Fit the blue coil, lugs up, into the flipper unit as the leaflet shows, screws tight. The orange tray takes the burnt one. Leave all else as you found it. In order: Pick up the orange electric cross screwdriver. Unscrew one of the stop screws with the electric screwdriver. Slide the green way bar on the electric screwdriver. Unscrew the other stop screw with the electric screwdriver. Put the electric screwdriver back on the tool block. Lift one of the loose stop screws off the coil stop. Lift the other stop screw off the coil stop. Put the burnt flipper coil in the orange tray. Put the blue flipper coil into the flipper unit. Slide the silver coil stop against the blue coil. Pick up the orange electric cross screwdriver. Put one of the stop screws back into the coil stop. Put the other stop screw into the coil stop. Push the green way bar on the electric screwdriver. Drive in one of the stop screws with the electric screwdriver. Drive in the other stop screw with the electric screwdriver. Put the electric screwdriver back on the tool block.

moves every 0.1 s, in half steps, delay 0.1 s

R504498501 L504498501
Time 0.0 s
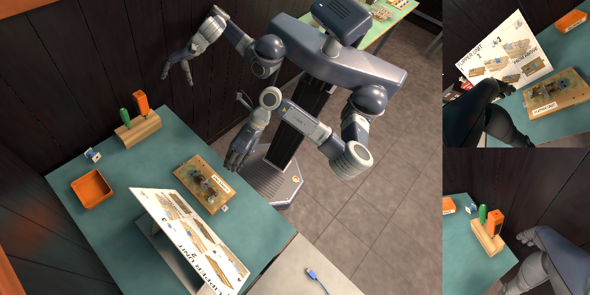C557 R476683445494595470404503528096t515488623i521606624m504606625r487607622l472604602e514665524 L534693367500600500560500580096t515512623i521394624m504394625r487393622l472396602e615657345

R504496499 L504496501
R502490500e498492498 L502490500e498492500
R502480502e500482500 L502482500e498484500
R504474501e500474500 L504476501e500476500
R504466501e498468498 L504468501e500468500
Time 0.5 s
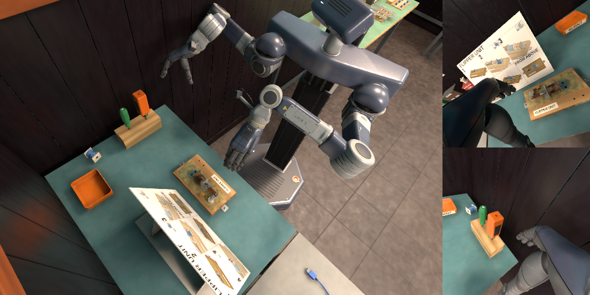C557 R476680445495595470404503528096t515488623i521606624m504606625r487607622l472604602e514663524 L534690367500600500560500580096t515512623i521394624m504394625r487393622l472396602e615655345

R504458499e498460498 L504458499e500460500
R502452500e497456496 L502452500e498458500
R502446500e497452496 L502446500e498456502
R504450501e498456498 L502452502e498458502
R504458501e498460498 L504460501e500460500
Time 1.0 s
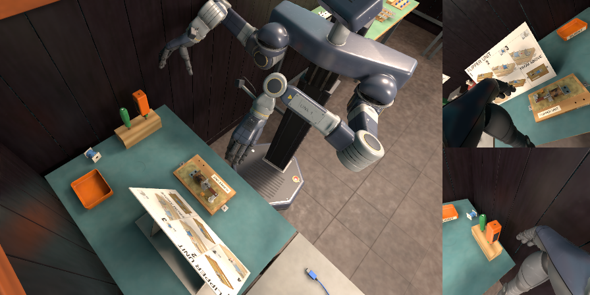C557 R476667445494595470404503528096t515488623i521606624m504606625r487607622l472604602e514652524 L534677367500600500560500580096t515512623i521394624m504394625r487393622l472396602e615644345

R504458501e498460498 L504458501e500460500
R504460499e500460498 L504458499e500460500
R504462499e500462498 L504462499e500464500
R502462502e498464498 L504464499e500466500
R502462502e498464498 L502462500e498464500
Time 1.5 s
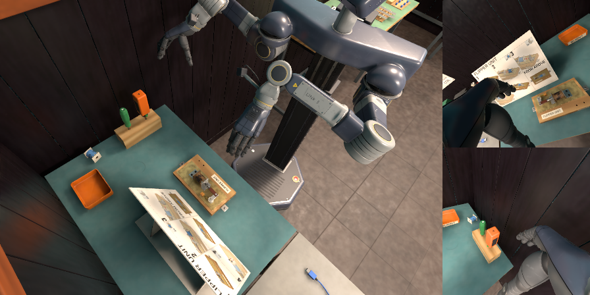C557 R476655445495595470404503528096t515488623i521606624m504606625r487607622l472604602e514639524 L534666367500600500560500580096t515512623i521394624m504394625r487393622l472396602e615631345

R504458499e498460498 L502458502e498462500
R504458499e498460498 L504460501e500462500
R504460501e500462498 L504460501e500462500
R504462501e500464500 L504462499e500464500
R504460501e498464498 L504462499e498464500
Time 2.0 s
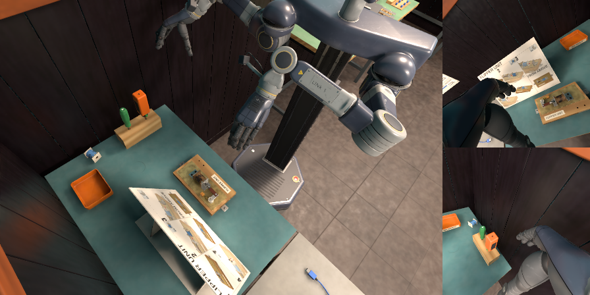C557 R476646445495595470404503528096t515488623i521606624m504606625r487607622l472604602e514630524 L534656368500600500560500580096t515512623i521394624m504394625r487393622l472396602e615622345

R504460499e498462498 L504462499e500462500
R504462499e498462498 L502462502e498462500
R504460499e500460498 L504458501e498462500
R502460502e500462498 L504458501e498462500
R502462502e500464500 L504462499e500464500
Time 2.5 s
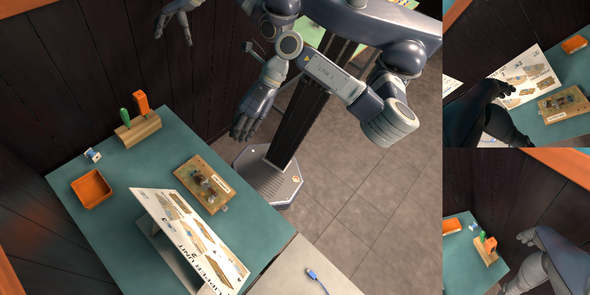C557 R476635445495595470404503528096t515488623i521606624m504606625r487607622l472604602e514619523 L534645368500600500560500580096t515512623i521394624m504394625r487393622l472396602e615611345

R504462501e498464498 L504464499e500466500
R504462501e498464498 L504462499e498464500
R504460499e498462498 L504462501e498462500
R504458499e498460498 L502460502e498462500
R504458501e500458498 L504458501e498460500
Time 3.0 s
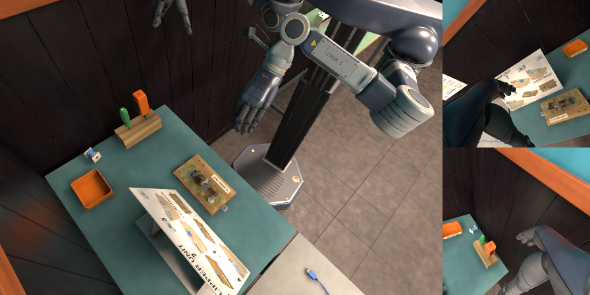C557 R476625445495595470404503528096t515488623i521606624m504606625r487607622l472604602e514609524 L534635367500600500560500580096t515512623i521394624m504394625r487393622l472396602e615601345

R504458501e500458500 L504458501e500460500
R504460501e498460498 L504460501e500462500
R504458499e498460498 L504460499e500460500
R504462499e498462498 L504462499e500462500
R504468501e500466500 L504468499e500466498
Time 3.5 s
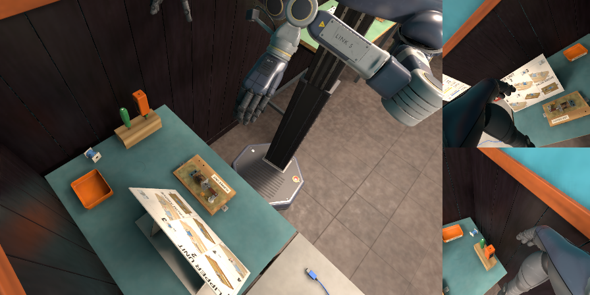C557 R476613445495595470404503528096t515488623i521606624m504606625r487607622l472604602e514596524 L535623367500600500560500580096t515512623i521394624m504394625r487393622l472396602e615588345

R503478504e500474502 L502478502e500474498
R502486502e498484500 L503486504e500484500
hold
hold
hold
hold
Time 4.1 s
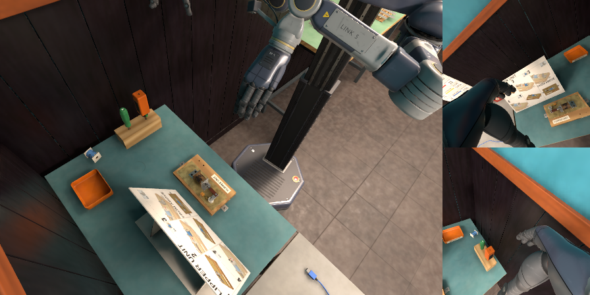C557 R476610445495595470404503528096t515488623i521606624m504606625r487607622l472604602e515592524 L534620367500600500560500580096t515512623i521394624m504394625r487393622l472396602e615584345

hold
L504502501502502500500
L504506501504504497500
L505510503506508497500e503522492
L505514505508510497500e503532490
L507520507510514497500e504534489
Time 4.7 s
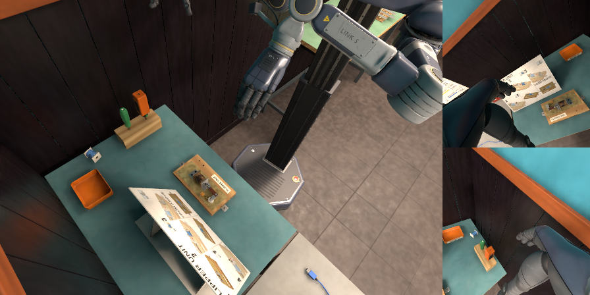C557 R476610445495595470404503528096t515488623i521606624m504606625r487607622l472604602e514592524 L535622368502600503564496577096t515512623i521394624m504394625r487393622l472396602e615586344

L509522507512516496500e508544487
L511524504516518496500e510550486
L511526504518522495500e508560489
L513526504518524497500e514566488
L515528504518524501500e517572491
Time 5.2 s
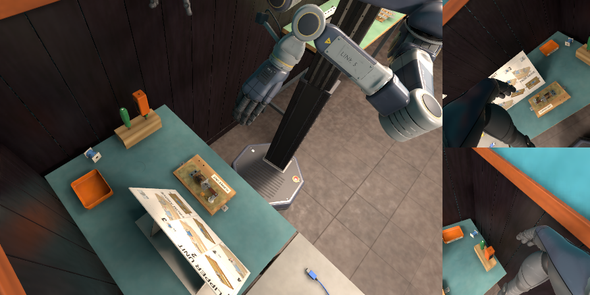C557 R476610445495595470404503528096t515488623i521606624m504606625r487607622l472604602e514592524 L537629370508598516576484563096t515512623i521394624m504394625r487393622l472396602e617599341

L514528502521526503500e520578495
L516526498521526507500e524580499
L517524493522526511500e527584504
L521524489520524515500e532588510
L522524485521524517500e535590517
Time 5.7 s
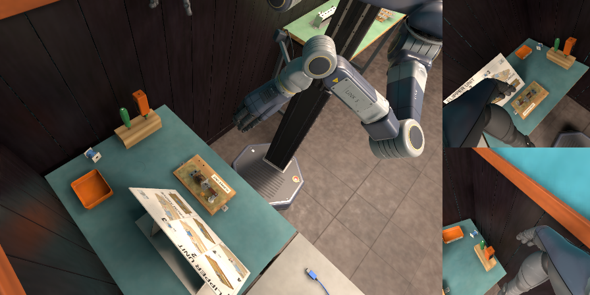C557 R476610445495595470404503528096t515488623i521606624m504606625r487607622l472604602e514592524 L540636370508594533590479538096t515512623i521394624m504394625r487393622l472396602e623620340

L523524478519522521500e536592525
L526526472518518526500e537590533
L532528467516514528500e541590543
L535530463513510531500e540586551
L538534458509504531500e539582559
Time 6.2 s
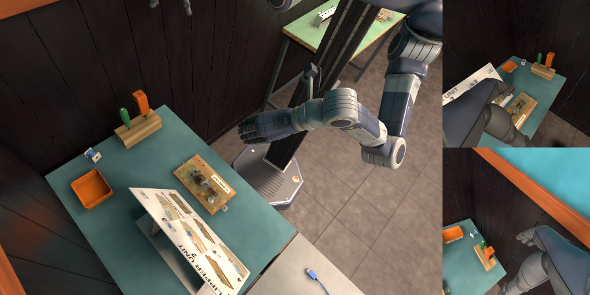C557 R476610445495595470404503528096t515488623i521606624m504606625r487607622l472604602e514592524 L546644362494587549598496520096t515512623i521394624m504394625r487393622l472396602e634646348

L542538454507500531500e536576566
L547542451505496532500e535570572
L554548452502492530500e533564576
L558552453498488529500e530556581
L562558457496484527500e525548585
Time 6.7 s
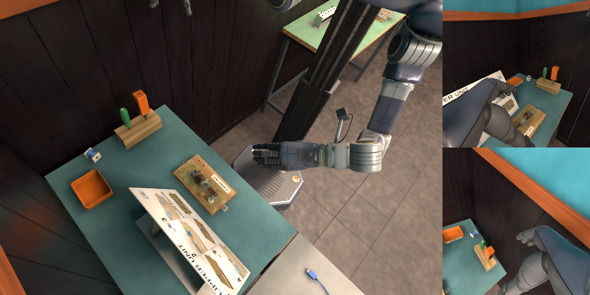C557 R476610445495595470404503528096t515488623i521606624m504606625r487607622l472604602e514592524 L558655349467579552594524524096t515512623i521394624m504394625r487393622l472396602e644666367

L567562462493482523500e521540588
L572566467492480517500e519532586
L575566473492478513500e514524585
L576568479490476512500e510518583
L575568489489478508500e506514580
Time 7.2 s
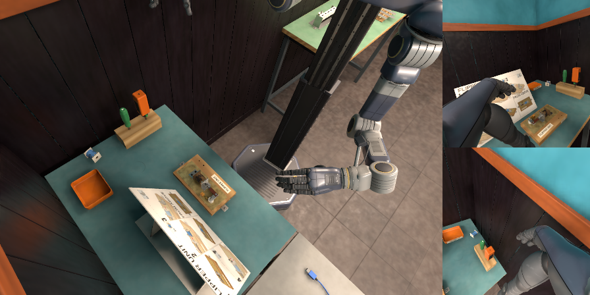C557 R476610445495595470404503528096t515488623i521606624m504606625r487607622l472604602e514592524 L576673339443573538582543539096t515512623i521394624m504394625r487393622l472396602e650677392

L574566495490478503500e501508575
L571564502492478499500
L568560508492480497500
L564556511491482495500
L559550514493484495500
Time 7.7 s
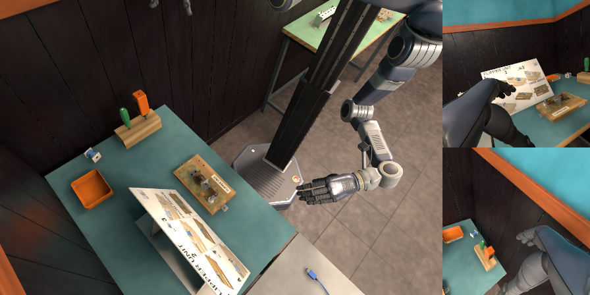C557 R476610445495595470404503528096t515488623i521606624m504606625r487607622l472604602e514592524 L595691338436575518571549550096t515512623i521394624m504394625r487393622l472396602e651679413

L551544517495486495500
L545536518497488494500
L539530517497490494500
L530524514497494494500
L522516511497496496500
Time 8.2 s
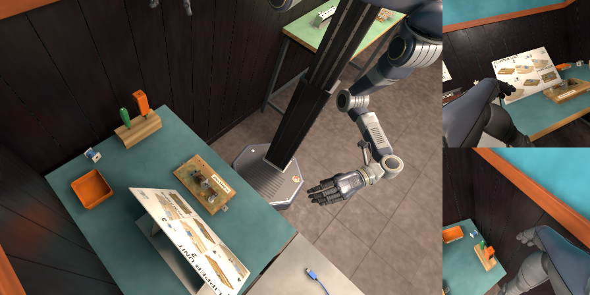C557 R476610445495595470404503528096t515488623i521606624m504606625r487607622l472604602e514592524 L607702342438579507567547557096t515512623i521394624m504394625r487393622l472396602e649677425

L513510508
L507504505
hold
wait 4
L504498501
hold
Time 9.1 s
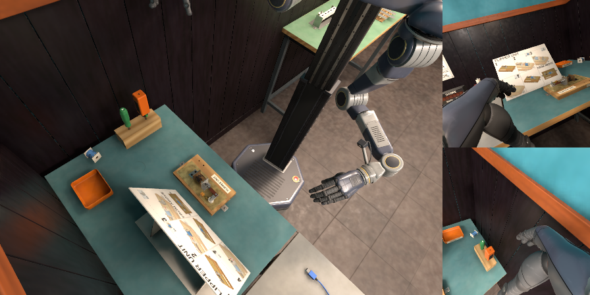C557 R476610445495595470404503528096t515488623i521606624m504606625r487607622l472604602e514592524 L609703343439579506567547557096t515512623i521394624m504394625r487393622l472396602e648676428

L504498501500498500500
hold
hold
R507518481506506497500t500505501i500495501m500494500r500494500l500496502
R512540456511510494500t500512501i500488501m500488500r500488500l500491505
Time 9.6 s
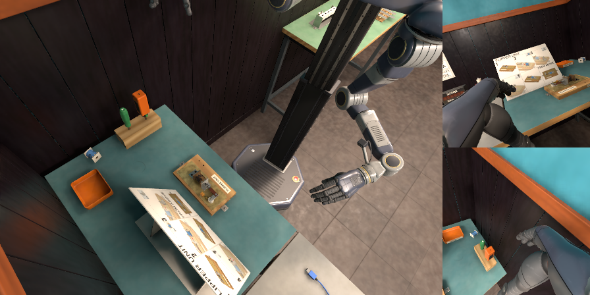C557 R476611443495596472405504530096t515489623i521604625m504605625r487605622l472603603e513591522 L609703344439579505567547558096t515512623i521394624m504394625r487393622l472396602e648676428

R517556435515514492500t500511501i500487501m500488500r500488500l500492504e442484420
R519568420519520491500t500513500i500488500m500488500r500488500l501494503e427500389
R518574415521520491500t500504500i500499500m500499500r500494500l501495502e431510371
R520574414521520489500t500517500i500493500m500496500r500494500l500494502e444518367
R520574418521520489500t500502500i500500499m500499500l500497501e462510366
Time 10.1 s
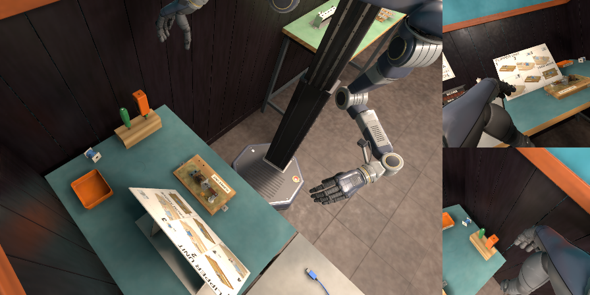C557 R479628425500599488411505544073t515504624i521591626m504592625r488590622l473593608e499590499 L609703343440579505567547558096t515512623i521394624m504394625r487393622l472396602e648676428

R523574420521520489500t501515500i500492500m500494500l500497501e479498370
R523574420521520489500t500496500i500499500m500497500e495482367
R520574418521518491500m500497500e509478365
R518574418521518491500e521486364 L502500500
R519572420519518489500e531500366
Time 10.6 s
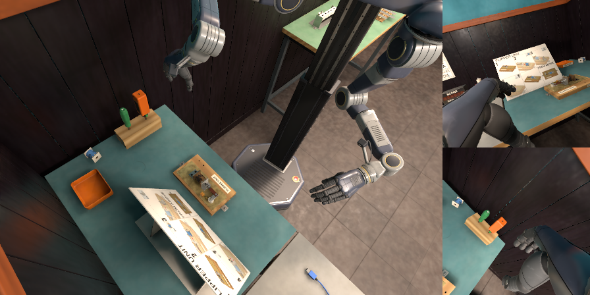C557 R485650403509599507421503562063t515509625i521586625m504587625r488587622l473589609e494589463 L609703343439579505567547558096t515512623i521394624m504394625r487393622l472396602e648676428

R516560431515516492500e538506383
R513546450511514494500e537510408
R508524475506508497500e523508450
R503506495e508506483
Re502500498
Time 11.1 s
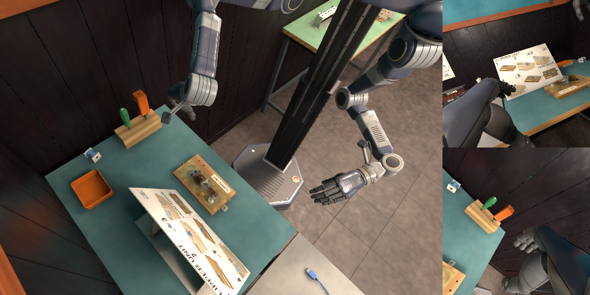C557 R488662389517597517430499571064t515507625i521586625m504587625r488587622l473589609e502590436 L610703343439579505567547558096t515512623i521394624m504394625r487393622l472396602e648676428

hold
hold
hold
hold
hold
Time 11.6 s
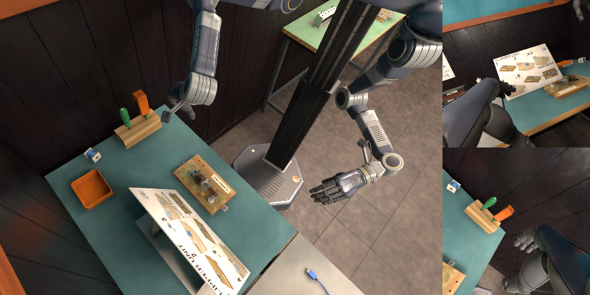C557 R488662390517597517430500571064t515507625i521586625m504587625r488587622l473589609e502590436 L609703343439579505567547558096t515512623i521394624m504394625r487393622l472396602e648676428

R502496502
hold
hold
hold
B503497497
B512489488
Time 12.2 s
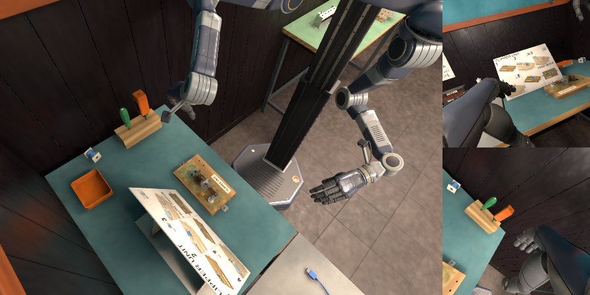C557 R488662390517597517430500571064t515507625i521586625m504587625r488587622l473589609e502589436 L609703343439579505567547558096t515512623i521394624m504394625r487393622l472396602e648676428

B523478476
B532469467
B536464463
B536465464
B530471470
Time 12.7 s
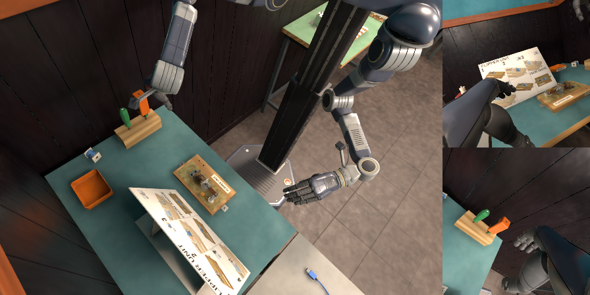C557 R464662400518597515436499577064t515507625i521586625m504587625r488587622l473589609e483590445 L581703342440579511572547551096t515512623i521394624m504394625r487393622l472396602e628676424

B519481480
hold
hold
hold
hold
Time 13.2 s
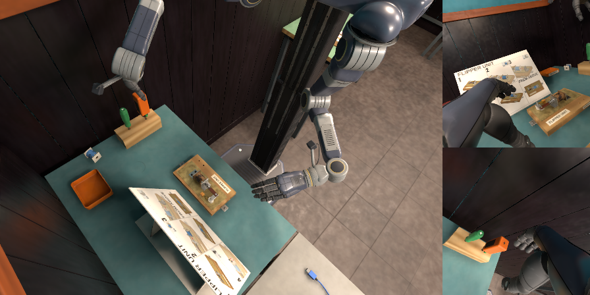C557 R448662409519597514441500581064t515507625i521586625m504587625r488587622l473589609e470589452 L561703344441580515575547547096t515512623i521394624m504394625r487393622l472396602e613676422

hold
hold
hold
hold
hold
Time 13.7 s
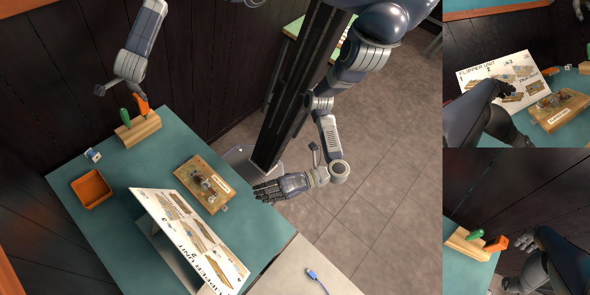C557 R448662408520597514441500581064t515507625i521586625m504587625r488587622l473589609e471590452 L561704343441580515575547547096t515512623i521394624m504394625r487393622l472396602e614676421

hold
R488520518
R465546537
R450566556
R443574565e487530532
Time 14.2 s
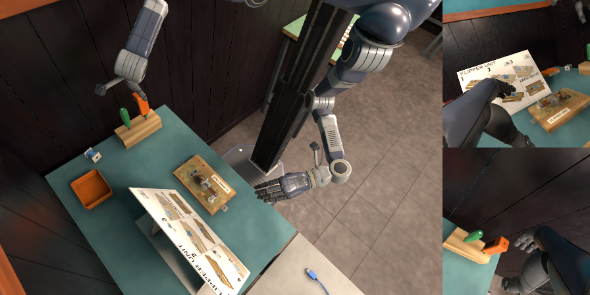C557 R446666412519597514441499581064t515507625i521586625m504587625r488587622l473589609e469592455 L562703343441579515575547547096t515512623i521394624m504394625r487393622l472396602e614676421

R452566560e490528526
R466548545
R483526525
hold
hold
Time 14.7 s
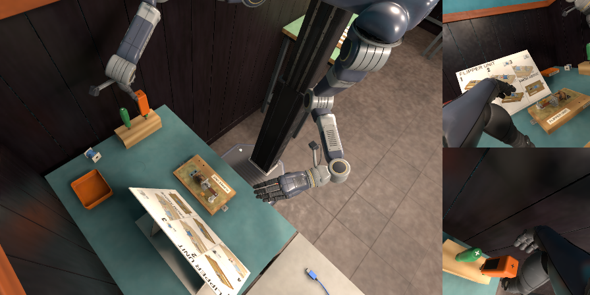C557 R434682425520597514441500581064t515507625i521586625m504587625r488587622l473589609e467599462 L562703344441579515575547547096t515512623i521394624m504394625r487393622l472396602e614676421

hold
R505524503
R507552509500498500500
R510568513
R514572512e503538492
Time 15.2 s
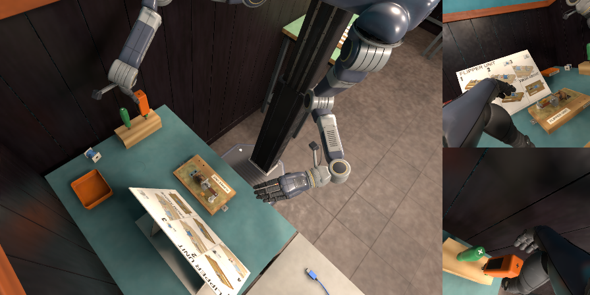C557 R434688426519597514441500581064t515507625i521586625m504587625r488587622l473589609e466603462 L562703343441579515575547547096t515512623i521394624m504394625r487393622l472396602e614676421

R516570512
R516564510
R513548508
R509528507
R505512503
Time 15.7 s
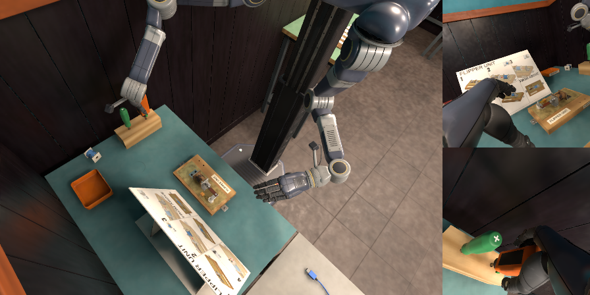C557 R437706428519597515441500580064t515507625i521586625m504587625r488587622l473589609e467613460 L562703343441579515575547547096t515512623i521394624m504394625r487393622l472396602e614676421

R502502502
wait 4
R502498502
hold
hold
Rt500504500i500495500m500495500r500495500l500495500
hold
Ri500495500m500495500r500495500l500495500
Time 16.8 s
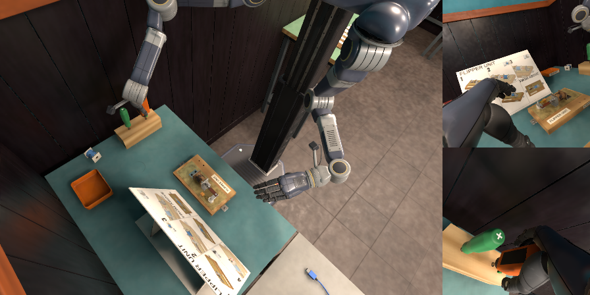C557 R438707429519597514441500580063t515508625i521585625m504586625r488586622l473588609e467614460 L562703344441579515575547547096t515512623i521394624m504394625r487393622l472396602e614676421

Rt500504500i500495500m500495500r500495500l500496500
Ri500495500m500495500r500495500l500495500
Rt500504500i500495500m500495500r500495500l500495500
Rt500504500i500495500m500495500r500495500l500496500
Rt500504500i500495500m500495500r500495500l500495500
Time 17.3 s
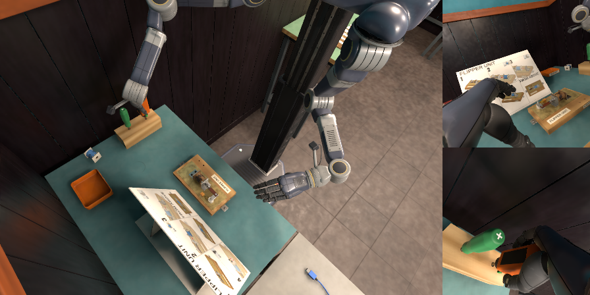C557 R438707429519597514441500580048t515513625i521577625m504577625r488578622l473579609e467614460 L562703344441579515575547547096t515512623i521394624m504394625r487393622l472396602e614676421

Rt500504500i500495500m500495500r500495500l500495500
Rt500505500i500495500m500499500r500495500l500495500
Rt500500499i500495500m500501500r500495500l500495500
Rt500502500i500499500m500499500r500494500l500495500
Rt501517497i500493498m500494499r500498499
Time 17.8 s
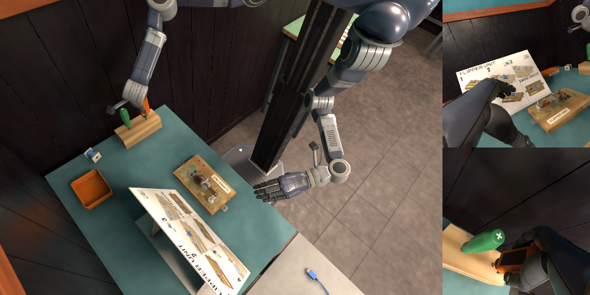C557 R438707429519597515441500580041t515516625i521570626m504574626r487571622l472571609e467614461 L562703344441579515575547547096t515512623i521394624m504394625r487393622l472396602e614676421

R502500502t502532492i500486496m500490497r500496499
Rt502532491i499486496r500496499
Rt502530492i499485496m500491498r501496499l500499500
Ri499484496l500498500
Rt501531491m500491497r501496499
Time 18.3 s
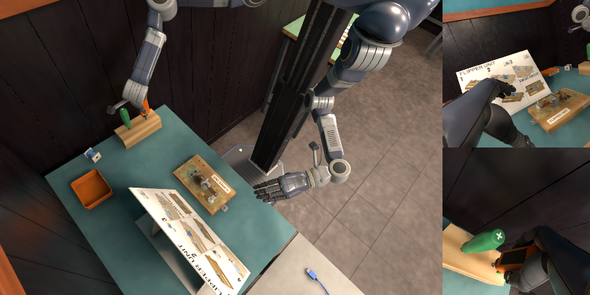C557 R438707429519597514441500580037t516519624i521570625m504572625r487570622l472568609e467614461 L562703343441579515575547547096t515512623i521394624m504394625r487393622l472396602e614676421

Ri500483495
Rt501532490
R502498502t501533490m501491497
Rt501534489i499482495
Rm501490497r500495499
R502498502500500500500t501535489 Le512502498
R502496502t501536488i500480494 L500500502t500498501i500502501m500502500r500503500l500502501
R502476502m500489497 L487498508511496506500t500490501i500510501m500511500r500511500l500508504
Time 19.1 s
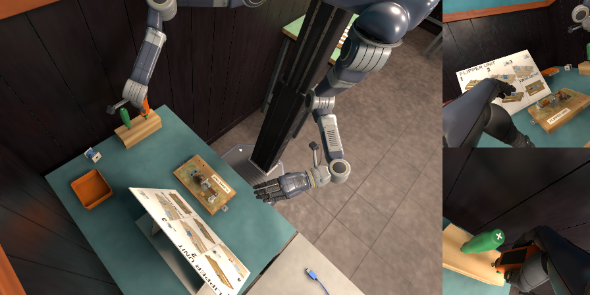C557 R438707429519597514441500580036t516519624i521570625m504572625r487570622l472567609e467614461 L562703344441579515575547547096t515512623i521394624m504394625r487393622l472396602e615676421

R500446502t502539486i499479493m500488496r501494498e495462505 L470494516524488515500t500493502i500503501m500502500r500505500l500504502
R500422502 L454494529535484521500t500498500i500501500m500501500r500501500l500499499e516492526
R504412499 L445494536542480526500t500497500i500503500m500501500r500504500l501500500
R515420490503490495500 L441494539546478528500t500483501i500510501m500507500r500505500l500503502
R529434476508474489500 L439492537546478528500t500499500i500501500m500501500r500501500
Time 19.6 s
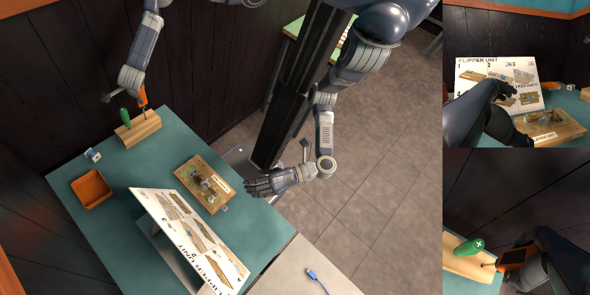C557 R439689428520597515438500579036t516520624i520570625m504572625r487570621l472567609e466602465 L548701352424558528557540572083t515500625i521404626m504401625r488403622l472400605e619674429

R543458459514460484500e508476460 L437494538547478530500t500498500i500501500m500501500r500501500
R551478446517452479500e514486441 L437494538547476530500t500487500i500507500m500505500
R556490443519448477500t501538486r501495499e517494437 L439494537546476528500t500501500i500499500m500501500
R559492445519448479500 L439494539546478528500t500490500i500504500m500504500
R559490447517448479500 L445496536542482524500t500510499i500496499m500499500e506492513
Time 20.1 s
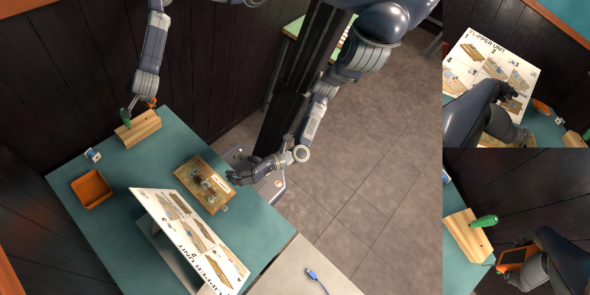C557 R452683416525588541411505545036t516520624i520570625m504572625r487570622l472567609e470598451 L529698362406522528531513594073t515494626i521406626m504404625r488404622l472403606e620670437

R559490447517448477500 L456496531533484519500i500499499m500501500e507496505
R561490445515446478500 L475496520518490512500
R563492444513446480500 L495498507507496505500t500504499
R565494444510444482500t500538487
R565496444504444483500e523492462
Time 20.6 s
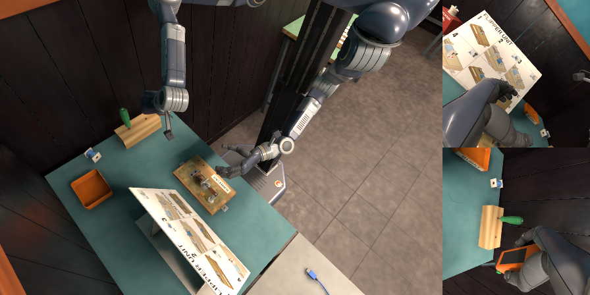C557 R466681403516577562402519502036t516520624i520570625m504572625r487570622l472567609e474598441 L522697366403508523523500597080t515501625i521405625m504405625r488404622l472403606e621669438

R565498446498444486500e520486471
R565500448492442487500e514488482
R565504450484444490500e505488495
R562504453477446491500e499488504
R558508457471450492500e492492513
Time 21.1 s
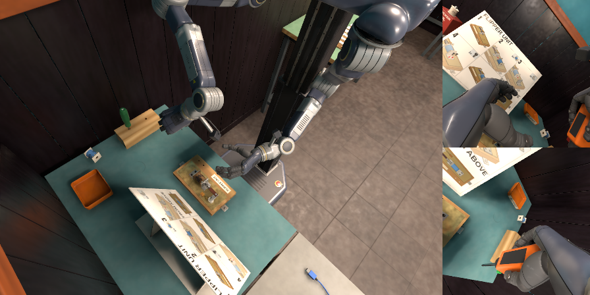C557 R484682386488582556421527444036t516520624i520570625m504572625r487570622l472567609e479595434 L522697366403508523523500597081t515501624i521405625m504405625r488404622l472403606e621669438

R553510460465452493500e488498518
R553512462463454493500t499538487e485502522
R551512464463454493500e483508525
R546512469467460493500e485514522
R539508474473466494500
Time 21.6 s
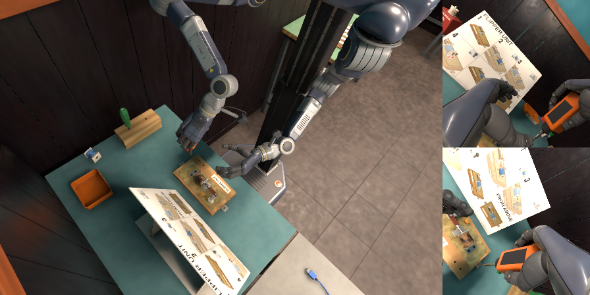C557 R496686375477595521452508413036t515520624i520570625m504572625r487570622l472567609e476595439 L522697366403508523523500597081t515501624i521405625m504405625r488404622l472403606e621669438

R524504484483480496500
hold
hold
hold
hold
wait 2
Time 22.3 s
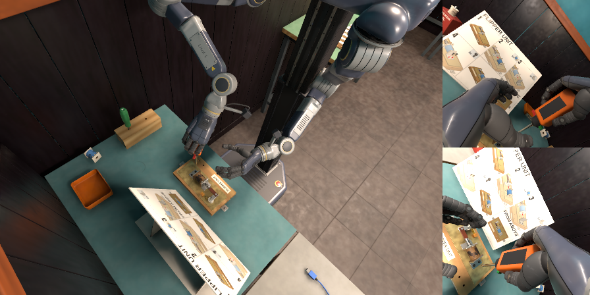C557 R500687372478597509463500407036t515519624i520570625m504572625r487570622l472567609e474598441 L522697366403508523523500597081t515501624i521405625m504405625r488404622l472403606e621669438

R500498502 L500500502
hold
R500496502
L502498502
hold
L493500505500502500500
L467502511500504500500
L442504517500506500500
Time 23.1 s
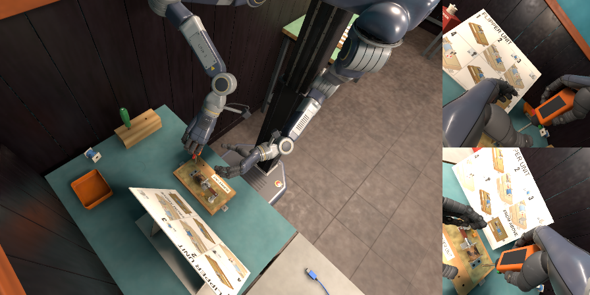C557 R500687372478597509463500407036t515519624i520570625m504572625r487570622l472567609e474598442 L519698367403508525525500597081t515501624i521405625m504405625r488404622l472403606e621670436

L428506519500506500500
L427506523500506500500
L435506524
L453504523
L479500525
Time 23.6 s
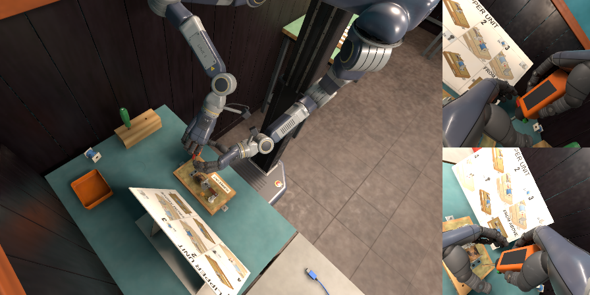C557 R500687371478597509463500407036t515519624i520570625m504572625r487570622l472567609e474598442 L501699372405508529529500596081t515501624i521405625m504405625r488404622l472403606e616674429

L498498527
L506498525
L509498521
hold
L506498501i500503501
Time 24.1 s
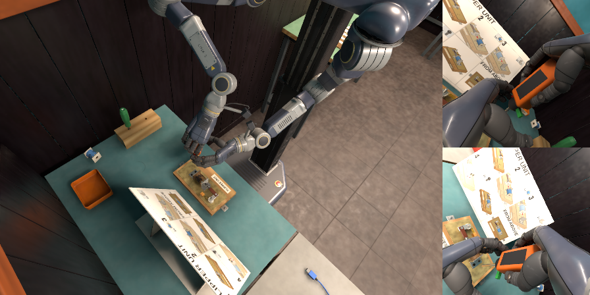C557 R500687372478597509463501407036t514519624i520570625m504572625r487570622l472567609e474598442 L500699378404508528529500596082t515501624i521403625m504405625r488404622l472403606e614672433

L514498488i500503501
L529496480
L551494478
L564492481i500499500
L560494485
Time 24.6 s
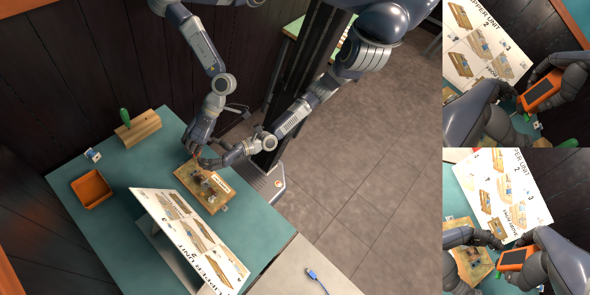C557 R500687371478597509463500407036t514519624i520570625m504572625r487570622l472567609e474598442 L508699374404508528528500596080t515501624i521406626m504405625r488404622l472403606e618672433

L543496490
L521496495
hold
L500500500
hold
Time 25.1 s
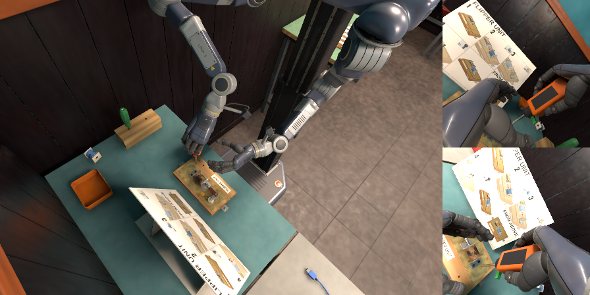C557 R500687372478597509463500407036t514519624i520570625m504572625r487570622l472567609e474598442 L516698372404508528529500596081t515501624i521405626m504405625r488404622l472403606e622670436

R502500500506500499500 L510500497493502497500
R500508498521504493500 L530500485482506490500
R499518496523506491500 L550500470471512484500
R501530496502500498500e504514489 L567500460461516479500
R502540498484496504500t502538487r501493498e498528502 L578502454454518476500e509508480
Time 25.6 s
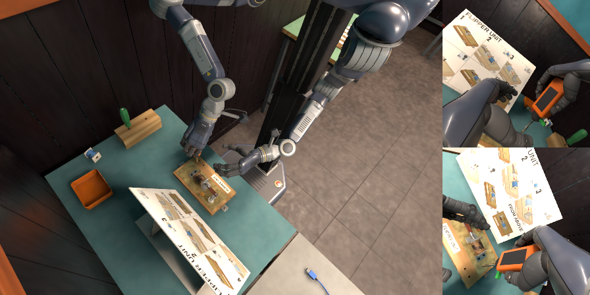C557 R499691371482596520461512409036t514519624i520570625m504572625r487570622l472567609e475598439 L523699367408522532535512593081t515501624i521405626m504405625r488404622l472403606e623670435

R503542504482494505500e495540507 L580504454452520473500e503514479
R503534506486496504500e497538507 L579504456452522473500
R501516504e498516502 L579502456452520473500
L580504456452520473500
L580504456452520475500
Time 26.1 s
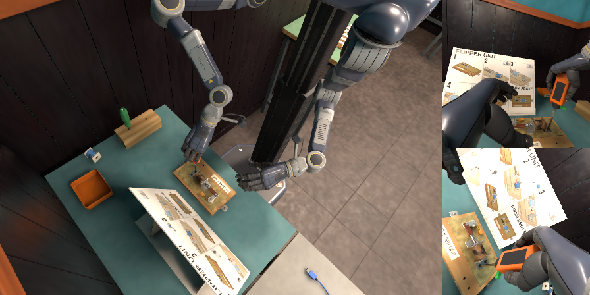C557 R499700371479597509464501407036t515519624i520570625m504572625r487570622l472567609e475606440 L546702354424558529558539572081t515501624i521405626m504405625r488404622l472403606e623673429

L573502459454520476500
L562502467463516479500
L543502478473510484500
L521500491487506492500
hold
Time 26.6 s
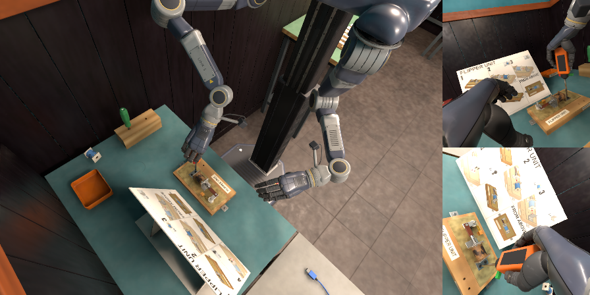C557 R499699371479597509464501407036t515519624i520570625m504572625r487570622l472567609e475606440 L563703344441579515575547547081t515501624i521405626m504405625r488404622l472403606e619676422

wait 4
L500500502
hold
hold
hold
R502502502
R502506502
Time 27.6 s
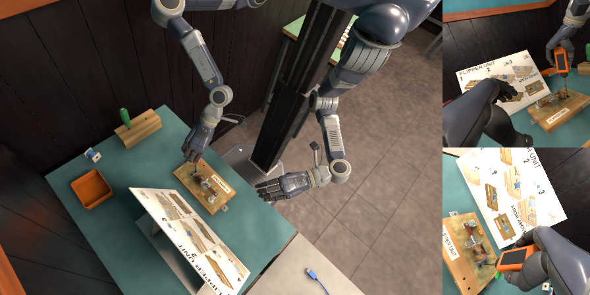C557 R499699371479597509464501407036t515519624i520570625m504572625r487570622l472567609e475606440 L562703344441579515575547547081t515501624i521405626m504405625r488404622l472403606e618677422

R502510502
R502512502
R503510504
R501508504
R501510504
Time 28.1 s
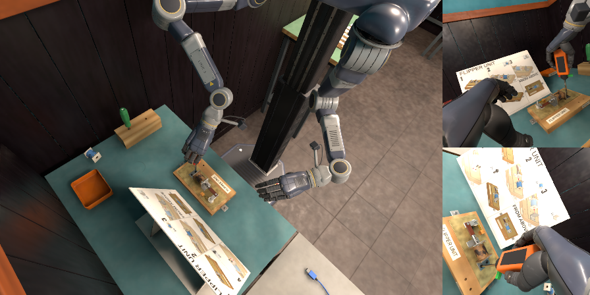C557 R500702371478597509464501407036t514519624i520569625m504571625r487570622l472567609e475608439 L563703344441579515575547547081t515501624i521405626m504405625r488404622l472403606e618676422

hold
hold
R499510504
hold
hold
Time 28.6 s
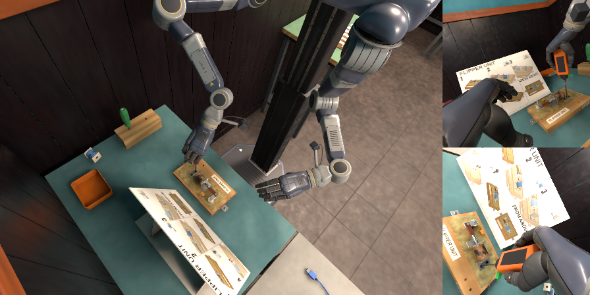C557 R500702370478597509464501407036t514519624i520569625m504571625r487570621l472567609e475608439 L563703344441579515575547547081t515501624i521405626m504405625r488404622l472403606e618677421

hold
R499510504
R499508504
hold
hold
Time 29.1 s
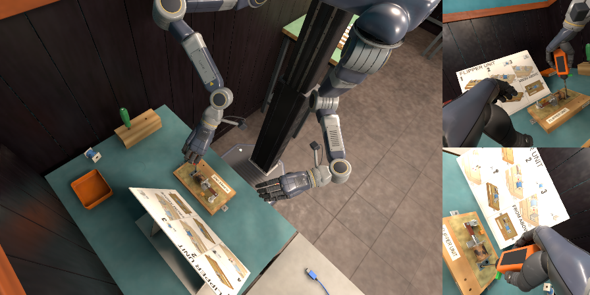C557 R500702370478597509464501407036t514519624i520569625m504571625r487570621l472567609e475608439 L563703344441579515575547547081t515501624i521405626m504405625r488404622l472403606e618677421

hold
hold
hold
hold
hold
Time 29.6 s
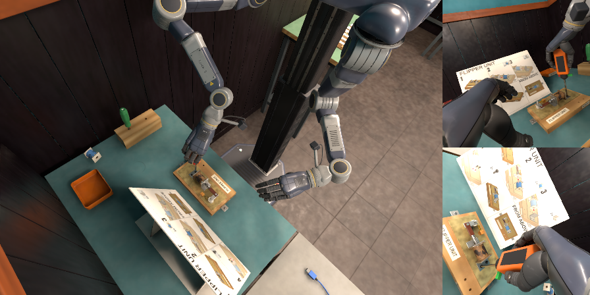C557 R500701370478597509464501407036t514519624i520569625m504571625r487570621l472567609e475608439 L563703344441579515575547547081t515501624i521405626m504405625r488404622l472403606e618677421

hold
hold
R501510506
hold
R499510504
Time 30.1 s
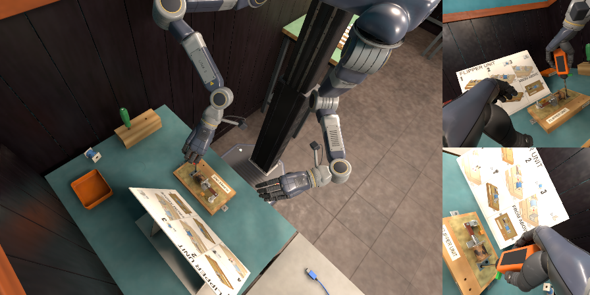C557 R500701370478597509464501407036t514519624i520569625m504571625r487570621l472567609e475608439 L563703344441579515575547547081t515501624i521405626m504405625r488404622l472403606e618677421

hold
hold
R501508506t503538487i500480494r501494498
hold
R499510504
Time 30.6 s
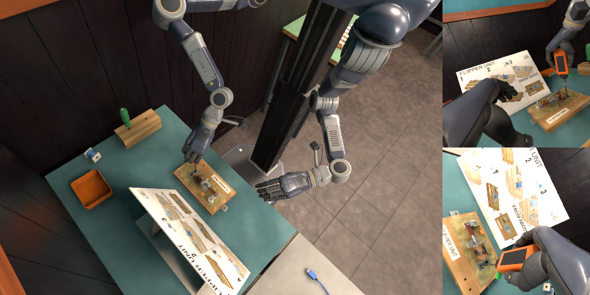C557 R500701370478597509464501407036t514519624i521569625m504571625r487570621l472567609e475608439 L563703344441579515575547547081t515501624i521405626m504405625r488404622l472403606e618677421

hold
hold
R501510506
hold
hold
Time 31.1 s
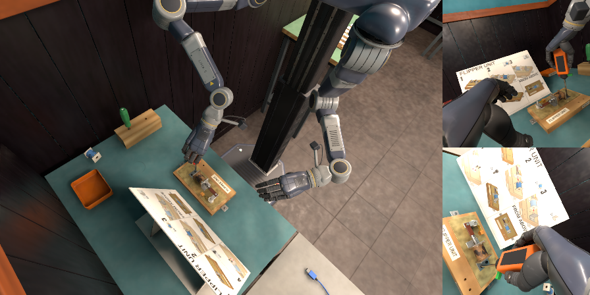C557 R500701370478597509464501407036t514519624i521569625m504571625r487570621l472567609e475608439 L563703344441579515575547547081t515501624i521405626m504405625r488404622l472403606e618677421

hold
hold
R501506504t504538487r501495499
R501500504
R499494504
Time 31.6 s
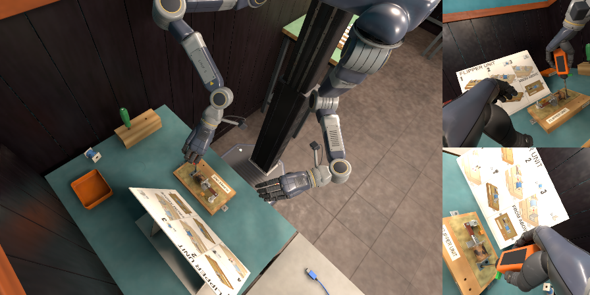C557 R500701370478597509464501407036t515519624i521570625m504571625r487570621l472567609e475608439 L563703344441579515575547547081t515501624i521405626m504405625r488404622l472403606e618677421

R501488504
R503480504498500500500
R503476504
hold
R502492502
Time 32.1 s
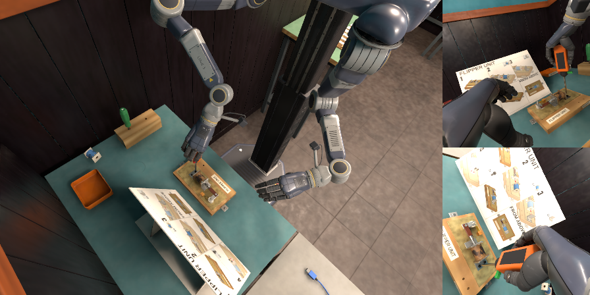C557 R500698371479597509464500407036t516519625i521570625m504571625r487570621l472567609e474606440 L562703344441579515575547547081t515501624i521405626m504405625r488404622l472403606e618677422

hold
Rt501538486
R498498500
R491498493e502496498
R482500486502500500500e503492493
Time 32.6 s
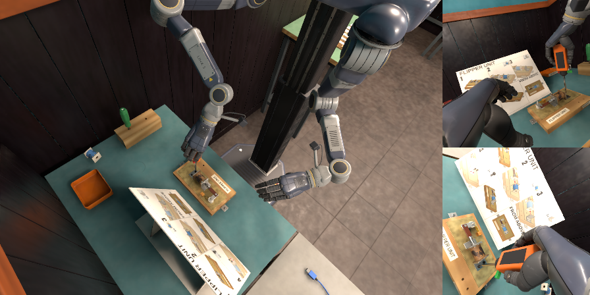C557 R498697370479597509464500407036t516520624i521570625m504571625r487570621l472567609e474605440 L562703344441579515575547547081t515501624i521405626m504405625r488404622l472403606e618676422

R482506486e503498493
R486508490
R493504495
hold
hold
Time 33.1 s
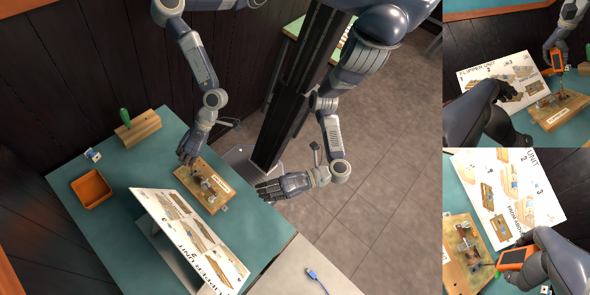C557 R495699367479597510464502407036t516520624i521570625m504572625r487570621l472567609e475606440 L562703344441579515575547547081t515501624i521405626m504405625r488404622l472403606e618677422

hold
Rt500538487i500479493
hold
R502498502
hold
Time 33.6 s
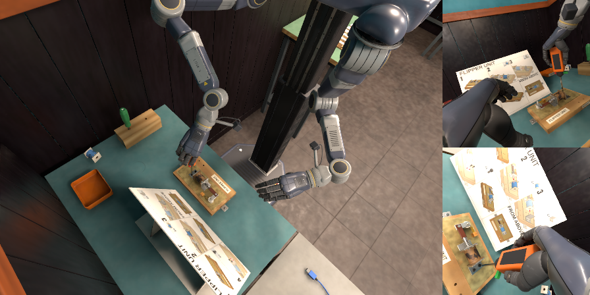C557 R495699367479597510464501407036t515519624i522570625m504572625r488570621l472567609e475606440 L562703344441579515575547547081t515501624i521405626m504405625r488404622l472403606e618677422

hold
hold
R503500504
R502506502
R502510502
R502510502
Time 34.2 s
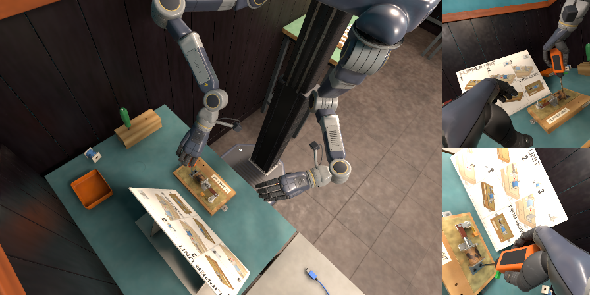C557 R495701367479597510464501407036t515519624i522570625m504572625r488570621l472567609e475606439 L562703344441579515575547547081t515501624i521405626m504405625r488404622l472403606e618677422

R502510502
R503512504
R501514504
hold
R499512506502500498500 L498500500
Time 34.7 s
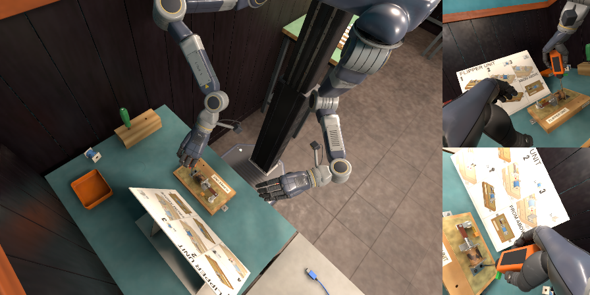C557 R496702367478597509464501407036t514519624i522569625m504572625r488571621l472567609e475608439 L563703344441579515575547547081t515501624i521405626m504405625r488404622l472403606e618677421

R499512506
hold
hold
Rt504538487i498480494
hold
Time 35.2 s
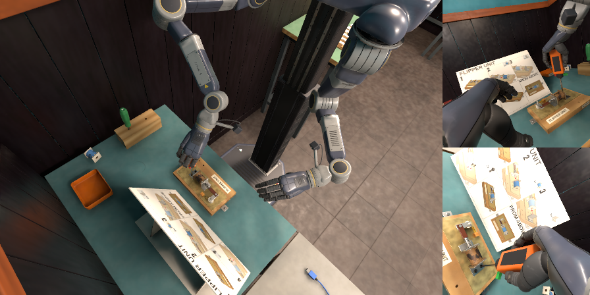C557 R496702367479597509464501407036t514519624i522569625m504572625r488571621l472567609e475608439 L563703344441579515575547547081t515501624i521405626m504405625r488404622l472403606e618677421

R501512506
hold
R499512506
hold
hold
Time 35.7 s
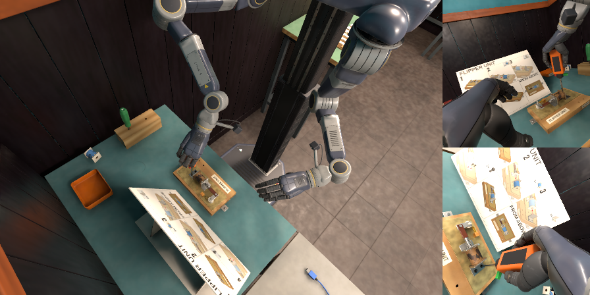C557 R496702367479597509464501407036t515519624i521570625m504572625r487570621l472567609e475608439 L562703344441579515575547547081t515501624i521405626m504405625r488404622l472403606e618677421

R501508506
hold
hold
hold
hold
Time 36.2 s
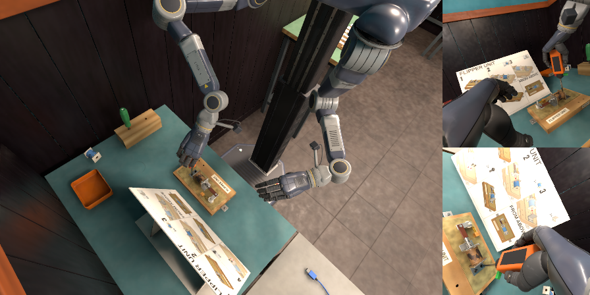C557 R496702367479597509464501407036t515519624i521570625m504572625r487570621l472567609e475608439 L563703344441579515575547547081t515501624i521405626m504405625r488404622l472403606e618677421

hold
hold
hold
hold
hold
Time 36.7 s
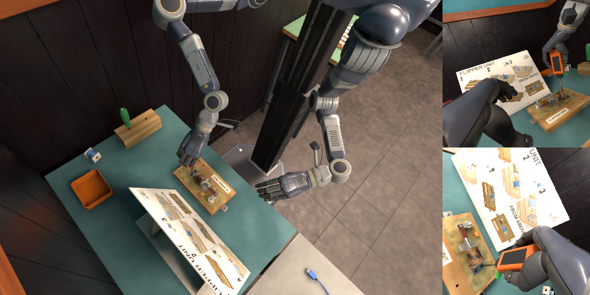C557 R496701367479597509464501407036t515519624i521570625m504572625r487570621l472567609e475608439 L563703344441579515575547547081t515501624i521405626m504405625r488404622l472403606e618677421

hold
hold
R499510506
hold
hold
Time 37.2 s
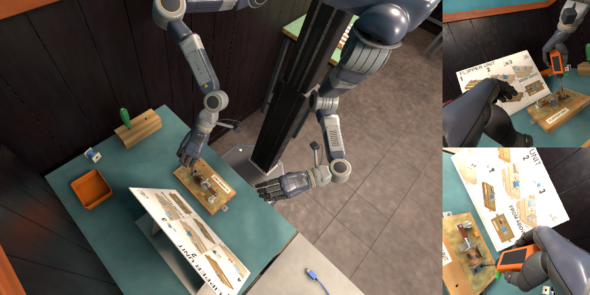C557 R496701367479597509464501407036t515519624i521570625m504572625r487570621l472567609e475608439 L563703344441579515575547547081t515501624i521405626m504405625r488404622l472403606e618677421

hold
hold
hold
hold
hold
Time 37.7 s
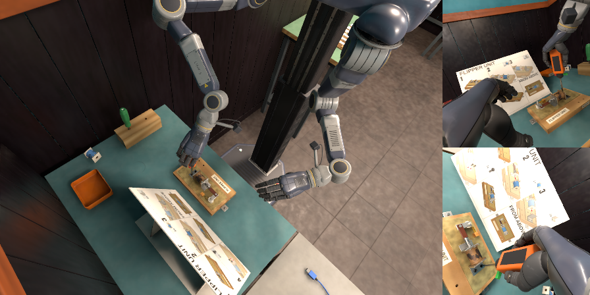C557 R496701367479597509464501407036t515519624i521570625m504572625r487570621l472567609e475608439 L563703344441579515575547547081t515501624i521405626m504405625r488404622l472403606e618677421

hold
hold
hold
hold
R501504504
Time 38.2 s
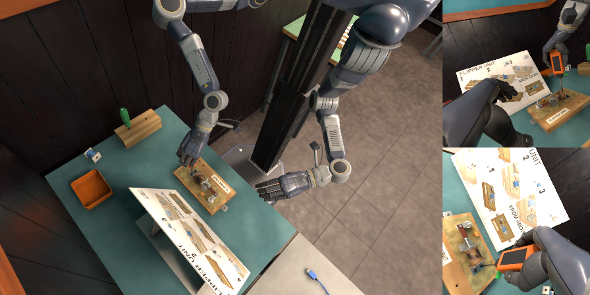C557 R496701367479597509464501407036t515519624i521570625m504572625r487570621l472567609e475608439 L563703344441579515575547547081t515501624i521405626m504405625r488404622l472403606e618677421

R501498504
R501492504
R501486504
R503478504
R503476504
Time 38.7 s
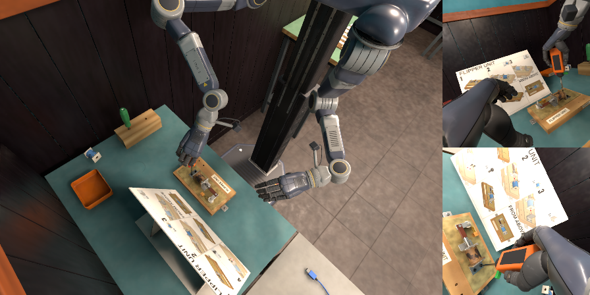C557 R495700367479597510464502407036t516519624i521570625m504572625r487570621l472567609e475607440 L562703344441579515575547547081t515501624i521405626m504405625r488404622l472403606e618677422

R502484502
hold
hold
R500498502
hold
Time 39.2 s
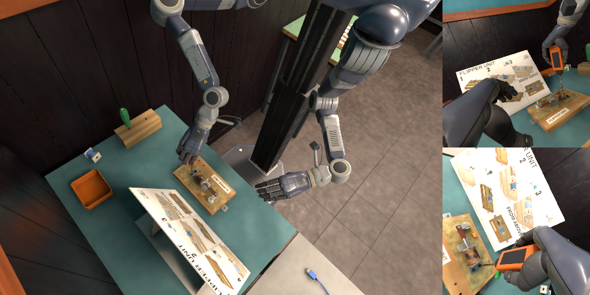C557 R495697367479597510464502407036t516519624i521570625m504572625r487570621l472567609e474605440 L562703344441579515575547547081t515501624i521405626m504405625r488404622l472403606e618677422

Lt500501500i499498500m500506499r500502500
Lt500505500i497495499m500527491r500518497l501508503
Lt500509500i496492499m501542474r501546481l504534501
Lt500509499i495492498m502540458r502552456l507556481
Lt500506499m501524460r502534451l506548456
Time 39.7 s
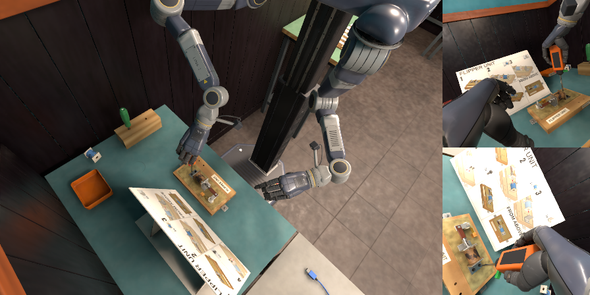C557 R495697367479597510464502407036t516519624i521570625m504572625r487570621l472567609e474605441 L562703344441579515575547547073t515509624i517396625m505447600r488449602l477439607e618677422

Rt501538487i500478493 Li498498499r501511468l501522455
Ll501502474
Lm500501497r501500498l500497492
R501496504500504500500e502496498 L497500505498500498500t500497501i500505501r501500496l501499496
R492492511500518500500e501494496 L472508514493502493500t500489501i500512501
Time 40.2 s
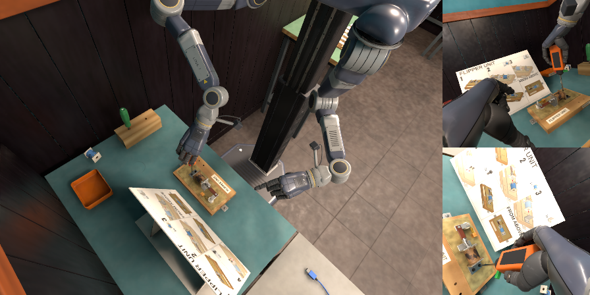C557 R495697367479597510464502407036t515519624i522570625m504572625r488570621l472567609e474605441 L562703344441579515575547547071t515512623i515396624m506456575r490460570l478461562e618677422

R479488519500534500500e502500498 L443520526486504484500t500489501i500512500r500500497
R470486527500548500500e500506500 L419532538478504475500t500488500i500507499
R464484531498556500500e500506500 L399538545473506470500t500491496i500509489
R461484536500560500500e500506500 L392540550471506468500t500489490i501512482
R459482536500560500500e500504500 L392538548471506470500t501488483i501510484
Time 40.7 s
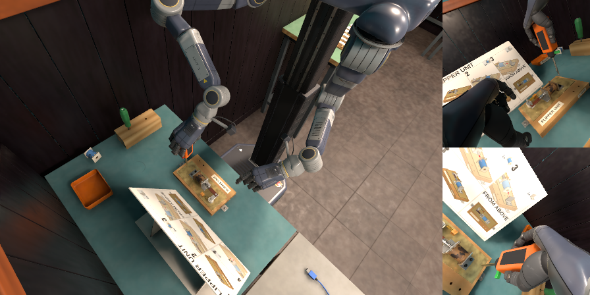C557 R488695374485598516430501428036t515519624i522570625m504572625r488570621l472567609e474606441 L543712352459591503586537535043t515495623i515416621m506457575r490460566l479461560e624675424

R459482536500558502500e498500502 L396538548471506470500t501491486i501509491
R457484539500556502500e495502509 L399538545472506472500t501489491i501510498
R454484543502554500500e492506515 L399536545472506472500t501490497i502512500
R448484548502556500500e489500522 L398540547473506470500t501489499i501510500
R441484555500558500500e488500528 L401540545474506472500t501491500i501505500e458508431
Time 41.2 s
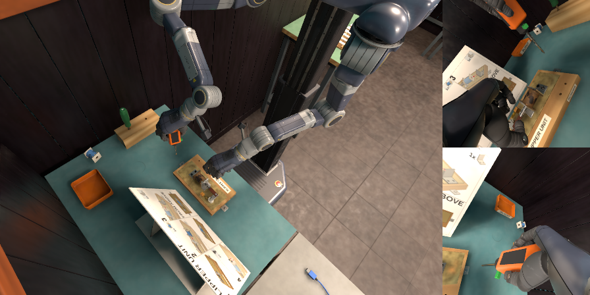C557 R474690386497597522402502481036t515519624i522570625m504572625r488570621l472567609e472607444 L512725365489597478597516521016t517476607i518434608m506457575r490460566l479461560e618679403

R434482562500558500500e483500537 L408538538474504475500i500503500e398490396
R428482573500558500500e482498545 L415544543478504477500t500495500i500502500
R419484583500558500500e481496553 L455540511482500486500t499503498i500505498m500500499r500500499l500500499
R413484585500556500500e482498557 L488526504t500505500i500501500l500501500
R416482587502554500500e486502555 Lt500501499i500502499
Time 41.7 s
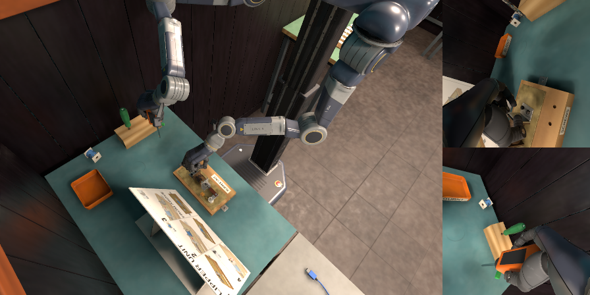C557 R455687404509598520405502531036t515519624i522570625m504572625r488570621l472567609e468606455 L497734371502593463598504517008t517471606i518438607m506457574r490460566l479461559e601676388

R419480585502554502500e491500546 L506498501t501491498i501507497m500500498r500499498l500500499
R419480583500554502500e493496535 Lt500499500i500499500m500500499r500500499l500500499
R428486573500548500500e496500527 Lt500499500i500500501m500499501r500500501l500499500
R444488557500538500500 Lt500501501i499496502l500500501e498502498
R467492535500524502500
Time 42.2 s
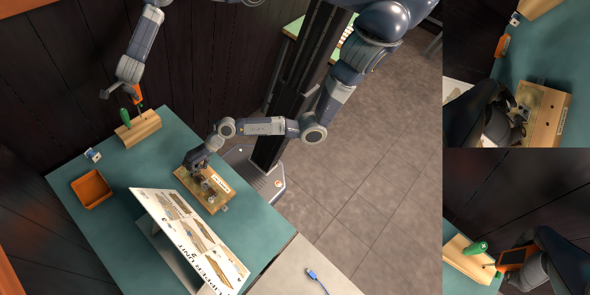C557 R434683425518597514431502572036t515519624i522570625m504572625r488570621l472567609e465606468 L498734371502593464598505517007t517470606i518439607m506457573r490460565l478461559e601676388

Lm500500501
hold
hold
hold
hold
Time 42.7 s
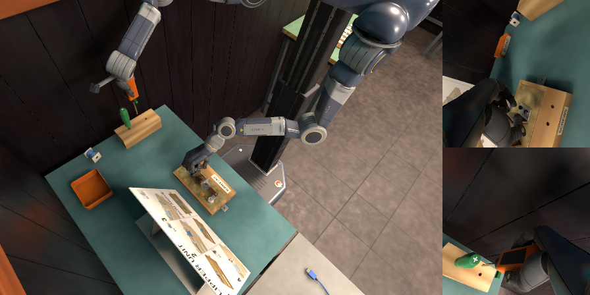C557 R431683428518598513436502577036t515519624i522570625m504572625r488570621l472567609e465606470 L498734371502593464598505517006t518468606i518438608m506456574r490460566l478461560e601677388

R502496500
L504500499
hold
hold
L504506499
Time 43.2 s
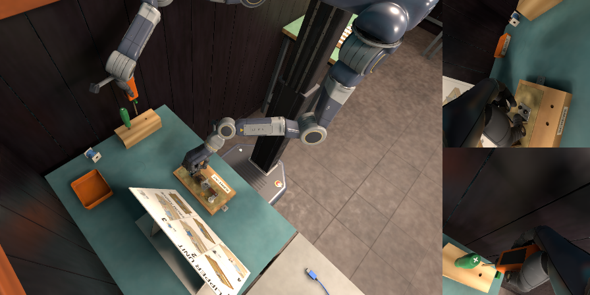C557 R431683428518598513436502577036t515519624i522570625m504572625r488570621l472567609e465606470 L498734371502593464598505517006t518468606i518438608m506456574r490460566l478461560e601677388

L504512499
R504496499 L502508500
hold
hold
hold
hold
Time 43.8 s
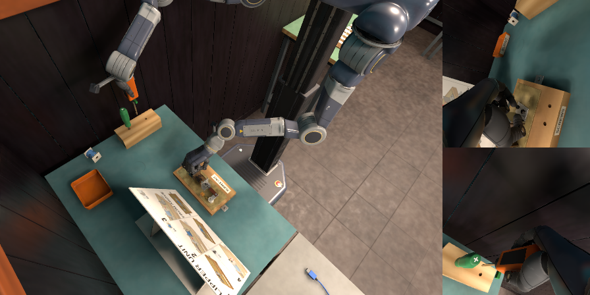C557 R431683428518598513436501577036t515519624i522570625m504572625r488570621l472567609e465606470 L498736371502593464598505517006t518468606i518438608m506456574r490460566l478461560e601677388

hold
L506498499
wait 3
L500508502
L498514502500500498500
L500516502
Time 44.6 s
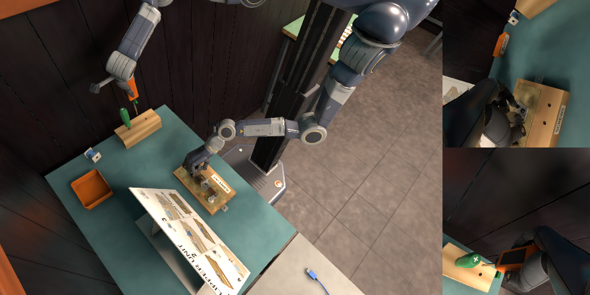C557 R431683428518598513436501577036t515519624i522570625m504572625r488570621l472567609e465606470 L498737371502593464598505517006t518468606i518438608m506456574r490460566l478461560e601677388

L502514500
hold
L504500499
hold
hold
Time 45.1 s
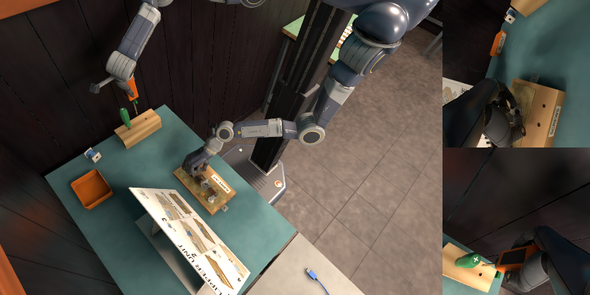C557 R431683428518598513436501577036t515519624i522570625m504572625r488570621l472567609e465606470 L498740371503593464598504517006t518468606i518438608m506456574r490460566l478461560e599677387

Lt500496500i501504500
Lt500495500i501505500
L500498500i501505500
Li500505500
Lt500503500i500505500
Li500505500
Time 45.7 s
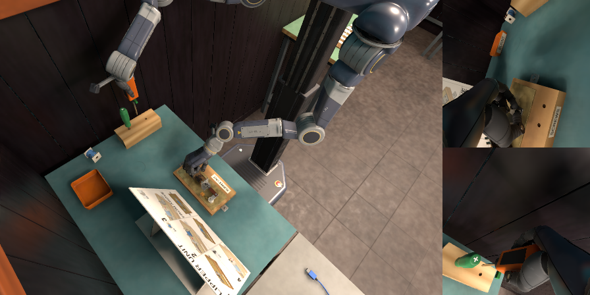C557 R431683428518598513436501577036t515519624i522570625m504572625r488570621l472567609e465606470 L497740371503593464598504517000t518465606i519443608m506456574r490460566l478461560e599677387

L504500499t500501500i500501499
Lt500498499i500501498m500500498r500500498l501500498
Lm500500497r500500497
Lt500497499i500502499m500500497l501500497
L502498500t500498500m500500497r500500497
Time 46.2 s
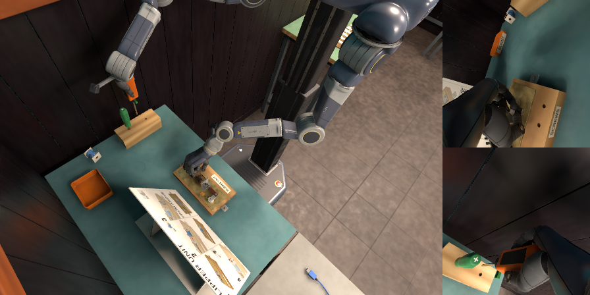C557 R431683428518598513436501577036t515519624i522570625m504572625r488570621l472567609e465606470 L497740371503593464598504517000t517465606i519445607m506456572r490460564l479461558e599677387

Lm500500497l500499498
Li500503499r500499498
Ll500499499
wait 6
L504498499
L504490499
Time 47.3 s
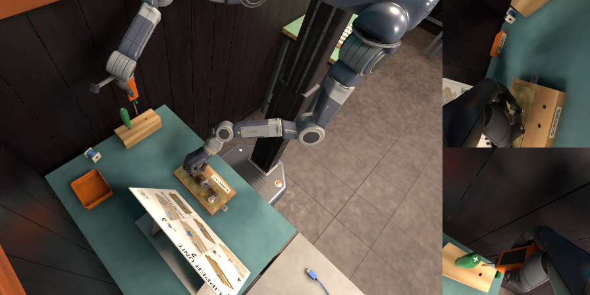C557 R431683428518598513436501577036t515519624i522570625m504572625r488570621l472567609e465606470 L497740371503593464598504517000t517465606i519446608m506456569r491459561l479460555e599677387

Ri498478492r502495499 L504480499
L504472499
L507468503500496500500
L516476516500480500500
L528486528500466502500
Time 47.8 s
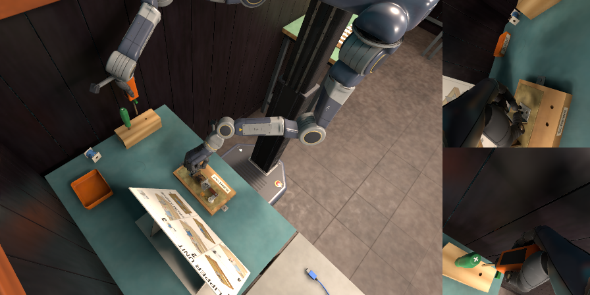C557 R431683428518598513436501577036t515519624i521570625m504572625r489571622l472567609e465606470 L499733372505593464597504523000t517465606i519446608m506456569r491459561l479460555e600677388

L535494533500458502500t500497499
L537500533500456500500
L526508523498468500500
L514518512500482500500
L508514503
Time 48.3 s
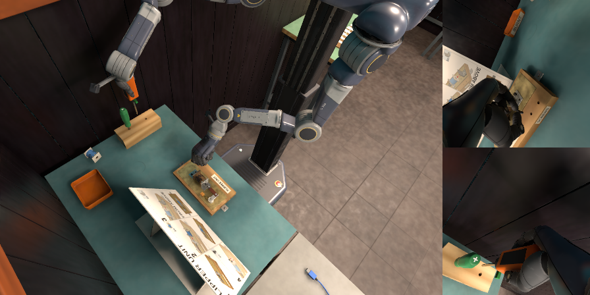C557 R431683428518598513436501577036t515519624i521570625m504572625r489571622l472567609e465606470 L506734379514593467586505551000t517465607i519446608m506456569r491459561l479460555e598677391

hold
hold
L502498502
L502500502
L501506504
L499512506
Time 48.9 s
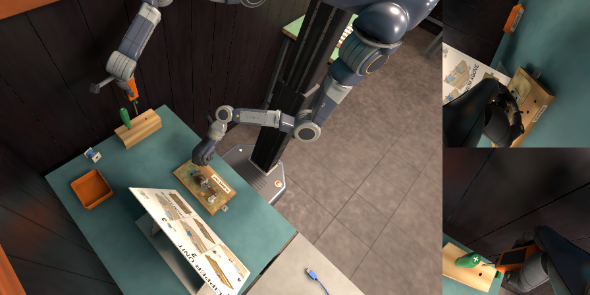C557 R431683428518598513436501577036t515519624i521570625m504572625r489571622l472567609e465606470 L506736379515593468585504553000t517465607i519446608m506456569r491459561l479460555e597677391

L499508506
L502502502
hold
hold
L504502499
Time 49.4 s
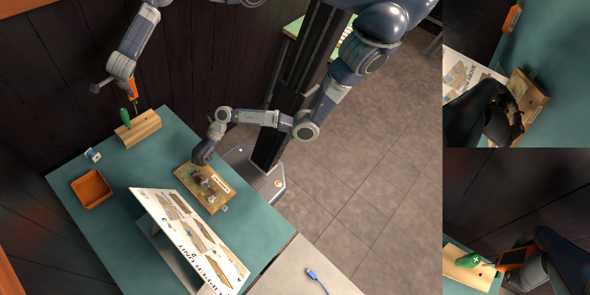C557 R431683428518598513436501577036t515519624i521570625m504572625r489571622l472567609e465606470 L506738380515593468585504553000t517465607i519446608m506456569r491459561l479460555e596677391

L502506500
L502506498
L504506497
L504506499
L504506499
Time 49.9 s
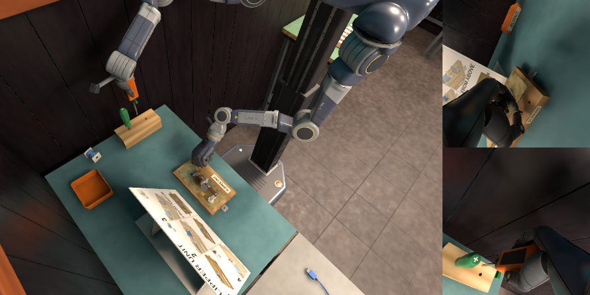C557 R431683428518598513436501577036t515519624i521570625m504572625r489571622l472567609e465606470 L505739380515593468585504553000t517465607i519446608m506456569r491459561l479460555e596676391

L504504499
hold
hold
hold
Lt500498499i500501500
Lt500501500i500501500
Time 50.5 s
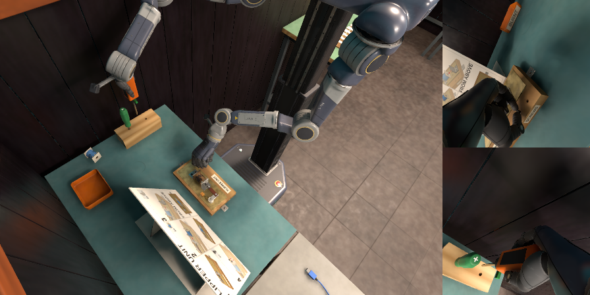C557 R431683428518598513436501577036t515519624i521570625m504572625r489571622l472567609e465606470 L506740380515593468585504553000t517465607i519446608m506456569r491459561l479460555e596676391

L502498500t500502500i500498500
Lt500503500i500497499
Lt500506501i499491500m500500501r500500501l500500501
Lt500502500m500500502r500500502l500500502
Li499495500m500501503l500501503
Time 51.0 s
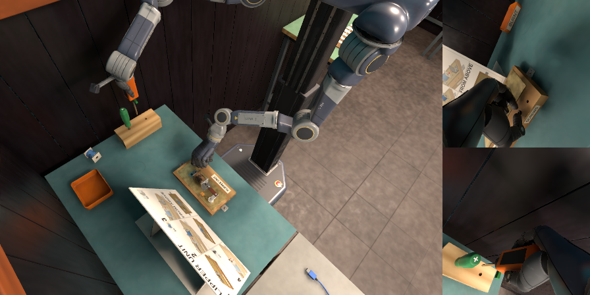C557 R431683428518598513436501577036t515519624i521570625m504572625r489571622l472567609e465606470 L506740380515593468585504553003t517468607i519443608m506456569r491459561l479460555e596676390

Lm500501503r500500502
Lm500500502r499500502l500501502
Lm500500502
Lm500499502r500500502
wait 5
L504492499
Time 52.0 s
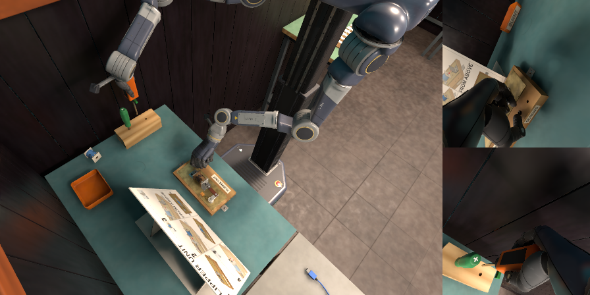C557 R431683428518598513436501577036t515519624i521570625m504572625r489571622l472567609e465606470 L506740380515593468585504553007t517468606i518437608m506457574r490459566l478461559e596676390

L504480499
L494474489500498500500
L476472471498496500500
L461476453
Ri499478493r500495499 L453478444498496498500
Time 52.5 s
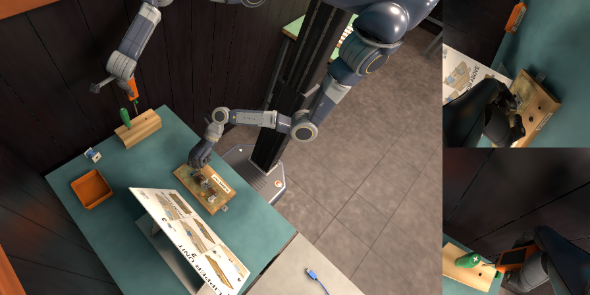C557 R431683428518598513436501577036t515519624i521570625m504572625r489571622l472567609e465606470 L500734374516593467584505554007t517468606i518437608m506457574r490459566l478461559e592675389

L463492453
L480512475
L497518492
hold
hold
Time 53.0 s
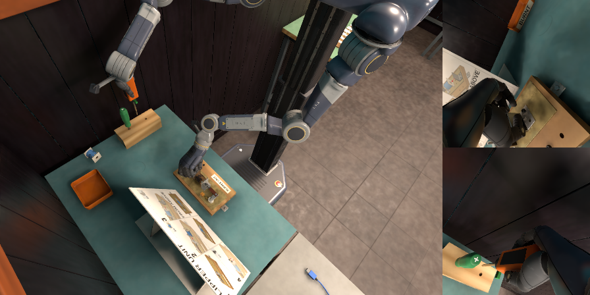C557 R431683428518598513436501577036t515519624i521570625m504572625r488570622l472567609e465606470 L495736367517593467583504556007t517468606i518437608m506457574r490459566l478461559e585672386

hold
hold
L500508498
L500516498
L500516500
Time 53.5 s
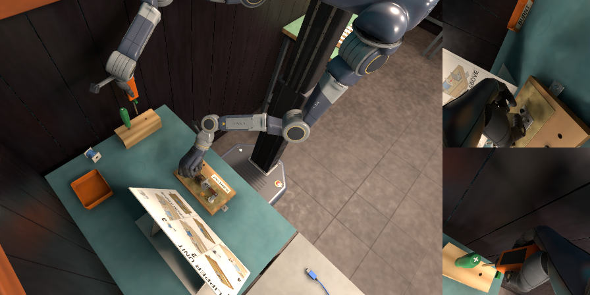C557 R431683428518598513436501577036t515519624i521570625m504572625r488570622l472567609e465606470 L494737367517593467583504555007t517468606i518437608m506457574r490459566l478461559e585672386

L502512502
L504506501
L504502499
hold
hold
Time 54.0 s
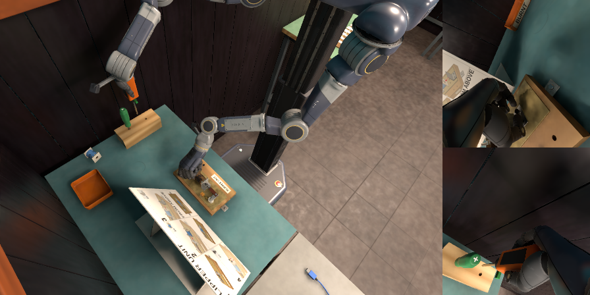C557 R431683428518598513436501577036t515519624i521570625m504572625r488570622l472567609e465606470 L494740367517593467583505555007t517468606i518437608m506457574r490459566l478461559e584672387

hold
Lt501495500i501505500
L502498500
Lt500496500i500505500
Li500505500
Lt500503500i501505500
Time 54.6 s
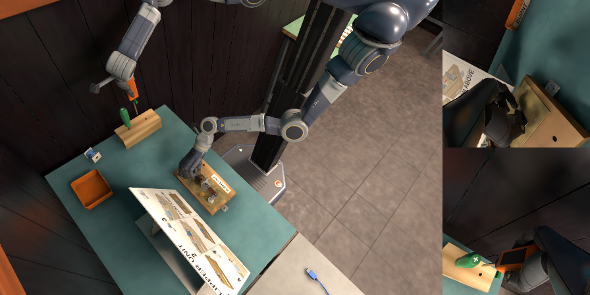C557 R431683428518598513436501577036t515519624i521570625m504572625r488570622l472567609e465606470 L494740367517593467583505555000t518465607i519442608m506457574r490459566l478461559e583672387

Lt500504500i501505500
Lt500500499i500501499
Lt500497498i500501498m500500498r500500498l501500498
Lt500497499m500500497r500500497
Li500502499m500500497l501500497
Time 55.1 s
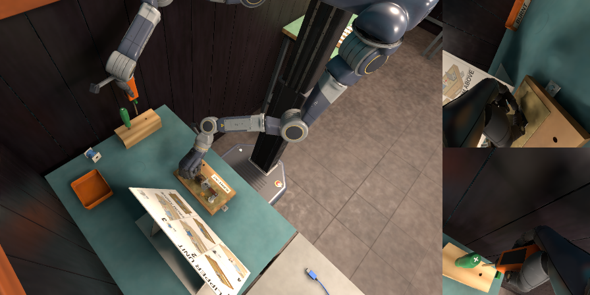C557 R431683428518598513436501577036t515519624i521570625m504572625r488570622l472567609e465606470 L494740367517593467583505555000t518466606i519445608m506456574r490459566l479461559e583672387

Rt500538487 L502498500m500500497r500500497
Lm500500497l500499498
Lt500498499r499499498
hold
hold
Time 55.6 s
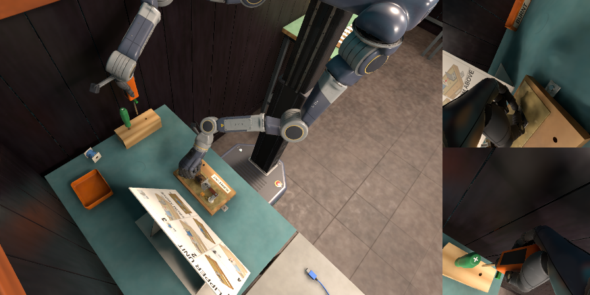C557 R431683428518598513436501577036t515519624i521570625m504572625r488571622l472567609e465606470 L494740367517593467583505555000t518465606i519446607m506456569r490459561l479460555e583671387

hold
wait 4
L504494499
L504486499
L504478499
L504472499
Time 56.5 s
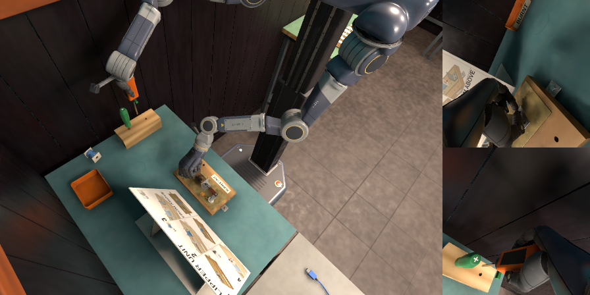C557 R431683428518598513436501577036t515519624i521570625m504572625r488571622l472567609e465606470 L494739367517593467583505555000t518465606i519446608m506456569r490459561l479460555e584672386

L505472507
L514478524
L520486542500502500500
L524492551
L524496555500504500500
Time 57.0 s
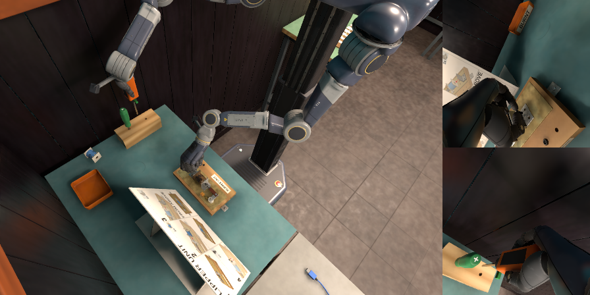C557 R431683428518598513436501577036t515519624i521570625m504572625r488571622l472567609e465606470 L496733372517593467583504555000t518465606i519446608m506456568r490459561l479460555e587673388

L524500555
L520504544500502500500
L514514526
L508518511
hold
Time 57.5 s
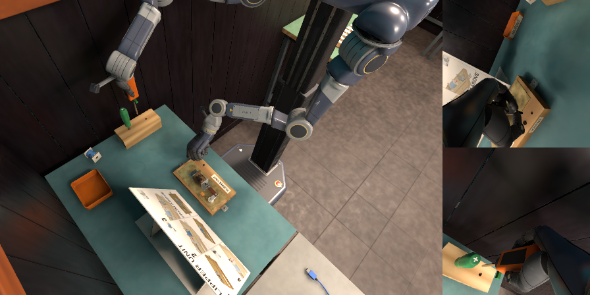C557 R431683428518598513436501577036t515519624i521570625m504572625r488571622l472567609e465606470 L501734384516593466585505553000t518465606i519446608m506456568r490459561l479460555e590675391

hold
hold
L502504500503500506500
L502510500508500511500
L504512499508500513500
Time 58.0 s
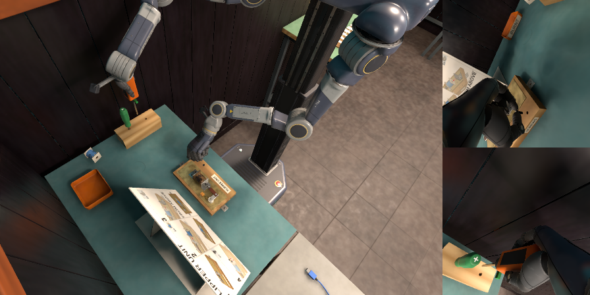C557 R431683428518598513436502577036t515519624i521570625m504572625r488571622l472567609e465606470 L501736385514594468585506553000t518465606i519446608m506456568r490459561l479460555e590675391

Rt502538487r500494498 L504510499508500511500
L502504500505500507500
L502500500
hold
hold
L504502499
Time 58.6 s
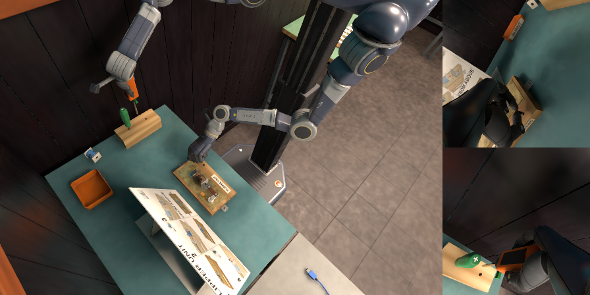C557 R431683428518598513436501577036t515519624i520570625m504572625r487570621l472567609e465606470 L500738385507596472584509553000t518465606i519446608m506456568r490459561l479460555e594676391

L504506499
L504508501
L502506502
L502506500
L504506499
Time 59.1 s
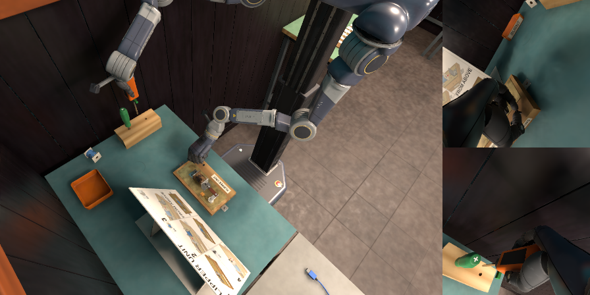C557 R431683428518598513436501577036t515519624i520570625m504572625r487570621l472567609e465606470 L500740385507596472584509553000t518465606i519446608m506456568r490459561l479460555e594676391

hold
hold
hold
R527500506 Lt500499500
R546506509 L502500500t500501500i500501500
R540518508e499508506 Lt500502500i500498500
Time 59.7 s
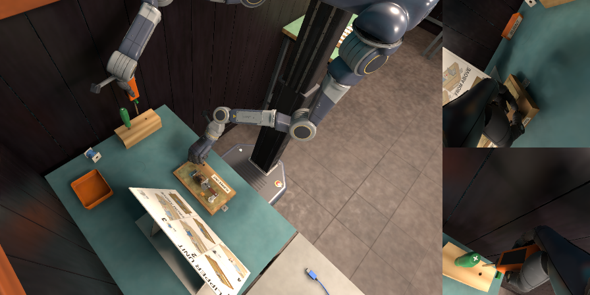C557 R434684429518598513436501577036t515519624i520570625m504572625r487570621l472567609e465607472 L501741385507596472584509553000t518465606i519446608m506456568r490459561l479460555e594676391

R523524505e501512496 Lt500503500i500497500e493496493
R510516503e501510496 Lt500504500i499492500m500500501r500500501l500500501
Re501502496 Lt500502500m500500502r500500502l500500502
hold
Lm500500502r500500502l500500502
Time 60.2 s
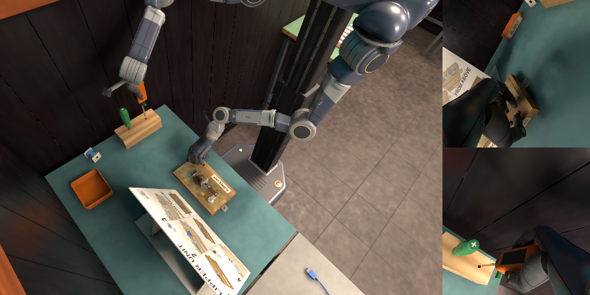C557 R438688430518598513436501577036t515519624i520570625m504572625r487570621l472567609e465608472 L500741385507596472584509553006t517469606i518439608m506456569r490459562l478460556e593675390

Lm500500502r500500502l500500502
L504496499m500500502r500500502
L504484499m500500502
L508472497m500500502r500501501
L523456489503502506500m500500502r500501501l501501501
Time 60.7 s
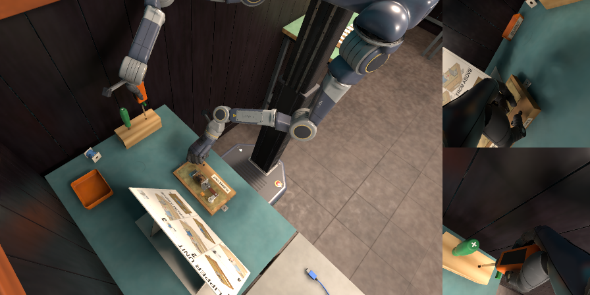C557 R438688430518598513436501577036t515519624i520570625m504572625r487570621l472567609e465608472 L501739385507596472584509553007t517469606i518438608m506457573r490459565l478460559e594675390

L539440478506504511500
L556426468509506517500
L565416460511506519500
L568412456511506521500
L570412453511506523500
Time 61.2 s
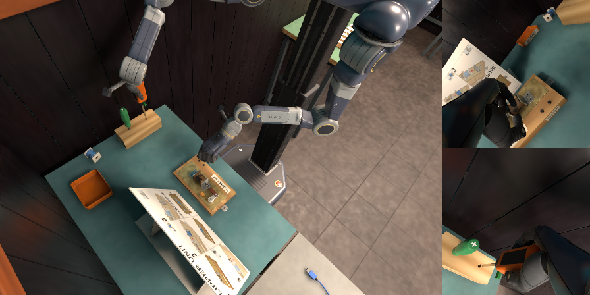C557 R438688430518598513436501577036t515519624i520570625m504572625r487570621l472567609e465608472 L514718376491598481585517550007t517469606i518438608m506457574r490460566l479461559e620678404

L574420453513506522500e566490577
L578428450513508522500
L579444448512508525500
L580458450512508525500
L578474452513508522500
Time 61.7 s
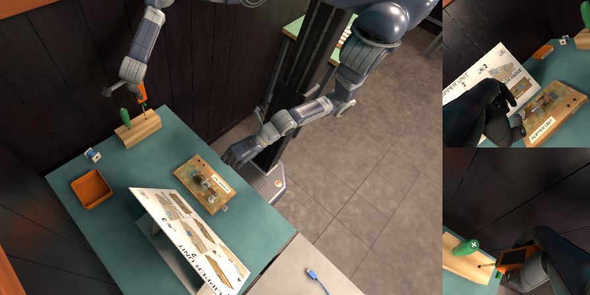C557 R438688430518598513436502577036t515519624i520570625m504572625r487570621l472567609e465609472 L532702364471596493583529548007t517469606i518438608m506457574r490460566l479461559e633674419

L576486453514508524500
L576494451514506524500
L583502445516508526500
L590510440516510528500
L577516448512508527500
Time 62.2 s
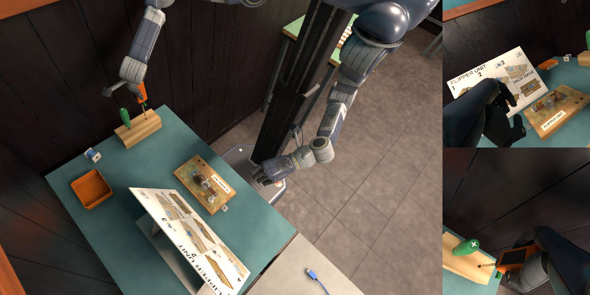C557 R438688430518598513436501577036t515519624i520570625m504572625r487570621l472567609e465609472 L553699350451586509579540547007t517469606i518438608m506457574r490460566l479461559e636672425

L555524464509504519500
L530522482505502509500
L511510494503502504500
hold
hold
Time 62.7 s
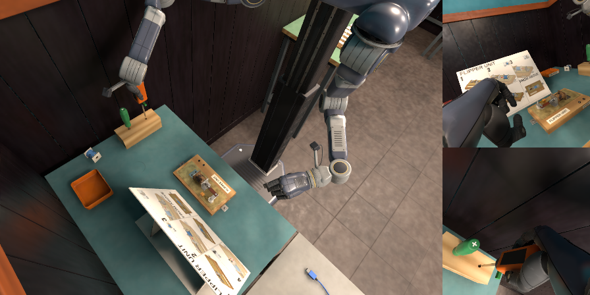C557 R438688429518598513436501577036t515519624i520570625m504572625r487570621l472567609e465609472 L562703344440579515575547547007t517469606i518438608m506457574r490460566l479461559e627675421

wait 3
L502500502
hold
hold
R502506500
R502516498502502500500
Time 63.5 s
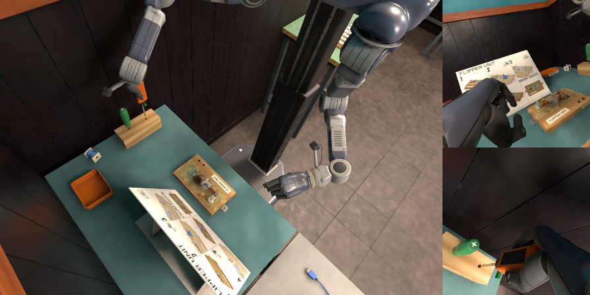C557 R438688429518598513436501577036t515519624i520570625m504572625r487570621l472567609e465609472 L562703344441579515575547547007t517469606i518438608m506457574r490460566l479461559e628675421

R502520498
R502522500
R502534502e502514488
R504546501
R502546502
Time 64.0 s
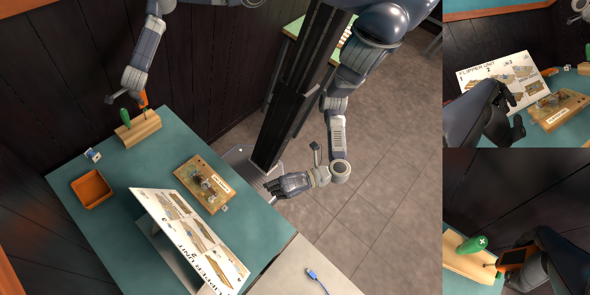C557 R438698429518597514437501577036t515519624i520570625m504572625r487570621l472567609e466614469 L562704344441579515575547547007t517469606i518438608m506457574r490460566l479461559e628676421

R502542502
R502532502t501538487m501487495r501495499
R504522501
R504510501
hold
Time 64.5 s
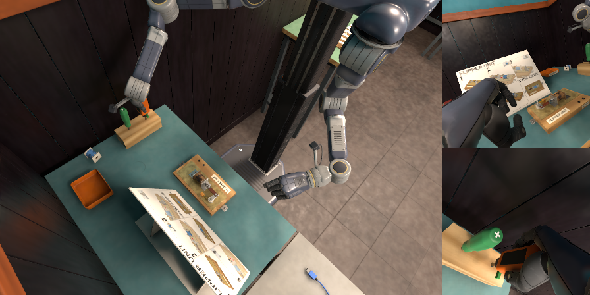C557 R438707429518597514437501577036t515519624i520570625m505571625r487570621l472567609e467620467 L562703344441579515575547547007t517469606i518438608m506457574r490460566l479461559e628675421

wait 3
R502498500t500520496i500489497m500494498r501497500
Rt501500500i500499500m500499500r500499500
R502496502t500499500i500502500m500501500r500502500l500502500
Rt500498500i500503500m500503500r500503500l500503500
Rt499498500i500504500m500504500r500505500l500505500
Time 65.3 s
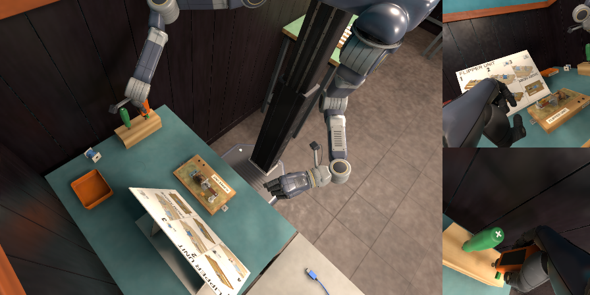C557 R438707429518597514437501577040t515516625i521571626m505573626r487571622l472567609e467620467 L562703344441579515575547547007t517469606i518438608m506457574r490460566l479461559e628675421

Rt500494499i500507500m500508500r500508500l500512500
Rt500488499i500515500m500515500r500514500l499520500
Rt500488500i500515500r500514500l501517500
Rt500492500
Rt500497500l501504499
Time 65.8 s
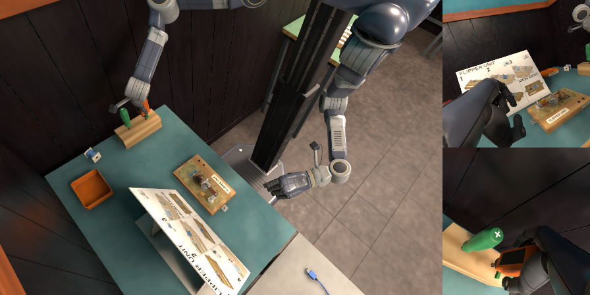C557 R438707429518597514437501577065t515506624i521586626m504587626r487586622l472588610e467620467 L562703344441579515575547547007t517469606i518438608m506457574r490460566l479461559e628676421

hold
Rt500501500r500501500
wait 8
R500482498
R495452493
R490426489e494456499
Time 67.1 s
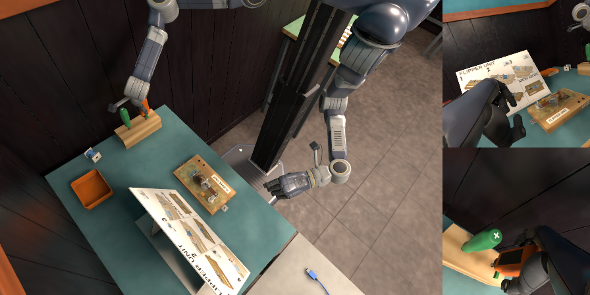C557 R437704429518597514437501577070t515504624i521590626m504589625r487590622l473591609e467619467 L562703344441579515575547547007t517469606i518438608m506457574r490460566l479461559e627676420

R488410488e493446497
R488408486e495450497
R488418490e498456498
R493442493
R497474496
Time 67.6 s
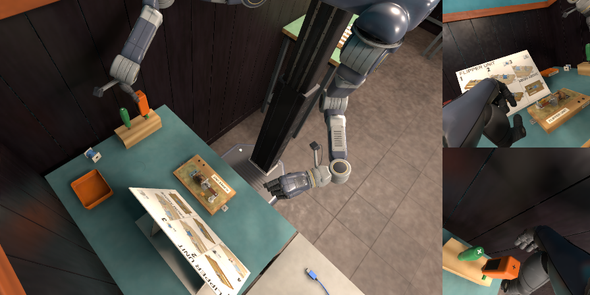C557 R434682425518597513437501577070t515504624i521590626m504589625r487590622l473591609e466607467 L562703344441579515575547547007t517469606i518438608m506457574r490460566l479461559e627675420

R502494500
hold
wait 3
Rt500498500i500503500m500501500r500499500
Rt500493500i501508500m500506500r500484497l501493502
Rt500488500i502512500m501511500r501459479l504468499
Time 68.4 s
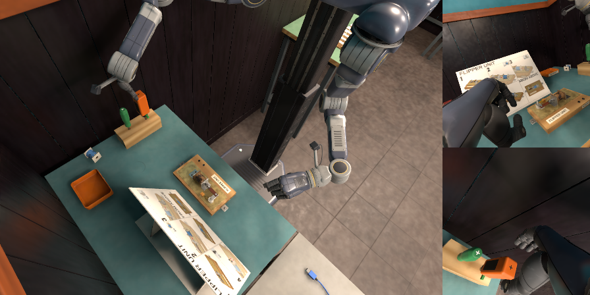C557 R434680425518597514437501577072t515503624i521591626m504590625r487589622l473591609e466605467 L562703344441579515575547547007t517469606i518438608m506457574r490460566l479461559e627675420

Rt500486499i502510500m502514500r503453455l507449477
Ri502507499m502511500r503469451l505458456
Ri501504499r502490470l502481455
Rl500500475
Rr500500498l499503491
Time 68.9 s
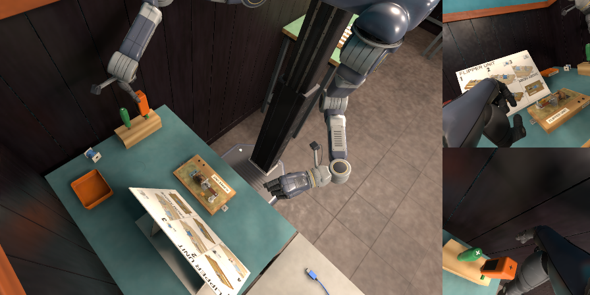C557 R434680425518597514437501577096t515488623i523604625m507606626r490540571l479537566e466605467 L562703344441579515575547547007t517469606i518438608m506457574r490460566l479461559e628675421

R504498497500496498500t500508502i500496501m500496500r500500495l500501496
R513502476499484494500t500516502i500488501m500489500
R525506450497470490500t500515501m500489500r500500497
R538510426496454486500t500510500i500493499m500489500
R546510410498444484500t500507499i500493499m500489500e511502450
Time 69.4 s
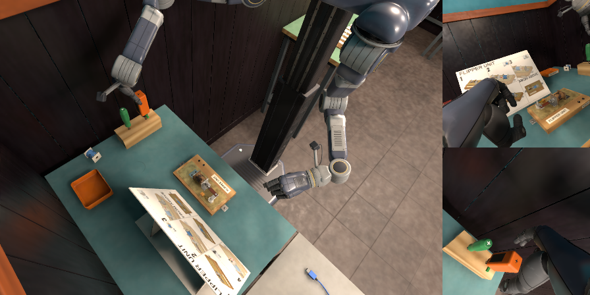C557 R437681417521596516425506566075t515503625i523592626m506595626r490540566l478539560e466606465 L562703344441579515575547547007t517469606i518438608m506457574r490460566l479461559e628675421

R549512406498440484500t500503500i500490500m500488500e514502443
R549512406495440482500t500504500i500491500m500495500e515506449 Le498500500
R551514408493440483500t500504500i500496500m500495500e515510453
R556516411490440485500t500503500i500498500e514510460
R563520420482442490500t500503500
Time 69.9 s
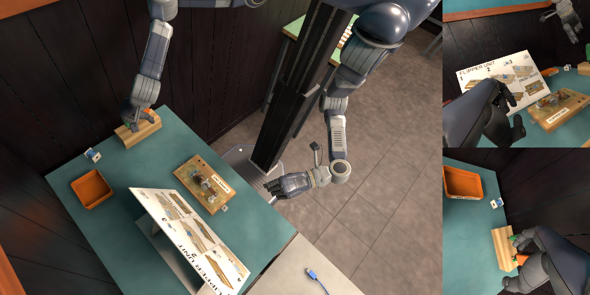C557 R452686389524593526403523508057t515510625i523582626m506583626r490540566l478539560e470607449 L563704344441579515575547547007t517469606i518438608m506457574r490460566l479461559e627675421

R573526431475444496500t500502500i500498500m500498500
R581532444468448501500t501510499i500494499m500494499r500501498l501500498
R587536459460452504500t500503500i500498500m500498500r500501500l501500499e490522532
R591540475452460505500t500499500i500501500m500501500e488528544
R591542487447466508500r500500501l500500501e490544554
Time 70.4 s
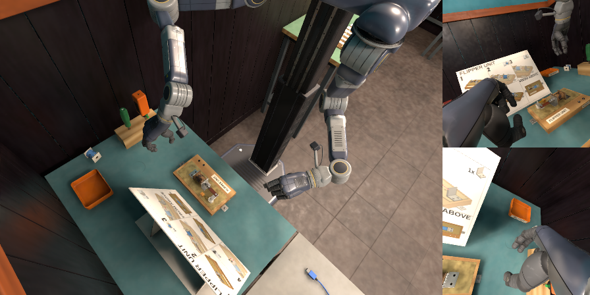C557 R471694374515598509410517460047t515516624i523578625m506578625r490541565l479539559e470612452 L563703344441579515575547547007t517469606i518438608m506457574r490460566l479461559e627675421

R590542493445470508500e498562553
R586540496447472508500m500501500e505572550
R582540496451474507500e517590550
R576542495454476507500e532606556
R562544493462482505500e541598547
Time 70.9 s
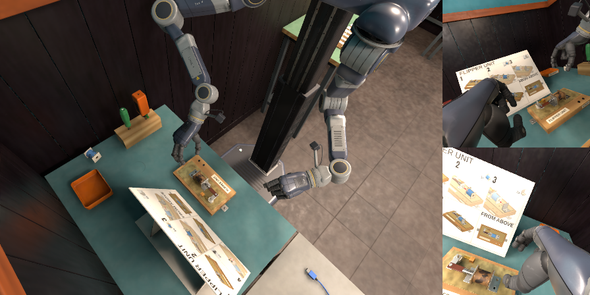C557 R497707370512592462426483435053t515513625i523581626m506581625r490541566l479539560e472635469 L563703344441579515575547547007t517469606i518438608m506457574r490460566l479461559e627675420

R537548491478490503500e538572523
R515538492490494503500
R503518495
hold
hold
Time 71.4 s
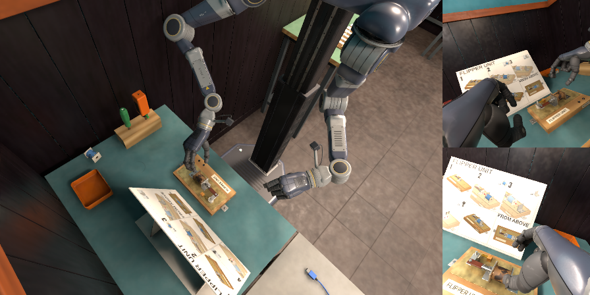C557 R502715368513588453431475433053t515513625i523581626m506581625r490541566l479539560e478646472 L563704344441579515575547547007t517469606i518438608m506457574r490460566l479461559e627675420

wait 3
R498498502
hold
hold
R500498502
hold
R502502500
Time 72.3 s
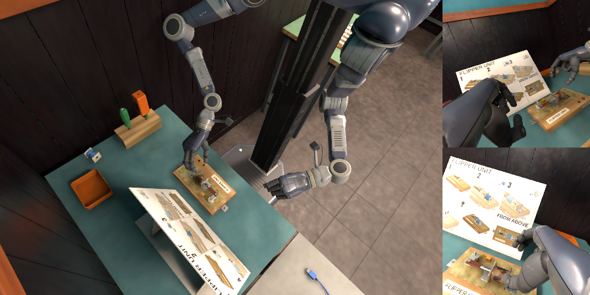C557 R501714368513588453430474433053t515513625i523581626m506581625r490541566l479539560e478646472 L563703344441579515575547547007t517469606i518438608m506457574r490460566l479461559e627675420

R503522495
R505542491500502500500
R506554489e526532484
R506556489e528532482
R504552489e528530484
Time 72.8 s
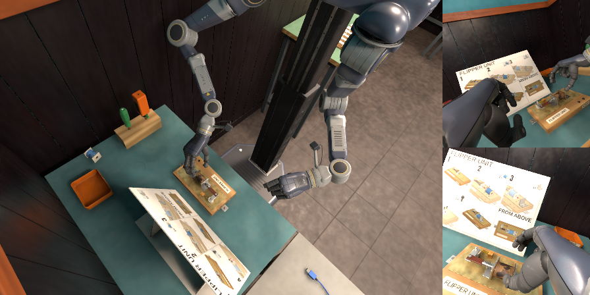C557 R502723366513588454430475433053t515513625i523581626m506581625r490541566l479539560e482651470 L563703344441579515575547547007t517469606i518438608m506457574r490460566l479461559e627675420

R505546491e526526486
R505534493e521520489
R503522495e513514492
R502510500e507506495
hold
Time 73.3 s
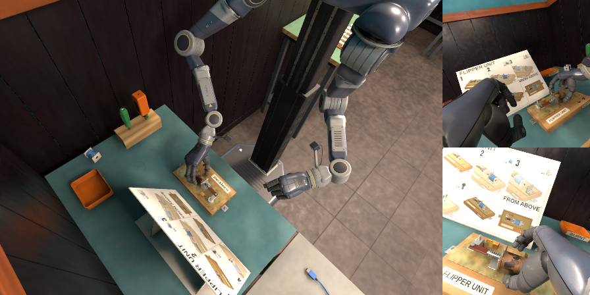C557 R503734363512588453430475433053t515513625i523581626m506581625r490541566l479539560e488657467 L563704344441579515575547547007t517469606i518438608m506457574r490460566l479461559e627675420

hold
hold
Rt500504500i500496500m500496500
Rt500505500i500495500m500495500
Rt500505500i500495500m500495500
Rt500504500i500495500m500495500
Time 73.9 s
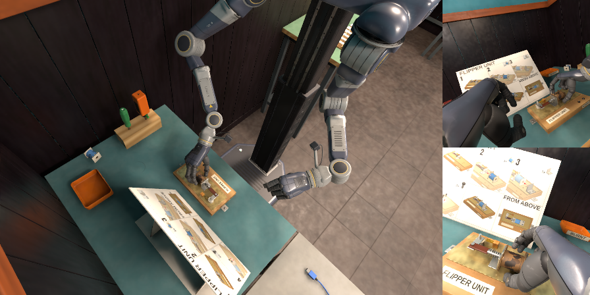C557 R503734363512588453430475433046t515516625i523577626m506577625r490541566l479539560e488657466 L563704344441579515575547547007t517469606i518438608m506457574r490460566l479461559e627675420

Rt500504500i500495500m500495500
Rt500504500i500495500m500495500
Rt500504500i500495500m500495500
Rt500505500i500495500m500495500
Rt500505500i500495500m500495500
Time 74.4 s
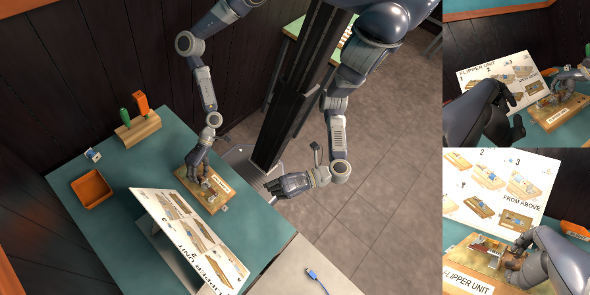C557 R503734363512588453430475433033t515522625i523569626m506570625r490541566l479539560e488657466 L563703344441579515575547547007t517469606i518438608m506457574r490460566l479461559e627675420

Rt500505500i500494500m500495500
Rt500499500i500499500m500495500
Rt500505499i500497499m500498499
Rt501513497i500495498m500496498r500500498l500500498
Rt501520495i499492498m499494497r500500497l501500497
Rt501519495i499492498m499493497
Rt501519495i499490497m499491496r500500497l501501497
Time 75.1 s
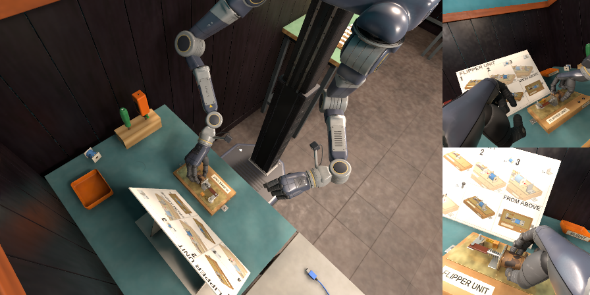C557 R503734363512588453430475433026t515525624i524566625m506566625r490541564l479539558e488657466 L563704344441579515575547547007t517469606i518438608m506457574r490460566l479461559e627675420

Rr500500497
Rt502518495l500500498
Rm500491497r500500497l500500498
hold
Ri498491498r500501497l500501498
hold
R502500502
Rr499501498l500501498
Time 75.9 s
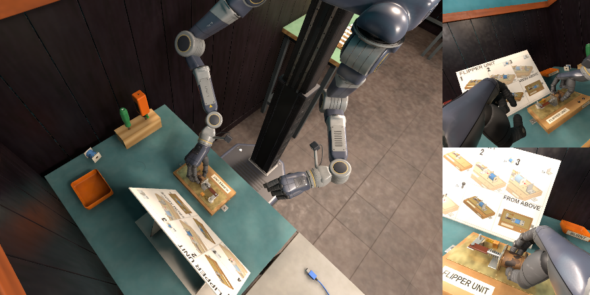C557 R503734363512588453430474433025t515525624i523566626m506566625r490541558l479541553e488657467 L563703344441579515575547547007t517469606i518438608m506457574r490460566l479461559e627675420

hold
hold
R493500509
R484500518
R475500526
R472500530
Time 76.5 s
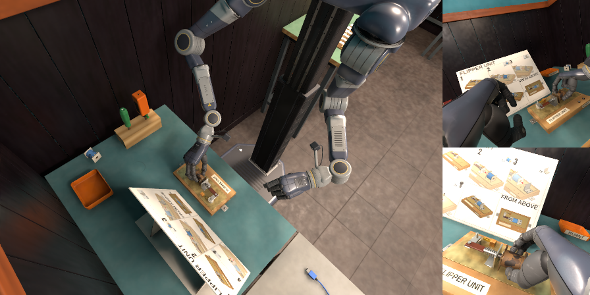C557 R501734365512588453430474433025t516525624i523566626m506566625r490542556l478542551e488657469 L563704344441579515575547547007t517469606i518438608m506457574r490460566l479461559e627675420

R470498533e486490526
R474498530e487488524
R484500518e494494513
R497498505
R507492493
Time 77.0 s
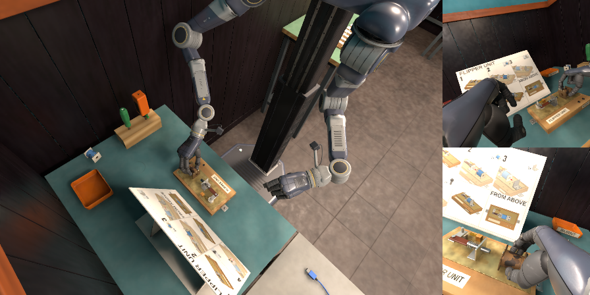C557 R495734372513587453430474433025t516525624i523566626m506566625r490542556l478542551e485655475 L562703344441579515575547547007t517469606i518438608m506457574r490460566l479461559e627675420

R516484486t500518495i499490497r500501499
R513468490
R504450497
R500436502e468462501
R507432503e467458497
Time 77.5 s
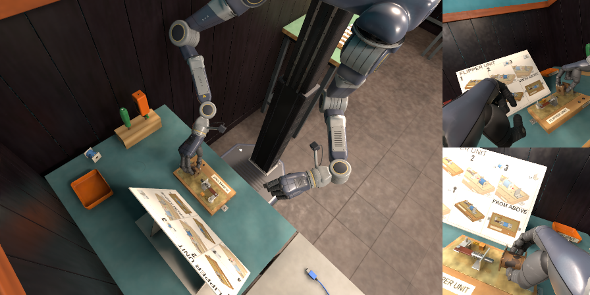C557 R496726370512588453430475433025t514525624i524565625m506566625r490543556l478542551e483652474 L563704344441579515575547547007t517469606i518438608m506457574r490460566l479461559e627675420

R535438505e479470493
R570446506e496492486
R600462508e515518478
R619478509e530538471
R627484510e541548466
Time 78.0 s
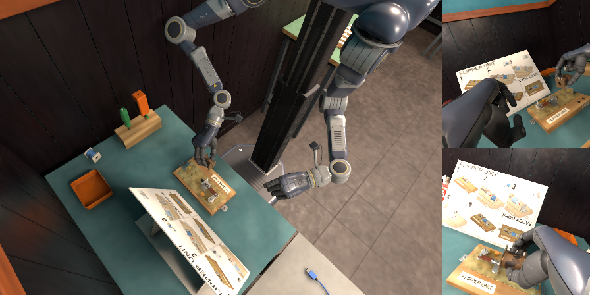C557 R513712371512588454430475433025t514525624i524565625m506566625r490543556l478542551e479648472 L562704344441579515575547547007t517469606i518438608m506457574r490460566l479461559e627675420

R625484514e549548465
R617480527e551544474
R603474542e544538485
R561470556t503518495e517516504
R521472560e490496516
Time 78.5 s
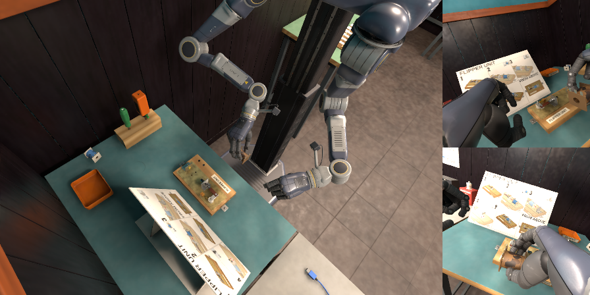C557 R544707378512588454430474433025t514525624i524565625m506566625r490543556l478542551e492660464 L563704344441579515575547547007t517469606i518438608m506457574r490460566l479461559e627675420

R500482538
hold
R498500502
hold
hold
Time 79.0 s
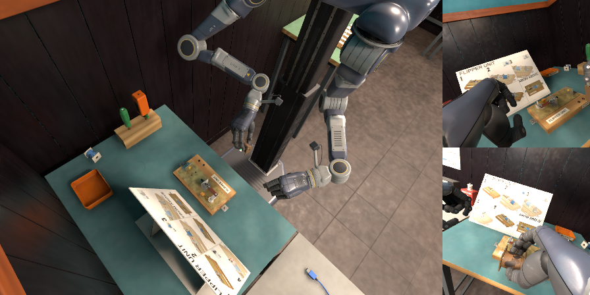C557 R544704385512588453430475433025t515525624i524565625m506566625r490543556l478542551e490659466 L562704344441579515575547547007t517469606i518438608m506457574r490460566l479461559e627675420

hold
B501499502
B503499510
B505498522
B508497534
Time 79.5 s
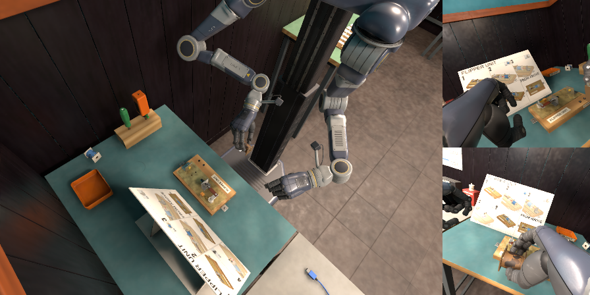C557 R545704384513588454431474432025t515525624i524565625m506566625r490543556l478542551e489659465 L564703343440579514574547548007t517469606i518438608m506457574r490460566l479461559e627675421

L500500500 B511495544
B513495553
B515494561
B517494567
B518493572
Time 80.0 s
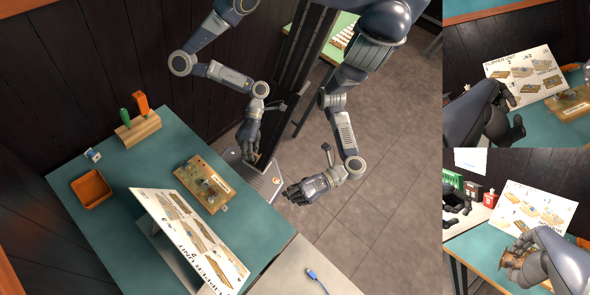C557 R553704373522588457446475420025t515525624i524565625m506566625r490543556l478542551e483659444 L579703337439579502563547562007t517469606i518438608m506457574r490460566l479461559e626675425

B519493576
B519493577
B519493576
B518493574
B517494571
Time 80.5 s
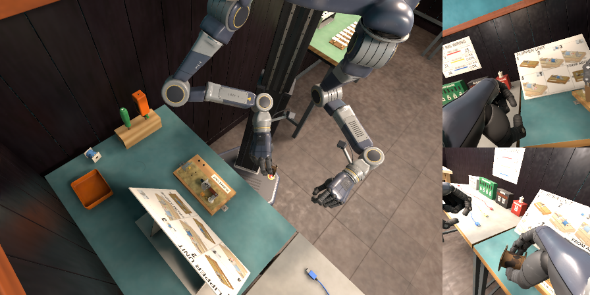C557 R569704359534588466474475407025t515525624i524565625m506566625r490543556l478542551e481659402 L605704333441579483541547578007t517469606i518438608m506457574r490460566l479461559e622675432

B516495565
B514495557
B512495549
B509496539
B507497528
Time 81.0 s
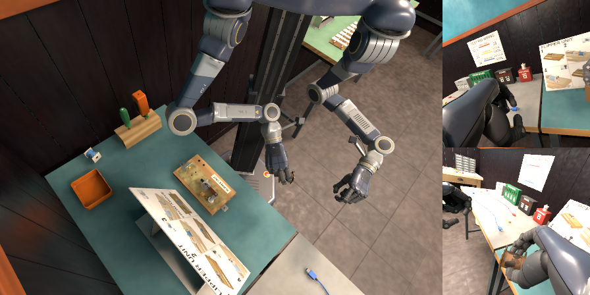C557 R581704353540588474493475404025t515525624i524565625m506566625r490543556l478542551e486659380 L622704335446579472524547585007t517469606i518438608m506457574r490460566l479461559e619675435

B504498517
hold
hold
R495498505 B500500500
R469496511505504507500
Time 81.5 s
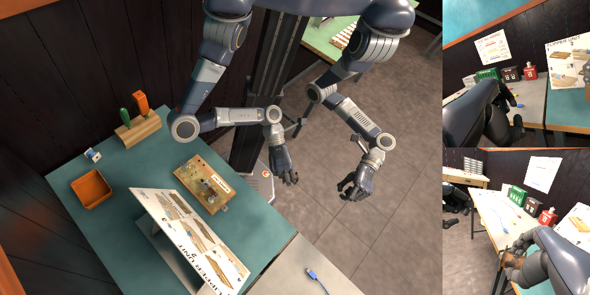C557 R584704353541588475497475403025t515525624i524565625m506566625r490543556l478542551e488659373 L626703336447579469521547586007t517469606i518438608m506457574r490460566l479461559e618675436

R438494515512510512500
R408492521517514518500
R389492526522516523500e444462502
R379492532524518527500e440454503
R379492532524518527500e437452511
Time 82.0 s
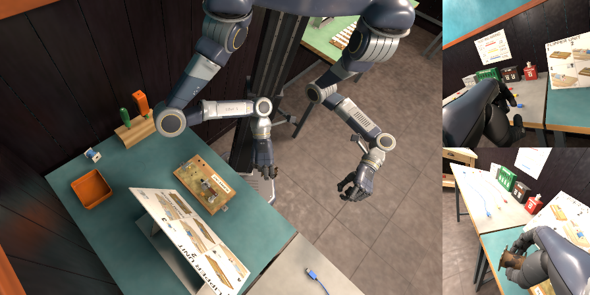C557 R561703358525596485489488401025t515525624i524565625m506565625r490543556l478542551e478653374 L626704336447579469521547586007t517469606i518438608m506457574r490460566l479461559e618675436

R379492532524518527500e436448517
R379494530524518527500e434444522
R379494528522518525500e435436528
R380494525520518523500e438430535
R398496519515518520500e442454563
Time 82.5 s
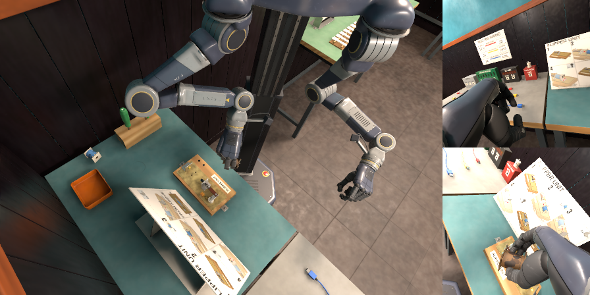C557 R527701366501600504473504404025t515525624i524565625m506565625r490543556l478542551e460638379 L626704336447579469521547586007t517469606i518438608m506457574r490460566l479461559e618675436

R415500510510518515500e450494612
R422500505506518511500e460508631
R419502502502518512500e474508637
R415504500499520510500e488504641
R411508499497524508500e492486612
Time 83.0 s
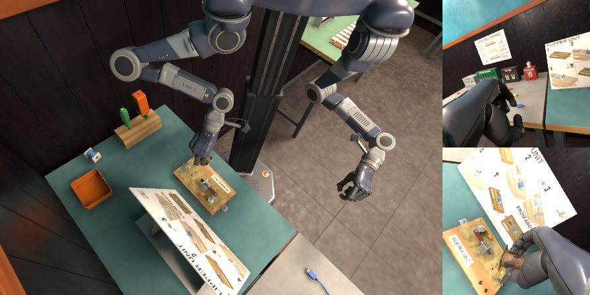C557 R500702368490599512454506411025t515525624i524565625m506565625r490543556l478542551e447633416 L625703336447579469521547586007t517469606i518438608m506457574r490460566l479461559e618675436

R398512491493528507500e489462578
R384514482487534506500e487448552
R378516481484536504500e491450538
R378516479484536504500e490454518
R378516479483538507500e496474511
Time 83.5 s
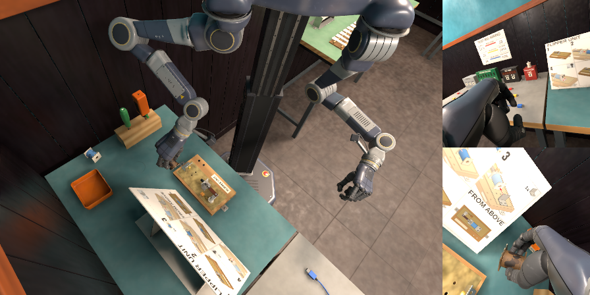C557 R469707364488599505429495430025t515525624i524565625m506565625r490543556l478542551e445621430 L625703336447579469521547586007t517469606i518438608m506457574r490460566l479461559e618675436

R378514479483538507500e503494520
R380514479482538505500e505506521
R380516481482536505500e506514513
R380516481483536507500e506524501
R380516479485538506500e507532491
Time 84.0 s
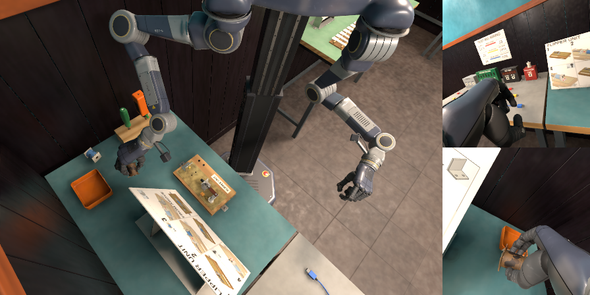C557 R438711358484599495411483458025t515525624i524565625m506565625r490543556l478542551e445622433 L625703336447579469521547586007t517469606i518438608m506457574r490460566l479461559e618675436

R381516477484538504500e505532479
R382516479483536507500e504530469
R386518480483534507500e507538465
R396522481485532506500e512548460
R433534487490522503500
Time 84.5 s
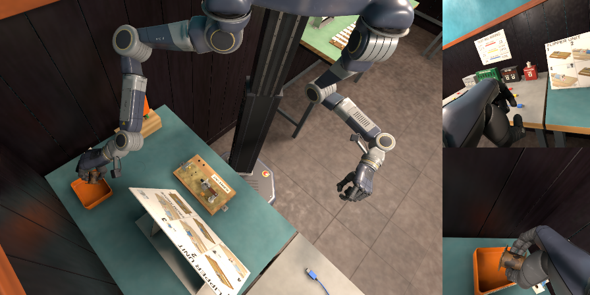C557 R404717351476596487403475494025t515525624i524565625m506565625r490543556l478542551e447631427 L625703336447579469521547586007t517469606i518438608m506457574r490460566l479461559e618675436

R473544496496510503500
R496532501
hold
hold
hold
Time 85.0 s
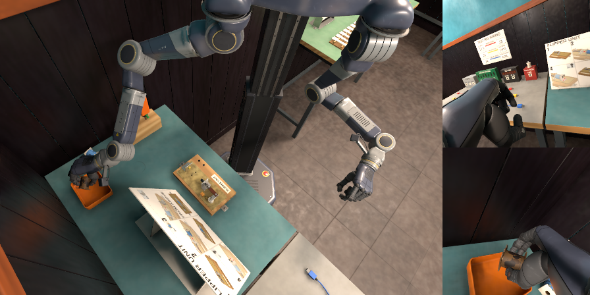C557 R397724350474596486403474502025t515525624i524565625m506565625r490543556l478542551e450639421 L625703336447579469521547586007t517469606i518438608m506457574r490460566l479461559e618675436

hold
hold
R504498499
R506496501
hold
hold
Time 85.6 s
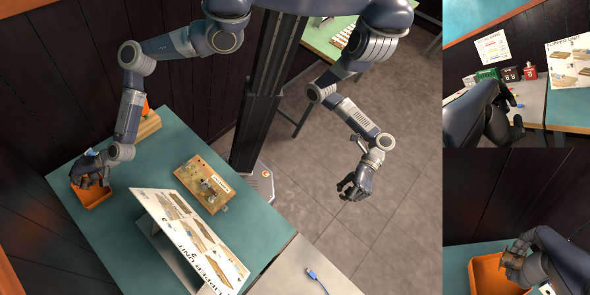C557 R398725350474596486403474501025t515525624i524565625m506565625r490543556l478542551e450639420 L625703336447579469521547586007t517469606i518438608m506457574r490460566l479461559e618675436

R502496502
hold
R501506504
R501528508500502498500
R501542510
R501544508e512522482
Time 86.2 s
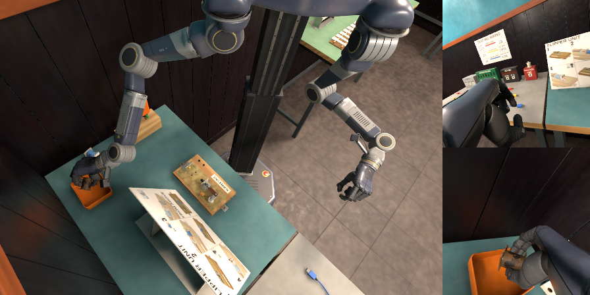C557 R397730351475596487403475502025t515525624i524565625m506565625r490543556l478542551e452642419 L625703336447579469521547586007t517469606i518438608m506457574r490460566l479461559e618675436

R503538504e511518480
R504528501e510516484
R503516504e507510491
hold
hold
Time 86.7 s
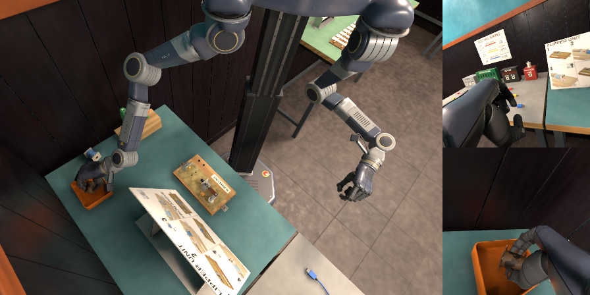C557 R397737351475596487403475502025t515525624i524565625m506565625r490543556l478542551e454646416 L625703336447579469521547586007t517469606i518438608m506457574r490460566l479461559e618675436

hold
Rt501518495i498490497
R502498502t500510498i499495499m500495498
Rt500501500i500499500m500499500
Rt500499500i501501500m500501500
Rt500498500i500503500m500503500
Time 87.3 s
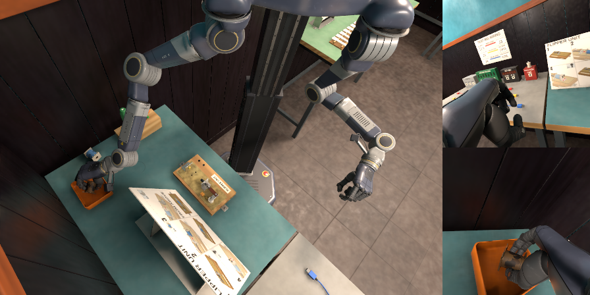C557 R397737351475596487403475502027t515524625i523566626m506566625r490543556l478542551e454646416 L625703336447579469521547586007t517469606i518438608m506457574r490460566l479461559e618675436

Rt500497500i500504500m500504500
Rt500494500i500508500m500508500r500499502l500499501
Rt500489500i500513500m500513500r500499504l500499504
Rt500492500r500498507l500499503
Rl501499505
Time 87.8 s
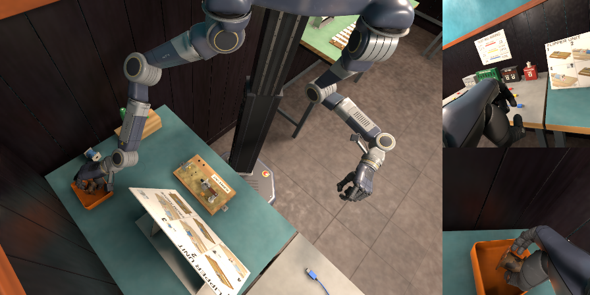C557 R398737351475596487403475502042t515517625i524575626m506575626r490542557l478541552e454646416 L625703336447579469521547586007t517469606i518438608m506457574r490460566l479461559e618675436

Rl500500503
Rr500500502l500500503
Rr500500502l500500502
Rr500500502
Rr500500502
Rl501500501
Rr500500501
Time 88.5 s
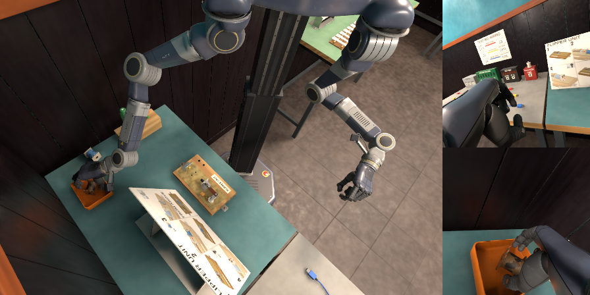C557 R398737351475596487403475502054t515512625i524581626m506581626r490540565l478540558e454646416 L625703336447579469521547586007t517469606i518438608m506457574r490460566l479461559e618675436

hold
Rl500499501
R502484502
R502456502
R500432502500498500500e478462529
R499420506502496498500e473446534
R496418517508486489500
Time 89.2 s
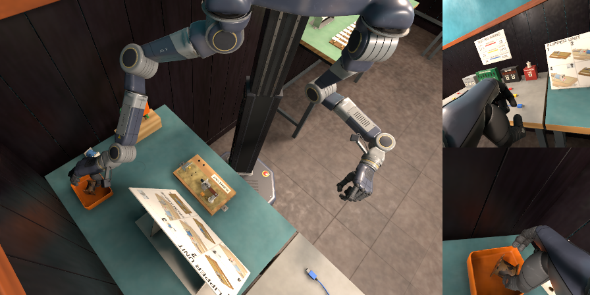C557 R397727351475596487403475501054t515512625i524581626m506581626r490540566l478539560e451641420 L625703336447579469521547586007t517469606i518438608m506457574r490460566l479461559e618675436

R490430532521472477500
R486444540526462470500
R486454542526458470500e476394514
R490462542524460472500
R490470542523458476500
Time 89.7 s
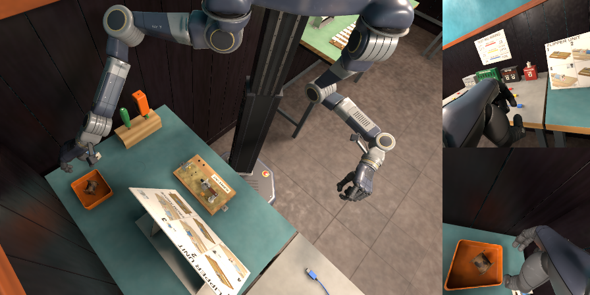C557 R395711362501600505406503466054t515512625i524581626m506581626r490540566l478539560e443612428 L625703336447579469521547586007t517469606i518438608m506457574r490460566l479461559e618675436

R490478544519454481500
R489492550517450489500
R492508554514446500500
R494520557509444507500
R494530557505444509500
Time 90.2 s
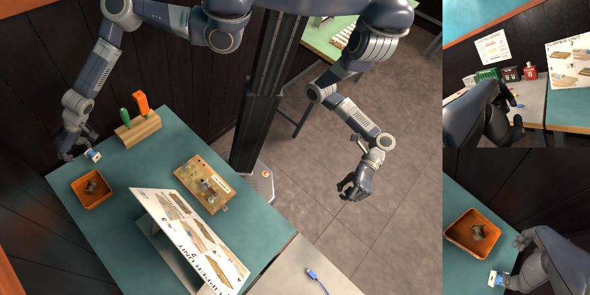C557 R392709374502598520428516432054t515512625i524581626m506581626r490540566l478539560e443608433 L625703336447579469521547586007t517469606i518438608m506457574r490460566l479461559e618675436

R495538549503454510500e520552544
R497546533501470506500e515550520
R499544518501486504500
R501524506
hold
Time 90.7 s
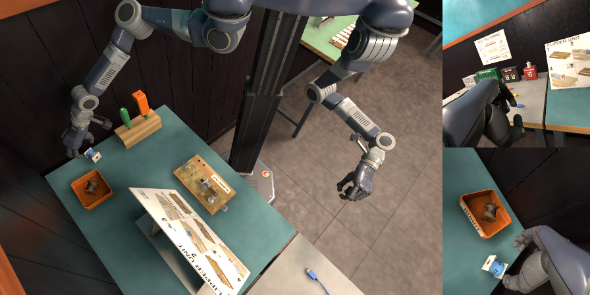C557 R390721384490597521450513414054t515512625i524581626m506581626r490540566l478539560e448621442 L625703336447579469521547586007t517469606i518438608m506457574r490460566l479461559e618676436

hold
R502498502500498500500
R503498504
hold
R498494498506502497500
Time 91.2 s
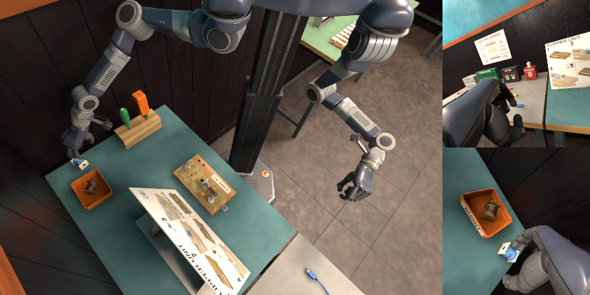C557 R390721384490597521451514414054t515512625i524581626m506581626r490540566l478539560e448621443 L625703336447579469521547586007t517469606i518438608m506457574r490460566l479461559e618675436

R489484494517504491500
R476466485523504489500
R461444479515504492500
R457436480502502500500e490476473
R466446491483498509500e505488520
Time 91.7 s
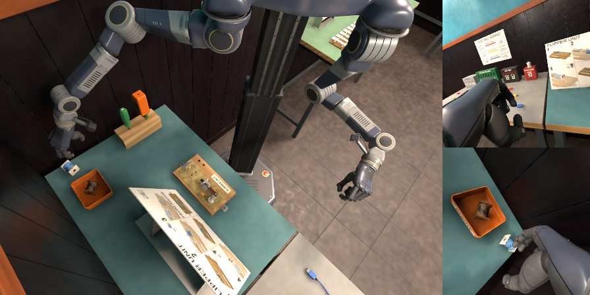C557 R383712381497594533450527418054t515512625i524581626m506581626r490540566l478539560e444617433 L625703336447579469521547586007t517469606i518438608m506457574r490460566l479461559e618675436

R482464499476496514500
R493482505485498508500
R500494502494498503500
hold
hold
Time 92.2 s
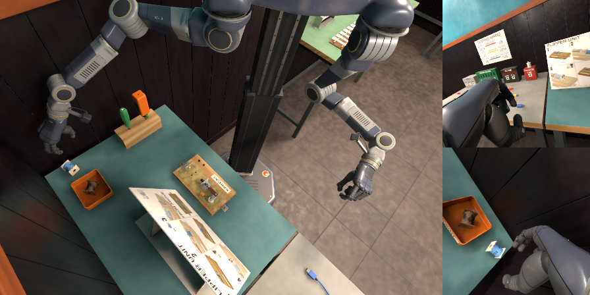C557 R379706380490597521450514414054t515512625i524581626m506581626r490540566l478539560e446616438 L625703337447579469521547586007t517469606i518438608m506457574r490460566l479461559e618675436

hold
hold
R503506504e500506498 L503506504e500508500
R503520504e500520498 L503522504e500522500
R502536502e500538498 L502538502e500536500
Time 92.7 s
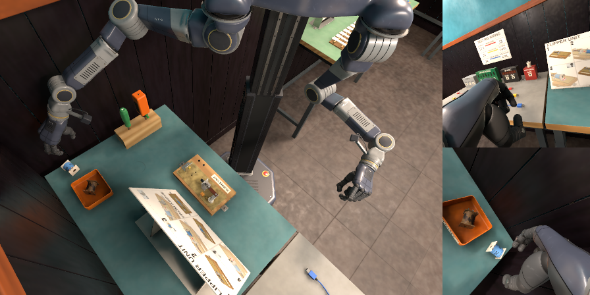C557 R379708379490597521450514414054t515512625i524581626m506581626r490540566l478539560e446618438 L625706336447579469521547586007t517469606i518438608m506457574r490460566l479461559e618677436

R502546500e500548498 L502548500e500542500
R502548500e500550498 L502550500e500542500
R502542502e500544498 L502544502e500540500
R502530502e500534502 L502530502e500540502
R502512502e498518502 L502514502e500528502
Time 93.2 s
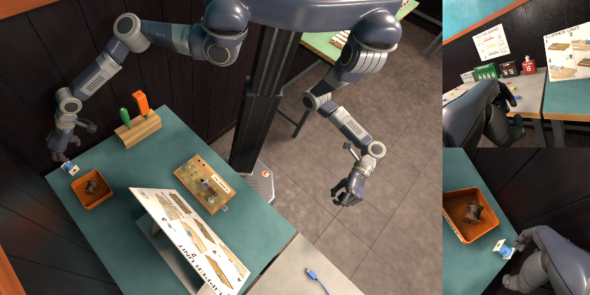C557 R379720379490597521450514414054t515512625i524581626m506581626r490540566l478539560e446630437 L625718336447579469521547586007t517469606i518438608m506457574r490460566l479461559e618689436

Re500506502
hold
hold
hold
R517482493
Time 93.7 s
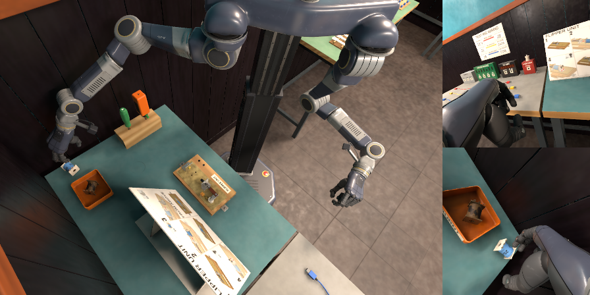C557 R379720379490597521450514414054t515512625i524581626m506581626r490540566l478539560e446631438 L625718336447579469521547586007t517469606i518438608m506457574r490460566l479461559e618690436

R532464485
R547448477500502500500
R557442474
R551448478e500430498
R540460484e501446496
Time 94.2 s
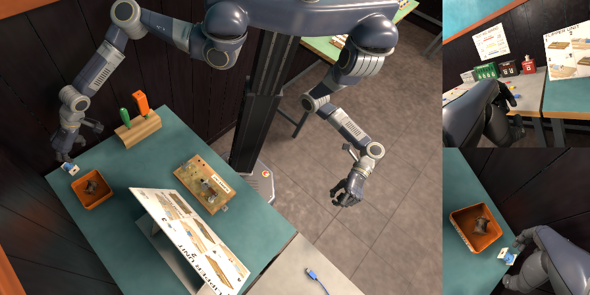C557 R389709374490597521449513415054t515512625i524581626m506581626r490540566l478539560e445618440 L625718336447579469521547586007t517469606i518438608m506457574r490460566l479461559e618690436

R523478489500500500500
R508492497 L500500502
hold
hold
hold
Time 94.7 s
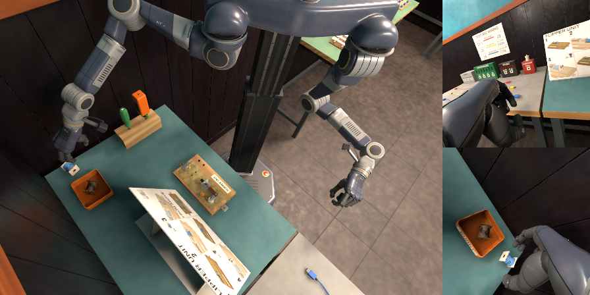C557 R393705372490597521449514415054t515512625i524581626m506581626r490540566l478539560e446611439 L625718336447579469521547586007t517469606i518438608m506457574r490460566l479461559e618690436

hold
R502502502 L502504502
R502516502e500518498 L502518502e500518500
R502534502e500536498 L502534502e500536500
R502544502e500546498 L502546502e500544500
R502546502e500548498 L502548500e500542500
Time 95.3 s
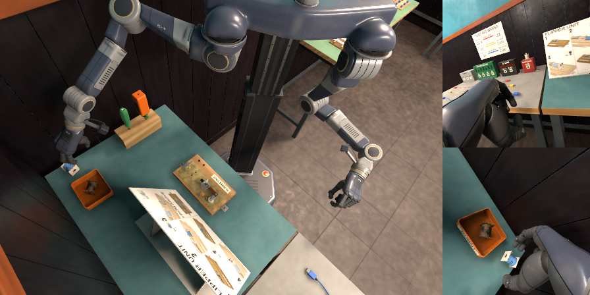C557 R393710372490597521449514415054t515512625i523581626m506581626r490540566l478539560e446615439 L625723336447579469521547586007t517469606i518438608m506457574r490460566l479461559e618694436

R502546502e500546498 L502548502e500540500
R502536502e500540500 L502536502e500540500
R502520502e502528502 L502520502e500534502
L502506502
hold
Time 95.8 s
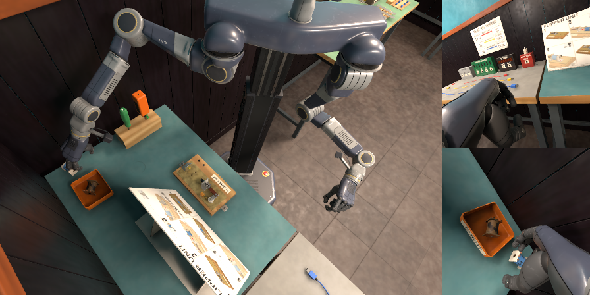C557 R393721372490597521449514415054t515512625i523581626m506581626r490540566l478539560e446626440 L625733336447579469521547586007t517469606i518438608m506457574r490460566l479461559e618705436

hold
hold
hold
R473490498
R440480493
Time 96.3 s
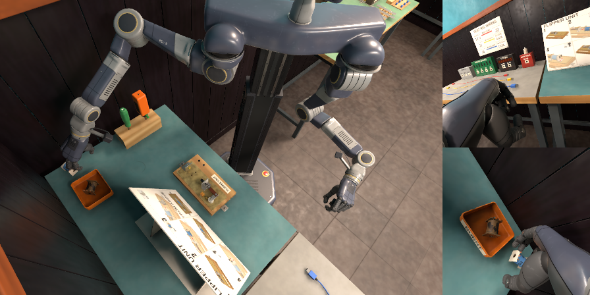C557 R392720372490597521449514415054t515512625i524581626m506581626r490540566l478539560e446626440 L625733336447579469521547586007t517469606i518438608m506457574r490460566l479461559e618705436

R415476488502498500500
R407480487
R436506493
R470528500e496536472
R491522505e498516486
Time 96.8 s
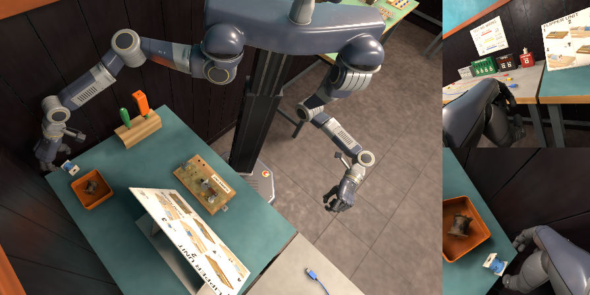C557 R372720369491597522450515414054t515512625i523581626m506581626r490540566l478539560e443639429 L625733336447579470521547586007t517469606i518438608m506457574r490460566l479461559e618705436

hold
R503498504498500500500
hold
R500498502500500500500
hold
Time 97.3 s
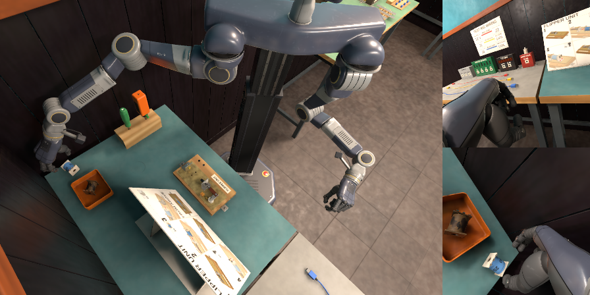C557 R372721369491597521450514414054t515512625i523581626m506581626r490540566l478539560e443640429 L625733336447579469521547586007t517469606i518438608m506457574r490460566l479461559e618705436

R502502502
R503520506
R499540508
R497552507
R499556506
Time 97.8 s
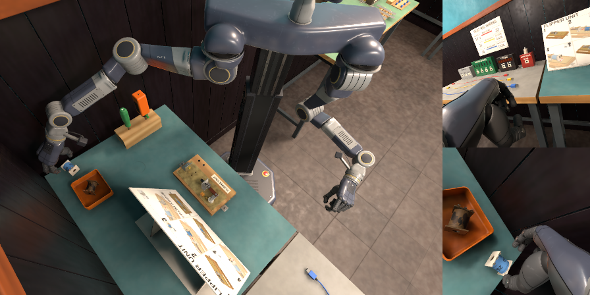C557 R371729370491597522450514414054t515512625i523581626m506581626r490540566l478539560e443646427 L625733336447579469521547586007t517469606i518438608m506457574r490460566l479461559e618705436

R501552506
R501544508
R501532506e504520485 L502500502
R501522504
hold
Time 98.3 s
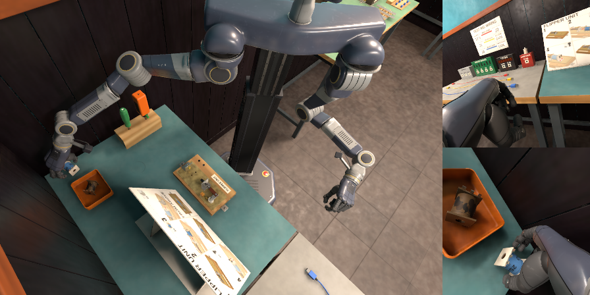C557 R370739371491597522450514414054t515512625i523581626m506581626r490540566l478539560e444653424 L625733336447579469521547586007t517469606i518438608m506457574r490460566l479461559e618705436

R502502502
hold
hold
Rt500505500i500495500m500495500
hold
Ri500495500m500494500
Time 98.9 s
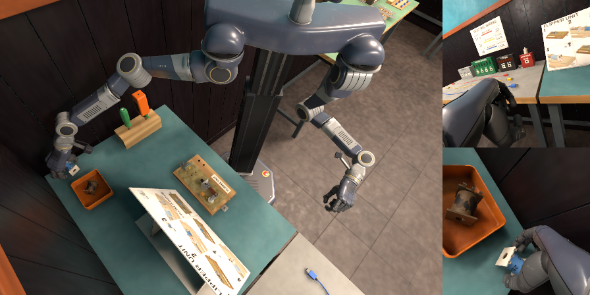C557 R370740371490597522450514414050t515514625i523579626m506579626r490540566l478539560e444654423 L625733336447579469521547586007t517469606i518438608m506457574r490460566l479461559e618705436

Rt500504500i500495500m500494500
Rt500504500i500494500m500494500
Rt500504500i500494500m500494500
Rt500505500i500494500m500494500
Rt500505500i500494500m500494500
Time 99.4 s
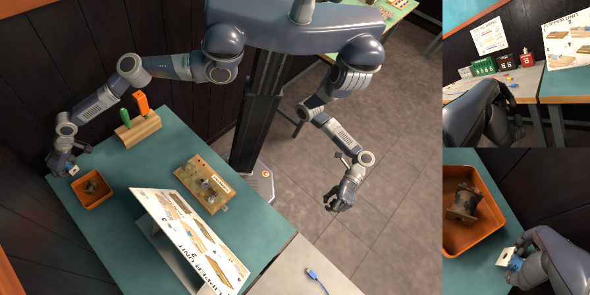C557 R370740371490597522450514414035t515520625i523570626m506570626r490540566l478539560e444654423 L625733336447579469521547586007t517469606i518438608m506457574r490460566l479461559e618705436

Rt500505500i500494500m500494500
Rt500500499i500494500m500494500
Rt500505499i500498499m500498499
Rt501514497i499495498m500496497r500500498l500500498
Rt501523494i499493497m500494496r500500497l501500497
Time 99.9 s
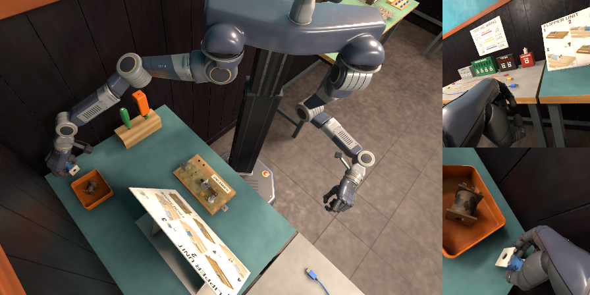C557 R370740371490597522450514414028t515522625i524565626m506564626r490540566l478539560e444654423 L625733336447579469521547586007t517469606i518438608m506457574r490460566l479461559e618705436

Rt501523494i499491497m500491496
Rt501521494i499490497r500500497l501501497
Rm499490496r500500497
Rl501501498
Rr500500497l500500498
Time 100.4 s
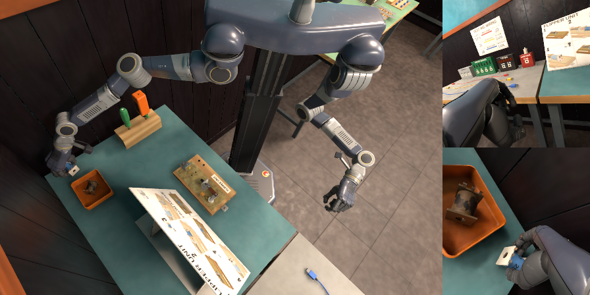C557 R370741371490597522450514414025t515525624i524565625m506565625r490540561l479540555e444654423 L625733336447579469521547586007t517469606i518438608m506457574r490460566l479461559e618705436

hold
Rr500501497l500500498
hold
R500494502
Rr500501498l500501499
hold
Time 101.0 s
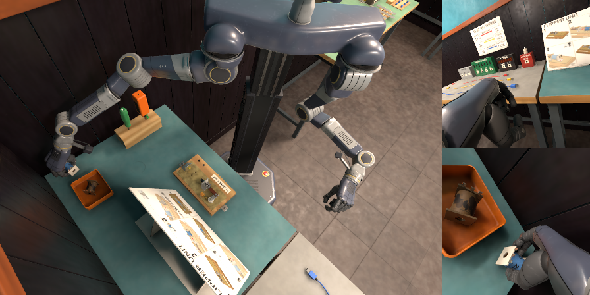C557 R370740371490597522450514414025t515525624i524565625m506565625r490541558l479540552e444654423 L625733336447579469521547586007t517469606i518438608m506457574r490460566l479461559e618705436

hold
R503480504t502520495r499501499l500501499
R505458503
R508434503
R520420499500498502500e491438534
R556436496500496502500e499428549
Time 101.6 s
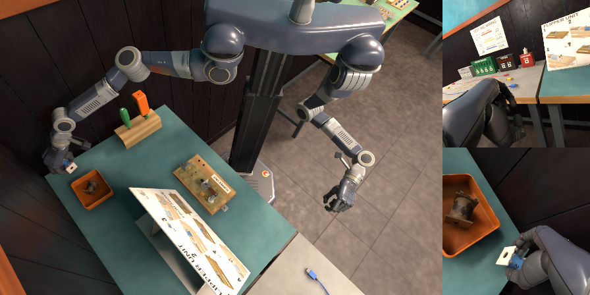C557 R371732371490597522450514414025t515525624i524565625m506565625r490542556l478542551e444648427 L625733336447579469521547586007t517469606i518438608m506457574r490460566l479461559e618705436

R594464494500494500500e508428555
R616480493500492498500e510430543
R624486492500492498500e513426531
R626488492500492498500e512424514
R626488490500492498500e510432501
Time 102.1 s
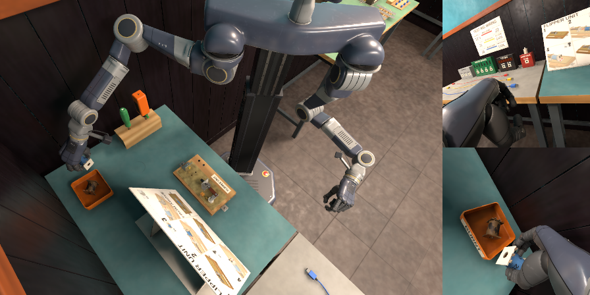C557 R395723370488597521455514412025t515525624i524565625m506565625r490542556l478542551e445628439 L625733336447579469521547586007t517469606i518438608m506457574r490460566l479461559e618705436

R626488490500492498500e510450503
R626488490500492498500
R624486492500492500500e509496519
R624486492500492500500e504500512
R624486492500492498500e500504502
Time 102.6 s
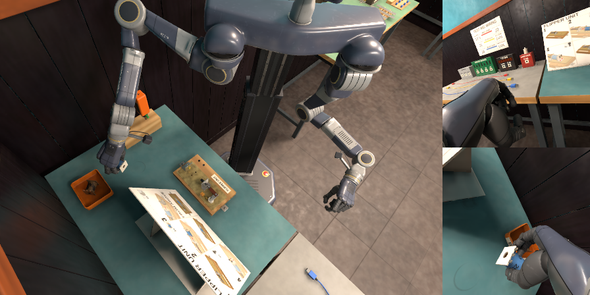C557 R432719367487597521463514408025t515525624i524565625m506565625r490542556l478542551e448617442 L625733336447579469521547586007t517469606i518438608m506457574r490460566l479461559e618705436

R624486490500492498500e495504491
R624488490500492500500e488508475
R624488488500492500500e483526464
R623490484500492500500e477550453
R621494482500492500500e474562431
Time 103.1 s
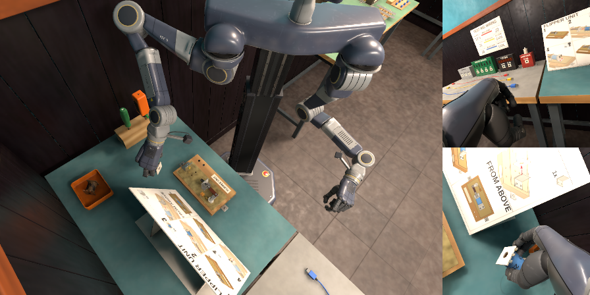C557 R462716364485597519470514406025t515525624i524565625m506565625r490542556l478542551e446621438 L625733336447579469521547586007t517469606i518438608m506457574r490460566l479461559e618705436

R620498478500492498500e476572406
R619498473500492498500e486590389
R619500469500492500500
R618504467502490500500
R618506463502490500500
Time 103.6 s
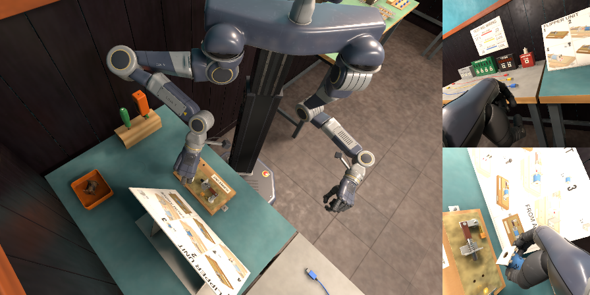C557 R498716356484597518479514403025t515525624i524565625m506565625r490542556l478542551e444648402 L625733336447579469521547586007t517469606i518438608m506457574r490460566l479461559e618705436

R618506463500490500500e567568351
R618506465500490500500e582542355
R618504465500490500500e595536373
R618504465500490500500e602536394
R618506465500490500500e606530412
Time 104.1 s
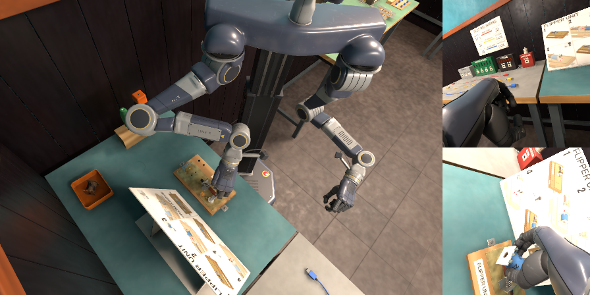C557 R530718345483597517487515402025t515525624i524565625m506565625r490542556l478542551e467662366 L626733336447579469521547586007t517469606i518438608m506457574r490460566l479461559e618705436

R616504463500490498500e607522428
R614504465500490498500e604514440
R599504471498490498500e590504455
R578502479498492498500
R543500488
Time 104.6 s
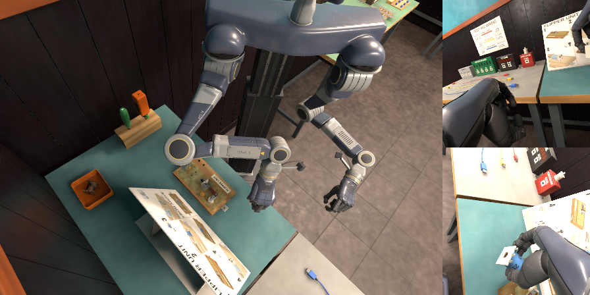C557 R557720336481597516495515401025t515525624i524565625m506565625r490542556l478542551e490665352 L626734336447579469521547586007t517469606i518438608m506457574r490460566l479461559e618705436

R514498496
R498498500
Ri498489497m500491497r500501500
hold
hold
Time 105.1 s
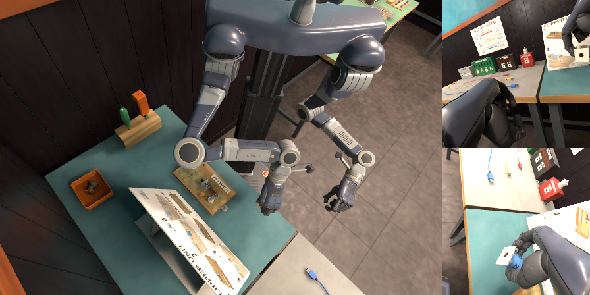C557 R563720334482597515497515401025t515525624i524565625m506565625r490542556l478542551e495665351 L626733336447579469521547586007t517469606i518438608m506457574r490460566l479461559e618705436

R498500502
hold
R496500503
hold
hold
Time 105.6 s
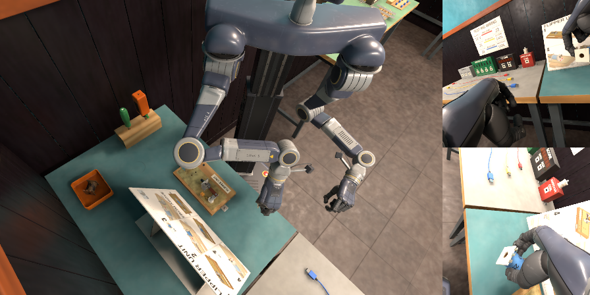C557 R563720334482597515497515401025t515525624i523566625m506565625r490543556l478542551e494666351 L626733336447579469521547586007t517469606i518438608m506457574r490460566l479461559e618705436

R500498502
R500496502 L500496502
R500486502e502486498 L498486502e500488498
R500470502e502470498 L498472502e500472498
R498458502e502460500 L498460502e500462498
R498448502e502456498 L500450502e500460498
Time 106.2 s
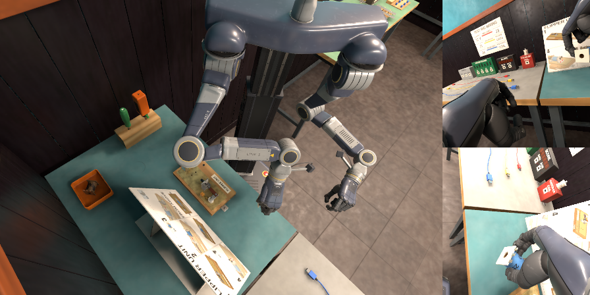C557 R563717334482597515497515401025t515525624i523566625m506565625r490543556l478542551e494662351 L626730336447579469521547586007t517469606i518438608m506457574r490460566l479461559e618702436

R498448502e502456498 L500450502e500460498
R500456502e502460500 L498456502e500460498
R500460502e502462500 L498460502e500460498
R500460502e502460500 L500462502e500460498
R498458502e502458500 L500460502e502460498
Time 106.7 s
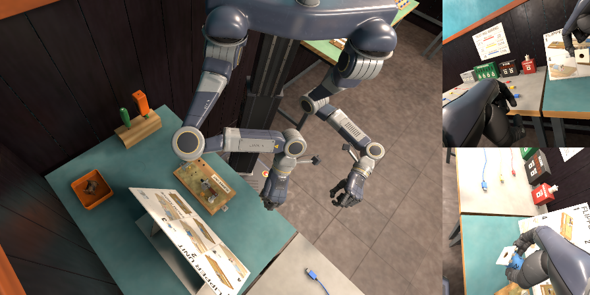C557 R563705334482597515497515401025t515525624i523566625m506565625r490543556l478542551e494651350 L626718336447579469521547586007t517469606i518438608m506457574r490460566l479461559e618691436

R498458502e500458500 L498458502e502460500
R498460502e502460500 L498460502e500460500
R500460502e502460500 L498460502e500460498
R500462502e502462500 L500464502e500460498
R498472502e500466502 L500474502e500462498
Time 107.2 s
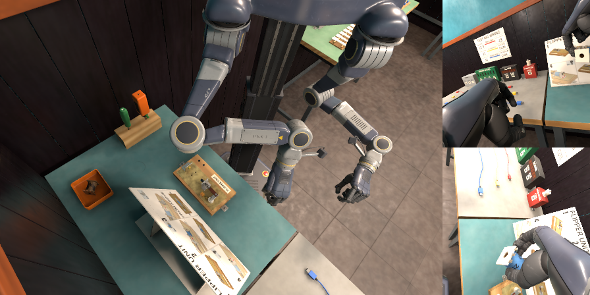C557 R563694334482597515497515401025t515525624i523566625m506565625r490543556l478542551e494640350 L626707336447579469521547586007t517469606i518438608m506457574r490460566l479461559e618680436

R498488502 L498488502
L498496502
hold
hold
hold
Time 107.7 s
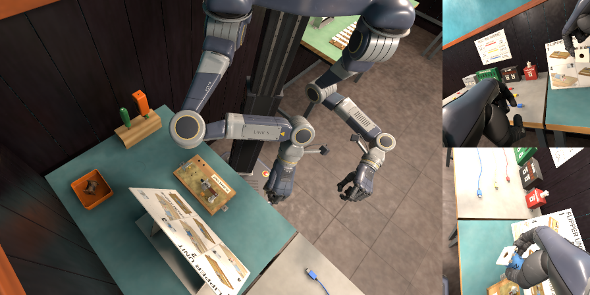C557 R563690334482597515497515401025t515525624i523566625m506565625r490543556l478542551e494635351 L626704336447579469521547586007t517469606i518438608m506457574r490460566l479461559e618675436

hold
B499501495
B496502485
B493503473
B490504462
R499496506 B488506452
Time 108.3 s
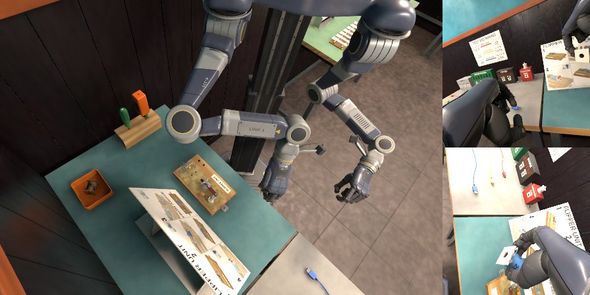C557 R558690336483597516491515401025t515525624i523566625m506565625r490543556l478542551e491635356 L621704335445579473526547584007t517469606i518438608m506457574r490460566l479461559e619675436

B486507443
B484508436
B483508431
B482509427
B482510424
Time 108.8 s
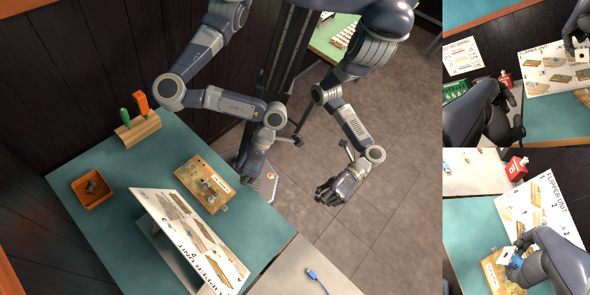C557 R538690352488597520466515407025t515525624i523566625m506565625r490543556l478542551e479635390 L599703334440579488547547575007t517469606i518438608m506457574r490460566l479461559e623675431

B481510423
B481509424
B482509427
B484509432
B485508439
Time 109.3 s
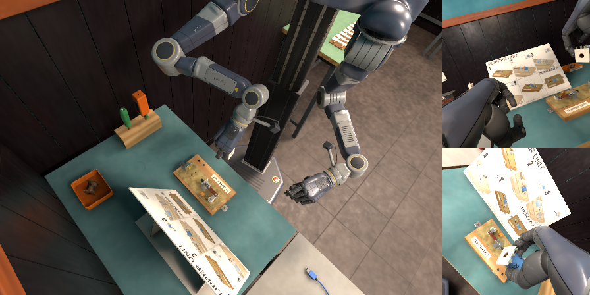C557 R523690374494597522441514421025t515525624i523566625m506565625r490543556l478542551e476635427 L575703339439579505566547558007t517469606i518438608m506457574r490460566l479461559e627675425

B487506447
B489505456
B491504466
B494502477
B497501488
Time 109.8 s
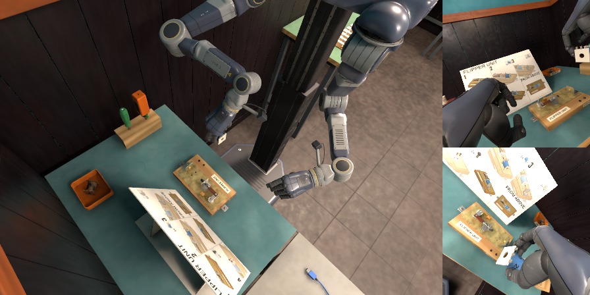C557 R517690386497597523430515430025t515525624i523566625m506565625r490543556l478542551e479635445 L564703345440579514574547548007t517469606i518438608m506457574r490460566l479461559e628675422

hold
R500498500502500500500
hold
hold
hold
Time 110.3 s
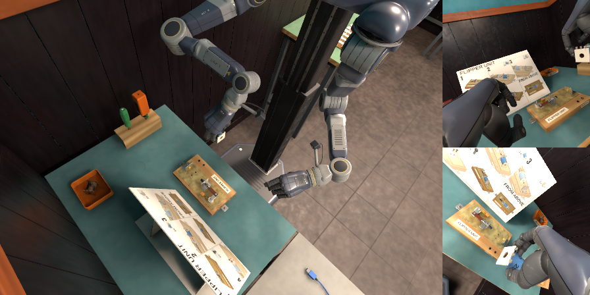C557 R517690387498597524429515431025t515525624i523566625m506565625r490543556l478542551e479635447 L563704345441579515575547547007t517469606i518438608m506457574r490460566l479461559e628675422

R488516490
R472536474
R458554460
R448564451e507508495
R446570445e510508488
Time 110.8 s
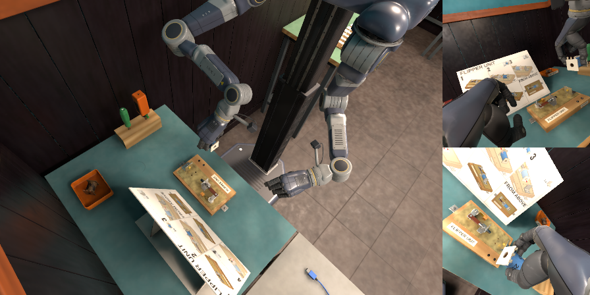C557 R510700380498597525429516431025t515525624i523566625m506565625r490543556l478542551e480637447 L563703345441579515575547547007t517469606i518438608m506457574r490460566l479461559e628675422

R446570447e516514486
R455566458e520518485
R469560470496500503500e520516485
R486552484
R495542497
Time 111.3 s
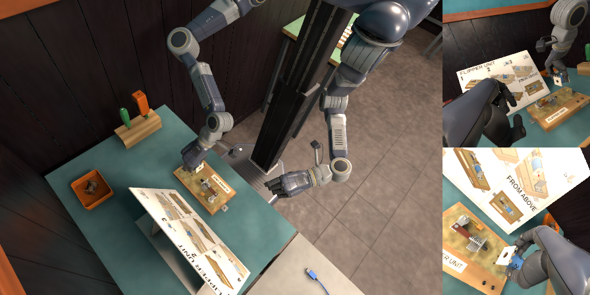C557 R498718368497597524429515431025t515525624i523566625m506565625r490543556l478542551e485641443 L563703345441579515575547547007t517469606i518438608m506457574r490460566l479461559e628675422

R500522502
R500504502
hold
hold
R502518502499496504500
R502538502497494507500
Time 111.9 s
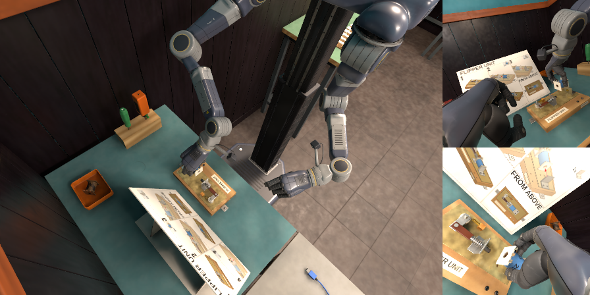C557 R497723368497597523429514431025t515525624i523566625m506565625r490543556l478542551e487643443 L563703345441579515575547547007t517469606i518438608m506457574r490460566l479461559e628675422

R502540502497494507500
R500532502
R500528502e509506493
R502522500
R506512497
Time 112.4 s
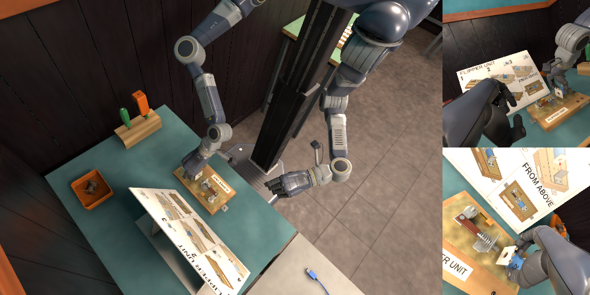C557 R497733368492597522431510428025t515525624i523566625m506565625r490543556l478542551e490647442 L563703345441579515575547547007t517469606i518438608m506457574r490460566l479461559e628675422

R511504492
R513498490
R513498492
R514498488
R520498485
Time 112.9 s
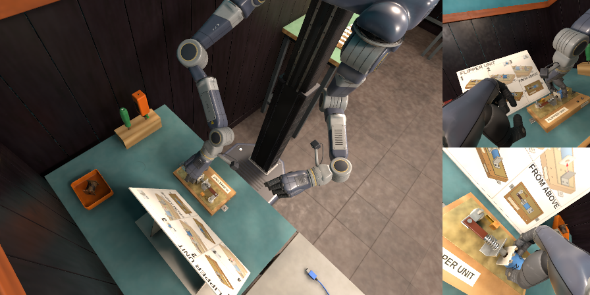C557 R500735365492597522431510428025t515525624i523565625m506565625r490543556l478542551e494648438 L563703345441579515575547547007t517469606i518438608m506457574r490460566l479461559e628675422

R518498485
R514498488
hold
hold
Rt502515497i499491498m500493498
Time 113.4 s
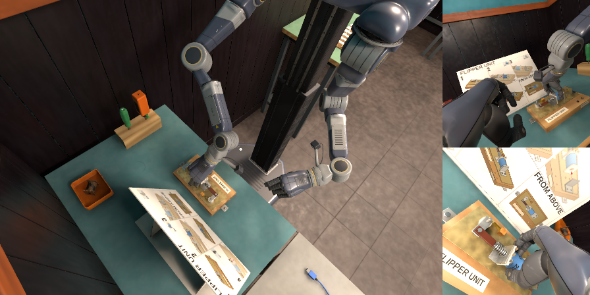C557 R503735362492597522431510429025t515525624i523565625m506565625r490543556l478542551e496648435 L563703345441579515575547547007t517469606i518438608m506457574r490460566l479461559e628675422

Rt500505499i500497499m500498499
Rt500499500i500501500m500501500
Rt500498500i500502500m500502500
Rt500497500i500503500m500503500
Rt500496500i500504500m500504500
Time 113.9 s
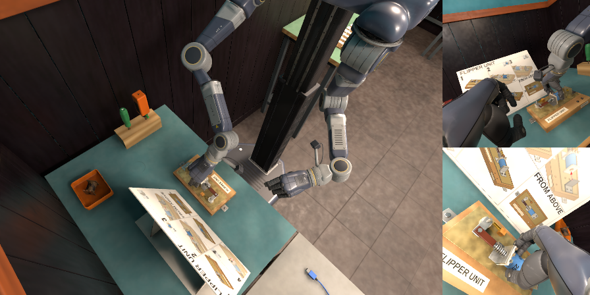C557 R503734362492597522431510428030t515522625i523567626m506567626r490543556l478542551e496648435 L563703345441579515575547547007t517469606i518438608m506457574r490460566l479461559e628675422

Rt500490500i500512500m500513500r500498504l500498504
Ri500512500m500513500r500499503l500499503
Rr500498507l501498506
Rr500500504l501500503
Rr500500504l500500503
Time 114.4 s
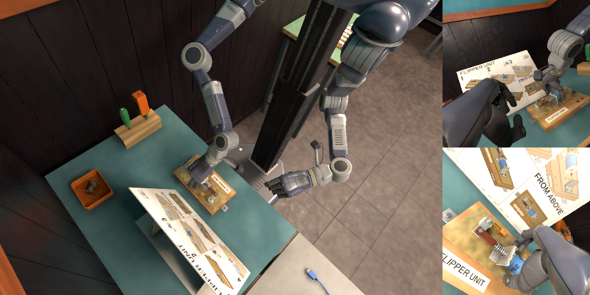C557 R503734362492597522431510428053t515513625i523581626m506581626r490541561l478540556e496648435 L563703345441579515575547547007t517469606i518438608m506457574r490460566l479461559e628675422

Rr500500502l500500502
Rr500500502
hold
Rr500500501l501500501
Rr500499501
hold
Rr500499501
R502494502l500499501
R502474498
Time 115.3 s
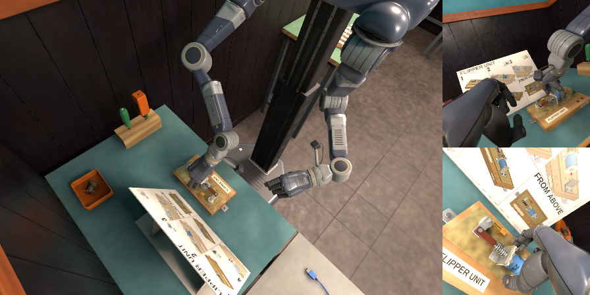C557 R503734362492597522431510428054t515512625i523581626m506582626r490540566l479540559e496647435 L563703345441579515575547547007t517469606i518438608m506457574r490460566l479461559e628675422

R501450496e483478496
R501434496e477470497
R503428495e477470497
R503430495e481474497
R501440496e487476496
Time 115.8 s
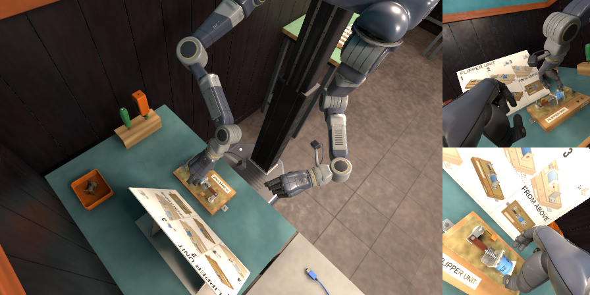C557 R504721360492597521431510428054t515512625i523581626m506582626r490540566l478539560e492642435 L563703345441579515575547547007t517469606i518438608m506457574r490460566l479461559e628675422

R502466498
hold
hold
hold
Ri500502500m500499499
Rt500494501i498508501m499489495
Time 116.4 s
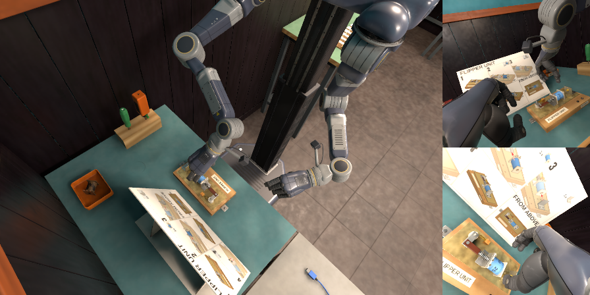C557 R504713359492597522431510428054t515512625i523581626m506582626r490540566l478539560e490639434 L563703345441579515575547547007t517469606i518438608m506457574r490460566l479461559e628675422

Rt500486501i495516501m498470479
Rt500480499i494519499m499465461
Rt500482498i494516497m501475457
Rm501490474
hold
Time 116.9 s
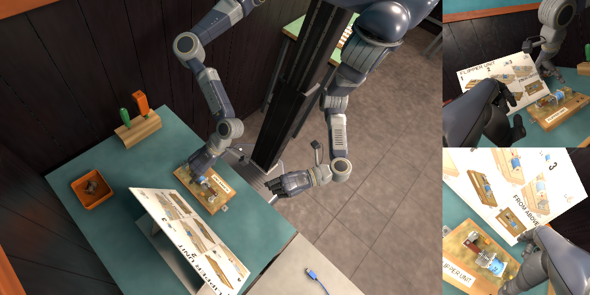C557 R504713359492597522431510428068t515490624i517604625m506544582r490540566l478539560e490639434 L563703345441579515575547547007t517469606i518438608m506457574r490460566l479461559e628675422

Rm501500495
hold
R486494500501500490500t500511501i499492501
R461488498504502473500t500516501i499488501
R435484495506504459500t500515501i500488501
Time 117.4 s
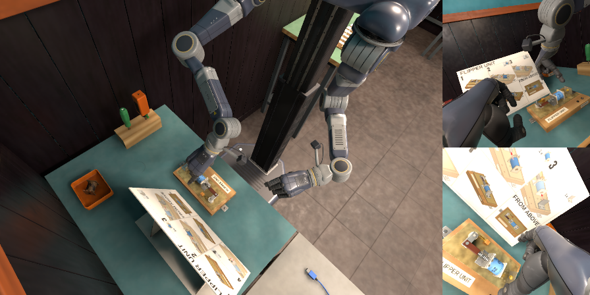C557 R502713359498597523432515429062t515494624i515600626m507543574r490540566l478539560e489639435 L564703345441579515575547547007t517469606i518438608m506457574r490460566l479461559e628675422

R416482494506504445500t500513500i500493499
R414486506496504442500t500514500i500491499
R423494529480508446500t500514500i500489500
R449508552467512466500t500512500i500488500e476548611
R485518567456514492500t500509500i500488500e490564641
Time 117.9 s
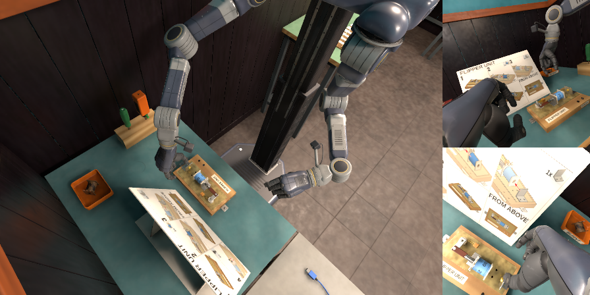C557 R482711362545588511441539429029t515518624i515581625m507543574r490540566l478539560e481644454 L563704345441579515575547547007t517469606i518438608m506457574r490460566l479461559e628675422

R517526572453516509500t500508500i500488500
R526530571454518515500t500508500i500488500
R530536566454518517500t500509500i500488500e588582633
R525542545468512513500t501502499i501496499l500500499e577556588
R513546520485506506500t501500500i500498500e549530533
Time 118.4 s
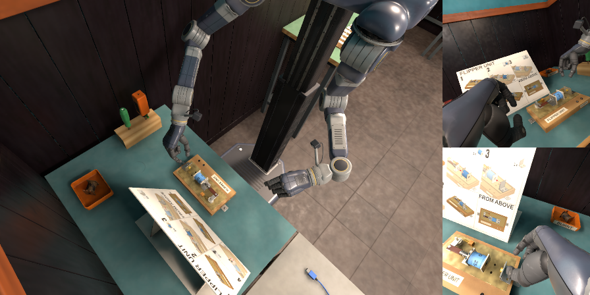C557 R487718378535589470429504430010t515529624i515565626m507543574r490540566l478539560e493661487 L563703345441579515575547547007t517469606i518438608m506457574r490460566l479461559e628675422

R503536508494502503500t500500499i500498500e521512507
Rt500509498i501490498m500500498r500501498l501501499
R498502502t499500500i500498500m499500500r500501500l501500501
R501500504t500502501i500500501r500500501
Rt500501500i500498500m500500501r500500501l500500501
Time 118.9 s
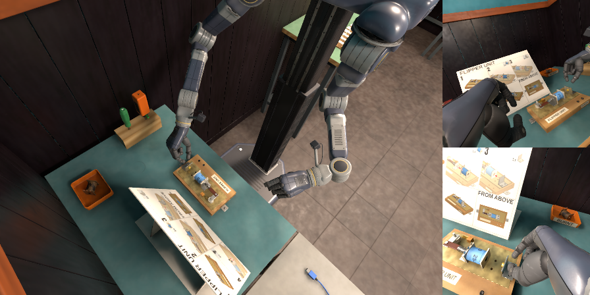C557 R487724378533588466428500430004t515532623i516559625m506543573r490541565l479539559e499666492 L563704345441579515575547547007t517469606i518438608m506457574r490460566l479461559e628675422

Rt500500501i499500500
Rt500501500i500501500
hold
hold
hold
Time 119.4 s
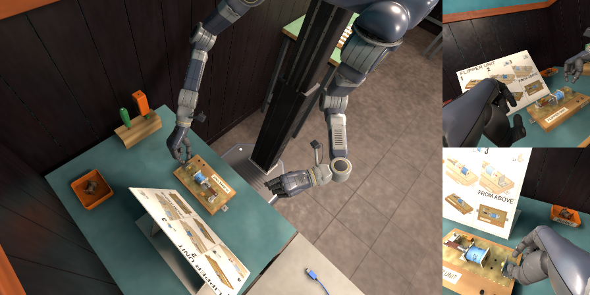C557 R487724379533588466428500430004t515532624i516561625m507543574r490541566l479539560e499666492 L563703345441579515575547547007t517469606i518438608m506457574r490460566l479461559e628675422

R502518500502498500500
R502538498502494500500
R501540496
R502534498
R504528499
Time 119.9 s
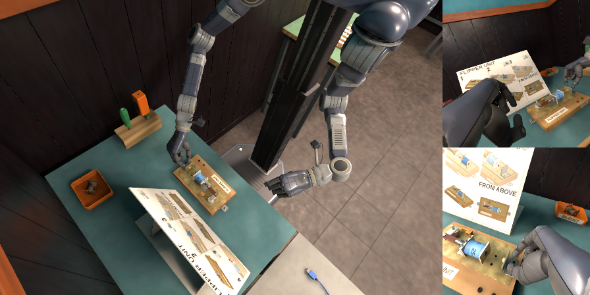C557 R487733378534588468430501429004t515533624i516561625m507543574r490541566l479539560e498665488 L563703345441579515575547547007t517469606i518438608m506457574r490460566l479461559e628675422

R508522497
R515512490500496502500
R518502485500494502500
R518498483500494500500
R520500483500496500500
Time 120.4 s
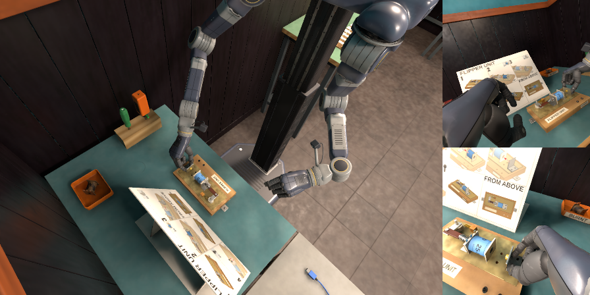C557 R491736375535589469433501426004t515533624i516561625m507543574r490541566l479539560e498666484 L563703345441579515575547547007t517469606i518438608m506457574r490460566l479461559e628675422

R520498483498500500500
R522498485498506500500
R520498485500508500500
R518498487500506500500
R513500490500504500500
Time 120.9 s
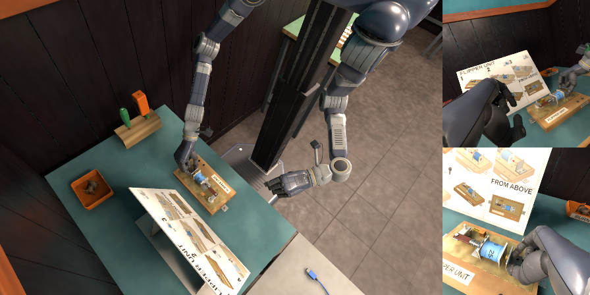C557 R495736370534588468430500428004t515533624i516561625m507543574r490541566l479539560e503669482 L563703345441579515575547547007t517469606i518438608m506457574r490460566l479461559e628675422

R511500492
hold
R502498500
hold
hold
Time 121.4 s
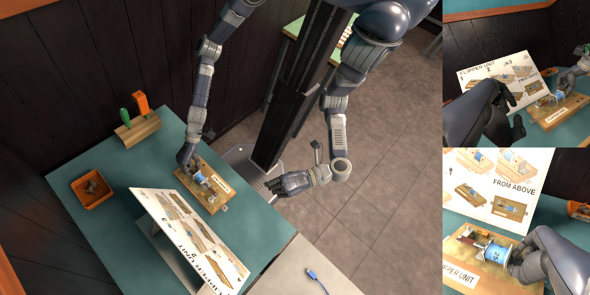C557 R497736369533588467429500429004t515533624i516561625m507543574r490541566l479539560e506671480 L563703345441579515575547547007t517469606i518438608m506457574r490460566l479461559e628675422

R495492507
R488480516e488494516
R483458521e482488527
R479442523e480486529
R479440525e480484529
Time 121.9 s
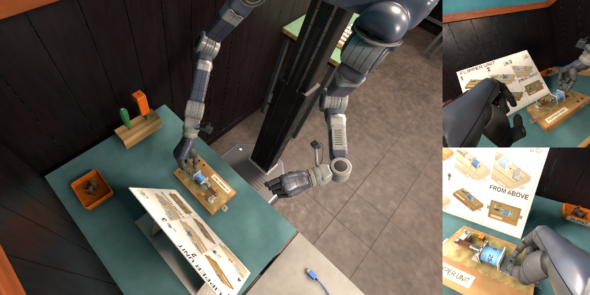C557 R494729372533588467429500429004t515533624i516561625m507543574r490541566l479539560e504670484 L563703345441579515575547547007t517469606i518438608m506457574r490460566l479461559e628675422

R483446521e481486525
R492468511e488490512
R499488504e492496503
Re498498500
hold
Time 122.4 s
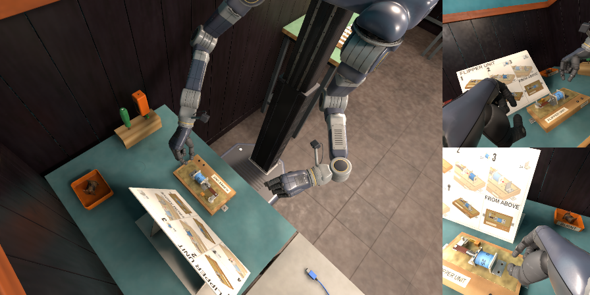C557 R491720375533588467429500429004t515533624i516561625m507543574r490541566l479539560e501667489 L563703345441579515575547547007t517469606i518438608m506457574r490460566l479461559e628675422

hold
R502500502t500495502i499507502m499500504r500499501
Rt500482503i499518503m499505523r500497512l501498505
Rt500467501i501529501m497528544r498512541l501500525
Rt500463498i505533498m497552544r496541553l497524545
Rt500472496i505525496m496550527r497568540l491558539
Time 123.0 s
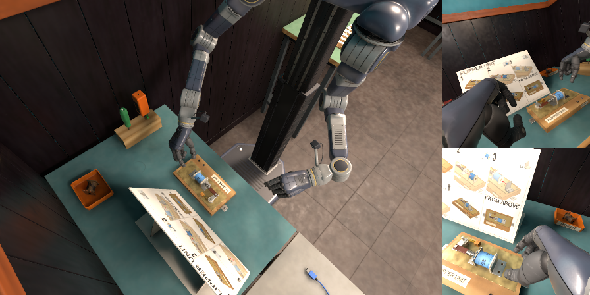C557 R491720375533588467429500429045t515510627i516584628m503556609r489541594l480536576e501667489 L563703345441579515575547547007t517469606i518438608m506457574r490460566l479461559e628675422

Rt500484497i505516497m501532508l492563517
Rm502516500r501524501l497539499
Rm502510499r501509498l501514495
Ri500503499m501507500l500506497
R489490506504508501500t500513501i500492500m500489500r500495499l500496502
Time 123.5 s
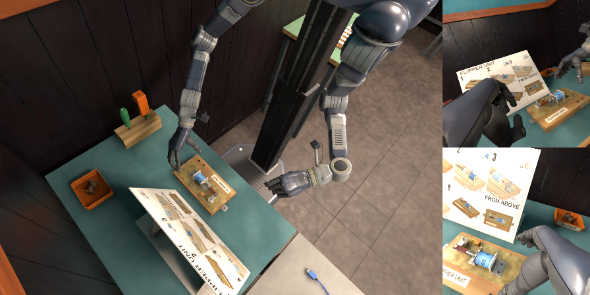C557 R491720375533588467429500429096t515488623i521604625m504604625r487604622l473600604e501667489 L563703345441579515575547547007t517469606i518438608m506457574r490460566l479461559e628675422

R467476511510520501500t500517501i500488500m500487500r500489500l500494503
R446460516516532498500t500515501i500488500m500488500r500489500l500492504e492498487
R425446523522544499500t500502500i500497500m500499500r500492500l500494503e474488477
R413438527524550499500t500507500i500496500m500496500r500492500l500493503e461478465
R409436527526552498500t500504500i500496500r500498500l500498501e449466457
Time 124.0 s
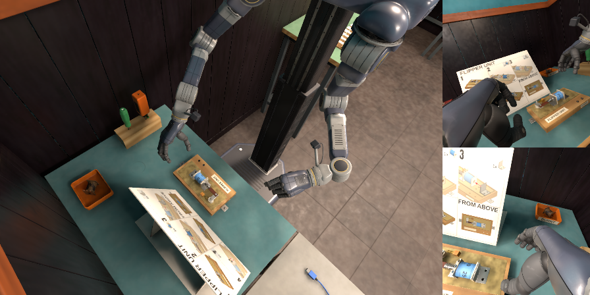C557 R479713379527592471415508448073t515503624i521591625m504592625r488593622l472594607e499666486 L563703345441579515575547547007t517469606i518438608m506457574r490460566l479461559e628675422

R409436527526552498500t500504500i500495500m500495500r500496500l500497501e442456448
R411438525526552498500t500504500m500499500r500498500e443448442
R416442530528552498500t501512500i500494500m500497500e449446441
R423444538528552498500t500499500i500499500m500498500e456446446
R432450548526552500500t500496500i500501500e465450453
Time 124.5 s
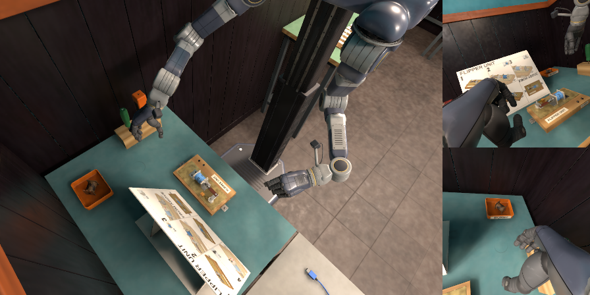C557 R453696387517597484402517498061t515511624i521586625m504588625r488587622l472589609e485655473 L563703345441579515575547547007t517469606i518438608m506457574r490460566l479461559e628675422

R442456559526552500500e472454462
R454464569528552498500e480462471
R465472580528552498500e483470480
R473478589526552498500e487476492
R477482594526552498500e486476502
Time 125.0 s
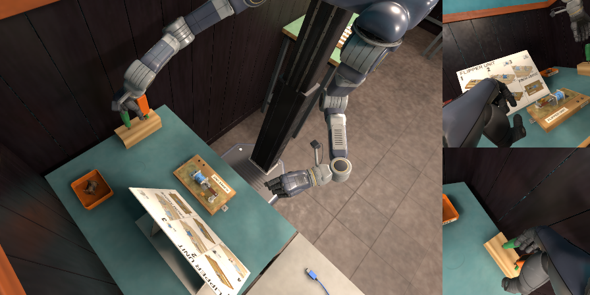C557 R438685404515599501414512550064t515507624i521587625m504587625r488587622l472589609e478644464 L563703345441579515575547547007t517469606i518438608m506457574r490460566l479461559e628675422

R482486585524546499500e470450515
R488490570520536499500e458424520
R491492550514526498500e470434515
R498496525e486468504
R501498506502502500500
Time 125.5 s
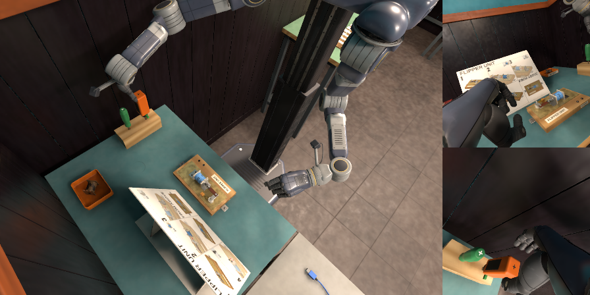C557 R433682425519597514441500581064t515507624i521587625m504586625r488587622l472589609e470629468 L563703345441579515575547547007t517469606i518438608m506457574r490460566l479461559e628675422

hold
hold
hold
hold
R504498499
hold
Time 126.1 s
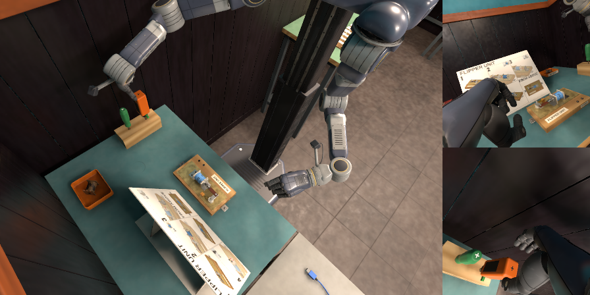C557 R433682425519597514441500581064t515507624i521587625m504586625r488587622l472589609e470629468 L563703345441579515575547547007t517469606i518438608m506457574r490460566l479461559e628675422

hold
hold
R507526505500498500500
R511552508
R516568510500498500500
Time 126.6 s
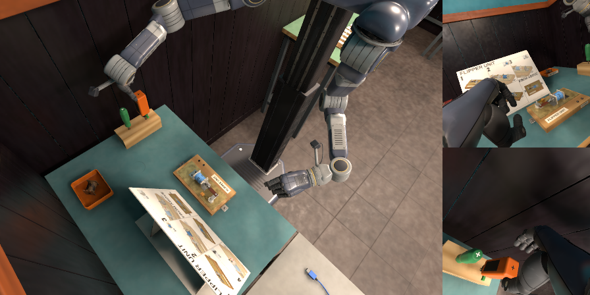C557 R433684425519597514440500580064t515507624i521587625m504586625r488587622l472589609e471630468 L563703345441579515575547547007t517469606i518438608m506457574r490460566l479461559e628675422

R516574512
R516572512e515530506
R514564510e512522502
R511546508
R511530504
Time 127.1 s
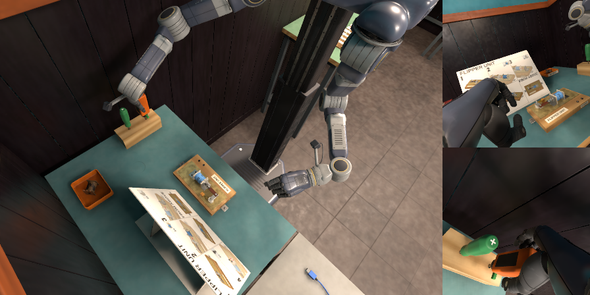C557 R437703428519597515440500580064t515507624i521587625m504586625r488587622l472589609e474639469 L563703345441579515575547547007t517469606i518438608m506457574r490460566l479461559e628675422

R507514503
hold
hold
Rt500504500i500496500m500496500r500496500l500496500
Rt500505500i500495500m500495500r500495500
Rt500505500i500495500m500495500r500495500l500496500
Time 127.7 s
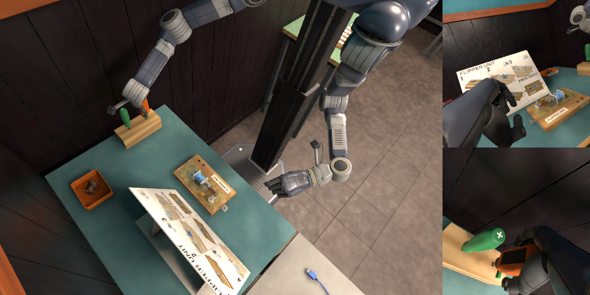C557 R438707429519597515440500580063t515508624i521586625m504586625r488587622l472588609e476641470 L563703345441579515575547547007t517469606i518438608m506457574r490460566l479461559e628675422

Rt500504500i500495500m500495500r500495500l500496500
Rt500504500i500495500m500495500r500495500l500496500
Rt500504500i500495500m500495500r500495500l500496500
Rt500504500i500495500m500495500r500495500l500496500
Rt500504500i500495500m500495500r500495500l500496500
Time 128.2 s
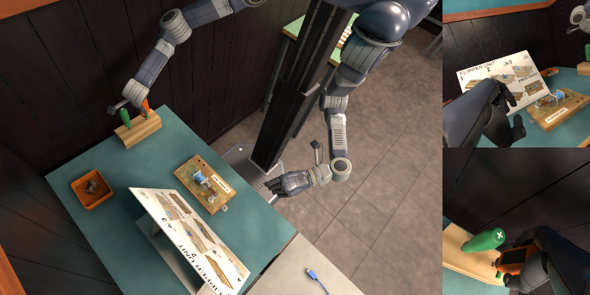C557 R438707429519597515440500580046t515515624i521577625m504577625r488578622l472580609e476641470 L563703345441579515575547547007t517469606i518438608m506457574r490460566l479461559e628675422

Rt500504500i500495500m500495500r500495500l500496500
Rt500504500i500495500m499500500r500495500l500496500
Rt500499500i500495500r500495500l500496500
Rt500506499i500497499m500497499r500495500l500494500
Rt501522495i500490497m501493498r500497499
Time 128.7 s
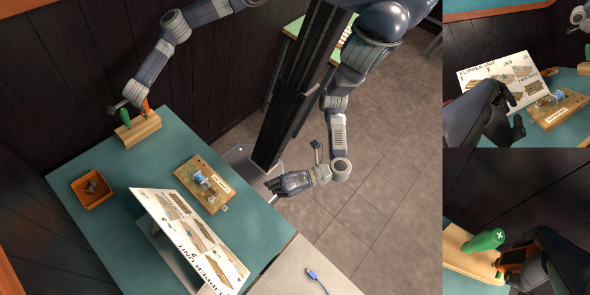C557 R438707429519597515440500580041t515517625i521572626m504575626r488572622l472574609e476641470 L563703345441579515575547547007t517469606i518438608m506457574r490460566l479461559e628675422

Rt503535489i499484495m501490497r500495499
Rt502528493i499487497m500493498r500496499
Ri499486497m500492498l501498500
Rt501527493
Rt501528492r501496499
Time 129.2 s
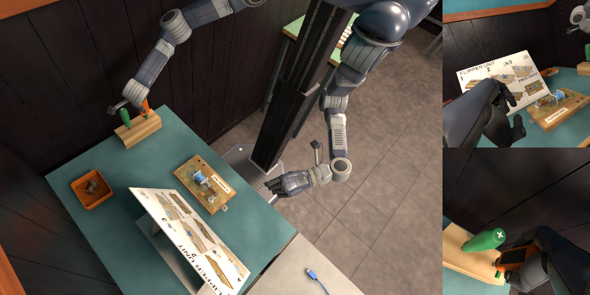C557 R438707429519597515440500580037t516520624i520571625m504573625r487570622l472570609e476641470 L563703345441579515575547547007t517469606i518438608m506457574r490460566l479461559e628675422

Rt501529492i500485496m500492498
R500496502t501530491i500484496 L498502502500500498500
R500476502t501531491m500491498 L478510515498500488500
R502452502 L456518529498500474500
R502436502t502535489i499482495m501490497r500495499 L437526541497498462500
R502428502t502538487i499480494m501489497 L424532549494498456500
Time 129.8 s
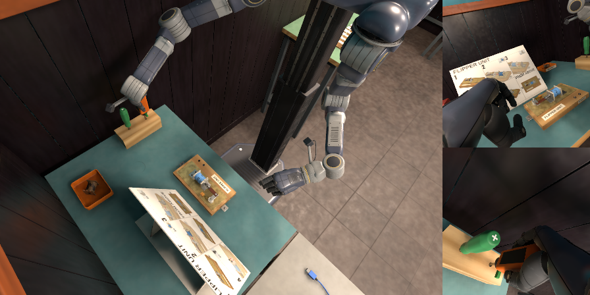C557 R438703429519597515440500580037t516520624i521571625m504572625r487570622l473568609e475640471 L558706348449585515579539547007t517469606i518438608m506457574r490460566l479461559e631674423

R498426500r501494498e484468504 L419534554491498455500
R496430501500500500500e480458503 L417534553490496457500
R484442498498502500500e482456499 L415538553488494461500
R469458498e486464490 L413542555485494464500
R471476498498502500500e494480489 L411542557481494468500
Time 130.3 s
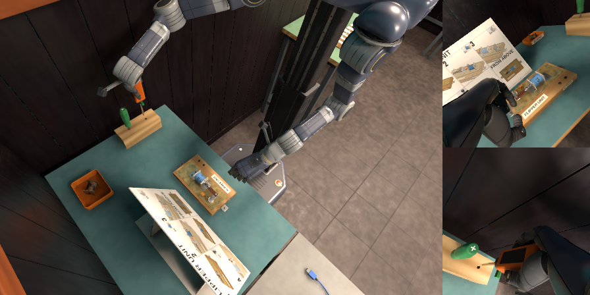C557 R436685429519597514440501580036t516520625i520571625m504572625r487570622l473568609e470631473 L537717362486599507588509547007t517469606i518438608m506457574r490460566l479461559e630676414

Re499492492 L411542557476494475500
R502494500500500502500 L414542559473494482500
L416542561472492488500
R504496501 L421542556473494492500
L429540551475496494500
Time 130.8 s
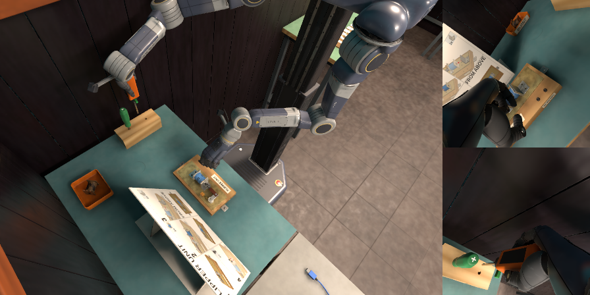C557 R432682428519597513441501581036t516520625i520571625m504572625r488570622l473568609e470628471 L510730379510598482586501551007t517469606i518438608m506457574r490460566l479461559e604678398

Rt500537486i500480494m500489496r501495499 L451536535481496497500
L478534515
L498526502
hold
L506500499500500500500
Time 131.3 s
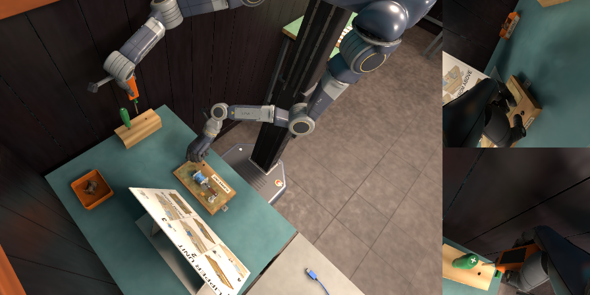C557 R432682428519597513441501581036t516520624i521571625m504573625r488570622l473568609e470628471 L501738385513595472585504553007t517469606i518438608m506457574r490460566l479461559e594676397

hold
hold
L502504500
L502510500500500502500
L504512497
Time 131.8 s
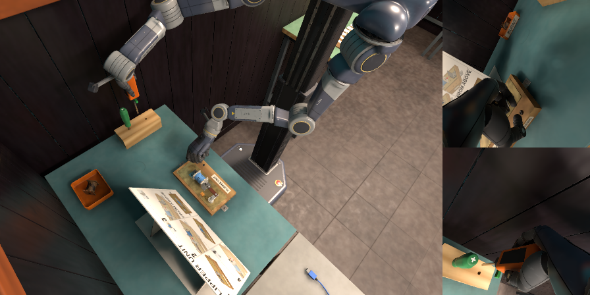C557 R432682428519597513441501581036t516520624i521571625m504573625r488570622l473568609e470628471 L501739385513595472585504553007t517469606i518438608m506457574r490460566l479461559e593676397

L504512499
L504508499
hold
L504500499
hold
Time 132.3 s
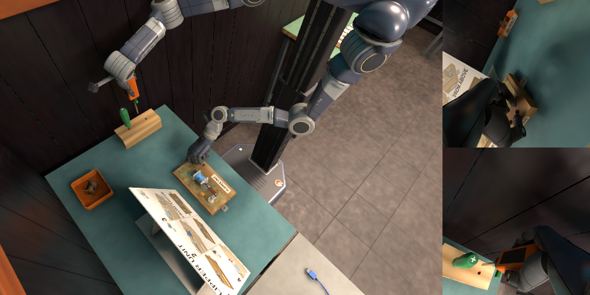C557 R432682428519597513441501581036t516520624i521571625m504573625r488570622l473568609e470628471 L501742385512595472585505553007t517469606i518438608m506457574r490460566l479461559e593676397

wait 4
L506498499
hold
hold
hold
Lt500495500i500505500
L500498500
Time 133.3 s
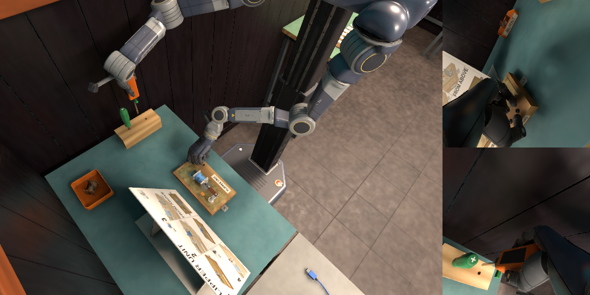C557 R432682428519597513441501581036t516520624i521571625m504573625r488570622l473568609e470628471 L501742385513595472585505553007t518469606i518438608m506457574r490460566l479461559e594676397

Li501505500
Rt499537487r501494498 Li501505500
L504500499i501505500
Lt500499500i500505500
Lt500502500i500501500
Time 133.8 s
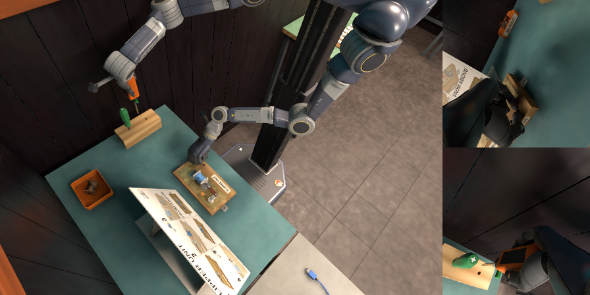C557 R432682428519597513441501581036t515520624i521571625m504573625r488571622l473568609e470628471 L501741385512595472585505553000t517465606i519445608m507457574r490460566l479461559e593676397

Lt500499498i500502498m500500498r500500498l500500499
Lm500500497r500500497l500500497
Lt500497499i500503499m500500497
Lm500500497r500500497l501499497
Lm500500497r500500497l501499498
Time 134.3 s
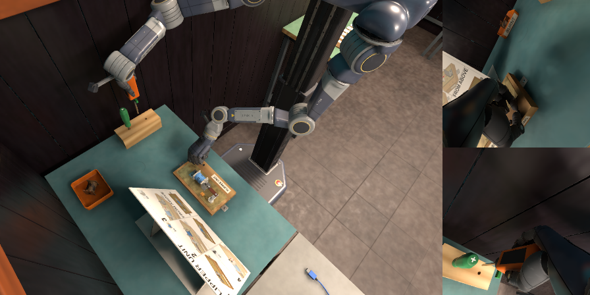C557 R432682428519597513441501581036t515520624i521571625m504573625r488571622l473568609e470628471 L501742385512595472585505553000t517465606i519446608m507457571r490460563l479461556e593676397

L502500500m500500497l501499498
Lm500500497r500499498l500499498
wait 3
L504500499m500499499r500499499
hold
hold
Rt501537487 L504494499
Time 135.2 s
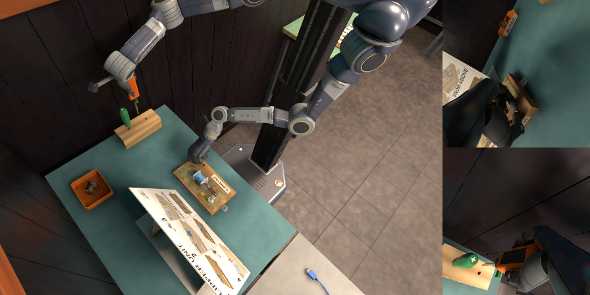C557 R432682428519597513441501581036t515520624i521571625m504573625r488571622l473568609e470628471 L501741385512595472585505553000t517465606i519446608m507456566r490458559l479459554e593676397

L504486499
L502476500
L502472500
L501470494
L498468484
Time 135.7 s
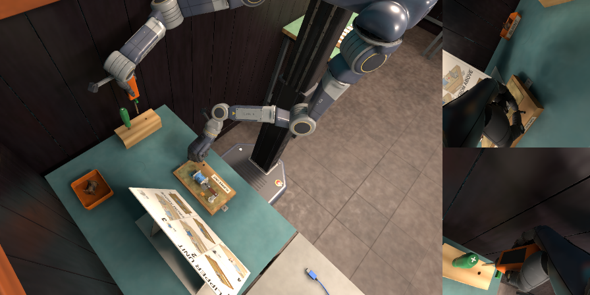C557 R432682428519597513441501581036t515520624i521571625m504573625r488570622l473568609e470628471 L501737384512595472585505553000t517465606i519446608m507455566r490458559l479459554e594676397

L490476471500498500500
L483488456
L482496446500496500500
L482498446
L485502454500498500500
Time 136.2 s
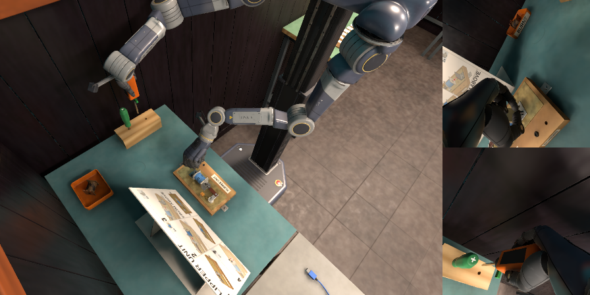C557 R432682428519597513441501581036t515520624i521571625m504573625r488570622l473568609e470628471 L497733374514595472584504555000t517465606i519446608m507455566r490458559l479459554e591675395

L491508465500498500500
L495506479
hold
L502498500
hold
hold
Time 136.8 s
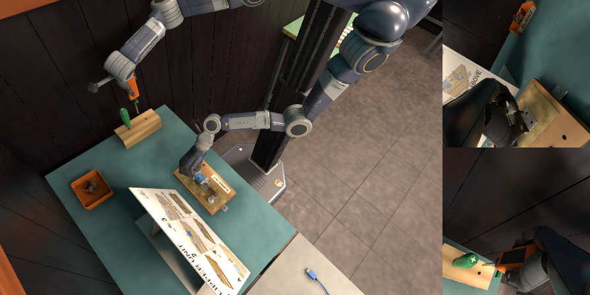C557 R432682428519597513441501581036t515520624i521571625m504573625r488570622l473568609e470628472 L494734367514595472583504556000t517465606i519446608m507455566r490458559l479459554e588674393

L504504499
L504512497
L504510497
Rt502537487 L504504499
hold
hold
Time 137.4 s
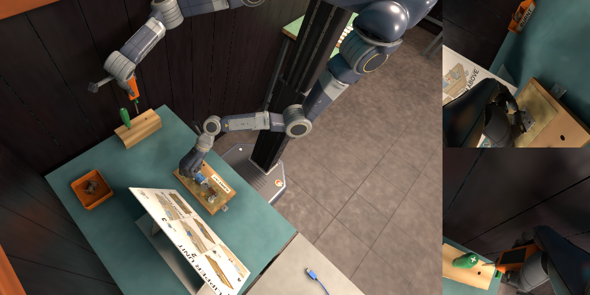C557 R432682428519597513441501581036t515520624i521571625m504573625r488570622l473568609e470628472 L494736367514595472583504556000t517465606i519446608m507455566r490458559l479459554e587674393

hold
L502502500
L502506500
L502508500
L502508502
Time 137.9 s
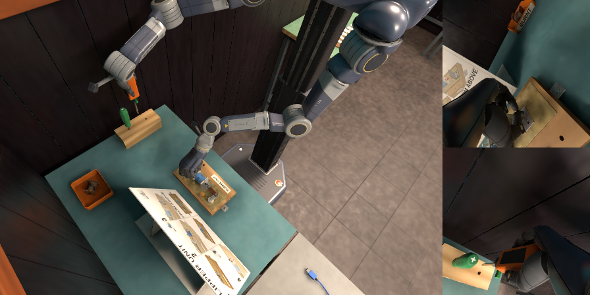C557 R432682428519597513441501581036t515520624i521571625m504573625r488570622l473568609e470628472 L494737367514595472583504556000t517465606i519446608m507455566r490458559l479459554e587674393

hold
hold
hold
Lt500499500i500502499
L504500499t501500500i500501500
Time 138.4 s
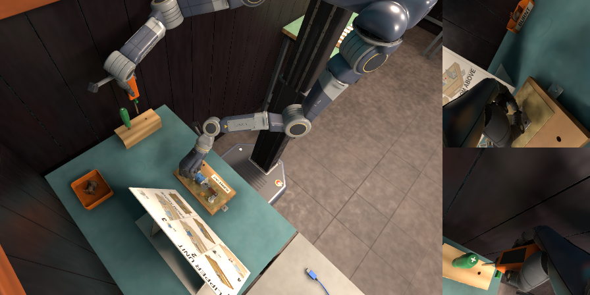C557 R432682428519597513441501581036t515520624i521571625m504573625r488570622l473568609e470628472 L494738367514595472583504556000t517465606i519446608m507455566r490458559l479459554e587673393

Lt500502500i500498500
Lt500503500i500497500
Lt499505500i499494500
Lt500503500i499493500m500501504r500500502l500501502
Lt500501500m500501505l500501504
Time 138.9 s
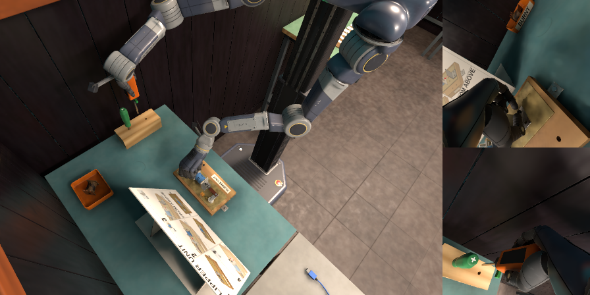C557 R432682428519597513441501581036t515520624i521571625m504573625r488570622l473568609e470628472 L494739367514595472583504556004t517468606i519443608m507455566r490458559l479459554e587673393

Lm500500506
Lm499500504r500500502l501501504
hold
Lm500500502r500500502
Lr500500502l500500501
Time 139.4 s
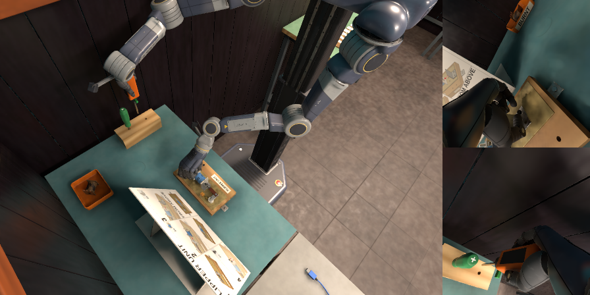C557 R432682428519597513441501581036t515520624i521571625m504573625r488570622l473568609e470628472 L494739367514595472583504556007t517469606i518438608m506457573r490459563l479461559e587673393

Lm500500501
Lr500500502
hold
Lr500501501
L504490499r500501501
L504476501
L516464512
L533452534500502500500
L550470549500504500500
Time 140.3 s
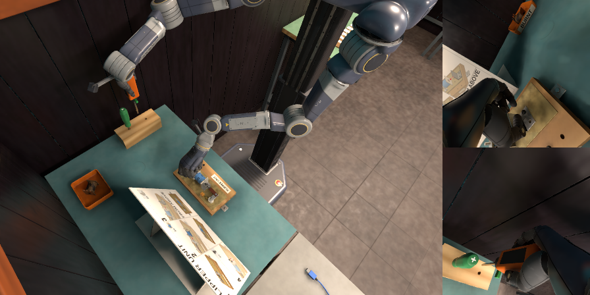C557 R432682428519597513441501581036t515520624i521571625m504573625r488570622l473568609e470628472 L495734368514595472583504556007t517469606i518438608m506457574r490460566l479461560e589674394

L557508558498504500500
L549536547498504500500
L526542525
L509532509
hold
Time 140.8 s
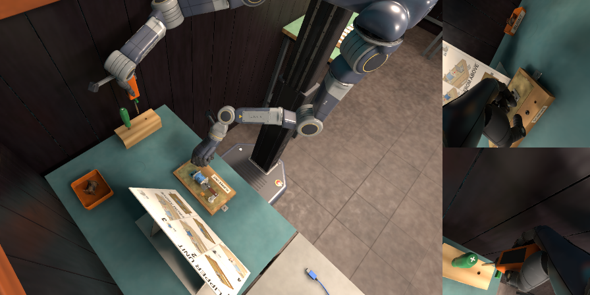C557 R432682428519597513441501581036t515520624i521571625m504573625r488570622l473568609e470628471 L506737380513595471585505553007t517469606i518438608m506457574r490460566l479461560e600678398

hold
hold
hold
L504506499502500500500
L504514499
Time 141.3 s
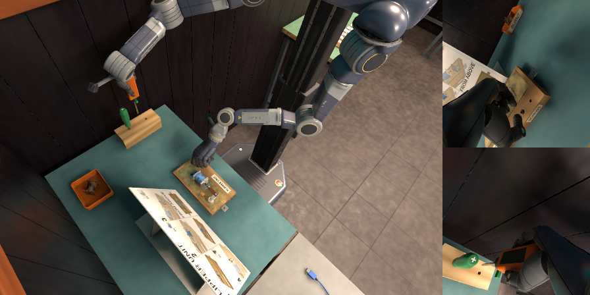C557 R432682428519597513441501581036t515520624i521571625m504573625r488570622l473568609e470628471 L506738380513595471585505553007t517469606i518438608m506457574r490460566l479461560e600678398

L502514500
L502512500
L502506500
hold
hold
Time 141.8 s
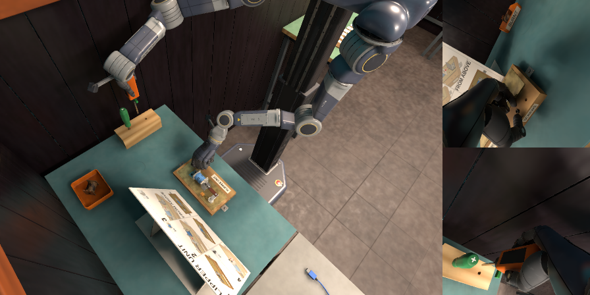C557 R432682428519597513441501581036t515520624i521571625m504573625r488570622l473568609e470628471 L506742380513595472585504553007t517469606i518438608m506457574r490460566l479461560e599677397

Lt500495500i500505500
hold
L502500500i501505500
Li500505500
Lt500499500i500505500
Lt500499500i500505500
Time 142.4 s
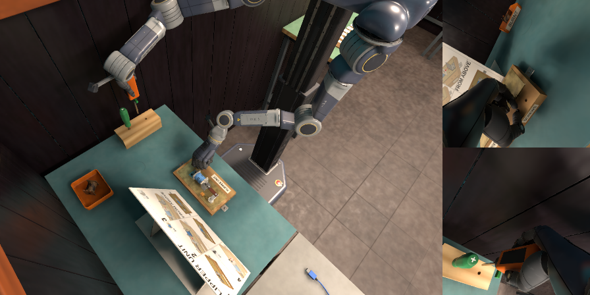C557 R432682428519597513441501581036t515520624i521571625m504573625r488570622l473568609e470628471 L506742380513595472585504553000t517464606i519443608m506457574r490460566l479461560e599677397

Lt500502500i500501500
Lt501499498i501502498m500500498r500500498l500500498
Lm500500497r500500497
L504500499t501497499i501504499m500500497l501500497
Lm500500497r500500497
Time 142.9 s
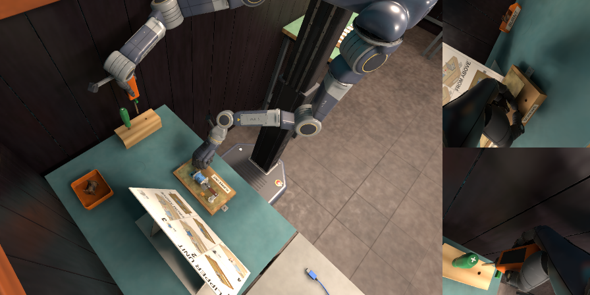C557 R432682428519597513441501581036t515520624i521571625m504573625r488570622l473568609e470628471 L506742380513595472585504553000t518465605i519445607m506457572r490460564l478461558e599677397

Li500503499m500500497r500500497l501499497
Lt500497499m500500497
Lm500500497r500499498
Lm500499498l500499498
hold
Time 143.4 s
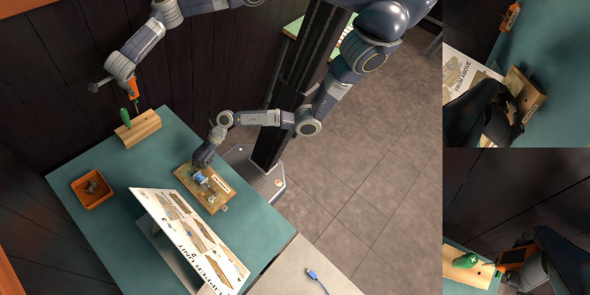C557 R432682428519597513441501581036t515520624i521571625m504573625r488570622l473568609e470628471 L506742380513595472585504553000t517464606i519445608m506456567r491459560l479459554e599677397

hold
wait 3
L504496499
L504486499
L502474500
L502468500t500498499r499499499
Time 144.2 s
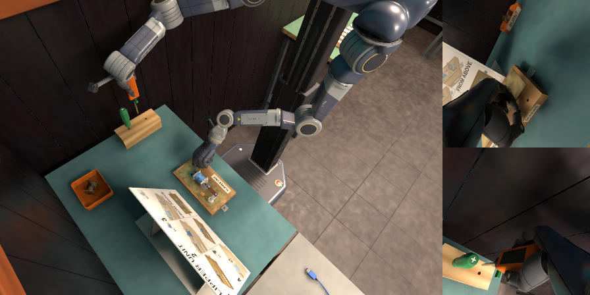C557 R432682428519597513441501581036t515520624i521571625m504573625r488570622l473568609e470628471 L506740380513595472585504553000t517464606i519445608m506456566r491459560l479459553e600678397

L497468494500506502500r499500500l500500501
L490470487500518500500m500500501
L478478477500532500500
L469490466500544500500
L470498464498542502500
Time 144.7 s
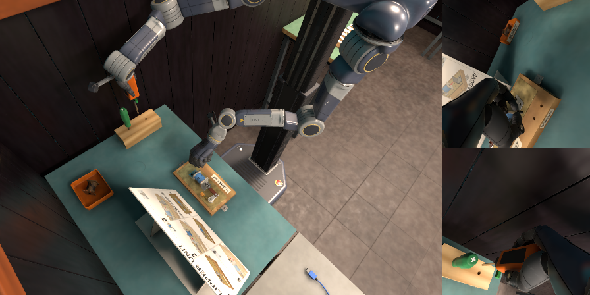C557 R432682428519597513441501581036t515520624i521571625m504573625r488570622l473568609e470628471 L502733376508595470593504537000t517465606i519446608m506456567r490459560l479459554e601678397

L480504473498532502500
L490508485500518500500
hold
L502500500500502502500
L504498501
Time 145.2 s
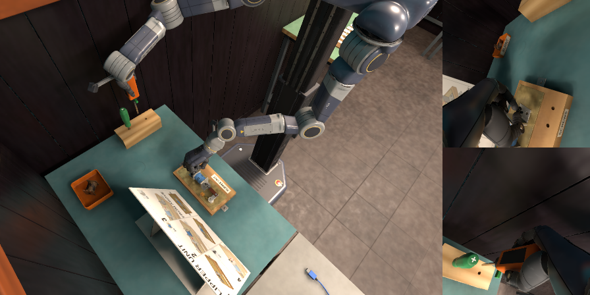C557 R432682428519597513441501581036t515520624i521571625m504573625r488570622l473568609e470628472 L497734371502595469598504517000t517465606i519446608m506456567r490459560l479459554e600677395

hold
hold
L502508500503500490500
L502514498508500483500
L502508498506500487500
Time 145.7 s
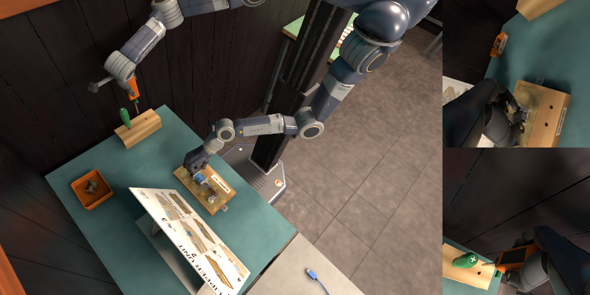C557 R432682428519597513441501581036t515520624i521571625m504573625r488570622l473568609e470628472 L497736371506595470599499517000t517465606i519446608m506456567r490459560l479459554e599677394

hold
L504498501
hold
hold
L502502500
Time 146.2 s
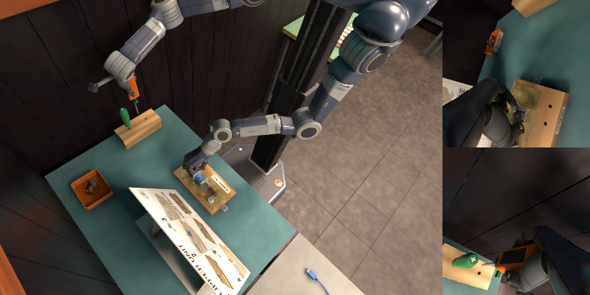C557 R432682428519597513441501581036t515520624i521571625m504573625r488570622l473568609e470628472 L498736371510596472598495517000t517465606i519446608m506456567r490459560l479459554e596676393

L502508500500500502500
L502508500
L504508499
hold
L502500502
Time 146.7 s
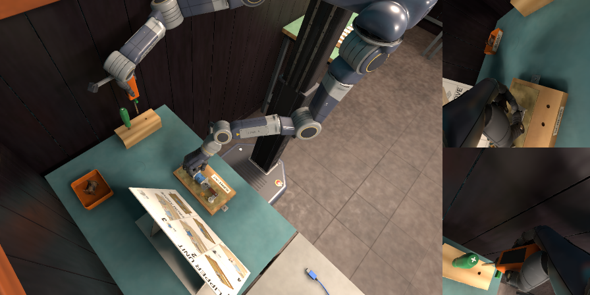C557 R432682428519597513441501581036t515520624i521571625m504573625r488570622l473568609e470628472 L497738371509596472598496517000t517465606i519446608m506456567r490459560l479459554e596676393

hold
hold
Lt500498499i500501500
Lt500499500
L504498499t500501500i500499500
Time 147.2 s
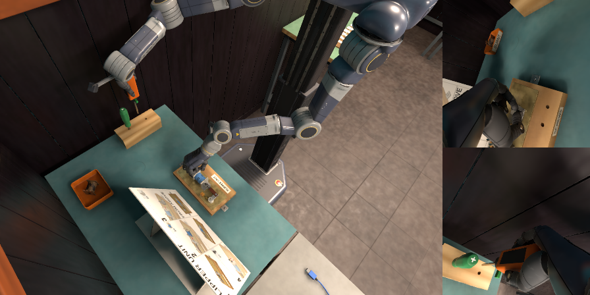C557 R432682428519597513441501581036t515520624i521571625m504573625r488570622l473568609e470628472 L497738371509596472598496517000t517464606i519445608m506456567r490459560l479459554e596676393

Lt500503500i500498500
Lt500504500i500496499
Lt500504500i499493500m500500502r500500502l500500502
Lt500502500m500501504r500502503l500502503
Lm500501505r500502503l500501504
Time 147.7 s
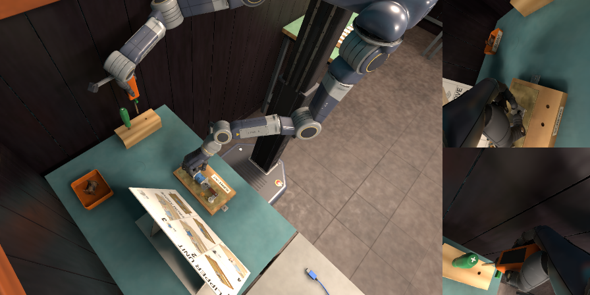C557 R432682428519597513441501581036t515520624i521571625m504573625r488570622l473568609e470628472 L497738371509596472598496517006t517468606i518440608m506456568r490459561l478459555e596676393

Lr500501503l501501503
Lm500500502
Lm500500502r500500502
Lr500499502l500500501
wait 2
R506496499502498498500
R513494492505484493500
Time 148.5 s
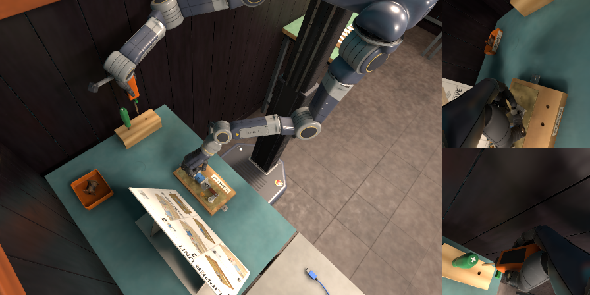C557 R432682428519597513441501581036t515520624i521571625m504573625r488570622l473568609e470628471 L497738371509596472598496517006t517469606i518438608m506457574r490460566l479461560e596676393

R522492485510468488500 L504496499
R529492478516456482500 L504486499
R533492475517450479500 L506472499504498501500
R535492475517446479500e497484480 L512456496515492508500
R537490474517446477500e497482478 L519446493528486514500
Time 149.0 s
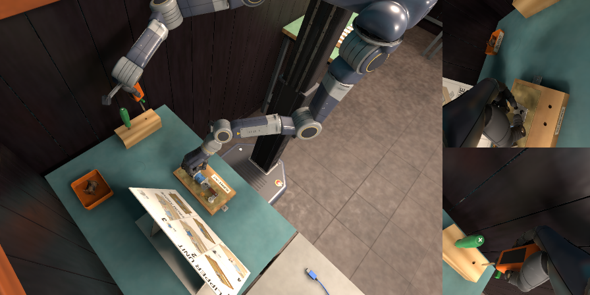C557 R438681424525591533416503554036t516520624i521571625m504573625r488570622l473568609e469626467 L498734371508597475598496518006t517469606i518438608m506457574r490460566l479461560e598677394

R538490472517446477500e499484480 L527438492539480519500
R542492470515446480500e499484482 L531434489545476520500
R544494467514444482500 L531436487548476521500
R547496465512444482500 L531438489548476523500
R553496462508442483500 L531442489546476526500
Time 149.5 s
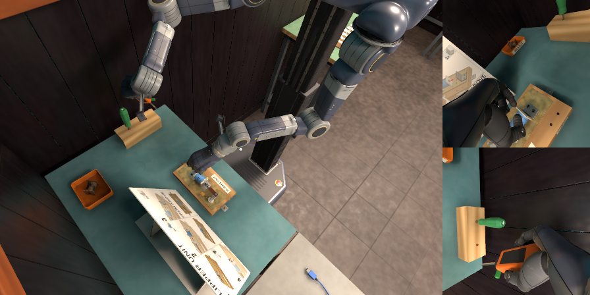C557 R447680418519581556402515511036t516520624i521571625m504573625r488570622l473568609e469623464 L503719370493599510593503536006t517469606i518438608m506457574r490460566l479461560e606679396

R559498459504442483500 L533450491544474528500
R567500450498442484500e502494486 L533458493543472530500
R576502442492444487500e504496483 L531464493539472531500
R586506435482446490500e506506485 L532470495537470533500
R591510428473450492500e506514489 L530476496535470535500
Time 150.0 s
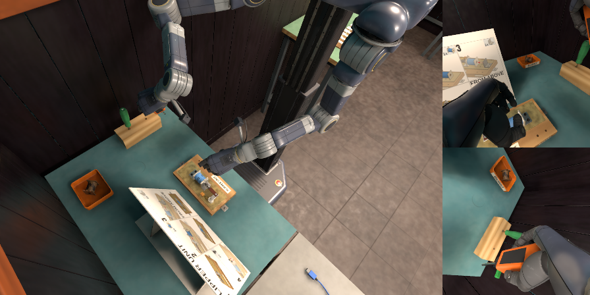C557 R463680405497578562414529458036t516520624i521571625m504573625r488570622l473568609e469622460 L510705368461582542580507560006t517469606i518438608m506457574r490460566l479461560e616679404

R594512426467452493500e507520493 L530484498532468538500
R592512426463454493500e509522493 L528488500528466538500
R592512426463456493500e511524490 L526492500528466538500
R589512428465458493500e513526490 L527494502528466538500
R574512439469464494500e511524492 L527496502528466538500e520482552
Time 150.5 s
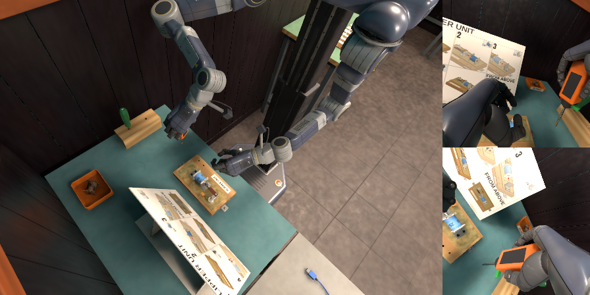C557 R487685383480593530445514418036t516520624i521571625m504573625r488570622l473568609e472627457 L516700367424548544554509584006t517469606i518438608m506457574r490460566l479461560e629676417

R556508453475472496500e507518495 L526496500528466536500e493482566
R531504475488484498500 L520494501523468535500e479484564
R509500495496496499500 L515494504518474530500
L508496503511486517500
L504496501503496506500
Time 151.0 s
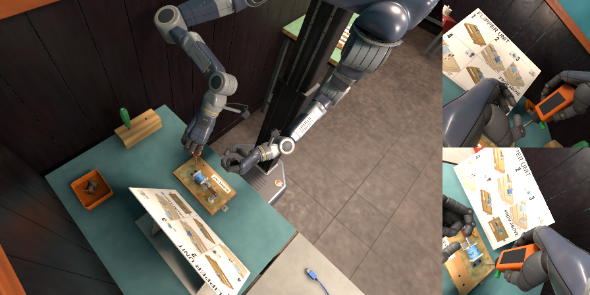C557 R500687372479597509464501407036t516520624i521571625m504573625r488570622l473568609e474631456 L522698367404511524525501597006t517469606i518438608m506457574r490460566l479461560e628671433

hold
R502496500
hold
hold
L500498502
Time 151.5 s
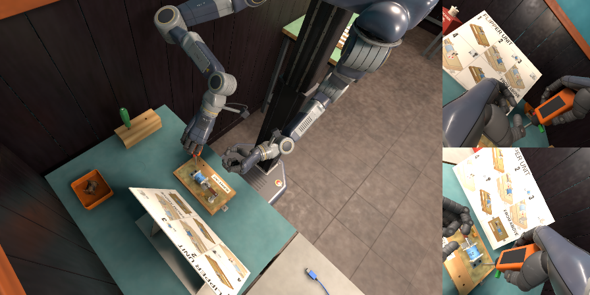C557 R500687372479597509464501407036t516520624i521571625m504573625r488570622l473568609e474631456 L522697367403509523523500597006t517469606i518438608m506457574r490460566l479461560e628671434

R500496502 L499498504
hold
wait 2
Lt500501501i500499502m500500501
Lt501506509i499490511m499501510r500501505l501501501
Lt501519517i500474517m498488533r499499525l502503513
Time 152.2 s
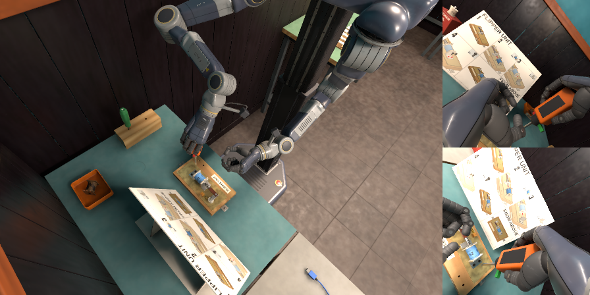C557 R499687372479597509464501407036t516520624i521571625m504573625r488570622l473568609e474631456 L521697367403509523523500597009t517470609i518435612m506458577r490460567l479461560e628671434

Lt499536516i501463513m498458547r498473550l499491538
Rt500536487m500488495r500495499 Lt498535508i504469504m498444539r497443549l493460547
Lt498524500m500454518r499441529l491434528
Lt498511498i503494499m500475502r499458506l494446506
Lm500487500r500484498l499474495
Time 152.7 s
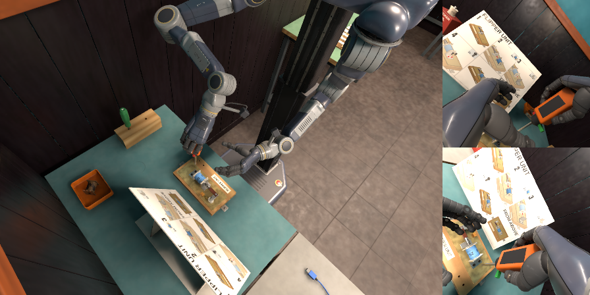C557 R499687372479597509464501407036t515520624i521571625m503573625r487570622l473568609e474631456 L521697367403509523523500597096t516510623i521395624m504401626r488401623l471405607e628671434

Li500499500r500492499l500491495
Lm500496500
L496500503t500491501i500509501m500506499r500504500l500504502
L475500506500504500500t500489501i500511501m500511499r500511500
L449502509500506500500t500494502i500504501m500504500r500508500l500503501
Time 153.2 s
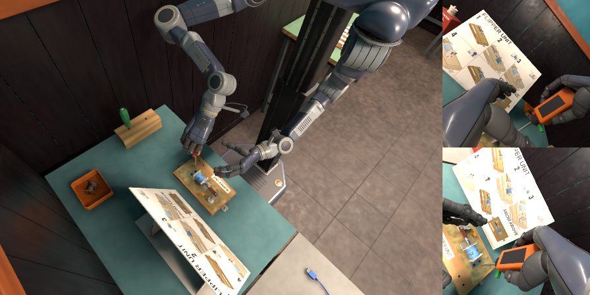C557 R499687372479597509464501407036t515520624i521571625m503573625r487570622l473568609e474631456 L520697367403509523523500597094t515508624i521400625m504398625r487397622l472402606e628671434

L429506512500506500500t500493501i500503500m500504500r500505500l500501500
L423506515500506500500t500497500
L432504516t500493500i500505500m500503500
L445504514t500496500
L466502501t500501500i500501500m500502500
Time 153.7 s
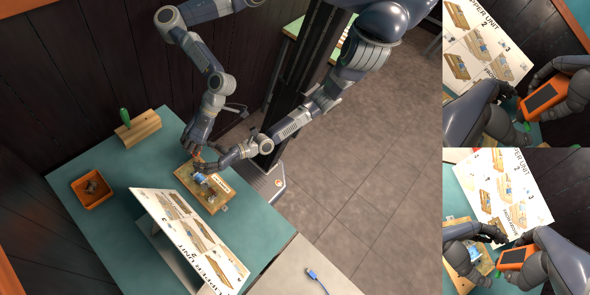C557 R499687372479597509464501407036t515520624i521571625m503573625r487570622l473568609e474631456 L500699371404509528528500596077t515498625i521406626m504404625r487405622l473407608e619676422

L484500488t500504499i500499500m500501500
L493498481
L497498480
L500498488500500500500
L504498497t500496501
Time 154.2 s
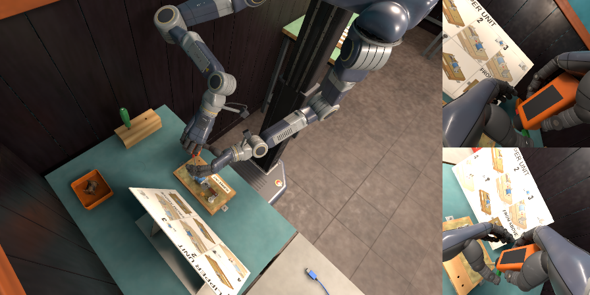C557 R499687372479597509464501407036t515520624i521571625m503573625r487570622l473568609e474631456 L497699367404509528528500596083t515503624i521405626m504405625r487405622l473407608e618678416

L517496506
L533494505
L552494498
Rm501488496r501494498 L565492489
L562494485
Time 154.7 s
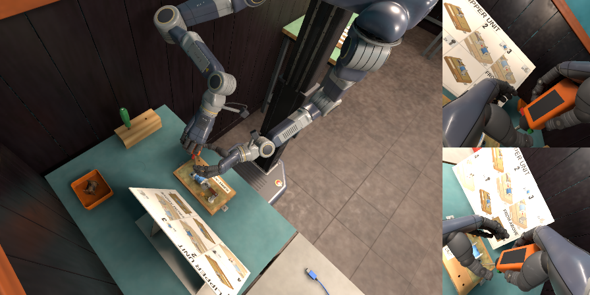C557 R499687372479597509464501407036t515520624i521571625m503573625r487570622l473568609e474631456 L507698366404509528528500596081t515501625i521405626m504405625r487405622l473407608e622676423

L549496487
L525498494
L508498499
hold
hold
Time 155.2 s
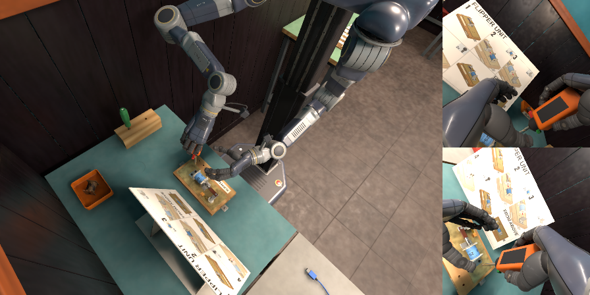C557 R499687372479597509464501407036t515520624i521571625m504573625r487570622l473568609e474631456 L513698364404509528528500596081t515501625i521405626m504405625r487405622l473407608e624675426

R502522500 L523498493487506494500
R502546498 L548500481474510486500
R502550500 L567502472463516479500
R502538500 L578502468456520476500
R502520502 L584504468452520475500
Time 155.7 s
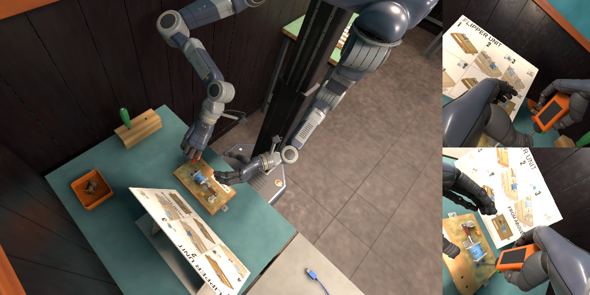C557 R499696371479597509464501407036t515520624i521571625m504573625r487570622l473568609e475635456 L524699359409527533538517591081t515501625i521405626m504405625r487405622l473407608e625674427

L584504468452520473500
L584502468452520473500
L583502470452520473500
L583504470452520473500
R502498500 L581504470452520475500
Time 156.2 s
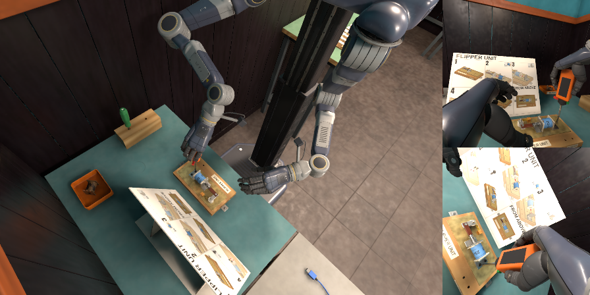C557 R499698371479597509464501407036t515520624i521571625m504573625r487570622l473568609e476637457 L548702350427563527561541568081t515501625i521405626m504405625r487405622l473407608e623675426

L567502476460518477500
L552502482469514482500
L529500490482508490500
L510500499
R501496504
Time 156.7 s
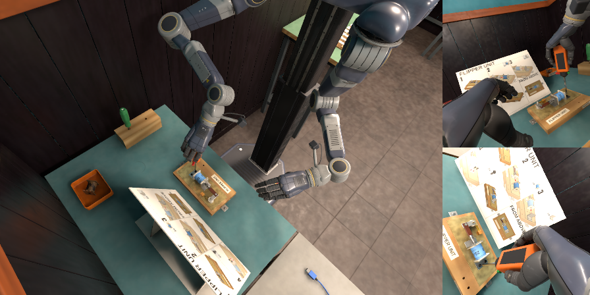C557 R499699371479597509464501407036t515520624i521571625m504573625r487570622l473568609e476637457 L562703344441580515575547546081t515501625i521405626m504405625r487405622l473407608e619676422

hold
hold
L500498502
hold
L498498502
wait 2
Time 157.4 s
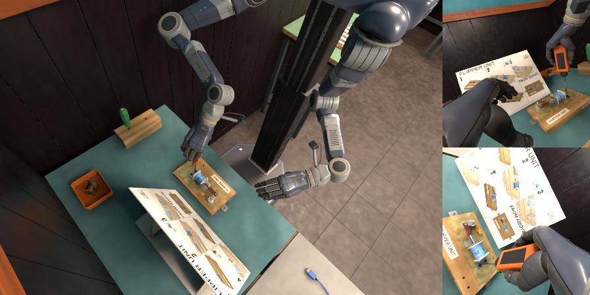C557 R499698371479597509464501407036t515520624i521571625m504573625r487570622l473568609e476637457 L562703344441579515575547547081t515501625i521405626m504405625r487405622l473407608e619676422

hold
R504500501
R504504501t502537487m500488497
hold
hold
hold
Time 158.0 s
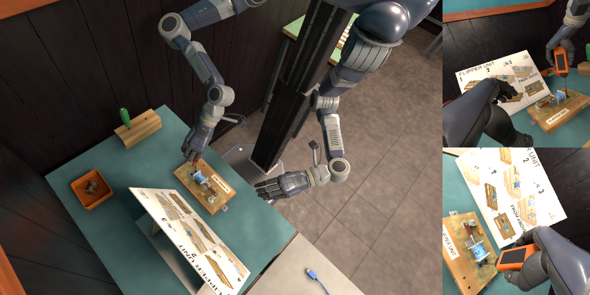C557 R499699371479597509464501407036t515520624i521571625m504573625r487570622l473568609e476637457 L562703344441579515575547547081t515501625i521405626m504405625r487405622l473407608e619676422

R502500502
R502506502
R502510502
R502510502
R500510502
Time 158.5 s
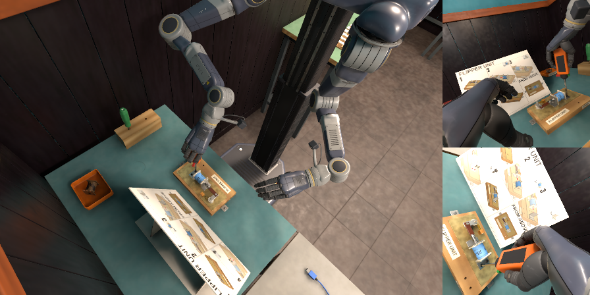C557 R500701371479597509464501407036t515520624i521571625m504573625r487570621l473568609e477638457 L562703344441579515575547547081t515501625i521405626m504405625r487405622l473407608e619676422

R501514504
R501512504
hold
hold
hold
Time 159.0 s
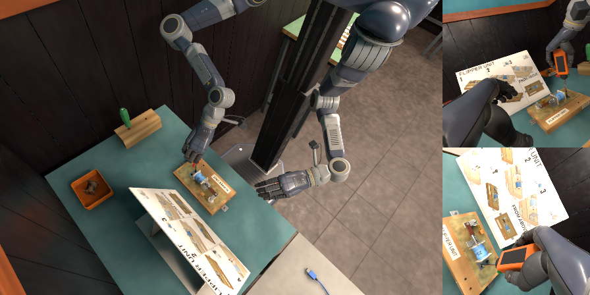C557 R500701371479597509464500407036t514520624i521570625m504573625r487570621l473568609e477638456 L562703344441579515575547547081t515501625i521405626m504405625r487405622l473407608e619676422

hold
hold
hold
hold
R499508504
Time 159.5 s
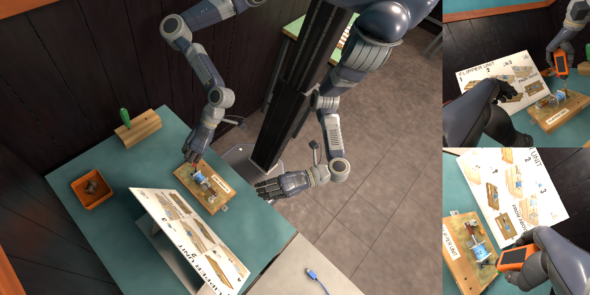C557 R500701371479597509464500407036t514520624i521570625m504573625r487570621l473568609e477638456 L562703344441579515575547547081t515501625i521405626m504405625r487405622l473407608e619676422

hold
R499510504
hold
hold
hold
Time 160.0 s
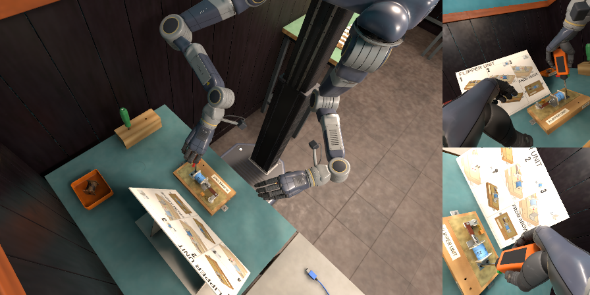C557 R500702371479597509464501407036t514520624i521570625m504573625r487570621l473568609e477639457 L562703344441579515575547547081t515501625i521405626m504405625r487405622l473407608e619676422

hold
hold
hold
hold
Rt504537487r501495499
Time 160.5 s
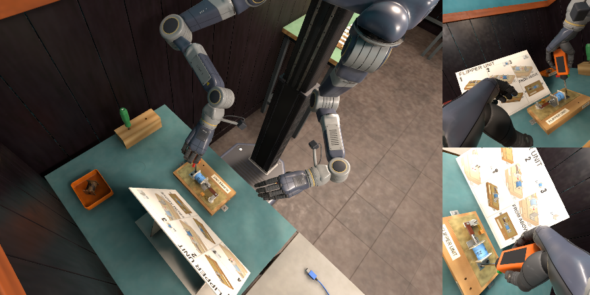C557 R500702371479597509464501407036t514520624i521570625m504573625r487570621l473568609e477639457 L562703344441579515575547547081t515501625i521405626m504405625r487405622l473407608e619676422

hold
R501510504
hold
hold
hold
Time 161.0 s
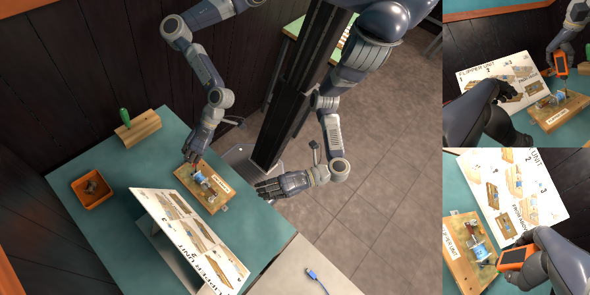C557 R500702371479597509464501407036t515520624i521571625m504573625r488571621l473568609e477639457 L562703344441579515575547547081t515501625i521405626m504405625r487405622l473407608e619676422

hold
hold
hold
hold
hold
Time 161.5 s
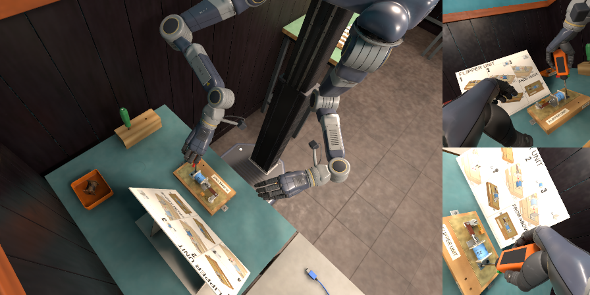C557 R500702371479597509464501407036t515520624i521571625m504573625r488571622l473568609e477639456 L562703344441579515575547547081t515501625i521405626m504405625r487405622l473407608e619676422

hold
R501508504
R501510506
hold
hold
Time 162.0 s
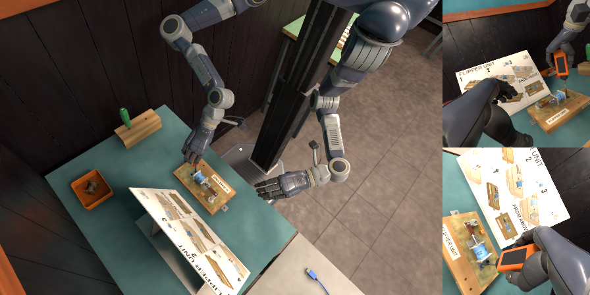C557 R500702371479597508465500406036t512520624i521570625m504574625r488572622l473568609e477639457 L562703344441579515575547547081t515501625i521405626m504405625r487405622l473407608e619676422

Rt509537487
hold
Rt516538487i498484495m499486495
hold
R499508506502504498500t520539486m499486496
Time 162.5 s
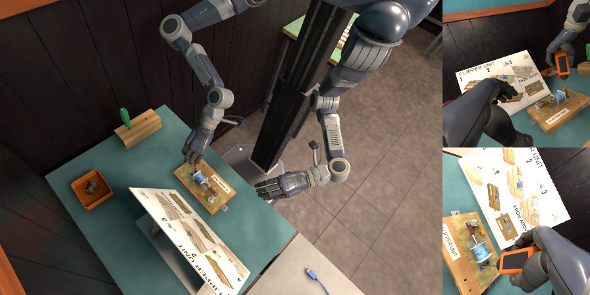C557 R500703371478597507466500406036t505520623i521567624m505574624r488572622l473568609e477639457 L562703344441579515575547547081t515501625i521405626m504405625r487405622l473407608e619676422

R499502508502492498500t521539486
R499496508502480500500t522540486
R501490508502472500500
R501484508502466500500
R503478506500470500500e480464515
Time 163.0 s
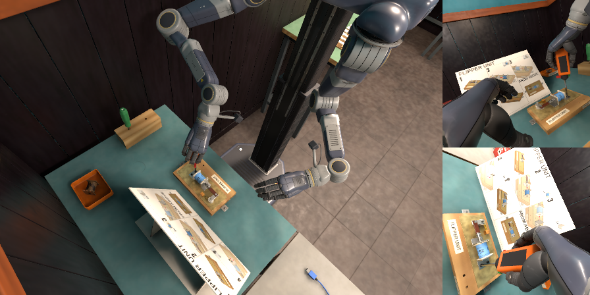C557 R499702371478597505485501401037t514520624i521570625m504574625r487570622l473568609e474636461 L561703344441579515575547547081t515501625i521405626m504405625r487405622l473407608e619676422

R505470503498478500500t512538486i499480494m499487496r501495499e483466511
R506470501496488501500t501537486m500488497r500495499e491478505
R506472499e496486501
Rt499536486r500494498
hold
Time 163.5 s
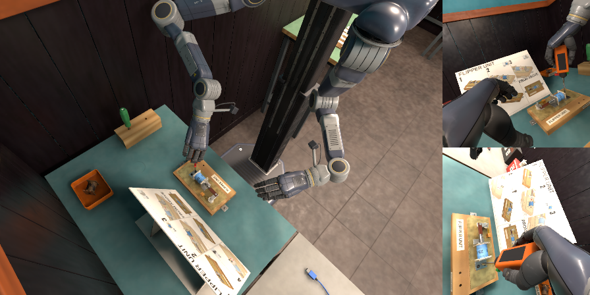C557 R499698371478598500501500400036t519522625i521572626m504573625r487568622l473568609e471630464 L561703344441579515575547547081t515501625i521405626m504405625r487405622l473407608e619676422

hold
hold
R496504501
R498504502
R501502504
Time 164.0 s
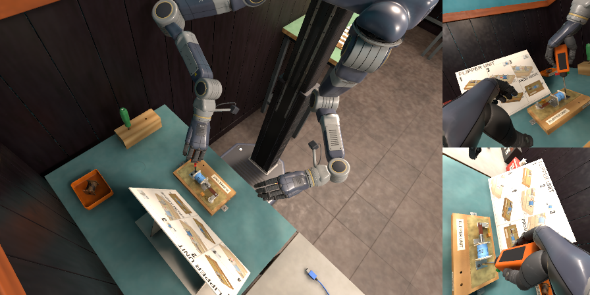C557 R499699371478598500500501400036t520522624i521572626m504573625r487568621l473568609e471630464 L561703344441579515575547547081t515501625i521405626m504405625r487405622l473407608e619676422

L505498503
R502498502
hold
hold
R495494497500514498500
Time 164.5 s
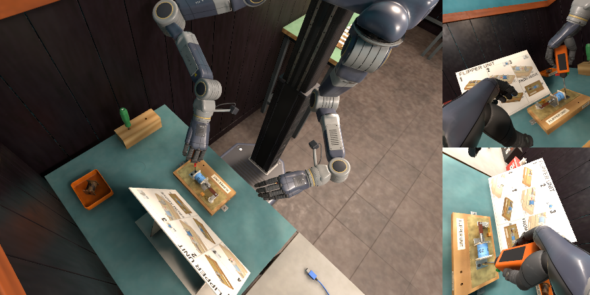C557 R499699371478597500500500400036t520522624i521572626m504573625r487568621l473568609e471630464 L562703344441579515575547547081t515501625i521405626m504405625r487405622l473407608e619676422

R491492491502530498500
R488490488502538500500
R488490486502540500500e515512463
R490496487502534498500e512508468
R493500493500522500500e509508480
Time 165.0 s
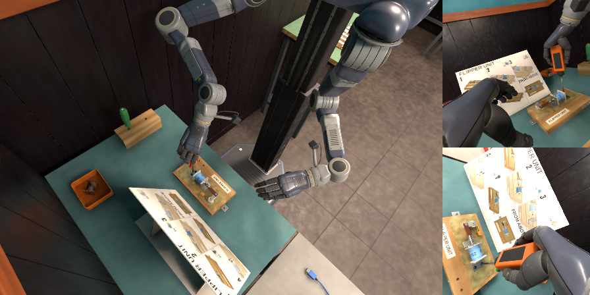C557 R496698369481598508471502404036t520522624i521572626m504573625r487568621l473568609e474633458 L562703344441579515575547547081t515501625i521405626m504405625r487405622l473407608e619676422

R496500499500512502500e506504489
R500498502
hold
hold
hold
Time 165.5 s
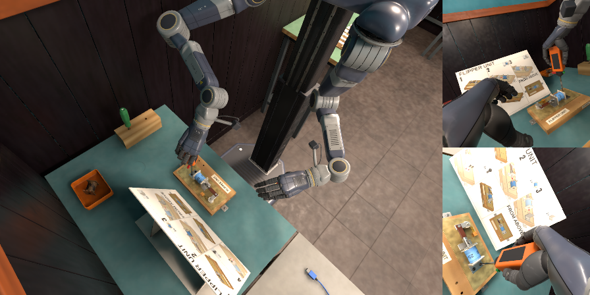C557 R495699368481598510464503407036t520522624i521572626m504573625r487568621l473568609e475635455 L562703344441579515575547547081t515501625i521405626m504405625r487405622l473407608e619676422

hold
R502496502
R504492501
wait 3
R502500502
R500506502
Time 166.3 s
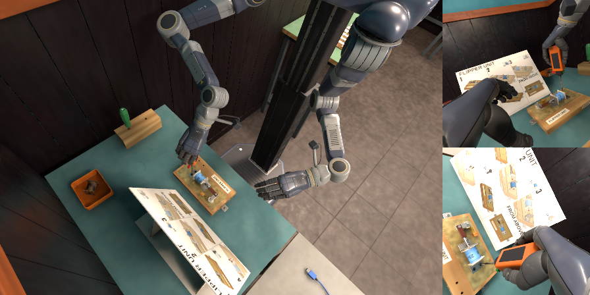C557 R495698368481598510464503407036t520522624i521572626m504573625r487568621l473568609e476635455 L562703344441579515575547547081t515501625i521405626m504405625r487405622l473407608e619676422

hold
hold
hold
hold
R500498500
hold
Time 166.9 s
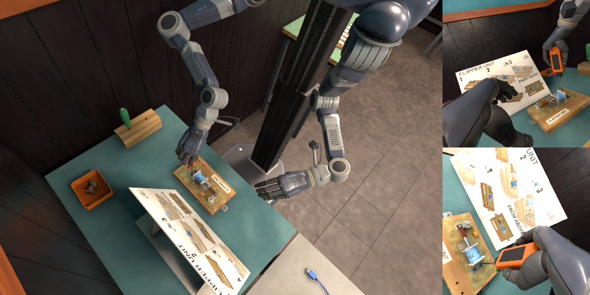C557 R495699368481598510464503407036t520522624i521572626m504573625r487568621l473568609e476635455 L562703344441579515575547547081t515501625i521405626m504405625r487405622l473407608e619676422

hold
hold
R503500504
R503504504
R502508502
R500510502
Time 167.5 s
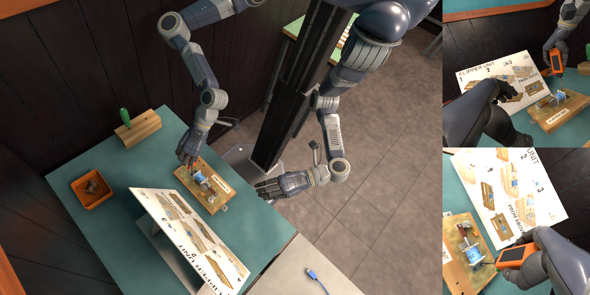C557 R495701368481598510464503407036t520522624i521572626m504573625r487568621l473568609e476636455 L562703344441579515575547547081t515501625i521405626m504405625r487405622l473407608e619676422

R502510502
R503512504r502496499
hold
hold
hold
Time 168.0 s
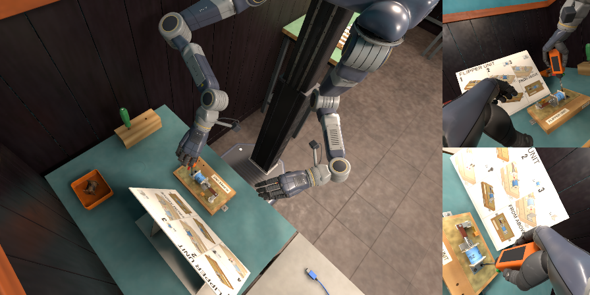C557 R495701367481598509464502407036t519521624i521572625m504573625r487568621l473568609e476636455 L562703344441579515575547547081t515501625i521405626m504405625r487405622l473407608e619676422

R501510504
hold
hold
hold
R501508504500500498500
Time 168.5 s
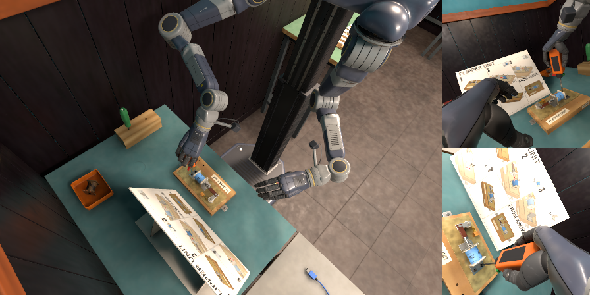C557 R495701367481598510464502407036t519521624i521572625m504573625r487568621l473568609e476636455 L562703344441579515575547547081t515501625i521405626m504405625r487405622l473407608e619676422

hold
hold
hold
hold
R503508504
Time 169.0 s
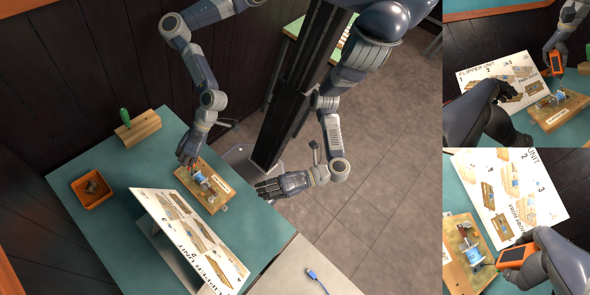C557 R495701367481598509464502407036t519521624i521572625m504573625r487568621l473568609e476636456 L562703344441579515575547547081t515501625i521405626m504405625r487405622l473407608e619676422

hold
hold
R501510504
Rt502536487
R503508506
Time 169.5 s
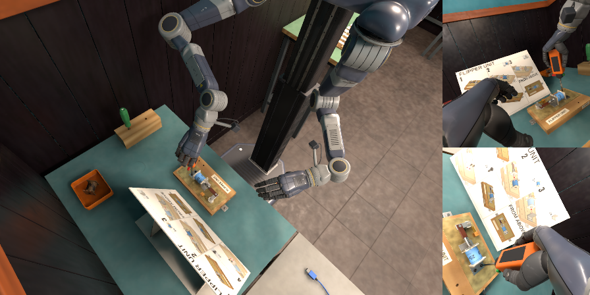C557 R495701367481598509464502407036t519521624i521572625m504573625r487568621l473568609e476637456 L562703344441579515575547547081t515501625i521405626m504405625r487405622l473407608e619676422

hold
R501510504
hold
hold
hold
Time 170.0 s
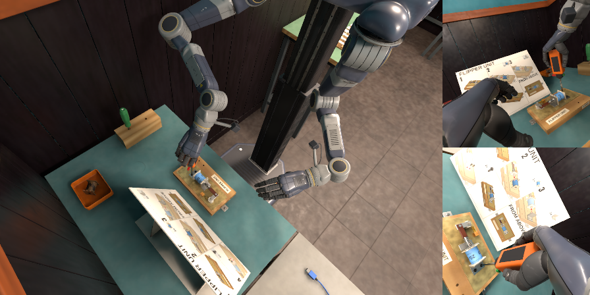C557 R495702367481598509464502407036t519521624i521572625m504573625r487568621l473568609e476637456 L562703344441579515575547547081t515501625i521405626m504405625r487405622l473407608e619676422

hold
hold
R503510504
hold
hold
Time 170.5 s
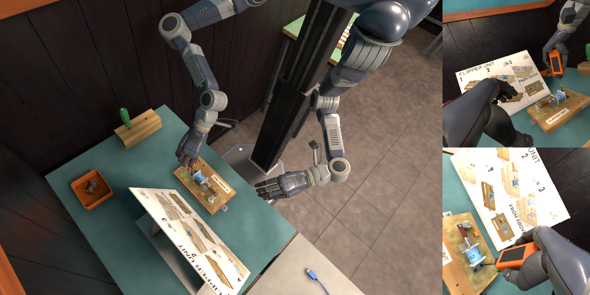C557 R495702367481598509464502407036t519521624i521572625m504573625r487568621l473568609e476637456 L562703344441579515575547547081t515501625i521405626m504405625r487405622l473407608e619676422

hold
hold
R501510504
hold
R503510506
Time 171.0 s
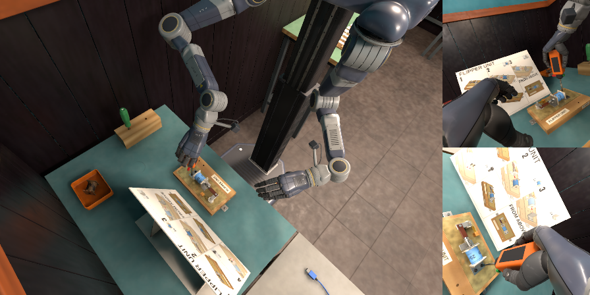C557 R495702367481598509464502407036t519521624i521572625m504573625r487568621l473568609e477637456 L562703344441579515575547547081t515501625i521405626m504405625r487405622l473407608e619676422

hold
hold
R501510504t504536487m500489497r501496499
hold
hold
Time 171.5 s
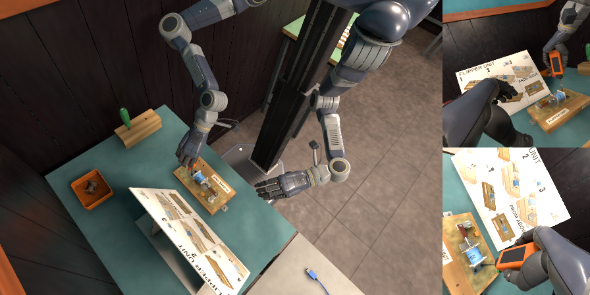C557 R495702367481598509464502407036t517521624i521572625m504574625r487569622l473568609e477637456 L562703344441579515575547547081t515501625i521405626m504405625r487405622l473407608e619676422

hold
Rt509537486i499480494m499487496
R501510506
R501512506t515538486i499482495m499486496
Rt518539485i498483495
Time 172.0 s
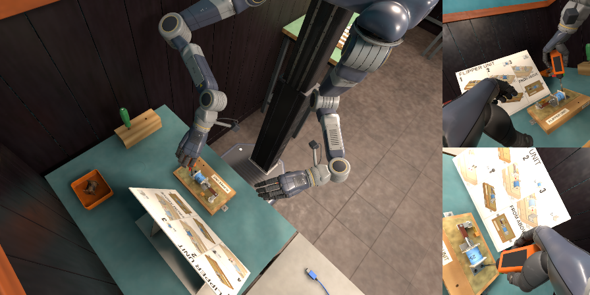C557 R495702367481598508466501406037t509520624i522569625m504575625r487570622l473568609e476637456 L562703344441579515575547547081t515501625i521405626m504405625r487405622l473407608e619676422

hold
Rt519539485
Rt520539485
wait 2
R501506506502492500500
R501500506502478500500
R503494506502470498500
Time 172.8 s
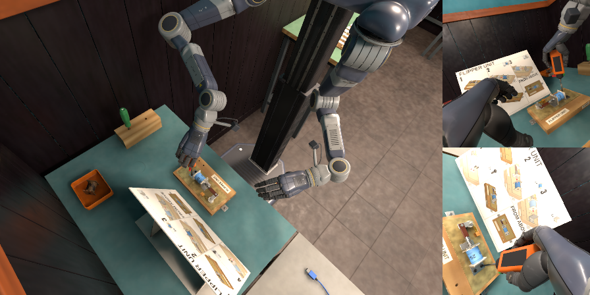C557 R495702367480598507471501404037t513520624i521570625m504574625r487569622l473568609e476636457 L562703344441579515575547547081t515501625i521405626m504405625r487405622l473407608e619676422

R503486506502468498500
R503480506500472500500t513539484i499480494m499489497r500497499e484470512
R505474503498478500500e485468508
R506472501t507536485i499477493
R506474499t495534487i499477494m502488497r501496499
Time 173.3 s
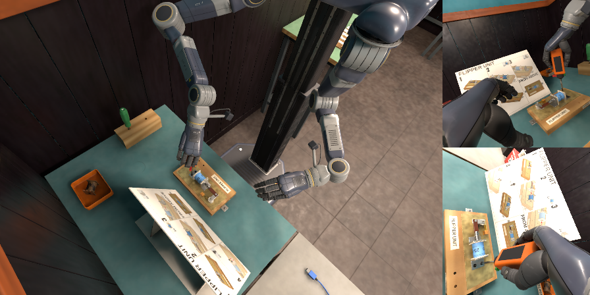C557 R494701368479598504499504400035t525523624i521574626m503573625r487566621l473568609e472630461 L561703344441580515575547547081t515501625i521405626m504405625r487405622l473407608e619677422

hold
hold
hold
hold
hold
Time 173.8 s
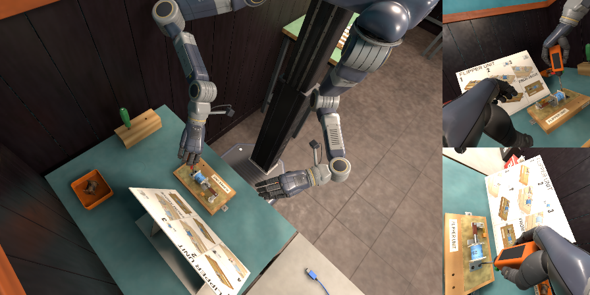C557 R495698368479598502499502400035t523523624i522573626m504573626r487565621l473568609e471629461 L562703345441579515575547547081t515501625i521405626m504405625r487405622l473407608e619676422

hold
hold
R505476505
R503452504t498534487m500488496r501498499
R500432502
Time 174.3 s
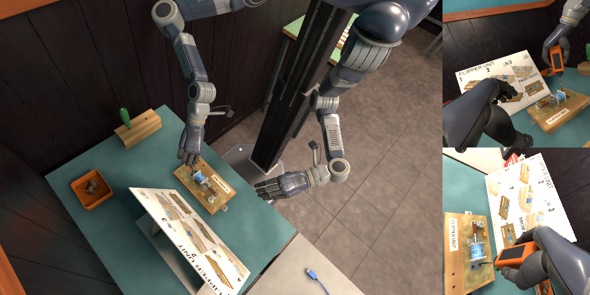C557 R495697368480598503499503400035t523523624i522573626m504573626r487565621l473568609e471628462 L562703344441579515575547547081t515501625i521405626m504405625r487405622l473407608e619676422

R502424502e488454498
R502430502500498500500r501496499e490456497
R502444500e492468501
R502468502e496482501
hold
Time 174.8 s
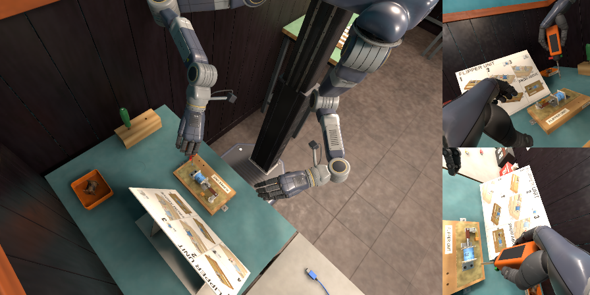C557 R495680368480598502500502400035t523523624i522573626m503573626r487565621l473568609e468618462 L562703344441579515575547547081t515501625i521405626m504405625r487405622l473407608e619676422

Rt499534486r501498499
hold
B500501500
Rt499534487r501496499 B500507500
B500519500
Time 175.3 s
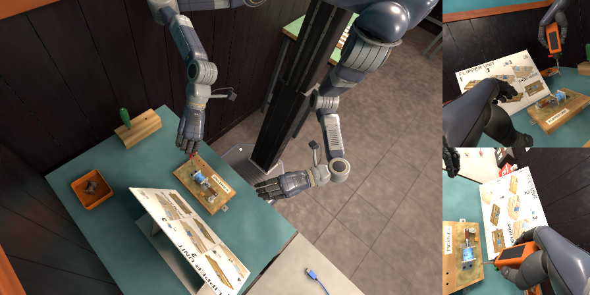C557 R495679368480598502500502400035t524523624i522573626m503573626r487565621l473568609e469617461 L562703344441579515575547547081t515501625i521405626m504405625r487405622l473407608e620676421

R506496497 B501533500
Rr500498500 B501544500
B501551500
Rr501500500 B501554500
B502552500
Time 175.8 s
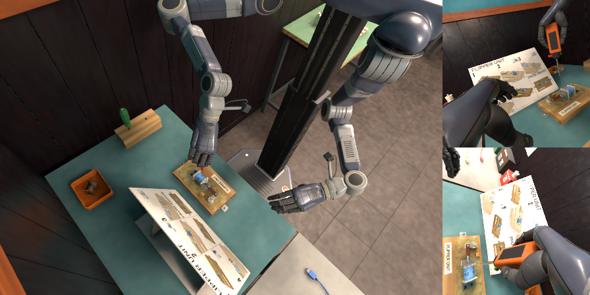C557 R510679351480598503500503400035t524523624i521573626m503573625r487565621l473568609e485617443 L577703328441579515575547547081t515501625i521405626m504405625r487405622l473407608e636676403

B502545500
B501536500
Rm500489496r500498499 B500524499
B500511499
hold
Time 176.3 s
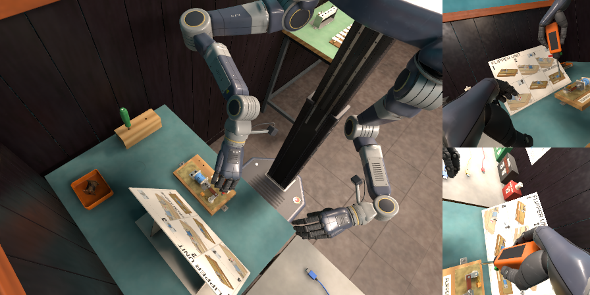C557 R524679336479598503500503400035t524523624i521573626m503573625r487565621l473568609e496617432 L590703313441579515575547547081t515501625i521405626m504405625r487405622l473407608e648676392

hold
hold
hold
hold
hold
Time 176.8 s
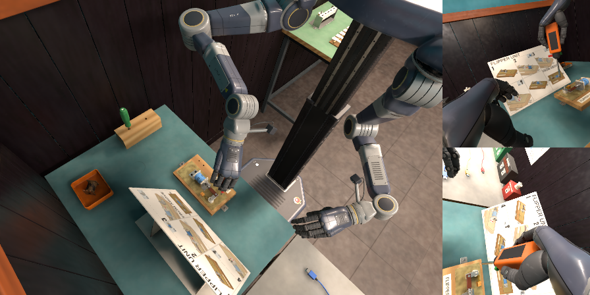C557 R522679338480598502500502400035t524523624i521573626m503572625r487565621l473568609e497617431 L589703314441580515575547546081t515501625i521405626m504405625r487405622l473407608e648676391

hold
hold
hold
R478498529500518500500
R453500555500538500500
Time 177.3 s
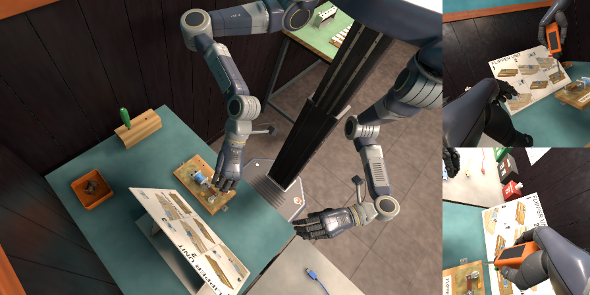C557 R523679338480598503498503400035t525523624i521574626m503572625r487565621l473568609e496618433 L590703313441579515575547547081t515501625i521405626m504405625r487405622l473407608e648676391

R436500572500550500500e494512557
R429500583500558500500e495506561
R426502588500560502500e498506559
R424504586500560502500e502508556
R424502586502560500500e504508554
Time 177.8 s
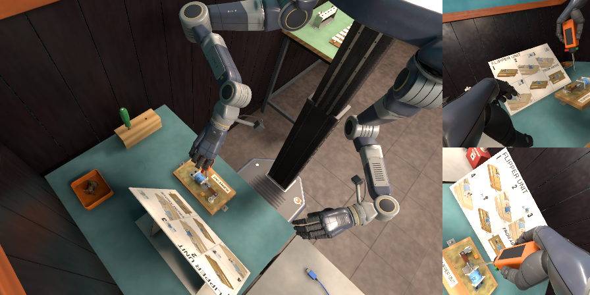C557 R506679357483598511454502411035t524523624i521573626m503572625r487565621l473568609e495620447 L590703314441579515575547547081t515501625i521405626m504405625r487405622l473407608e648676391

R424502586502560500500e506506552
R426500586500560502500e507504547
R426500586500562502500e508506541
R426502586502560500500e509508537
R424502586502560500500e509506533
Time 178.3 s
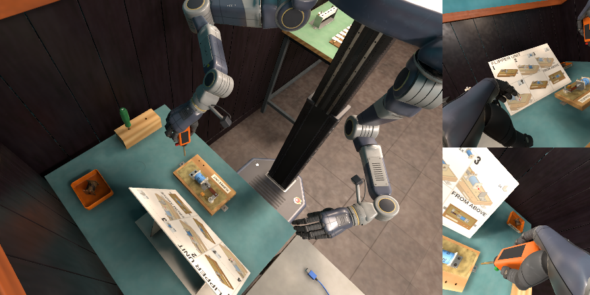C557 R485681380492598519413502451035t524523624i521573626m503572625r487565621l473568609e497622461 L590703314441579515575547547081t515501625i521405626m504405625r487405622l473407608e648676391

R424502586502560502500e508504529
R426502586502560502500e507504523
R426500588500560502500e507502519
R426500588500560502500e506504515
R426500586502560500500e503502506
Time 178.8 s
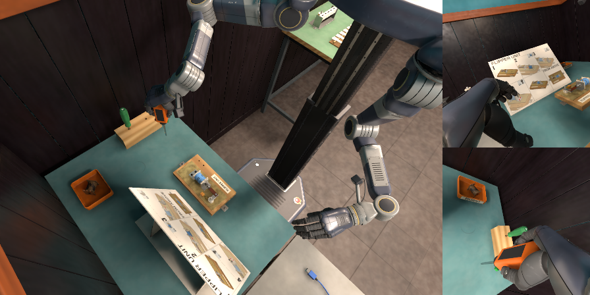C557 R464682404504598521400503507035t524523624i521573626m503572625r487565621l473568609e500624470 L590703314441579515575547547081t515501625i521405626m504405625r487405622l473407608e648677391

R426502586502560500500e500500498
R427500583500558502500e497498492
R435502578500554502500e496500488
R457514555502536502500e496504484
R480524527502518502500e500510488
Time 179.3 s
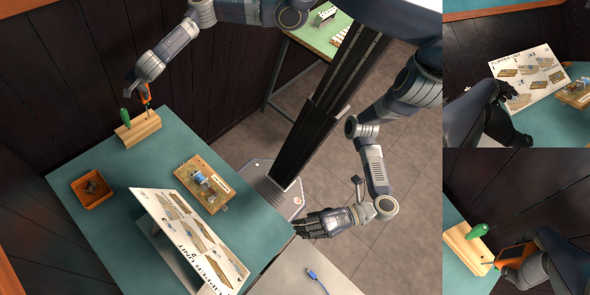C557 R442684429515598515422503562035t524523624i521573626m503572625r487565621l473568609e500625469 L590703314441579515575547547081t515501625i521405626m504405625r487405622l473407608e648676391

R495516509500506502500e499508490
hold
hold
hold
hold
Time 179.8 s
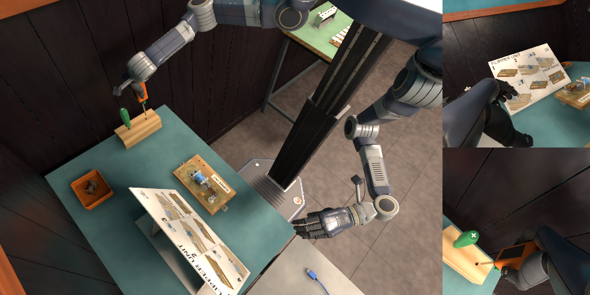C557 R440688431516598515425502566035t524523624i521573626m503572625r487565621l473568609e500626468 L590703314441579515575547547081t515501625i521405626m504405625r487405622l473407608e648677391

hold
R504496497
hold
hold
R504494499
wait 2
R501504494
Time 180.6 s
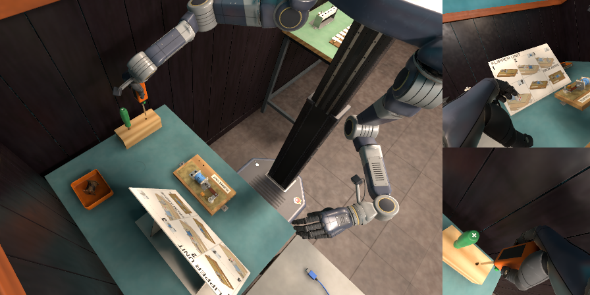C557 R440688431515598515424502565035t524523624i521573626m503572625r487565621l473568609e500626468 L590703314441579515575547547081t515501625i521405626m504405625r487405622l473407608e648677391

R501512490502500500500
R501518492
R501522496
R504532499t498534487i499477493m501490497r501498499
R504544499
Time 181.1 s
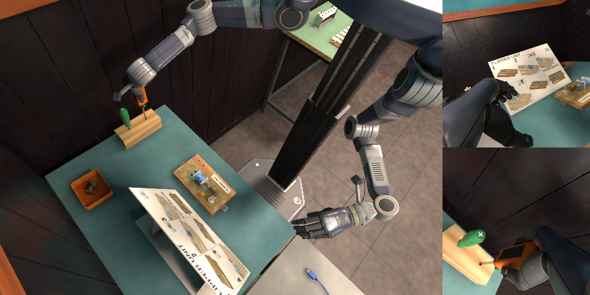C557 R439692429516597516424502565035t525523624i521573626m503572625r487565621l473568609e500628465 L590703314441579515575547547081t515501625i521405626m504405625r487405622l473407608e648677391

R504548499
R504546499e504516485
R504536501r501497499e500510486
R504522501
R504510499
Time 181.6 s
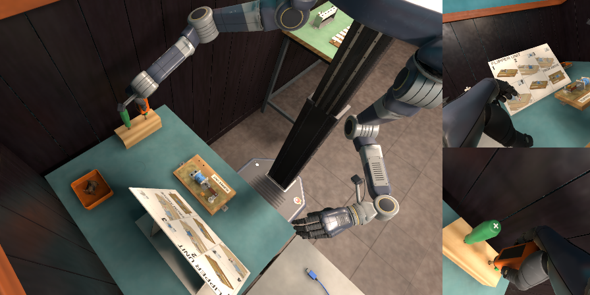C557 R439705429516597516424502565035t525523624i521573626m503572625r487565621l473568609e501633462 L590703314441580515575547547081t515501625i521405626m504405625r487405622l473407608e648676391

hold
hold
hold
Rt498518496i500488498m501495499r501499500
Rt499500500i500499500m500499500r500499500
Rt500499500i500502500m500501500r500502500l500502500
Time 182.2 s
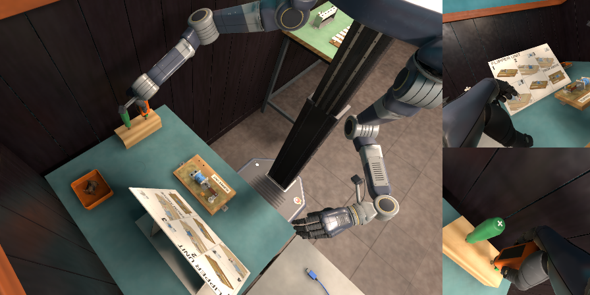C557 R440707429516597516424502565036t524522624i521574626m503573626r487565621l473568609e501634462 L590703314441579515575547547081t515501625i521405626m504405625r487405622l473407608e648676391

Rt500498500i500503500m500503500r500503500l500503500
Rt500498500i500504500m500504500r500504500l500505500
Rt497491500i500507500m500508500r500510500l500512500
Rt494484500i500514500m500514500r500516501l500519499
Rt493485500r501515501
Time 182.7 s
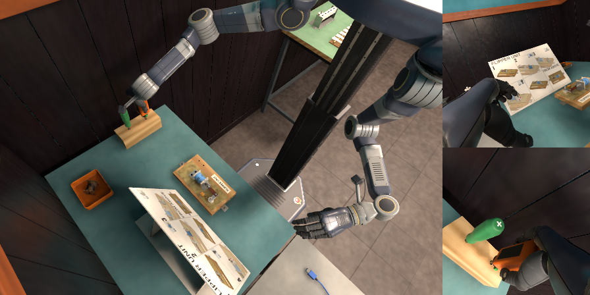C557 R440706429516598516424501565045t524518624i521579626m503578626r487570621l473574610e501634462 L590703314441579515575547547081t515501625i521405626m504405625r487405622l473407608e648676391

Rt494491500i500507499r501514500
Rt496497500m501502499l500502500
hold
Rr500502500
Rt499500500l500502500
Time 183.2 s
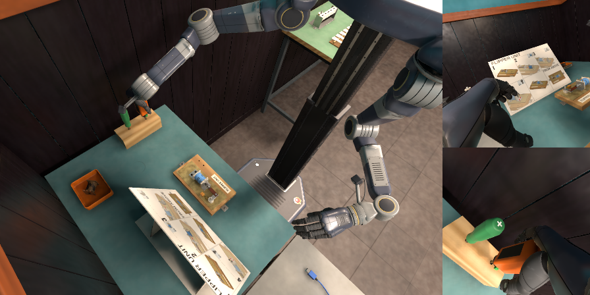C557 R440707429516597516424502565071t516504624i521590625m504589625r488589622l473590609e501634462 L590703314441579515575547547081t515501625i521405626m504405625r487405622l473407608e648676391

hold
hold
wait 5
R500484498
R497458494
R493432491
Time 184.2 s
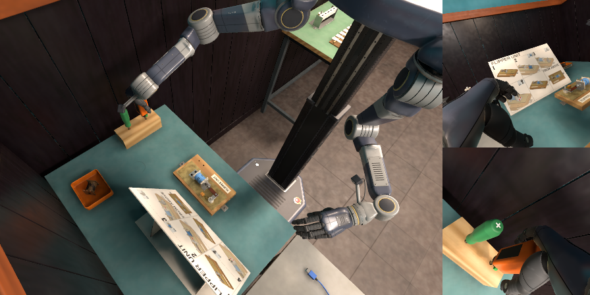C557 R439704429516597516424501565071t515503624i521590625m504589625r488590622l473590609e501634462 L590703314441579515575547547081t515501625i521405626m504405625r487405622l473407608e648676391

R490416487
R492410487498500502500e486456502
R497408492493500505500e490456518
R509422509486498512500e508474555
R529452530475496526500e532502596
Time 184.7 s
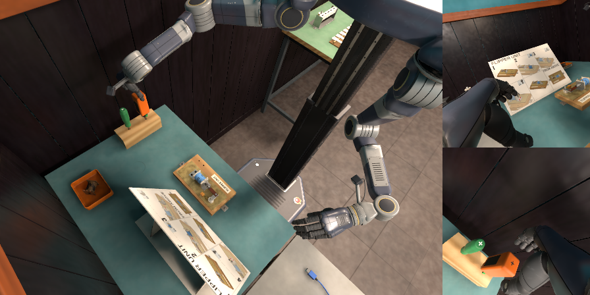C557 R437682426512599512424502565071t515503624i521590625m504589625r488590622l473590609e498624464 L590703313441579515575547547081t515501625i521405626m504405625r487405622l473407608e648676391

R543472542475494538500
R546482538489494548500
R540486524502496554500
R535490515510498555500
R530494510511500551500e519514517
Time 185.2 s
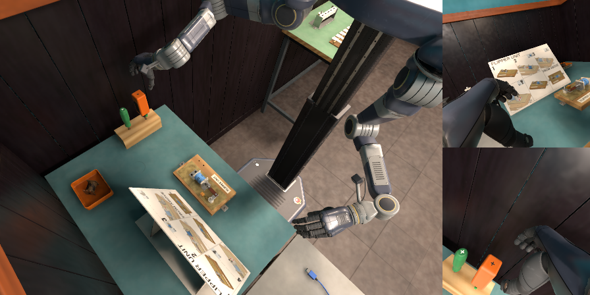C557 R445675435471596502425476562071t515503624i521590625m504589625r488590622l473590609e510628488 L590703314441579515575547546081t515501625i521405626m504405625r487405622l473407608e648676391

R525496508511500545500e511510508
R520494509509500535500e507508503
R511496508505500518500
hold
hold
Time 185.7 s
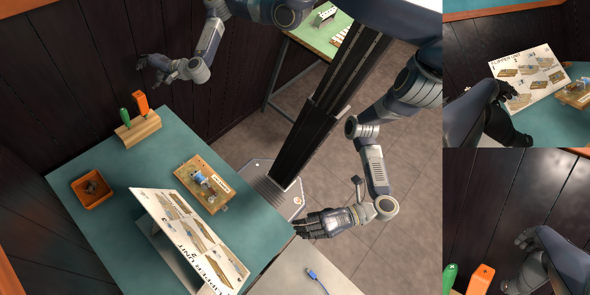C557 R448674437443582508436450559071t515503624i521590625m504589625r488590622l473590609e514630491 L590703314441579515575547546081t515501625i521405626m504405625r487405622l473407608e648676391

hold
hold
hold
hold
hold
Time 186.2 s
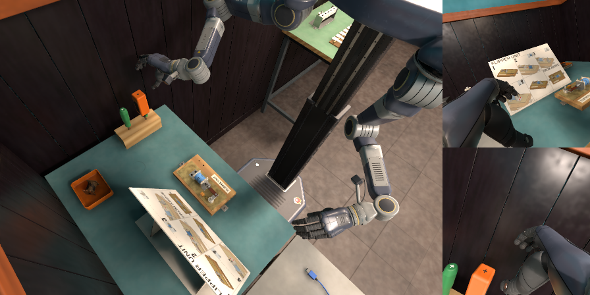C557 R448674437444582508436450559071t515503624i521590625m504589625r488590622l473590609e514631491 L590703314441579515575547547081t515501625i521405626m504405625r487405622l473407608e648676391

hold
hold
hold
hold
hold
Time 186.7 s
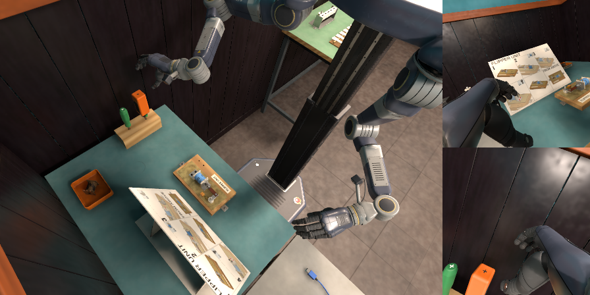C557 R448674437444582508436450559071t515503624i521590625m504589625r488590622l473590609e514630491 L590703314441579515575547547081t515501625i521405626m504405625r487405622l473407608e648676391

done
